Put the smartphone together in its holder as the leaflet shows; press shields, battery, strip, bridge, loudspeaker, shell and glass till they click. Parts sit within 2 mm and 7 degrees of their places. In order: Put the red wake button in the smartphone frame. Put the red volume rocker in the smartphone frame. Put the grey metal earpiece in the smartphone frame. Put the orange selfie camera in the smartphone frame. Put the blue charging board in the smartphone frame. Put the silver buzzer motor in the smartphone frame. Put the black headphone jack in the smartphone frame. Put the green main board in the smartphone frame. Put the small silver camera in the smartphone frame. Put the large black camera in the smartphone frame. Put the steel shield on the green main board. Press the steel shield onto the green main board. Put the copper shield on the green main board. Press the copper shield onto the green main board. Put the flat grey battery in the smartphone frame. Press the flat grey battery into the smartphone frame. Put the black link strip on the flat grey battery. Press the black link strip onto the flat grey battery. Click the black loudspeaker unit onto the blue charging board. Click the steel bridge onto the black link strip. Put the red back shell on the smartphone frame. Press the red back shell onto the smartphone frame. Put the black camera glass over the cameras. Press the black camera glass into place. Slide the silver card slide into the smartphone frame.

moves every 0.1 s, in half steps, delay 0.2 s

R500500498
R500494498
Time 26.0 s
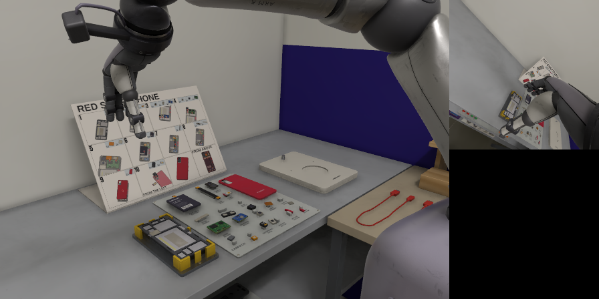C521 R467537365500600500445500584080t513490603i518589604m503590605r489590602e553504366

R500482498e500484500
R500464498e500466500
R500446498e500450498
R500436498e500444498
R500436498e500442498
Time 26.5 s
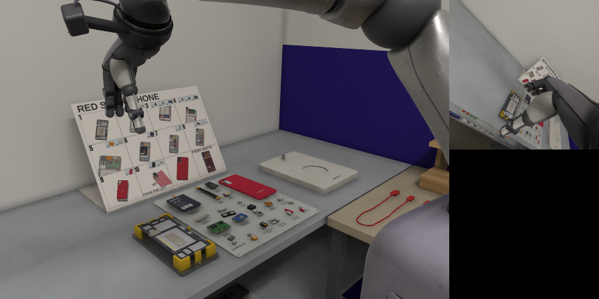C521 R467535365500600500445500584080t513490603i518589604m503590605r489590602e553502366

R500438500e500442500
R500440500e500442500
R500442500e500442500
R500446498e500444500
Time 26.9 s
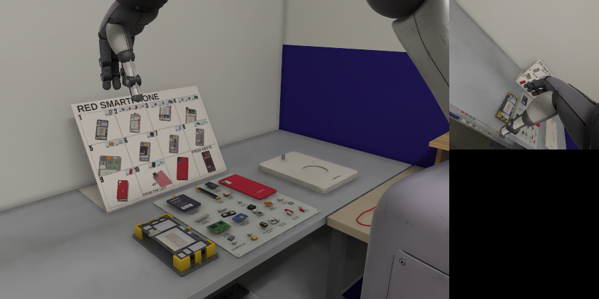C521 R467523365500600500445500584080t513490603i518589604m503590605r489590602e553490366

R500456498e500446504
R500472498e500462504
hold
hold
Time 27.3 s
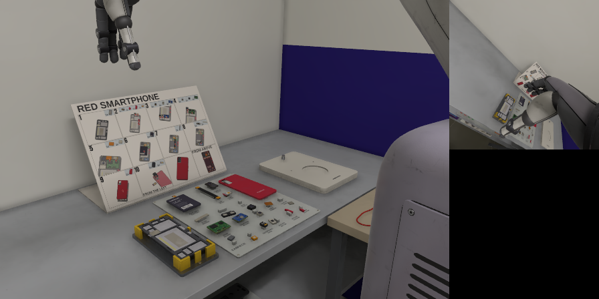C521 R467515365500600500445500584080t513490603i518589604m503590605r489590602e553482366

hold
hold
B502498503
B508492511
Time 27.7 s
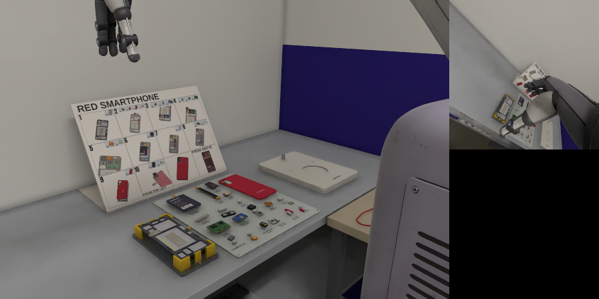C521 R467514365500600500445500584080t513490603i518589604m503590605r489590602e553481366

B518482524
B528473536
B536466546
B541462553
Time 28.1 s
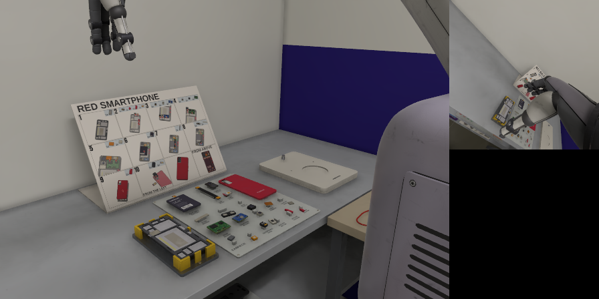C521 R465514366500600501441500581080t513490603i518589604m503590605r489590602e551481371

B544459557
B545459557
B542462554
B536467548
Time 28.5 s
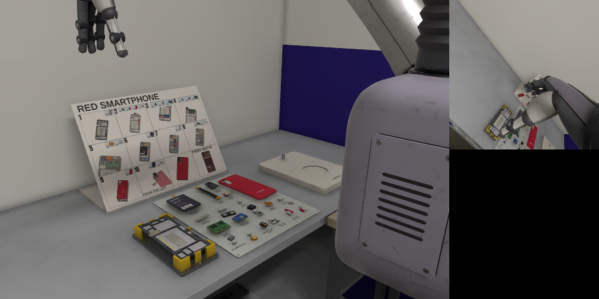C521 R457514378500600500427500569080t513490603i518589604m503590605r489590602e540481399

B529473538
B520481526
B509490513
hold
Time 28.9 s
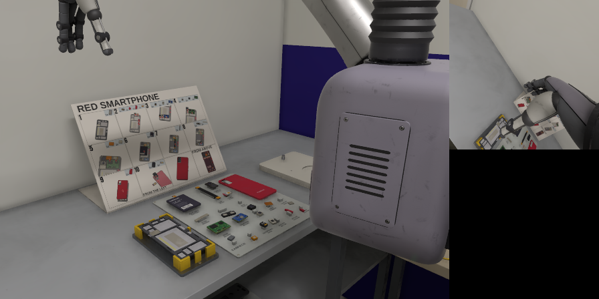C521 R450514384500600500420500560080t513490603i518589604m503590605r489590602e530481413

hold
hold
hold
hold
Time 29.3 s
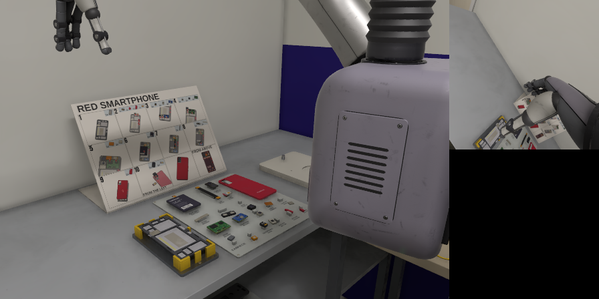C521 R450514382500600500419500559080t513490603i518589604m503590605r489590602e530481414

hold
hold
hold
Rm500498500
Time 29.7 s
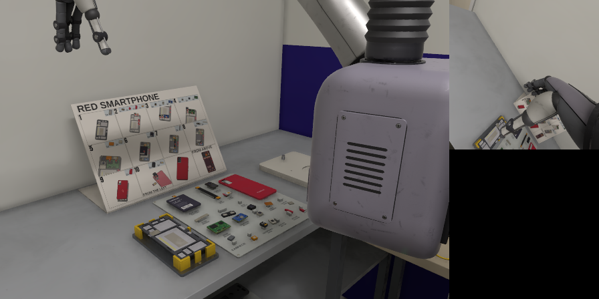C521 R450514383500600500419500559080t513490603i518589604m503590605r489590602e530481414

Ri498500500m500483498r500489501
Ri496500500m500460486r500467495
Ri496500500m501453466r501449473
Ri497500500m502467462r502457459
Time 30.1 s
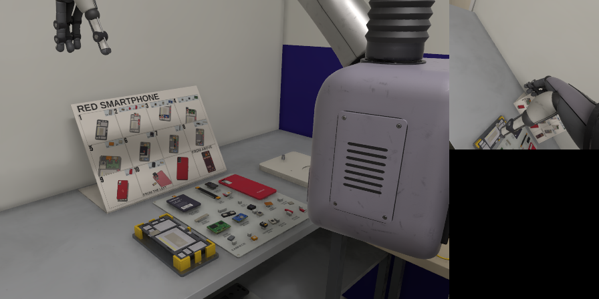C521 R450514383500600500419500559077t513490603i516589604m503569602r489575603e530481414

Rm502487473r502480461
Rm501497488r501496478
hold
hold
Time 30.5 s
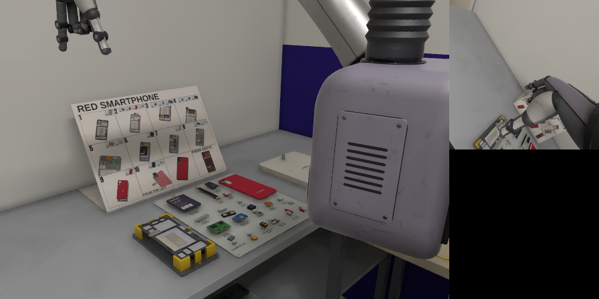C521 R450514383500600500419500559060t513489603i513589604m505537564r492534558e530481414

R498498500500500502500r500500499
R494494505499502506500
R487488515497502514500
R478480526496504522500
R469470539493506533500e517506535
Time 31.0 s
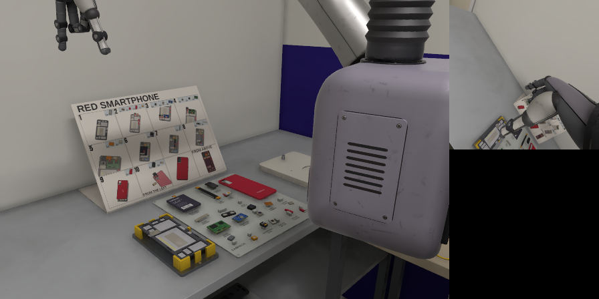C521 R449514383499600500419499559060t513489603i513589604m505536563r492534556e530481414

R462460548492506543500e520510544
R459448558489506553500e529514556
R458436566486504564500e538516561
R462424572485500572500e546520568
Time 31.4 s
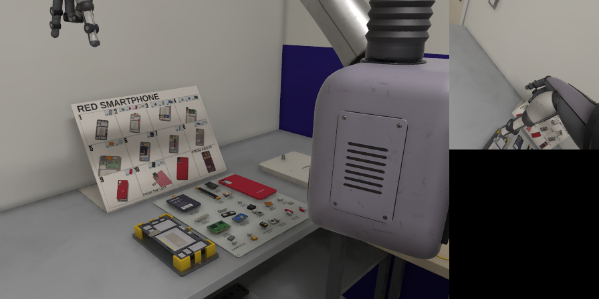C521 R443509390479598496423486562060t513489603i513589604m505536563r492534556e533482421

R471414575483496576500e553526573
R485408576483490580500
R500404570482482582500
R522406562483474582500
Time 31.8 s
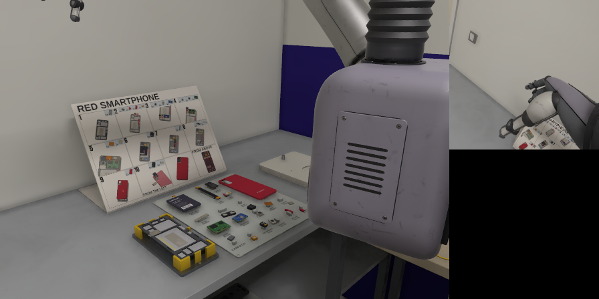C521 R436496402443581488433463564060t513489603i513589604m505536563r492534556e541486433

R547412552487466578500e584556579
R572428538491456571500e593562574
R592450522498448562500e600566565
R608478512507444550500e604574557
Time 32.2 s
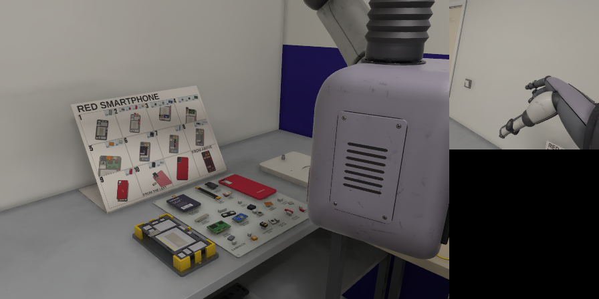C521 R439480412416547472447441560060t513489603i513589604m505536563r492534556e554494445

R610508520519450536500e603578547
R604536539532460525500e602580537
R594568556545472512500
R587600568552482499500
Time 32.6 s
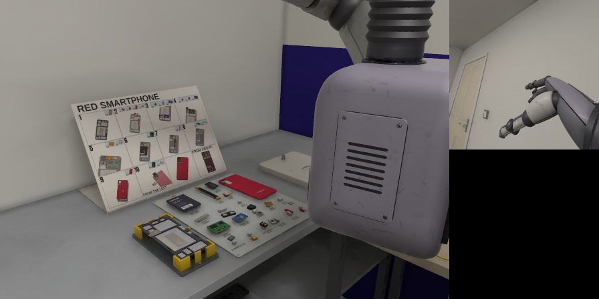C521 R454475414417525451451426545060t513489603i513589604m505536563r492534556e567503452

R581628575555488485500e595580505
R580650581556494473500e592576495
R580670587552500459500e587576488
R583682593550506449500
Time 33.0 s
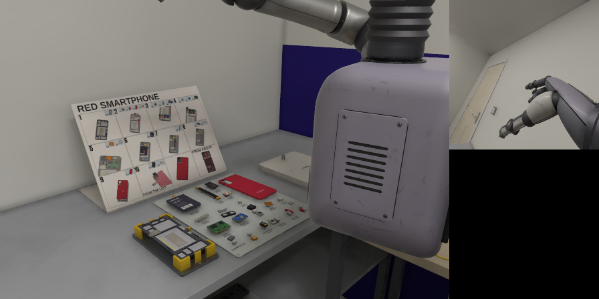C521 R471491426423539449448416514060t513489603i513589604m505536563r492534556e587519455

R589686596545514442500
R595686598540518438500
R603680597534524435500
R609670594528528435500
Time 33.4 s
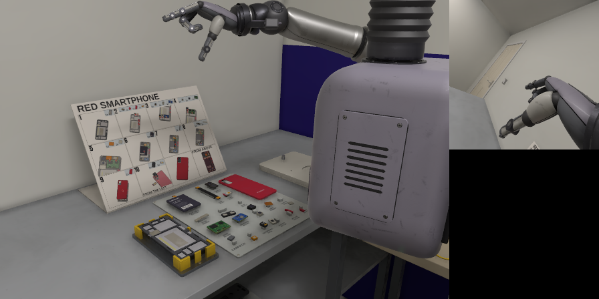C521 R485522442437570466427432495060t513489603i513589604m505536563r492534556e601530451

R613656588524530435500
R612638580521532440500
R609620570517532444500
R604602559513530449500
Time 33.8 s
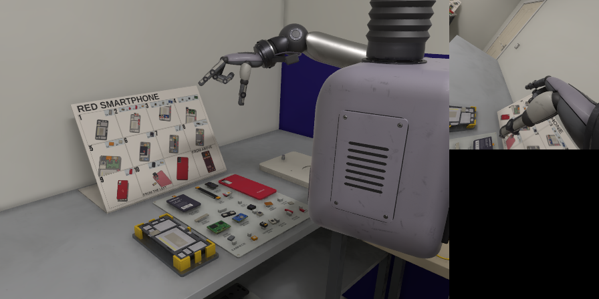C521 R504551457463592486407462500060t513489603i513589604m505536563r492534556e611540445

R593584548510528455500
R580568537509524463500
R565550528505520471500
R548536518504514480500
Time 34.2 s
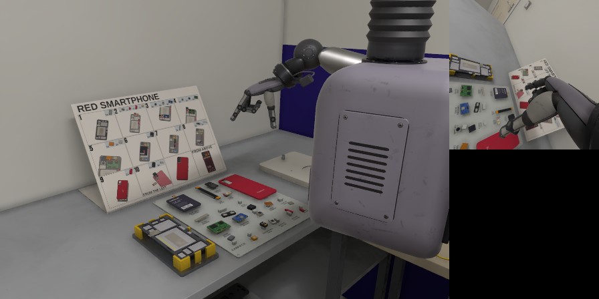C521 R522568468488599497402488514060t513489603i513589604m505536563r492534556e617544439

R529520511503508486500
hold
hold
hold
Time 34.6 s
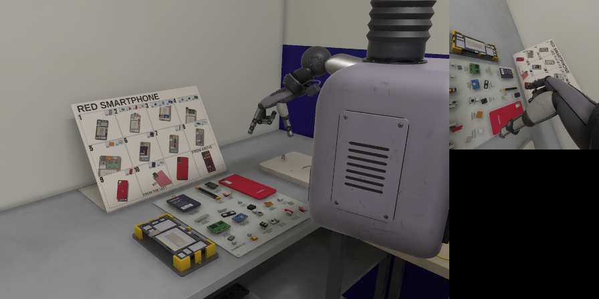C521 R530574471499600500402499522060t513489603i513589604m505536563r492534556e619545437

R498500498
hold
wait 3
R498498496
hold
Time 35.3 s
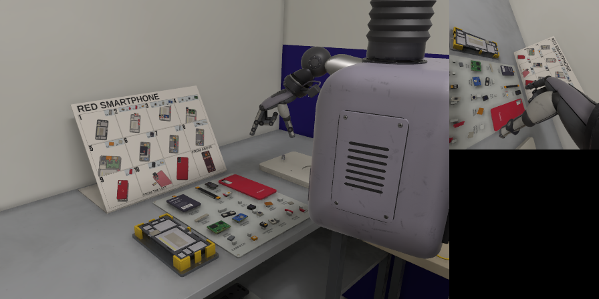C521 R530574471500600500402500522060t513489603i513589604m505536563r492534556e619544437

hold
R498498498
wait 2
R502508496500498500500t500505501i500495501
R507516493500496500500t500510499i500489497
R511524491500492500500t500512495i500486491
R513526491500490500500t500513489i500487487
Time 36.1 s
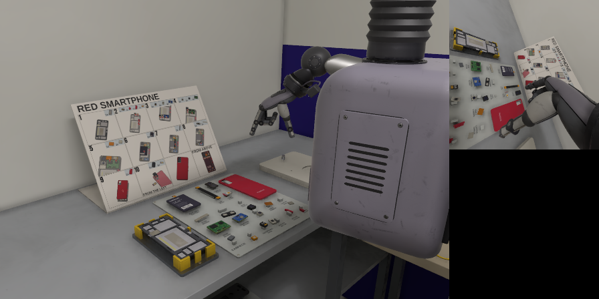C521 R530574471500600500402500521056t513492604i513585605m505536563r492534556e619545436

R515528491500488500500t500511488i500490490
R517532490500486500500t501511491i501490495e514516481
R519538488500482500500t501511496i501490499e512518481
R523542488500478500500t501509498i502488500
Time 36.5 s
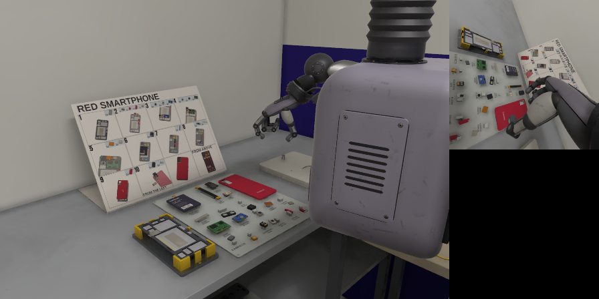C521 R533579469500600500401500516030t513509593i513568592m505536563r492534556e621546434

R523546486500476500500t501511499i501489500
R525546488500474500500i500495500
R525548486500472500500t500505500i500496500
R525548486500470500500i500499500
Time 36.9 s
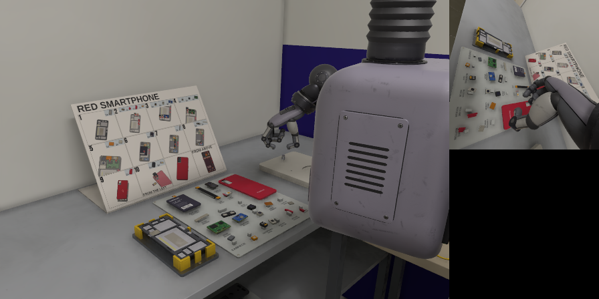C521 R536586467500600500400500504011t514521590i515554592m505536563r492534556e623549431

R525548486500470500500t500500499i502492497m500500499r500500499
R525548486500468500500t500499500i500499500m500501500r500499500
R525548486500468500500t500503499i500496499r500500499
R525546488500470500500t501512495i501492495m500500498r500500498
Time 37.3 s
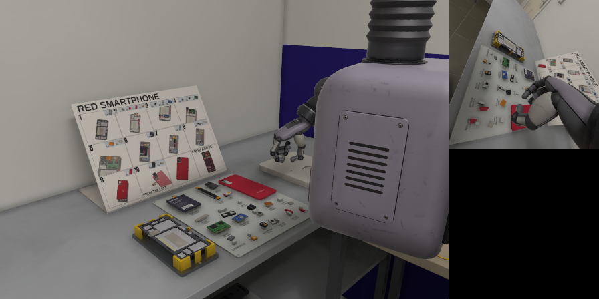C521 R541594465500600500401500487005t514525590i516549590m505536562r492534555e624550429

R523544488500474500500t500501500i500501500m499500500r500501500
R521540488500478500500t500499502i499505502r500500501
R519538488500482498500m500500501
R517538488500484498500
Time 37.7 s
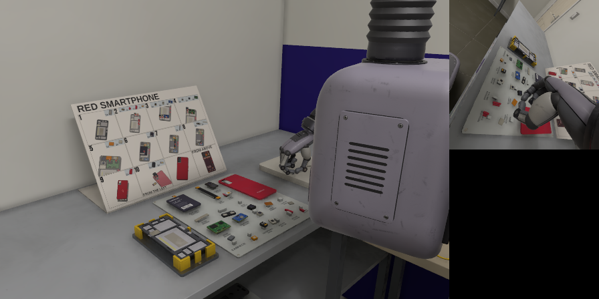C521 R545602463499600500404499471000t515530588i516547589m505537562r492534554e624551428

R515534491500486500500
R511530493500488500500
R510524495500490500500
R506522495e498506500
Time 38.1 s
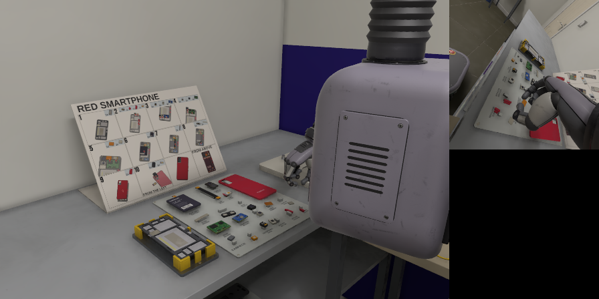C521 R548608462500600500407500462004t514527591i515551591m505537562r492534555e625551428

R504520496500494500500e498506500
R504518496500494500500e498506500
Re498504500
hold
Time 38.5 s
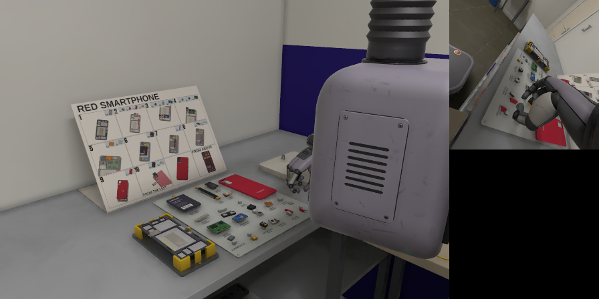C521 R549612461500600499409499458004t514527591i515551591m505537562r492534555e624552428

hold
hold
R502522500
R504544502
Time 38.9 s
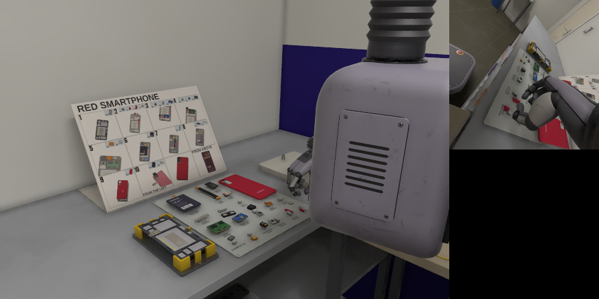C521 R550613461500600499410499457004t514527591i515551591m505537562r492534555e624552428

R504558502
R502554500
R500536498
R500518498
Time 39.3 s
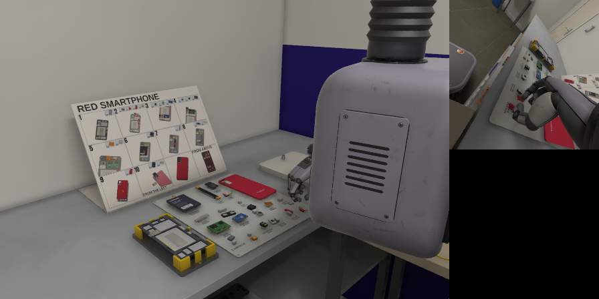C521 R550620461500600499410499457004t515527591i515551591m505537562r492534555e623552429

hold
hold
hold
hold
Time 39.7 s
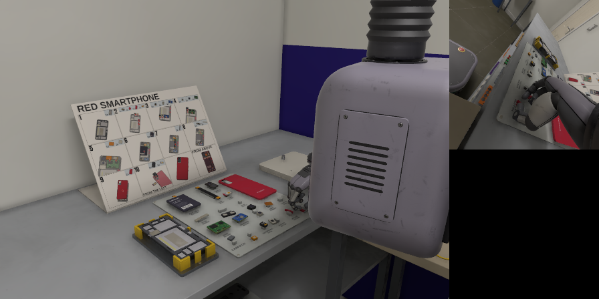C521 R550623461500600500410499457004t515527591i515551591m505537562r492534555e623552430

R498502500
R498504500
R498504500
R498506498
R498506498
R500506498
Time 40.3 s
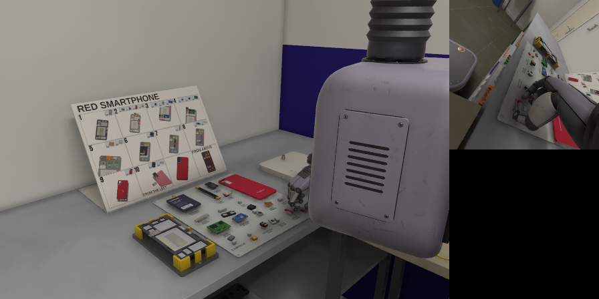C521 R550624461500600500410499457004t515527591i515551591m505537562r492534555e622552430

R500506500
R498506500
R498506500
R498506498
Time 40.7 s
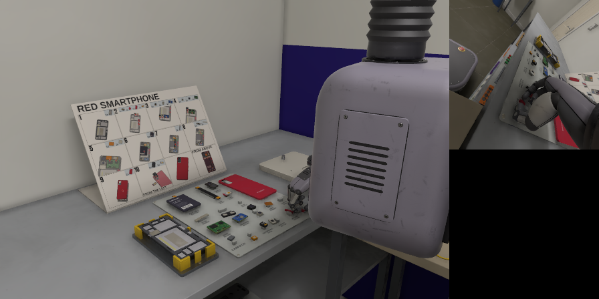C521 R551625461500600499410499457004t515527591i515551591m505537562r492534555e622553430

R498498498
Ri500501501
hold
hold
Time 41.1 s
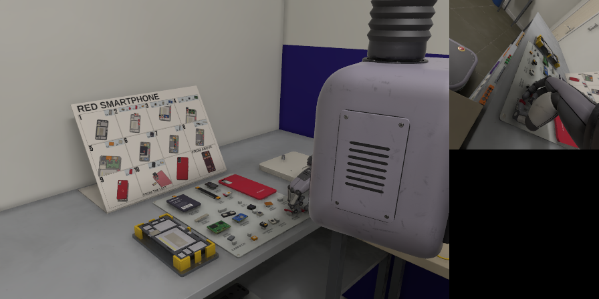C521 R550625461500600500410499457004t515527590i515551591m505537562r492534555e622552430

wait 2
R498498500
R496496500i499501501
hold
R496496498
Ri500500499
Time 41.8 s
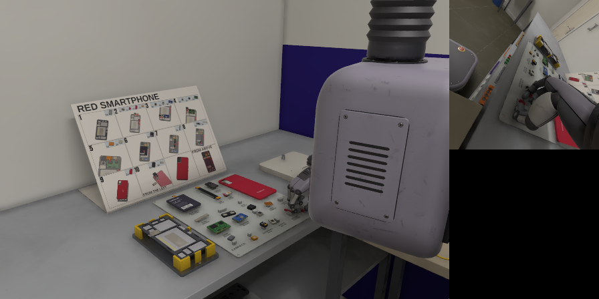C521 R550625461500600499410499457004t515527591i515552592m505537562r492534555e622552431

hold
hold
hold
Rt500505500i501495500
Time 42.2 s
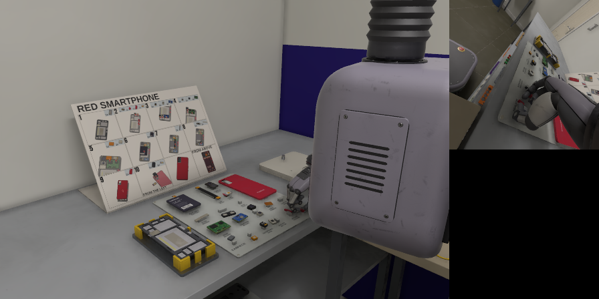C521 R550624461500600500410499457004t515527591i515552591m505537562r492534555e622552431

hold
Ri500495500
Rt500501500i500497500
Rt500501498i500498498
Rt501504497i501496497m500500498r500500498
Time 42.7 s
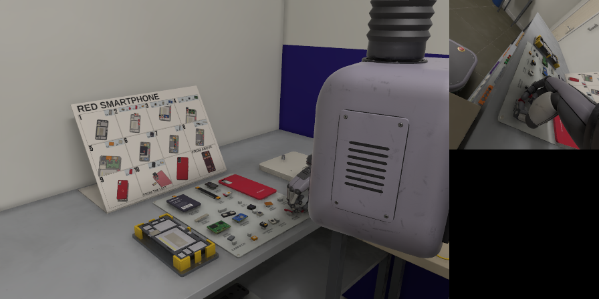C521 R550624461500600500410499457000t514530591i515548592m505537562r492534555e622552431

Rt501506496i501494497m500500497
Rr500500497
Rt501507496i501494497m500500497
Rr500500498
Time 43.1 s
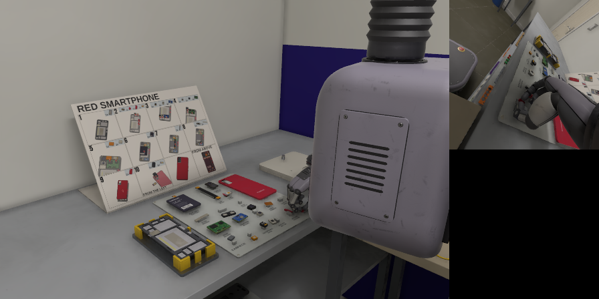C521 R550624461500600500410499457000t515530591i515548592m505537560r492534554e622552431

Rm500500497r500500498
hold
Rm500500497r500500498
hold
Rt501505498i501495498
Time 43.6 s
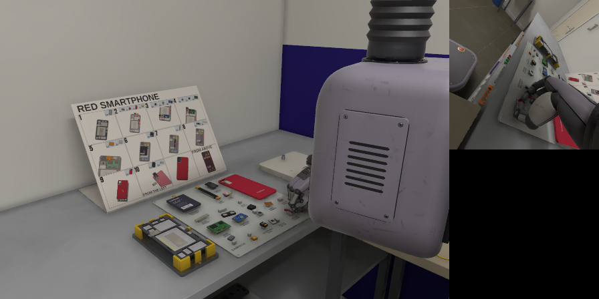C521 R550624461500600500410499457000t515530591i515548592m505537555r492534550e622552431

Rt500502499i500498499m500500501
Rt500499500i500501500r500500501
Rt500498500i500502500
Rt500497500i500503500
Rt500498500i500503500m500500503r500500502
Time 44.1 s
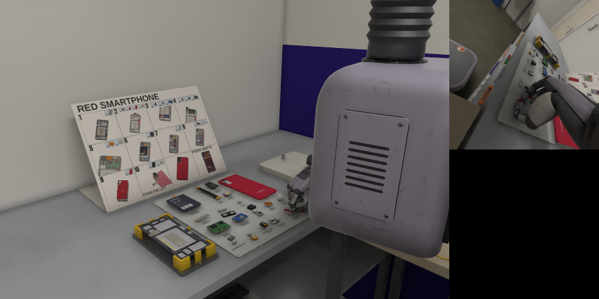C521 R550624461500600500410499457000t515529591i515548592m505537555r492534550e622552431

Rm500500505r500500503
Rm500500505r500500504
Rr500500503
Rm500500502r500500502
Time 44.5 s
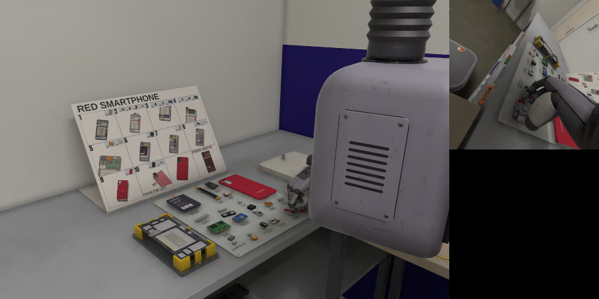C521 R550624461500600500410499457004t515527591i515551592m505537559r492534552e622552431

hold
R500494500r500500501
R500490500
R500482498
R500476498
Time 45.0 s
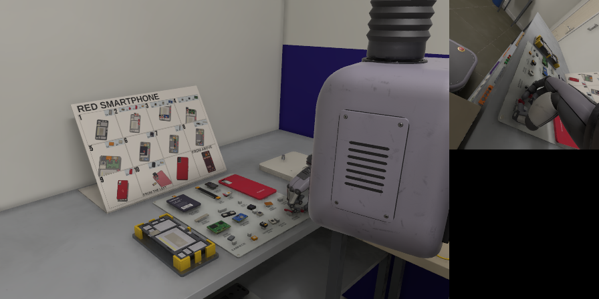C521 R550624461500600500410499457004t515527591i515551592m505536562r492534555e622552430

R498480498
R498486498
R498494500
hold
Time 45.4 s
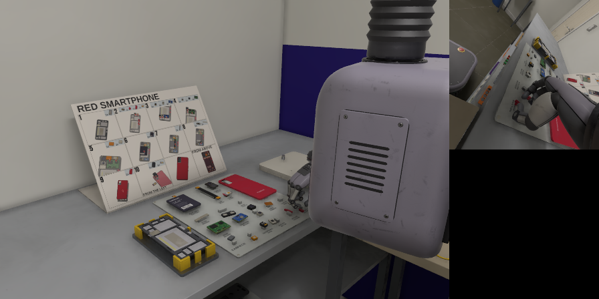C521 R550621461500600500410499457004t515527591i515551592m505536562r492534556e623552430

hold
hold
R498484498
R498470498
R498464498502500498500
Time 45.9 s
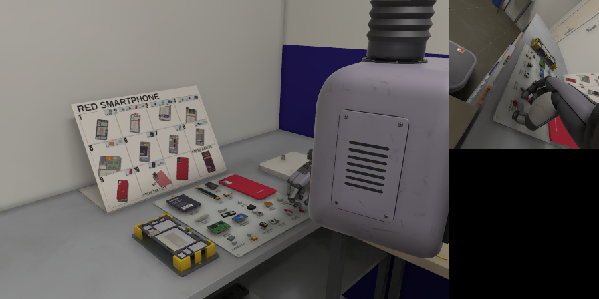C521 R550621461500600500410499457004t515527591i515551592m505536562r492534556e623552430

R500466498
R498476500
R500486500
hold
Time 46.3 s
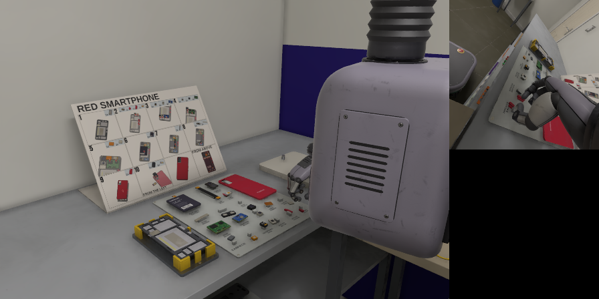C521 R550615461500600500410500457004t515527591i515551592m505536562r492534556e624551428

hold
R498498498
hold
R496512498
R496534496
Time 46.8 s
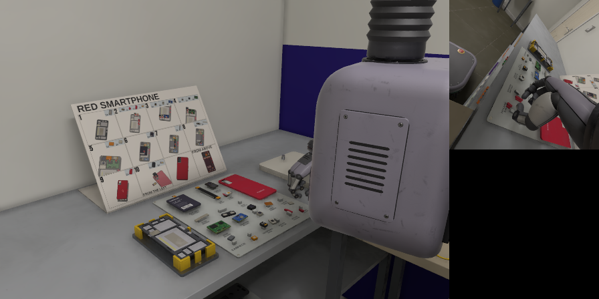C521 R550614461500600500410500457004t515527591i515551592m505536562r492534556e624551428

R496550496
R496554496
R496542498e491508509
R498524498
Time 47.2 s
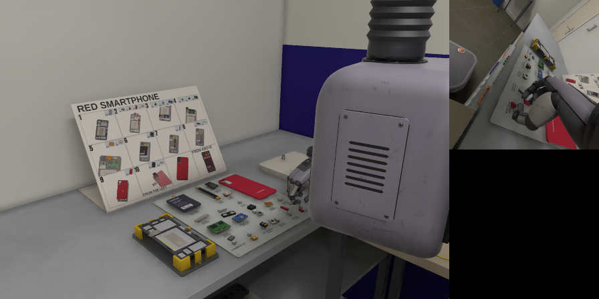C521 R550621461500600500410500457004t515527591i515551592m505536562r492534556e623551430

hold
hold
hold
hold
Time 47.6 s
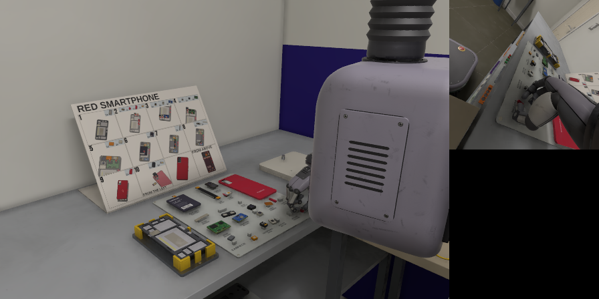C521 R550624461500600500410500457004t515527591i515551592m505536562r492534556e622552431

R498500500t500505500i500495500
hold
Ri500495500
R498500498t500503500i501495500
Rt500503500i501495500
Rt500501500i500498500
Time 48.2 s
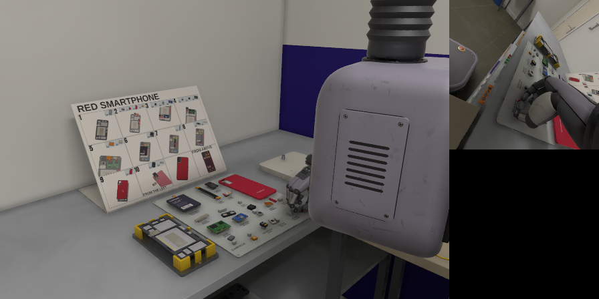C521 R550624461500600500410500457000t515532591i515546592m506536562r492534556e622552431

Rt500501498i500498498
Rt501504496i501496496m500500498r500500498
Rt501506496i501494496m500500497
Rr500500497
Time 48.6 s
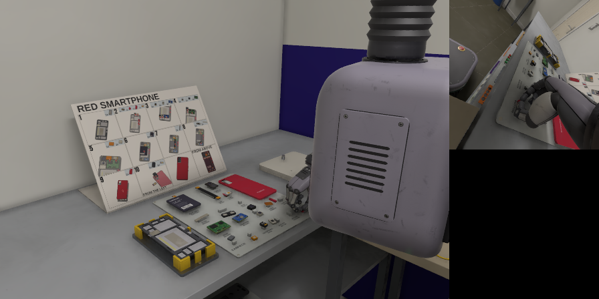C521 R550624461500600500410500457000t514531591i516545592m506536562r492534555e622552431

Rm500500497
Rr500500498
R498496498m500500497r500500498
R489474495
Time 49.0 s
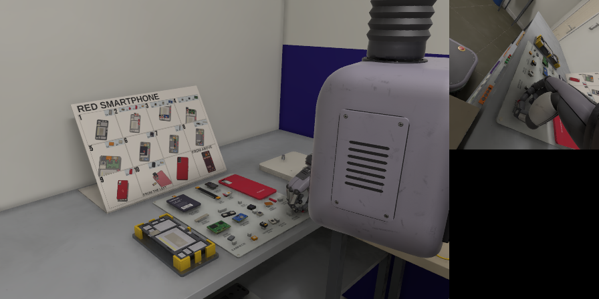C521 R550624461500600500410500457000t515531590i516545592m506537558r492534552e622552431

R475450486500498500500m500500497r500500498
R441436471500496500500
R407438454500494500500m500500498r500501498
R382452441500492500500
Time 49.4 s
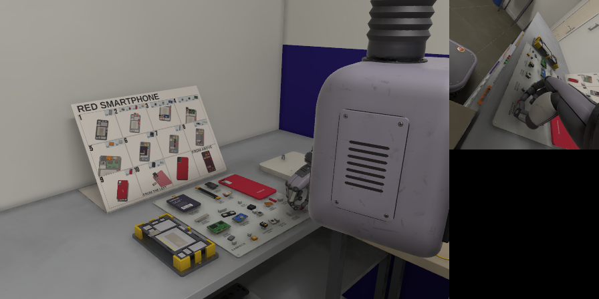C521 R547620460500600500410500456000t514531590i516545592m506537555r492534550e622551431

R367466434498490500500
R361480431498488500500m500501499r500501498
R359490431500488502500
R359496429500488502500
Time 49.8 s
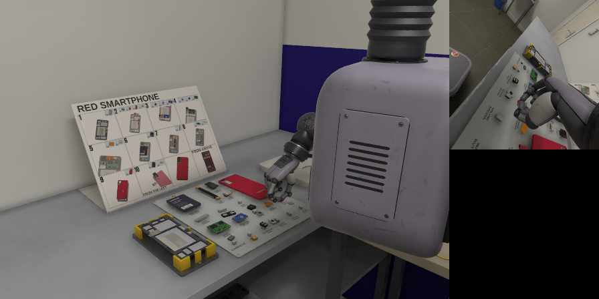C521 R529612451501600500412501452000t514531590i516545592m506537554r492535548e611542445

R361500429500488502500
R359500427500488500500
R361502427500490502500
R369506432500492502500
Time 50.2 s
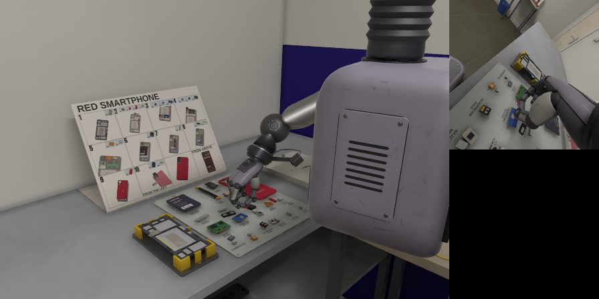C521 R506611440501600500416501446000t514531590i516545592m506538553r492536547e583528458

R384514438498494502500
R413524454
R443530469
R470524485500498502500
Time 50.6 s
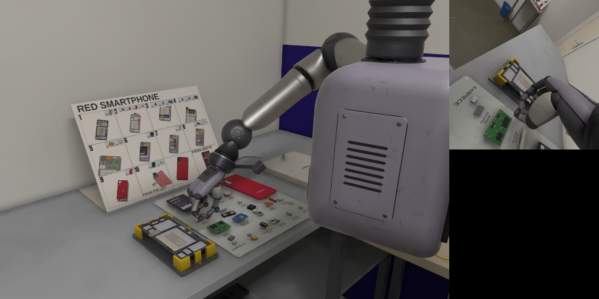C521 R485613430501600500418501442000t514531590i516545592m506538553r492536547e558525459

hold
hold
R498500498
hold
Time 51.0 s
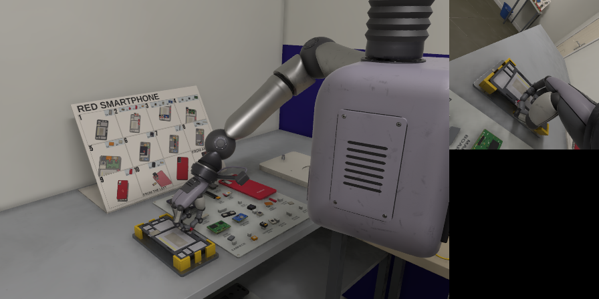C521 R480616427501600500419500441000t514531590i516545592m506538553r492536547e553527458

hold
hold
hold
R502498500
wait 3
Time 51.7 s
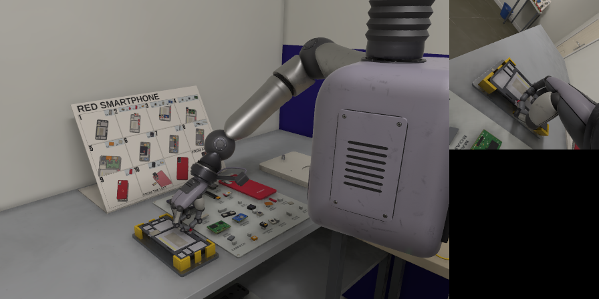C521 R480616427500600500419500441000t514531590i516545592m506538553r492536547e553527458

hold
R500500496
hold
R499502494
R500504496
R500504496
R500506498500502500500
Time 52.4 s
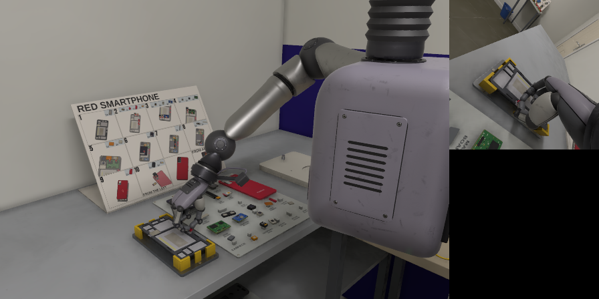C521 R480617427500600500419500441000t514531590i516545592m506538553r492536547e553527458

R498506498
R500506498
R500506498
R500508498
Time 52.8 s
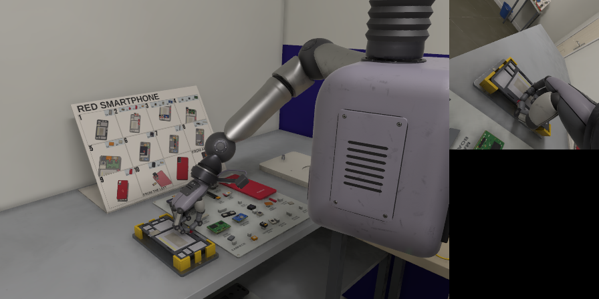C521 R480618427500600500419500442000t514531590i516545592m506538553r492536547e553527458

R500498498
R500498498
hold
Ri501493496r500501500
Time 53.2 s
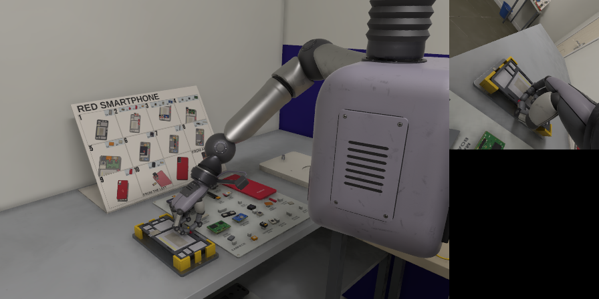C521 R480618427500600500419500442000t514531590i516545592m506538553r492536547e552527458

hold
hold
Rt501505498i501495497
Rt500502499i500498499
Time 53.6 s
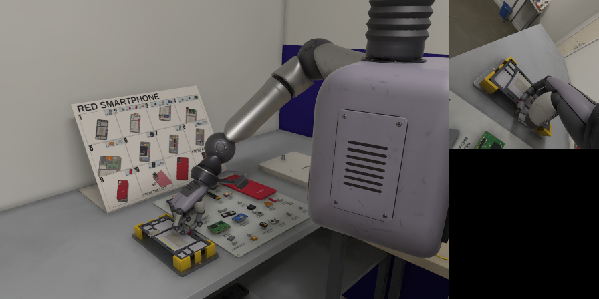C521 R480618427500600500419500442000t514531590i516545592m506538553r492536547e552527458

Rt500499500i500501500
R500498498t500498500i500502500
Rt500496500i499504500
Rt500498500i499505500m500499503r500499503
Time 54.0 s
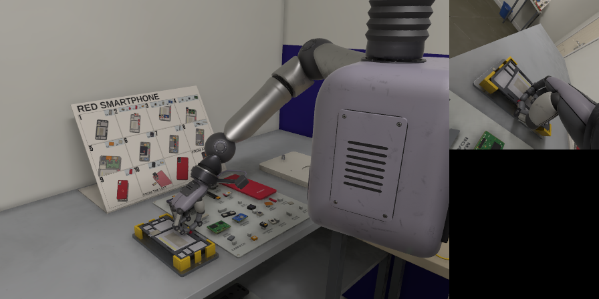C521 R480618427500600500419500442000t514531590i516546592m506538553r492536547e553527458

Rm500500505r500499504
Rm500500505r500499504
Rm500500505r500499504
Rm500500504r500499504
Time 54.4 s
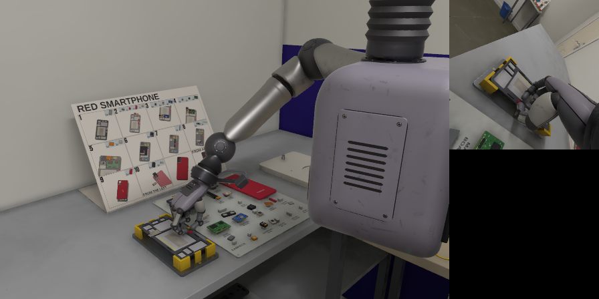C521 R480618427500600500419500442002t514529590i515550592m506537557r492535550e553527458

Rm500499503r500499504
R500496498m499500502
R500490498
R498482500
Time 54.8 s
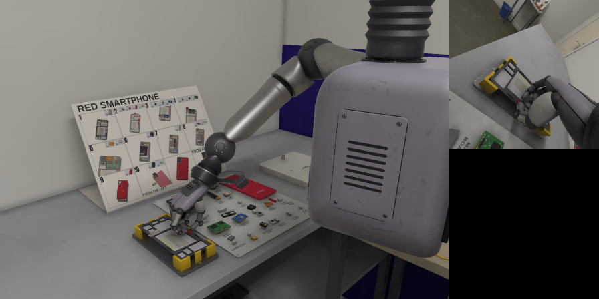C521 R480618427500600500419500442002t514529590i515551592m506536561r492534555e552527458

R498474502m500500501
R495470507
R491468511
R491476509
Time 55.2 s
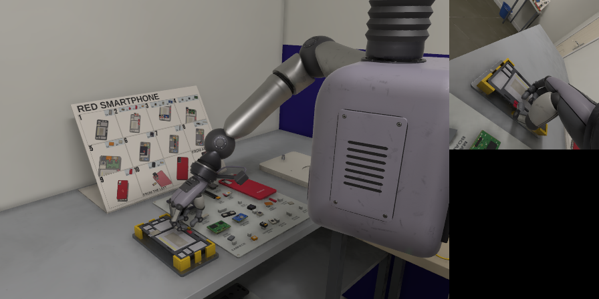C521 R480614428500600500419500442002t514529590i515551592m505536562r492534555e554525458

R494486505
hold
hold
hold
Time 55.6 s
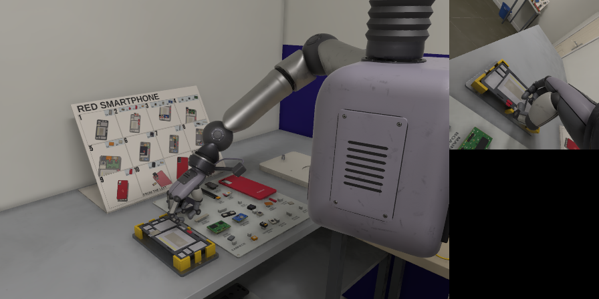C521 R479612429500600500419500442002t514529590i515551592m505536562r492534555e555525458

R507512491t500499500i500501499
R513526487
R513534485i500501500
R509532489t500499500
R503522494
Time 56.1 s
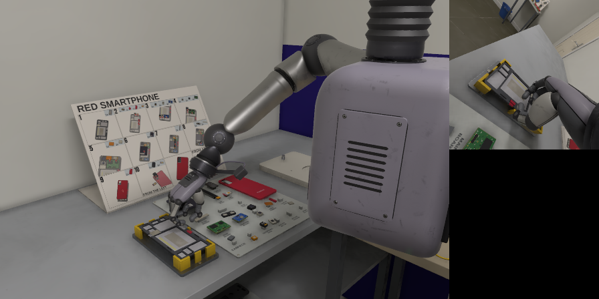C521 R480615428500600500419500442003t514528590i515552591m505537562r492534555e554525458

hold
hold
hold
hold
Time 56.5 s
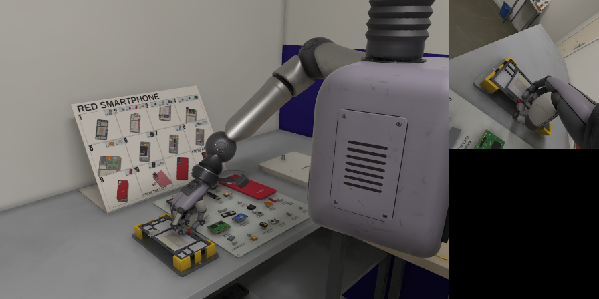C521 R480618427500600500419500442004t514527590i515552592m505537562r492534555e553527458

Rt500505500i500495500
hold
Ri500495500
Rt501503500i501495500
Rt500503500i501495499
Rt500503500i501496499
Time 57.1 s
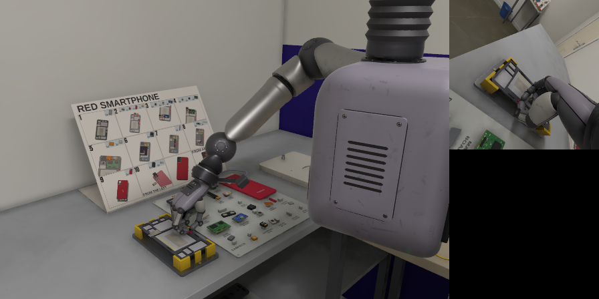C521 R480618427500600500419500442000t514532590i515547592m505537562r492534555e553527458

Rt500503500
Rt500500499
Rt500502498i500497498m500500498r500500498
Rm500500497
Rr500500497
Rm500500497
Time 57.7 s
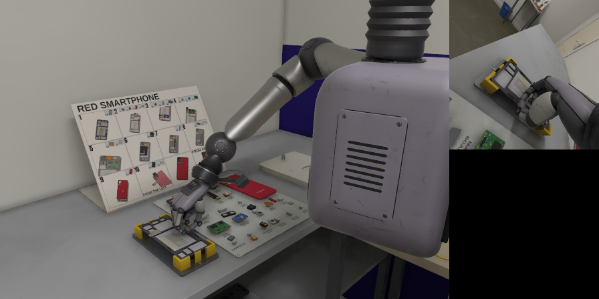C521 R480618427500600500419500442000t514534590i516544592m505537562r492534555e553527458

Rm500500498r500500498
Rt501500500i500500499m500500499r500500499
Rt500497500i499504500m500500502r500500502
Rt500495501i499506501m500501503r500500504
Ri499506501m500500502
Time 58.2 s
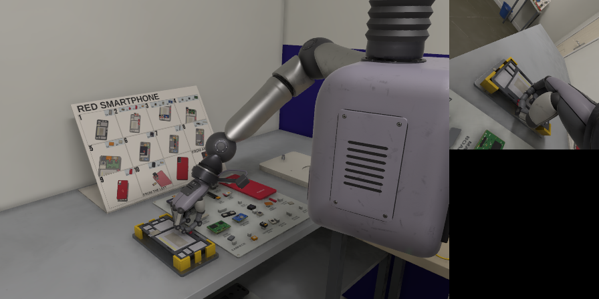C521 R480618427500600500419500442000t515533590i516544591m505537559r492534552e553527458

Rm500500502
hold
hold
Rm500500501
hold
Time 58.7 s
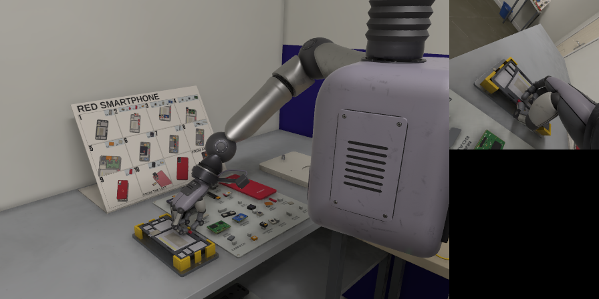C521 R480618427500600500419500442002t514529591i515550592m505537562r492534556e553527458

R500498498
R500494498
R500490498
R500480500
R496474502
R493468509
R491468511
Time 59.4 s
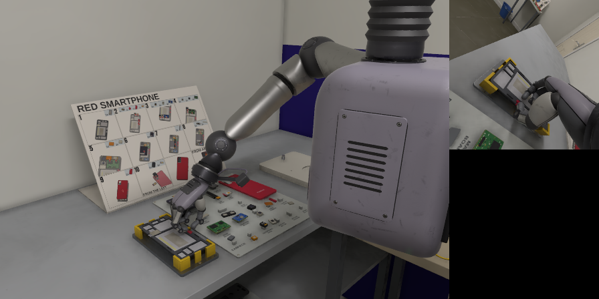C521 R480616427500600500419500442002t514529591i515550592m505537562r492534556e554525458

R493478509
hold
R498494500
hold
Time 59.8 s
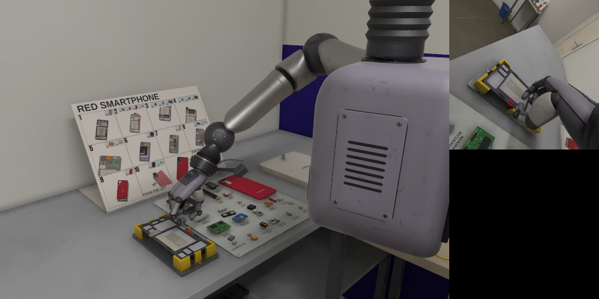C521 R479612429500600500419500442002t514529591i515550592m505537562r492534556e555524458

hold
hold
R522500516t500498500i500501500
R544500538
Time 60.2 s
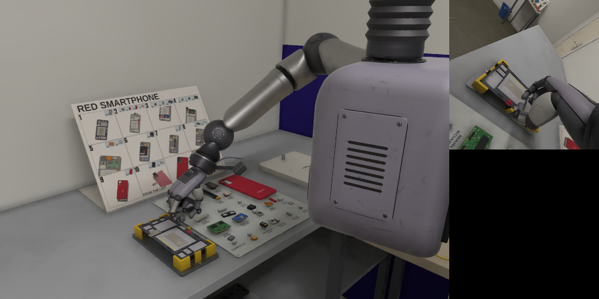C521 R479611429500600500419500442002t514529591i515550592m505537562r492534556e555524458

R574500565
R594498584
R607498595
R614498598
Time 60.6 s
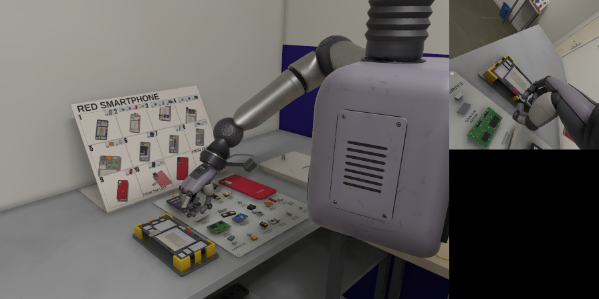C521 R489611438500600500419500442004t514527591i515551592m505537563r492534556e568527459

R616500600
R616500602
R616500602
R614500602
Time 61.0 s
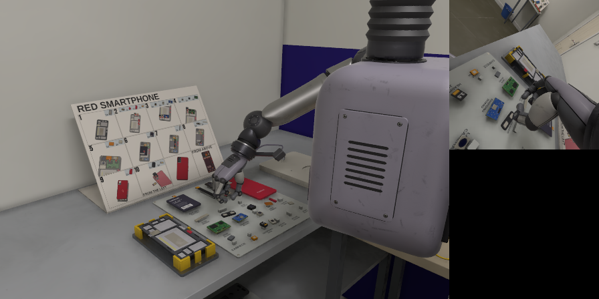C521 R507611455500600500419499442004t514527591i515551592m505537563r492534556e588532457

R607502595
R596504583
R572510564
R550516544502498498500
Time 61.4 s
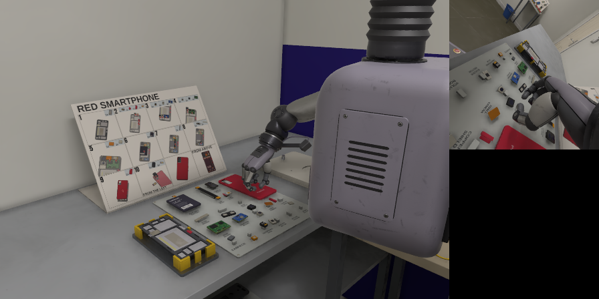C521 R523612469499600499419499442004t514527591i515551592m505537563r492534556e598535453

R526514524
R511508511
hold
R500500500
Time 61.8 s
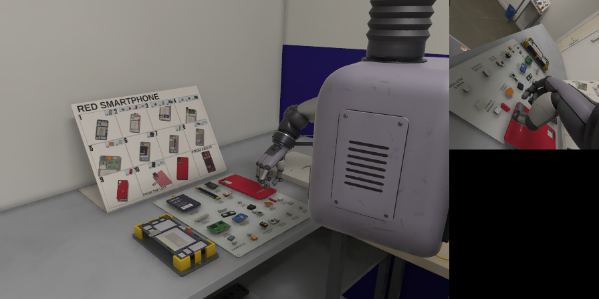C521 R532614476500600500419500441004t514527591i515551592m505537563r492534556e600536452

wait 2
R502522498
R502546498500502500500
R504558498
R502554500
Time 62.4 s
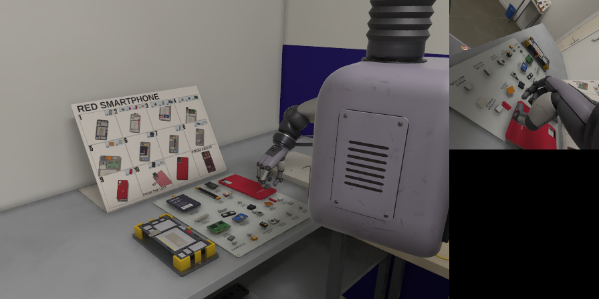C521 R532616477500600500419500441004t514527591i515551592m505537563r492534556e599536453

R502534500
R500518498
hold
hold
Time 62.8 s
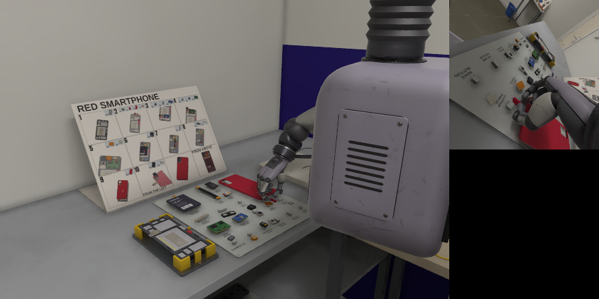C521 R532624477500600500419500442004t514527591i515551592m505537563r492534556e595536454

hold
Rt500505500i500495500
Rt500506500
Ri501494500
Rt500499499i500499499
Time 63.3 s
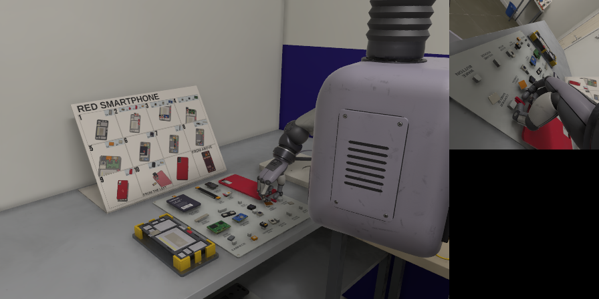C521 R533624476500600500419500442001t514529591i515549592m505537562r492534556e595536454

Rt501502497i501496497m500500499r500500499
Rt501505496i501494496m500500497r500500497
Rt501507497i501494497
Rt501507497m500500497
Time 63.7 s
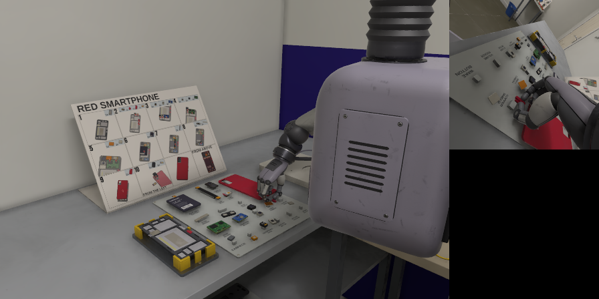C521 R533624476500600500419500442000t514529591i515547592m505537562r492534555e595536454

Rm500500497r500500498
Rr500500498
Rm500500497r500500498
hold
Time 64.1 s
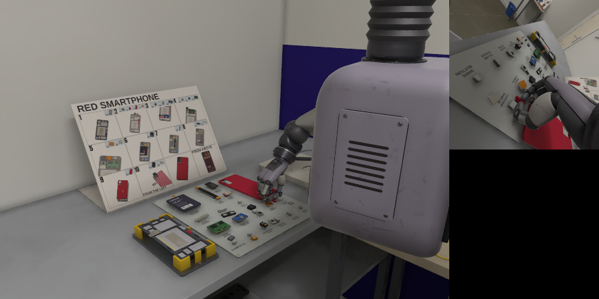C521 R533624476500600500419500442000t514529591i515547592m505537558r492534552e595536454

Rm500500498r500500498
R493484495m500500498
R483456486
R457436466t501507496m500501498r500501498
R426432441
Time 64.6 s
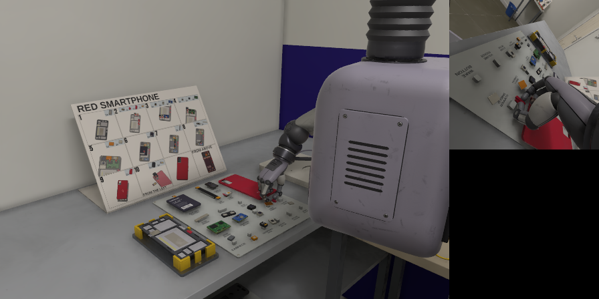C521 R532623476500600500419500442000t514529591i515547592m506537555r492534549e596536454

R396444419e477486512
R377460407e444482523
R368476400r500501499
R366488396
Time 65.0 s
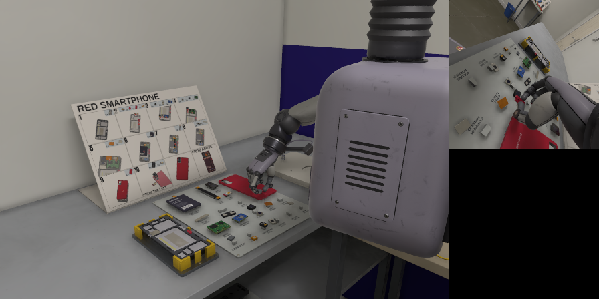C521 R522614469500600500419500442001t514530591i515547592m505538553r492535548e596534454

R365494392
R363498392
R370502396
R379508403
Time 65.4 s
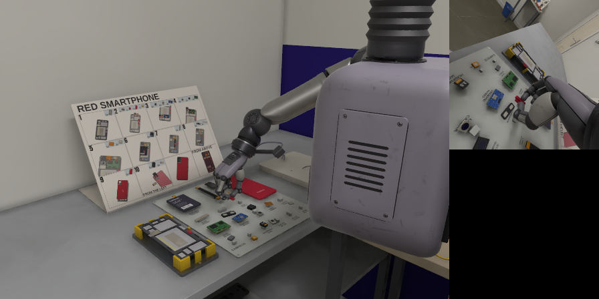C521 R501611453501600500419501442001t514530591i515547592m505538553r492536547e580530459

R400518421
R428530442
R456530464
R478520482
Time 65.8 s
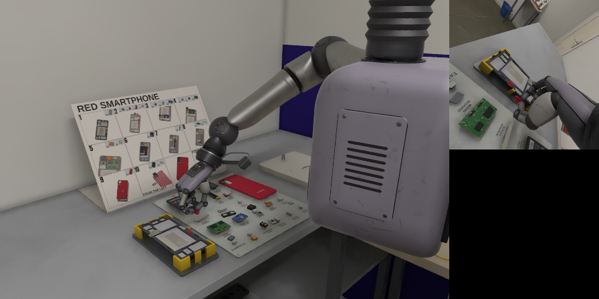C521 R479613436501600500419501442000t514530591i515547592m505538553r492536547e554526458

hold
hold
hold
hold
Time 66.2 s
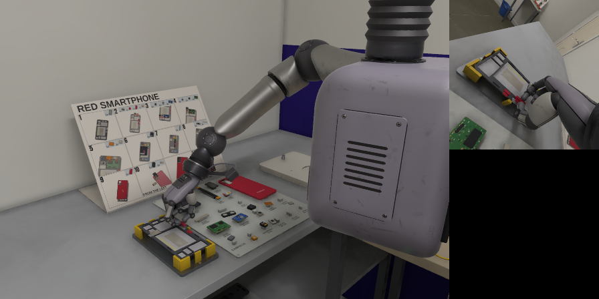C521 R475617433500600500419500442000t514530591i515547592m505538553r492536547e550528457

R500500498
R500502498500498502500
R500504498
R500506498
R500506498
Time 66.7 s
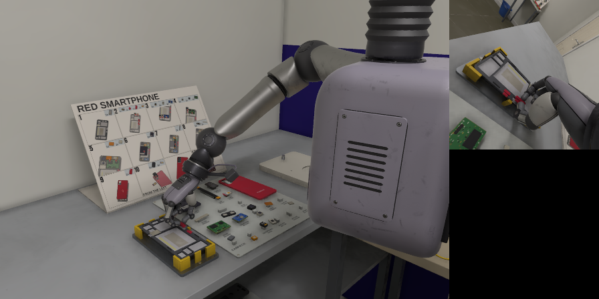C521 R475617433500600500419500441000t514530591i515547592m505538553r492536547e551529458

R500508498
R500508498
R500508498
hold
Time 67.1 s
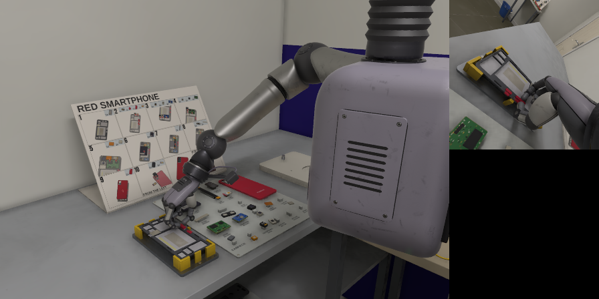C521 R475618433499600500419500441001t514530591i515547592m505538553r492536547e550529458

R500498498
hold
hold
hold
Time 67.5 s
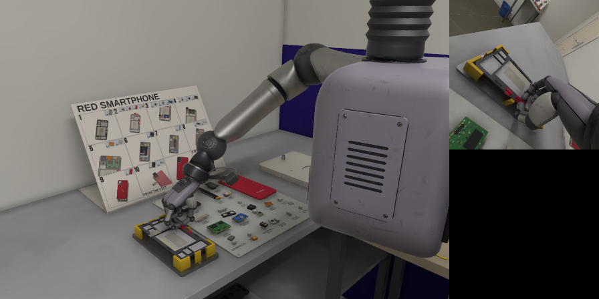C521 R475619433499600500419499441001t515529591i515547591m505538553r492536547e550530458

hold
hold
Rt501505497i501496498
Rt500502499i500499499
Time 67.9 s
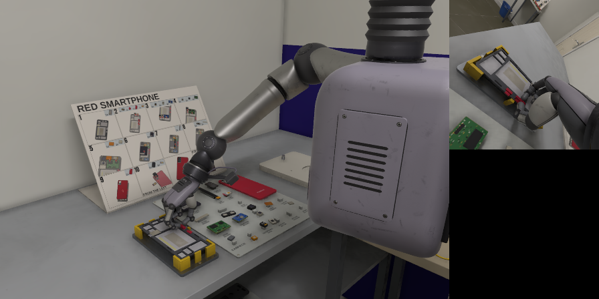C521 R475618433499600500419500441001t515529591i515547592m505538553r492536547e550530458

Rt500499500i500501500
Rt500498500i500502500
R502498498
Rt500499500i500502500m500499502r500499502
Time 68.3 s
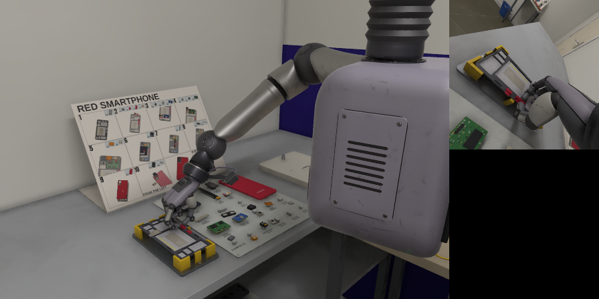C521 R475618433499600500419500441002t515529590i515548592m505538553r492536547e550530458

Rt500501500m500499505r500498505
R500494498m500498506r500498505
R500490498m500499506r500499505
R498480500m500500504r500500504
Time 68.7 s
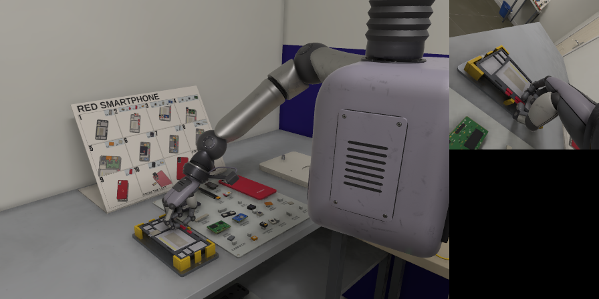C521 R475618433499600500419500441002t515528591i515550592m506537556r492534550e550529458

R496474504m500501503r500500503
R493468509
R491470511r500500501
R493478507
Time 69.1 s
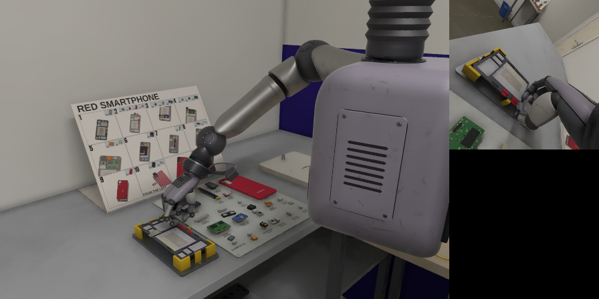C521 R474615434499600500419500441002t515529591i515550592m506537562r492534555e551527458

hold
hold
hold
hold
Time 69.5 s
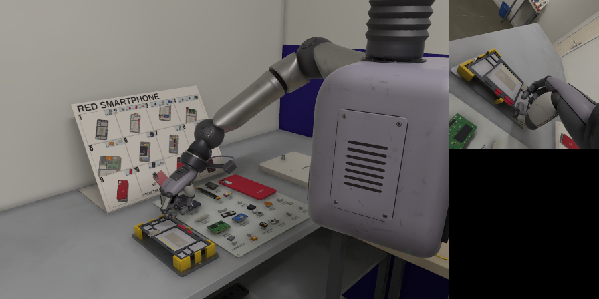C521 R474612435499600500419500441002t515529591i515550592m506537562r492534555e552527458

R524496494500494500500t500495500i499505500
R551494489500486500500t500493500i499507500
R591494484500472498500
R616496477500458498500
R624498474500454500500
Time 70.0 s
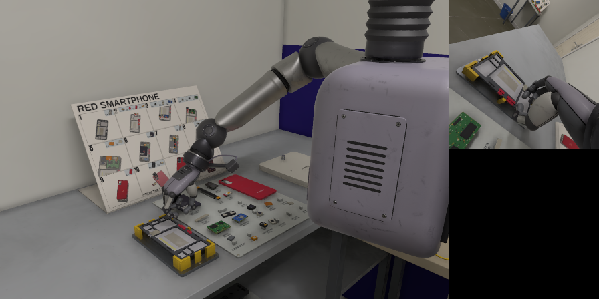C521 R478612434499600500422499438009t515524590i515555592m506537562r492534555e557526459

R618502475500456500500
R592512479500466500500
R565518486500478498500
R535518491500488498500
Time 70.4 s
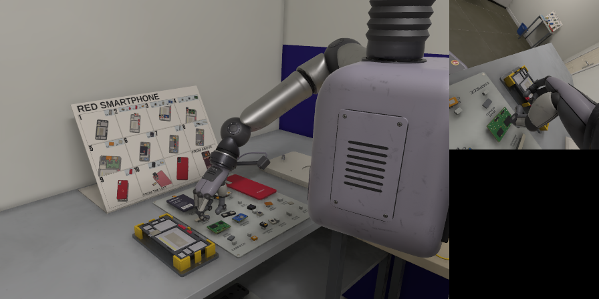C521 R497612431499600500439500421012t515522591i514557592m506537562r492534555e572528459

hold
R506504497
hold
hold
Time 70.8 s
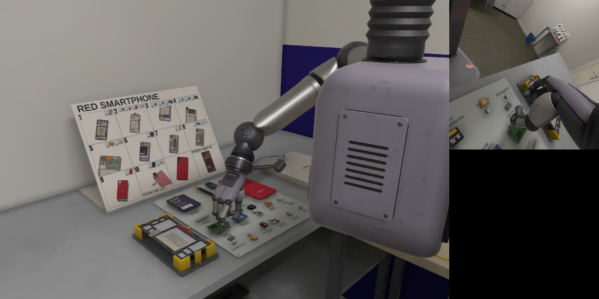C521 R504614430500600500445500417012t515522591i514557592m506537562r492534555e575529459

hold
R498522498
R498544500500502500500
R498558500500504500500
R498552500
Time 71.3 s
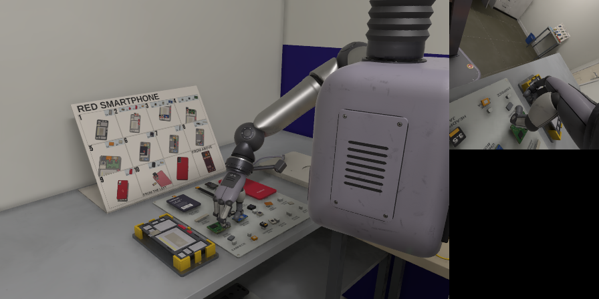C521 R504616430500600500445500417012t515522591i514557592m506537562r492534555e573530460

R500536500
R500518498
hold
hold
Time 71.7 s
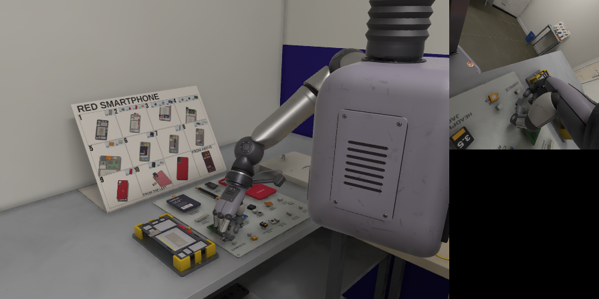C521 R504624430500600500443500418012t515522591i514557592m506537562r492534555e571533460

hold
Rt500504500i500496500
Rt500505500i500495500
Ri501495500
Ri501495500
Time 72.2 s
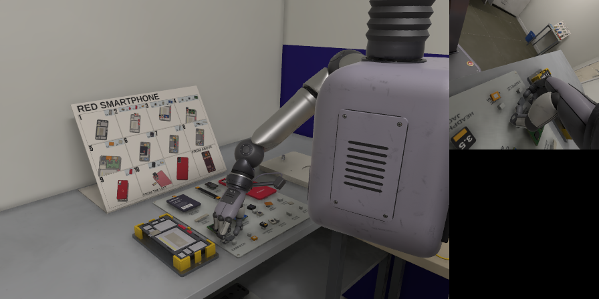C521 R504625430500600500443500418010t515524591i514555592m506537562r492534555e570534460

Ri501495500
Rt500497500i500499500
Rt500501498i500498498m500500499r500500499
Rt500503498i500498498m500500497r500500497
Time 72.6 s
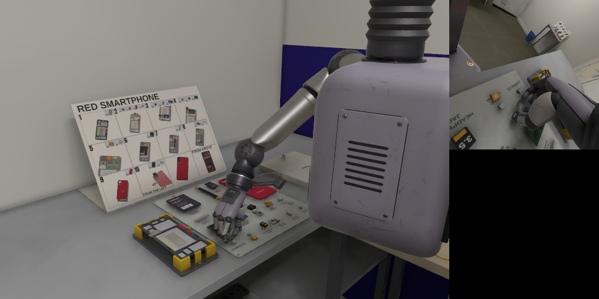C521 R504624430500600500443500418005t514526591i515550592m506537562r492534555e570533460

Rt500504498i500496498
Rm500500497
Rt501504499i501495498m500500497r500500498
Rr500500498
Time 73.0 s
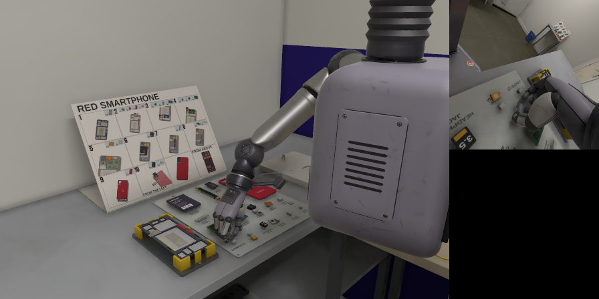C521 R504625430500600500443500418005t514526590i515550591m506537559r492534553e570533460

Rm500500497r500500498
Rr500500498
hold
R500496498t500505498m500500498r500501498
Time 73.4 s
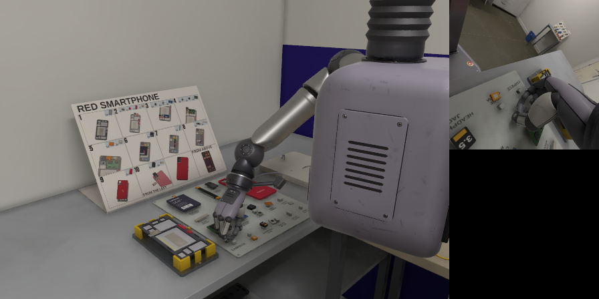C521 R504624430500600500443500418005t515525590i515550591m506537556r492534550e570533460

R500494498
R500488498
R500482498m500501499r500501499
R500482498
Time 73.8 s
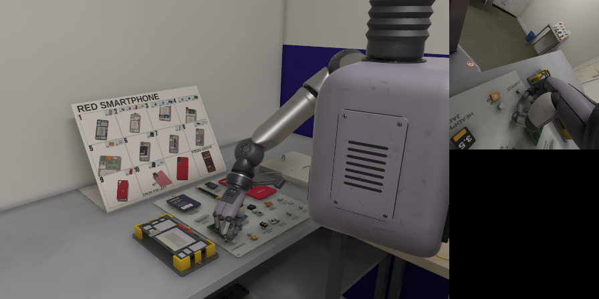C521 R504624430500600500443500418005t515525590i515550591m506537554r492535548e571533460

R500486498
hold
hold
hold
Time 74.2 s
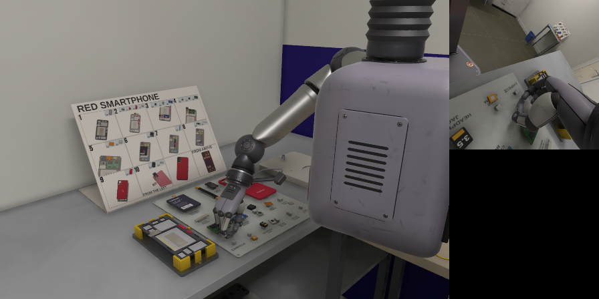C521 R504622430500600500443500418006t515525590i515550591m506538553r492536548e572532460

hold
Re490492499
Re484480499
Re472468499
Re466462497
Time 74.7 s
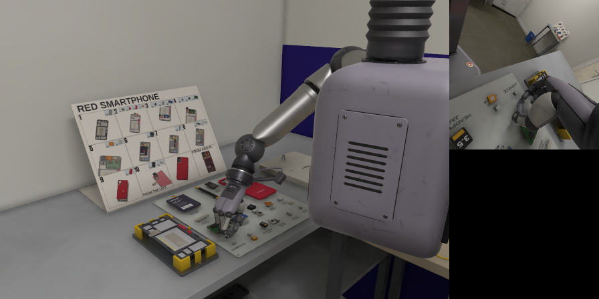C521 R504622430500600500443500418006t515525590i515550591m506538553r492536548e571531460

R500498498507504505500e469460495
R503494492522514524500
R506490481538524545500
R508490473548530560500e481446488
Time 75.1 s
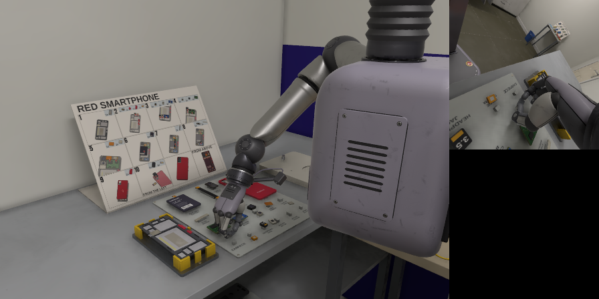C521 R504621430498600501442500418006t514525590i515550591m506538553r492536548e567526459

R507496469554532565500e472484497
R508502477549530554500e470520503
Re480526504
R506500497517510514500
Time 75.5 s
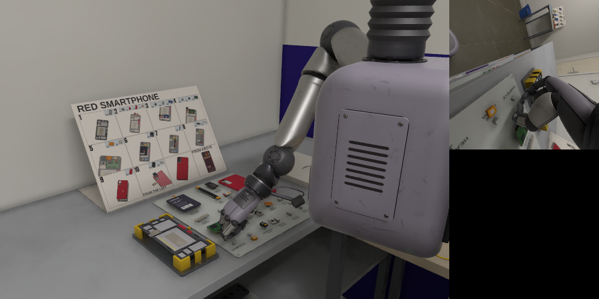C521 R504621426467589532429499430006t514525590i515550591m506538553r492536548e563519458

hold
hold
hold
R498502498
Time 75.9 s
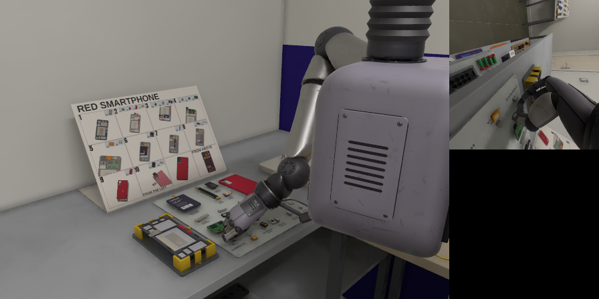C521 R504621426464584540426500433006t514525590i515550591m506538553r492536548e562521458

R498506498
R498508500
R496506502
R496506502
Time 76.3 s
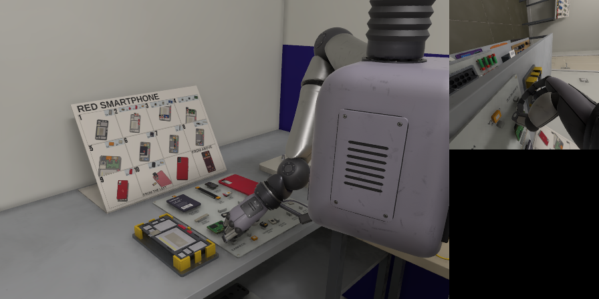C521 R504622426463584540426500433006t514525590i515550591m506538553r492536548e561522458

R496506502
R498508500
R498508500
R498510500
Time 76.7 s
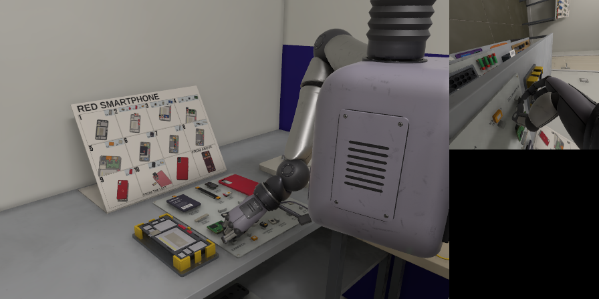C521 R504622426463584541426500433006t514526590i515550591m506538553r492536548e561522459

R500510498
R500510498
R502508496
hold
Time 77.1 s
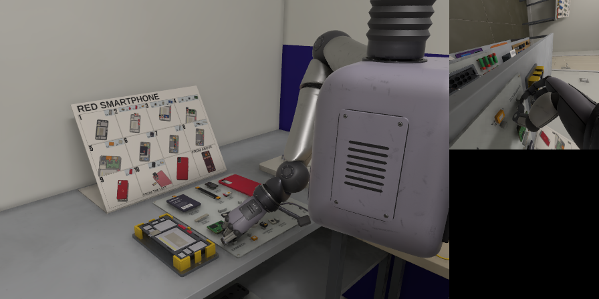C521 R504623427463584541426500433006t513526590i515550591m506538553r492536548e561523459

hold
hold
R498498500
R496494502
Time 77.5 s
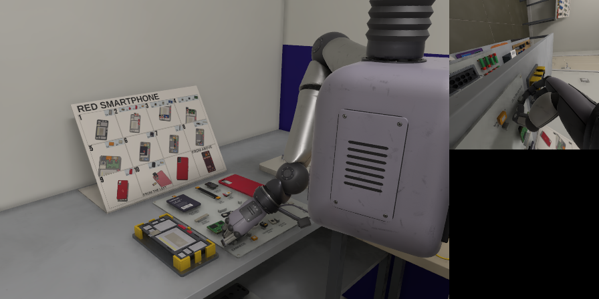C521 R504624426463584540426500433006t513526590i515550591m506538553r492536548e560524459

R496488502
R496484502
R498480500
R498478500
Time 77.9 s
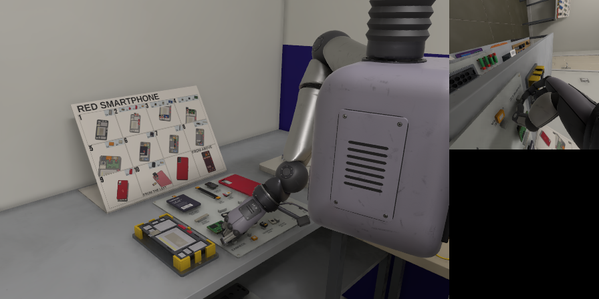C521 R503623427464584540426500433006t514526590i515550592m506538553r492536548e561523459

hold
hold
R500496498
R500498498
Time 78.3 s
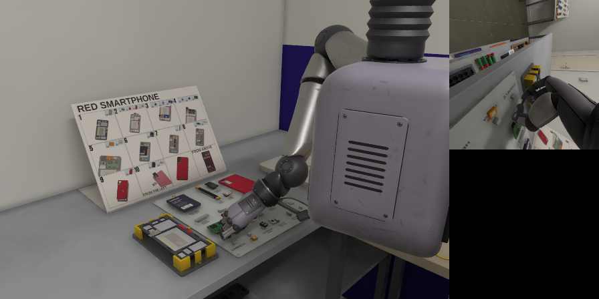C521 R503620427464584540426500433006t514526590i515550592m506538553r492536548e562520458

hold
hold
R492496505478500478500e508482495
R485492513454500456500
R478490520434502440500
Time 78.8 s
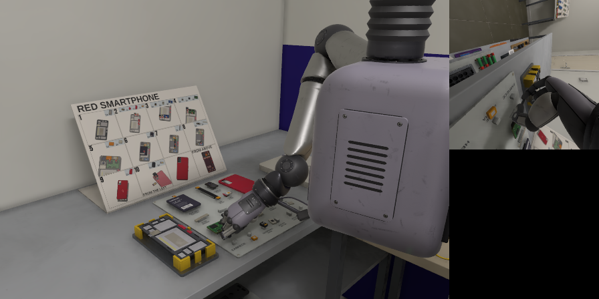C521 R503620427466586538426500433006t514526590i515550592m506538553r492536548e562519458

R478492520428502434500
R480498518425502431500
R483504516423500431500
R487510509423500433500
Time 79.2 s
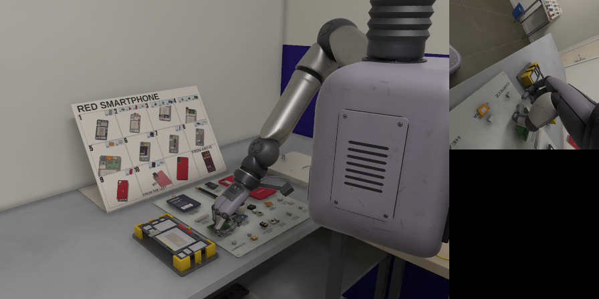C521 R501620430499600503425501434006t514526590i515550591m506538553r492536548e562518458

R492514503426500437500
R496512498446500455500
hold
R500500496
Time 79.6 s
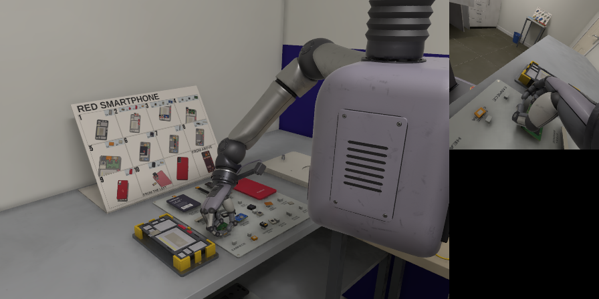C521 R500622430533587464425501433006t514526590i515550591m506538553r492536548e550530458

hold
hold
hold
R500500498
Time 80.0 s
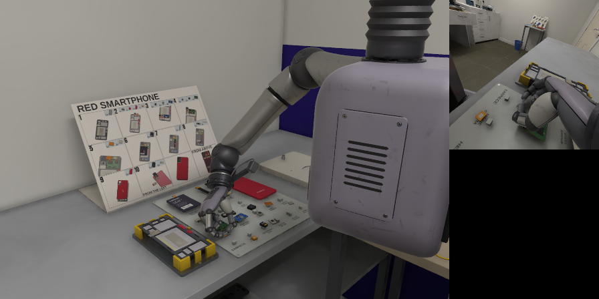C521 R500622429536584459425500433006t514526590i515550591m506538553r492536548e549532457

R500504498
R500506498
R500508498
R500506498
R500506498
R500508500t502505498r500501499
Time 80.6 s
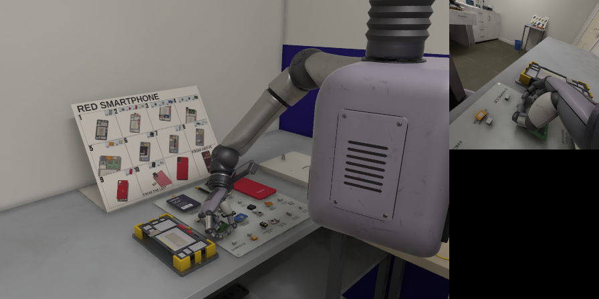C521 R500623429536584459425500433006t514526590i515550591m506538553r492536548e548533457

R502508500
R500498500
hold
hold
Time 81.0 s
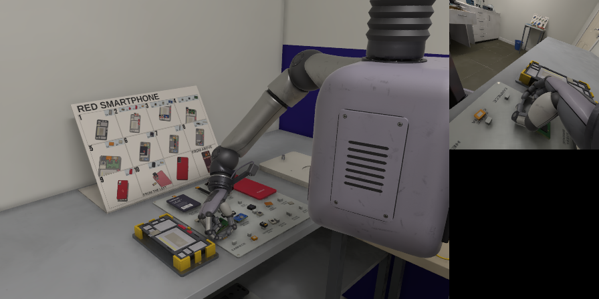C521 R500624429536584460426500433006t516525590i515550591m506538553r492537546e548533457

R502498498
hold
hold
hold
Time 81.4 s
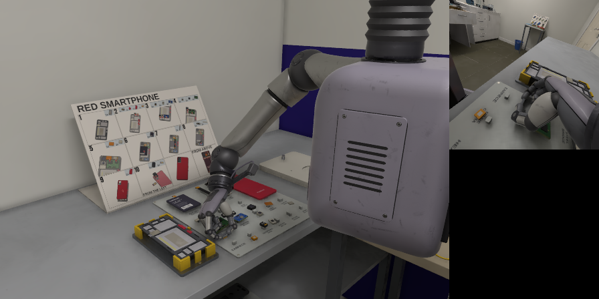C521 R500624430536584460426500433006t516525590i515550591m506538553r492537547e548533457

Rt500503499i500497499
Rt500501500i500499500
Rt500499500i500501500
Rt500497500i500503500
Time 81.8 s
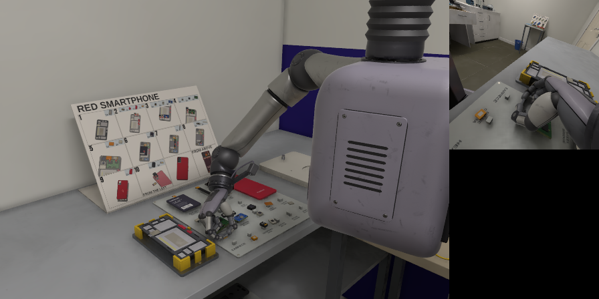C521 R500624430536584460425500433006t516525590i515550592m506538553r492537547e548533457

Rt500495501i500504500
Rt500496500
Rt500499500
Rt500501499
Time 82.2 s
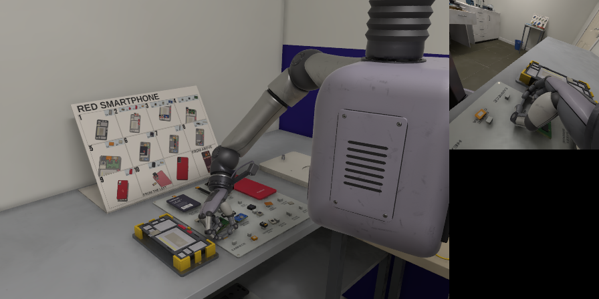C521 R500624430536584460425500433012t516521591i515554592m506538553r492537547e548533457

hold
hold
R500498500i500500499
R498494500
R494486505
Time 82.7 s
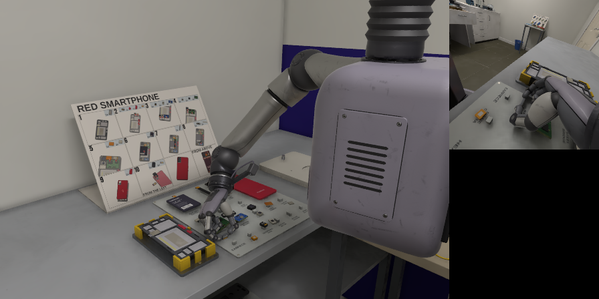C521 R500624430536584460425500433012t516522590i515555592m506538553r492537547e548533457

R489476509
R487472511i500502500m500500501r500499501
R491478507t499500500m500499504r500498505
R496488502m500498506r500497505
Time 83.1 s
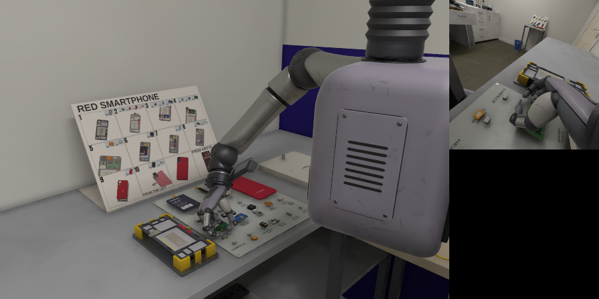C521 R499621431536584460425500433012t516522590i515555591m506538553r492536547e548531457

Ri499501500m500499506r500498505
Rm500500505r500499504
Rr500500503
R500496498502500502500r500500502
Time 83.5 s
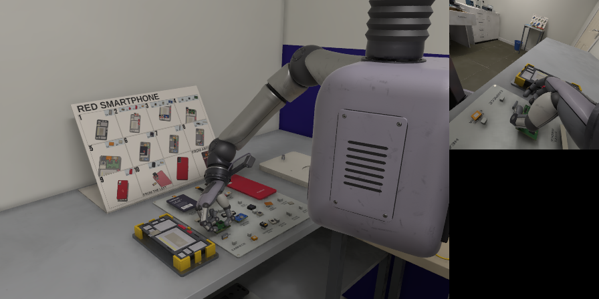C521 R499619432536584460425500433012t515522590i514557591m506536560r492533553e548531457

R498486500515500513500m500500501
R496474504531500527500r500500501
R500466500546500540500
R507464491553500547500
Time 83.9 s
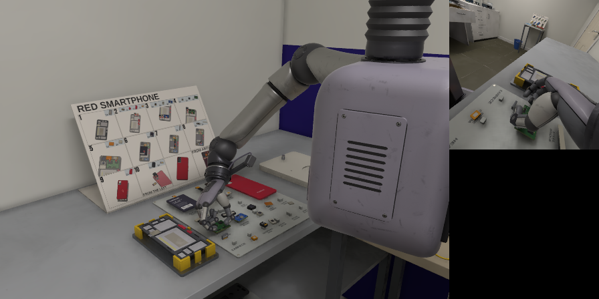C521 R498618432531589465425500433012t515522590i514557591m506537562r492533555e551527458

R514472481553500547500
R520484472546500542500
R516492476531500529500
hold
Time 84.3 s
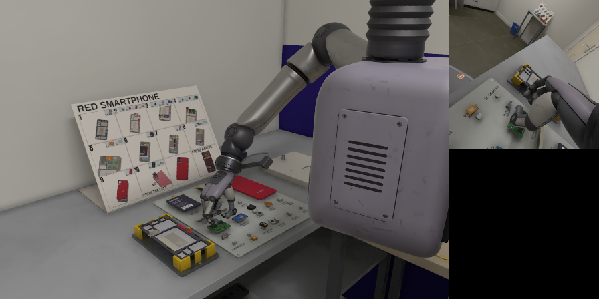C521 R499614431507600493425501434012t515522590i514557591m506537562r492534555e562517457

hold
hold
hold
hold
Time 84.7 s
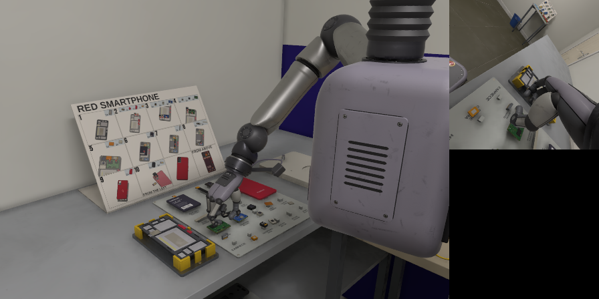C521 R500614430500600500425500434012t515522590i514557591m506537562r492534555e564515457

R505520491t500505500i501496500
R511542487
R511556487i500496500
R509552491i500496500
R502536496i500496500
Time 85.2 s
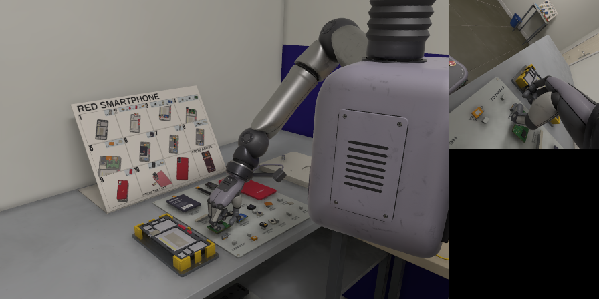C521 R501619429500600500425500434006t515526590i515553591m506537562r492534555e563519458

R496518502t500501500i501496500
R493506507t500502500i501496500
R491500507t500503500i500496500
R491498509t500503500i500496500
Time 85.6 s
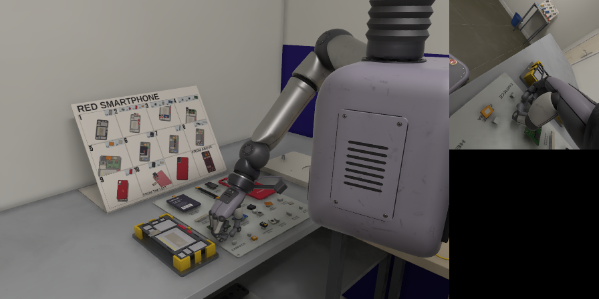C521 R501624429500600500425500434003t515527590i515549591m506537562r492534555e562522459

R491498509t500504500i500496500
R494492505t500504500i501496500
R498488500t500504500
Rt500504500i500498500
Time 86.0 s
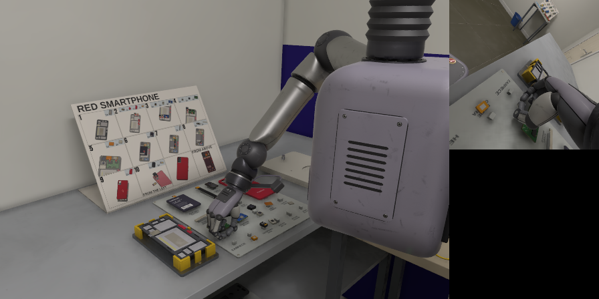C521 R500623430500600500425500434000t515532590i516544592m506537562r492534555e562523459

Rt500504500
Rt500500499i500498499
R500498498t501502498i501496498m500500498r500500498
Rm500500497
Rt500503499r500500497
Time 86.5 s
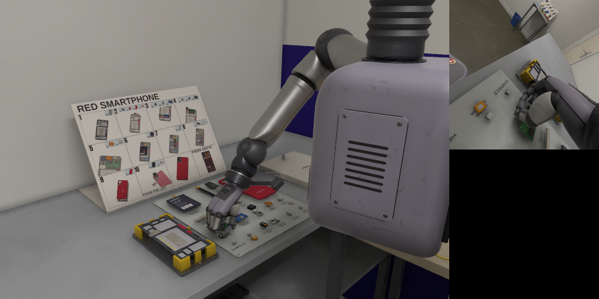C521 R500622430500600500425500434000t515533590i516543592m506537562r492534555e562522459

R500490498t500501499i500499499r500500499
R500476498t500496500i499506500m500500501r500500501
R498466498502502500500t499491500i498512500m500500503r500500502
R496462500502504500500t500489502i498514500m500500502r500500502
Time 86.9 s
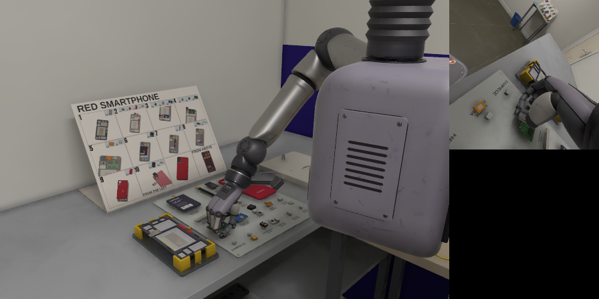C521 R500621430500600500425500434000t515532590i516544592m506537559r492534553e562521458

R494466503t500492501m500500502
R493472507500504500500t500496500
R493480507i500501500
hold
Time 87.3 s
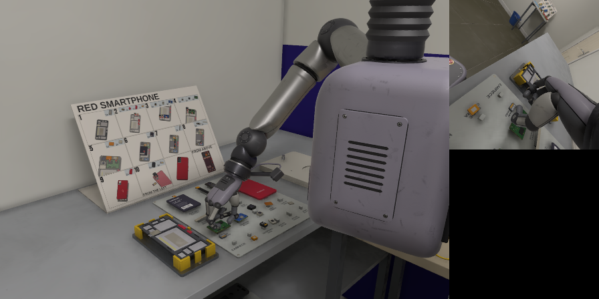C521 R499616431500600501424500435011t514523591i514557592m506536562r492534555e563517457

hold
hold
hold
R500522498500502500500
R500544498500506500500
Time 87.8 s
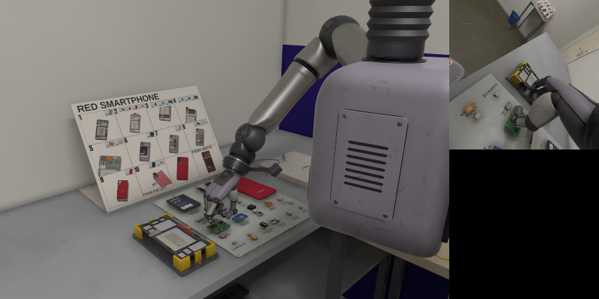C521 R499614432500600500423500436012t514522591i514557592m506536562r492534555e563515457

R500556498
R500552498500506500500
R500536498
hold
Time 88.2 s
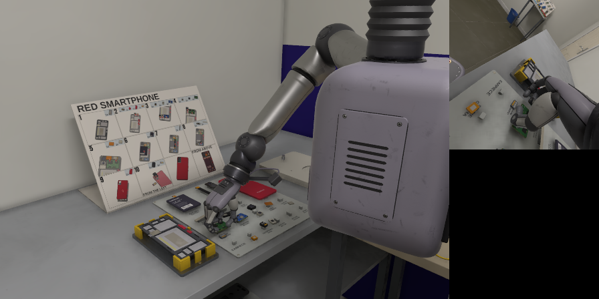C521 R499622432500600500422500438012t514522591i514557592m506536562r492534555e561521458

hold
hold
hold
Rt500504500i500496500
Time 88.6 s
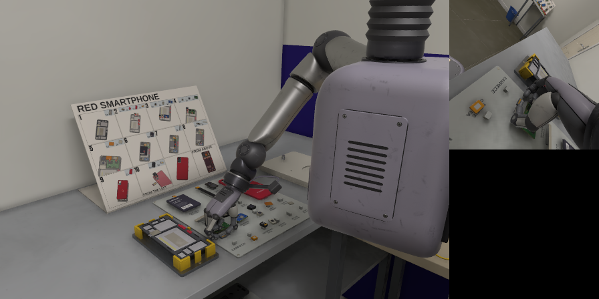C521 R499624432500600500421500439012t514522591i514557592m506536562r492534555e561523459

Rt500505500i500495500
Ri501495500
Ri501495500
Ri500495500
Rt500498500i500499500
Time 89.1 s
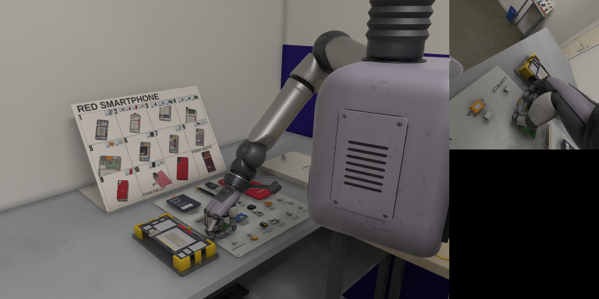C521 R499624432500600500421500439005t514527591i515551592m506536562r492534555e561523459

Rt500500498i500498498m500500499
Rt501503497i501497497m500500498r500500498
Rt501507497i501493497m500500497
Rr500500497
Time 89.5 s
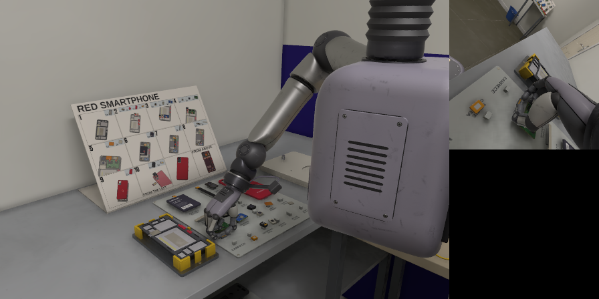C521 R499624432500600500421500439005t514525590i515550591m506537561r492534555e561523459

Rm500500497
Rr500500498
Rm500500497r500500498
Rr500500498
hold
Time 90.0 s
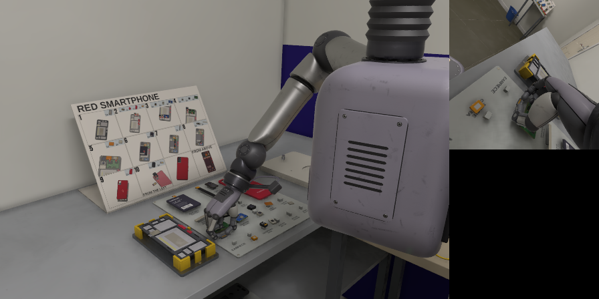C521 R499624432500600500421500439005t514525591i515550592m506537557r492534551e561523459

R496484500m500500497r500500498
R488458501
R460436506
R423430511500498500500m500501499r500501499
R385442517500496500500
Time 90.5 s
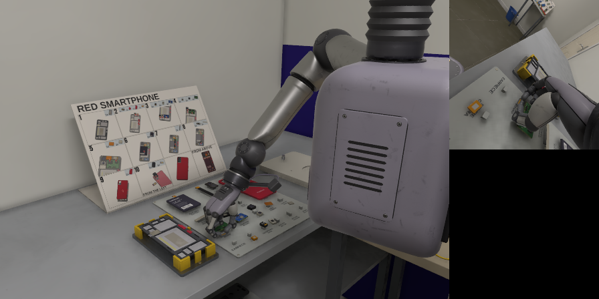C521 R497621432500600500421500439005t514525591i515550592m506537554r492534549e561519458

R359462521
R351484520500496500500
R357500517r500501499
R381514513500498502500
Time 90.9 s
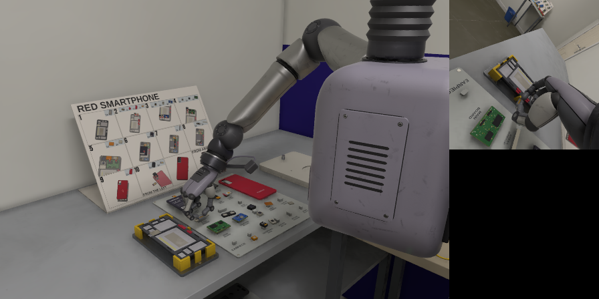C521 R479612435501600500422501437005t514525591i515550592m506538553r492535548e547518455

R417526510500498502500
R450528505
hold
hold
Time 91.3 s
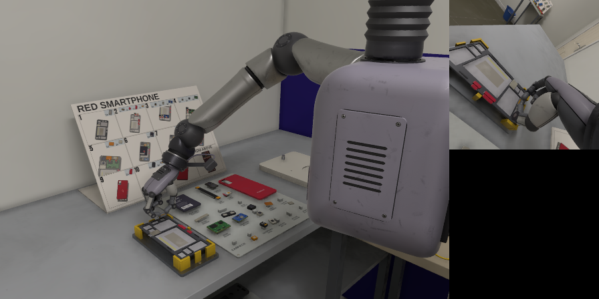C521 R461615438501600500423500436005t514525591i515550592m506538553r492536547e535527451

hold
R500500498
hold
hold
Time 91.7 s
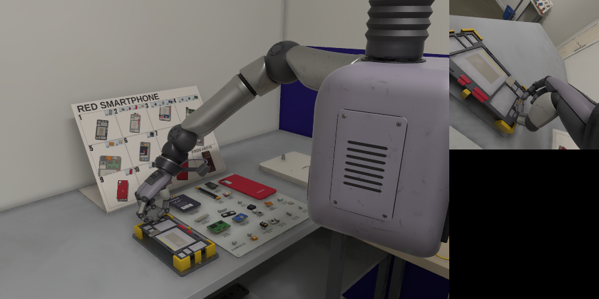C521 R459616438500600500423500436005t514525591i515550592m506538553r492536547e534528451

R500502498
R500504498
R500506498
R500506498
R500506498
R500506498
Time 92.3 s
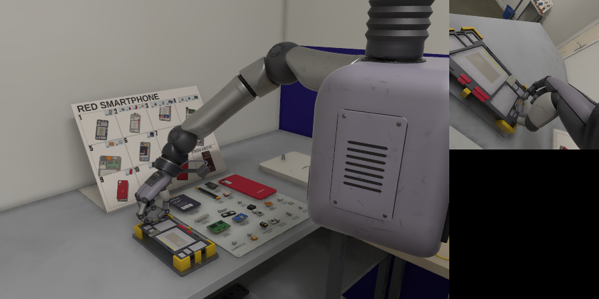C521 R459617438500600500423500436005t514525591i515550592m506538553r492536547e534529451

R500506498
R502508498
hold
R500498498
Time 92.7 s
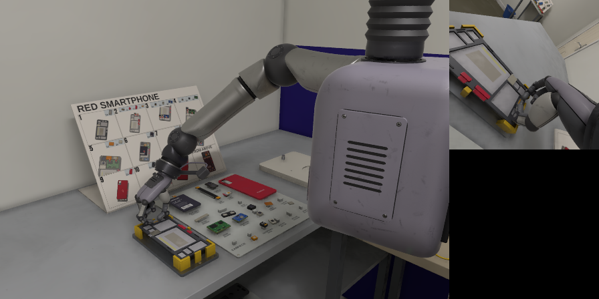C521 R459618438500600500423500436005t514525591i515549592m506538553r492536547e533530451

hold
hold
hold
hold
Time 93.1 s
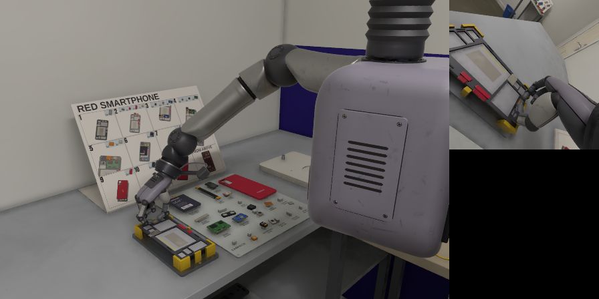C521 R459618438500600500423500436005t514525591i515549592m506538553r492536547e533530451

hold
Rt500505498i501495497r500501500
R502500498t500502499i500498499r500501500
Rt500499500i500501500r500499500
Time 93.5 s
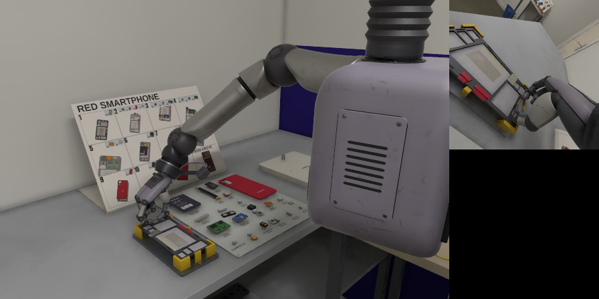C521 R459618438500600500423500436005t514525591i515549592m506538553r492536547e533530451

Rt500498500i500502500r500499500
Rt500496500i500504500
Rt500498500i499504500
Rt500499500
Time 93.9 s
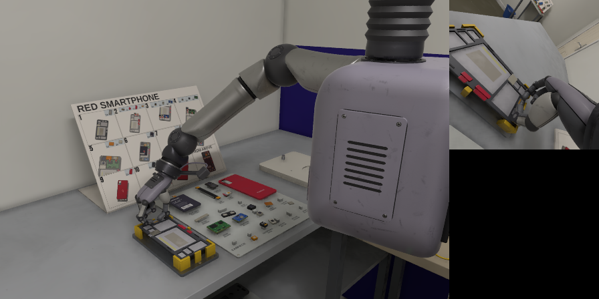C521 R459619438500600500423500436008t514523591i515551591m506538553r492535547e533530451

Ri499502500
Ri500502501
hold
R500498498
R500494498
R500490498i499501501
R498482500
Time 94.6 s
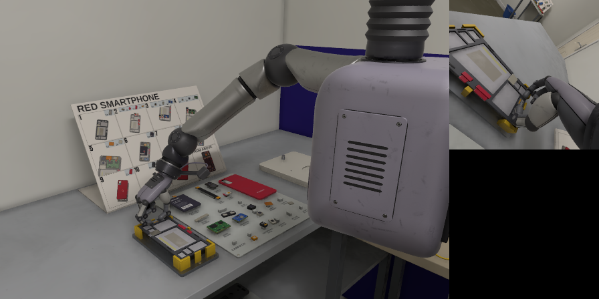C521 R459618438500600500423500436011t514522590i515554591m506538553r492535547e534529451

R496474502i500501500m500499504r500499504
R493468507t500501500m500500505r500498505
R491468509m500500505r500498505
R493476507m499500505r500500505
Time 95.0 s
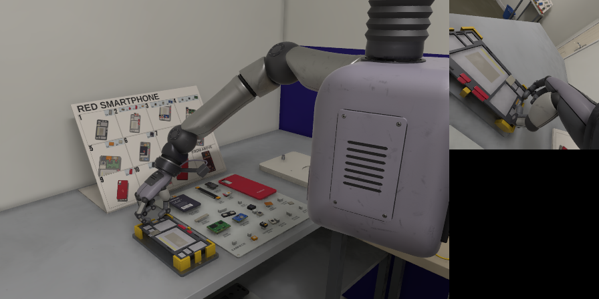C521 R459616439500600500423500436011t514522590i514555592m506537554r492535548e534528451

R494486503m499499504
hold
hold
Rm500500501
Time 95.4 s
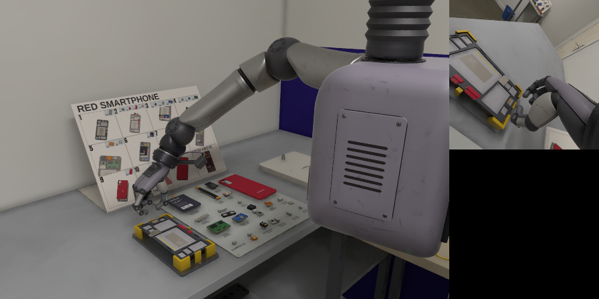C521 R457612440500600500423500436010t514523591i515556592m505536561r492534555e534526451

hold
R516496495t500501500i500499499
R541494490
R579492485500502500500
R613494480500506500500
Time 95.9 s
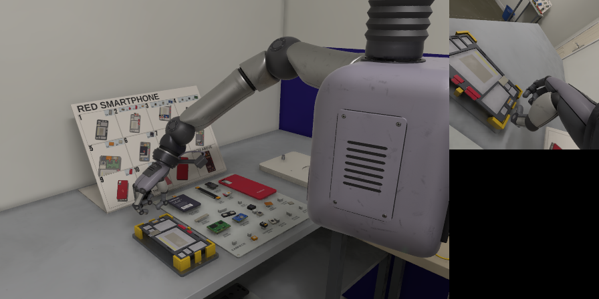C521 R459612440500600500423500436009t514524591i515555591m505536562r492534555e535525451

R638496473500508500500
R652498468500510500500
R656498467500510500500
R658498467500510500500
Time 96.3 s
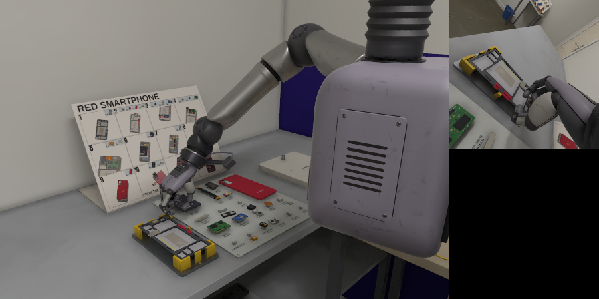C521 R477612437500600501421500438009t514524591i515555591m505536562r492534555e546519455

R652498468500510498500
R642500469500508498500
R616506473500506498500
R586514478
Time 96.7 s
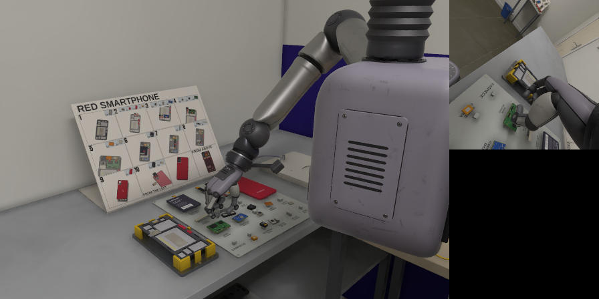C521 R505611432499600501417500444009t514524591i515555591m505536562r492534555e570511456

R553518487
R528514493
hold
hold
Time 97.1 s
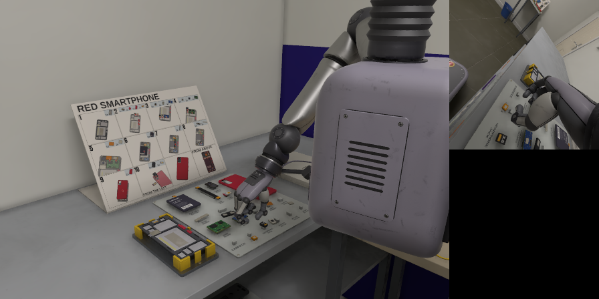C521 R516614429500600501417500445009t514524591i515555591m505536562r492534555e578512455

hold
hold
R500522498500502500500
R500544498
R500558498498502500500
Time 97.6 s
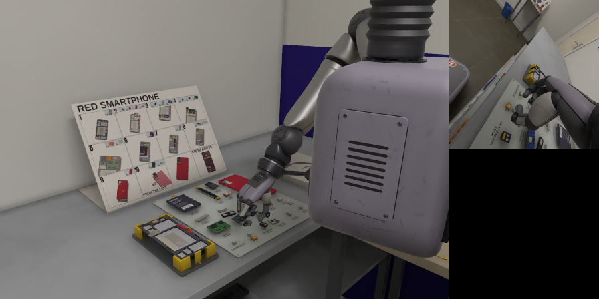C521 R517615429500600501417500445009t514524591i515555591m505536562r492534555e578512455

R500554500
R500536500
hold
hold
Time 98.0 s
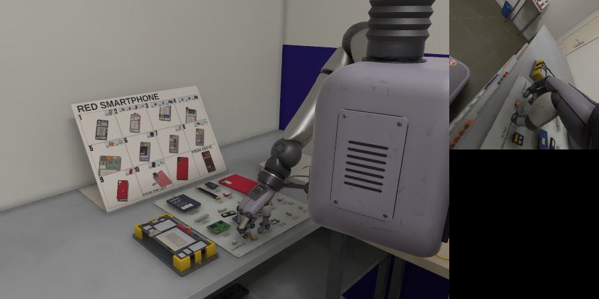C521 R517623429500600500416500446009t514524591i515555591m505536562r492534555e576520458

R500500498
hold
hold
Rt500504500i500495500
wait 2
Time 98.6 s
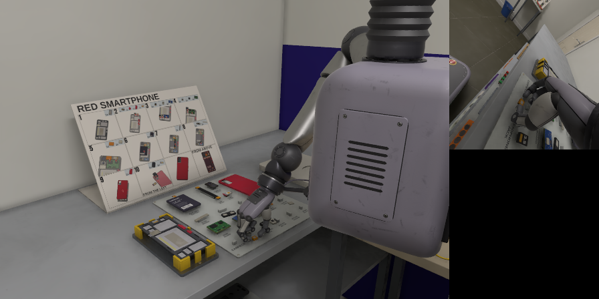C521 R517624429500600500416500446008t514525591i515554591m505536562r492534555e577521458

Rt500502500i500495500
hold
Rt500497500i501495500
Rt500499499i500499499
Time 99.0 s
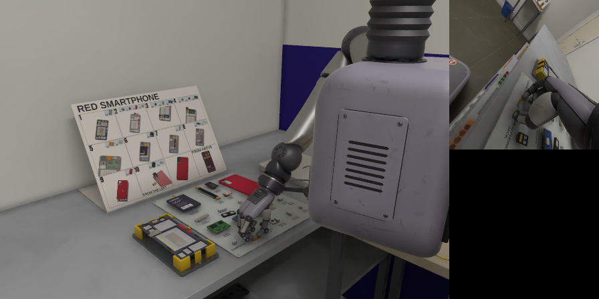C521 R517624429500600500416500446002t514528591i515549592m505536562r492534555e577521458

Rt500502498i500498498m500500499
Rt501505498i501496498m500500498r500500498
Rt501505498m500500497
Rt501506498i501495498r500500498
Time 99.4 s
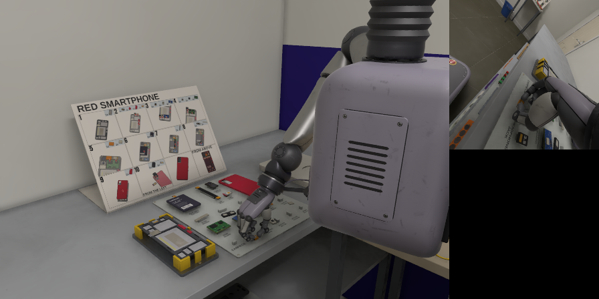C521 R517624429500600500416500446002t514527590i515548591m505536561r492534555e577521458

Rt501507498i501494497m500500497r500500498
Rt501508497r500500498
Rm500500497r500500498
hold
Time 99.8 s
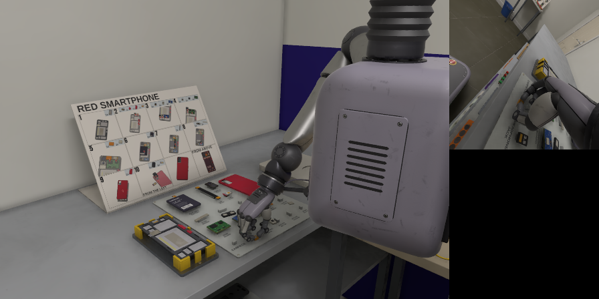C521 R517624429500600500416500446002t515527591i516547592m505536558r492534552e577521458

Ri501493496m500500497r500500498
R498496498
R488474501
R470448505500498500500m500501498r500501498
R433434512502496500500
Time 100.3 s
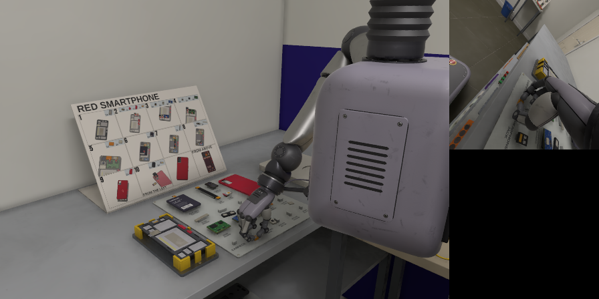C521 R517624429500600500416500446002t515527591i516547592m505536554r492534550e576520458

R398434522502494500500
R366452528500492500500
R348468532500490500500m500501500r500501499
R340484531498490500500
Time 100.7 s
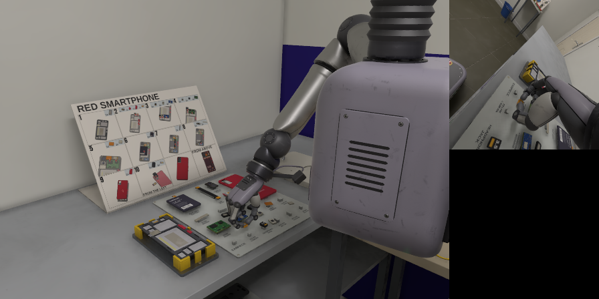C521 R506614432500600501417500444002t515527591i516547592m505537553r492535548e568514457

R340492531498490500500
R348502528500492502500
R364510525500492502500
R397522518
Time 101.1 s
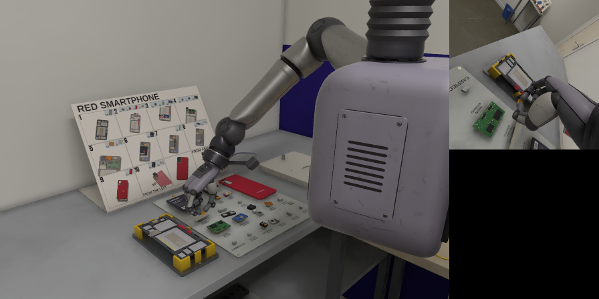C521 R480612438501600500421501439003t515528591i516547592m505538553r492536547e549519456

R433530510
R466526505
hold
R496504500
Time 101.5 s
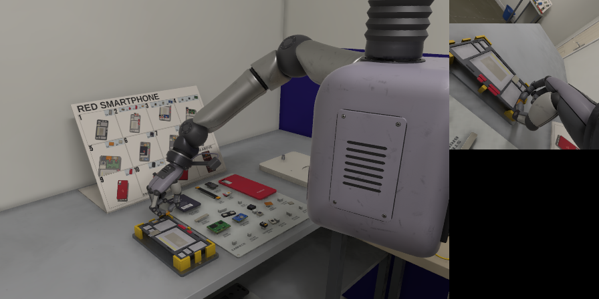C521 R464615441501600500423500437003t515528591i516547592m505538553r492536547e538527453

hold
hold
hold
R500500498
R500502498
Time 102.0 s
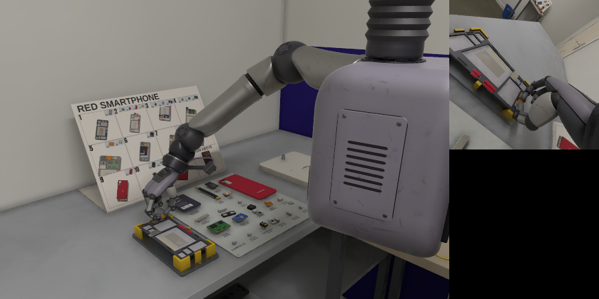C521 R463616442500600500423500437003t515528591i516547592m505538553r492536547e538528453

R500504498
R500506498
R500506498
R500506498
R500506498
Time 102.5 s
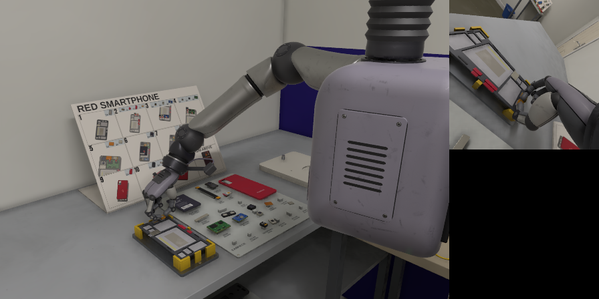C521 R463617442500600500423500437003t515528591i516547592m505538553r492536547e538529453

R500508498
hold
R500498498
hold
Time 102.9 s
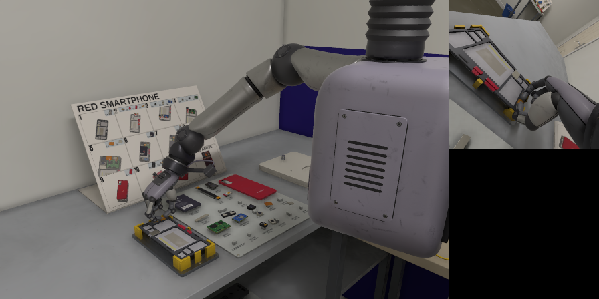C521 R462618442500600500422500437003t515527591i517547591m505538553r492536547e537530453

hold
hold
hold
hold
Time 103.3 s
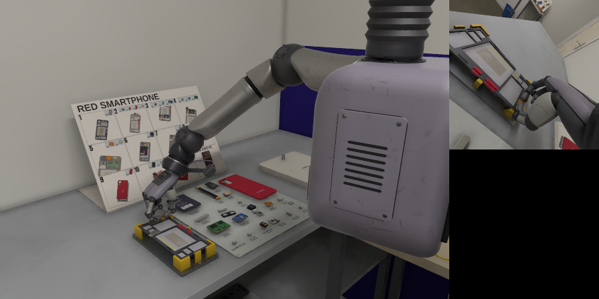C521 R462618442500600500423500437003t515527591i517547591m505538553r492536547e537530453

hold
hold
Rt501507497i500495498
Rt500503499i500498499
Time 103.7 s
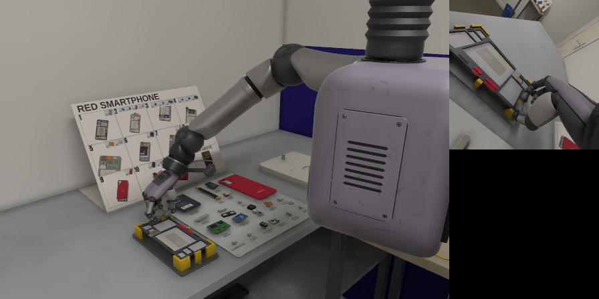C521 R463618442500600500422500437003t515527591i517547591m505538553r492536547e537530453

Rt500499500i500501500
Rt500498500i500502500
Rt500496500i500503500
Rt500498500i500505500m500499503r500499503
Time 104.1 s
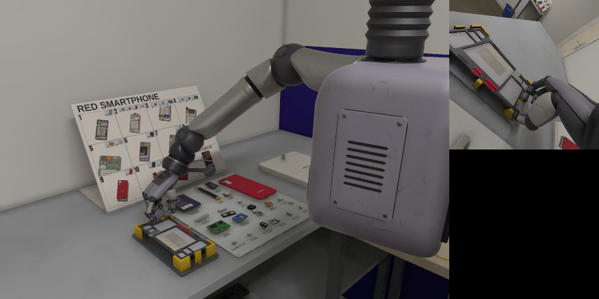C521 R463618442500600500422500437003t515527591i516547592m505538553r492536547e537529453

hold
hold
hold
hold
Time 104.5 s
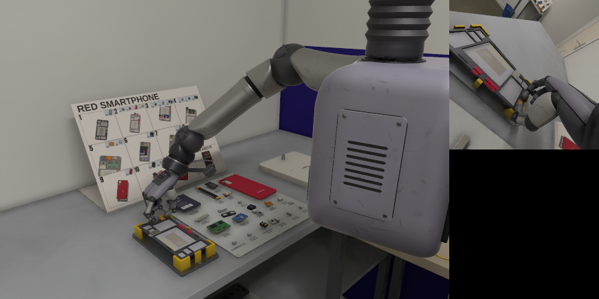C521 R462618442500600500422500437007t515525591i516552591m505537555r492535549e537530453

hold
R500496498
R500492498
R500484500i499501500m500500501r500500501
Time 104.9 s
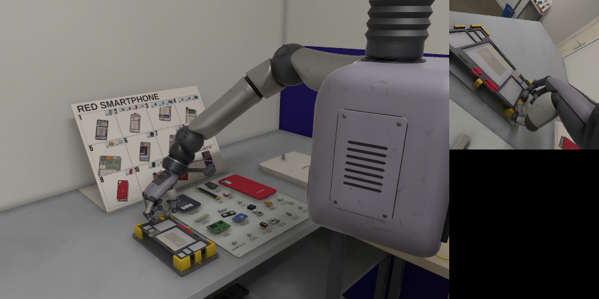C521 R463618442500600500422500437007t515525591i516553591m505537556r492535550e537529453

R498474502m500500504r500499503
R494468505m500500505r500499504
R491468509i499500500m500500504r500499504
R491476507m500500503
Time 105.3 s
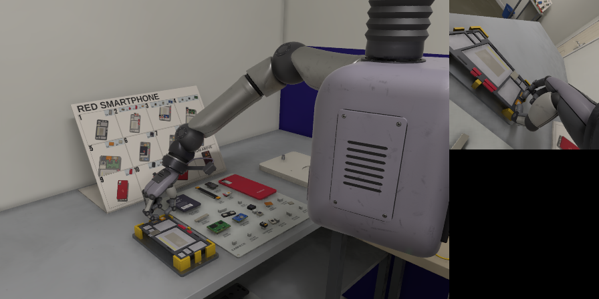C521 R462616442500600500422500437008t515525591i515554591m505537558r492534552e538527453

R492484505
R496492500500498500500
hold
hold
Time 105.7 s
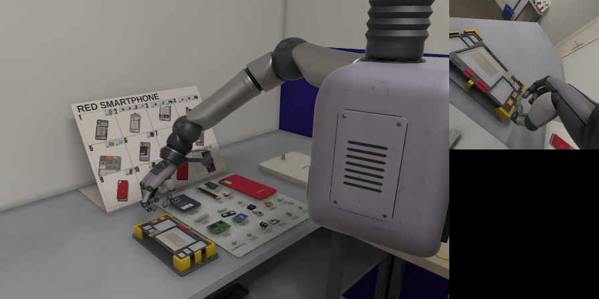C521 R461612443500600500422500437008t515525591i515554591m505537562r492534555e538526453

hold
R532498503500518500500t499493501i499507500
R565498506500538500500t499493500
R595498509500564500500t499495499
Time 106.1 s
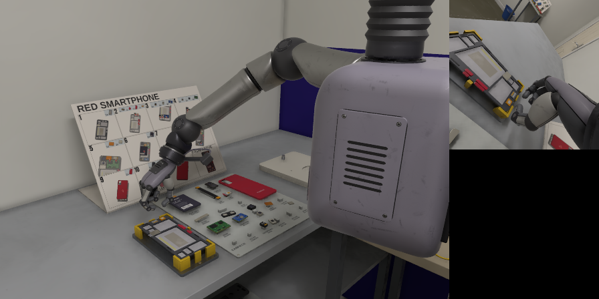C521 R461612444500600500423500436008t515524591i515554592m505537562r492534555e538526453

R609496510500584500500
R609496510500598500500
R605496510500604500500
R602498513500608500500
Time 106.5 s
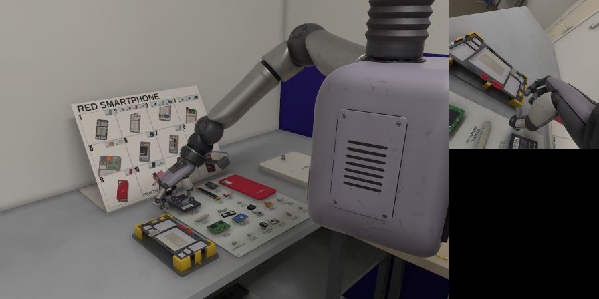C521 R476612445500600500405500468018t514518590i514561592m505537562r492534555e549513454

R602498515502608498500e501438472
R610498518502604498500e510456481
R614498518502596498500
R602502513502576498500
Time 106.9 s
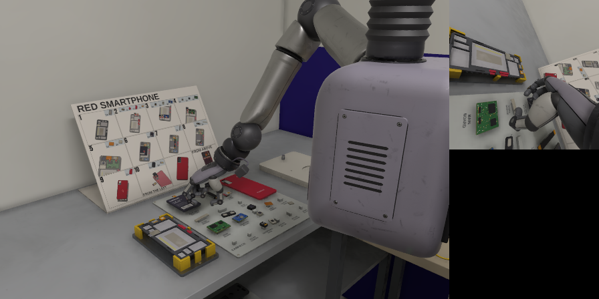C521 R492612447499600499404500527018t514518590i514561592m505537562r492534555e551502450

R579506509502554498500
R547506504502530498500
R522504502
hold
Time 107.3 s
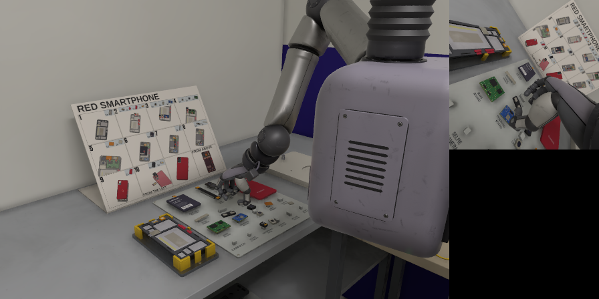C521 R508612450500600500423500564018t514518590i514561592m505537562r492534555e555501450

hold
R500500498
hold
hold
hold
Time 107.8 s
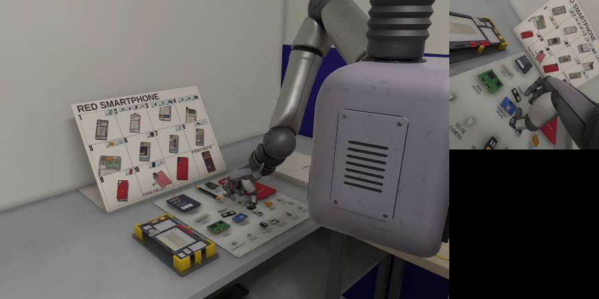C521 R510613450500600500425500567018t514518590i514561592m505537562r492534555e555501450

R498500498
hold
hold
R498498498
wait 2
R500522498
R500544498
R500556498
R498552498500498500500
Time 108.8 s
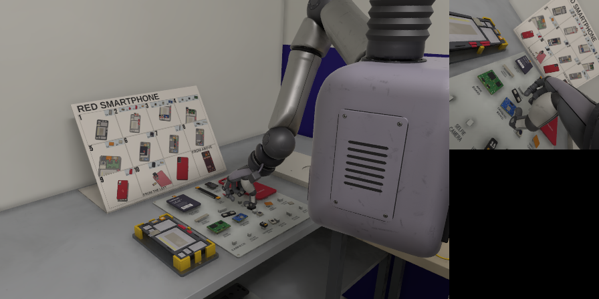C521 R509614450500600500425500567018t514518590i514561592m505537562r492534555e553504451

R500534498
R500518498
hold
hold
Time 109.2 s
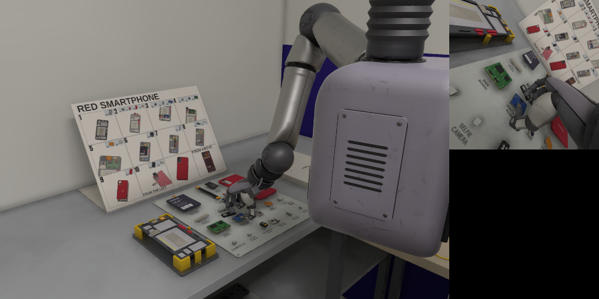C521 R509622450501600500425500566018t514518590i514561592m505537562r492534555e551510454

hold
hold
Rt501505500i501495500
hold
Rt500504500i500495500
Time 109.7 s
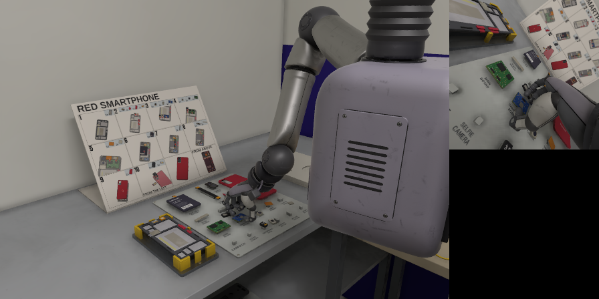C521 R509623450500600500425500566016t514519590i514560592m505537562r492534555e551511454

Rt500502500i500495500
Ri501495500
Rt500499499i501498499
Rt500503498i501496497m500500498r500500498
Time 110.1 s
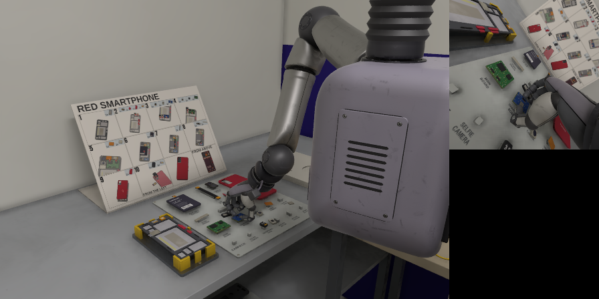C521 R509623450500600500425500566011t514522591i515555592m505537562r492534555e551511454

Rt500503498i500498498m500500497
Rt500505499i500496499r500500497
Ri500494498m500500497
Rt500505499i501493498r500500498
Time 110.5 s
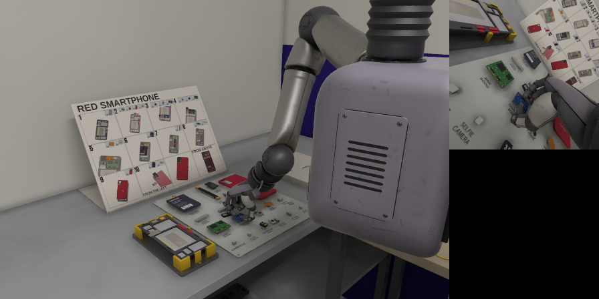C521 R509623450500600500425500566011t514523590i515555591m505537559r492534553e551511454

Rt501506498i502492497m500500497r500500498
Rt501507497r500500498
hold
R498496496m500500498r500501498
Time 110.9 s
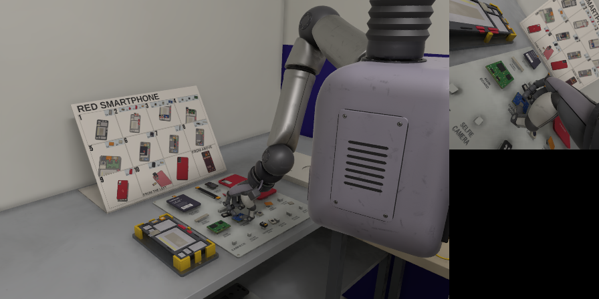C521 R509623450500600500425500566010t515523591i515554592m505537557r492534551e551511454

R493472489500502500500
R481448474500504500500
R460436439500508500500i500492496m500501498r500501499e465448465
R437442407500510500500
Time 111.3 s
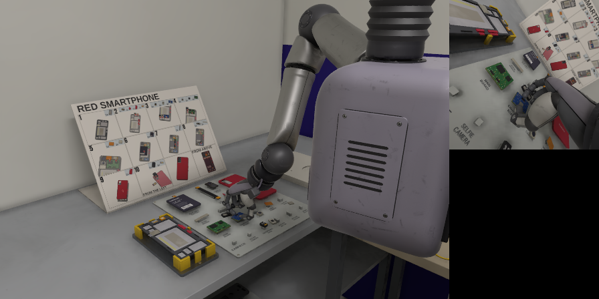C521 R508619449500600500425500567010t515523591i516555592m505537554r492535548e551507452

R421460381500514500500
R414480369500514500500
R418498369500514500500
R426512378500512500500
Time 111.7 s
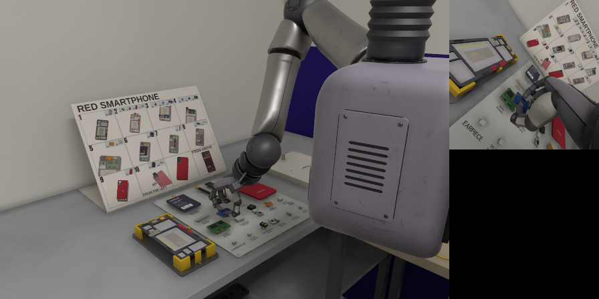C521 R498612435500600500429500571011t515523591i514554592m505538553r492536548e542502446

R445526407
R464534435498504500500
R481526466
hold
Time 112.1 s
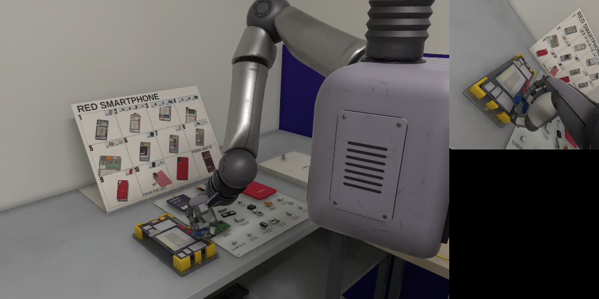C521 R486615416500600500434500575011t515523591i514554592m505538553r492536548e520508434

R497504494
hold
R500500498
hold
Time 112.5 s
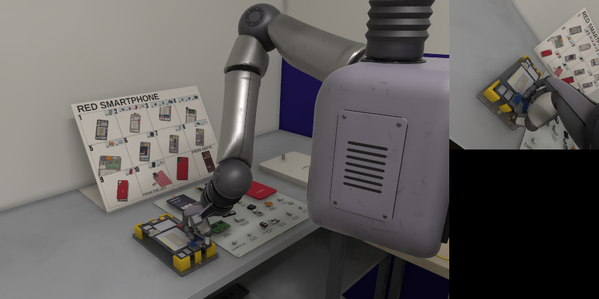C521 R485617414500600500434500575011t515523591i514554592m505538553r492536548e518510433

R500500500
R500504500500502500500
R500506500
R500506498
R500506498502500500500
R500506498
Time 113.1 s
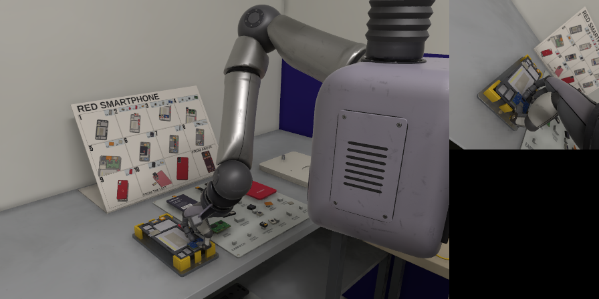C521 R485618414500600499435501576011t515523591i514554592m505538553r492536548e518511433

R500506498
R500498498
hold
hold
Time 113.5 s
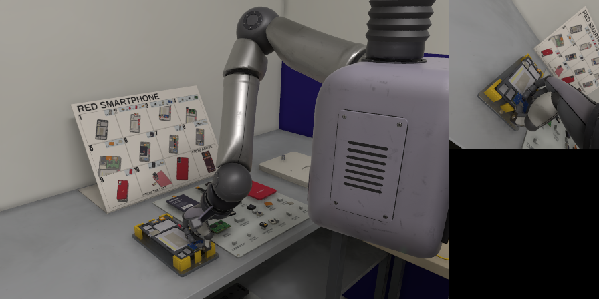C521 R485618414500600500435500576011t515523591i514555592m505538553r492536548e517512433

hold
hold
hold
R500500500t499507497i501492497r500501499
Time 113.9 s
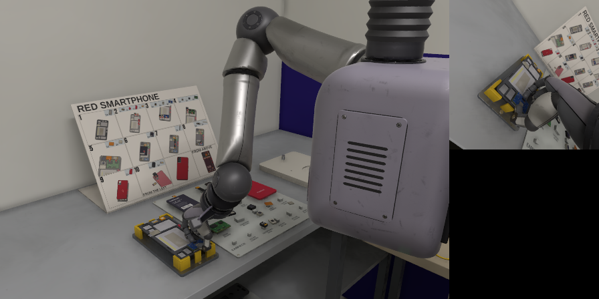C521 R485618414500600500435500576011t515523591i514555592m505538553r492536548e517511433

Rt500503499i501496499
Rt500499500i500501500r500499500
Rt500498500i500502500r500499501
Rt500497500i500503500
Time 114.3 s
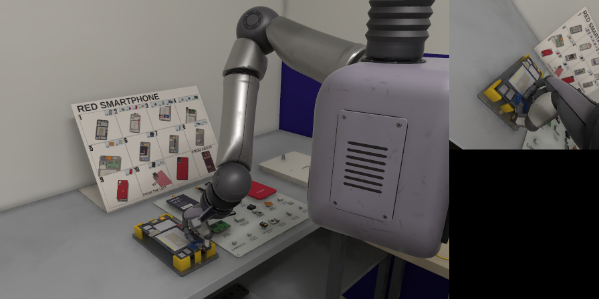C521 R485618414500600500435500576011t515523591i515555592m505538553r492536547e517511433

Ri499504500m500500501r500500501
Rt500498500
hold
hold
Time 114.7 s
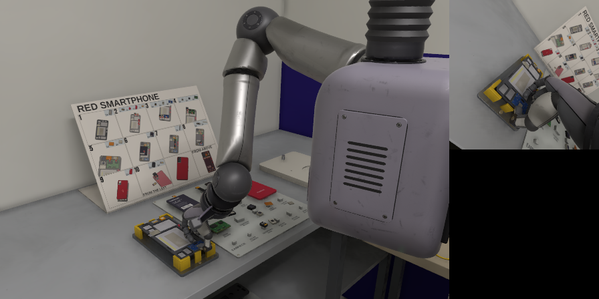C521 R485618414500600500435500576015t515520591i514558592m505538553r492535548e517511433

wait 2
R502496498
R502492498
R502486500m500499501r500500501
R504478502t499500500m500499504r500499504
R508472503m500499506r500499505
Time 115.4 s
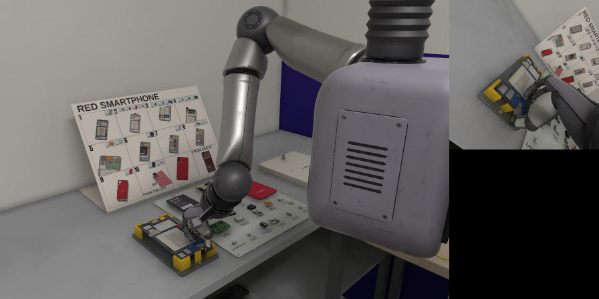C521 R485618414500600500435500576017t515519591i514559592m505538554r492535548e518511433

R511468507m500499506r500499504
R511474507m500500504r500499503
Rm500500503
R504492502r500500502
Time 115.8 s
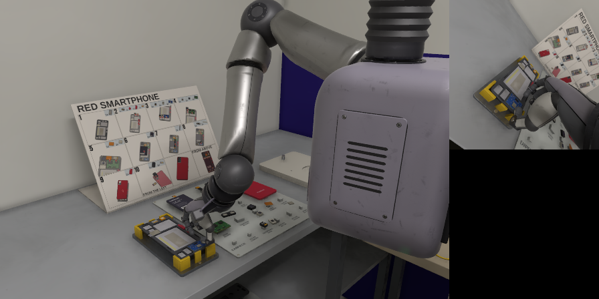C521 R487613415500600500435500576016t514519591i514559592m505536560r492534553e521506434

hold
hold
hold
hold
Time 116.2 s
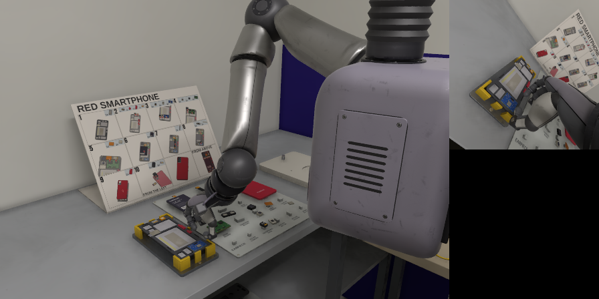C521 R487612416500600500435500576016t514519591i514559592m505536562r492534556e522505434

R502498502500496500500
R517496514500476500500
R537496529500450500500
R552496539500426500500
R560496543500412500500
R560498539500406500500
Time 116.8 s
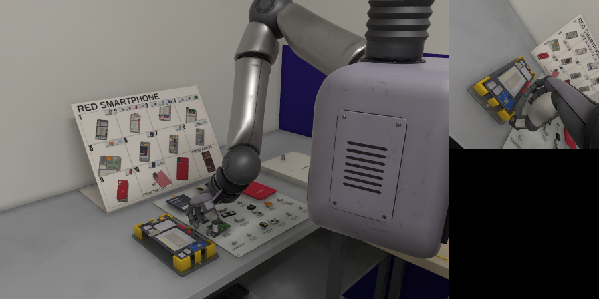C521 R490612419500600500423500564016t514519591i514559592m505536562r492534556e528503438

R555498533500402500500e628494560
R549500530500402500500
R545500528500400500500
R543500528500400500500
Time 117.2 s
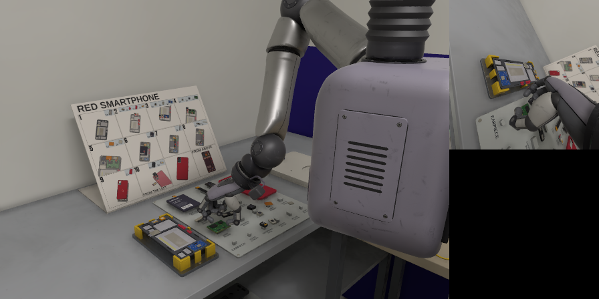C521 R499611425500600500401500517016t514519591i514559592m505536562r492534556e548501448

R543500528502400498500
R541500528502402498500
R541500530502402498500e615592524
R541500530502402500500
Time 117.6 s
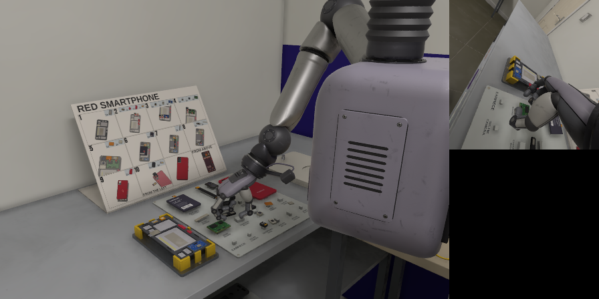C521 R506611430499600499408499461016t514519591i514559592m505536562r492534556e571510455

R541500530500402500500
R541498528500402500500
R541498528500402498500
R543498530500400498500
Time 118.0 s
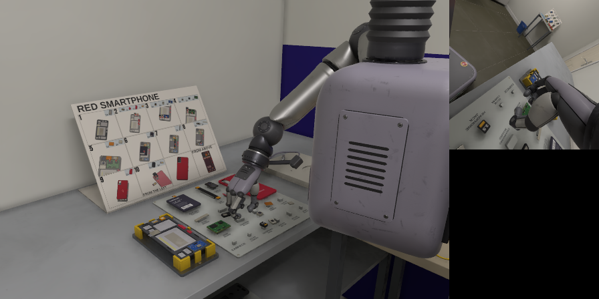C521 R513612435500600501442500419016t514519591i514559592m505536562r492534556e581521457

R547498534500400498500
R554500537498402500500
R558502541498404500500
R554510537500416500500
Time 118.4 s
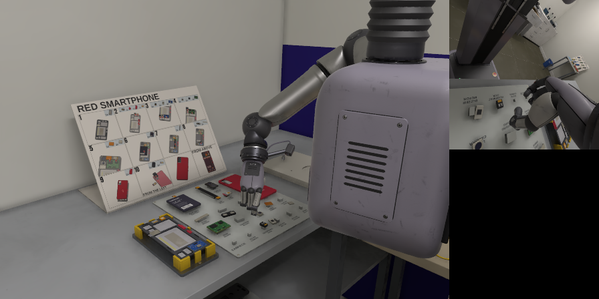C521 R519612440500600501487501401016t514519591i514559592m505536562r492534556e577522458

R543516530500432498500
R526516518502458498500
R513508507500478498500
R504502502
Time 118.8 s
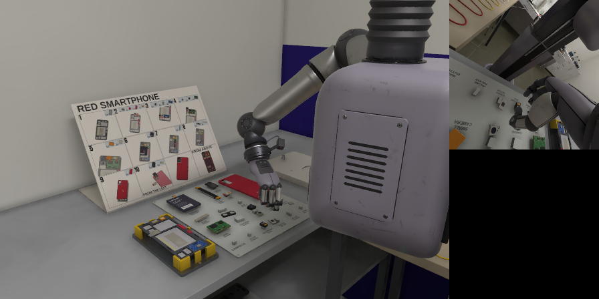C521 R528613446499600499539500408016t514519591i514559592m505536562r492534556e572522459

hold
hold
hold
R500524498502502500500
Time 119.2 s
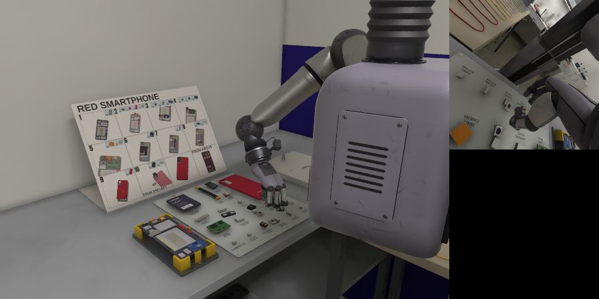C521 R529614447500600499544499410016t514519591i514559592m505536562r492534556e571522459

R500546498
R500556498
R500552500500502500500
R500534498
hold
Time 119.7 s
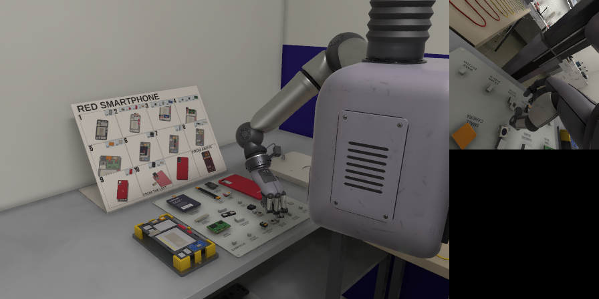C521 R529621447500600500544500410016t514519591i514559592m505536562r492534556e567526459

hold
R500500498
hold
hold
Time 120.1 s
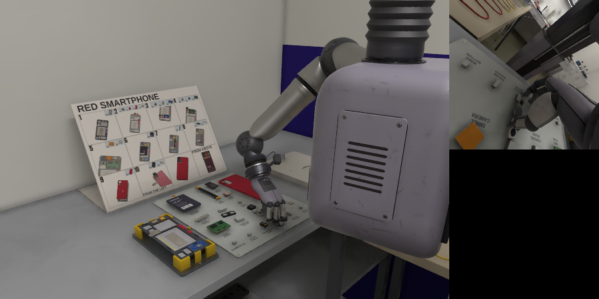C521 R530624447500600500543500410016t514519591i514559592m505536562r492534556e566527459

Rt500505500i501495500
hold
Ri501495500
Rt500502500i500495500
Rt500502500i500495500
Rt500498499i500499499
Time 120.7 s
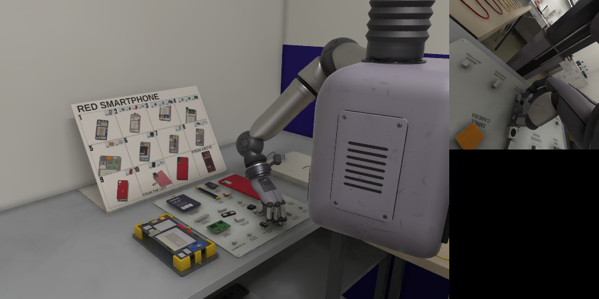C521 R530624447500600500543500410009t514524591i515554592m505536562r492534556e566527459

Rt500501499i500497498m500500499r500500499
Rt501502498m500500497r500500497
Rt501505498i501496498
Rt500505498i501494498m500500497
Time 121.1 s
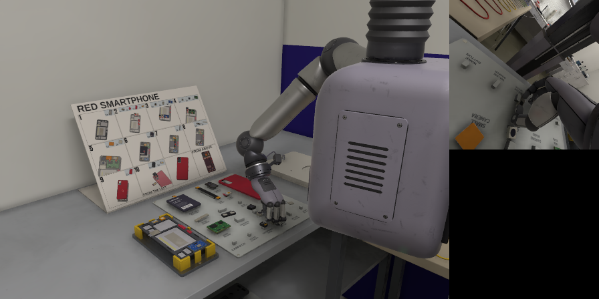C521 R530624447500600500543500410009t514523590i515552592m505536562r492534555e566527459

Rt500506498m500500497r500500498
Ri501492497r500500498
Rm500500497r500500498
hold
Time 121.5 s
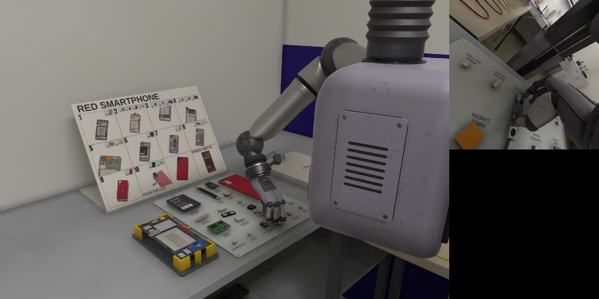C521 R530624447500600500543500410008t515524591i515553592m505537558r492534552e566527459

R498496498m500500498r500500498
R491476493
R480452484500496500500m500501498r500500498
R452438462500492500500
R424438439502488500500e451472492
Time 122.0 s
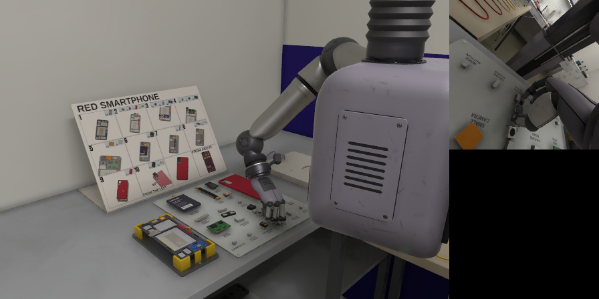C521 R529622447500600500543500410008t515523591i515552592m505537555r492534549e566525459

R402450421500486500500r500501499
R389466410500482500500
R383480408500480500500
R383490404500480500500
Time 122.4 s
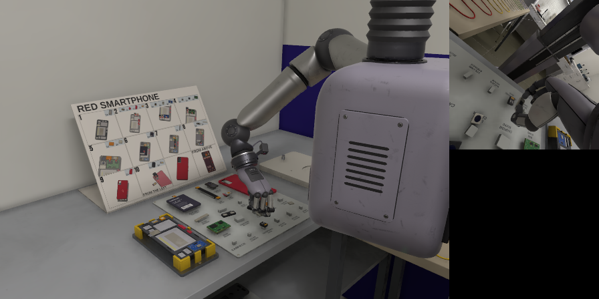C521 R517613438500600500549500413009t515523591i515552592m505538553r492534548e555521458

R380496403498480500500m500500499r499501499
R382500402498482500500
R391506410498484502500
R406514420500488502500
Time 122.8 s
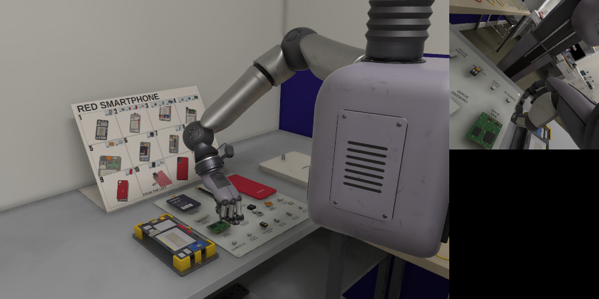C521 R497612423501600500559500419009t515523591i515552592m505538553r491535547e534523450

R432522440500492502500
R456528460
R476524478500498502500
hold
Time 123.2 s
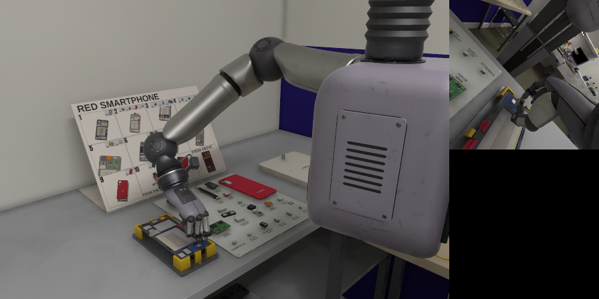C521 R484614412501600500564500423009t515523591i515552592m505537552r491536547e523526443

hold
hold
hold
hold
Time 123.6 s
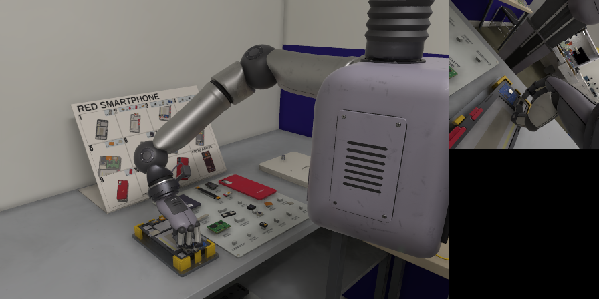C521 R481617409500600500565500424009t515523591i515552592m505537552r491536547e520529441

hold
R502498500
hold
R502498500
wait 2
R502500498t499507497
R502502498
R504504498
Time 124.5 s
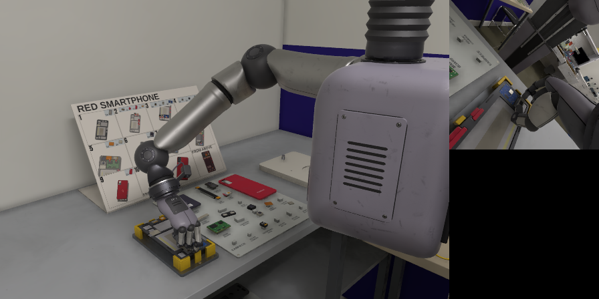C521 R481617409500600500565500424009t515523591i515552592m505537552r491536547e520529441

R502506498
R502506498
R500508498
R500508498
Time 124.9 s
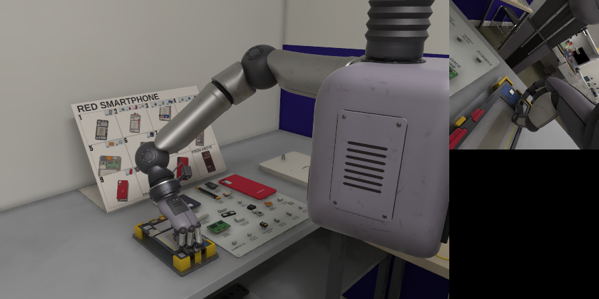C521 R481617409500600500565500424009t513524591i515552592m505537552r491536547e520530441

R500508498
R500498498
hold
hold
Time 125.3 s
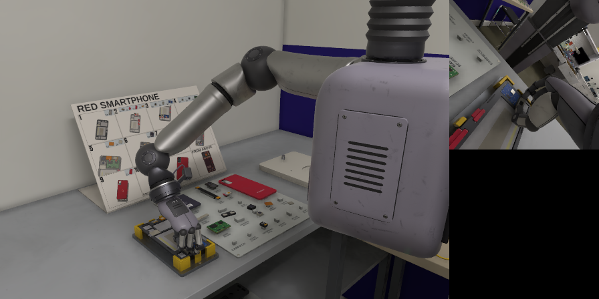C521 R481618409500600500565500424009t514523591i515552592m505537552r491536547e520530441

hold
hold
hold
Rt501504498i501496499
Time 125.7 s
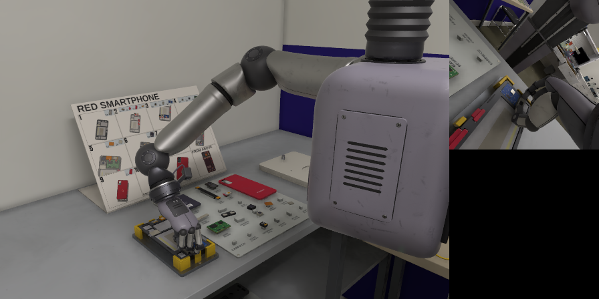C521 R481618409500600500565500424009t514523591i515552592m505537552r491536547e520530441

Rt500501500i500499500
Rt500499500i500501500
Rt499497500i499503500
Rt499495500i499504500
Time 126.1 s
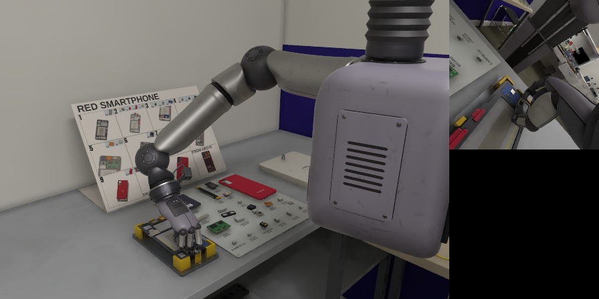C521 R481618409500600500565500424009t514523591i515552592m505537552r491536547e520530441

Rt500498500i500505500m500500502r500499501
Ri499505500
Rm500499503r500499503
hold
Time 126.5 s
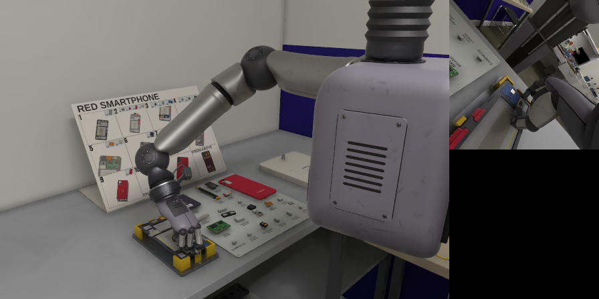C521 R481618409500600500565500424015t513520591i514557592m505537553r491535547e520530441

Ri500501500
hold
R502494500
R500488498
R498478496m500500502r500500501
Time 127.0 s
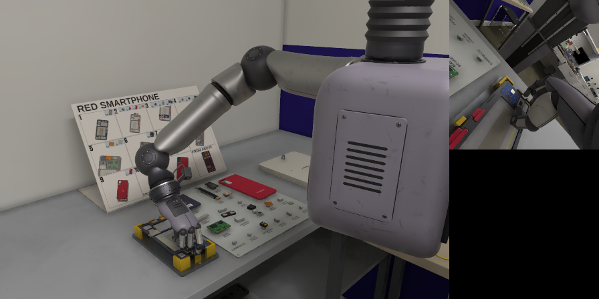C521 R481618409500600500565500424015t514520591i514559592m505536556r491535550e520530441

R495472492i500499500m500500504r501499503
R491468489t500500499m500500505r501499504
R489472489m500500504r500500504
R491480491
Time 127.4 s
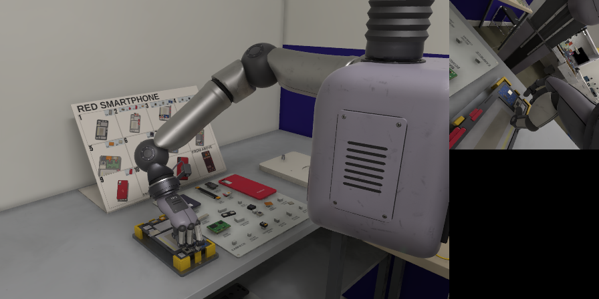C521 R481615409500600500565500424015t514520591i514559592m505536558r492534552e520527441

hold
Rm500500501r500500501
hold
hold
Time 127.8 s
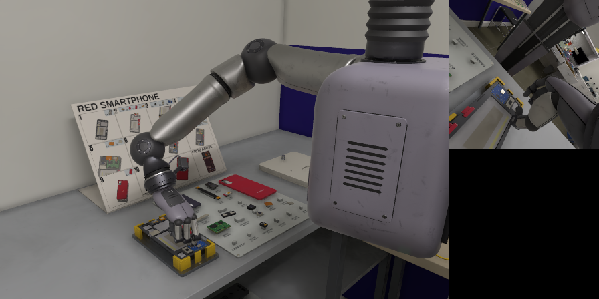C521 R479612408500600500565500424014t514520590i514558592m505536562r491534555e520526440

R521500514500498500500t501501500i500499500
R545500530
R573498553500498500500
R595498568500498500500
R610498578500496500500
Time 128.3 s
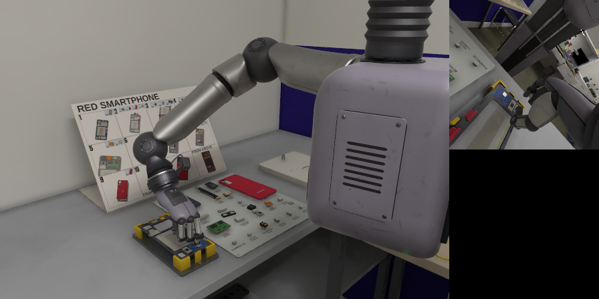C521 R483612411500600500565500424013t514521590i514557592m505536562r491534555e524524444

R616498582
R618498583500494498500
R616498584
R610498576500496498500e603492533
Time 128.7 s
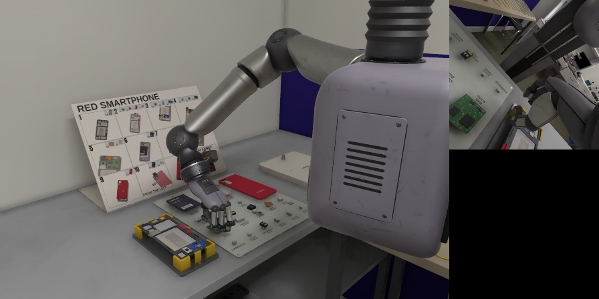C521 R501612424499600500566501425013t514521590i514557592m505536562r491534555e540520452

R597498567
R577500551
R556502537
R532502521
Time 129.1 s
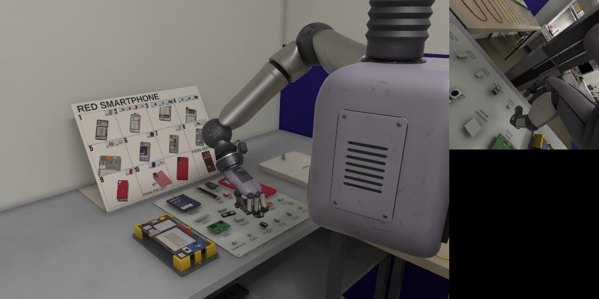C521 R518612437499600500568500426013t514521590i514557592m505536562r491534555e556519457

hold
R504500502500498500500
hold
hold
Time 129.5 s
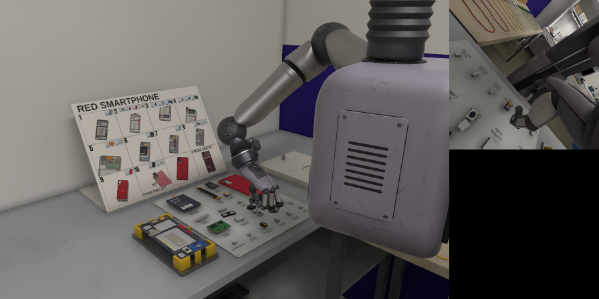C521 R524612440500600500568500427013t514521590i514557592m505536562r491534555e559519458

hold
R500522498
R500544498502502500500
R500556498
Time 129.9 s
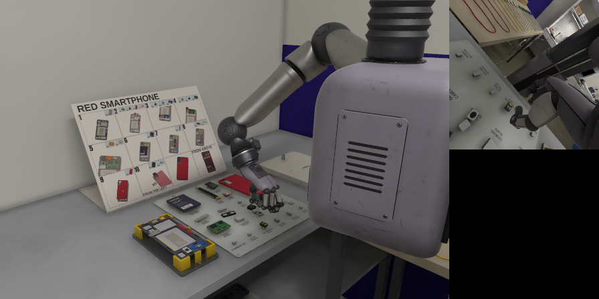C521 R524612440500600500569500427013t514521590i514557592m505536562r491534555e559519458

R500552500
R500534498500502500500
R500518498
hold
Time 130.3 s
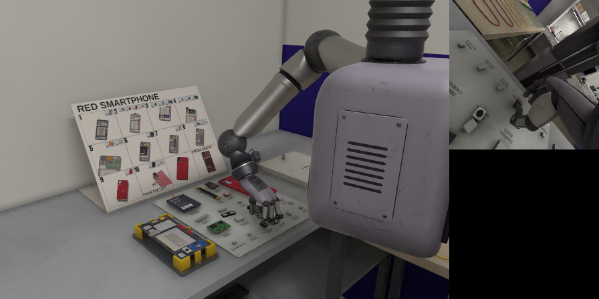C521 R524621441500600500568500426013t514521590i514557592m505536562r491534555e555524458

hold
hold
Rt500504500i500496500
Ri501495500
Rt500504500i501495500
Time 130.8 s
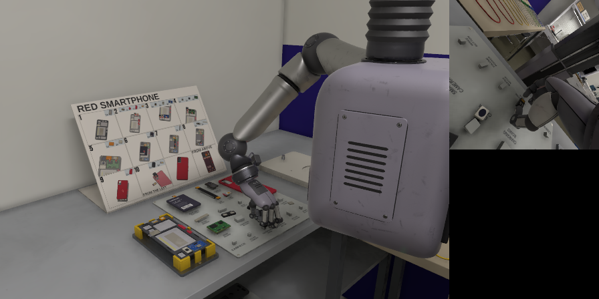C521 R524622440500600500567500426013t514521590i514557592m505536562r491534555e555524458

Ri501495500
Rt500502500i500495500
Rt500501500i500497500
Rt500500499i500498498
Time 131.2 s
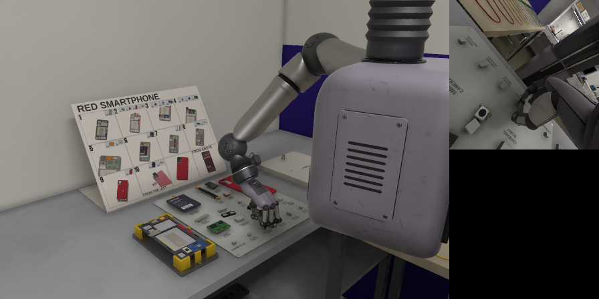C521 R524622440500600500567500426006t514525591i515551592m505536562r491534555e555524458

Rt501502498i501497497m500500498r500500498
Rm500500497
Rt501505498i501495498r500500497
Rt500505498i501494498m500500497
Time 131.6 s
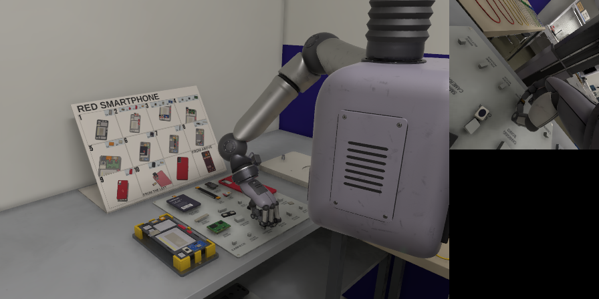C521 R524622440500600500567500426006t515525590i515550591m505536560r491534554e555524458

Rt500506498r500500498
Ri501493497m500500497r500500498
hold
Rt500507497m500500497r500500498
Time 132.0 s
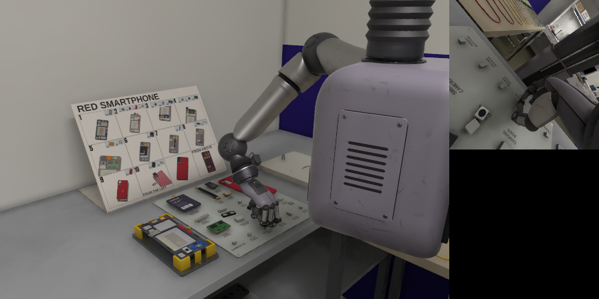C521 R524622440500600500567500426005t515525591i515550592m505536557r491534551e555524458

R493486495
R483462486m500500498r500501498
R457444466
R424442441500502500500
R398454419m500501499r500501498e424488477
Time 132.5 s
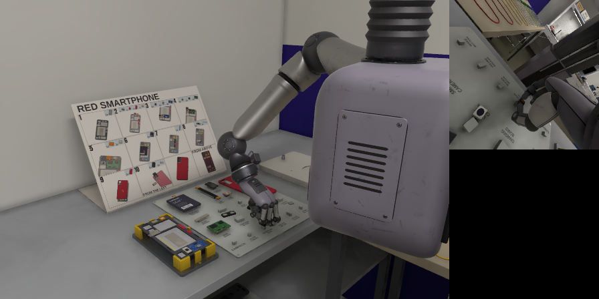C521 R522619439500600500567500426005t515525591i515550592m505536554r491535549e554522457

R381470407500504500500
R374484401500504500500
R370494398500504500500
R374500399500504500500
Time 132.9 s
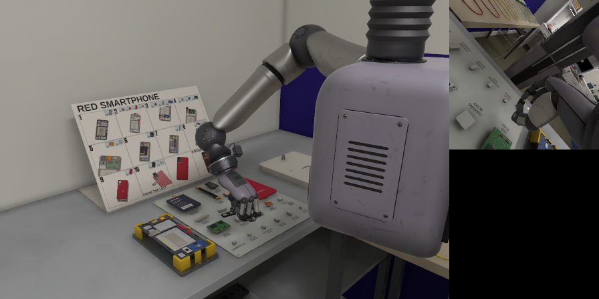C521 R506612427500600500566500425006t515525591i515550592m505537553r491536547e540520453

R383506404
R404516421
R433528444
R461530465498502502500
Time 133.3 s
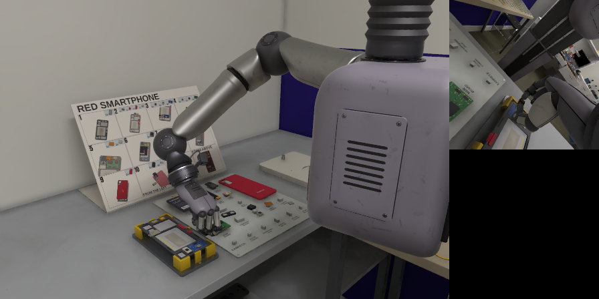C521 R488612414501600501565500424006t515525591i515550592m505537553r491536547e526524445

R480520484
hold
hold
hold
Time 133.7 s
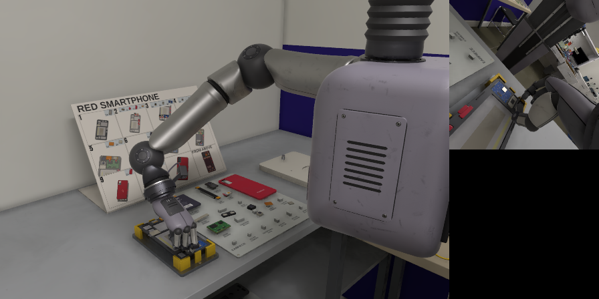C521 R479616406500600500564500424006t515525591i515550592m505537553r491536547e518529439

hold
R502500498
R500502498
R500504498
R500506498
R500508498
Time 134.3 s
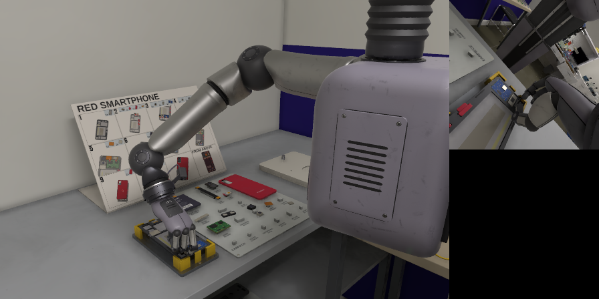C521 R479617406500600500564500423006t515525591i515550592m505537553r491536547e518530439

R500508498
R502508498
R502508498
R500498498
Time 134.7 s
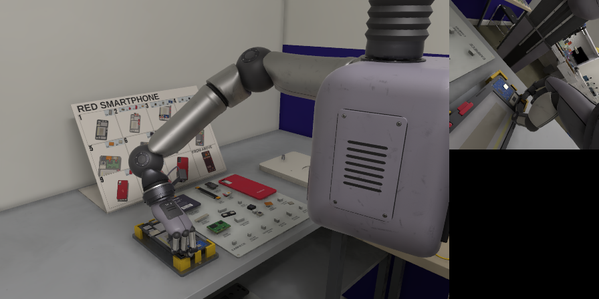C521 R478618406500600500564500423006t515525591i515550592m505537553r491536547e517530438

hold
hold
hold
hold
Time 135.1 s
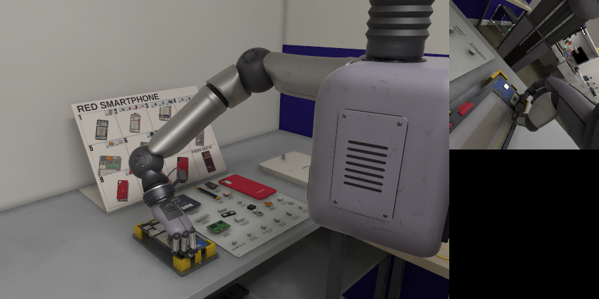C521 R478618406500600500564500423006t515525591i515550592m505537553r491536547e517530438

hold
Rt500506497i501494498
Rt500503499i500497499
Rt500499500i500501500
Rt500498500i500502500
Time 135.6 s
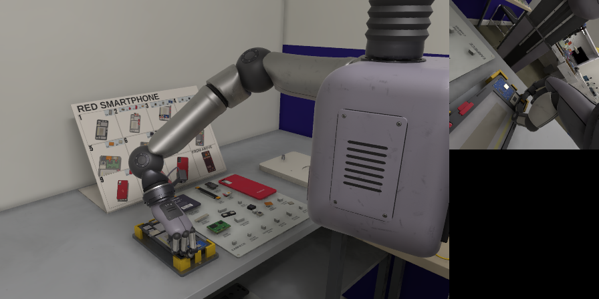C521 R478618406500600500564500423006t515525591i515550592m505537553r491536547e517530438

Rt500496500i500503499
R502500498t500498500i500505500m500499503r500499502
Ri499504500m500500505r500498505
Rm500500505r500498505
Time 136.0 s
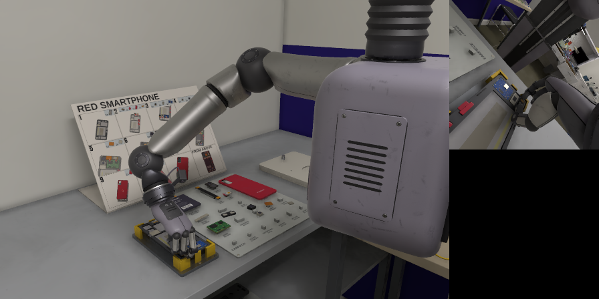C521 R478618406500600500564500423009t515523591i515552592m505537553r491536547e517530438

Rm500500505r500499505
hold
Ri500502500
R500496500
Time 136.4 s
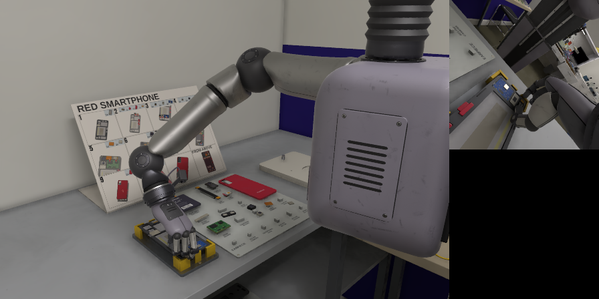C521 R479618406500600500564500423011t515522591i514555591m505537560r491534553e517530439

R500492500
R498484498
R497476494i500499500m500500501r500500501
R493470491
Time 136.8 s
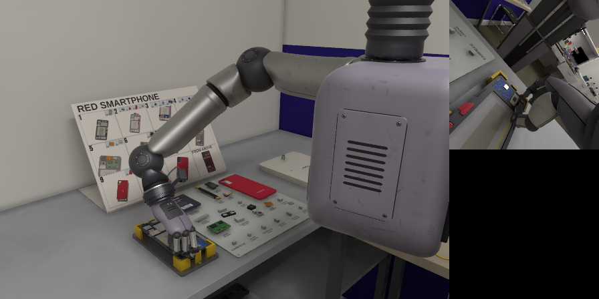C521 R478617406500600500564500424012t515522591i514557591m505537561r491534554e518530439

R489468489m500500501r500500501
R489474489t500501500m500500501r500500501
hold
hold
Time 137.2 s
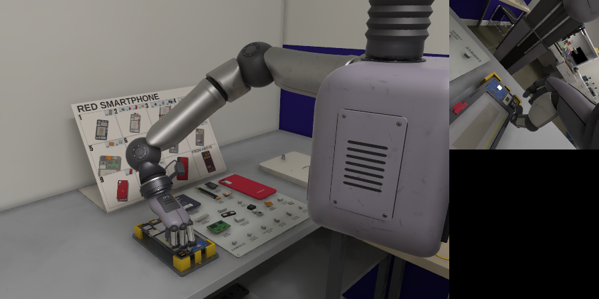C521 R477613405500600500564500423011t515522591i514556591m505537562r491534555e517527438

hold
hold
R516498525502522500500t499494500i499506500
R531498551502546500500t497488501i498513500
R543498570500574500500t497488501
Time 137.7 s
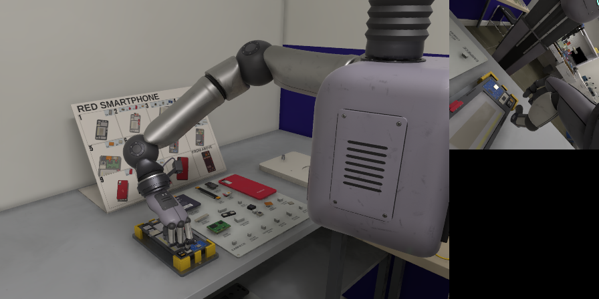C521 R477612405500600500564500423011t515523591i514556591m505536562r491534555e518527439

R545498576500592500500t498492500
R543498572500602500500
R540498567500606500500t501499499
R538498563500608500500
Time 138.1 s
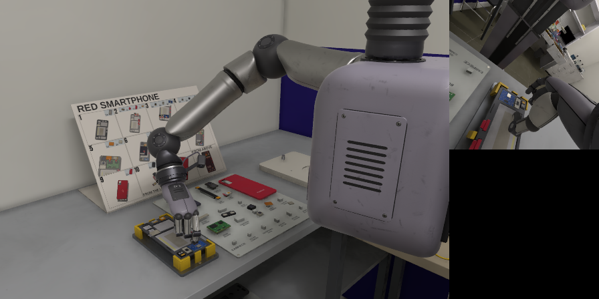C521 R483612416500600500528500404029t512510591i513569591m505537562r491534555e533523450

R538496563500608500500
R541496569498606500500
R543498572498602500500
R541502569500586500500
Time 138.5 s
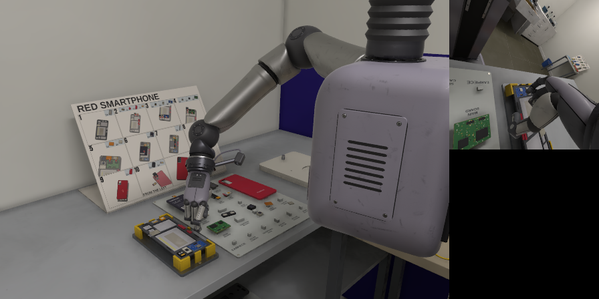C521 R489612427500600501468501405030t513510591i513569591m505537562r491534555e552519456

R535506557500564500500
R521506536500538500500
R512504517
hold
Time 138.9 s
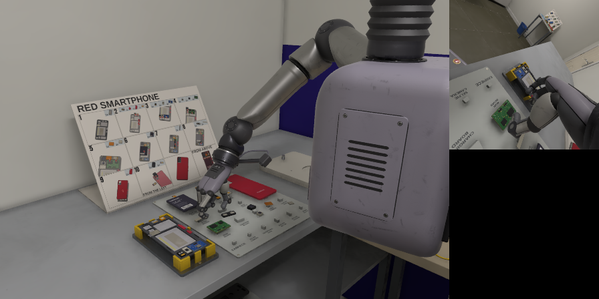C521 R496612438500600500429500430030t513510591i513569591m505537562r491534555e564517458

hold
hold
R500522500
R500544500502502500500
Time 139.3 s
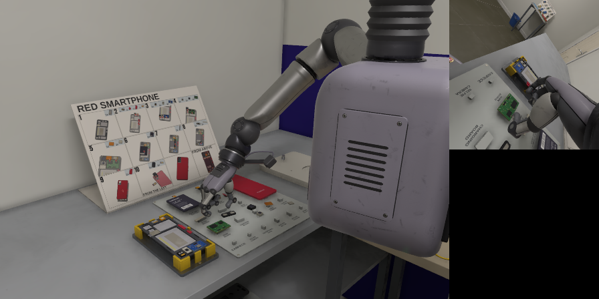C521 R497613439500600500425500433030t513510591i513569591m505537562r491534555e565517458

R500558500
R500552498
R500536498
hold
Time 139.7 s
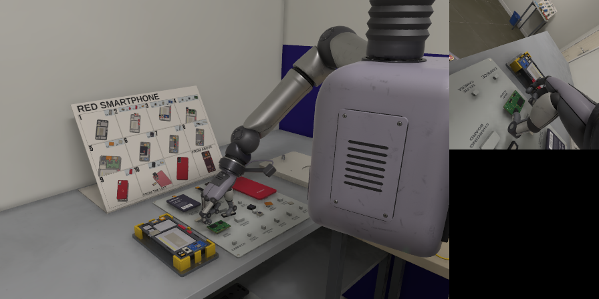C521 R497620440500600500425500434030t513510591i513569591m505537562r491534555e563522459

hold
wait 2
Rt501505500i501495500
hold
Ri501495500
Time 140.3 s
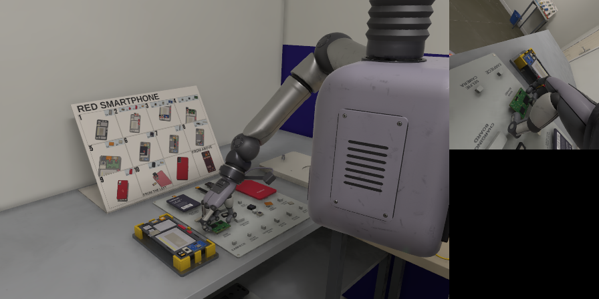C521 R497623440500600500425500434030t513510591i513569591m505537562r491534555e562524459

Rt500501500i500499500
Rt499503499i500496499m500500499r500500499
Rm500500497r500500498
Rt500505499i500495499r500500497
Ri501494499m500500497
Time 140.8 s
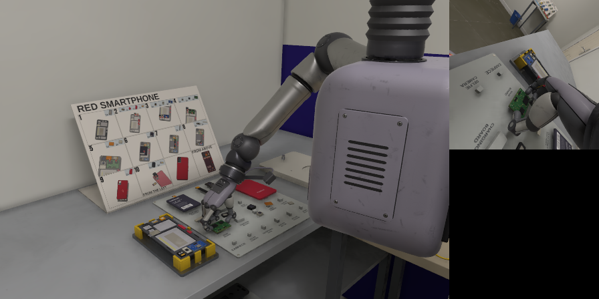C521 R497623440500600500425500434026t513513591i513566591m505537562r491534555e562524459

Rt500506499m500500497r500500498
Rt500507499i501493498r500500498
hold
Rt501508499i501492498m500500497r500500498
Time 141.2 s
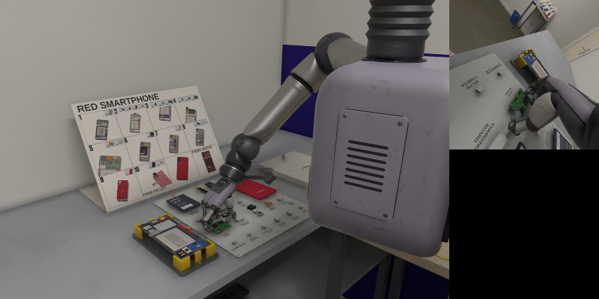C521 R497623440500600500425500434026t513513591i513566591m505537557r491534551e562524459

R498494498
R488470497r500501498
R469444495t500508498m500501498r500501498
R429434489
R388442482
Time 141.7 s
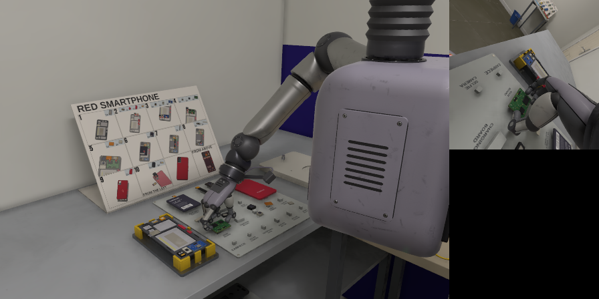C521 R496620440500600500425500434025t514513591i513566592m505537554r491534549e562522458

R361468479r500501499
R357494475
R388518478
R422530483
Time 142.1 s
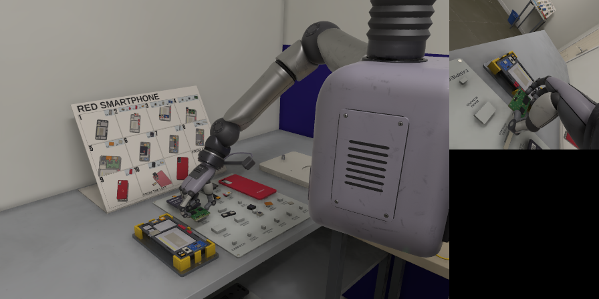C521 R479612438501600501425501434026t514513591i513566592m505538553r491535548e546519455

R459526490
hold
hold
hold
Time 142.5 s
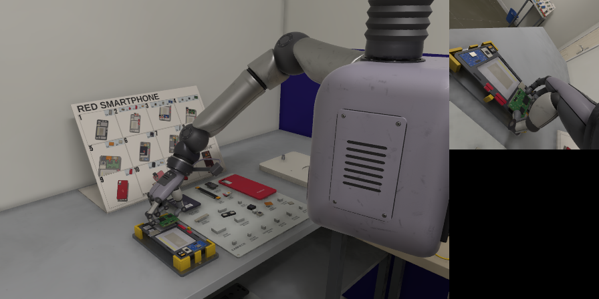C521 R466616435501600500425501434026t514513591i513566592m505538553r491536547e537525452

hold
R500500498
R500502498
R500504498
R500504496
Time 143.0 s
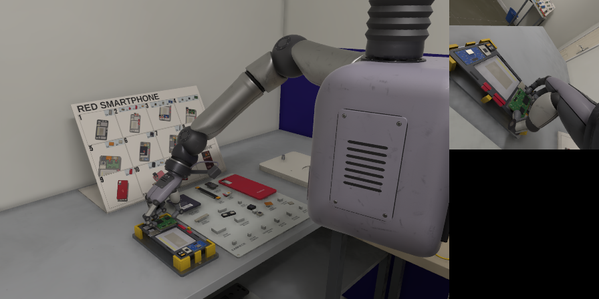C521 R466617435500600500425500434026t514513591i513566592m505538553r491536547e537525452

R500506496
R500506498
R500506498
R500506498
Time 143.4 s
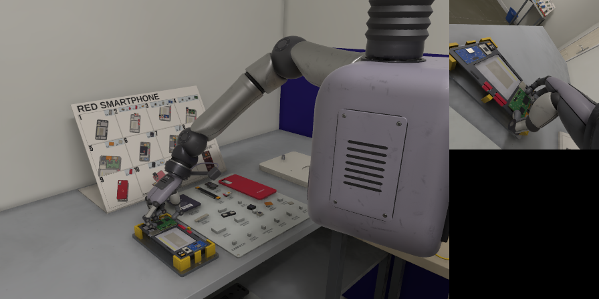C521 R465618435500600500425500434026t514513591i513566592m505538553r491536547e537526452

R500508498
R500498498
hold
hold
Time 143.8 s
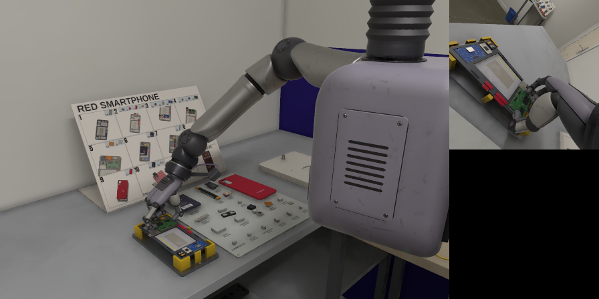C521 R465618435500600500425500434026t514513591i513566591m505538553r491536547e537526452

hold
hold
hold
Rt500504499i501495499
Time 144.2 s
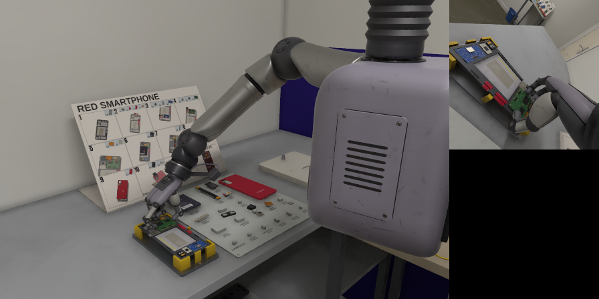C521 R465618435500600500425500434026t514513591i513566591m505538553r491536547e537526452

Rt500501500i500499500
Rt499499500i500501500
Rt500497500i500503500
Rt498497501i499504500
Rt500498500
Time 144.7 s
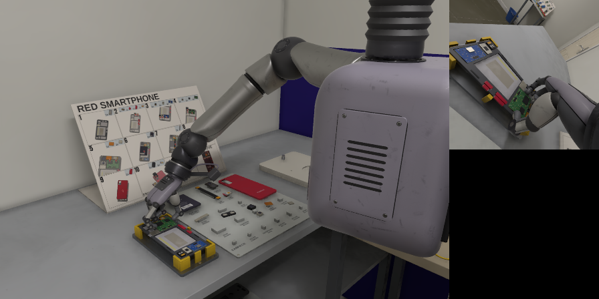C521 R465618435500600500425500434026t513513591i513566591m505538553r491536547e537526452

Rt499499500
Rt499499500
Rt500499500
hold
R500498498
R500494498
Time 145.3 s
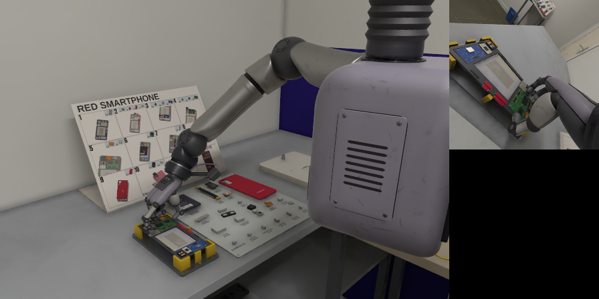C521 R465618435500600500425501434031t512510591i513570591m505538553r491536547e537526452

R500486498t501500500
R498478500m500499503r500499503
R494472505m500500505r500499504
R491468509m500500505r500499505
R491472509m500500505r500499505
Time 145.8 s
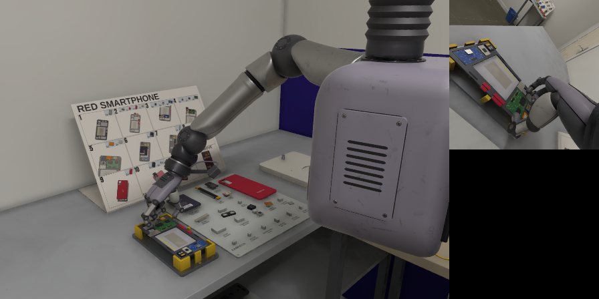C521 R465616436500600500425500434031t513510591i513570591m505537556r491535550e537524452

Rm500499504
R496490502m500499503
Rm500500502r500500501
Rr500500501
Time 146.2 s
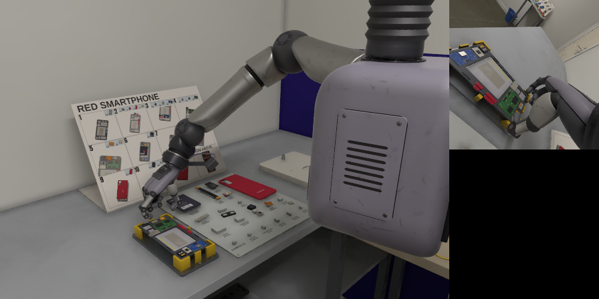C521 R464612437500600500425500434031t513510591i513570591m505536561r491534554e537523452

hold
R504498498t500502499i501497500
R525496506t501510499i501488500
R554494515t501511500
R593494530500498500500t501508500i501496500
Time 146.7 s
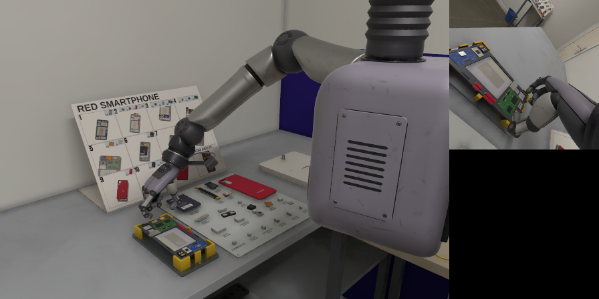C521 R465612437500600500425500434026t513513591i513566592m505537562r491534555e538522452

R624494541500496500500t500501499i500500499m500500499r500500499
R643496547498492500500t500499500i501496500m500500501r500500501
R651498548498490500500t500501500i500499500r500500501
R653498548500490500500t500499500i501495499m500500499r500500499
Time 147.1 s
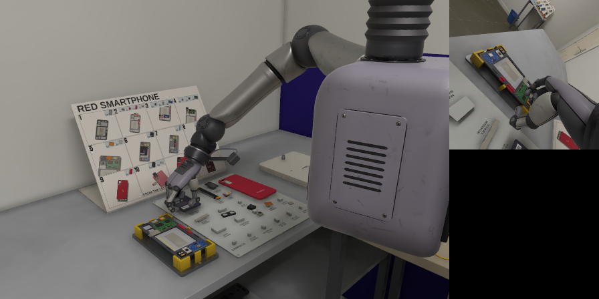C521 R482611444500600501426500433016t514519590i514559591m505537562r491534555e554520457

R653498548500490498500t500504500i500498500m500500499r500500499
R647500545500492498500t500502499i500497499
R634502540500494498500t500501500i499500501m500500501r500500501
R605510530i500499500
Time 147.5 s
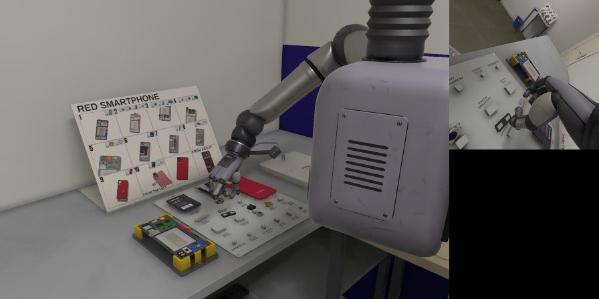C521 R507611452499600500429500429012t514522590i515556591m505537562r491534555e577520458

R574516521500496498500t501503499i501496499m500500499r500500499
R543516512t500501500i500499500m500500501r501500500
Rt500504499i500497499m500500499r500500499
Rt500500501i499502501m500500501r500500501
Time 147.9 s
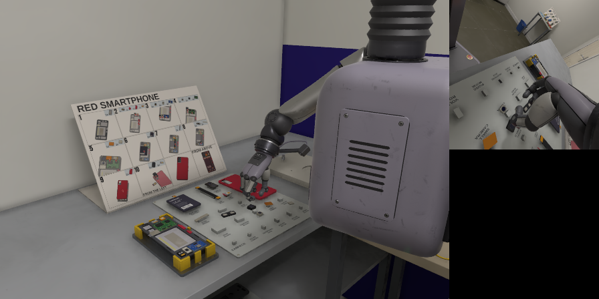C521 R521613456500600500431500428009t514523590i515553591m505537562r492534555e590524455

hold
R500500500500500500500
Ri500501500
hold
hold
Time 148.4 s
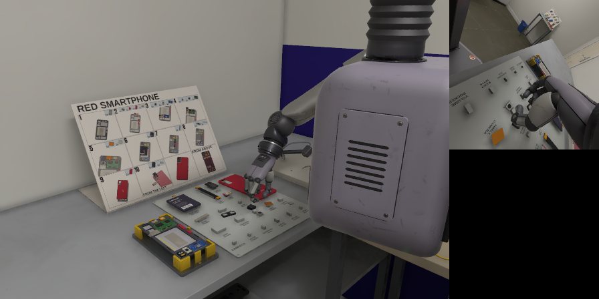C521 R523614457500600500431500427010t514523591i514555592m505537563r492534556e591525455

R500522498
R500544498500498500500
R500556498
R498552498
R498534498
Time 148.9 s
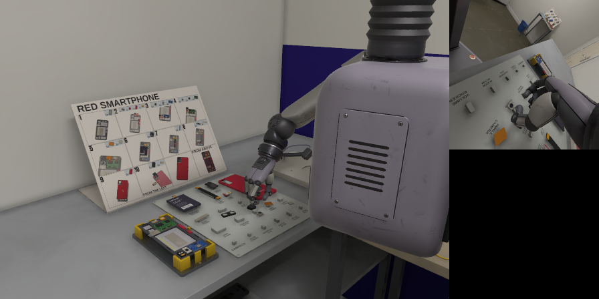C521 R523618457500600500432500427010t514523591i515555591m505537563r492534556e588526457

hold
R500506498
hold
hold
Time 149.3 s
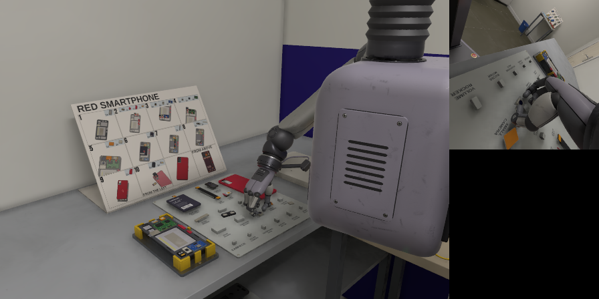C521 R522624457500600500432500427010t514523591i515555591m505537563r492534556e585528457

hold
Rt500505500i500495500
hold
Ri500495500
Ri500495500
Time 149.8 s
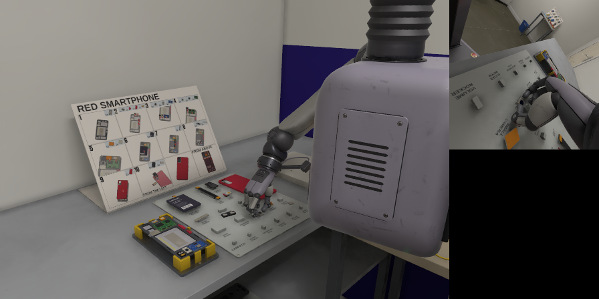C521 R522624457500600500432500427005t514527591i515552592m505537563r492534556e585528457

Rt500501500i500495500
Rt500498500i500499500
Rt500500498i500498498m500500499r500500499
Rt501502498i501497498m500500497r500500498
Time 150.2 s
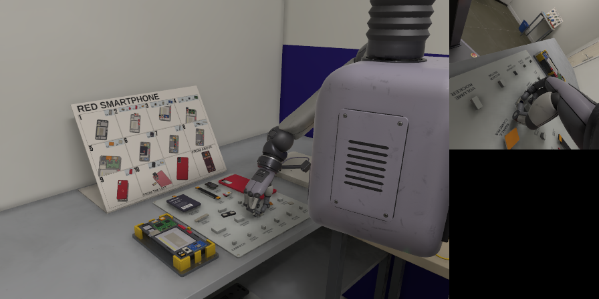C521 R522624457500600500432500427003t514527591i515549592m505537563r492534556e585528457

Rt501505498i501495498r500500497
Ri501494498m500500497
Rt501506498m500500497r500500498
Rt500507497i501493497r500500498
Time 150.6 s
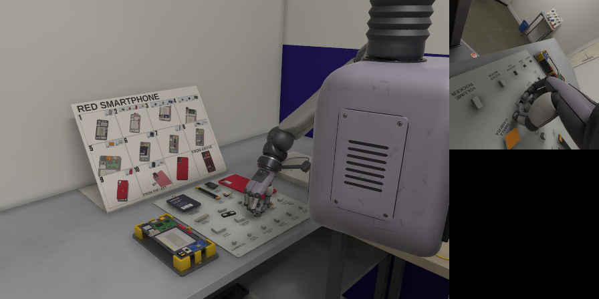C521 R522624457500600500432500427003t515527590i516548592m505537559r492534553e585528457

Rm500500497r500500498
Rr500500498
R500498498
R500490498t501508497m500500498r500500498
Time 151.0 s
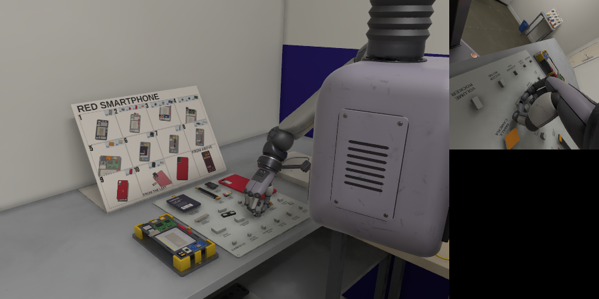C521 R522624457500600500432500427003t514526591i515548592m505537556r492534551e585528457

R496478498
R481454492
R458436480500502500500m500501498r500501499
R422436465500504500500
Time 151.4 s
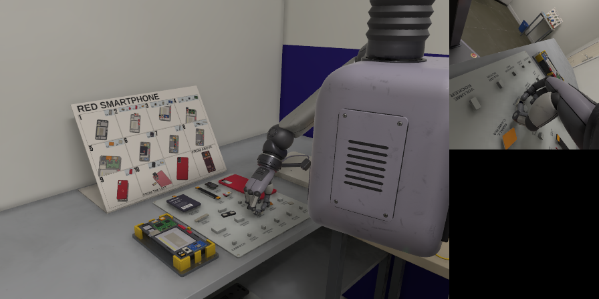C521 R522621457500600500432500427003t514527591i515548592m506537554r492534549e586527457

R391450450500506500500
R368470442500508500500r500501499
R357484435500510500500
R353492433500510500500
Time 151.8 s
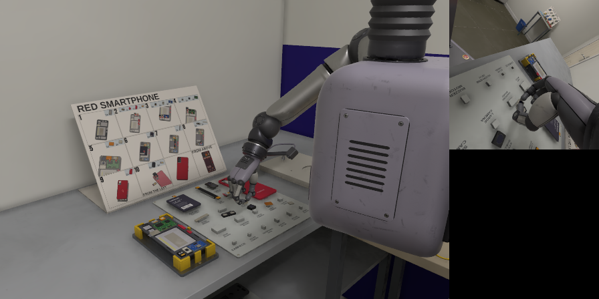C521 R507612450500600500430500429003t514527591i515548592m506538553r492535548e576520458

R353496431500510500500
R351498431498510502500
R353500431498510502500
R364506436500508502500
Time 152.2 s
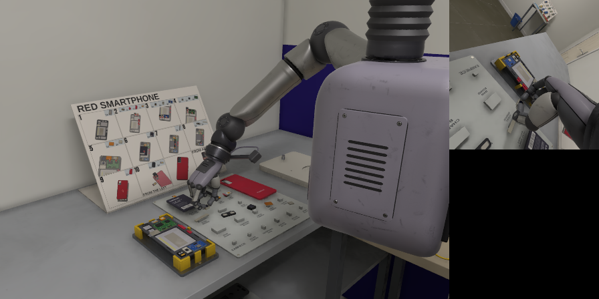C521 R483611440501600500426501433003t514527591i515548592m506538553r492536547e553518456

R378512443500506502500
R410522456500506502500
R439528472
R468522485
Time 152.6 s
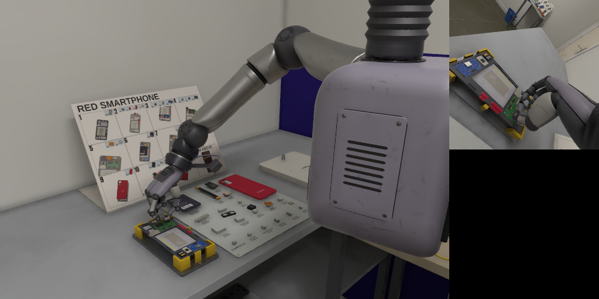C521 R462613431501600500424500436003t514527591i515548592m506538553r492536547e535522450

hold
hold
hold
hold
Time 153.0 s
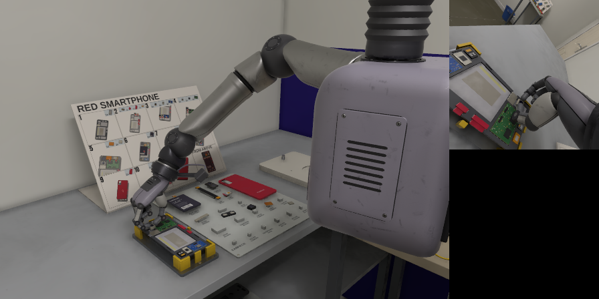C521 R458616429500600500423500437003t514527591i515548592m506538553r492536547e531525449

R500500498
hold
R498502496
R500504496
R500506496
R500506498
R500506498
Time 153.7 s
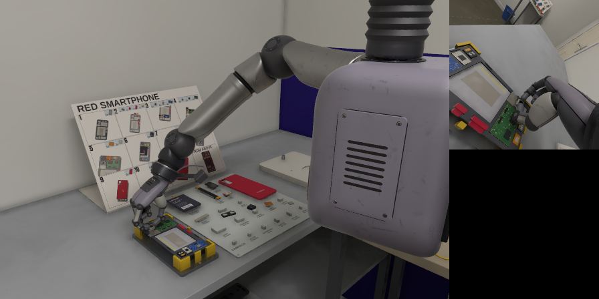C521 R458617429500600500423500437003t514527591i515548592m506538553r492536547e531525449

R500506498
R500506498
R500506498
R500506498
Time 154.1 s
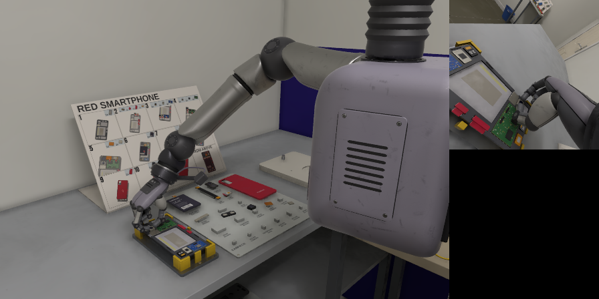C521 R458618429500600500423500436003t514527591i515548592m506538553r492536547e531526449

R500498498
hold
hold
hold
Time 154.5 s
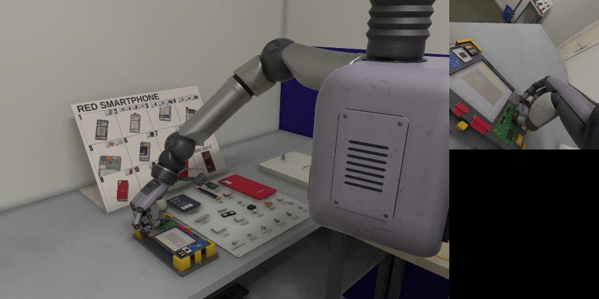C521 R458618429500600500423500437003t514527591i515548592m506538553r492536547e531526449

hold
hold
Rt501505498i501495497
Rt500501499i500499499
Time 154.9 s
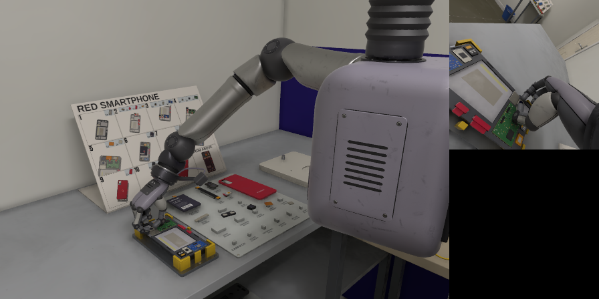C521 R458618429500600500423500437003t514527591i515548592m506538553r492536547e531526449

Rt500499500i500501500
Rt500497500i500503500
Rt500496500i500504500
Rt500498500i499506500m500499504r500499503
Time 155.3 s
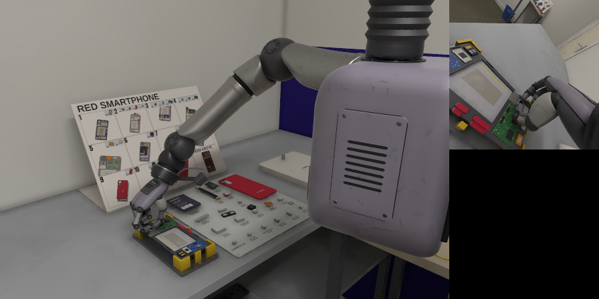C521 R458618429500600500423500437004t514526591i515548592m506538553r492536547e531526449

Rm500500505r500499504
Rt500501500m500500505r500499505
Rm500500505r500499505
Rm500500504
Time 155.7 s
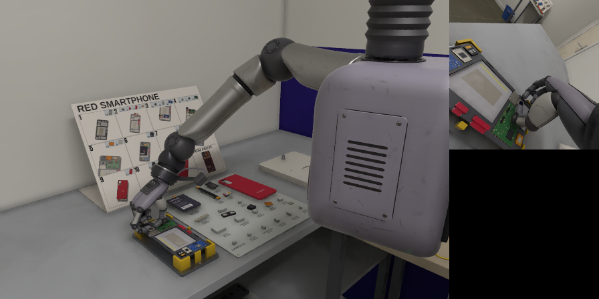C521 R458618429500600500423500437009t514524591i515554592m506537556r492535550e531526449

Rm500499504
R502494498r500500501
R500488498
R498480500
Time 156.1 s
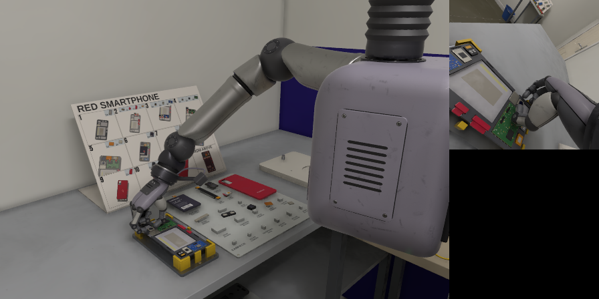C521 R458618429500600500423500437009t514524591i514555592m506536562r492534555e531526449

R496472504
R493468509
R491470509
R493480507
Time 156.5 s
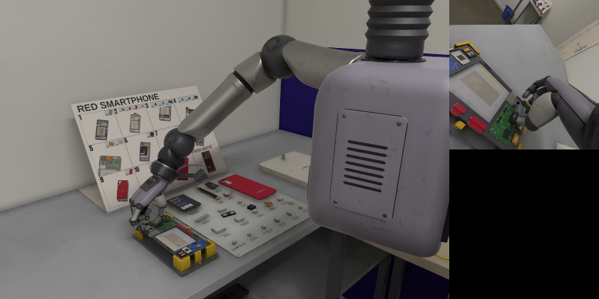C521 R458615430500600500423500436008t514524591i514555592m506536562r492534555e531524449

hold
hold
hold
R523496512500498500500t500498500i500501500
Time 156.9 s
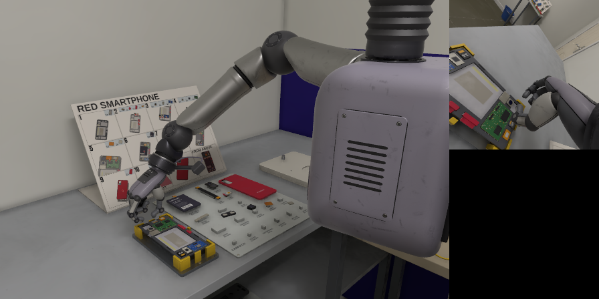C521 R457612431500600500423500437008t514524591i514555592m506536562r492534555e531523449

R549494526t500497500i500503500
R585494546500494500500
R610496558500492500500
R627498567500488500500
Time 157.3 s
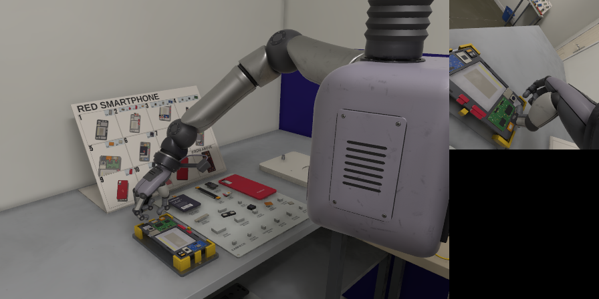C521 R463611435500600500423500436012t514522591i514557592m506536562r492534555e537522452

R631498570500486500500
R633498572500484500500
R633498572500482498500
R635500572500484498500
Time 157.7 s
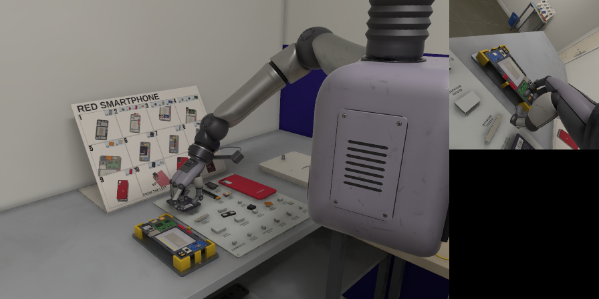C521 R484611447499600500428499430013t514521591i514558592m506536562r492534555e556521458

R633500572500484498500
R625500567500488500500
R612502560502490500500
R586508544
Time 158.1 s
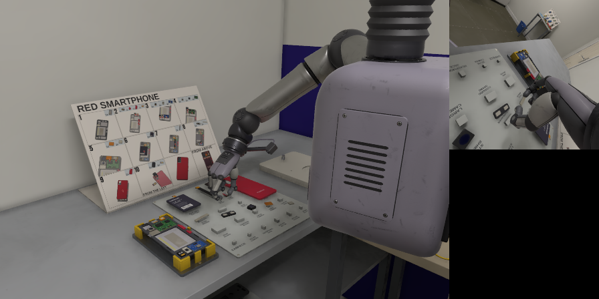C521 R505611459499600500435499424013t514521591i514558592m506536562r492534555e574523459

R559514531500494498500
R534512517
R515508509500498498500
hold
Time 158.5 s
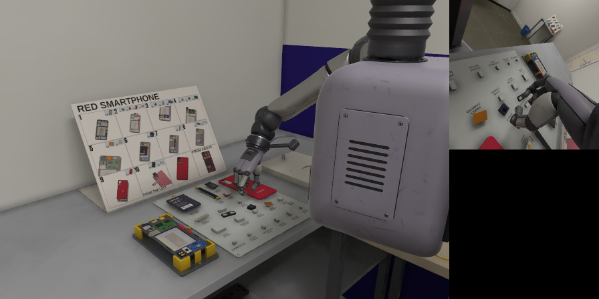C521 R517613465499600500437499422013t514521591i514558592m506536562r492534555e582525458

hold
hold
R500522498
R500546498
R500558498
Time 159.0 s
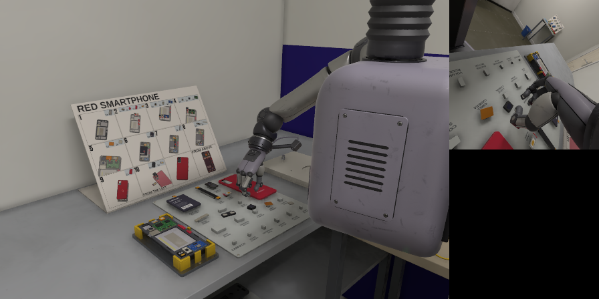C521 R518614465500600500437500422013t514521591i514558592m506536562r492534555e582526458

R500554500
R500534500502498500500
hold
hold
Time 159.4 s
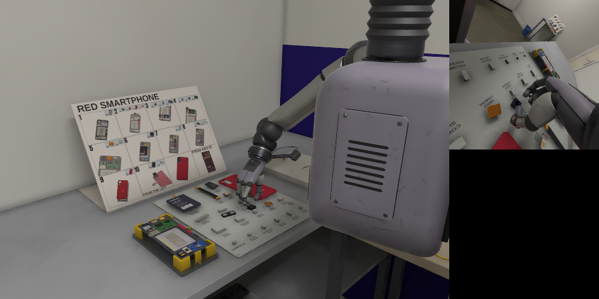C521 R518621465500600500437500422013t514521591i514558592m506536562r492534555e579529459

R500500496500500500500
hold
R500500498
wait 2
Rt500505500i500494500
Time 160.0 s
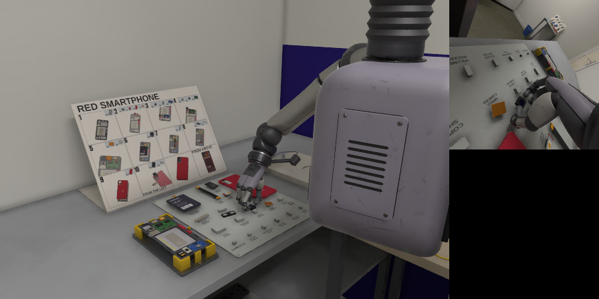C521 R518624466500600500438500422013t514521591i514558592m506536562r492534555e577530459

hold
Ri500494500
Ri501494500
Rt500498499i500498498
Rt500501498i501496497m500500499r500500499
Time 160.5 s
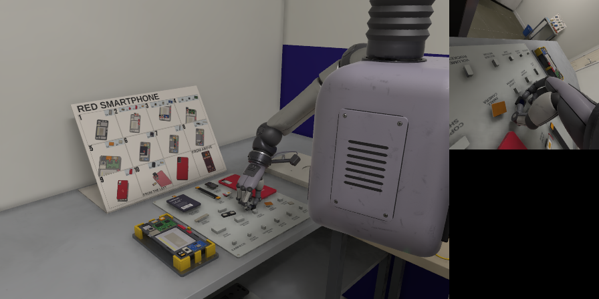C521 R518624466500600500438500422006t514525591i515552593m506536562r492534555e577530459

Rt501503498m500500497r500500498
Rt501505498i501496499r500500497
Rt501505498i501495498m500500497
Rt500506498i501494498m500500497r500500498
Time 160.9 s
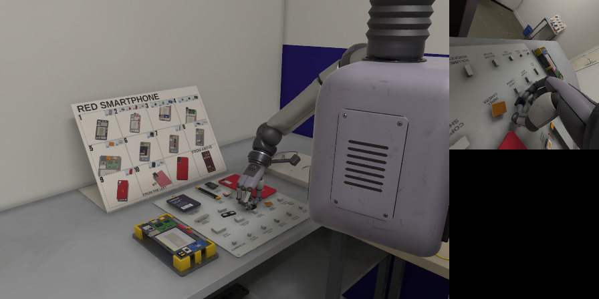C521 R518624466500600500438500422006t514524590i515551591m506536561r492534554e577530459

Rt500507497i501493497r500500498
Rm500500497r500500498
R498494496
R487472491500502500500m500500497r500500498
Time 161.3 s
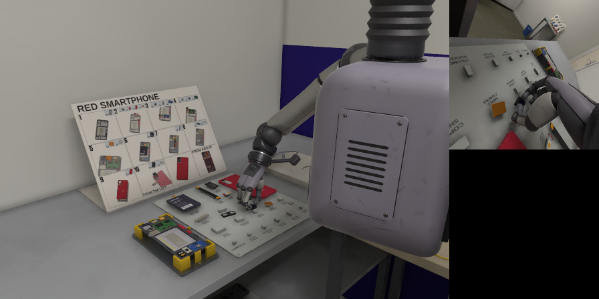C521 R518624466500600500438500422006t515525591i515551592m506536557r492534551e577530459

R470448483500504500500
R435436466500506500500
R401438447500508500500m500501499r500501499
R375454431500510500500
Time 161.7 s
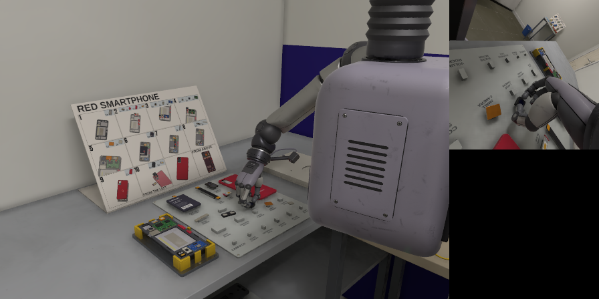C521 R515619464500600500437500422006t514525591i515551592m506536554r492534549e577527459

R360470425500512500500
R356484421500514500500t501507497m500501499r500501499
R354492419500516500500
R354496419500516502500
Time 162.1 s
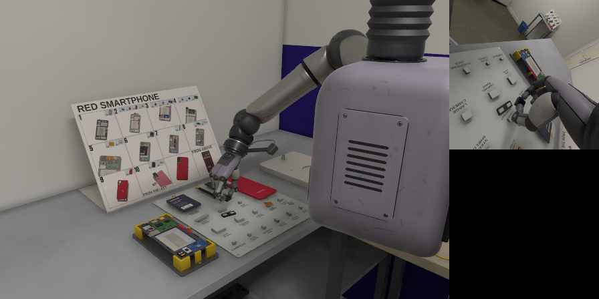C521 R495612454501600500433500426006t514525591i515551592m506537553r492535548e562521458

R354498419500516502500
R362504422500514502500
R375510429500510502500
R407520446
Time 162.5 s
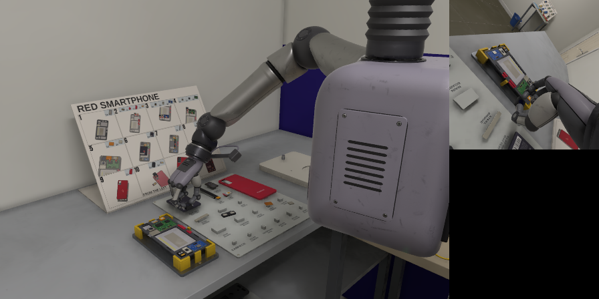C521 R472611442501600500426501432007t515525591i515551592m506538552r492536547e541521453

R436526464500504502500
R468522481
R485512489
hold
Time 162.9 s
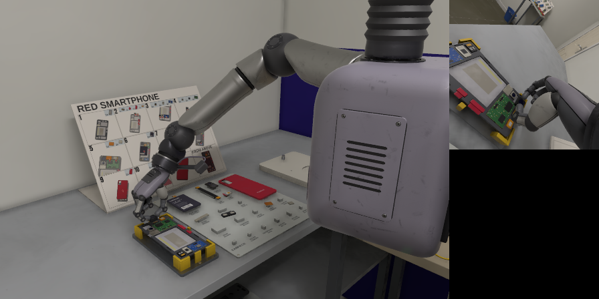C521 R457615433501600500424501435007t515525591i515551592m506538552r492536547e530526448

hold
hold
hold
R502500500500502500500
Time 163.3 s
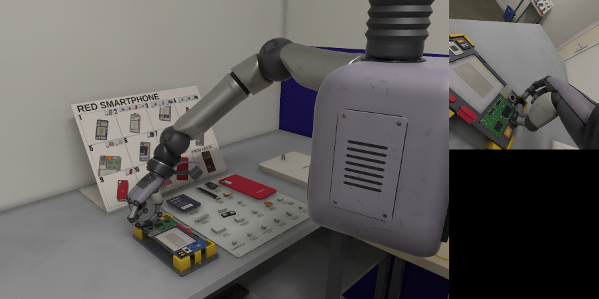C521 R455616433500600500424500435007t515525591i515551592m506538552r492536547e529526448

R502502498
R500506498
R500506498
R500508498
R500508498
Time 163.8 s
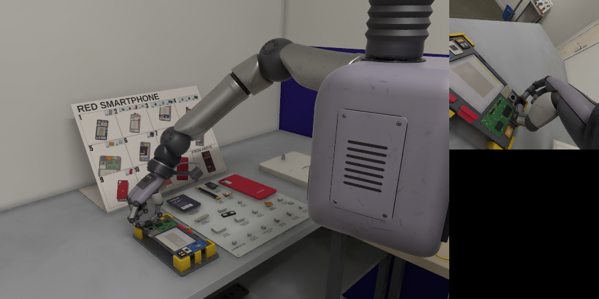C521 R455617433500600500423500436007t515525591i515551592m506538552r492536547e529527448

R500508498
R500506498
R500504498
R500498498
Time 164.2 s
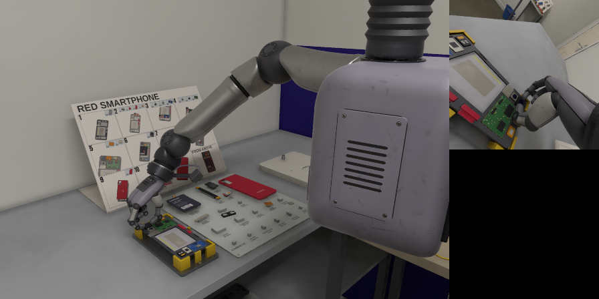C521 R455618433500600500423500436007t515525591i515551592m506538552r492536547e529528448

hold
hold
hold
hold
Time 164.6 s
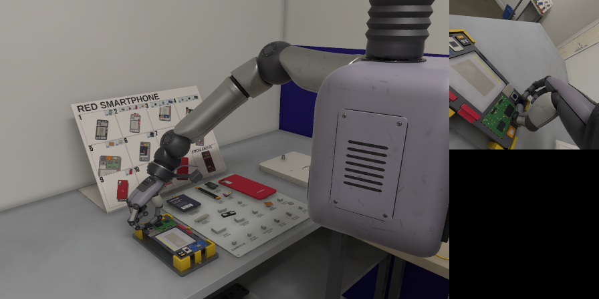C521 R455618433500600500423500436007t515525591i515551592m506538552r492536547e529528448

hold
Rt501505498i501495498
Rt500501499i500499499
Rt500499500i500501500
Rt500497500i500503500
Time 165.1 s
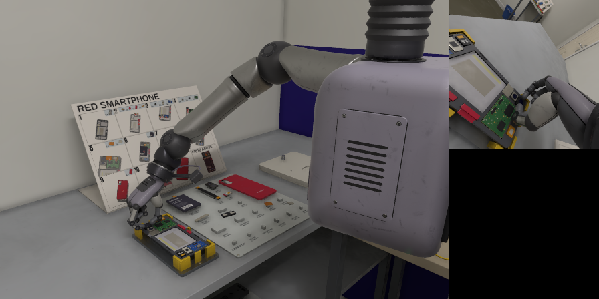C521 R455618433500600500423500436007t515525591i515551592m506538552r492536547e529528448

Rt500495501i500504500
Rt499498500i499505500m500499504r500499503
Rm500498506r500499504
R502498496m500498506r500499505
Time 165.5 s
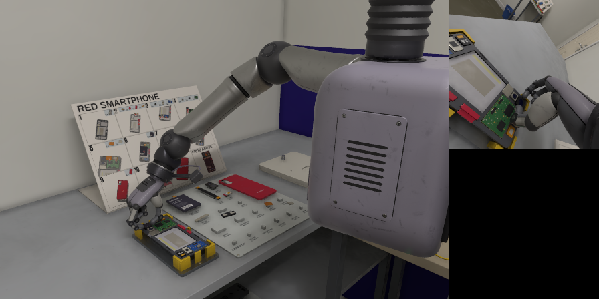C521 R455618433500600500423500436013t515521591i515555592m506538553r492535548e529528448

Rt500501500m500500505r500499505
hold
Rm500501502
R500494498m500500502r500500501
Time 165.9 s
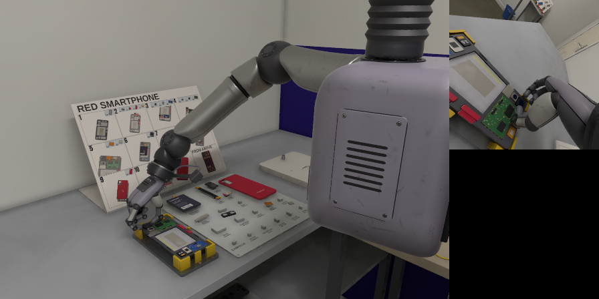C521 R455618433500600500423500436012t514522591i514557592m506536560r492534554e529528448

R500490500
R498480502
R496474504
R493468507
R491470509
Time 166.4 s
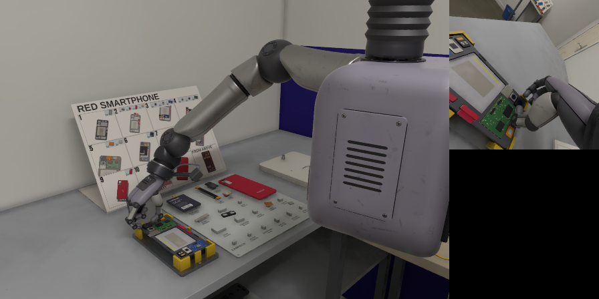C521 R455616433500600500423500436012t514522591i514557592m506536562r492534555e530526448

R493478507
hold
hold
hold
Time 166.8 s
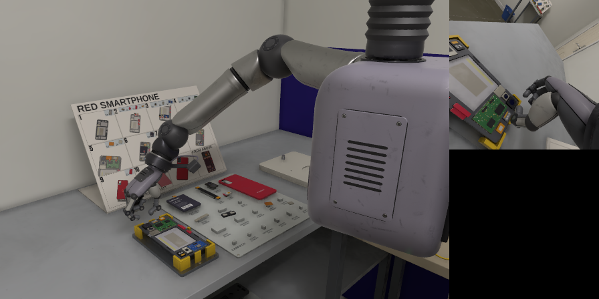C521 R454612435500600500423500436012t514522591i514557592m506536562r492534555e530524448

R504498500t500501500i500499500
R529498509500510500500t500502499i500498499
R560498523500522500500t501505498i501495498m500500498r500500499
R598498539500540500500t500501500i500499500m499500500r500500501
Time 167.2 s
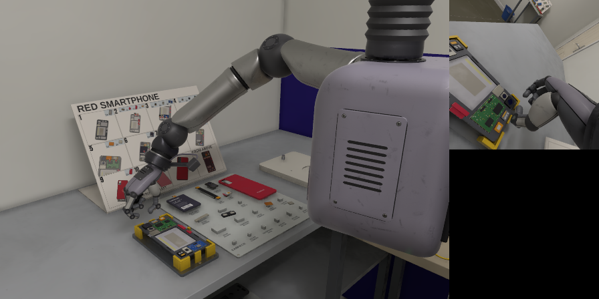C521 R454612435500600500423500436011t514522591i514556592m506536562r492534555e530524448

R625498551500554500500i500501501m500500501
R644498557500572500500t500498501r500500501
R648498557500584500500
R646498555500594500500
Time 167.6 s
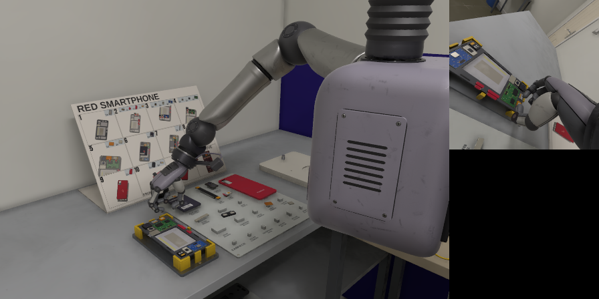C521 R473612443500600500408500460009t514524591i515555592m505536562r492534556e546516454

R640498553500600500500
R636498554500604498500
R634498554500604498500e572466491
R636498556500604498500e573476491
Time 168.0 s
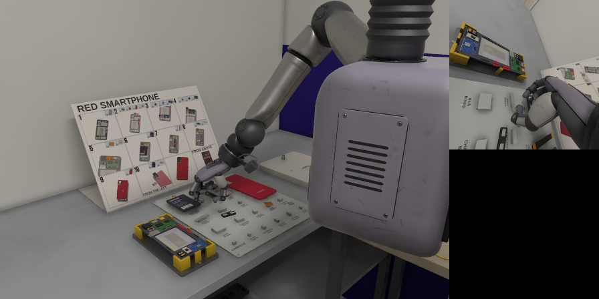C521 R496612452499600500401499514010t514523591i515555592m506536563r492534556e561506454

R640498557502604498500e577482491
R646498559502598498500
R648500559502590498500
R640502557500576498500
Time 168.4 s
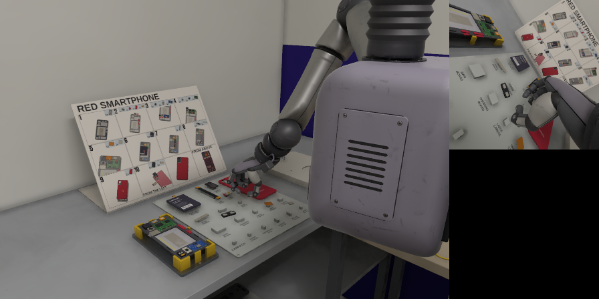C521 R519611461499600500425500566010t514523591i515555592m506536563r492534556e574503452

R627504552500560498500
R598512541500544498500e521492490
R567520528502530498500
R536518517502518498500
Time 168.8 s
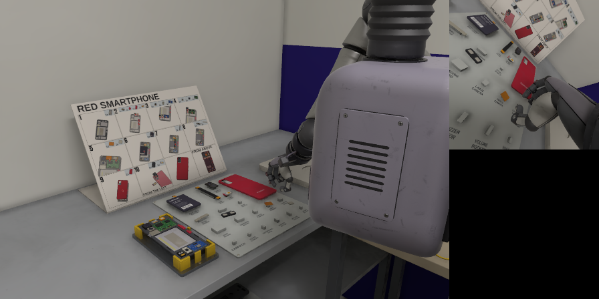C521 R540612470499600499454500589010t514523591i515555592m506536563r492534556e584501449

hold
hold
hold
hold
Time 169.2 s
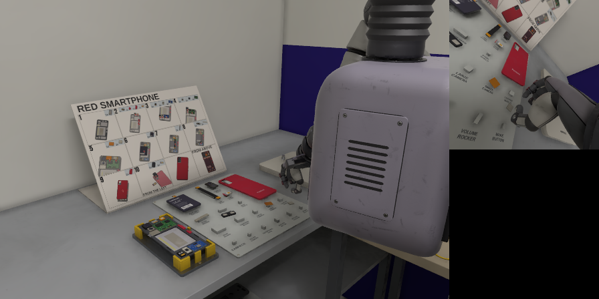C521 R544615472500600500462500592010t514523591i515555592m506536563r492534556e584503450

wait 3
R498498498
hold
hold
R498522498
R498544498500502500500
R500556500
R500552500
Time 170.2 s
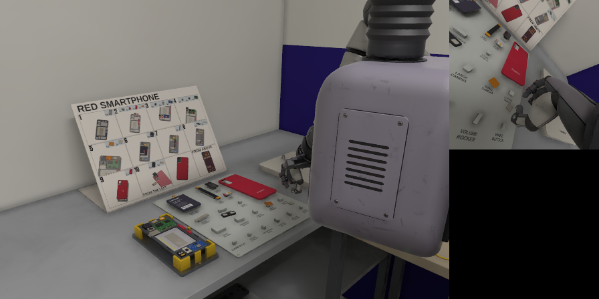C521 R544616472500600500462500592010t514523591i515555592m506536563r492534556e584506452

R500534500
R500518498
hold
hold
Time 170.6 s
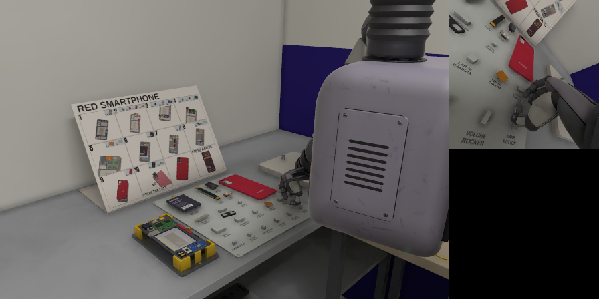C521 R544624472500600500462500593010t514523591i515555592m506536563r492534556e586513454

hold
Rt500504500i500496500
Rt500505500i500495500
Ri501495500
Ri501495500
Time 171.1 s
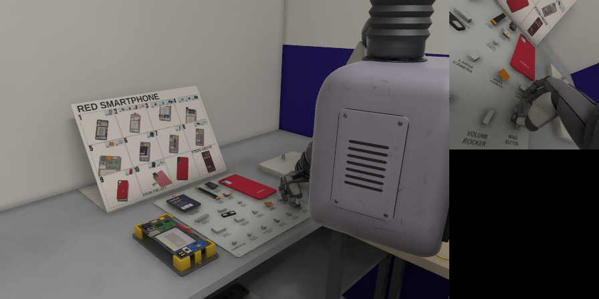C521 R544625472500600500462500593009t515524591i515555592m506536563r492534556e586513454

Ri501495500
Rt500498500i500499500
Rt500500498i500498498m500500499r500500499
Rt500502498i500497498m500500497r500500497
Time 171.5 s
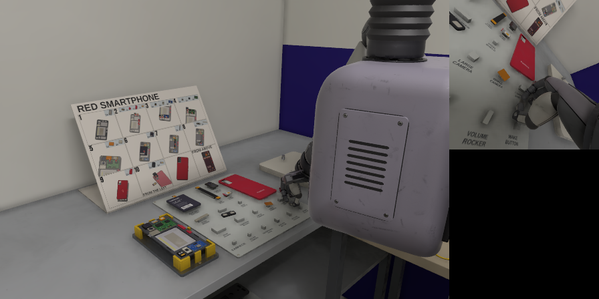C521 R544625472500600500462500593003t514527591i516549592m506536563r492534556e586513454

Rt501505498i501495498
Ri501494498m500500497r500500497
Rm500500497r500500498
Rr500500498
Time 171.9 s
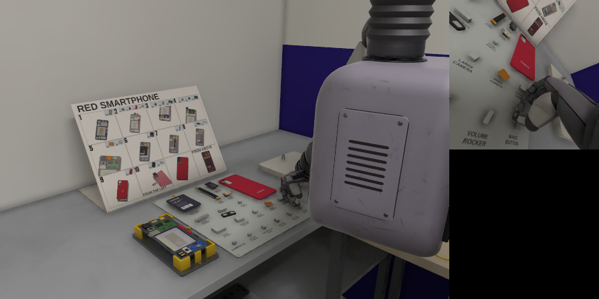C521 R544625472500600500462500593003t514527590i515548592m506536560r492534553e586513454

Rm500500497r500500498
Rr500500498
hold
R498494498m500500498r500501498
R498484498
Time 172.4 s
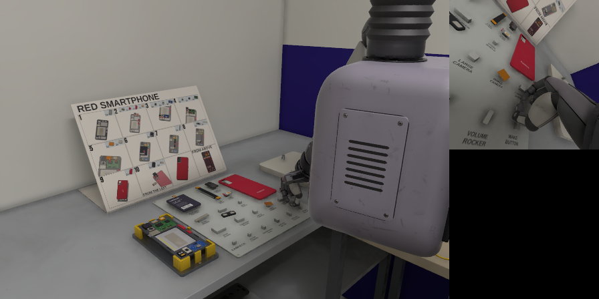C521 R544625472500600500462500593003t515526591i515547592m506537556r492534550e586513454

R487466493
R471442487500498500500m500501498r500501499
R439432473500494500500e456440484
R404438457500490500500e435454490
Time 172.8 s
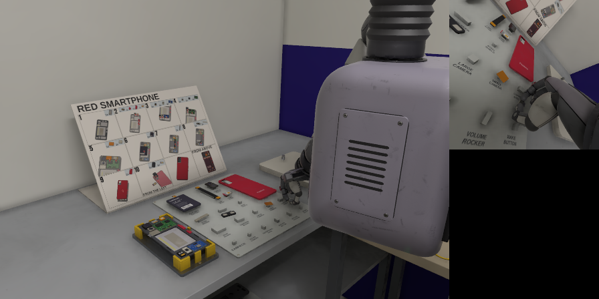C521 R543621472500600500462500593003t515526591i515547592m506537554r492535548e584509453

R374456445500488498500e412476500
R358476437500484498500
R349488434500482500500
R347496432500480500500
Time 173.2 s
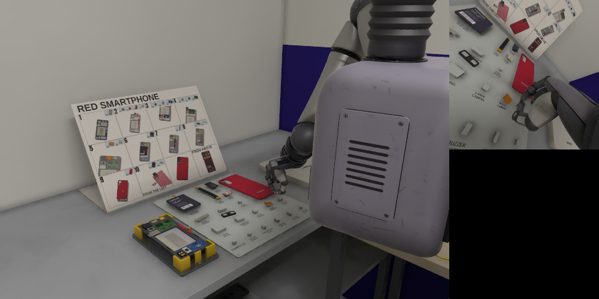C521 R528612466500600500458500591003t515526591i515547592m506538553r492535548e571503452

R347498430498480500500
R347498430498478500500
R347498430498480502500
R349498430500480502500e385514452
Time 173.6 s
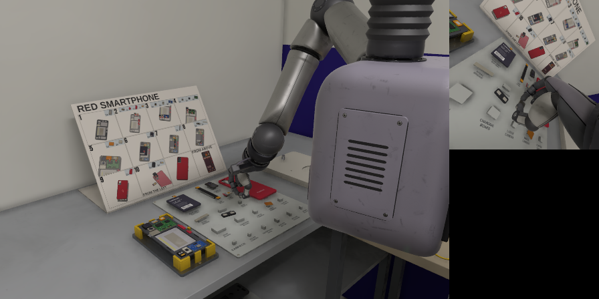C521 R506611457501600501449500586003t515526591i515547592m506538553r492535548e554503451

R355502431500484502500e395518449
R366508436500488502500e403528449
R389516448498490502500
R422526463
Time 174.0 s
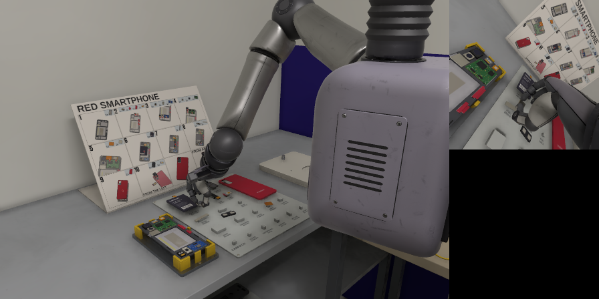C521 R479612445501600501440500580003t515526591i515547592m506538553r492535548e530506441

R454526478
R479518488500498500500
hold
hold
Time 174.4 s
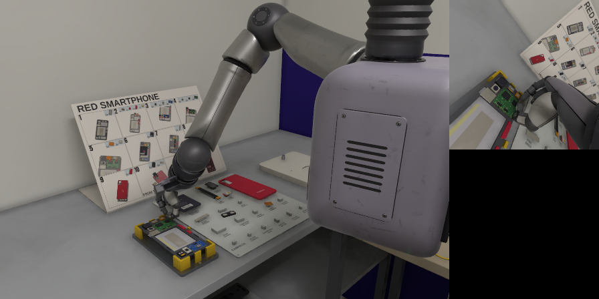C521 R466615439500600500437500578003t515526591i515547592m506538553r492535548e522510438

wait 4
R502498498
hold
hold
hold
R502500500
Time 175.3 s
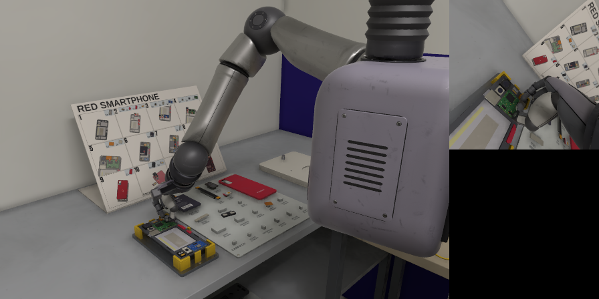C521 R466616439500600500437500577003t515526591i515547592m506538553r492535548e521511437

R502502500t499506497r500501499
R502504500
R500506498
R500506498
R500506498
R500506498
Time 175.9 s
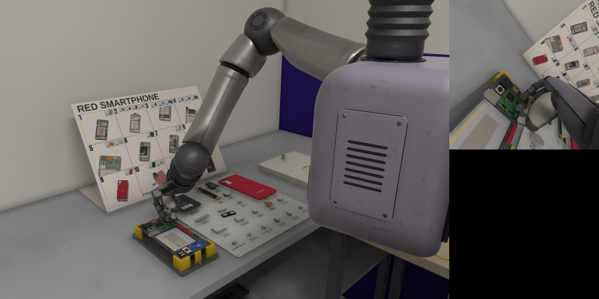C521 R466617439500600500437500577003t514526591i515547592m506538553r492536547e521512437

R502506498
R502506498
hold
R500498498
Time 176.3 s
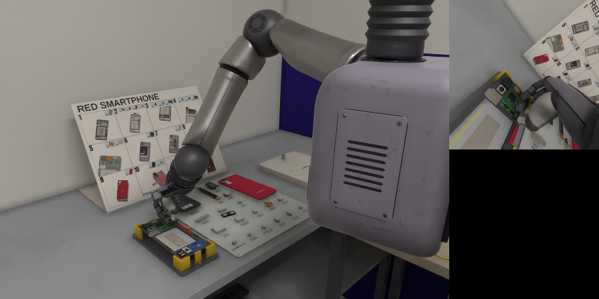C521 R466618439500600500437500577003t514526591i515547592m506538553r492536547e521513437

hold
hold
hold
hold
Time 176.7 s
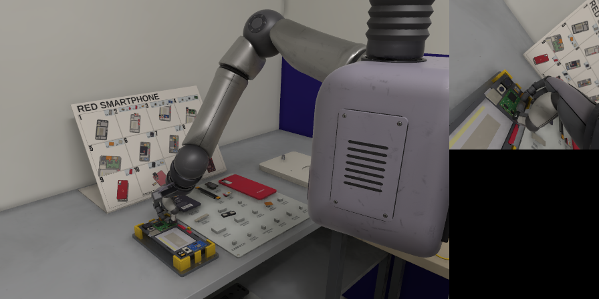C521 R466618439500600500437500577004t514526590i515547592m506538553r492536547e521513437

hold
hold
Rt501503499i501497498
Rt500501500i500499500
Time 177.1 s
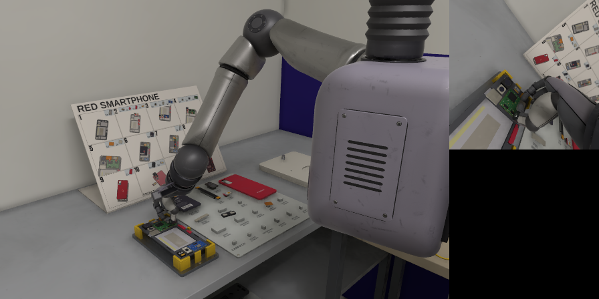C521 R466618439500600500437500577003t514526590i515547592m506538553r492536547e521513437

R502500498t500499500i500501500
Rt500497500i500503500
Rt499495501i499505500
Rt500498500
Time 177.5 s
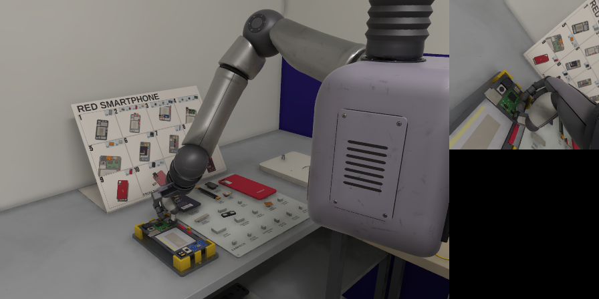C521 R466618439500600500437500577004t514526591i516548592m506538553r492536547e521513437

Ri499503500
hold
hold
Ri500502501
R500498498
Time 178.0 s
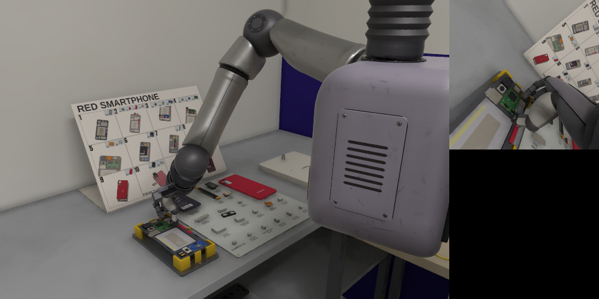C521 R466618439500600500437500577009t514523591i515553592m506538553r492536547e521513437

R500494498i500501501
R502490502
R509484507
R515484509t500501500i499501499m500499504r500499504
R513488507i500501499m500498506r500497505
Rt501501500m500499506r500498506
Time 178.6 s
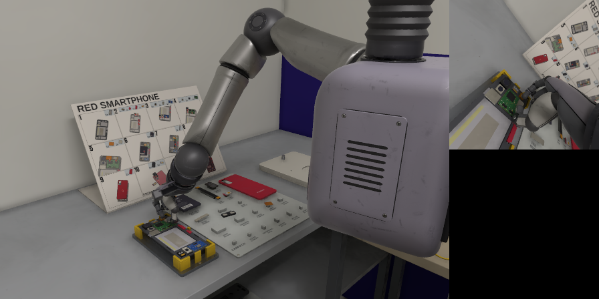C521 R466616440500600500437500577009t514523591i515553593m506537553r492536547e522511438

Rm500500505r500499505
Rm500501504
Rr500500502
Rt500502500i500498500
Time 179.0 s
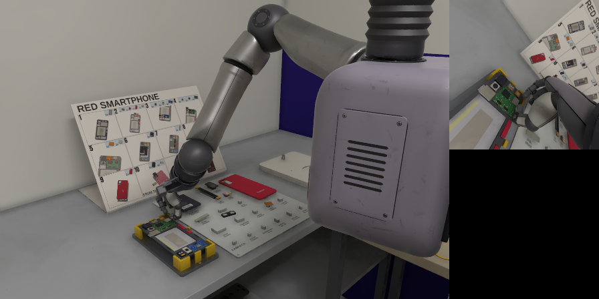C521 R468616440500600500437500577008t515524591i515554592m506536560r492534554e523510438

R498500498500492500500t500505500i500495500r500500501
R496504496500484500500
R493506495500478502500i501495500
R495506494i501495500
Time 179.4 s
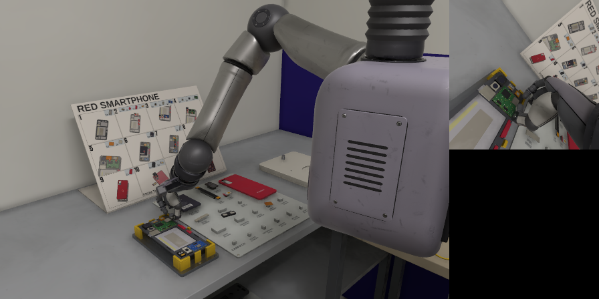C521 R468616440500600500435500576004t515527591i515551592m506537562r492534555e523510439

R498504496500490500500t500501500i501495500
Rt500502500i500495500
Rt500504500i500496500
Rt500504500
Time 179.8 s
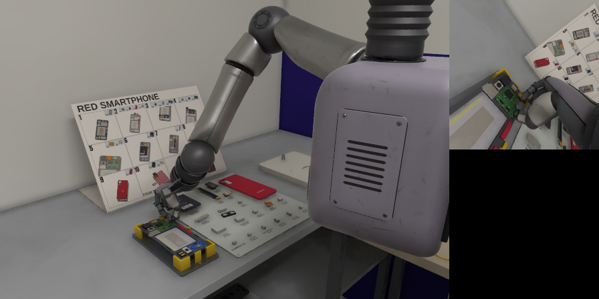C521 R467617440500600500429500570000t515530591i516545592m506537562r492534556e524511439

Rt500504500
R500502498t500505499
R500506498t500502498i501497498
R500506496500512500500t500502498m500500498r500500498
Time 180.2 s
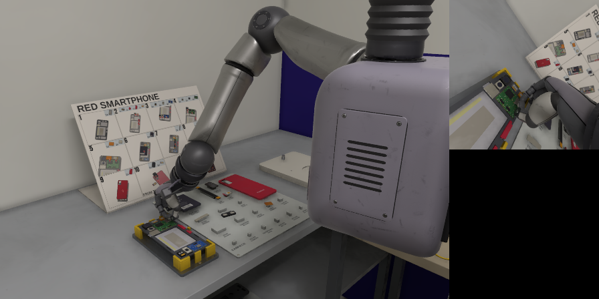C521 R467617440500600500428500570000t515533591i516543592m506537562r492534556e524511439

R502506496500524500500m500500497
R501506494500524500500r500500497
R502508496t501503499i500497499m500500498
R502512496t501504498i500496498m500500497r500500498
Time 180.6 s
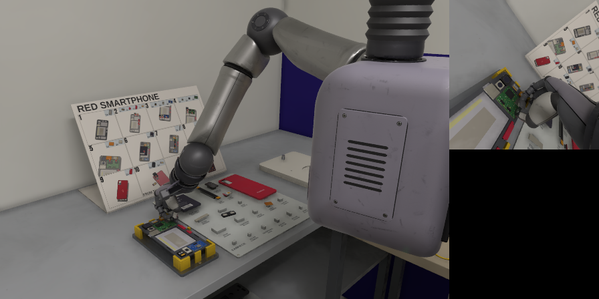C521 R467618440500600500434500575000t514534590i517542591m506537560r492534554e522512438

R502516496r500500498
R502520498m500500497r500500498
R502522498r500500498
R502526496m500500498r500501498
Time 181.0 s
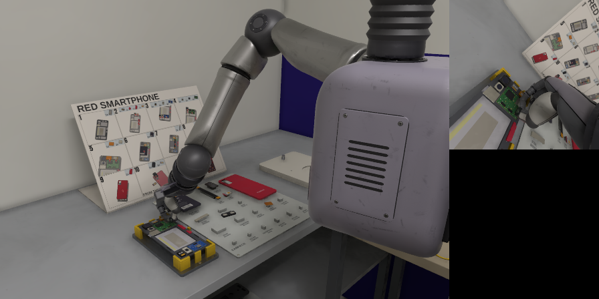C521 R467618440499600500437500578000t514534589i516542590m506537557r492534551e521513438

R498500500500500500500
R500500498500500498500
Rr500501499
Rt501504499
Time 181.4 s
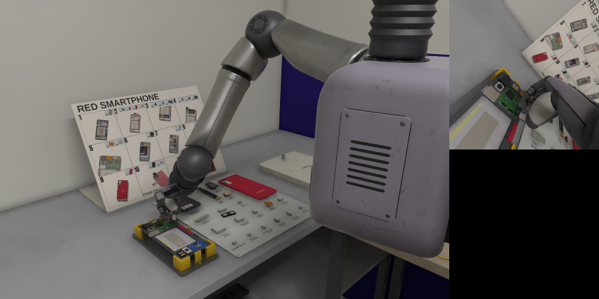C521 R467618440499600500437499578000t514533589i516542590m506537554r492535549e521513438

hold
hold
R516484503500502500500
R537466513500506500500t501502499i500499499m500500501r500500501
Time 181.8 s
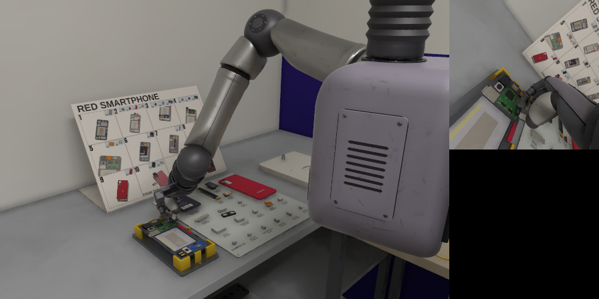C521 R467618440500600500437500578000t514533590i516542591m506537554r492536548e521513438

R573458531500512500500t500496500i499507500m499501503r500499504
R605464547500518500500t500490501i498513501m499500503r500499505
R628478558500526500500t500489502i498513501m500500506r500499505
R638490561500530500500r500499504e599482549
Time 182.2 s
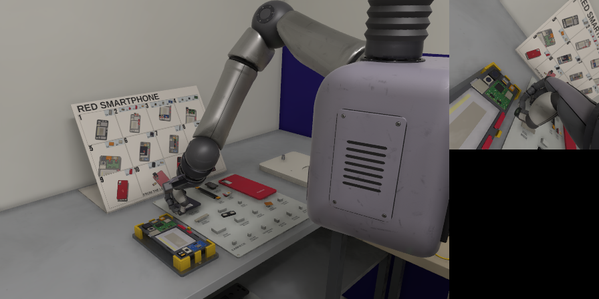C521 R476613444500600500442500581000t514530590i515548591m505537557r492535552e529507441

R642496563500534498500t500496500m500500504e603490547
R642500561500534498500
R642500561500534498500i500501500
R640500561500532500500
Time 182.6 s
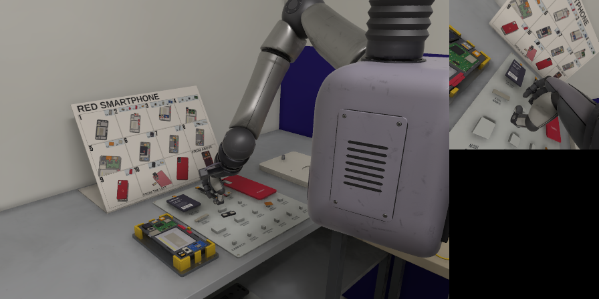C521 R496612454500600500455500589012t514522591i514556592m505537562r492534555e541504447

R632500558500526500500
R617500549500520500500
R590506538500514498500
R565512526502510498500
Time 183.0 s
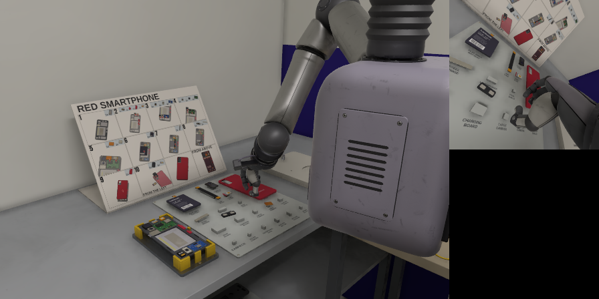C521 R521612465499600500472500596013t514522591i514557592m505537562r492534555e564503452

R536510515
R517506506
hold
hold
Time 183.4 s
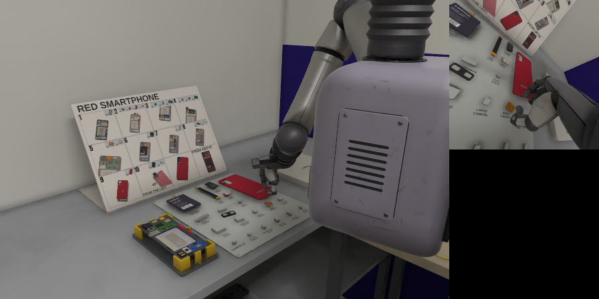C521 R529613468500600500476500597013t514522591i514557592m505537562r492534555e569503453

hold
R500522500e503526512
R500542500e500546520
R500554500498502500500
R500550498
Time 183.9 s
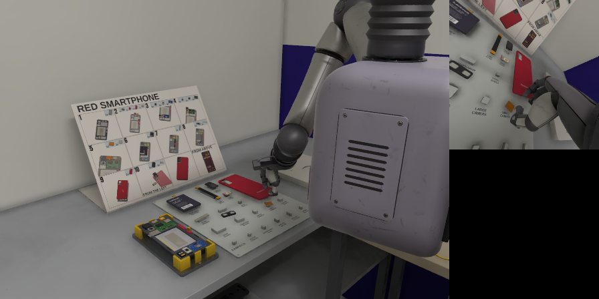C521 R530616469500600500476500597013t514522591i514557592m505537562r492534555e569506454

R500534498
hold
hold
hold
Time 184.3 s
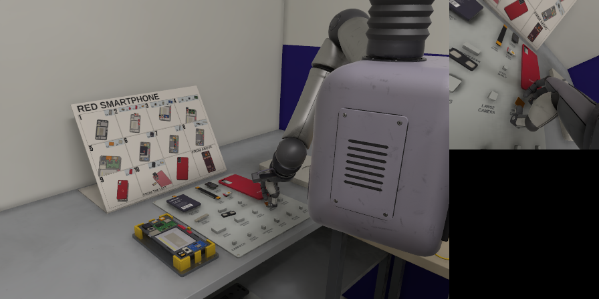C521 R530623469500600500477500597013t514522591i514557592m505537562r492534555e568513457

hold
Rt500504500i500496500
Rt500505500i500495500
Ri500495500
Ri500495500
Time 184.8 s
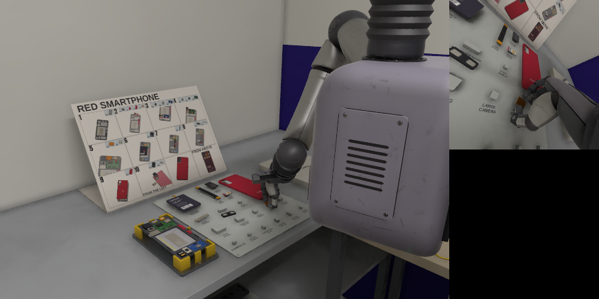C521 R530623469500600500477500597008t514524591i514554592m505537562r492534555e568513457

Rt500497500i501495500
Ri501495500
Rt500500499i500499499
Rt500504498i500498498m500500499r500500499
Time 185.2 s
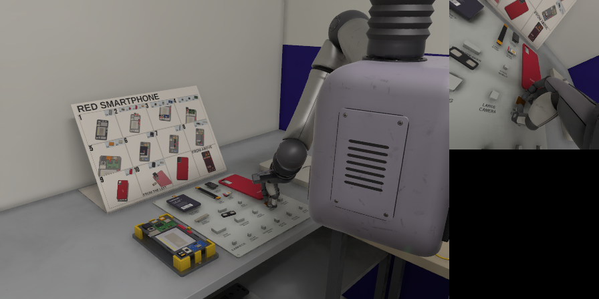C521 R530623469500600500477500597007t514524591i515549592m505537562r492534555e568513457

Ri500498498m500500497r500500497
Rt501505499i501496498
Ri501494498m500500497
Rm500500497r500500498
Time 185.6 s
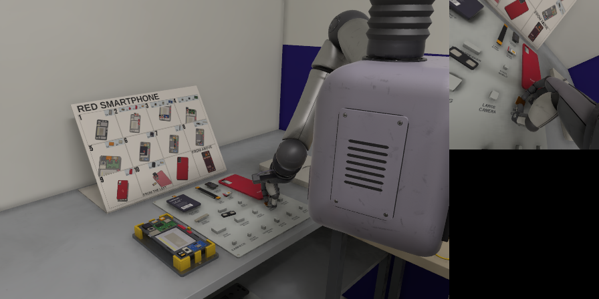C521 R530623469500600500477500597005t514525590i515550592m505537560r492534553e568513457

Rt500505498r500500498
Rm500500497r500500498
hold
R493488495500498500500m500500498r500500498
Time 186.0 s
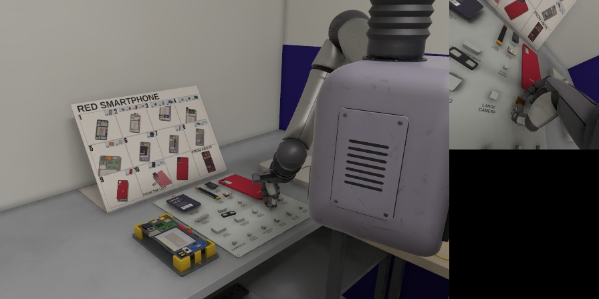C521 R530623469500600499477500597005t515525591i515549592m505537556r492534551e568513457

R483464490500496500500m500500498r500500498
R458446478502492500500
R426438463502488500500
R397448449502482500500i501494497m500501499r500501499e430462478
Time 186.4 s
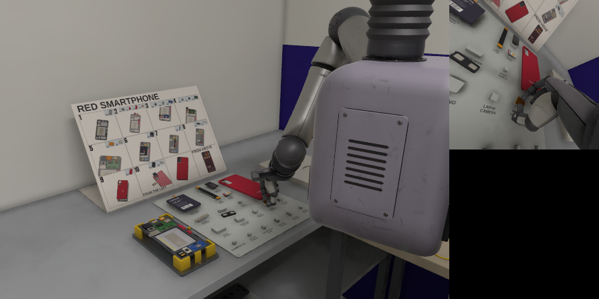C521 R527619468500600500475500597005t514525591i515549592m505537554r492534549e567509455

R376462439500478500500e412476478
R367478434500474500500e399490475
R365488430500470500500e395498472
R365496428500468500500r499501499e394504466
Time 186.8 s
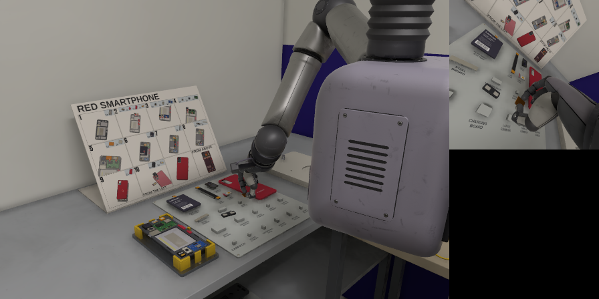C521 R509612459500600500464500593006t514525591i515549592m505538553r492535548e554504452

R363498426498468500500e400508461
R363500426498468500500e401514455
R363498426498472500500e407514450
R371502430500476500500
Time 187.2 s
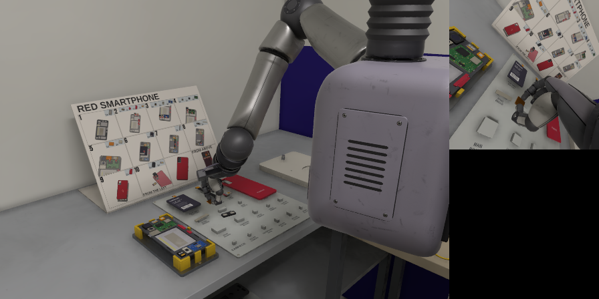C521 R487612448501600500448500585006t514525591i515549592m505538553r491536547e536505445

R382508437500480502500
R405516449500486502500
R434526464500490502500
R462526477
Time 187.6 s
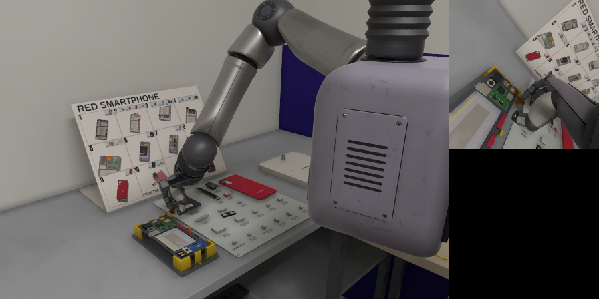C521 R467613438501600500438500579006t515525591i515549592m505538553r491536547e523509437

hold
hold
hold
hold
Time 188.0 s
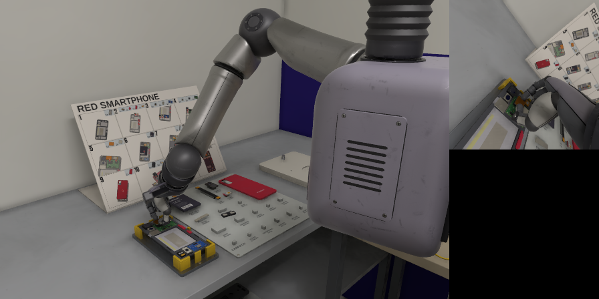C521 R462616435500600500436500577006t515525591i515549592m505538553r491536547e519512435

hold
R500502498
R500504498500498500500
R500506498
R502506498
R502506498500500500500
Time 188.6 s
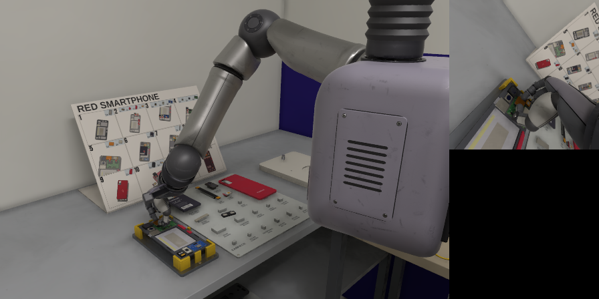C521 R462617435500600500436500577006t514525591i515549592m505538553r491536547e519513435

R500506498
R500506498
R500506498
R500498498
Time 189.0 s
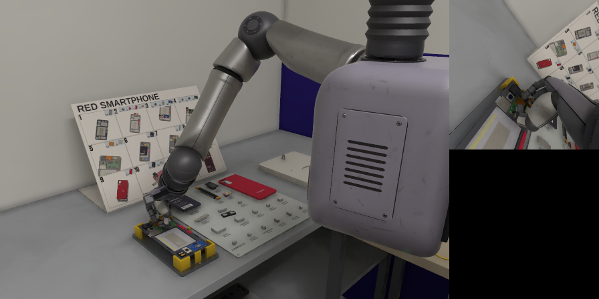C521 R462618435500600500436500577006t514525591i515549592m505538553r491536547e518514435

hold
hold
hold
hold
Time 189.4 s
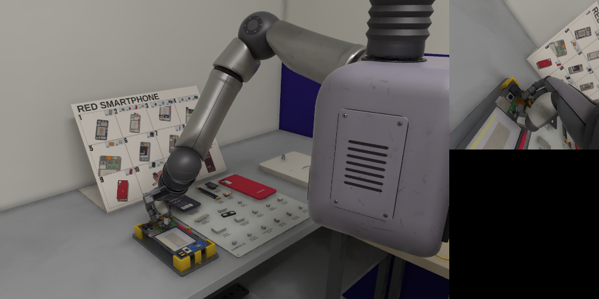C521 R462618435500600500436500577006t514525591i515549592m505538553r491536547e518513435

R500500498
Rt500505498
Rt500502499i500498499
Rt500499500i500501500
Rt500498500i500502500
Rt500496500i500504500
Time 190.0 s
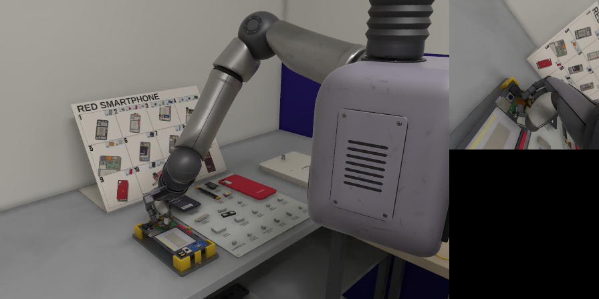C521 R462618435500600500436500577006t514525591i515549592m505538553r491536547e518513435

Rt500496500i499504500
Rt500499500i499504500
hold
hold
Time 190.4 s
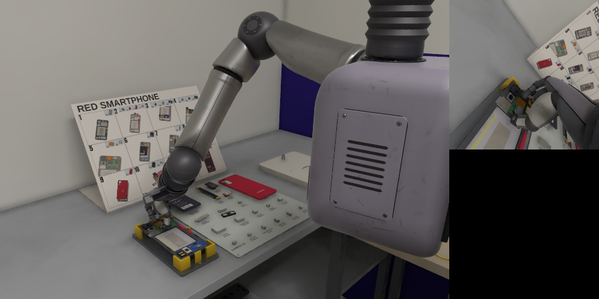C521 R462618435500600500436500577012t514521591i515554592m505538553r491536547e518514435

Ri500502501
hold
R500496500
R502492500
R509486505
R513484509i499501499m500499503r500499502
R513486509t501501500i500500499m500500505r500499504
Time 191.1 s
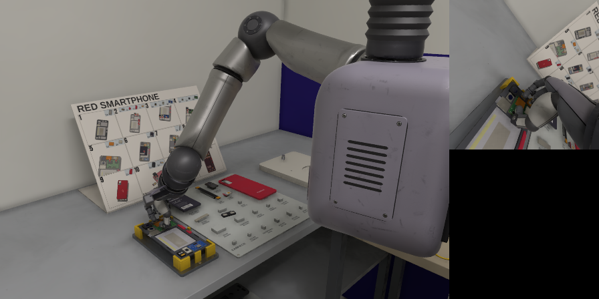C521 R462617435500600500436500577012t514522591i515556593m505538553r491536547e519513435

Rt500501500m500500505r500499504
Rt500501500m500500505r501499505
Rm500499504r501499504
Rm500499503r500500504
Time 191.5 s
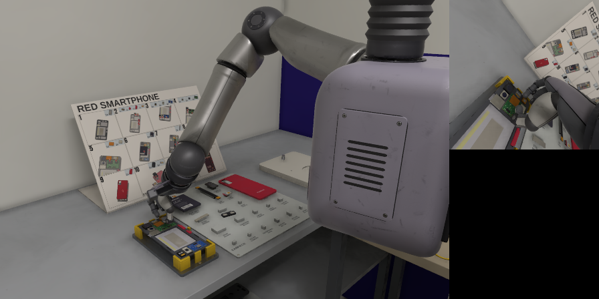C521 R464616437500600500436500577012t514523591i514556592m505538557r491535550e520511436

Rr500500502
R500500496500498500500t500505500i500495500m500500501
R497502494500490500500m500500501
R493504493500484500500i500495500
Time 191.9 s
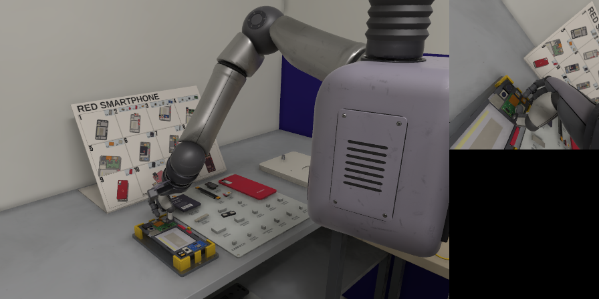C521 R464615437500600500436500577009t514524591i515555592m505536562r492534555e520511436

R491506493500480500500i501495500
R493506493500482500500i501495500
Rt500501500i500495500
Rt500503500i500495500
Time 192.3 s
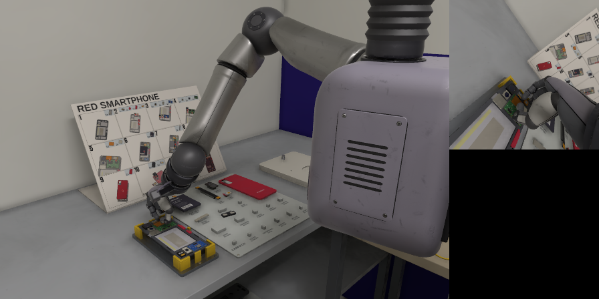C521 R463617436500600500429500570002t514528591i516548592m505536562r492534555e520512436

Rt500504500i500495500
R500498498t500504500
Rt500504500i500498499
R500500498t500504500
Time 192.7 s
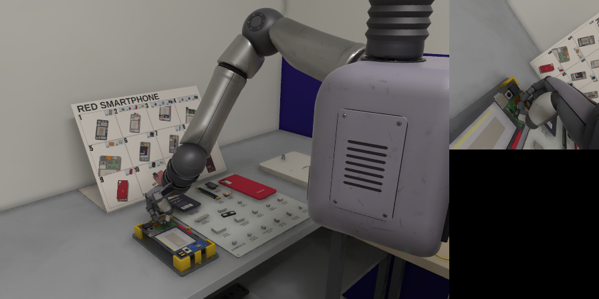C521 R463617436500600500427500569000t514531591i516543592m505536562r492534555e520512437

R500506498t500503499i500499499
R500508498500506500500t501502498i501497498m500500499r500500499
R500506498500516500500m500500498r500500498
R502506498500520500500t501503498i501496498m500500497r500500497
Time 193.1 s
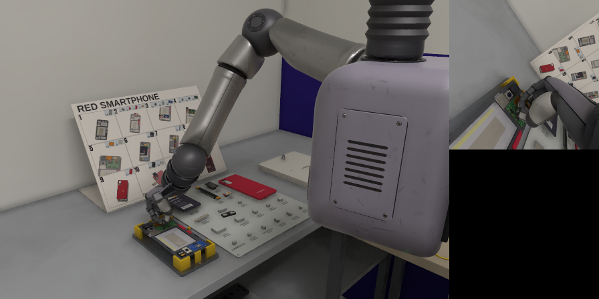C521 R462617436500600500428500569000t514534591i516543592m505536562r492534555e520513437

R500508498i501496498m500500497
R500512498i500496498m500500497r500500498
R500516498m500500497r500500498
R502518498r500500498
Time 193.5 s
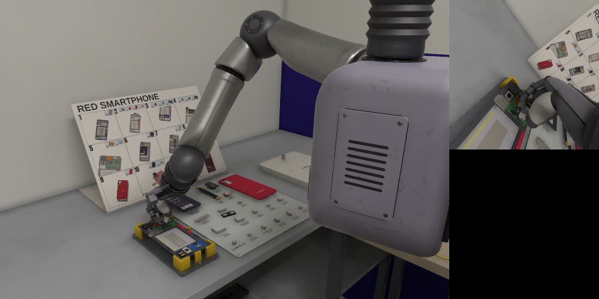C521 R462618436500600500434500575000t514533590i517542590m505537558r492534552e519513436

R502522498m500500497r500500498
R502526498r500501498
R498500500500500500500m500501498
R500500498500500498500
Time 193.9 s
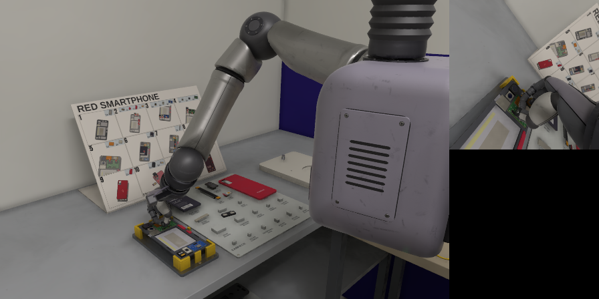C521 R462618436499600500434499575000t514533589i516542590m506537555r492534550e519514436

Rr500501499
hold
hold
hold
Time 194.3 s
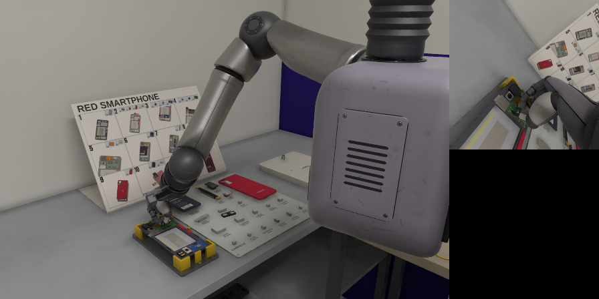C521 R462618436500600500434500575000t514533590i516541590m506538554r492536548e519513435

R507482513500476498500
R515464531500450500500
R523458550500422500500
R528464560500406500500
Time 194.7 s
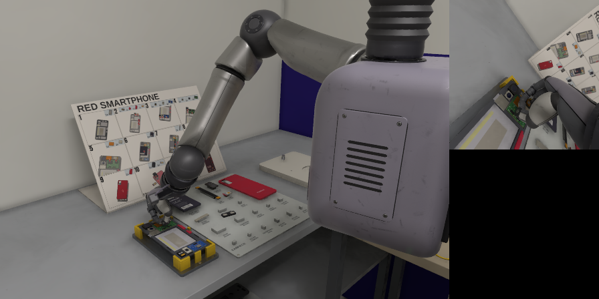C521 R463616438500600500426500567000t514533590i516542591m506538554r492536548e522511437

R528476564500398500500
R528486562500394500500
R530494560500392500500
R530496560500392500500
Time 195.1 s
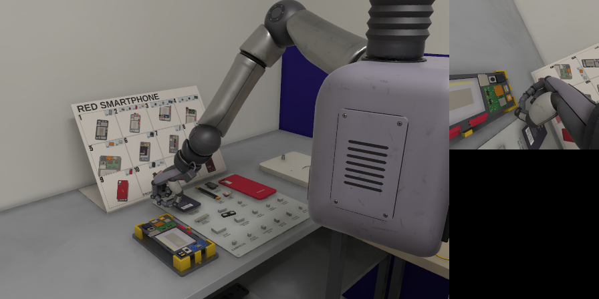C521 R467611448500600500402500519000t514533590i516542591m506538554r492536548e535509447

R532496567500392500500t500502499i500498499e537554535
R535496573502396500500m500500501r500500501e518558524
R533496569500410500500i500499499m500499502r500499502
R530496562500430500500t501502499
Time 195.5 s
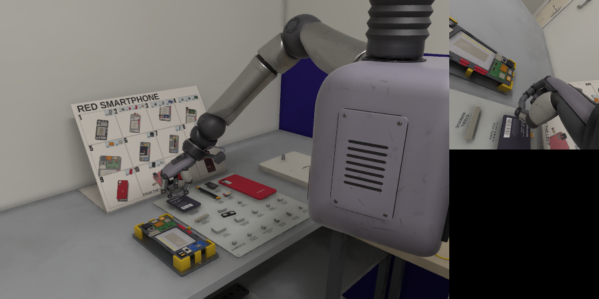C521 R471611459500600500409500459000t514533590i516542591m506538554r492536548e543517453

R522496540500458498500m500500502
Rr500500501
R504498504500492500500
R502498498
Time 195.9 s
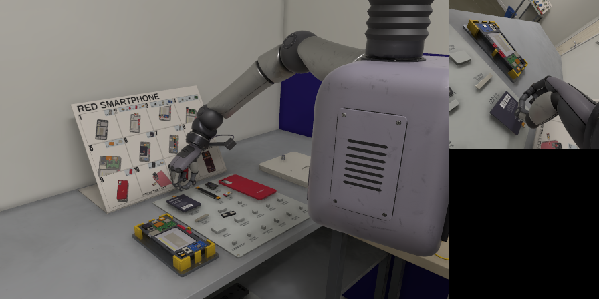C521 R475611467500600500425500433000t514533590i516542591m506537556r492535550e542523454

hold
hold
Rt500501500i500500501m500500501
Rt500494506i498509509m499497508
Rt499478514i498526515m498509532r500499502
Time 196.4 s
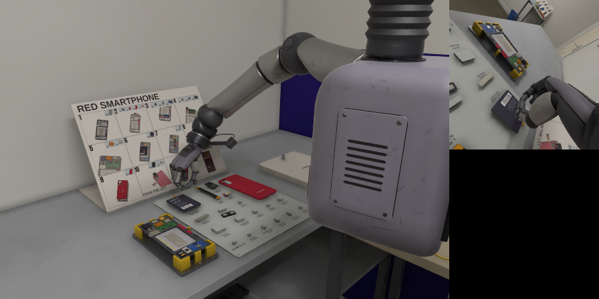C521 R475611467500600500426500432000t514533590i516542591m506537557r492535551e542524454

Rt498467514i501538512m498533545r500499503
Rt497465506i505534503m500552536r500499504
Rt500478500i505521498m501544516r500500503
Rt500489498i504509498m502522503
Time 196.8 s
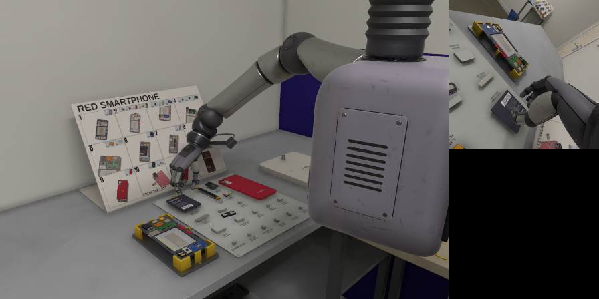C521 R475611467500600500426500432045t513507605i515575607m503554598r492534553e542524454

Rt500495499m501509500
Rt500497499
hold
hold
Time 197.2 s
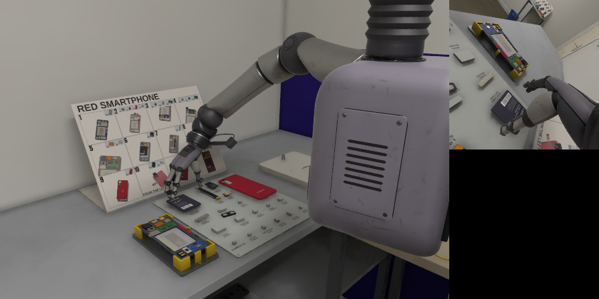C521 R475611467500600500426500432080t512491604i520588605m505588606r492534555e542524454

R500522498t500509501i500495500m500492499
R500542498m500490499
R500554498500498500500i500497500m500496500
R500550498i500501499m500497500
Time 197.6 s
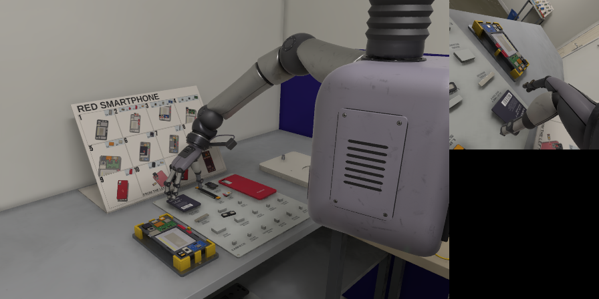C521 R475612467500600500426500432077t513494604i520584606m505585605r492534555e542524454

R500534496i500502498
Rt500501500i500505498m500499500
Rt500506501m500498500r500500499
Rt500500501i501505498m500499500r500500501
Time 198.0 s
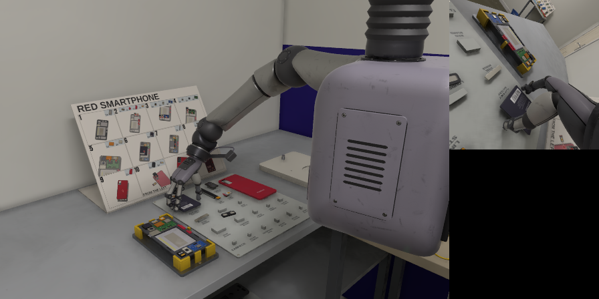C521 R475620467500600500427500432068t513499604i519579607m505580605r492534555e540531454

Rt500499500i501502498
Rr500500501
Rt500502499m500495500
Rt500504499i500497499
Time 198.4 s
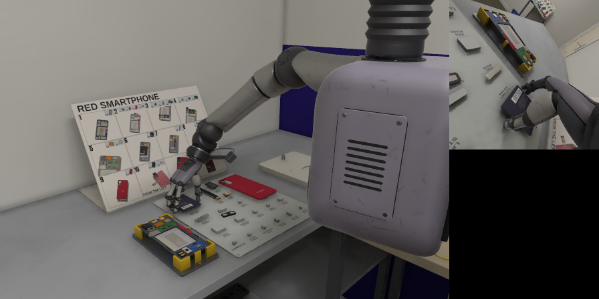C521 R475620467500600500427500432068t513500605i520581606m505579605r492534556e540531454

Rt500505500i500494500m500495500
Rt500506500i500494500m500495500
Rt500506500i500494500m500495500
Rt500501500i500494500m501500500
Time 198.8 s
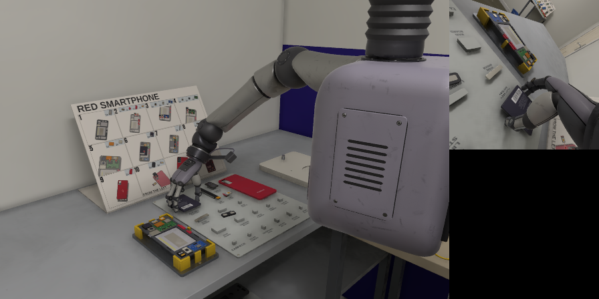C521 R475620467500600500427500432058t513505604i520576605m505574605r492534556e540531454

Ri500494500
Rt500505500i500498500m500498500r500500499
Rt501516499i499495500m499493499r500500498
Rt501525497i499491500m499489498r500500497
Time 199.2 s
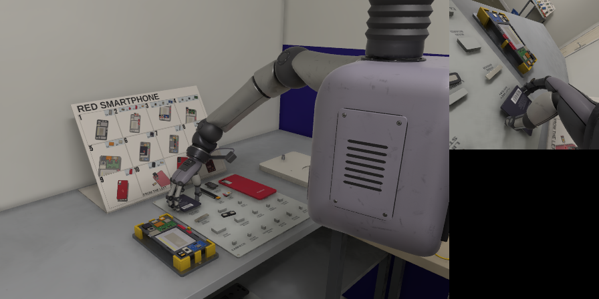C521 R475620467500600500427500432056t513504604i520572605m506573605r492534556e540531454

Rt501526497i499488500m500488498
R500498498t501525496i499486499m500487498r500500498
Rr500500498
Ri499487499r500500498
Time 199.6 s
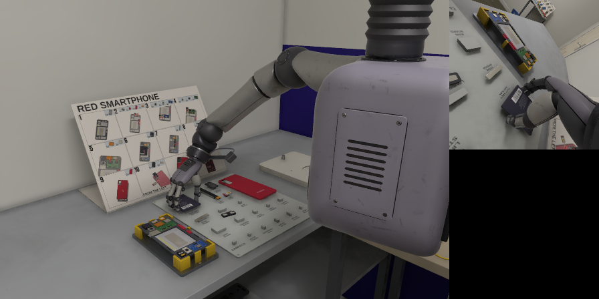C521 R475620467500600500427500432052t513507604i520573605m505573605r492534553e540531454

Rr500500498
hold
R500496498r500500498
R500488498
R499478494
R501460472r500501498
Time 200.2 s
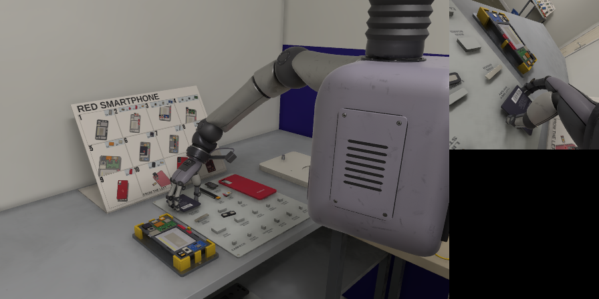C521 R475620467500600500427500432052t513507604i520572605m505572605r492534549e540531454

R501448442
R501452400
R502468367500502498500
R502482345r500501499
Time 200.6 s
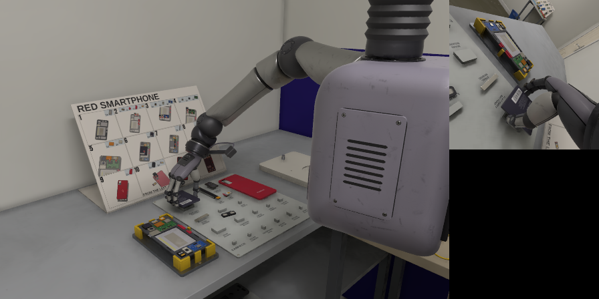C521 R475613460500600500427500432052t513507604i520572605m505572605r492535547e542523454

R503492339500504500500
R504496345
R503498361
R502502389
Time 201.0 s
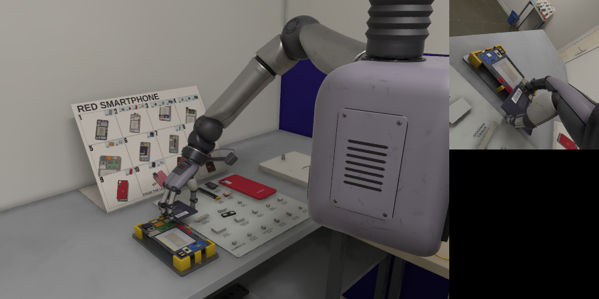C521 R475612435500600500425500433052t513507604i520572605m505572605r492536547e541514451

R503506419
R502506452
hold
hold
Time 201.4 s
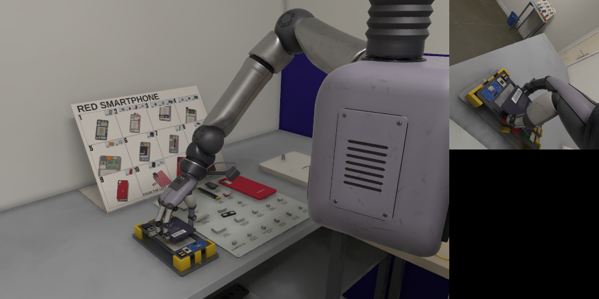C521 R475612420500600500425500434052t513507604i520572605m505572605r492536547e537512449

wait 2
R500500496
R498500496
R497502494500498500500
R497504494
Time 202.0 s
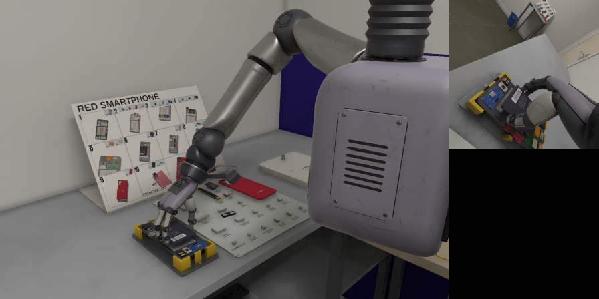C521 R475613419500600500425500433052t513507604i520572605m505572605r492536547e537512449

R498506496
R500506498
R500506498
R500508498
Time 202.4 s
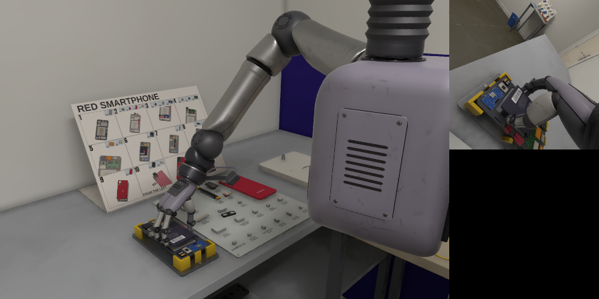C521 R475614418500600500426500433052t513507604i520572605m505572605r492536547e536513449

R500508498
R500508498
R500508498
R500498498
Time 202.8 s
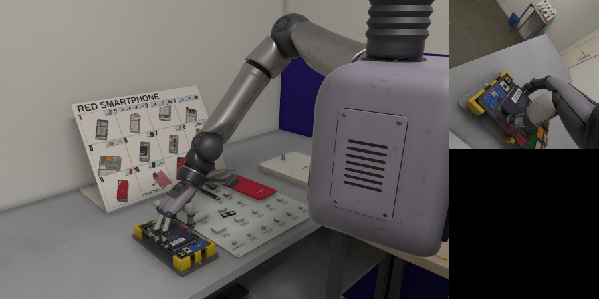C521 R475615418500600500426500433052t513507604i520572605m505572605r492536547e536515449

hold
hold
hold
hold
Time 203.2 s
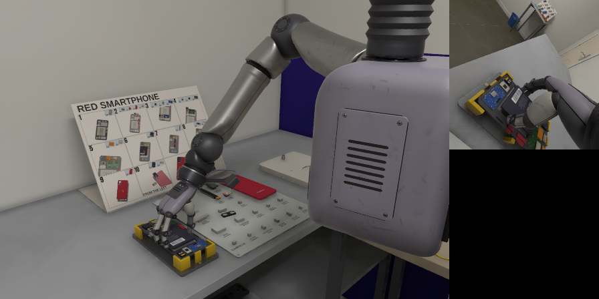C521 R475615418500600500426500433052t512507604i520572605m505572605r492536547e536515449

hold
Rt501515499i499492500m500492499
Rt500503500i500499500m500499500
R502500498t500499500i500501500m500501500
Rt500498500i500503500m500503500
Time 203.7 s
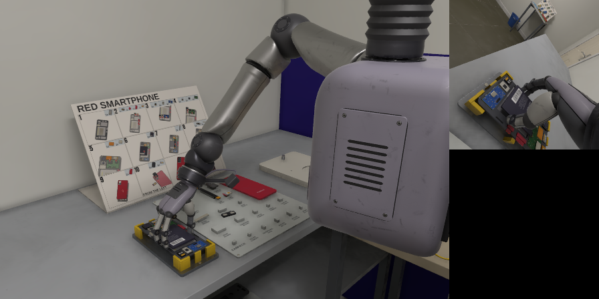C521 R475615418500600500426500433054t512506604i520573605m505573605r492536547e536514449

Rt500497500i500504500m500503500
Rt500493500i500506500m500506500r500499501
R500498498i500503500m500503500r500499504
Rt500497500m500501500r500499505
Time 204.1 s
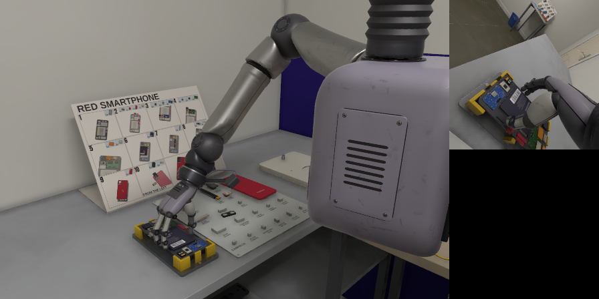C521 R475615418500600500426500433062t512502604i520577605m505577605r492536547e536514449

Rt500501500i500499500r500500505
Rr500499505
R500498498
R500494498
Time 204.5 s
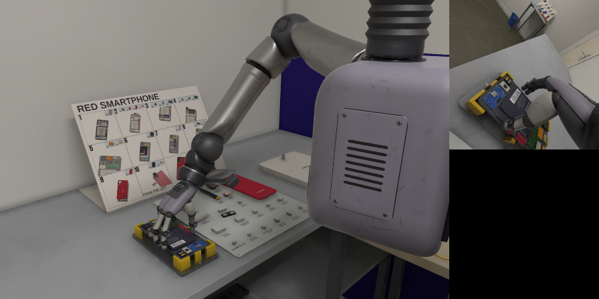C521 R475615418500600500426500433065t512500604i520578605m505578605r492535553e536514449

R498488500r500500501
R493482507
R489482511
R489486509
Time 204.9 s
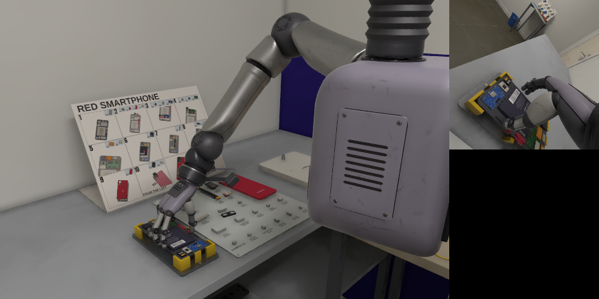C521 R475614419500600500426500433065t512500604i520578605m505578605r492534555e536513449

hold
hold
hold
hold
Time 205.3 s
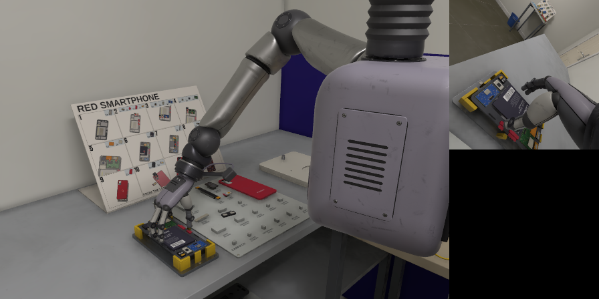C521 R473612420500600500426500433065t512500604i520578605m505578605r492534555e536513449

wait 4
R498512498t500497500i500503500m500503500
R496522500500502500500
R498520502
R501512506
R505504506
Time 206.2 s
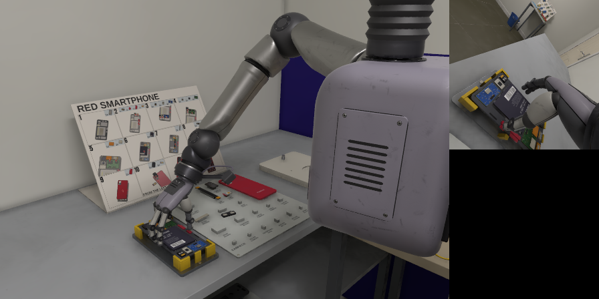C521 R473615420500600500426500433070t512497604i520581605m505581605r492534555e535515449

R509500507
R509500507
R509498507
hold
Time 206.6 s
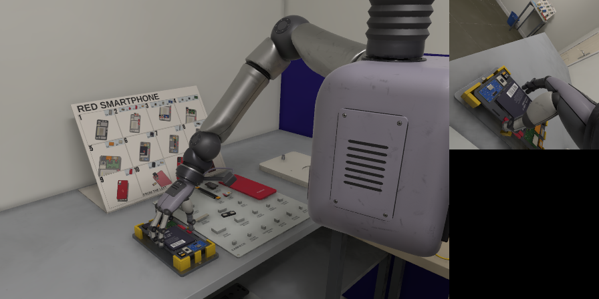C521 R474615421500600500425500433071t512497604i520581605m505581605r492534555e536515449

hold
R500494498
R500486496
R500472496
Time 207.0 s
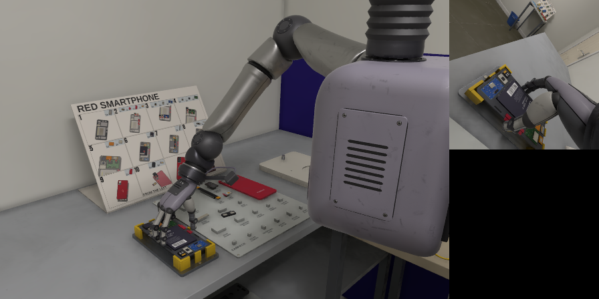C521 R475615422500600500425500433071t512497604i520581605m505582605r492534555e537515450

R502464498
R502470498
R502482498
hold
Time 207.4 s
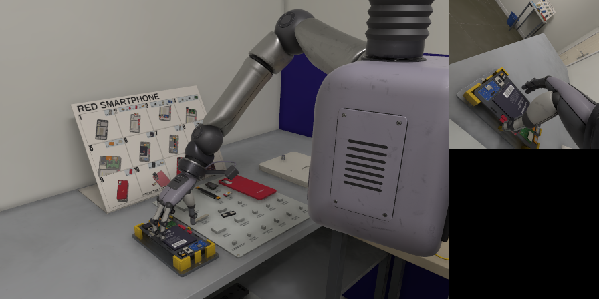C521 R475610422500600500425500433071t512497604i520581605m505581605r492534555e538511449

hold
hold
R515504513
R528512525
R535520533
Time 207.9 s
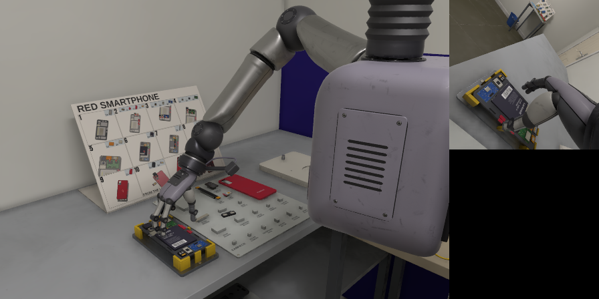C521 R475610422500600500425500433071t512497604i520581605m505581605r492534555e539511449

R533522529
R522516518
R511508507
hold
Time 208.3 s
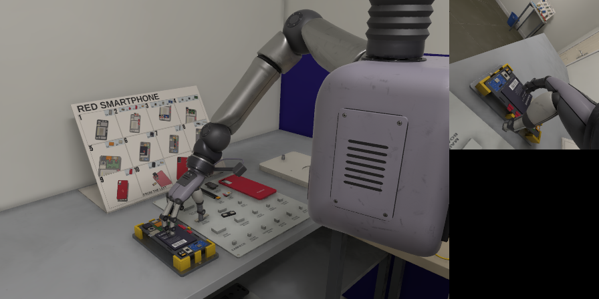C521 R480613427500600500425500434071t512497604i520581605m505581605r492534555e544513452

hold
hold
R500502498
R500506498
R500510498
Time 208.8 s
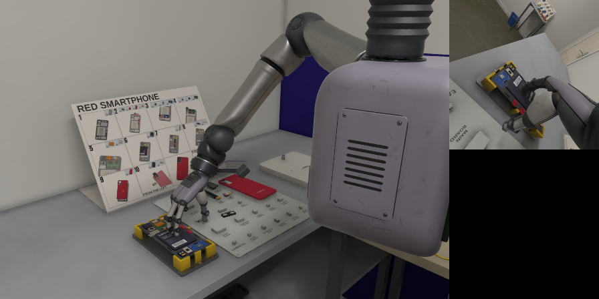C521 R481614428500600500425500433071t512497604i520581605m505581605r492534555e544514453

R500512498
R500514498
R500516498502500498500
R500520498m500501501
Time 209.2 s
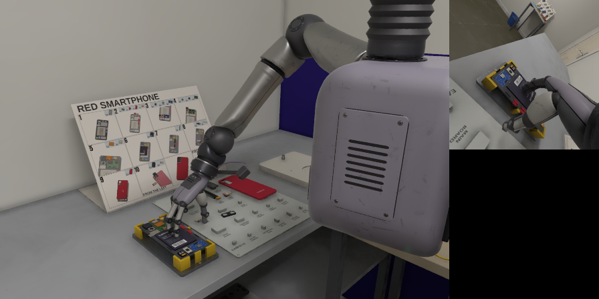C521 R481614428499600500425499433071t512497604i520581605m505581604r492534555e544515453

R500522500
R502524500
R498500500500500500500
R498500500502500496500m499501502
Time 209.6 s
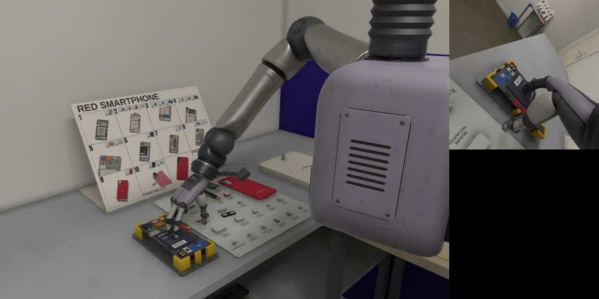C521 R481615428498600499425498433071t512497604i520581605m506581604r492534555e544516453

R498500498
Rm499502502
hold
hold
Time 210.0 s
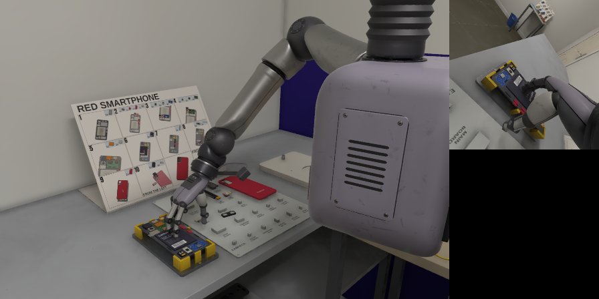C521 R481614428498600499426498433071t512497604i520581605m505580605r492534555e545516453

R500500498502500496500
R498496498
R492490503m500503500
R487484509
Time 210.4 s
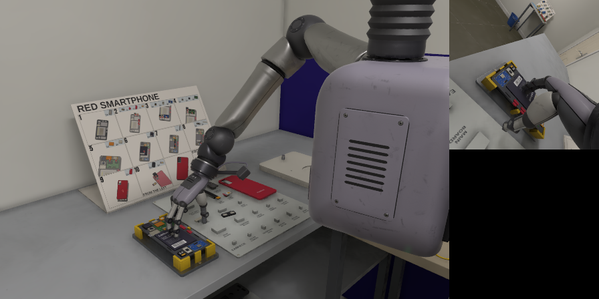C521 R481614428499600500426499433071t512497604i520581605m505581606r492534555e544515453

R489486509m500500499
R493490507
Rm500499499
hold
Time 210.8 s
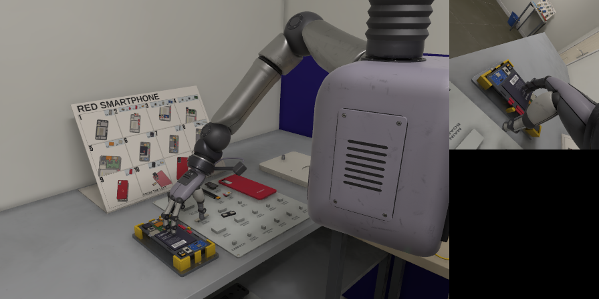C521 R479612429500600500426500433072t512497604i520581605m505582606r492534555e543513452

R500498498m500499500
hold
Ri500501500m500499500
Rt500498500i498503500m499488498
Rt500495500i495505500m499467485
Rt500494499i494506499m500461470
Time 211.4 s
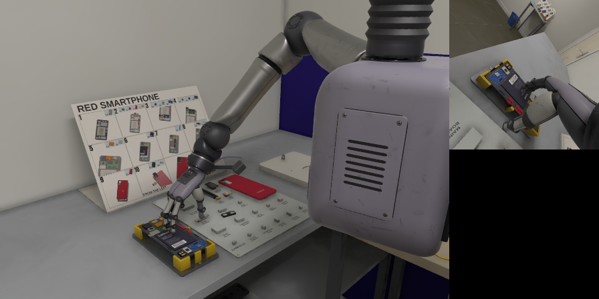C521 R479612430500600500426500433071t512497604i520582605m505580605r492534555e543513452

Rt500495499i495504499m501471462
hold
hold
Rm500499496
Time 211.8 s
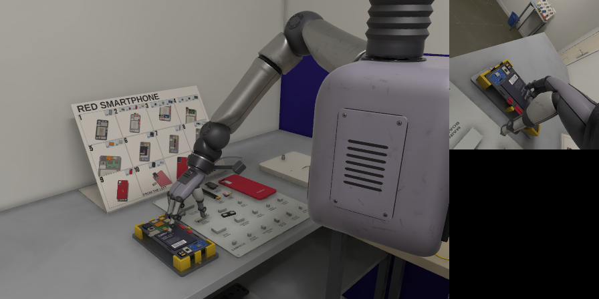C521 R479612430500600500426500433060t512491604i514588604m505540576r492534555e543513452

hold
R500498504t501507501i500493500m500500499
R502496518t501510498i500488494
R505496532t500512494i500488492
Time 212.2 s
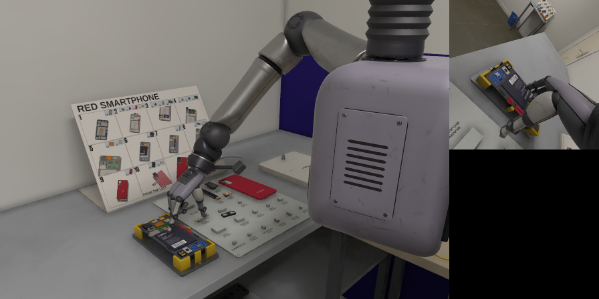C521 R479612430500600500426500433057t512492604i513586605m505537563r492534555e543513452

R508496541t500512487i500489487
R511496551t500511488i501490491
R512496563t500511492i501490495
R513498571t500510497i501491499
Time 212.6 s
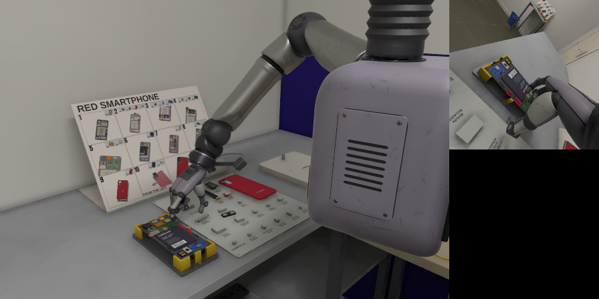C521 R480612436500600500426500433032t513508593i513568592m505537563r492534555e546514453

R513498575500502500500t501512499i501490500
R513500577t500502499i500498499m500500499
R513500579t500498500i500498500
R513500579502502500500t501504500i500497500
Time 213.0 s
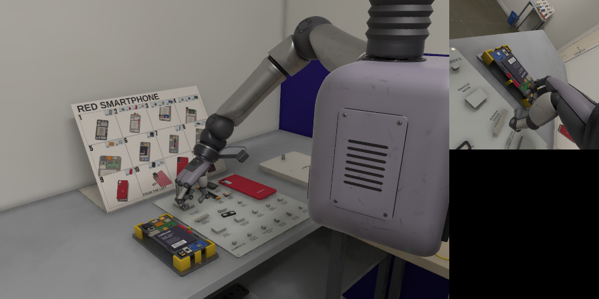C521 R482611448500600500425500434015t514520590i514558591m505537562r492534555e550517455

R514498581t500499500i501495499
R513498579t500501500i500498500m500500501
R513498579t500503500
R513498577
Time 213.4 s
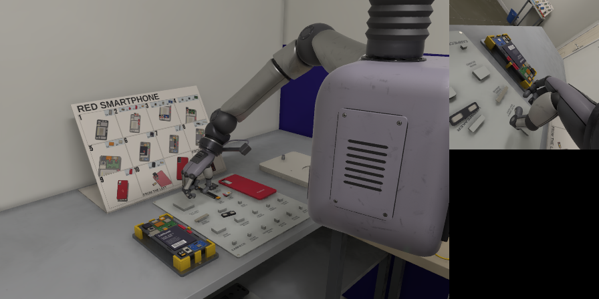C521 R484612462500600500425500434014t514519590i515555591m505537562r492534555e552520457

R513498573500502500500t500502500i500499500
R512498569t501505498i501494498m500500498r500500499
R510498563t501501500i500500501m500500499r500500501
R509500555i500501501m500500501
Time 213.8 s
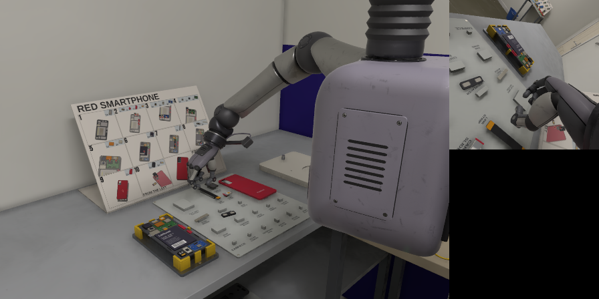C521 R486612474500600500424500435009t514523590i515554591m505537562r492534555e551525457

R508504545t500499501m500500501r500500501
R507506533i500501500
R504508526
R504508518
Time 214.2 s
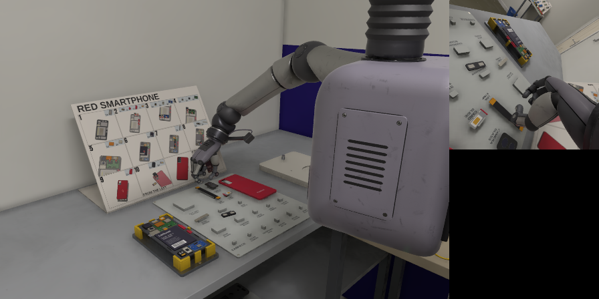C521 R488612483500600500424500435009t515524591i515555592m505536562r492534556e549530457

hold
hold
R500498500
hold
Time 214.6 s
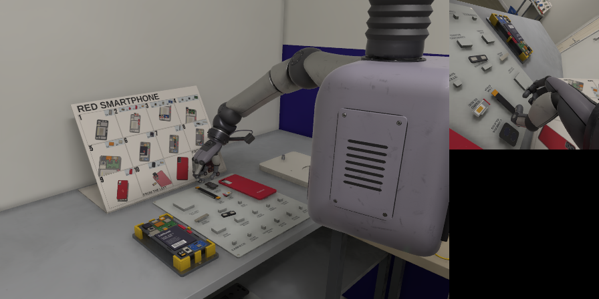C521 R488613486500600500424500435009t515524591i515555592m505536562r492534556e548532457

hold
R500522498
R500544500
R500556500
R498552498
R498534498
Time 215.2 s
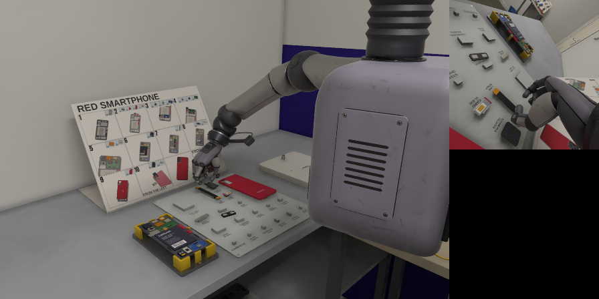C521 R488618486500600500424500435009t515524591i515555592m505536562r492534556e546537456

hold
hold
hold
hold
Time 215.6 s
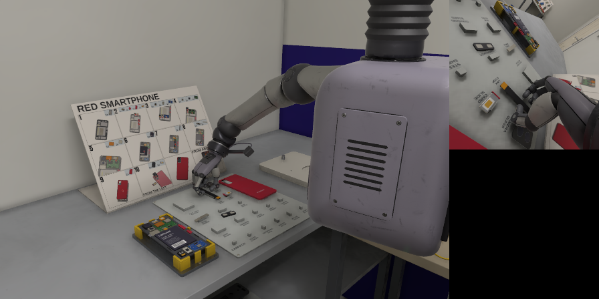C521 R488623486500600500424500435009t515524591i515555592m505536562r492534556e544541456

Rt500505500i500495500
hold
R502498498i500495500
Ri501495500
Rt500501500i501495500
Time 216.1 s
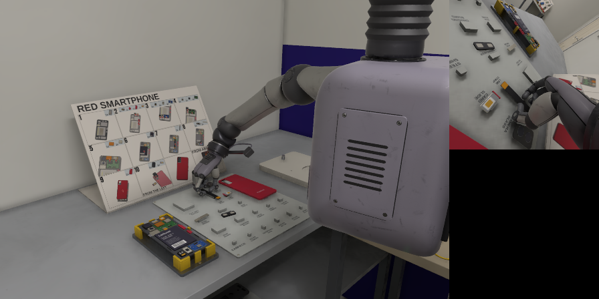C521 R488623486500600500424500435003t515528591i515551592m505536562r492534556e544541456

Rt500497499i500499499
Rt500500498i500498498m500500499r500500499
Rt500502498i500498498m500500497r500500497
Rt501504499i501496499
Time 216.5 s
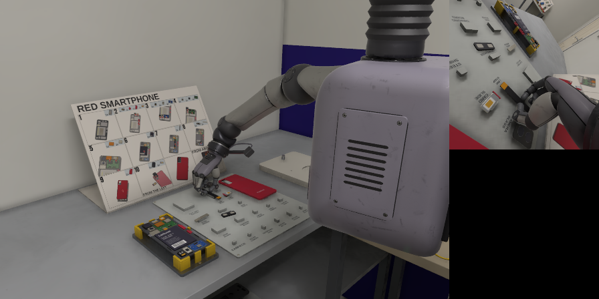C521 R488623486500600500424500435003t514527590i515548591m505536562r492534556e544541456

Rm500500497
Rm500500497r500500498
Rt500504499i500496498r500500498
Rm500500498r500500498
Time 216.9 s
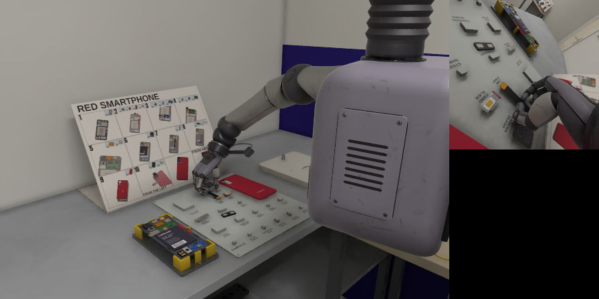C521 R488623486500600500424500435001t515528590i516547591m505537559r492534553e544541456

Rm500500498r500500498
R500496496
R499476486
R495454472m500501499r500501499
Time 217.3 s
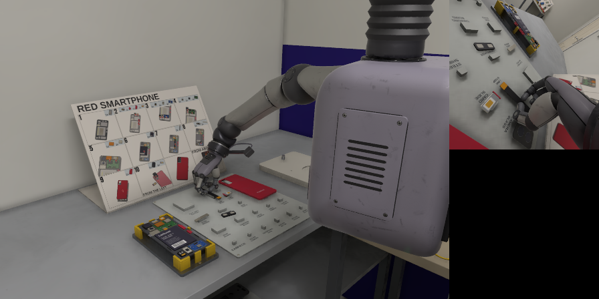C521 R488623486500600500424500435001t514528590i516547591m505537556r492534550e544541456

R488438437502502500500
R481438401
R476452372
R475468358
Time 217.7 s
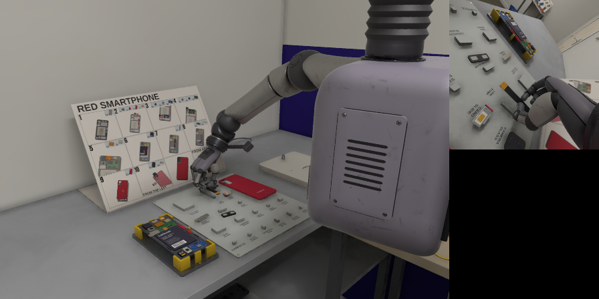C521 R486616478500600501424501435001t515528590i516547591m505537555r492535549e549529457

R474482350498500500500
R474490348498502500500
R474494346
R474498350
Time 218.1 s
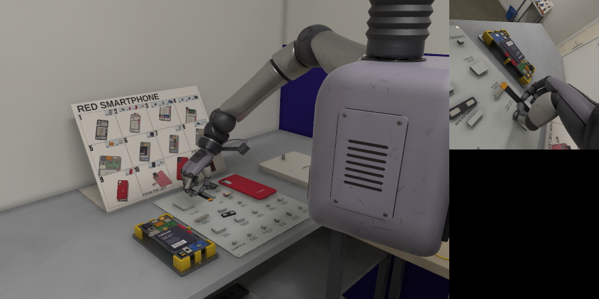C521 R482612455500600501423501436001t515528590i516547591m505538555r492535549e550518456

R475504362
R479512377
R484522409
R490528439
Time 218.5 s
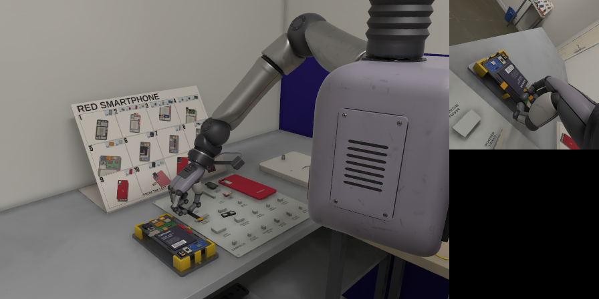C521 R477612432500600501423501436001t515528590i516547591m505538555r492535549e543514452

R495522468
R499512484
hold
hold
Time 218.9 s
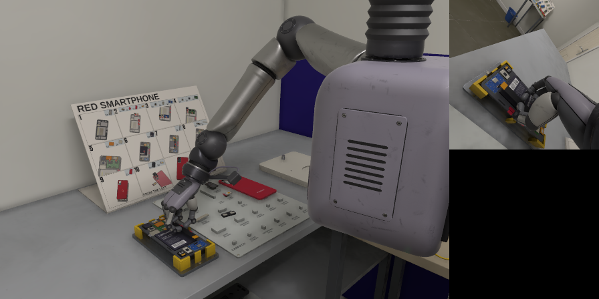C521 R476616425500600500423500436001t515528590i516547591m505538555r492535549e539516451

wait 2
R500500498
R500502498
R500504498
R500506498
R502506498
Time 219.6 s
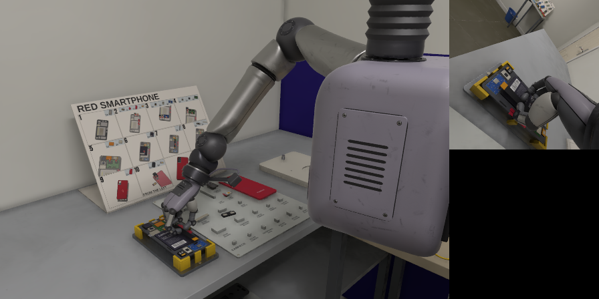C521 R476617424500600500423500436001t515528590i516547591m505538555r492535549e539517451

R502506498
R500506498
R500508498
hold
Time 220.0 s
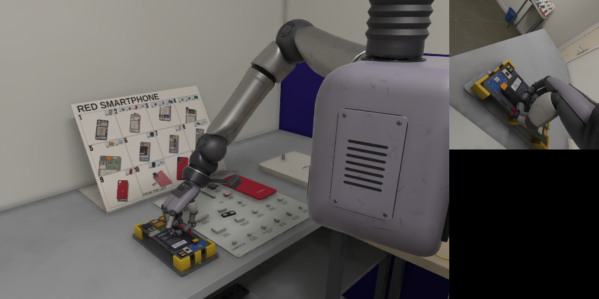C521 R476618424500600500423500436001t514528590i516547591m505538555r492535549e539517452

R500498498
hold
hold
hold
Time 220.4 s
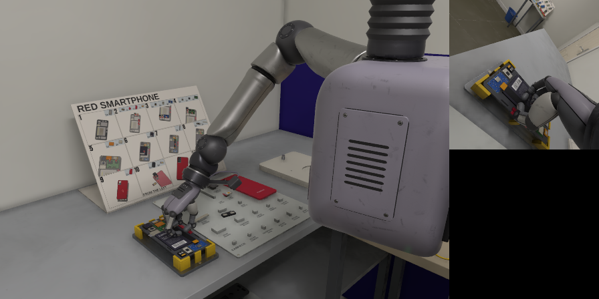C521 R476618424500600500423500436001t514528590i516547591m505538555r492535549e539518452

hold
hold
Rt500502499i500498499
Rt500501500i500499500
Rt500499500i500501500
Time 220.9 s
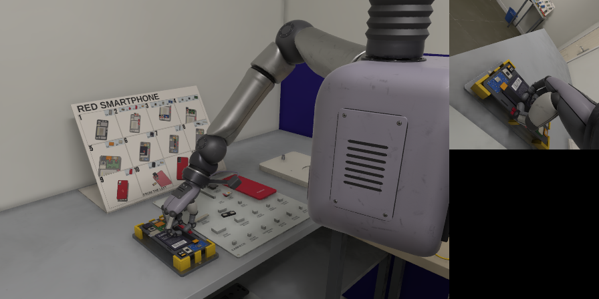C521 R476618424500600500423500436001t514528590i516547591m505538555r492535549e539518452

Rt500497500i500503500
Rt500495500i499505500
hold
Rt500499500i499504500m500499503r500499503
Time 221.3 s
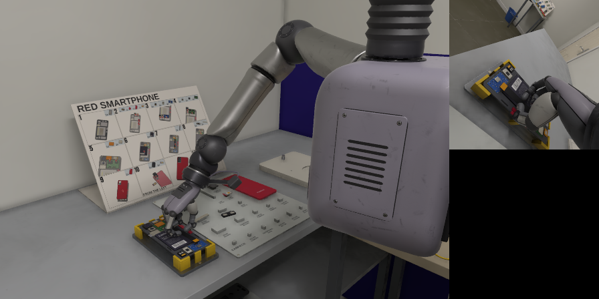C521 R476618424500600500423500436005t514526590i515549591m505538555r492535549e539518452

Rm500500505r500499504
Rm500500505r500499504
Ri500501500m500500503
R500498498
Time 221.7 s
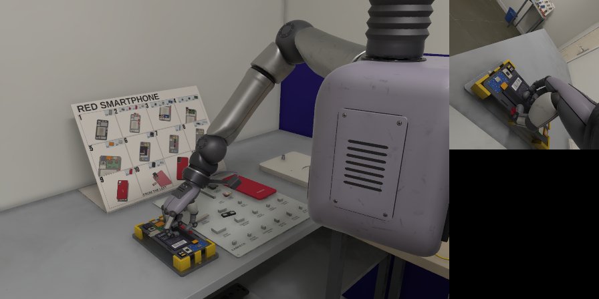C521 R476618424500600500423500436008t514525590i515553591m505537559r492534553e539518452

R500494498
R498488502
R493484509m500500501r500500501
R489484511m500500502
Rr500500501
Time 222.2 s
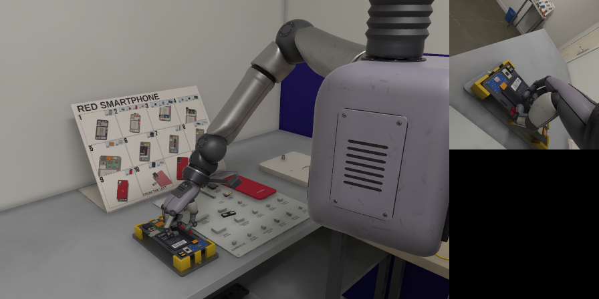C521 R476617425500600500423500436008t514525590i515554591m505537560r492534554e539517451

hold
Rr500500501
hold
hold
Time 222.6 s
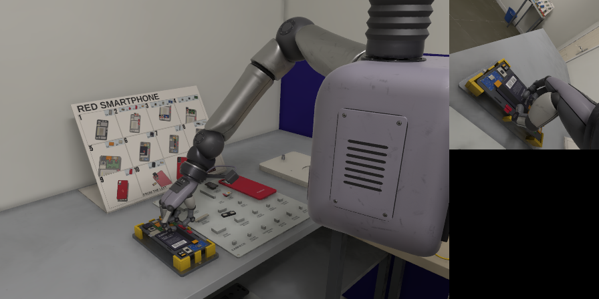C521 R475615426500600500423500436008t514525590i515554591m505537562r492534555e539516451

R502498498500530500500t500493501i499508500
R504498496500560500500t499488501i498512500
R506498495500584502500
R506498495500592502500
R506500495500594502500
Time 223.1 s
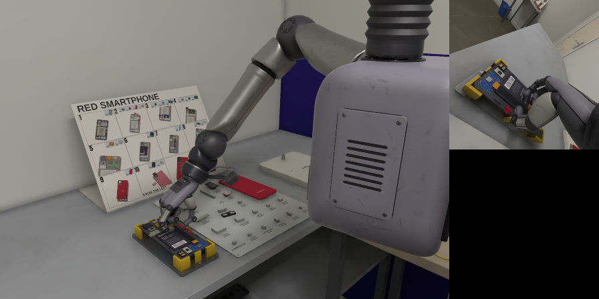C521 R475615426500600500412500452021t514516591i513563592m505537562r492534556e540514451

R506500495500594502500e483500492
R506500495500594502500t500500499
R506500495500594500500
R506500497502594500500
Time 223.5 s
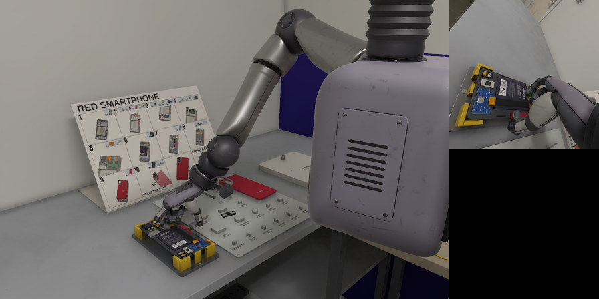C521 R475615425499600500400499504026t513513591i513566592m505537562r492534556e537513449

R506500495502592500500e458522482
R506504495502586502500
R507506493502576500500
R506506495502552500500
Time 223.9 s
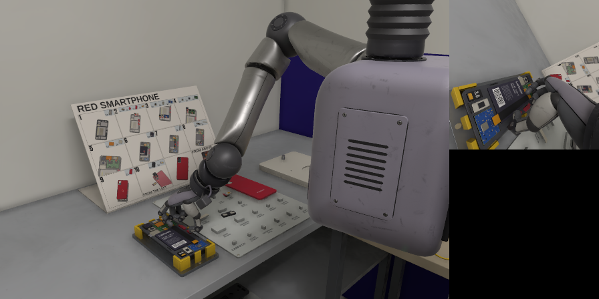C521 R476616425499600500416499554025t513513590i513566592m505537562r492534556e531516447

hold
hold
hold
hold
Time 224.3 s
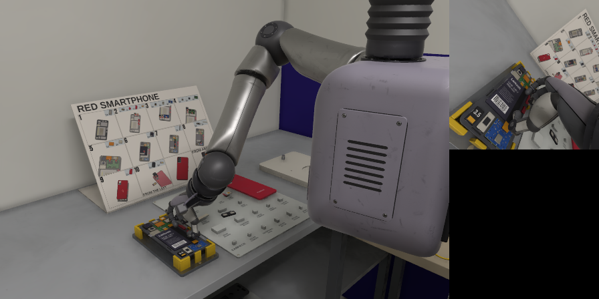C521 R477617425499600501434498575025t513513590i513566592m505537562r492534556e527518445

hold
hold
R498498500
hold
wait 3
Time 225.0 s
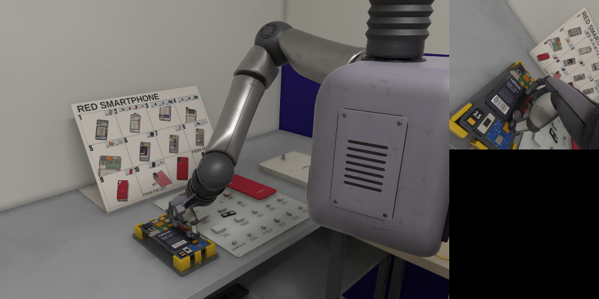C521 R477617425499600501434498575025t513513590i513566592m505537562r492534556e527518445

R500504498
R500508498
R500512498
R500512498
R500514498t502500500
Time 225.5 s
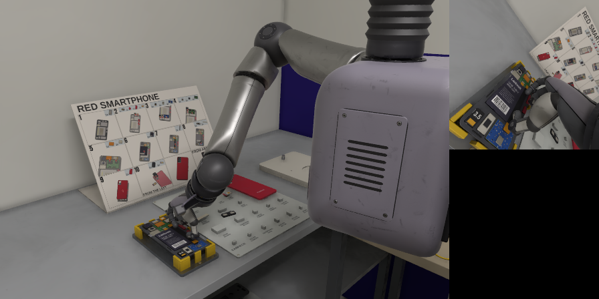C521 R477617425499600501434498575025t513513590i513566591m505537562r492534556e527519445

R502518498
R500520498500500500500i500500501
R500522498t502499501
R498500500t501499501
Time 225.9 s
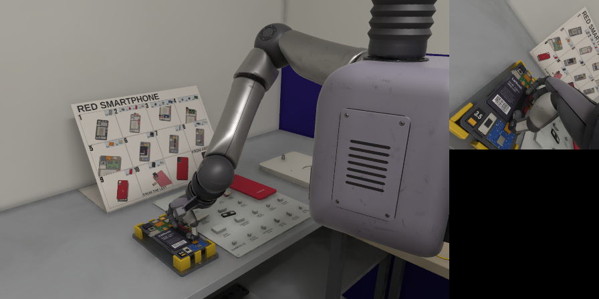C521 R477618425498600502434497575025t513514590i513566591m505537562r492534556e527519445

Rt500500501i500498500
Rt500503500i501495499m500500498r500500498
Rm500500497
Rr500500497
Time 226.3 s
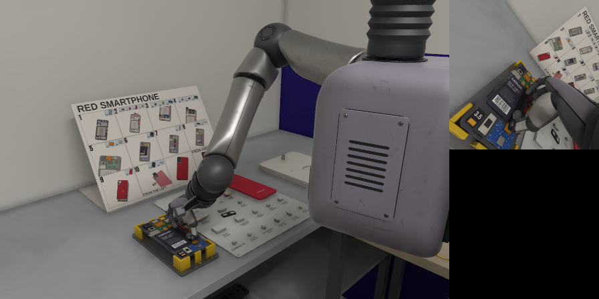C521 R477618425498600501434498575024t513514590i513564591m505537562r492534555e527519445

Ri500499500m500500497
R500500498t500497500i499504501m500500503r500500502
R500496498t500496501
R502492500t500495501
R509486507t501496501
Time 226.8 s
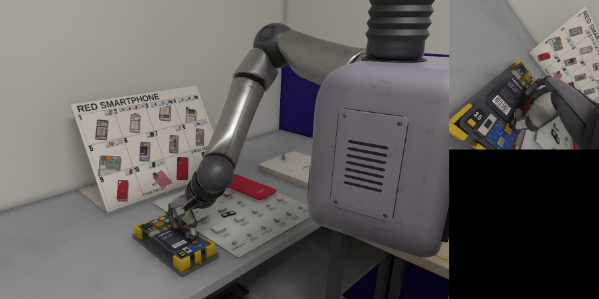C521 R476618425498600502434498575022t513515590i514564591m505537560r492534554e527519445

R513482511t500499500
R511486509t500501500
hold
hold
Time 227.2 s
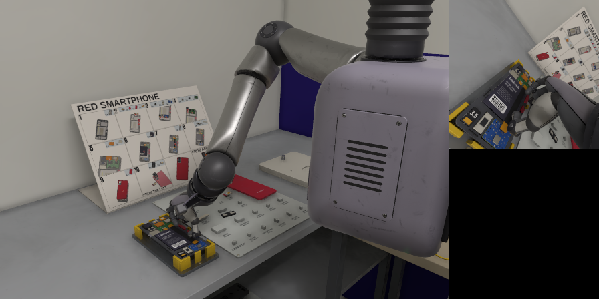C521 R478616426498600502434498575027t514511591i513566591m505537562r492534555e528517445

hold
hold
R497500494500498500500
R495504490
R493506489502496500500
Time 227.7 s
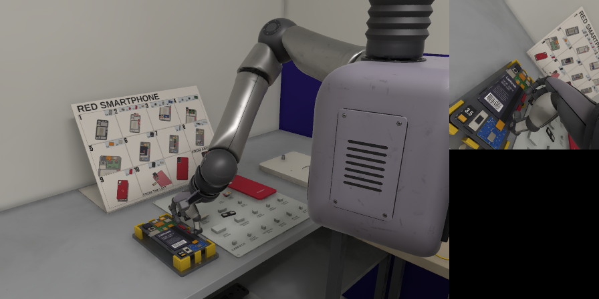C521 R478615427498600502434498575026t513513591i513566591m505537562r492534555e529517446

R491506489502496500500
R493508491
R497510494
R500512496
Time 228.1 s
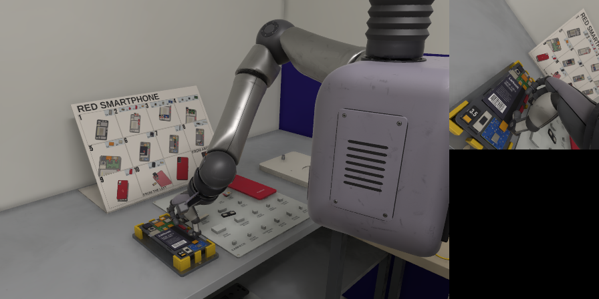C521 R477616425498600502433497574026t513513591i513566591m505537562r492534555e527518445

R500512498
R500512498
R500516500
R500520500
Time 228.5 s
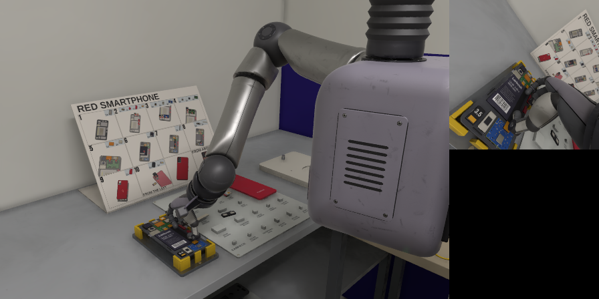C521 R477618425498600502432497574025t513513590i513566591m505537562r492534555e527519444

R500522500
R500526500
R498502502i500499501
R498500502t502498501
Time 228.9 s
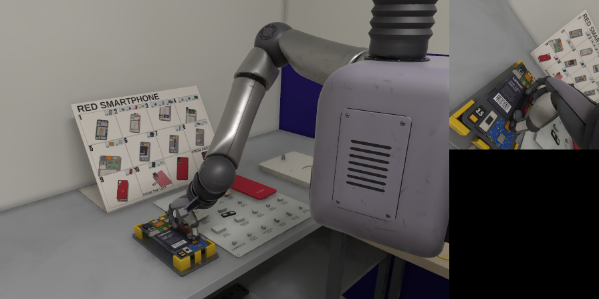C521 R477618424498600502432497574025t512514590i513566591m505537562r492534555e526519444

hold
hold
hold
Rt501499501
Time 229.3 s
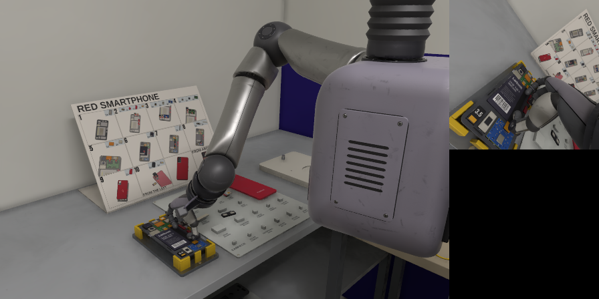C521 R477618425498600502432498574025t513513590i513565591m505537562r492534555e527518444

hold
R500498500i500501500
R504492504
R511486509
R513484511
R511488507t500501500
Rt499501499
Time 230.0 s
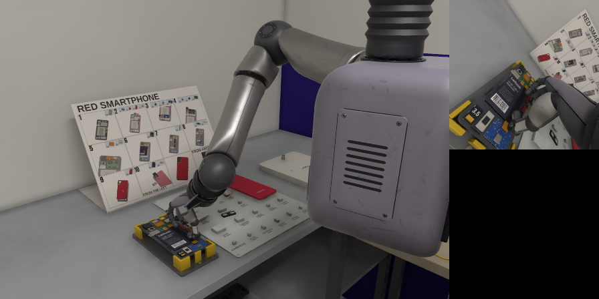C521 R478616426498600502432497574027t514512591i513566592m505537562r492534555e528517445

hold
hold
R513484515500484500500t500498500i500502500
R527472534500466498500
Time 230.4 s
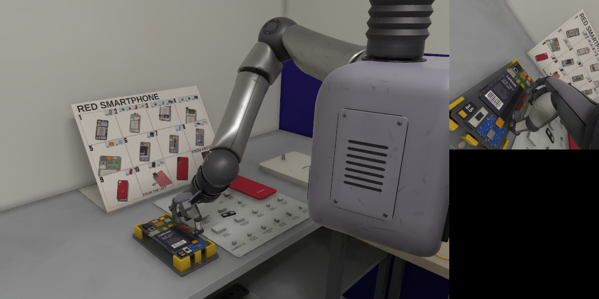C521 R479615427498600502432497574026t513513591i513566592m505537562r492534555e529516445

R543470554500440498500
R552480565498422498500
R557490569498410498500
R556496565498404498500
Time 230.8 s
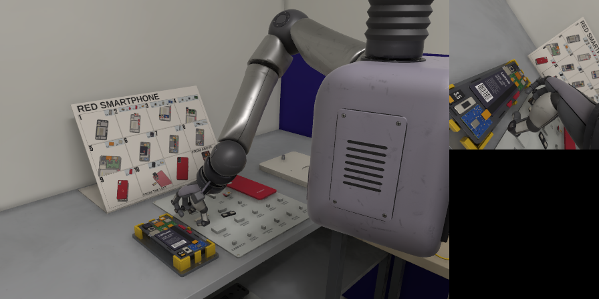C521 R482612431498600502422498562028t513511591i513568592m505537562r492534555e537511449

R554498563500402498500
R554500563500402498500
R559502569502406498500
R561506573502412496500
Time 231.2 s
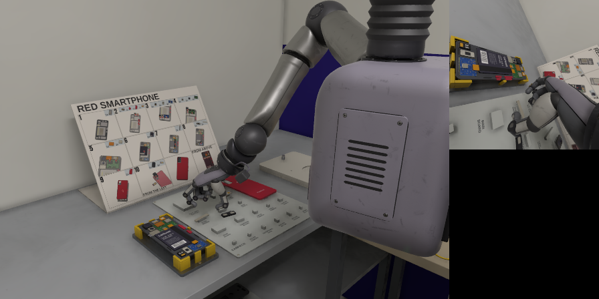C521 R491611444498600500400498508028t513511591i513568592m505537562r492534555e561509455

R554514563500430496500e547538514
R542520546500450496500e523534510
R524518524500472498500
hold
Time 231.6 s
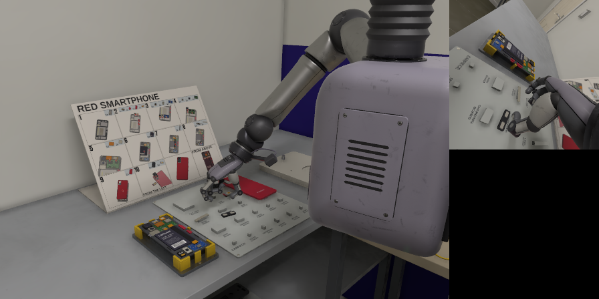C521 R501613455500600500408500462028t513511591i513568592m505537562r492534555e570515457

hold
hold
R500498500
hold
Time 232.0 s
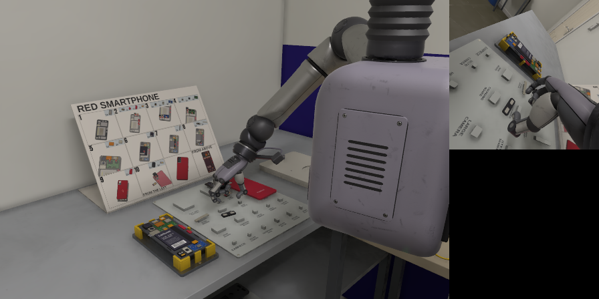C521 R503614457500600500411500454028t513511591i513568592m505537562r492534555e570516457

R500510498500500500500
R500534498
R500550498
R498554498
R498544498
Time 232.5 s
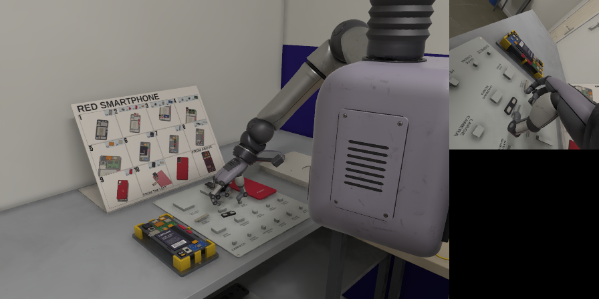C521 R503619457500600500411500454028t513511591i513568592m505537562r492534555e570519458

hold
hold
hold
hold
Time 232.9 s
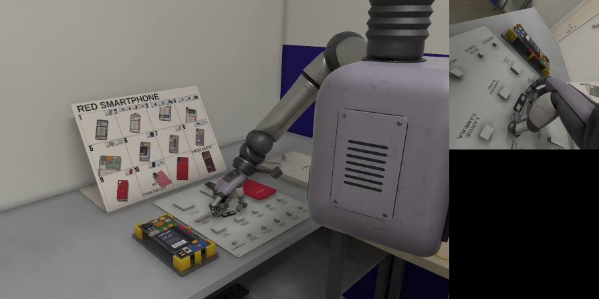C521 R503624457500600500411500454028t513511591i513568592m505537562r492534555e568524459

hold
Rt500505500i500495500
R500500498
Ri500495500
Rt501503500i501495500
Ri501495500
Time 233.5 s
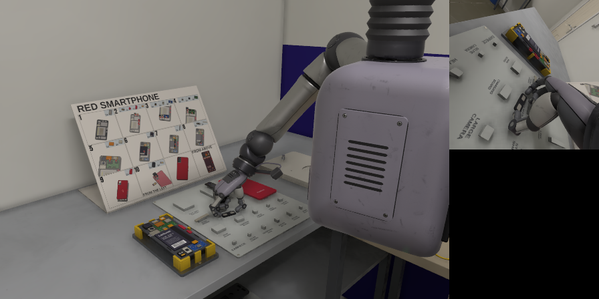C521 R503624457500600500411500454022t513515591i513564592m505537562r492534555e568524459

Rt500498500i500499500
Rt499501499i500497498m500500499r500500499
Rt499502499m500500497r500500498
Rt500505499i501496499r500500497
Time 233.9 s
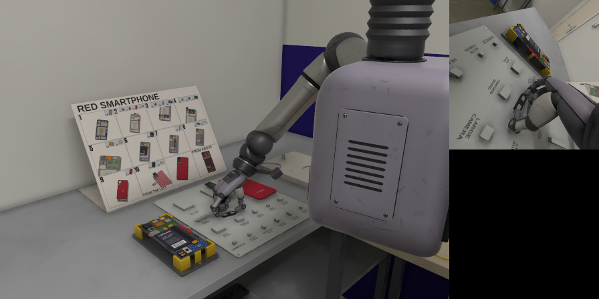C521 R503624457500600500411500454021t513515591i514561591m505537562r492534555e568524459

Ri501495499m500500497
R500500498t500505499i501494499m500500497r500500498
Rt501506498i501492498r500500498
Rm500500497r500500498
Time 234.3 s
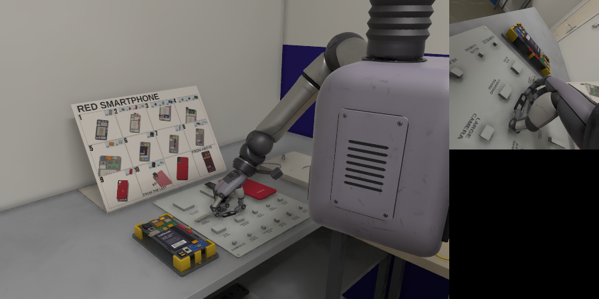C521 R503624457500600500411500454021t513516591i514561591m505537558r492534552e568524459

hold
R500496498m500500498r500500498
R497476492500498500500m500500498r500500498
R494452480500494500500
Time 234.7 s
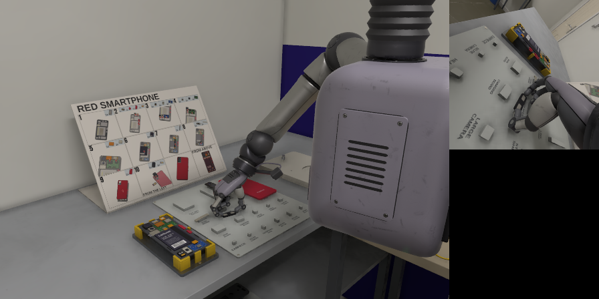C521 R503624457500600500411500454021t514516591i514561592m505537555r492534550e568524459

R481434450500490500500
R470430416500486500500t499506498m500501498r500501499
R459446387500484500500
R454464372500480500500
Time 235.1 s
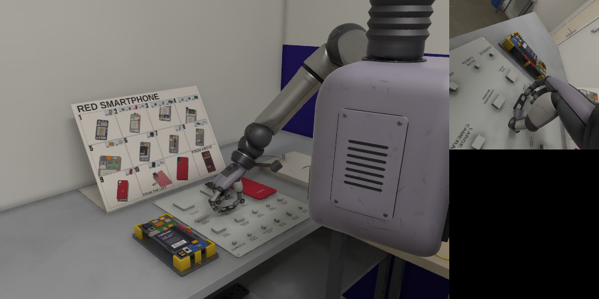C521 R500616451500600500413500450021t514516591i514561592m505537554r492534548e567517458

R451482364500478500500
R451492362500478500500r499501499
R456502370500482500500
R461510385498486500500
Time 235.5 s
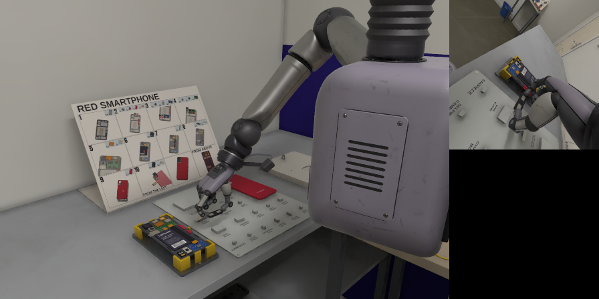C521 R492611430500600501420500440021t514516591i514561592m505538552r492535548e556511455

R472522412498490500500
R481528442
R489522469
hold
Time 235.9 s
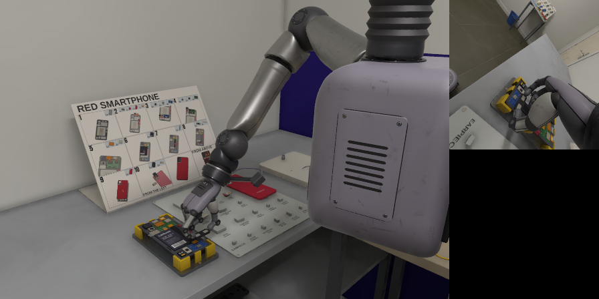C521 R487614415500600500424500435021t514516591i514561592m505538552r491536547e546511452

hold
hold
hold
R500500498500498500500
R500504498
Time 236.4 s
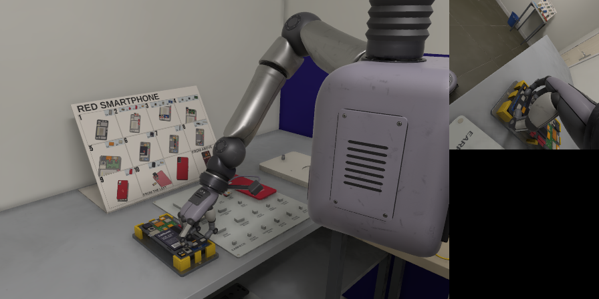C521 R486616413500600500424500435021t514516591i514561592m505538552r491536547e542514452

R500506498
R502506498500498500500
R502506498
R500506498
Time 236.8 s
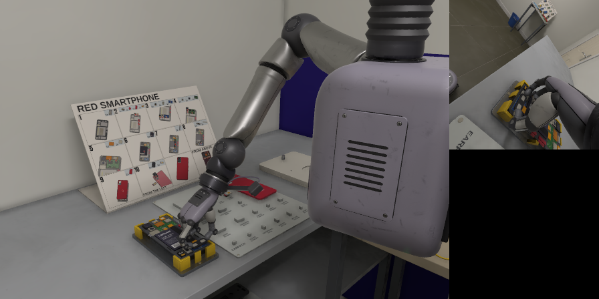C521 R486617413500600500425500434021t514516591i514561592m505538552r491536547e542514452

R500506498
R500506498
R500506498
R500498498
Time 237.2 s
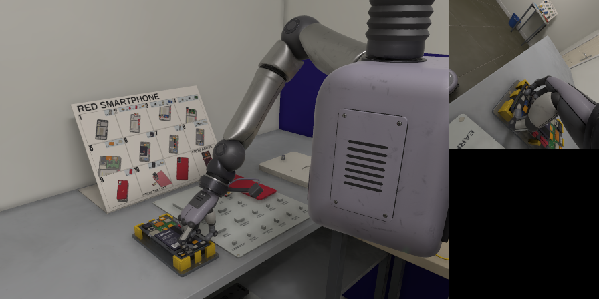C521 R486618413500600500425499434021t514516591i514561592m505538552r491536547e542516452

hold
hold
hold
hold
hold
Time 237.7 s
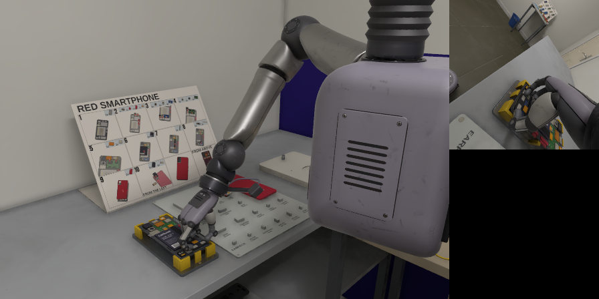C521 R486618413500600500425500434021t514516591i514561592m505538552r491536547e542515452

R500502498t500509498i502489496
R500506498t500510497i502488495r500501500
R500510498
R500512498
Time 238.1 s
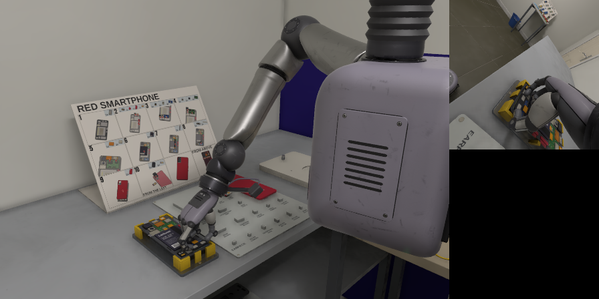C521 R486618413500600500425500434021t514516591i514561592m505538552r491536547e542516452

R500516498
R500520498
R500522498
R498500498
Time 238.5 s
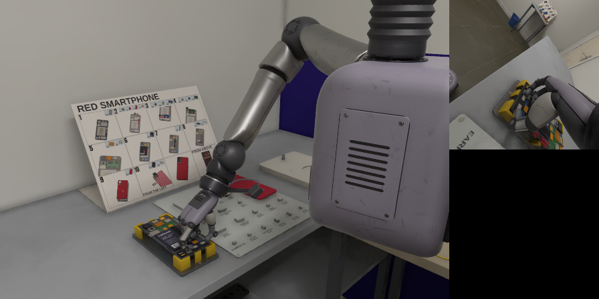C521 R486618413499600500425499434021t514516590i514562591m505538552r491537547e542516452

hold
hold
hold
hold
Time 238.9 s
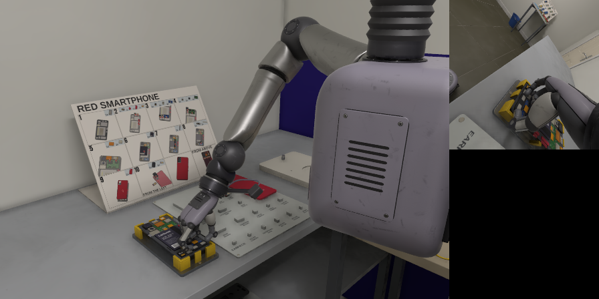C521 R486618413500600500425500434021t514516590i514561591m505538552r491537547e542516452

hold
R500502498i501489497
Rt500504499i500495499
Rt500499500i500501500
Rt500498500i500502500
Rt499497500i500503500
Rt499496500i500504500
Rt499497500
Rt499498500
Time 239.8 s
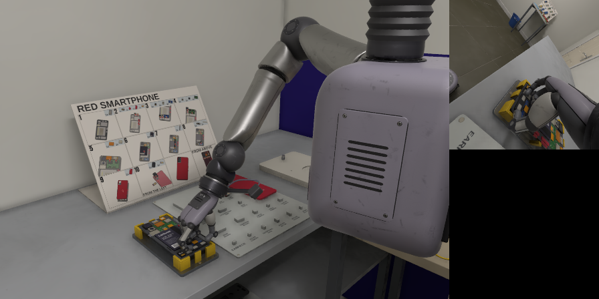C521 R486618413500600500425500434024t513514590i514562591m505538552r491537547e542516452

Rt501498500i500503501
hold
Ri499502501
R502498498
R502496498
R496490504
R489486511t500501500
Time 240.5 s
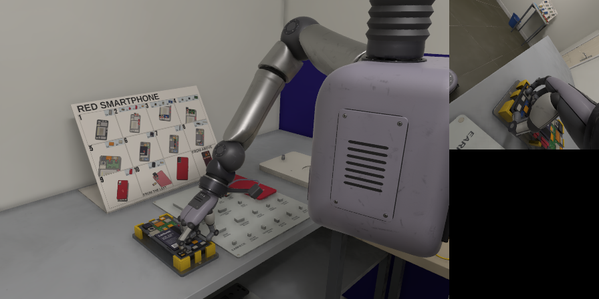C521 R486618413500600500425500434029t513511591i513566591m505538552r491537547e542516452

R487486511m500499503r500499503
R491490507t500502500m500499505r500499504
Rt500501500r500499504
Rm500500505r500499504
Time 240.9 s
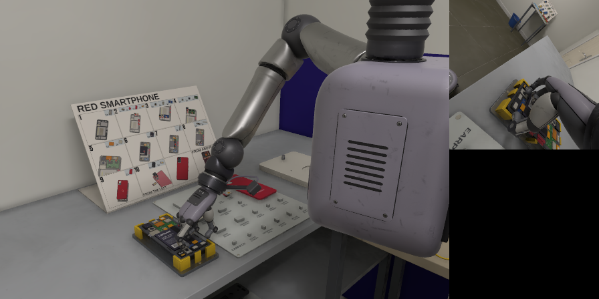C521 R485616414500600500425500434028t513511591i513567592m505537554r491536548e542514452

Rm500500505r501499504
hold
R501494506t500497500i500502499m500500503r500499502
R500480526500498500500
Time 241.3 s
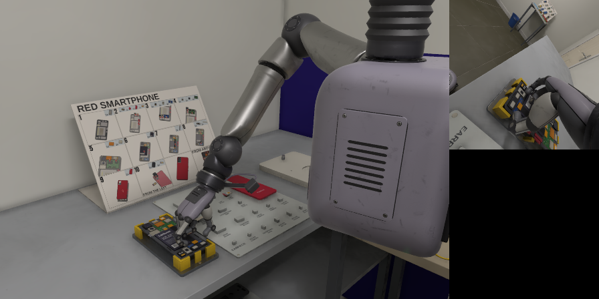C521 R485616415500600500425500434027t513512591i513567592m505537560r491535553e542514452

R501470558502496500500i500502500
R503472600502490500500
R504482632502486500500
R506492648500486498500
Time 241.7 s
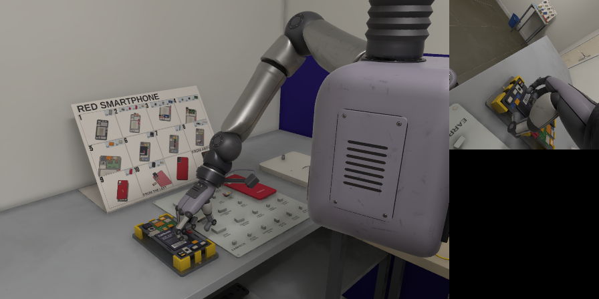C521 R485613420500600500426500433030t513510591i513569591m505537563r491534555e547513453

R505498640500488498500
R504506610500492498500
R503512576502494500500
R502510542
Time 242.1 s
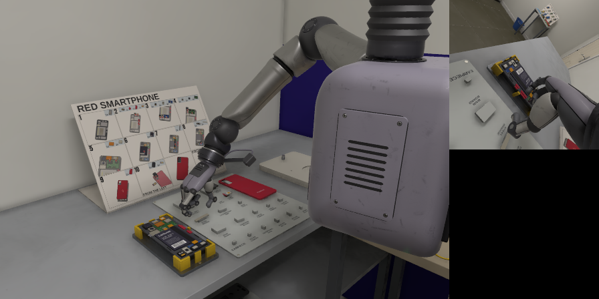C521 R486612443500600500431500427031t513509591i513569592m505537563r491534555e553518456

hold
hold
hold
hold
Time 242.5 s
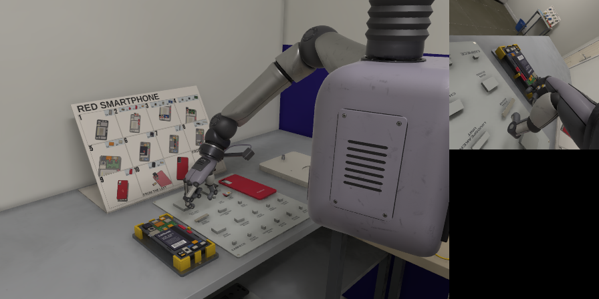C521 R486613451500600500433500426031t513509591i513569592m505537563r491534555e553521457

R500522498
R502544498
R502556498
R500552500
R500534498
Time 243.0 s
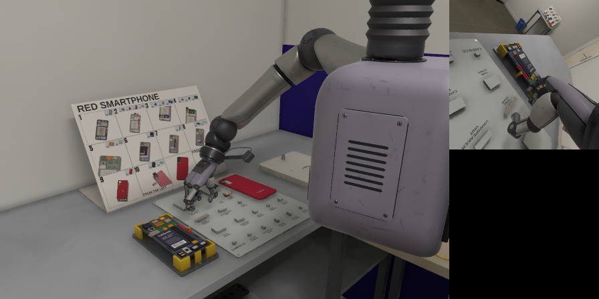C521 R486616451500600500433501426031t513509591i513569592m505537563r491534555e552523457

R500518498
hold
hold
hold
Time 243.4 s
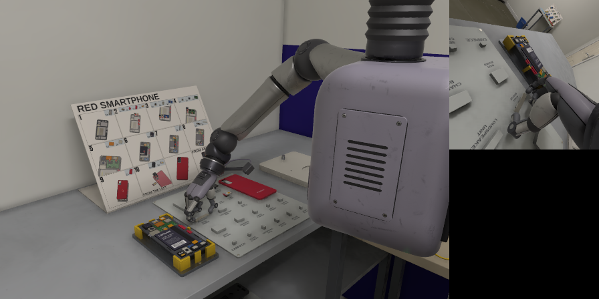C521 R486623451500600501433501426031t513509591i513569592m505537563r491534555e551528457

Rt500503500i500496500
Rt500505500i500495500
Ri500495500
Rt501505500i501495500
Rt500501499i500498499
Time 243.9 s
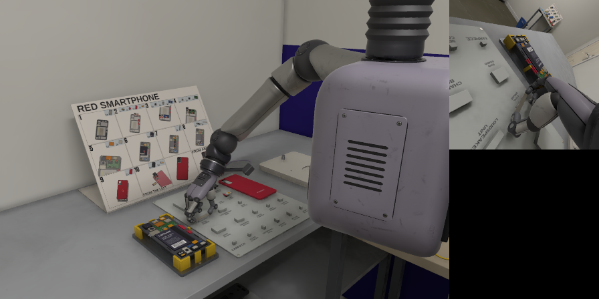C521 R486623451500600501433501426026t513512591i513566592m505537563r491534555e551528457

Rt500503499i500497499m500500498r500500498
Rm500500497
Rt500504499i500496499r500500497
Rt500505499m500500497
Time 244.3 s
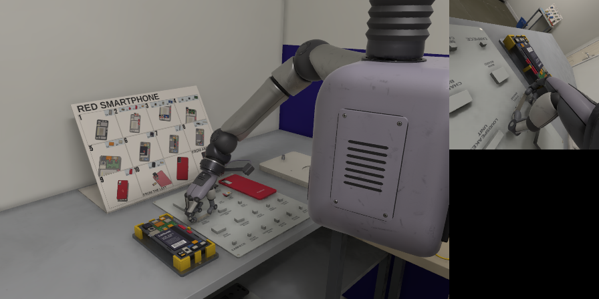C521 R486623451500600501433501426025t513513590i513564591m505537561r491534554e551528458

Ri501495499r500500498
Rm500500497r500500498
hold
Rm500500497r500501498
R497484494500502500500
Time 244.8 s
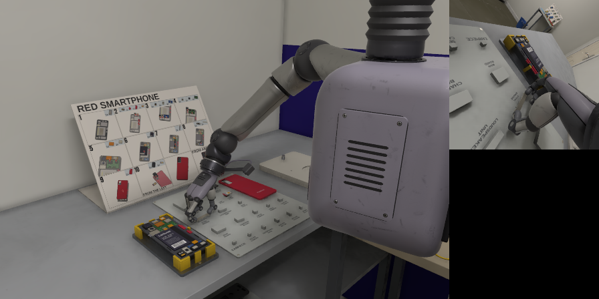C521 R486623451500600501433500426024t513514591i514565591m506537557r491534550e551528458

R493458491
R473438472500506500500m500500498r500501498
R447432445500512500500
R424446421500514500500
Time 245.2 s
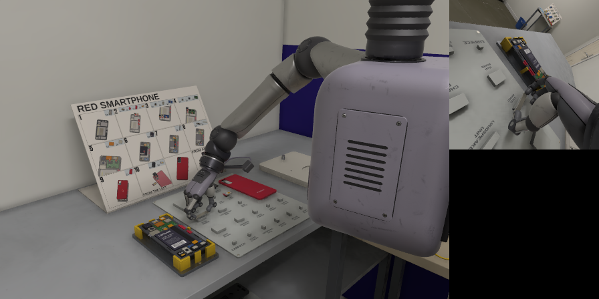C521 R485618450500600500432500427024t513514591i514565591m506537554r491535549e551524457

R413472410500516500500
R422500419500512500500
R442522437500510500500
R464526461
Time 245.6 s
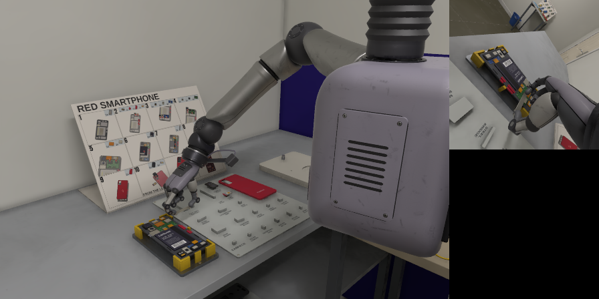C521 R472613437500600501426501433024t513514591i514565591m506537553r491535547e541518453

hold
hold
hold
hold
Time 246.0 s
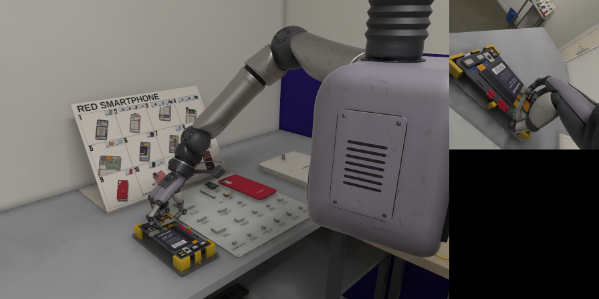C521 R468616433501600500424501434024t513514591i514565591m506537553r491535547e536521451

R500500498
R500502498
R500504498500502500500
R500504496
R500504496
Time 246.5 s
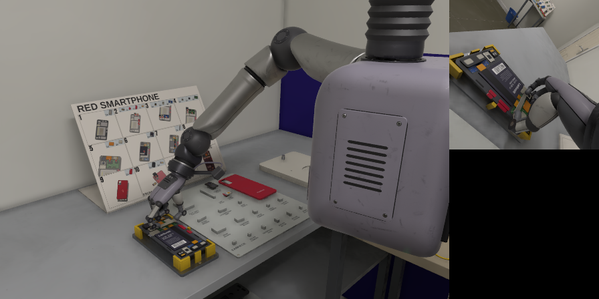C521 R468616433500600500424500434024t513514591i514565591m506537553r491535547e536521451

R500506496
R500506498
R500506498
R500506498
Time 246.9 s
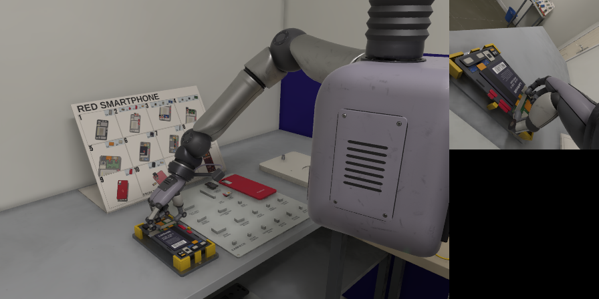C521 R468618432500600500424500435024t513514591i514565591m506537553r491535547e536522451

R500498498
hold
hold
hold
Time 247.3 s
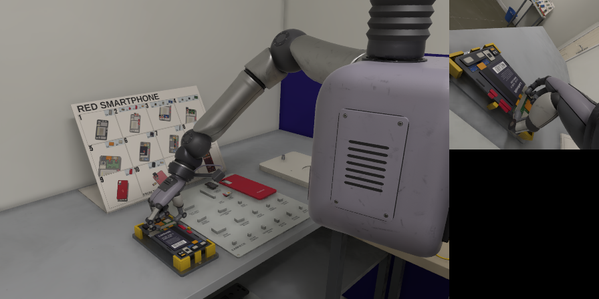C521 R468618433500600500424500435024t513514591i514565591m506537553r491535547e536522451

hold
hold
R500500498t501505499m500501499r500501499
R500502498t502508499i501491498m500501500r500501500
R500506498t501511498i501489497
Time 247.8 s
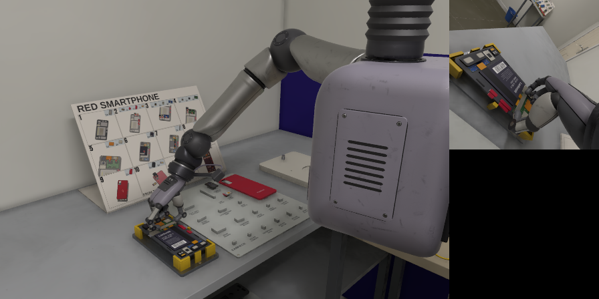C521 R468618433500600500424500435024t513514591i514565591m506537553r491536547e536522451

R500510498
R502514498i501488496
R502518498
R502520498
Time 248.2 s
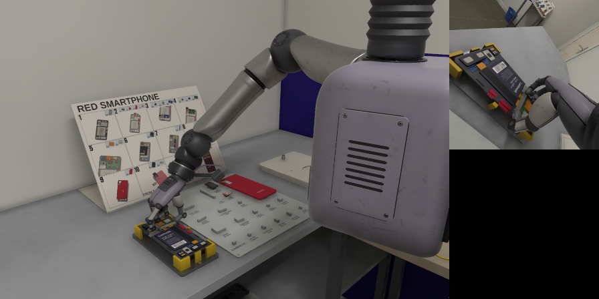C521 R467618432500600500424500435025t514513591i513564591m506538553r491536547e536522451

R502524498
R498500500500500500500
R500500498
hold
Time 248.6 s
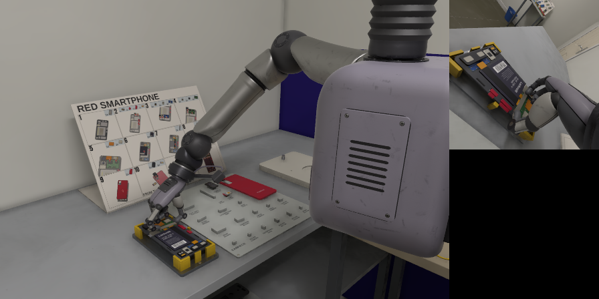C521 R467618433500600501424500435025t514513590i513564591m506538553r491536547e536523451

hold
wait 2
Rt500511497i502490497
Rt500505499i501495499
Rt500499500i500501500
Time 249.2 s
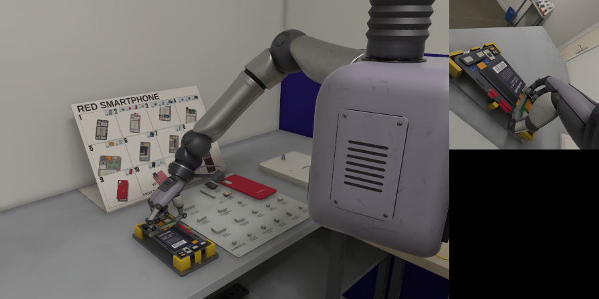C521 R467618433500600501424500435025t514513591i513564591m506538553r491536547e536522451

Rt499498500i500502500
Rt498496501i499503500
Rt500496502i499504500
hold
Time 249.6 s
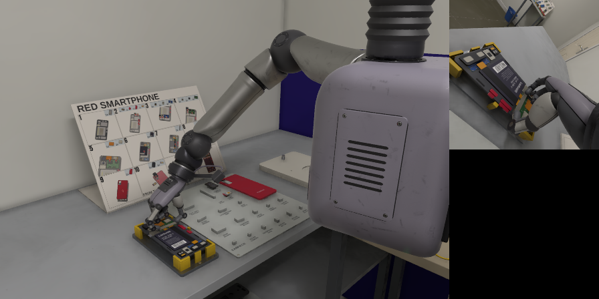C521 R467618432500600500424500435028t513511591i514566591m506538553r491536547e536523451

R502500498t499499500
Rt499499500
hold
Rt501498500
R500498498
R500494498
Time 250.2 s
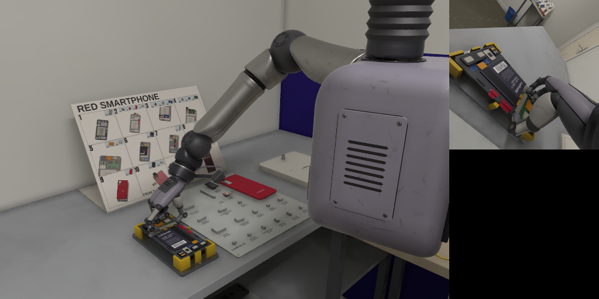C521 R468618432500600500424500435031t513509591i513569591m506538553r491536547e536522451

R496488504t501499500
R489482511t501500500i500501500m500500501r500499501
R489484511t500501499m500499504r500499504
R491490507m500500505r500498505
Rm500500505r500498505
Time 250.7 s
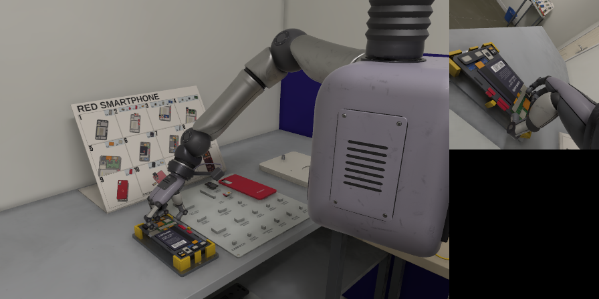C521 R466616434500600500424500435032t514509591i513569591m506538555r491536549e536522451

Rt499500500m500500505r500499504
R500498498m500499504
Rr500500502
hold
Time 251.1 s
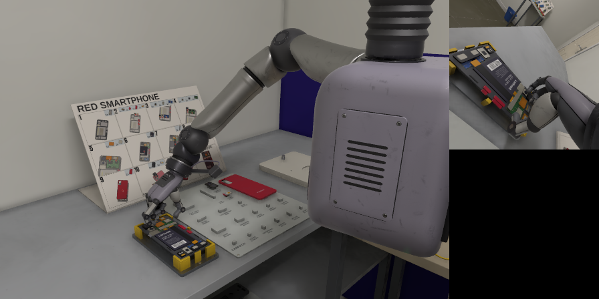C521 R466616434500600500424500435031t513509591i513569591m506537562r491534555e536522451

hold
R509488507
R522474524
R547470552500498500500
R571476578
R589486596498496500500
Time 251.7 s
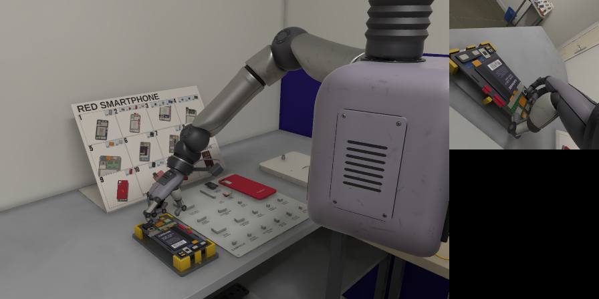C521 R468614437500600500424500435031t513509591i513569591m506536562r491534555e540520452

R596494608
R599498611498496500500
R601500611
R601500611500494500500
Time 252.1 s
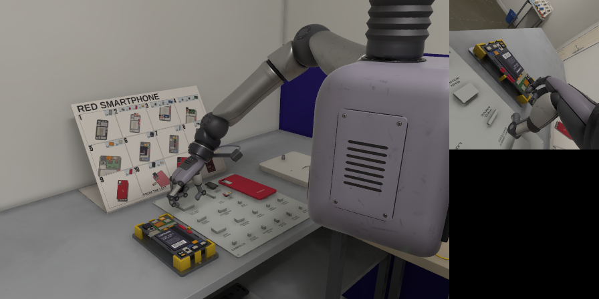C521 R482611453499600499425499434031t513509591i513569591m506536562r491534555e554521457

R601498611
R601498611500496500500
R601500611498496500500
R594500606
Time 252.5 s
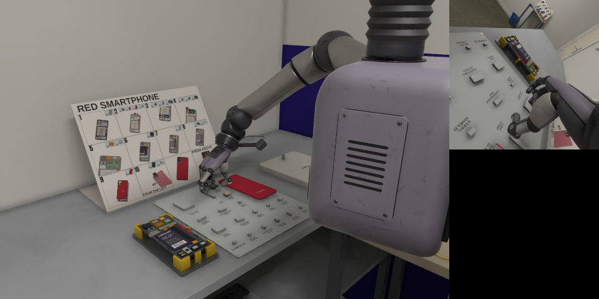C521 R498611471499600499427498432031t513509591i513569591m506536562r491534555e566525459

R585498597
R569498578500498500500
R554498557
R533498535
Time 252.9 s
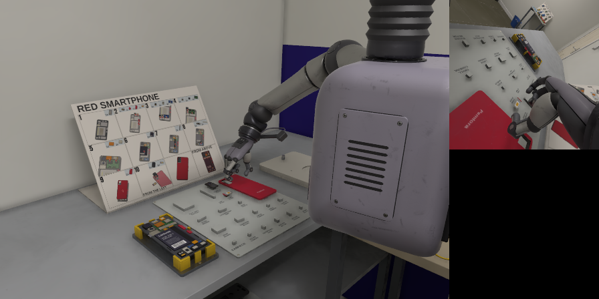C521 R513612489498600498428497431031t513509591i513569591m506536562r491534555e569530460

hold
R507498505
hold
hold
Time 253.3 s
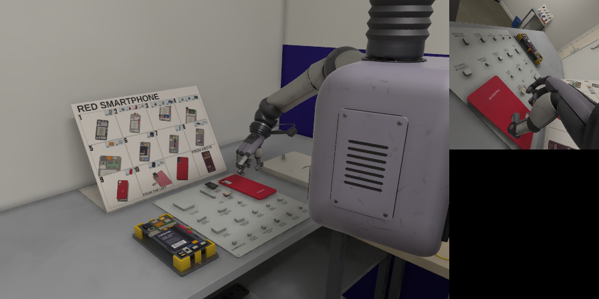C521 R519612495498600498428497430031t513509591i513569591m506536562r491534555e568532460

hold
Rt500499502i500502503m500500502
Rt501496507i501507509m499502513
Rt503489512i504513513m498516533
Rt501484510i505513510m499537539
Rt499486505i505510504m501546527
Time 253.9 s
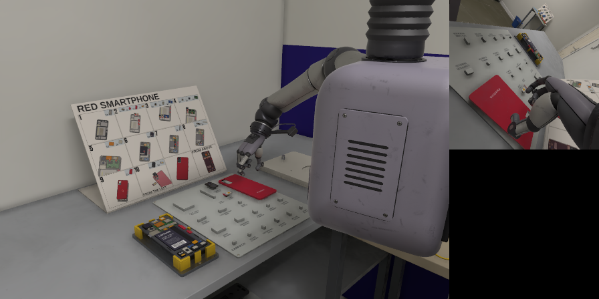C521 R519612495498600498428497430037t514506596i513575598m505537571r491534555e568532460

Rt499492501i504505500m502537510
Rt498496500m501521501
hold
hold
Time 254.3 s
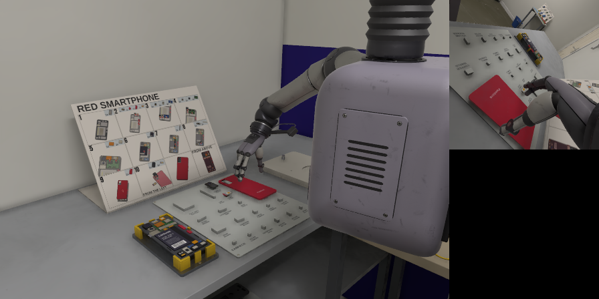C521 R519612495498600498428497430080t514490604i519588605m505584606r491534555e568532460

R500514498
R500538498
R498552496
R500554496
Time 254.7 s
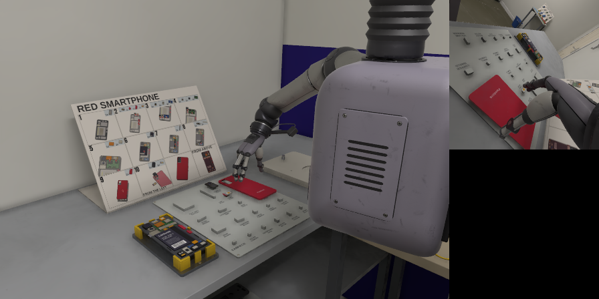C521 R519613495498600498428497430080t512489603i520587605m505589605r491534555e567533460

R498540496502498500500
R500522498
hold
R500500498500500500500
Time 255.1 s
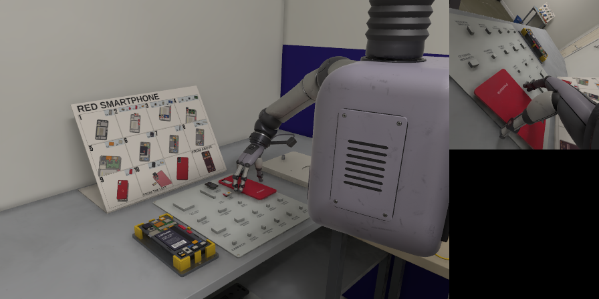C521 R519621495499600498429498430080t512489603i520587605m505589605r491534555e564538460

hold
hold
Rt500507502i500495501m500495500
Ri500495501
Ri500497500m500495500
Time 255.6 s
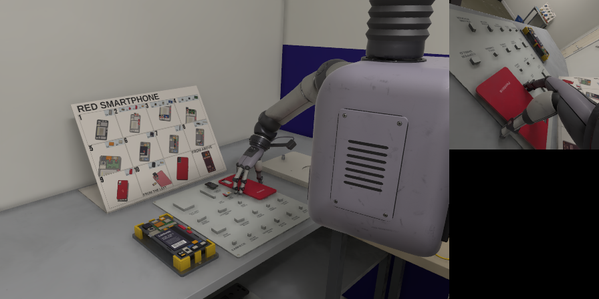C521 R519621495499600498429498430080t512489603i520587605m505589605r491534555e564539460

Rt500499500i500504499m500495500
Rm500495500
Rm500495500
Rt500504501i500501500m500498500
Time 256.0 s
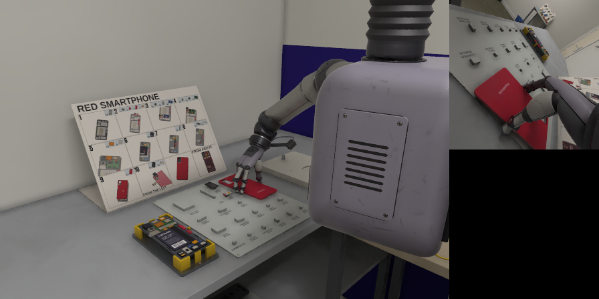C521 R519621495499600498429498430079t512492604i520584606m505583605r491534555e564539460

Rt500512503i500496501m500496500r500500498
Rt500518503i500492502m500493500
Rt500518503i500493502m500492500r500500497
Rt500518503i500493501m500489500
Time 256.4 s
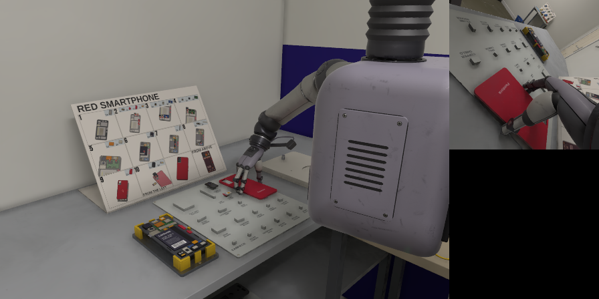C521 R519621495499600498429498430076t512493604i520584606m505581605r491534554e564539460

Rt500516502r500500498
Rr500500498
Rr500500498
hold
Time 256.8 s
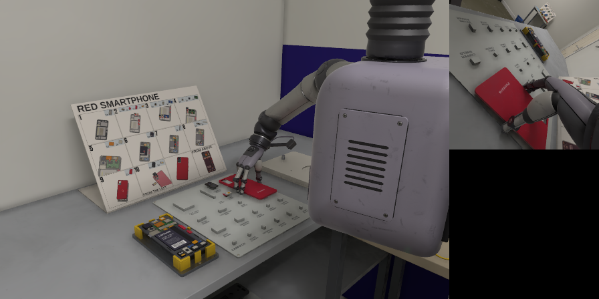C521 R519621495499600498429498430074t512495605i520582606m505581605r491534552e564538460

Rr500501498
hold
R500492498
R500482498r500501498
R493464485
R479446464
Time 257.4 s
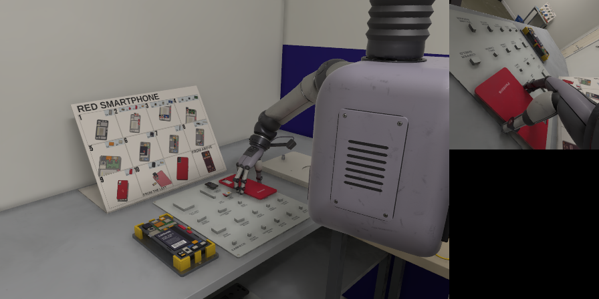C521 R519621495499600498429498430074t512495605i520582606m505581605r491535549e564538460

R459444429500502500500
R438456397
R424472374500502500500
R417486365500502500500
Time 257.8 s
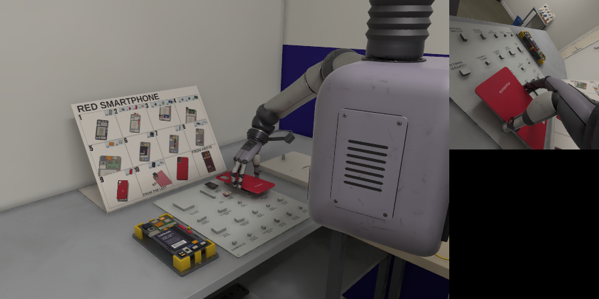C521 R515614488499600498428498430074t512495605i520582606m505581605r491536547e569529460

R417492361
R417496361500502500500
R417496359500504500500
R417498359
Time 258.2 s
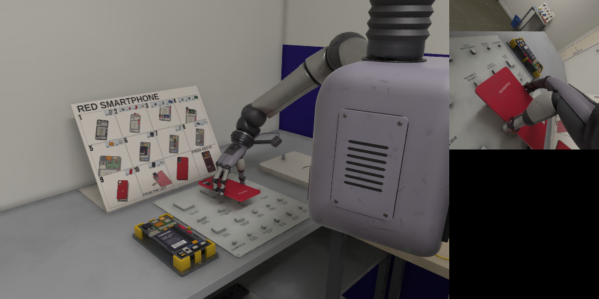C521 R503612470499600499428498431074t512495605i520582606m505581605r491536547e569523459

R417498359498504502500
R417498361
R422498369
R428498378500502500500
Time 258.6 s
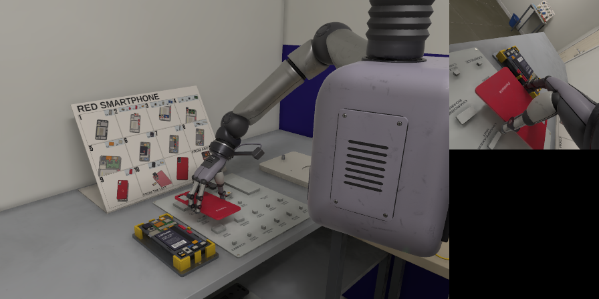C521 R487611444499600499426498433074t512495605i520582606m505581605r491536547e555518457

R443504401
R457510426
R474512454
hold
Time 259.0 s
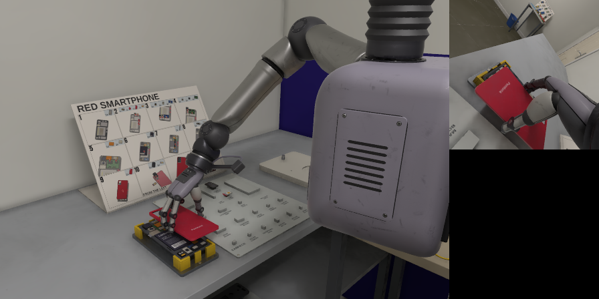C521 R476612426499600499425499433074t512495605i520582606m505581605r491536547e542516452

hold
hold
hold
hold
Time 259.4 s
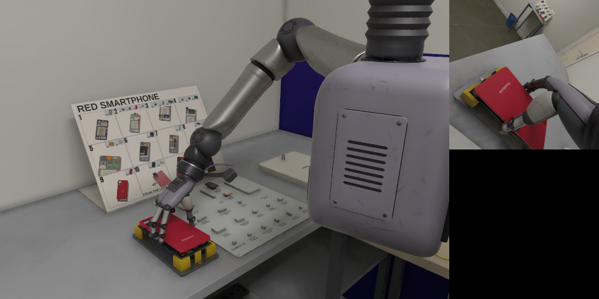C521 R474613422499600498425498433074t512495605i520582606m505581605r491536547e540517451

R500502498
R500504498500498502500
R500506498
R500506498
R500506498
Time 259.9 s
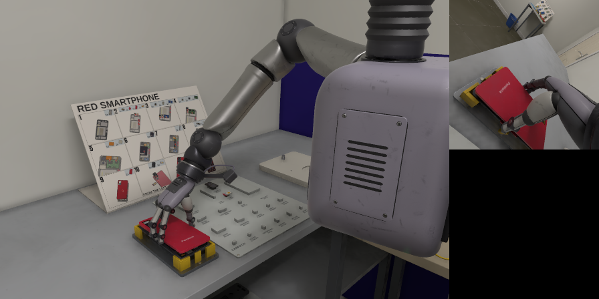C521 R473614422498600498426498433074t512495605i520582606m505581605r491536547e540517452

R500506498
R500506498
R500506498
R500506498
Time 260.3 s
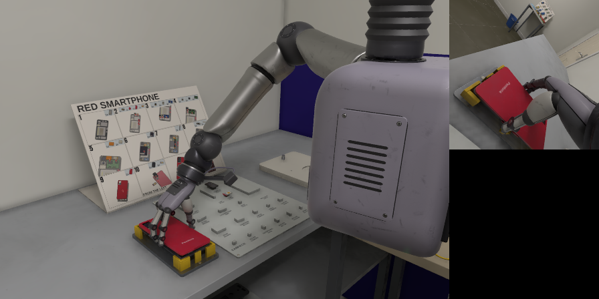C521 R473615422498600498426498433074t512495605i520582606m505581605r491536547e540519452

R500506498
R500506498
R500498498
hold
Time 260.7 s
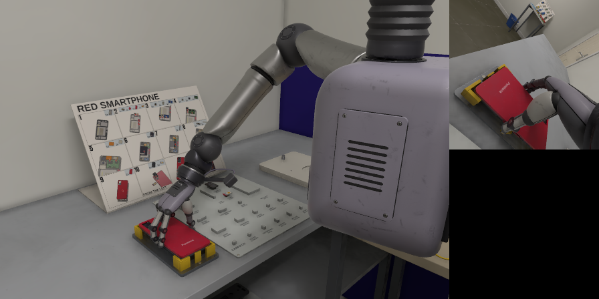C521 R473616422498600498426497433074t512495605i520582606m505581605r491536547e539519452

hold
hold
hold
hold
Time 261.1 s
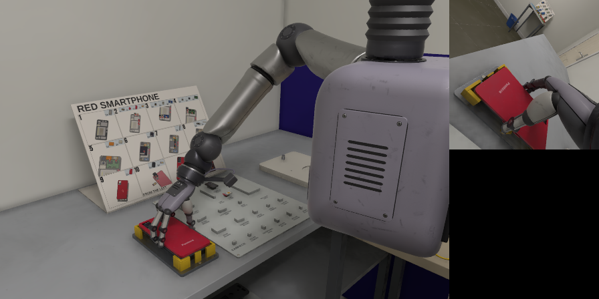C521 R473616422498600498426498433074t512495605i520582606m505581605r491536547e539519452

Rt500512502i499495501m500491500r500501500
Rt500504501i500498500m500497500r500501500
Rt500499500i500501500m500501500r500499500
R500500498t500499500i500502500m500502500r500499500
Rt500498499i500503499m500503500
hold
Rm500502500
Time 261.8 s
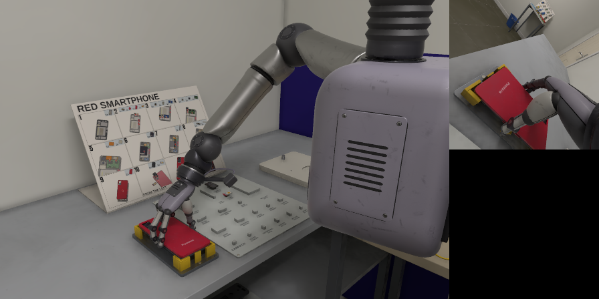C521 R473616422498600498426498433078t512492604i520584606m505583605r491535547e539519452

hold
Ri500503499
hold
Rt500501501
Ri501503499
Ri501503499
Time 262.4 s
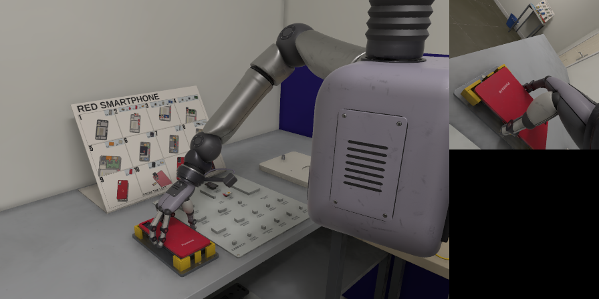C521 R473616422498600498426497433080t512491604i520584606m505585605r491535547e539519452

hold
Ri500502499
Ri500501500
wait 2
Ri499500500
Ri500499500
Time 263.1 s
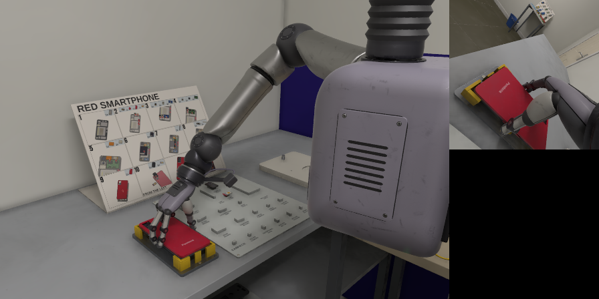C521 R473616422498600498426497433080t513492604i520585606m505585605r491535547e539519452

hold
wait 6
R500496498
R500492498
R494484505
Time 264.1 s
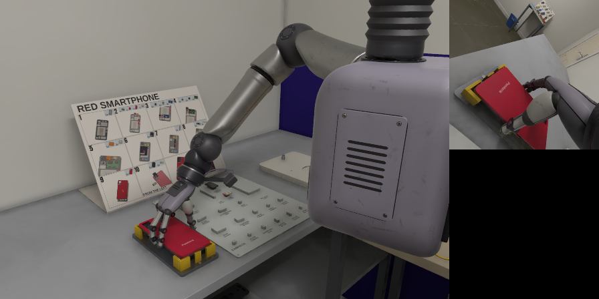C521 R473616422498600498426497433080t513492604i520584606m505585605r491535547e539519452

R489480511t500499500i500501500m500503500r500499502
R489482511i500502500r500499504
Ri500502500r500499506
Ri500502500
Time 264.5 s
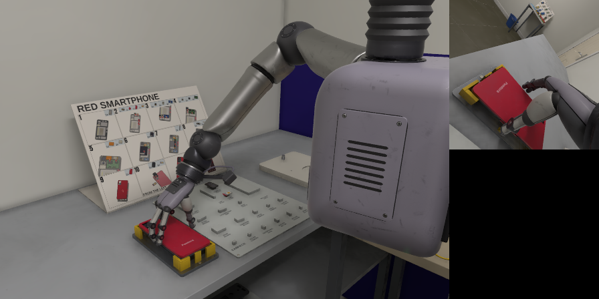C521 R473614423498600498426497433080t512492604i520585606m505586605r491535548e540518452

Rr500500504
hold
hold
R520496518502500498500
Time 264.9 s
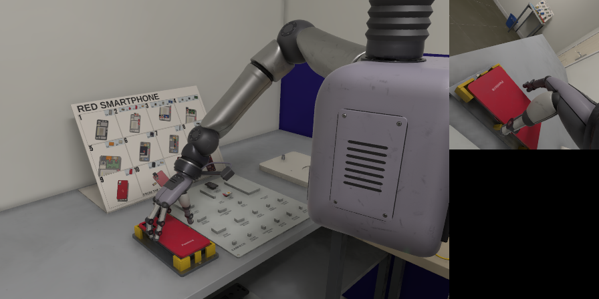C521 R472613424498600498426497433080t512491604i520586605m505588605r491534555e540517452

R538494537
R548496546502500496500
R546502542502500498500
R531504527502500498500
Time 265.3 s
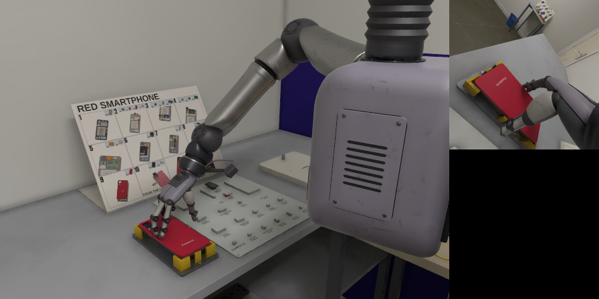C521 R476612428499600499426499433080t512491604i520586605m505588605r491534555e544517453

hold
R504500504
hold
hold
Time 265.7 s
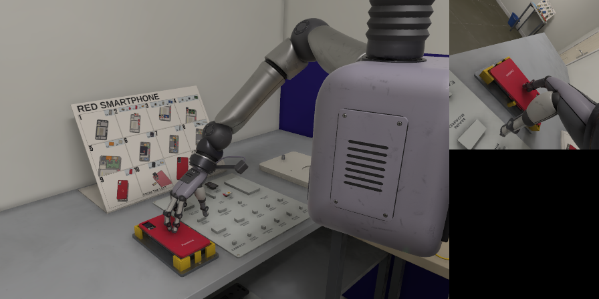C521 R480613432500600500426500433080t512491604i520586605m505588605r491534555e547517455

R500500498
R500504498
R500510498
R500512498
R500514498
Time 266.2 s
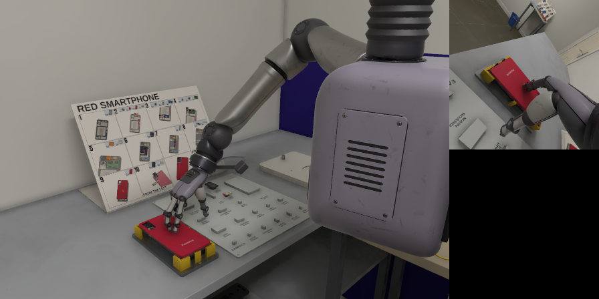C521 R480613432500600500426500433080t512491604i520586605m505588605r491534555e547517455

R500516498
R500520500502500498500
R500522500
R502526500i500503499
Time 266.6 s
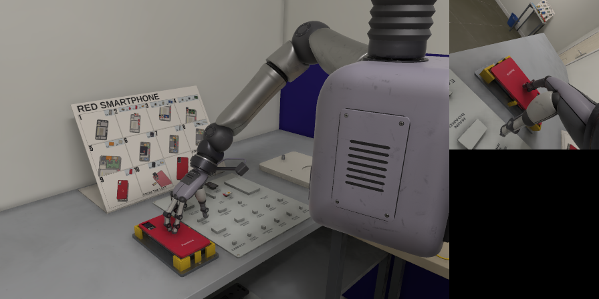C521 R480614432498600499426498433080t512491604i520586605m505588604r491534555e548518455

R502528498m500500502
R498500500502500498500
R498498498502500496500i500502499m500500503
hold
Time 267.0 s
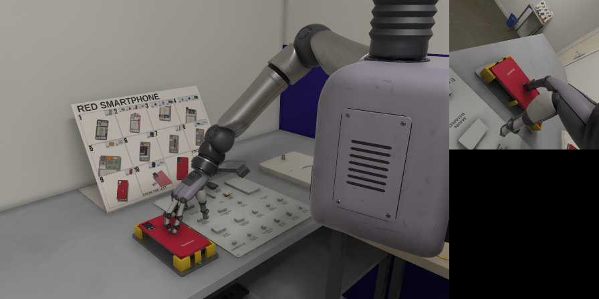C521 R480614432496600498426496433080t512491604i520588605m505589604r491534555e549520456

Ri500501500
Ri500501500m499501501
hold
R500504500503500494500m499502500
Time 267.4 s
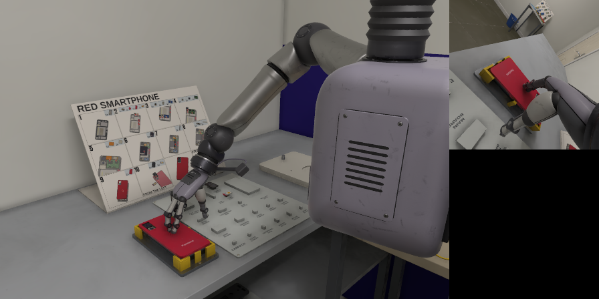C521 R480614432497600499426497433080t512491604i520588605m506587606r491534555e549519455

R500500498
R496494500m499502499
R490484505
R485478511i500501500
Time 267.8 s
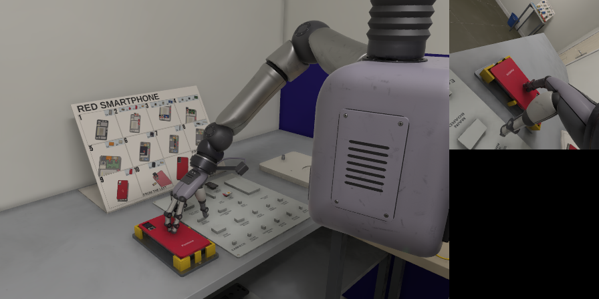C521 R480613432499600500426499433080t512491604i520587605m505588606r491534555e548518455

R489480509m500499500
hold
hold
hold
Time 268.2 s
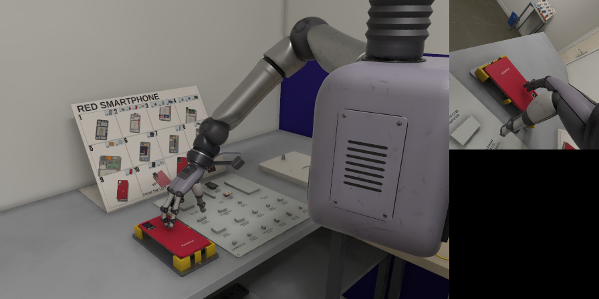C521 R478611434500600500426500433080t512491604i520588605m505588606r491534555e547516454

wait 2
Rt500499500i498500500m500491499
Ri496501500m499473493
Ri494501499m499456475
Rt500499499i494501499m500461464
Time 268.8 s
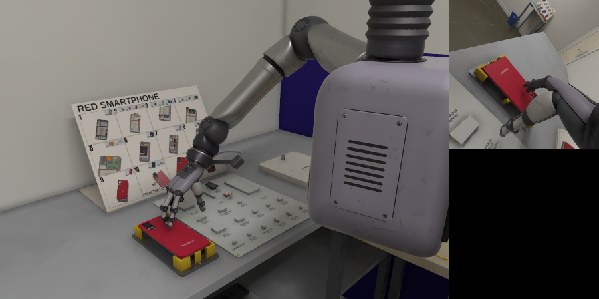C521 R478611434500600500426500433079t512490604i518588605m504576604r491534555e547516454

Rt500499500i498502499m498478468
Rm500491480
Ri498503499
Rm501499496
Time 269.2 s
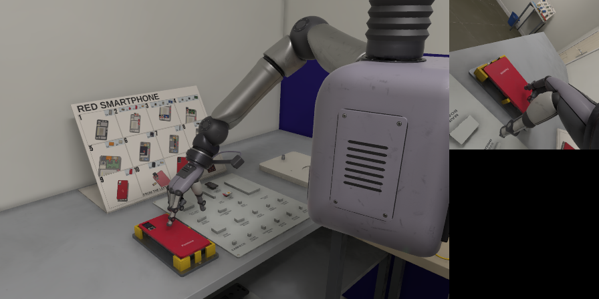C521 R478611434500600500426500433060t512489603i514587605m504537566r491534555e547516454

R503498508500504500500t500505501i499494500
R507500533500516500500t501510499i500488495
R514500567500532500500t500513495i500488492
R520500603500556500500t500513488i500489487
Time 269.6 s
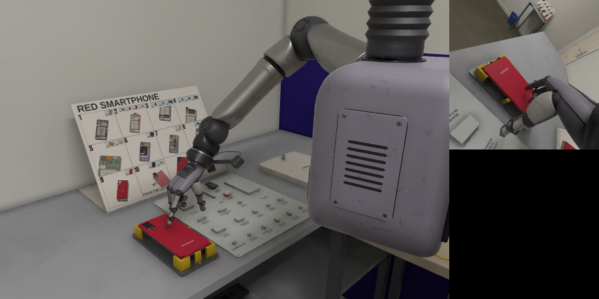C521 R479611436500600500424500435050t513495604i513580604m505536562r491534555e548516454

R526500624500576500500t500510491i500497497
R526500628500592500500t500504499i500496499m500500499
R525500622502600500500t500500498i500498497m500501500
R523500614502602500500t500501499i500499499
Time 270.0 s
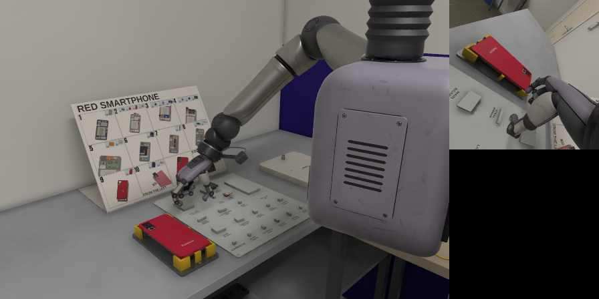C521 R482611454500600499406500467032t513509595i513571596m505536562r491534555e555515456

R522500612502604500500t500505498i501497500m500500499r500500499
R523500616502604500500t500500498i500500498m500500501r500500501
R525500622502600500500t500499500i500500499m500499500
R526500626502590500500t499496500i499503499m500500501
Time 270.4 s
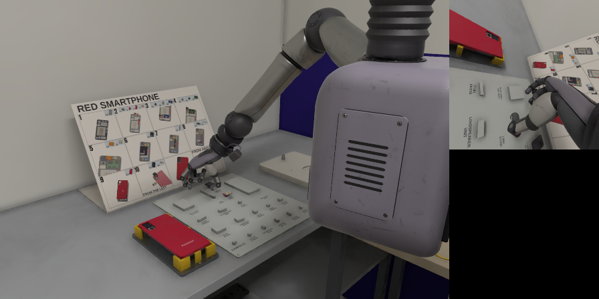C521 R486611473500600499403500525028t513511594i513567594m505537562r491534555e554510454

R523500620502576500500t500500499i500501500
R519504597502556500500t500505498i500496499m500500499r500500499
R512506567502538500500t500510498i501491498m500500497r500500497
R506504538t500500499i500502500m500500501r501500500
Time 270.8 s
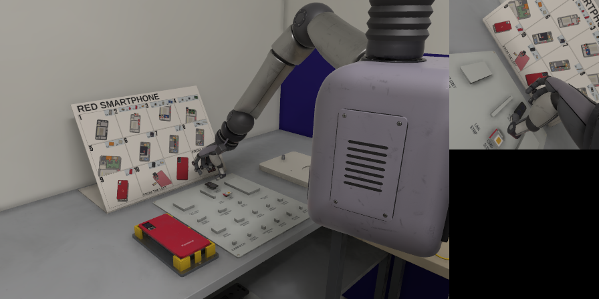C521 R490612493500600499424501565030t513510592i513568592m505537562r491534556e546510452

R503502516502510500500t500497499i500504500m500500501r500500501
Rt500495499
Ri500501499
hold
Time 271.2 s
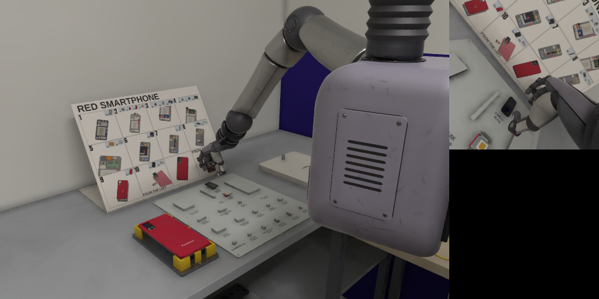C521 R491613498500600500430500572029t513511591i513569592m505536562r491534555e543511451

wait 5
R500520496
R500542496
R502556498500502500500
R502552500
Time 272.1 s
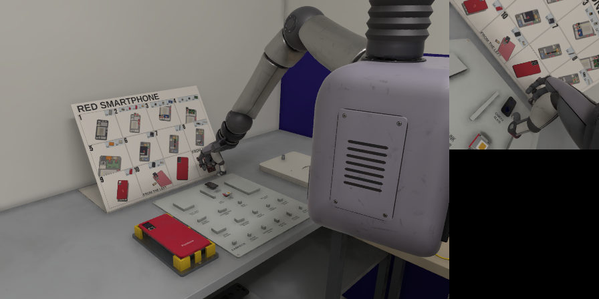C521 R491614497500600500430500572030t513510591i513569591m505536562r491534555e543513452

R500534500
hold
hold
hold
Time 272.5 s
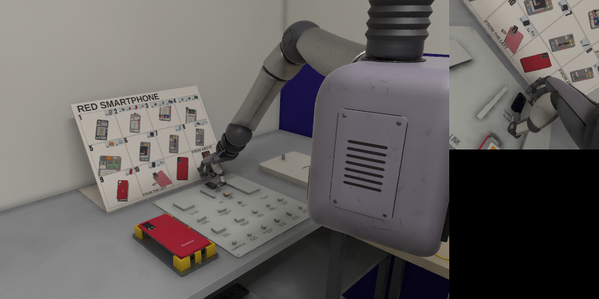C521 R491622498500600500431500572030t513510591i513569591m505536562r491534555e543518453

hold
Rt500503500i500496500
Rt500505500i500495500
Rt501505500
Rt501504500i501495500
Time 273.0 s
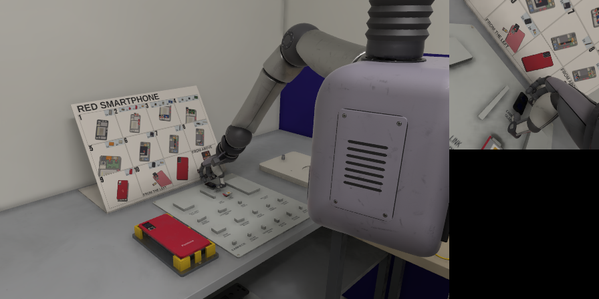C521 R491623498500600500431500572028t513511591i513567591m505536562r491534555e543519453

Rt501503500i501495500
Rt500500499i500499500
Ri500498499r500500499
Rt499502499i500497499m500500497r500500497
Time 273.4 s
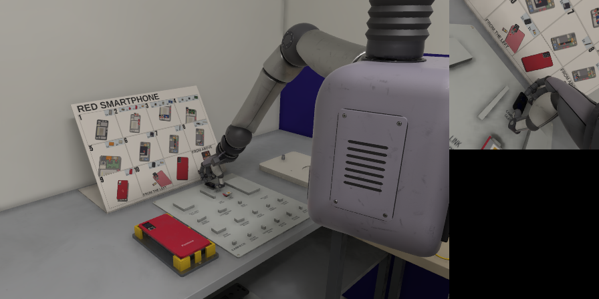C521 R491622498500600500431500572022t514515591i514562592m505536562r491534555e543519453

Rt500503500
Rt500505499i501495499
Rm500500497r500500498
Rr500500498
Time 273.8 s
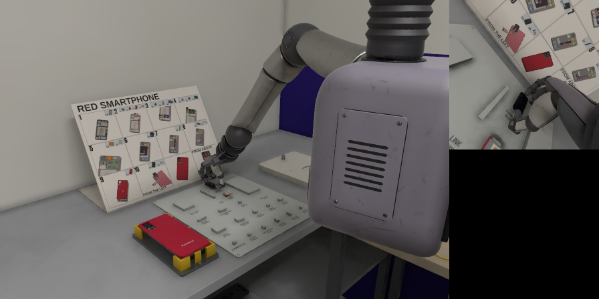C521 R491622498500600500431500572022t513515591i514562591m505537559r491534553e543519453

Rm500500497r500500498
hold
Rm500500498r500501498
R497486492
R492464483m500500498r500501498
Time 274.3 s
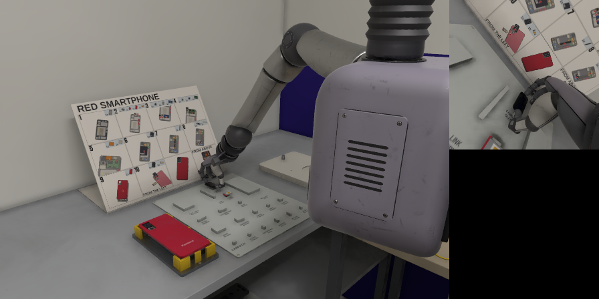C521 R491622498500600500431500572022t513515591i514562591m505537556r491534550e543519453

R480446458
R463440425
R450450396500502498500m500501499r500501498e451434450
R441464379500504498500e440444441
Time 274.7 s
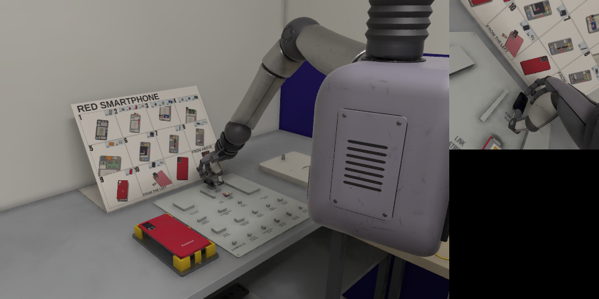C521 R489617494500600500431500572022t513515591i514563592m505537554r491535548e540512450

R438478371e432458436
R435490367
R435494365500504500500
R435498363
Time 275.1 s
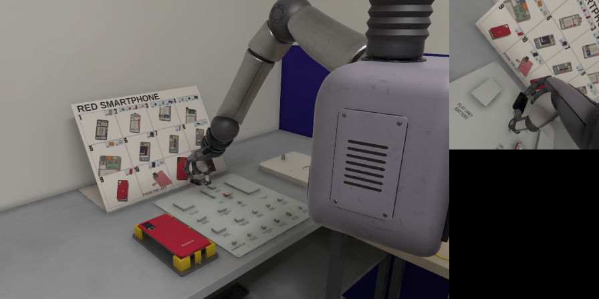C521 R479611475500600500432500573022t513515591i514563592m505538553r491536546e530504440

R435500363
R433500364500502500500
R436502371500502500500e435500402
R443504383e448506412
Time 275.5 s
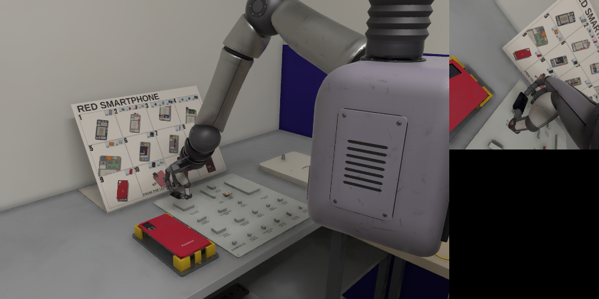C521 R468611453500600500433500574022t513515591i514563592m505538553r491536546e517502426

R455510404e465516447
R467520431e476524476
R480520458e483524492
R490514481e490516499
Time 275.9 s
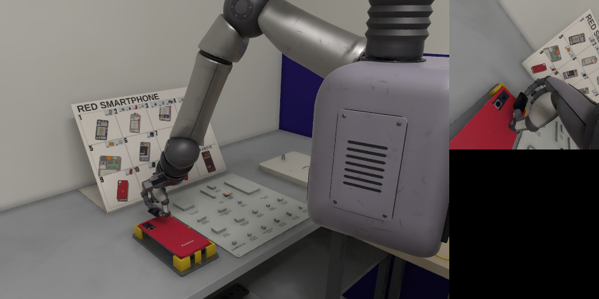C521 R459612435500600500434500575022t514515591i514563592m505538553r491536546e510503415

R497506492500502500500e496508502
hold
hold
hold
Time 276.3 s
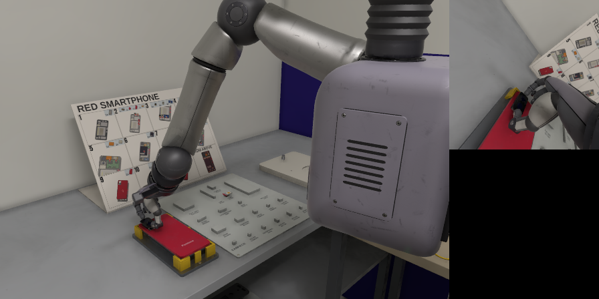C521 R457615431500600500434500575022t514515591i514563592m505538553r491536546e509505415

hold
R502500498
R506502495
R506504495
R504506496
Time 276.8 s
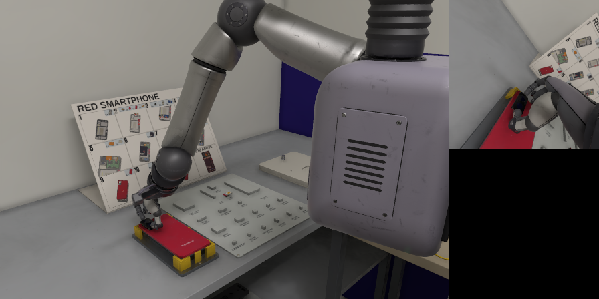C521 R457615431500600500435500576022t514515591i514563592m505538553r491536546e509506415

R502506498
R500508498
R500508500
R500508500
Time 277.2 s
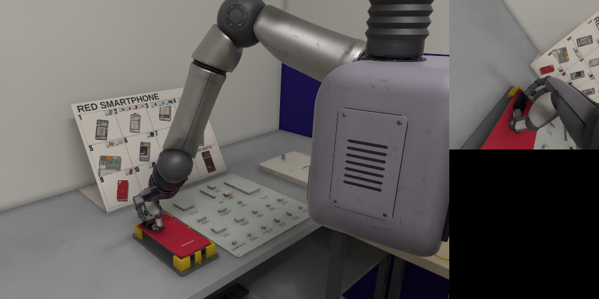C521 R458616431500600500434500576022t514515591i514563592m505538553r491536546e508506415

Rt501504500i500494498
R502498498
hold
hold
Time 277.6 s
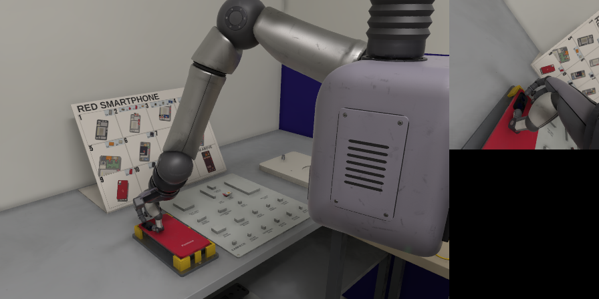C521 R458617431500600500434500576022t514515591i514563592m505538553r491536546e508507416

R500500498
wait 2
Rt500507498i501492497r500500501
R500506498t501511497i502489496
R500510498
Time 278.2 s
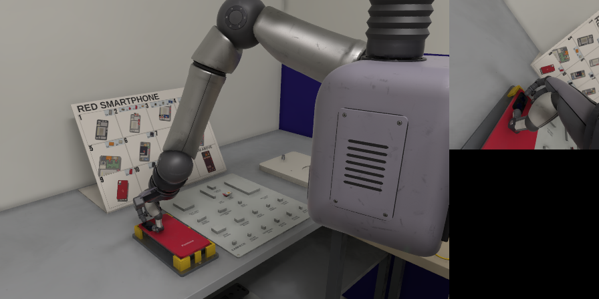C521 R458617431500600500435500576022t514515591i514562591m505538553r491536547e508507416

R502512500i502488495
R500516500
R500518500t500511498
R500522500
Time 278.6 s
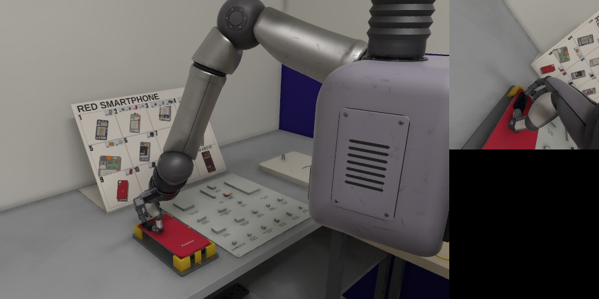C521 R458617431500600500434500576022t514515590i514563591m505538553r491536547e508507416

R500526500
R498502500t500510499i502488497
Rt500506500i501491499
R498502500t500504500i501494499m500500502r500499501
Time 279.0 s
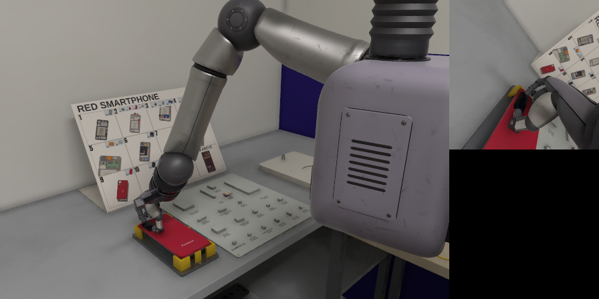C521 R458617431499600500435500576022t514516589i514563591m505538553r491536547e508508416

Rm500499503r500499502
Rm500499503r500499503
hold
R500500500
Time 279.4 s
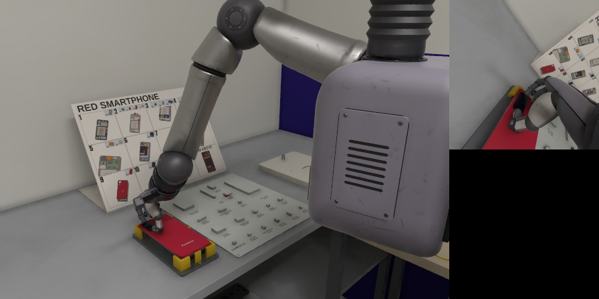C521 R458617431500600500435500576022t514515590i514563591m505537556r491535549e508507416

hold
Rm500500501r500499501
hold
Rm500500501
R500500500
hold
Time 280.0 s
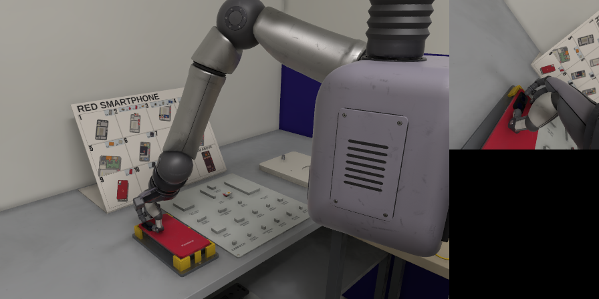C521 R458617431500600500434500576022t514515590i514563591m505537558r491534551e508507416

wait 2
R500502498t500502500i500498500
R500504498t500499500i500501500
Rt500498500i500502500
Rt499496500i500504500
hold
Rt499497500
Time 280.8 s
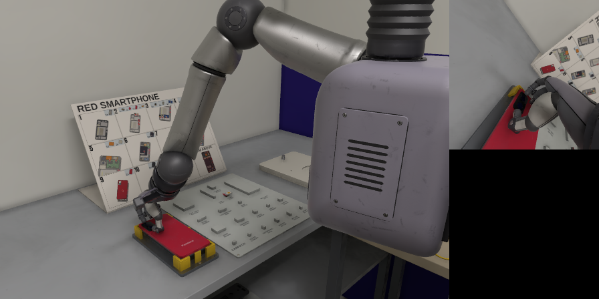C521 R458617431500600500435500576023t514514590i514563591m505537558r491534551e508507416

Ri499503500
Rt500497500i499503501
Ri499503501
Rt501497500
R502500498t501497500
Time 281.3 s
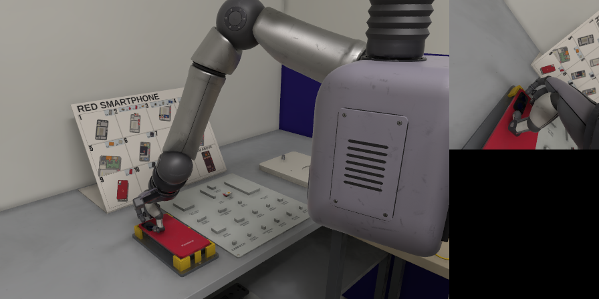C521 R458617431500600500435500576027t513512590i513567591m505537558r491534551e508507416

R502496500
R508492503
R513486509
R513486511t500501500m500500501r500500501
Ri500499500m500500503r500500502
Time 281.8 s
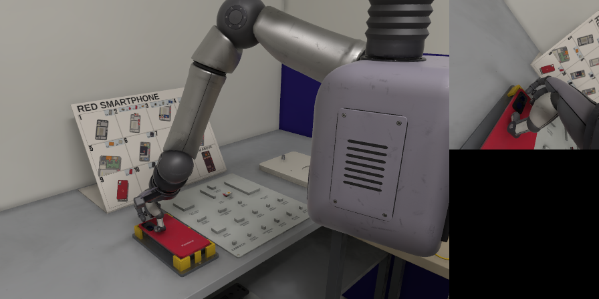C521 R459616432500600500435500576030t514509591i513568592m505537558r491534551e509506416

Rt499502500m500500504r500500503
R502498500r500500503
Rm500500502
hold
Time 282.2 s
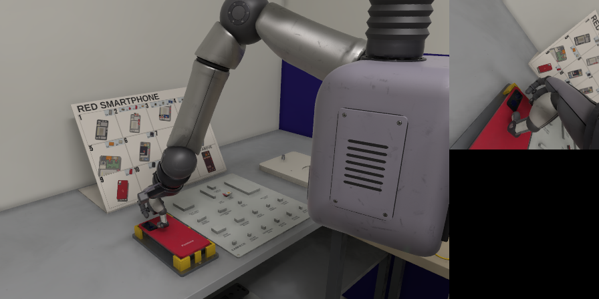C521 R460615433500600500434500576028t513511591i513568592m505536561r491534555e510505417

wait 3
R500498500
hold
hold
R500500498t501507500i501493500
R497502494502500502500i500497499
R493502491t500504499i500497499m500500499r500500499
R491502489504498504500t500501500i500495500m500500501r500500501
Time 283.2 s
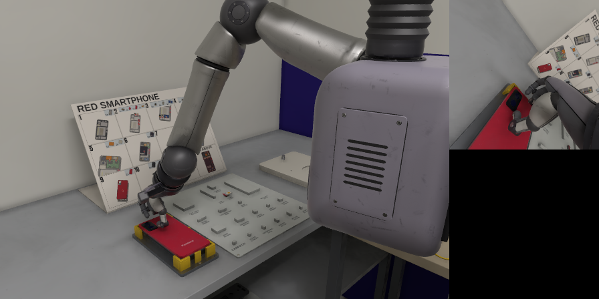C521 R459615433500600500435500576021t513516591i513563592m505536562r491534555e510505417

R491502491
Ri501495500m500500501r500500501
R498500496t501503500
Rt501504500i500498500
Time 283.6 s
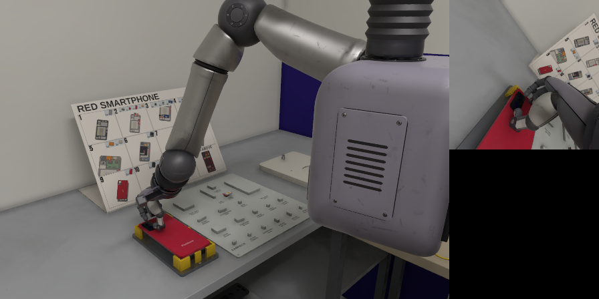C521 R458616431499600502434498575017t513517591i514559592m505536563r491534556e509506416

Ri499500500
Rt500501499i500497499m500500499r500500499
R502502498t500501500i500499500
R502506500t500501499i501498499
R500510500t500500501i500501500
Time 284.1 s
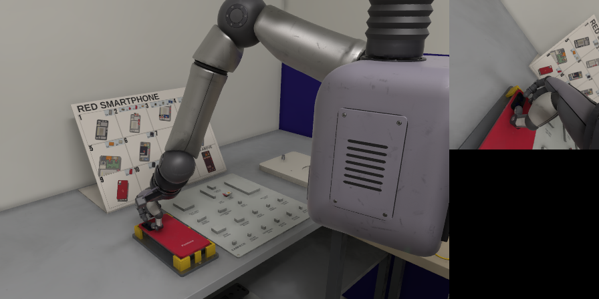C521 R458616431498600502434498575013t514521590i514556591m505536562r491534555e509506416

R500512500t500501500m500500501r500500501
R500514500
R500518500
R500520500i499500501
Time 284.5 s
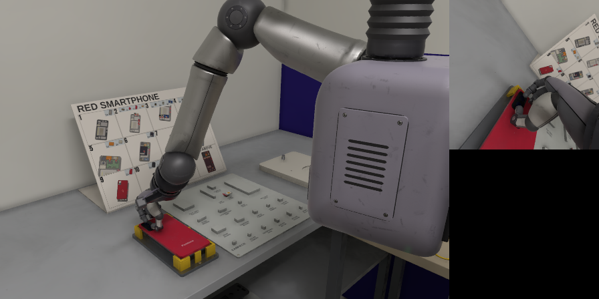C521 R458617431498600502434497575012t514522590i515557591m505536562r491534555e508507416

R500524500
R496502502t501501501i500499501m500500499r500500499
R498502500t501503500i501497500m500500497r500500497
Ri500497500
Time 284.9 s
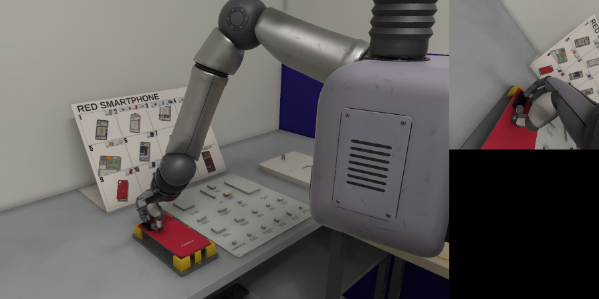C521 R458617431498600502434497575011t514523589i514557590m505536563r491534556e508508416

Rm500500497
R502502498t500502500i500498500m500500497r500500498
Rr500500498
Rt500500501i500500501m500500497r500500498
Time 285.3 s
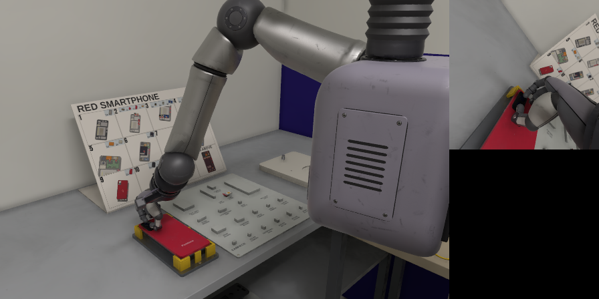C521 R458617432498600502434497575008t514525589i515554590m505536559r491534553e508507416

R502500500t500499501r500500498
R502496500t500498501i499502501m500501499r500501499
R506490503m500500501
R513484511m500500502r500500501
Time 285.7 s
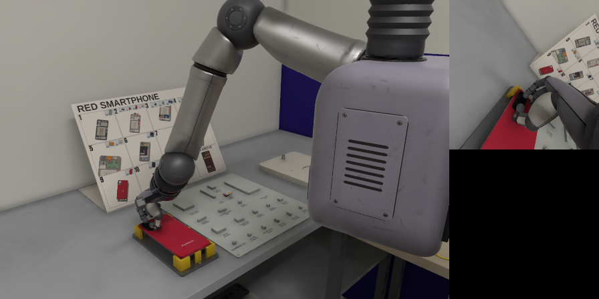C521 R458617432498600502434497575007t514526589i515553590m505536556r491534550e509507416

R513484511t500498501i500502501m500500505r500499504
Rt500498501m500500505r500499505
R504494502m500500504
hold
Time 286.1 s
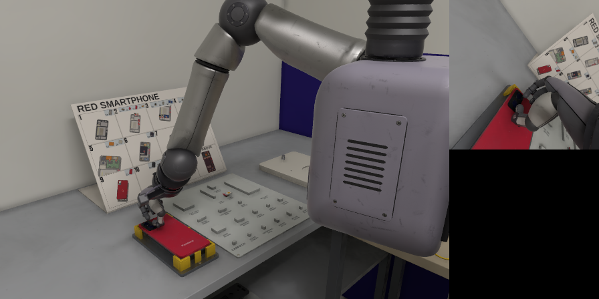C521 R459615433498600502434497575010t514523590i514556591m505536559r491534553e510505417

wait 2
R498500496500498500500
R493504493500496500500
R491506491500494500500
R491506489
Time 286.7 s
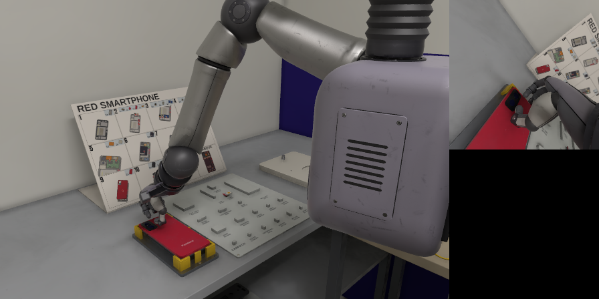C521 R460614433498600502434498575011t514522591i515556592m505536562r491534555e510505417

R491508491500496500500
R493510495
R498512498
R500512498
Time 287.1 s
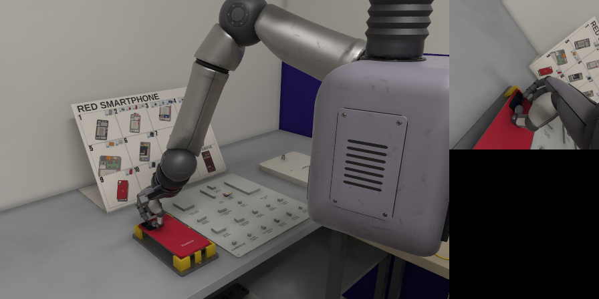C521 R458616432498600502432498573011t514522591i515556592m505536562r491534555e509506417

R502514498
R502518498
R502520498i499500501
R502524500i499500501
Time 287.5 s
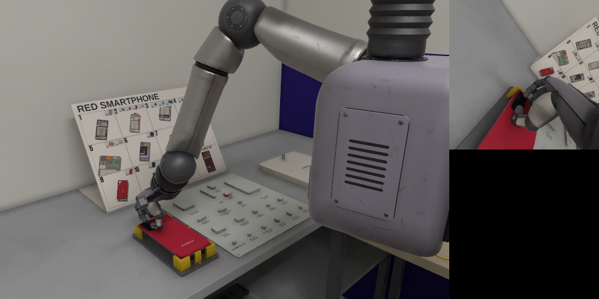C521 R458616432498600502431497573011t514522590i515557591m505536562r491534555e509507417

R500528500
R498502500500500500500
R500500498t501498502
Ri500499502
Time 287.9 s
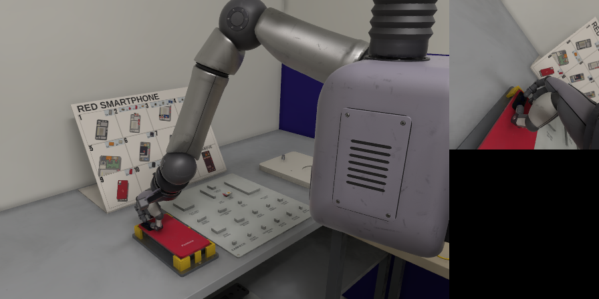C521 R457617432497600502432497573011t514523589i514558590m505536562r491534555e509508417

Rt501498502
Rt501498502
R502502498500500498500
hold
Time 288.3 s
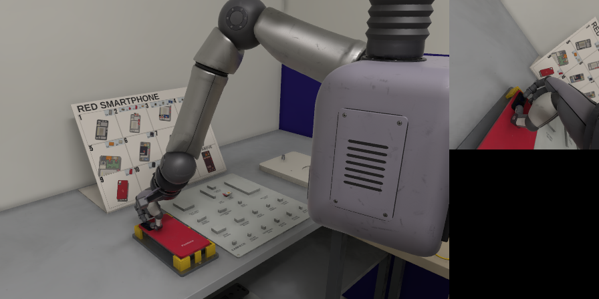C521 R457616432497600502431496573012t514522590i514557592m505536562r491534555e509507417

R502500498
R502496500i499501501
R509490505
R513484511
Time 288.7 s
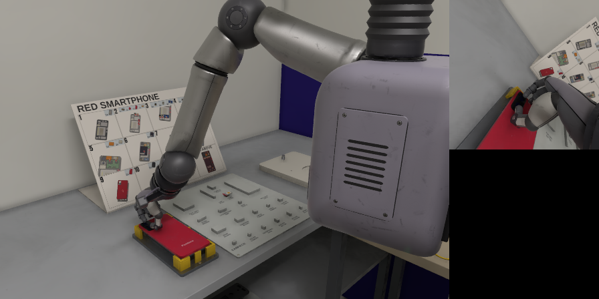C521 R457616432498600502431497573012t515522591i514557592m505536562r491534555e509507417

R513484511t500500499i500500499
Rt499501499
hold
hold
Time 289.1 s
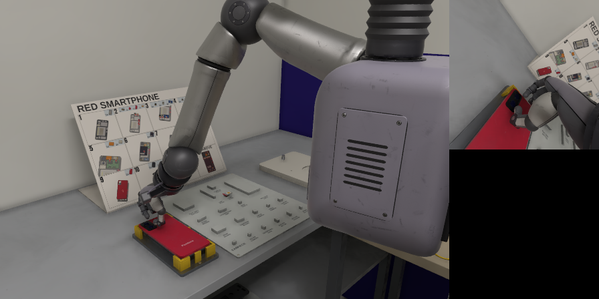C521 R459614434498600502431497573013t515521591i514557592m505536562r491534555e510505418

Rt500501500
hold
R511494509t500501499i500498499
R527484530t501504498i501496498m500500498r500500498
R552480559t500501499i500498499m500501500r501500500
R579484591500502500500t500503499i500497499m500500499r500500499
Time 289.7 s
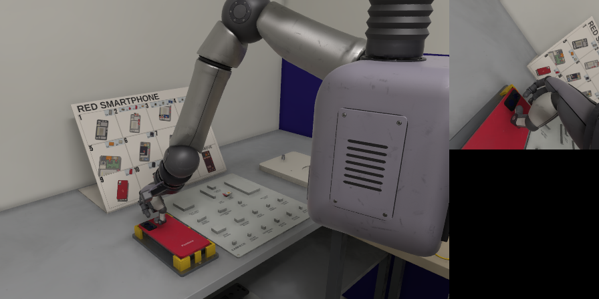C521 R460614435498600502431497573011t514523590i514556591m505536562r491534555e512504419

R597490614498502498500t500499501i500501501m500500501r500500501
R608496625498504498500
R612498626498504498500
R614500626498504498500
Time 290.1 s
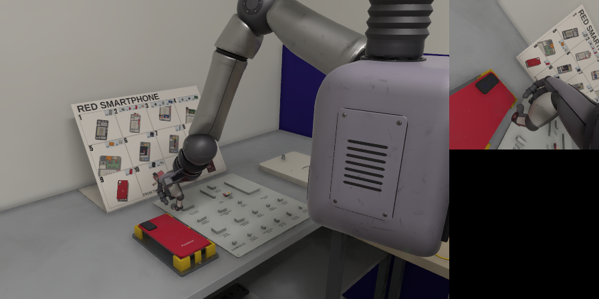C521 R472611450498600502432498573008t514524590i515554591m505537561r492534555e523501432

R610500622498504498500e612508578
R603500615e609512566
R587502598
R567508574
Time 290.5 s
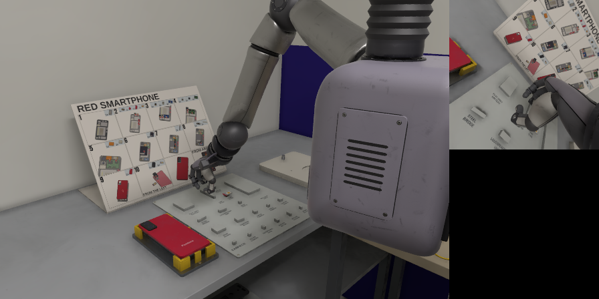C521 R490611470499600500433499575010t514523590i515555591m505537562r492534555e541501446

R545510548
hold
R511502509
hold
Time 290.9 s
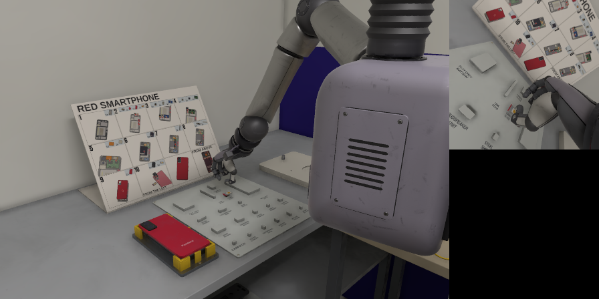C521 R501613482499600500434500575010t514523590i515555591m505537562r492534555e550504451

hold
hold
hold
hold
R498498498
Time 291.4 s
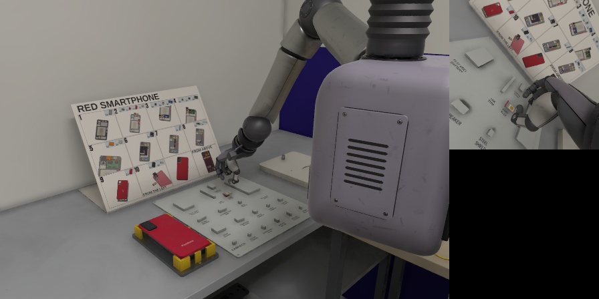C521 R502613483500600500434500575010t514523590i515555591m505537562r492534555e551504451

R498498496
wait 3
R500522498
R498544498
R500556500
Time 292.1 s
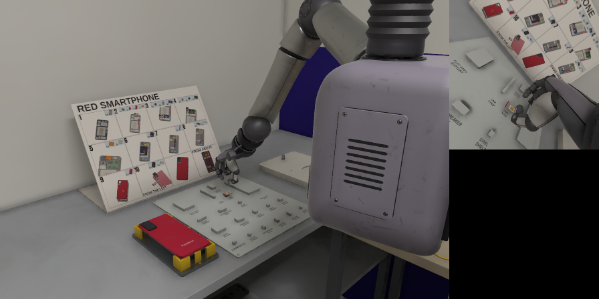C521 R502613483500600500434500575010t514523590i515555591m505537562r492534555e550505451

R498550500
R500534500
hold
hold
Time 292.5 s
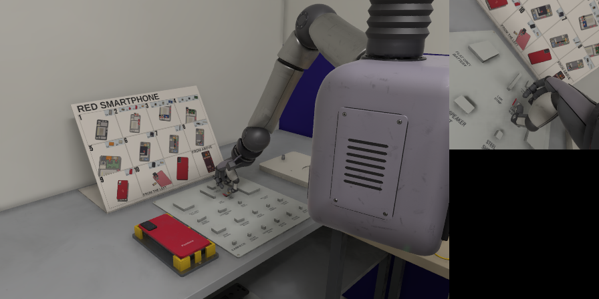C521 R501621483500600500434500575010t514523590i515555591m505537562r492534555e549512454

hold
hold
Rt500504500i500496500
Rt500505500i500495500
hold
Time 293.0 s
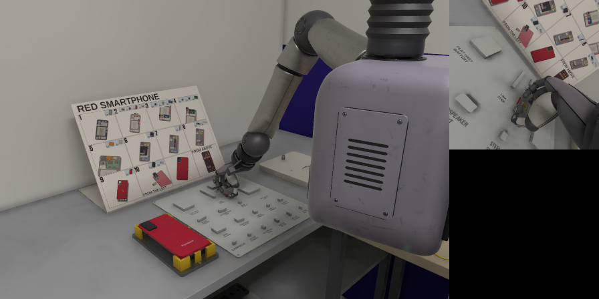C521 R501623483500600500434500575010t514524590i515555591m505537562r492534555e549513454

Ri500495500
Ri500495500
Rt500501500i500501500
Rt500499499i500498499
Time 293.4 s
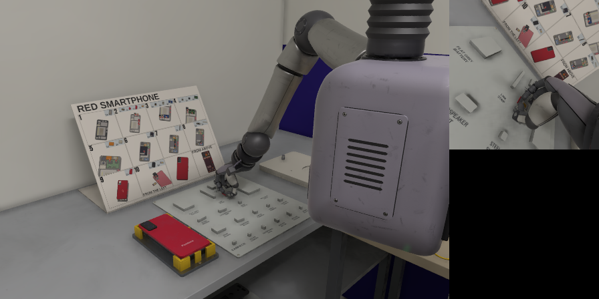C521 R501623483500600500434500575003t514528590i515550592m505537562r492534555e549513454

Rt501501498i501496497m500500498r500500498
Ri501496498m500500497
Rt501504499i501495499r500500497
Rm500500497
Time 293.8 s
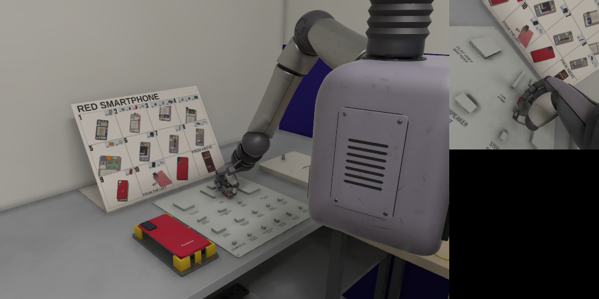C521 R501623483500600500434500575003t515527590i515549591m505537561r492534554e549513454

Rt500506498i500495498r500500498
Rt500507497i501494497m500500497r500500498
Rt500508497i501493497r500500498
Rm500500497r500500498
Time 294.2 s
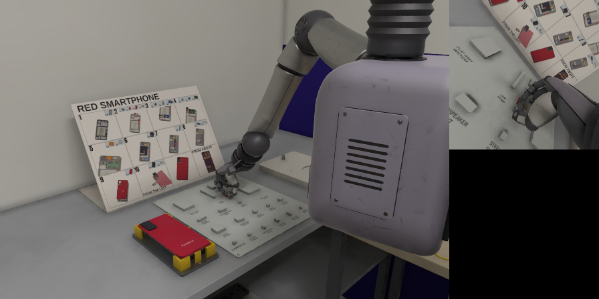C521 R501623483500600500434500575003t515527590i515548592m505537558r492534552e549513454

R497486492
R491462485m500500498r500501498
R473440464500498500500
R452430434500496500500
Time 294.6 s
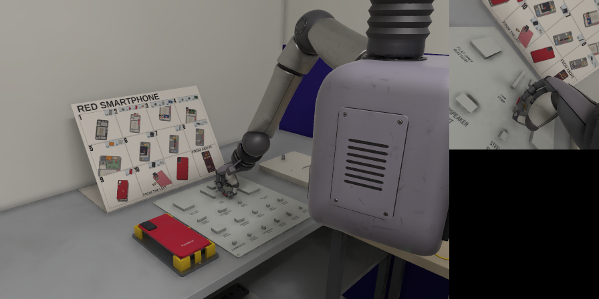C521 R501622483500600500434500575002t514527591i515548593m505537554r492534549e549511453

R433438408500492498500m500501499r500501499
R419454389500492498500e426452439
R413472380500490500500e418468435
R410484376500488500500e415480432
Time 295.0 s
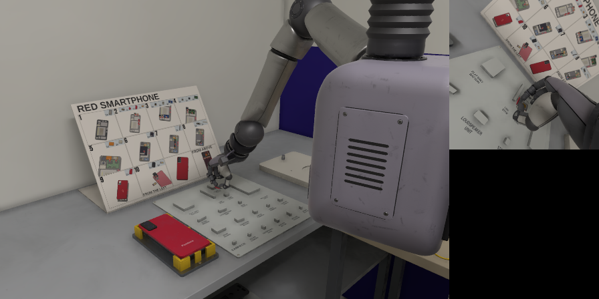C521 R493612472500600500432500573003t514527591i515548593m505537553r492535548e540501445

R410492374500488500500e413490426
R410496374500488500500e414496420
R408498372500488500500e416500413
R408500372500488500500e419504405
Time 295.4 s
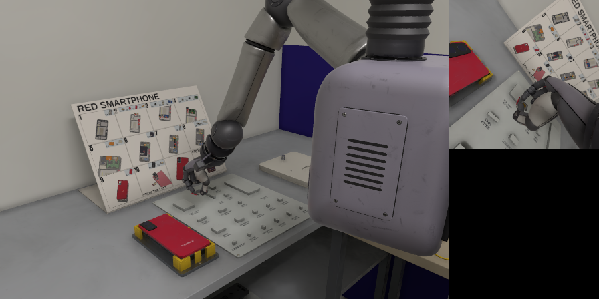C521 R478609453500600500427500569003t514528591i515548593m505538553r492536547e526498433

R410506376500490500500e425512403
R415516381500490500500e431524408
R428528398e446538439
R447540425e459548470
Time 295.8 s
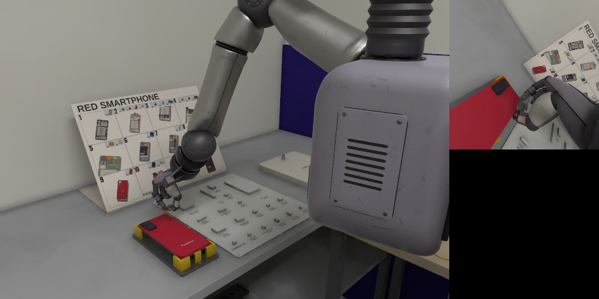C521 R465609435500600500424500565003t514528591i515548593m505538553r492536547e516498422

R469546453498496500500
R486542477
R495530490
hold
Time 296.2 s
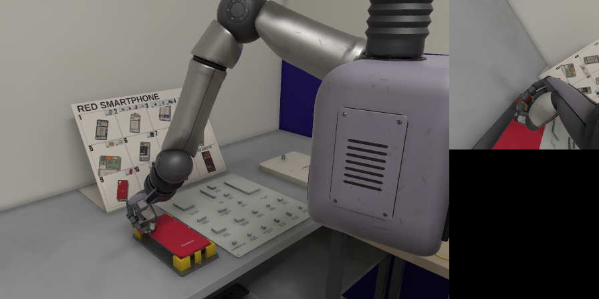C521 R455616421500600500422500562003t514528591i515549593m505538553r492536547e508507414

R500506498
hold
hold
hold
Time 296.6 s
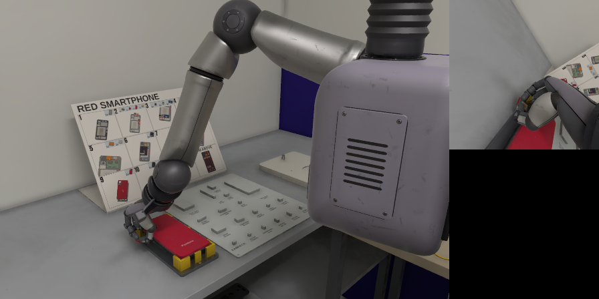C521 R454619420500600499421500561003t514528591i515549593m505538553r492536547e507509415

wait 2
R502498500
hold
R502498500502502500500
hold
R500500500
R500500500500500500500
hold
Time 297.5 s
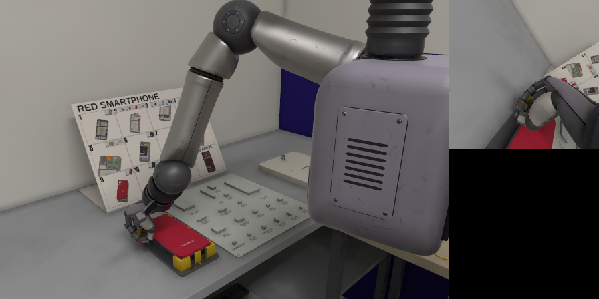C521 R454619421500600500422500562003t514528591i515549593m505538553r492536547e507509414

hold
R504498500500508500500
R506498501500514500500
R506498503500514502500
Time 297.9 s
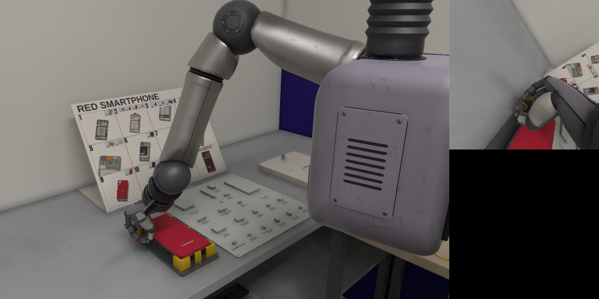C521 R454619421500600500421500562003t514528591i515549593m505538553r492536547e507509414

R506498503
hold
hold
R502500500
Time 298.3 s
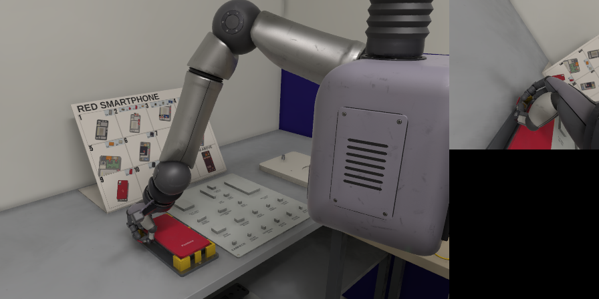C521 R455619421499600500426500567003t514528591i515549593m505538553r492536547e507509414

hold
Rt502507497i502492495
hold
hold
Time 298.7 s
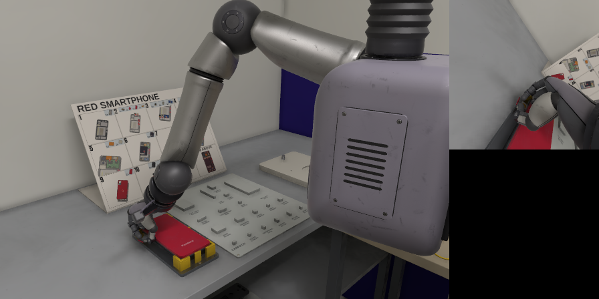C521 R455619422499600500426500567003t514528591i515549593m505538553r492536547e507509414

R502498498
R502498496500502500500
R502498496500506500500e503502508
R502498498500510500500e503506512
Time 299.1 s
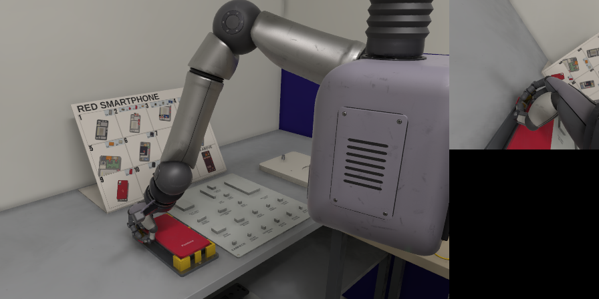C521 R456619422499600500426500567003t515527591i516548592m505538553r492536547e507509414

R502500500500516500500e503508514
R502500504500518500500
R502498504500520500500
R502498504500518500500
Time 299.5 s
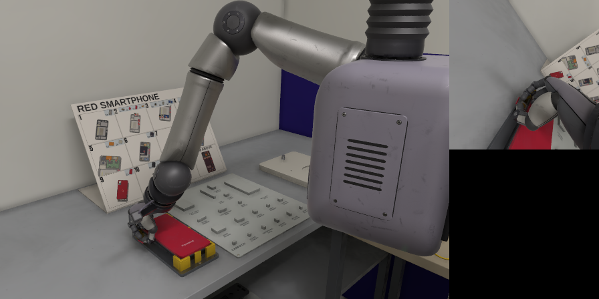C521 R456619422499600500429500571003t515527591i516548592m505538553r492536547e507510416

hold
hold
hold
hold
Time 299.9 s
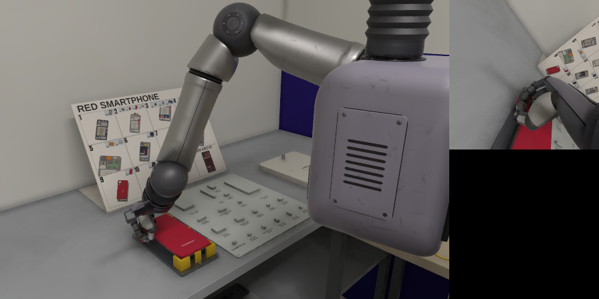C521 R456619422499600500437500578003t515527591i516548592m505538553r492536547e507510415

R498500496
R495500494
R493500491
R493498491
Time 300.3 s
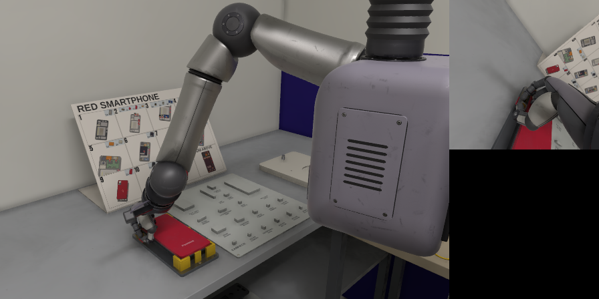C521 R456619422499600500437500578003t515527591i516548592m505538553r492536547e507510415

R493498493
hold
hold
hold
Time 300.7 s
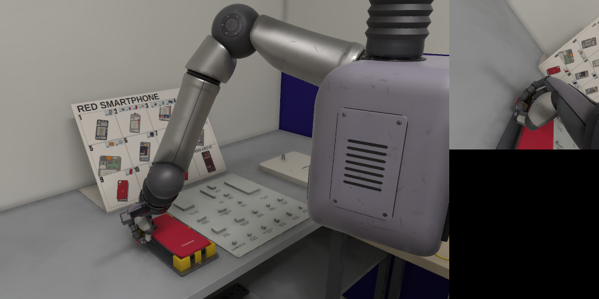C521 R455619421499600500437500578003t515527591i516548592m505538553r492536547e506511414

hold
R504498500498490500500
R504498500496482502500
R506498501494474503500
R506498501494472503500t501508496i500493496
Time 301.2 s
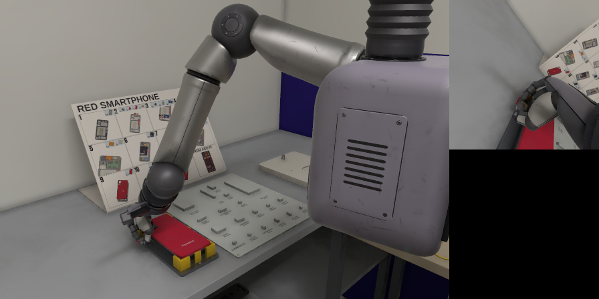C521 R455619421499600499434500575003t515527591i516548592m505538553r492536547e507510415

R506500503496480502500
R506498503
hold
R504498500500498500500
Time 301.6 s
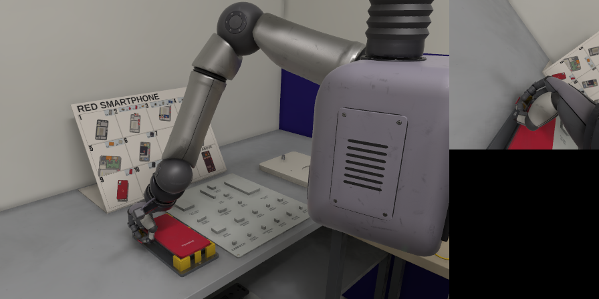C521 R456619421498600496425501567003t515527591i515548592m505538553r492536547e509510419

hold
hold
hold
R500500498
R498500496
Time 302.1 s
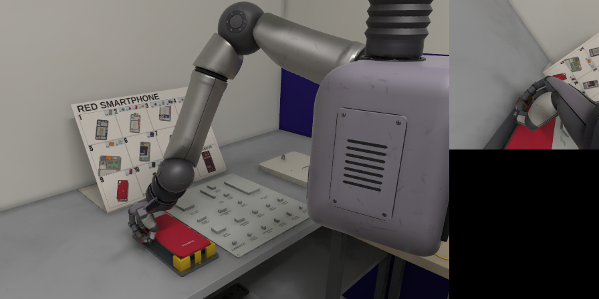C521 R456619422498600496425501566003t515527591i515548592m505538553r492536547e509510420

hold
R495498494
hold
hold
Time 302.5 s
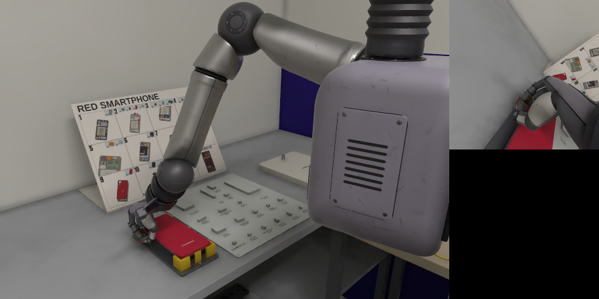C521 R455619421498600496425501566003t515527591i515548592m505538553r492536547e509510419

hold
hold
R502500500500490500500
R502500500498480500500
R504500502498482500500
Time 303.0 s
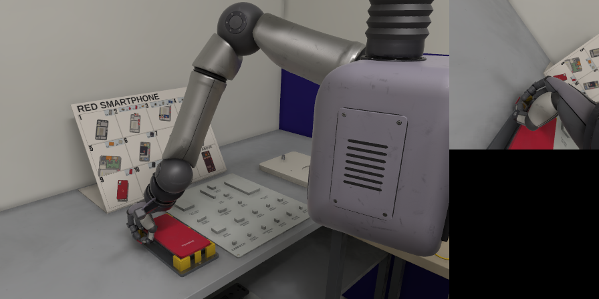C521 R455619421498600496425501566003t515527591i515548592m505538553r492536547e509510419

R504500504
hold
R502500502500498500500
hold
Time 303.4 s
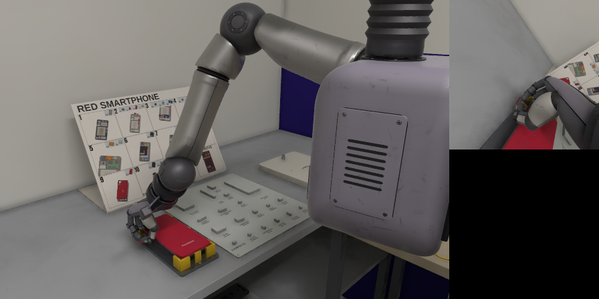C521 R455619421498600495419502559003t516527591i515548592m505538553r492536547e510510422

R502498500
hold
hold
R500498498
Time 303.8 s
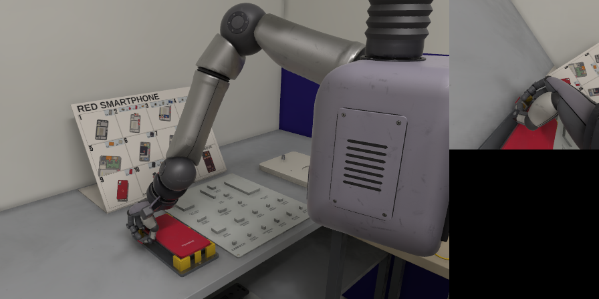C521 R455620422499600495419502558003t516527591i515548592m505538553r492536547e510510422

R498498496
Rt499508496
R495498494
hold
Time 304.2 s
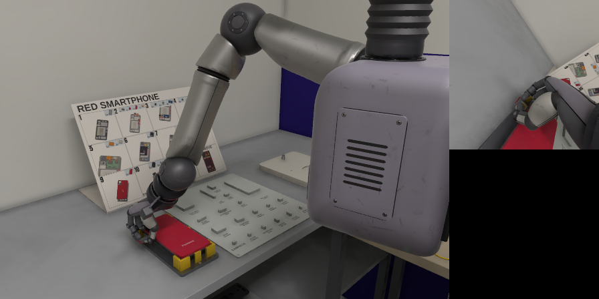C521 R455619421499600495419502558003t516527591i515548592m505538553r492536547e510510422

hold
hold
hold
R504498500493498509500
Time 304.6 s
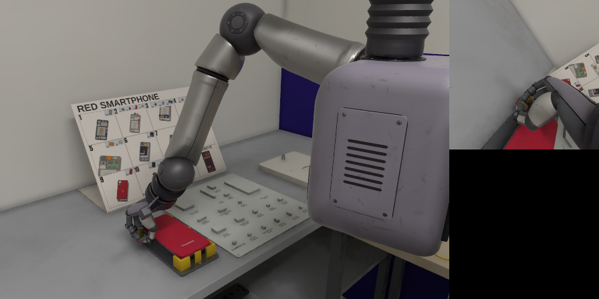C521 R455619421499600495419502558003t515527591i515548592m505538553r492536547e510510421

R506496501485496515500
R508496503485496515500
R507496505
hold
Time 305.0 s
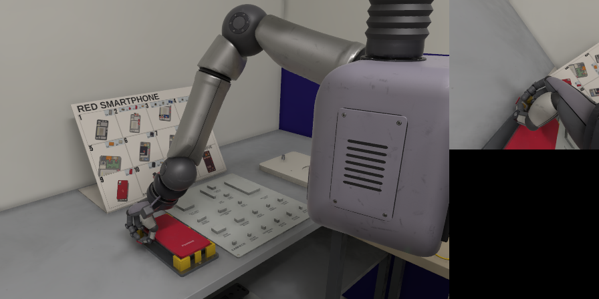C521 R455619421494599491418500557003t515527591i515548592m505538553r492536547e513512428

hold
R500498498
hold
hold
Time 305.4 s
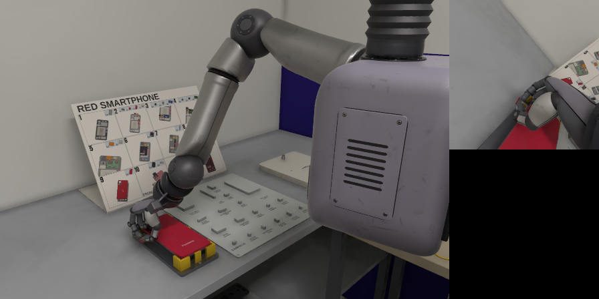C521 R456619422491599488418500557003t515527591i515548592m505538553r492536547e515512430

R502498498
hold
R502498496500504502500
R502498498500508502500
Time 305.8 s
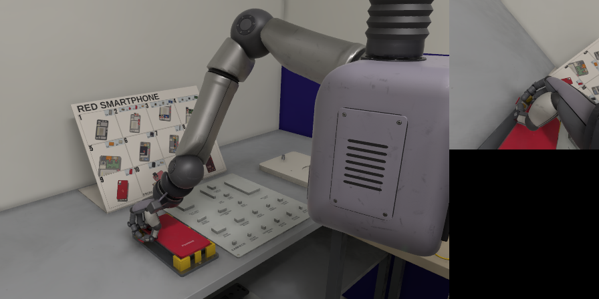C521 R456619421491599488418500557003t515527591i515548592m505538553r492536547e515512430

R502500498500514500500
R502500500500518500500
R502498502500520500500
R500498502500520500500
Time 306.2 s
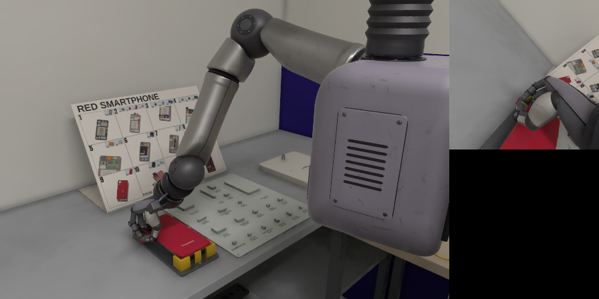C521 R456619421490599488421499561003t515527591i515548592m505538553r492536547e514512430

R500498502
hold
hold
hold
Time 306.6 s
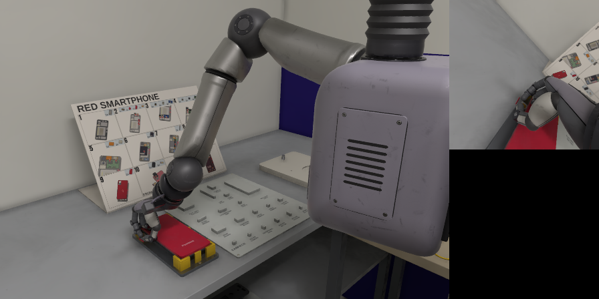C521 R456619422489599489427499568003t515527591i515548592m505538553r492536547e513512428

R498500496
R495500494
R493500493
R493498491
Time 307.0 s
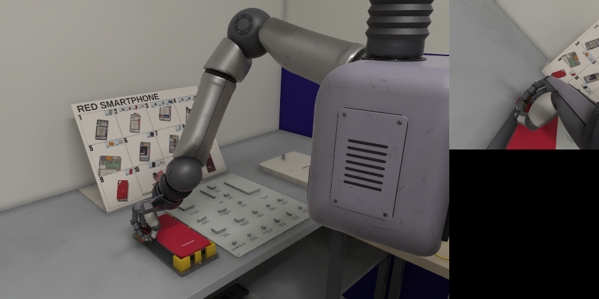C521 R456619422489599489427499569003t515527591i515548592m505538553r492536547e513512428

hold
hold
hold
hold
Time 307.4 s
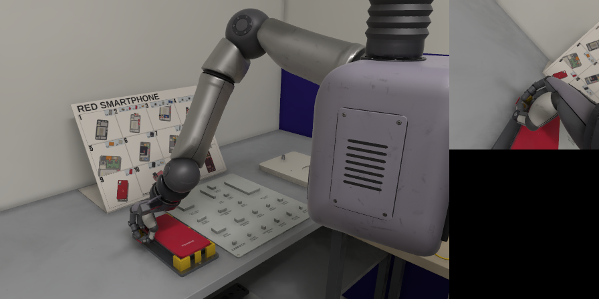C521 R455619421489599489427499568003t515527591i515548592m505538553r492536547e512512427

R502500500500486500500
R504500500500474502500
R506500501500474502500
R506498501
hold
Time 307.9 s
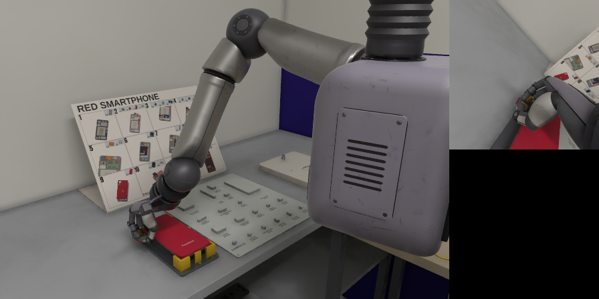C521 R455619421489599488422499562003t515527591i515548592m505538553r492536547e514513429

R502498500
hold
hold
R500498498
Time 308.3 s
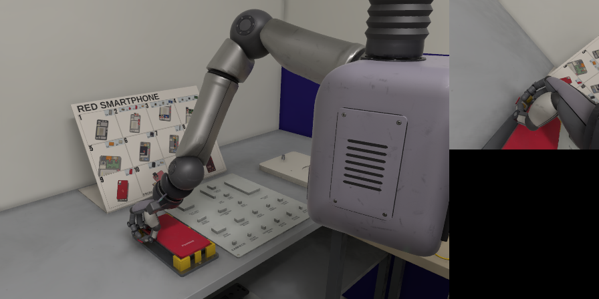C521 R455619421490599488419499558003t515527591i515548592m505538553r492536547e515513430

hold
R497498494
R495498494
hold
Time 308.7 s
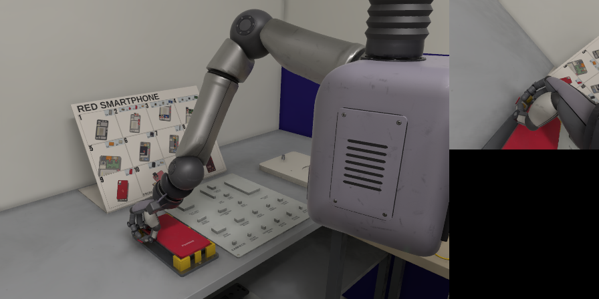C521 R455619421490599488419499558003t515527591i515548592m505538553r492536547e514513430

hold
hold
hold
R500500500
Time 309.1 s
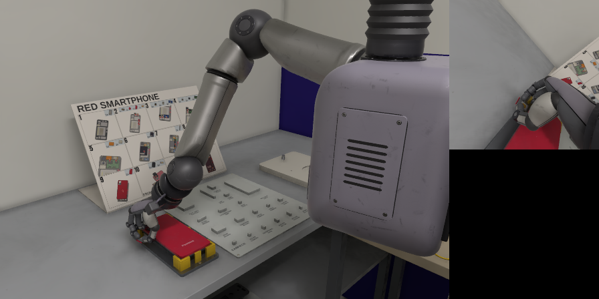C521 R455619421490599488419499558003t515527591i515548592m505538553r492536547e514513430

R502500502
R502500504t499508496i501494497
R505500506
hold
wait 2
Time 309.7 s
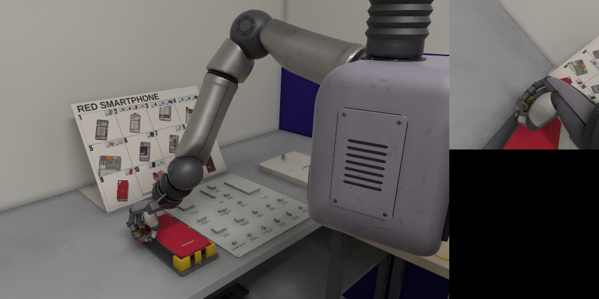C521 R455619421490599488419499558003t514528591i515549593m505538553r492536547e514513430

R502498500
R500498498
R498498496
R497498494
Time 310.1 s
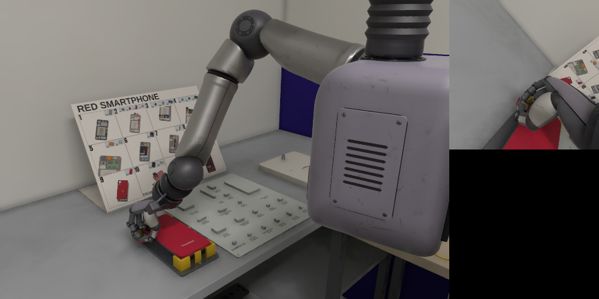C521 R455619421490599488419499558003t513528591i515549593m505538553r492536547e514513430

hold
hold
hold
hold
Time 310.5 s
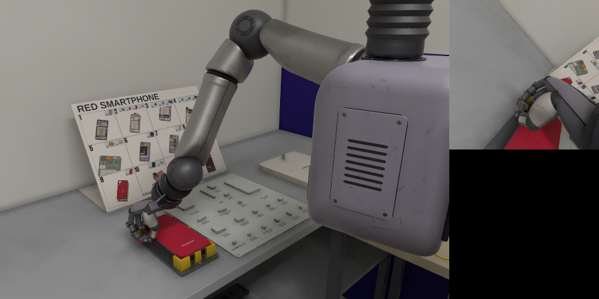C521 R455619421490599488419499558003t513528591i515549593m505538553r492536547e514513430

R500490500
R504478504
R522456516500502500500
R543440532500506500500t502507496i501493496
R576440557500510500500
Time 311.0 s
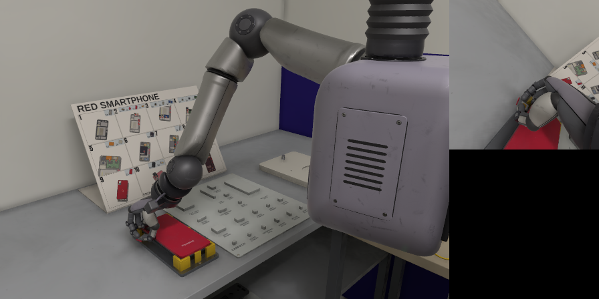C521 R455617421489599488419499558003t513528591i515549593m505538553r492536547e515510430

R601452575500512500500e596452563
R621470587500516500500
R629488590500518500500
R629506590500518500500
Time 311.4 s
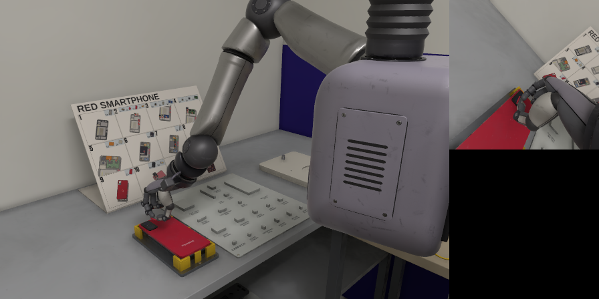C521 R467608431489599489422498563003t513528590i515549593m505538553r492536547e529502439

R624526585500518498500
R605552571500516498500
R581572555500512498500
R551576531500510500500
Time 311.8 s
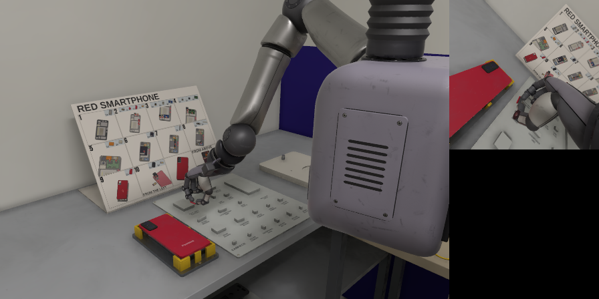C521 R488610446487599490429498570003t514528590i515549593m505538553r492536547e547504449

R526568516
R508544503
hold
R500506498
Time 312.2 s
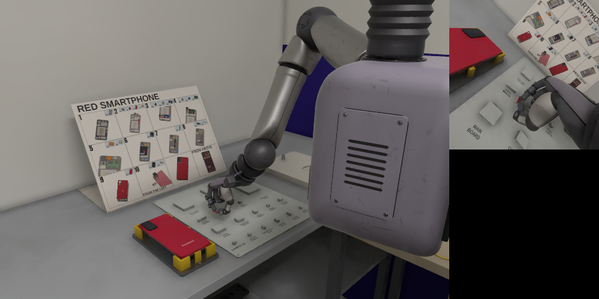C521 R496622451487599490433499574003t514528590i515549593m505538553r492536547e550514454

hold
hold
hold
R500502498
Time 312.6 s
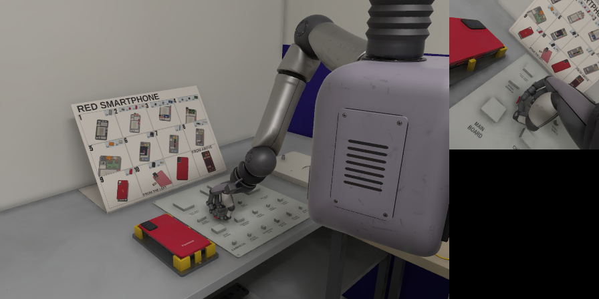C521 R496623452487599490433498574003t514528590i515549593m505538553r492536547e549515455

R500504498
R500504498
R500504498
R500504498t501503500i501496499r500501499
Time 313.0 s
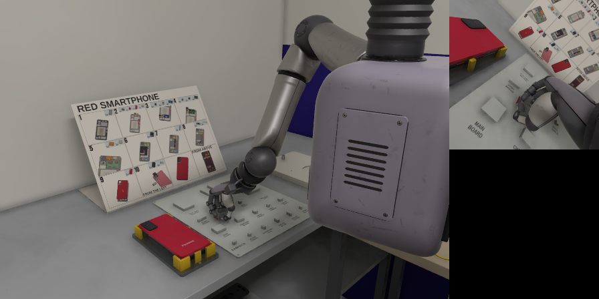C521 R496624452487599490433499574003t514528590i515549593m505538553r492536547e549515455

R500506498
Rt500501503i500499502m500499510r500498508
Rt500502502
Rr500498507
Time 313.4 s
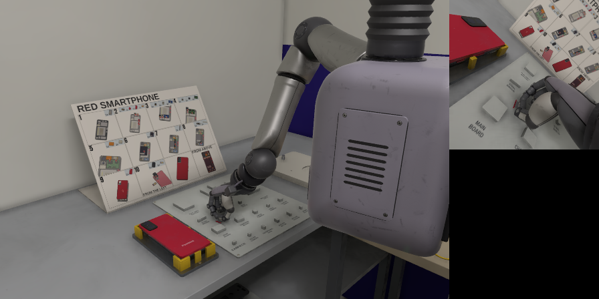C521 R496625451487599490433499574000t515533588i517542590m505537553r491536547e549516455

Rt500503501
R498500500t500501500i500497498
Rt501503498i501494496m500500498r500500498
Rt501505497i502492495m500500497
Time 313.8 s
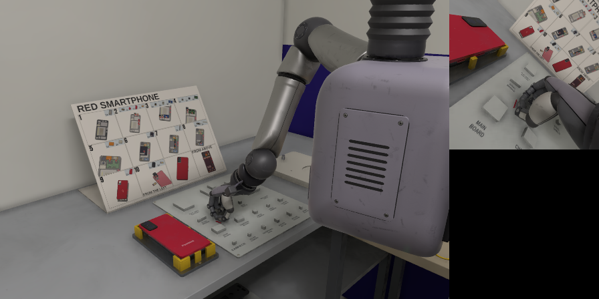C521 R496624451487599490433498574000t515535590i516544592m505537563r492534555e549516455

R500500498r500500497
Rm500500497
Rt501504498i502495497m500500498r500500498
Rt500499499i500501498m500499500r500500501
Rt500492500i499509500m500500503r500500503
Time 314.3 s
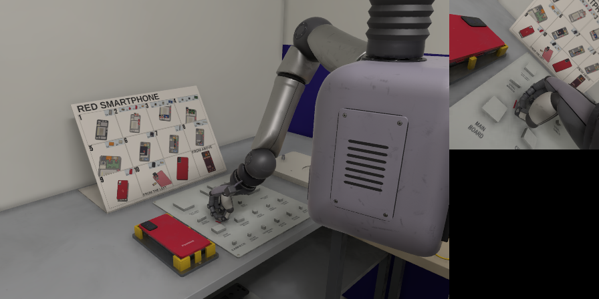C521 R496625452487599490433499574000t515534590i516542591m506537559r492534552e549516455

Rt499488502i496514501m500500504r500500504
Rt500489503
Rt500492501
Rt500494501
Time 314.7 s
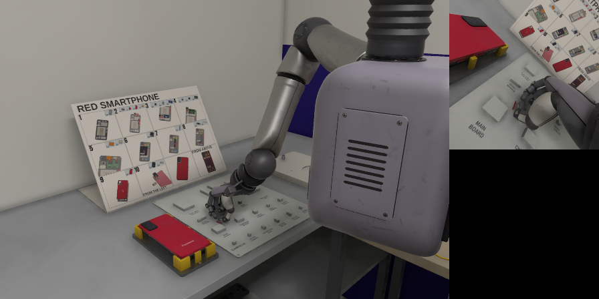C521 R496625452487599490433498574005t514527590i516552592m506536562r492534555e549516455

hold
Rt500498501
hold
Rt500500501i500499500
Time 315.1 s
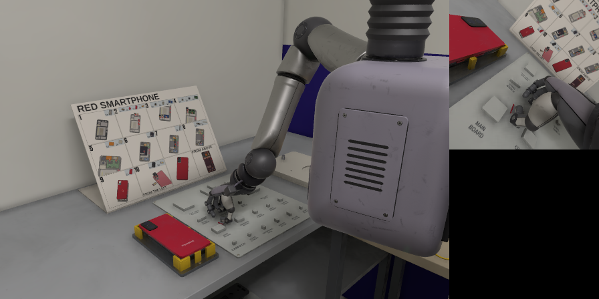C521 R496624451487599490433499574011t515522590i515556592m505536562r492534556e549516455

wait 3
R500498498t499500501
R500490498502498500500
R503472492507492491500
R506454483515486485500
R512446475516482480500t501501500
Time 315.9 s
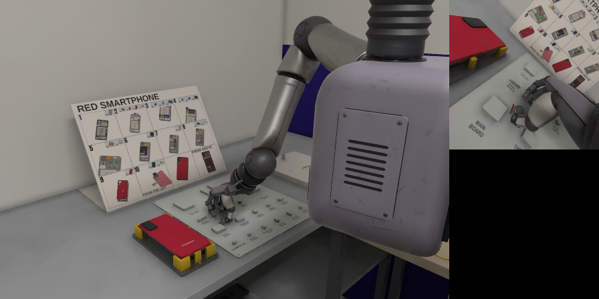C521 R496623451488599491432499573011t514522591i515555592m506536562r492534556e549514454

R514452475516484480500
R512468481513488487500
hold
hold
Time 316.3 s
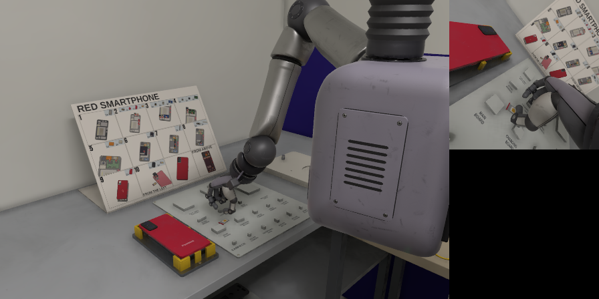C521 R498616448498600499425500567010t515523591i515555592m506536562r492534556e543504448

R502498498500500498500
hold
R500498498
hold
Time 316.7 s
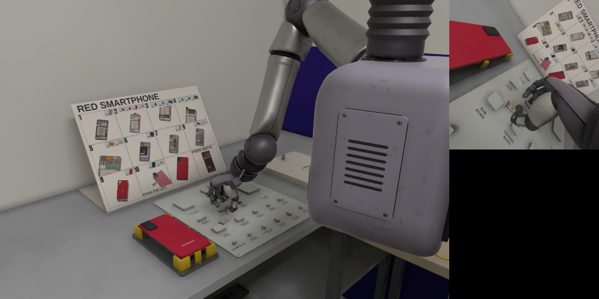C521 R499615448500600500425500566010t515523591i515555592m506536562r492534556e543503447

R500510498
R500532500500498500500
R500550502500496500500
R498554502
R498544500
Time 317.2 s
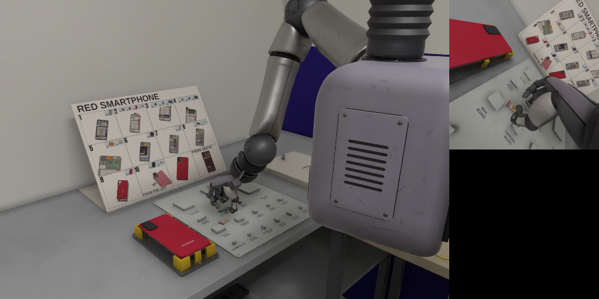C521 R499618448500600500424500566010t515523591i515555592m506536562r492534556e542506449

R500526498502498500500
hold
R500502498
hold
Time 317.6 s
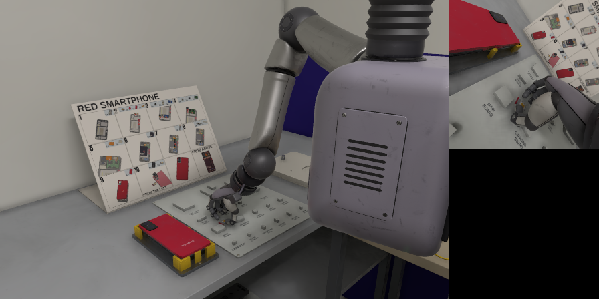C521 R499625448500600500423500564010t515523591i515555592m506536562r492534556e540512450

Ri500501500
hold
Ri499501500
hold
Rt499500499
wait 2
Rt500504500i500495500
hold
Ri501495500
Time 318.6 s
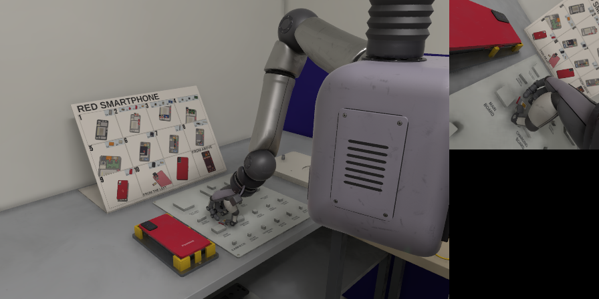C521 R499625448500600500423500564009t514524590i514555591m506536562r492534556e540512450

R500500496t500502500i500495500
Ri500495500
Rt500498500i500495500
Rt500500499i500499499
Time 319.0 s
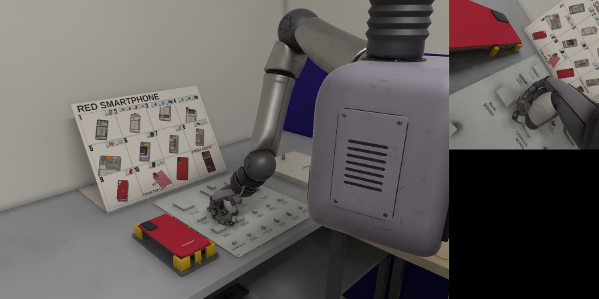C521 R499625448500600501423500564003t514527590i515549592m506536562r492534556e540512450

Rt501503498i501498498m500500498r500500498
R500500498t501507497i501496497m500500497
Rt501506498r500500497
Rt501507498i501494498m500500497
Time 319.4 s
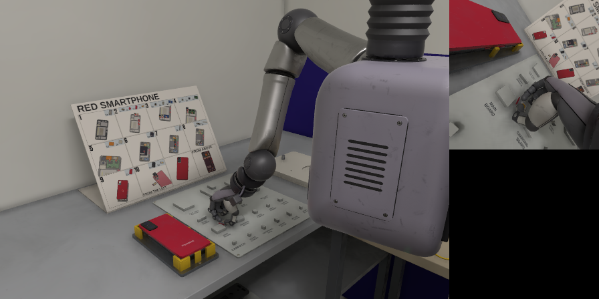C521 R499625448500600500423500564003t514526590i516548591m506536561r492534555e540512450

Rm500500497r500500498
Rt501507497i501494497r500500498
Rm500500497r500500498
hold
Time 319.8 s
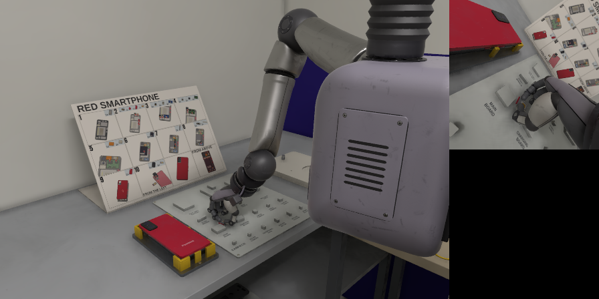C521 R499625448500600500423500564003t515527591i516548592m506537557r492534552e540512450

Rm500500498r500500498
R498496498
R493472495m500501498r500501498
R483446488
R455424472500498500500
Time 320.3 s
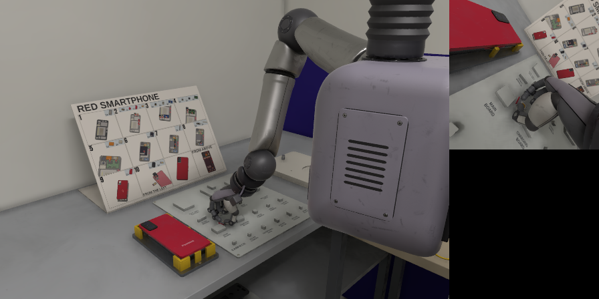C521 R499625448500600500423500564003t515527590i516548592m506537555r492534549e540512450

R427420453e460430441
R398434435r500501499
R380456423500498500500
R370476418
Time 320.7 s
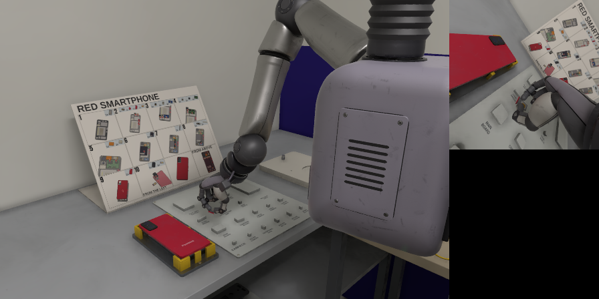C521 R489612442500600500423500564003t515527590i516548592m506538553r492535548e534500441

R369492414500496500500
R372506415
R382518421
R406532436
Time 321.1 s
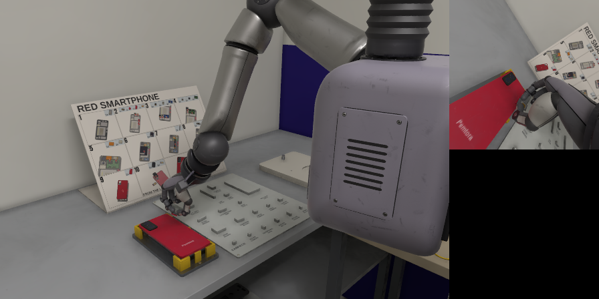C521 R468610429501600501422500563003t515527590i516548592m506538553r492536547e518499426

R435544454
R465544473
R485538487
R496524496
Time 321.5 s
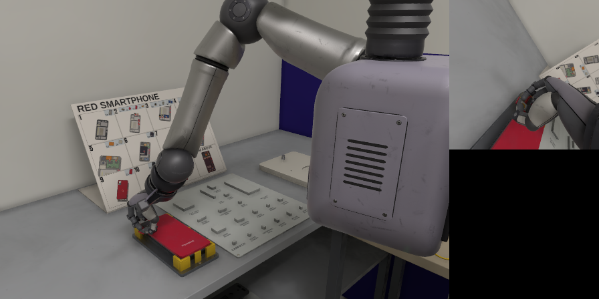C521 R455616421501600500422500562003t515527590i516548592m506538553r492536547e509507416

hold
hold
hold
hold
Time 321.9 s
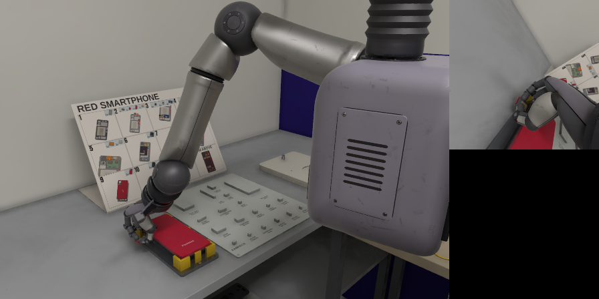C521 R454619421500600500422500562003t515527590i516548592m506538553r492536547e507510416

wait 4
R502496502498500500500
R504496504498502500500
R506496503
R506498503498504500500
R506498503e507500513
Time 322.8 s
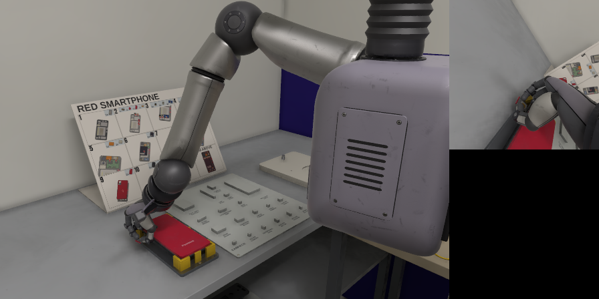C521 R455619421500600499422501563003t515527590i516548592m506538553r492536547e508509417

R506498503
hold
hold
R502500500
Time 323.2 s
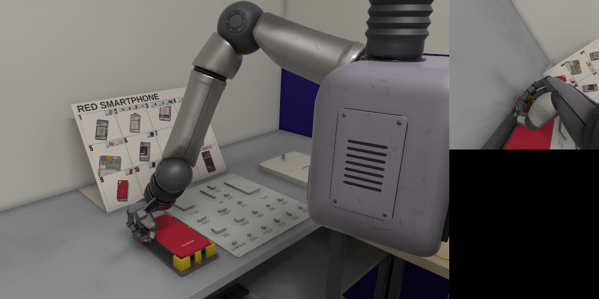C521 R456619422500600499423501564003t515527590i516548592m506538553r492536547e509510419

hold
hold
hold
hold
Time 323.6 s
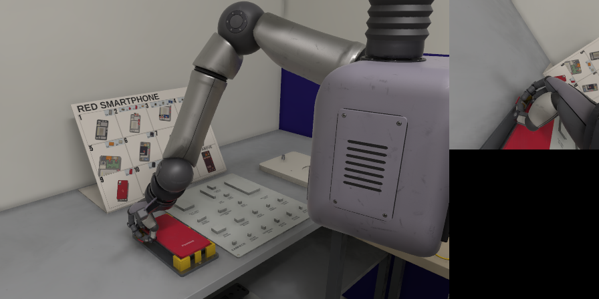C521 R456619422500600499423501564003t515527590i516548592m506538553r492536547e509510419

R502498498
R502498498500504500500
R502498498500508500500
R502498498500514500500
R502498500500518500500
R502498502500520500500
R500498502500520500500
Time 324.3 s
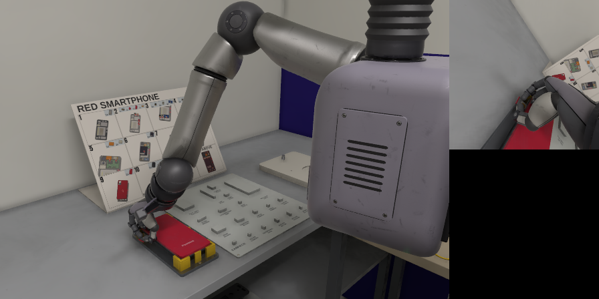C521 R456619422500600499426501567003t515527590i516548592m506538553r492536547e508510418

hold
hold
hold
R502500500
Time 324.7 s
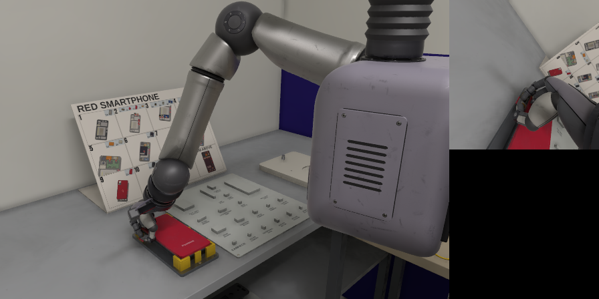C521 R456619422500600498433501574003t515527590i516548592m506538553r492536547e508510417

hold
hold
R502498500500502500500
R502498502500506500500
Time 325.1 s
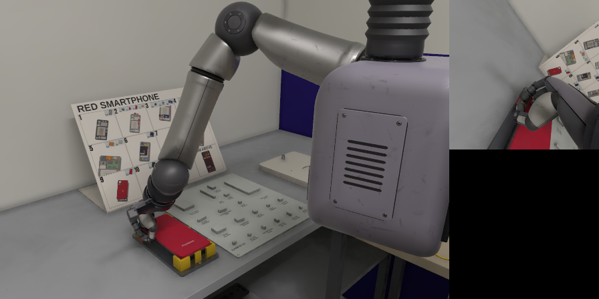C521 R456619422500600498433501575003t515527590i516548592m506538553r492536547e508510417

R502498504500508500500
R505498506500508500500
R504500504500508500500
hold
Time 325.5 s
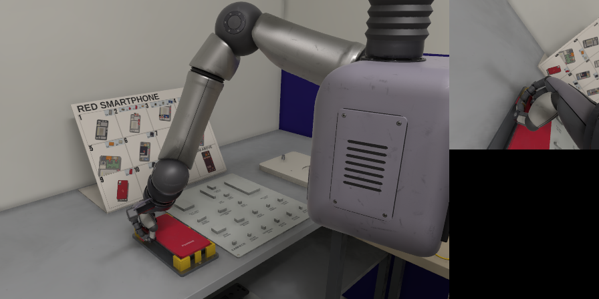C521 R456619423500600498436501577003t515527590i516548592m506538553r492536547e508510417

hold
R502498500
hold
hold
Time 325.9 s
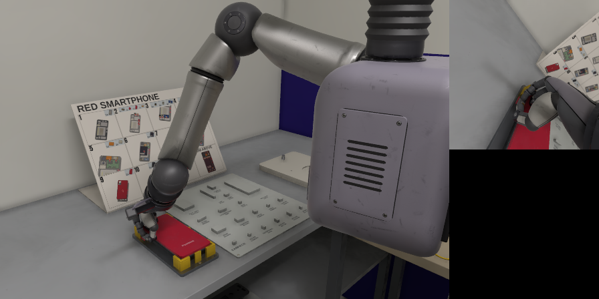C521 R457619424500600498438501578003t515527590i516548592m506538553r492536547e508510417

Rt501505498i501495498
Rt500502499i500498499
Rt500499500i500501500
Rt500498500i500503500
Rt500496500i500504500
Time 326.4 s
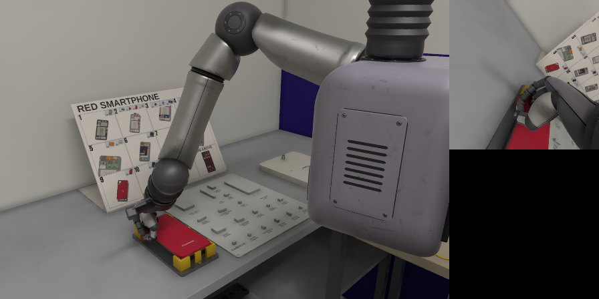C521 R457619424500600498438501578003t515527590i516548592m506538553r492536547e508510417

Rt500496500i499507500m500499503r500499503
Rt500498500i499507500m500499506r500499504
Ri498506500m500499506r500499505
Ri499504500m500500505r500499505
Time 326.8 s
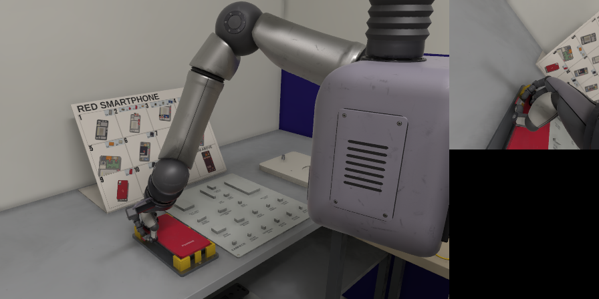C521 R457619424500600498438501578010t515523590i515554591m506536556r492535550e508510417

Ri499503500m500500504
hold
R500498498i499501501r500500501
R496496496502500498500r500500501
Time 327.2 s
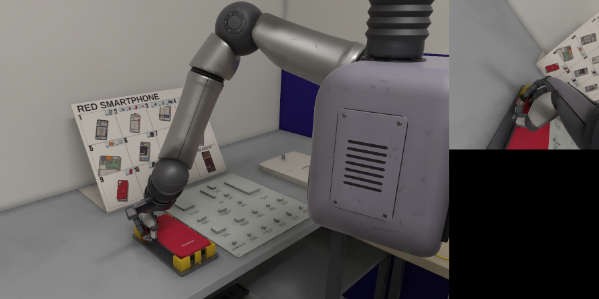C521 R457619423500600498438501578011t515523590i514557591m506536562r492534555e508510417

R491494491511500491500i499500501e490506483
R485496485520502482500e484516477
R486498481524502478500i500498500e482528482
R488502481520502478500e485532491
R493502487513502485500e489526495
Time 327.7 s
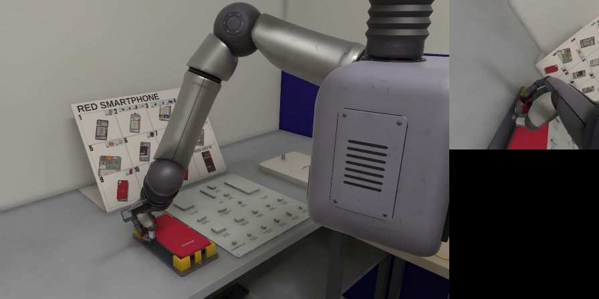C521 R455618423506600505438499579011t515523590i514558592m506536562r492534555e506512414

R497500494507502491500e496514500
hold
hold
hold
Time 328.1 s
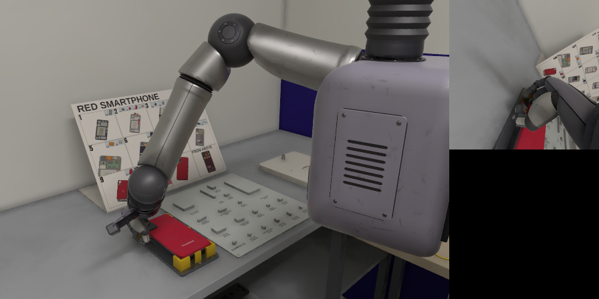C521 R454619421514598512439499579011t515523590i514556592m506536562r492534555e505515414

hold
R500500498t500504500i501494500
R500502498e503506512
R500504500i501494500e503510516
R502504500t500502500i501494500e504512518
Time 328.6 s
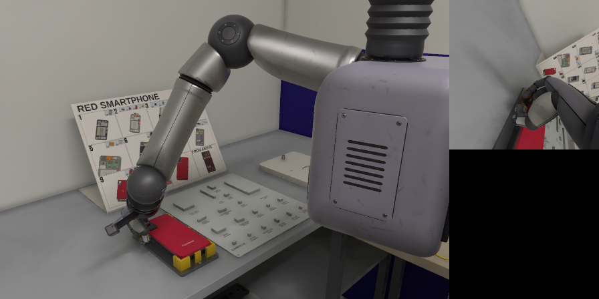C521 R454619421514598513439499579006t515525590i515552592m506536562r492534555e505515414

R502504500t500502500i501494500e503510514
Rt500502500i501494499
Rt499503500i500496499
R500500498t500504500
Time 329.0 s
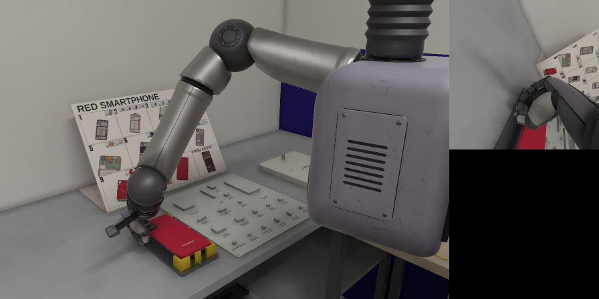C521 R455619421514598513439499579001t515528591i516546592m506536562r492534555e505517416

R502500500t500504500
R504500504t500505500i500499500
R509498505t500505500
R511498507t500505500
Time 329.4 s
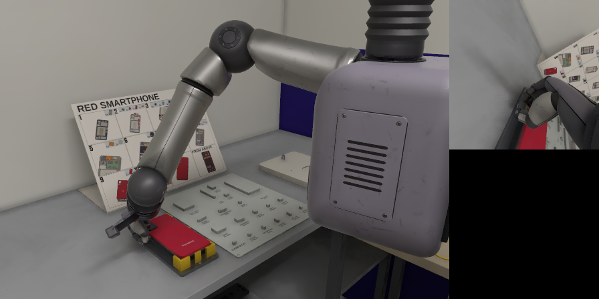C521 R455620421514598513439499579000t515532591i516543592m506536562r492534555e505517417

R511498509t500502498i501497498
R511500509t500502498i501496498m500500498r500500498
R511500509m500500497
R511498509r500500497
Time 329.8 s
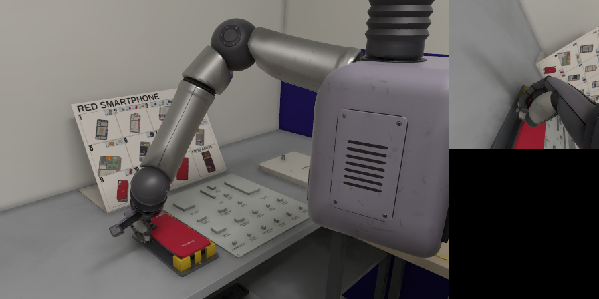C521 R456620423514598513439498579000t515534591i516543592m506536562r492534555e506516418

R511498509m500500498
R511498509m500500498r500501498
R511500507
Ri500498499
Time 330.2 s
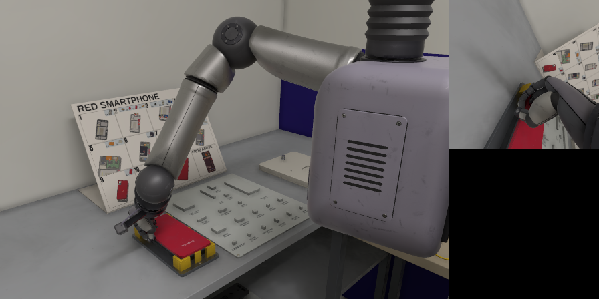C521 R458620424514598513439499579000t515533591i516542592m506536559r492534552e507516419

R502498500t499504498i500496498m500501499r500500499
Rm500500498r500501498
Rm500500498
R502498500m500500498r500501498
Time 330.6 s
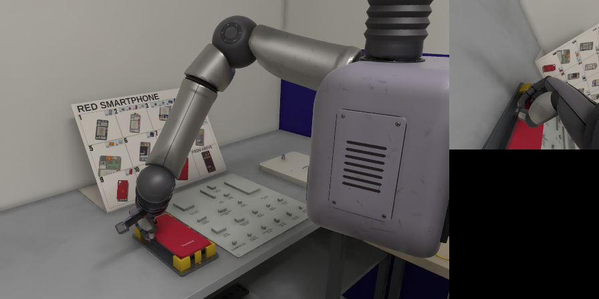C521 R458620424514598513439499579000t515533591i516542592m506537557r492535551e507515419

hold
Rm500501499
Rt500504498
R502500498t500500499i500501499m500500501r500499501
R500496496t499491501i499512501m499501503r500499504
R497470494496498504500t498482501i497522500m499500504r500499505
R495438494491494511500t498482501i497522500r500499505
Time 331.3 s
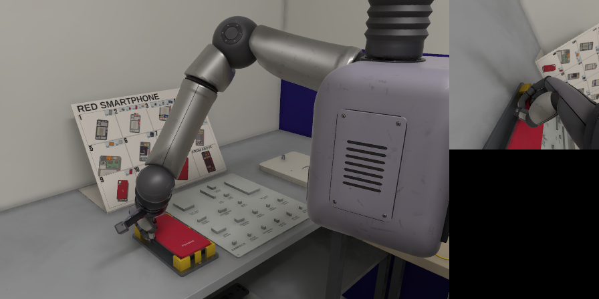C521 R458620424514598513439499579000t515533590i516543591m506537555r492535549e506516419

R500408504486490517500t499488499i498517498m500499504r500499504
R511392515480488520500t500494499i500506499m500499504
R518398520482490518500i500501500r500500501
R518416518485492513500i500498501
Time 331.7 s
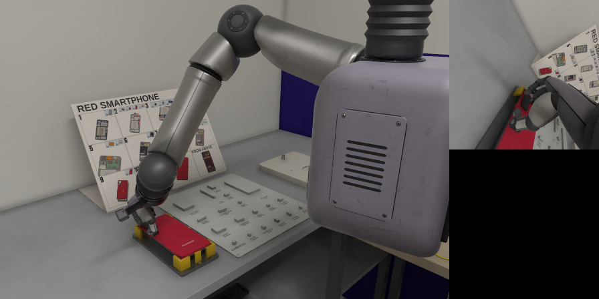C521 R457612424510599509437499578023t513515591i513565591m505537559r492534555e510509421

R513446511
R507472505496498504500
hold
hold
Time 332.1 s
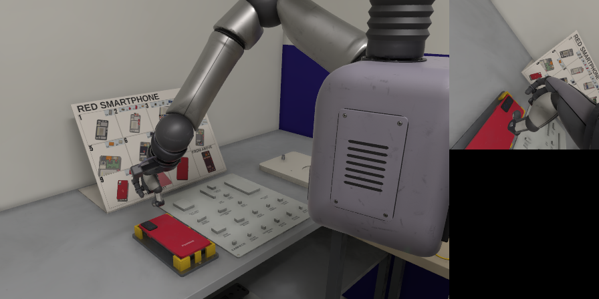C521 R460597427500600500433500574026t514513591i513566591m505537562r492534556e522497428

hold
hold
hold
hold
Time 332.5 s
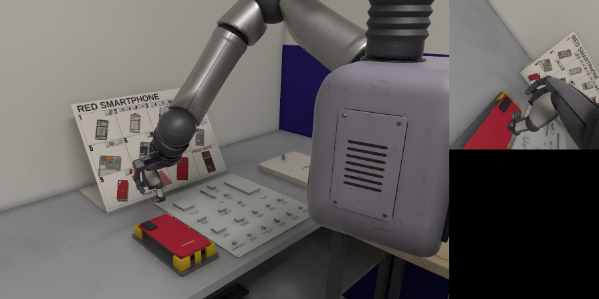C521 R460597427500600500433500574025t514513591i513566592m505537562r492534556e522496428

hold
hold
hold
hold
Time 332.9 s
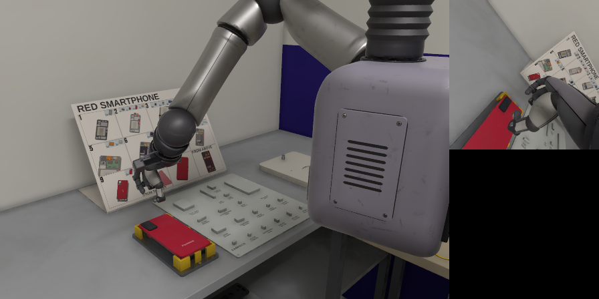C521 R460597427500600500433500574025t514513591i513566592m505537562r492534556e522496428

hold
hold
hold
hold
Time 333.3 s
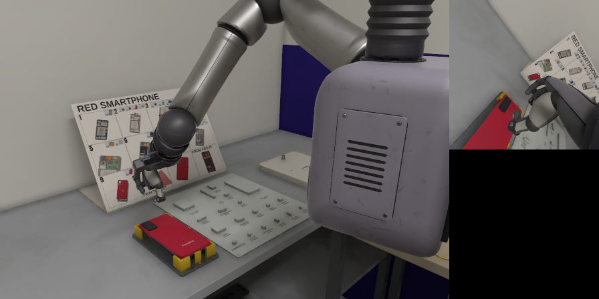C521 R460597427500600500433500574025t514513591i513566592m505537562r492534556e522496428

done
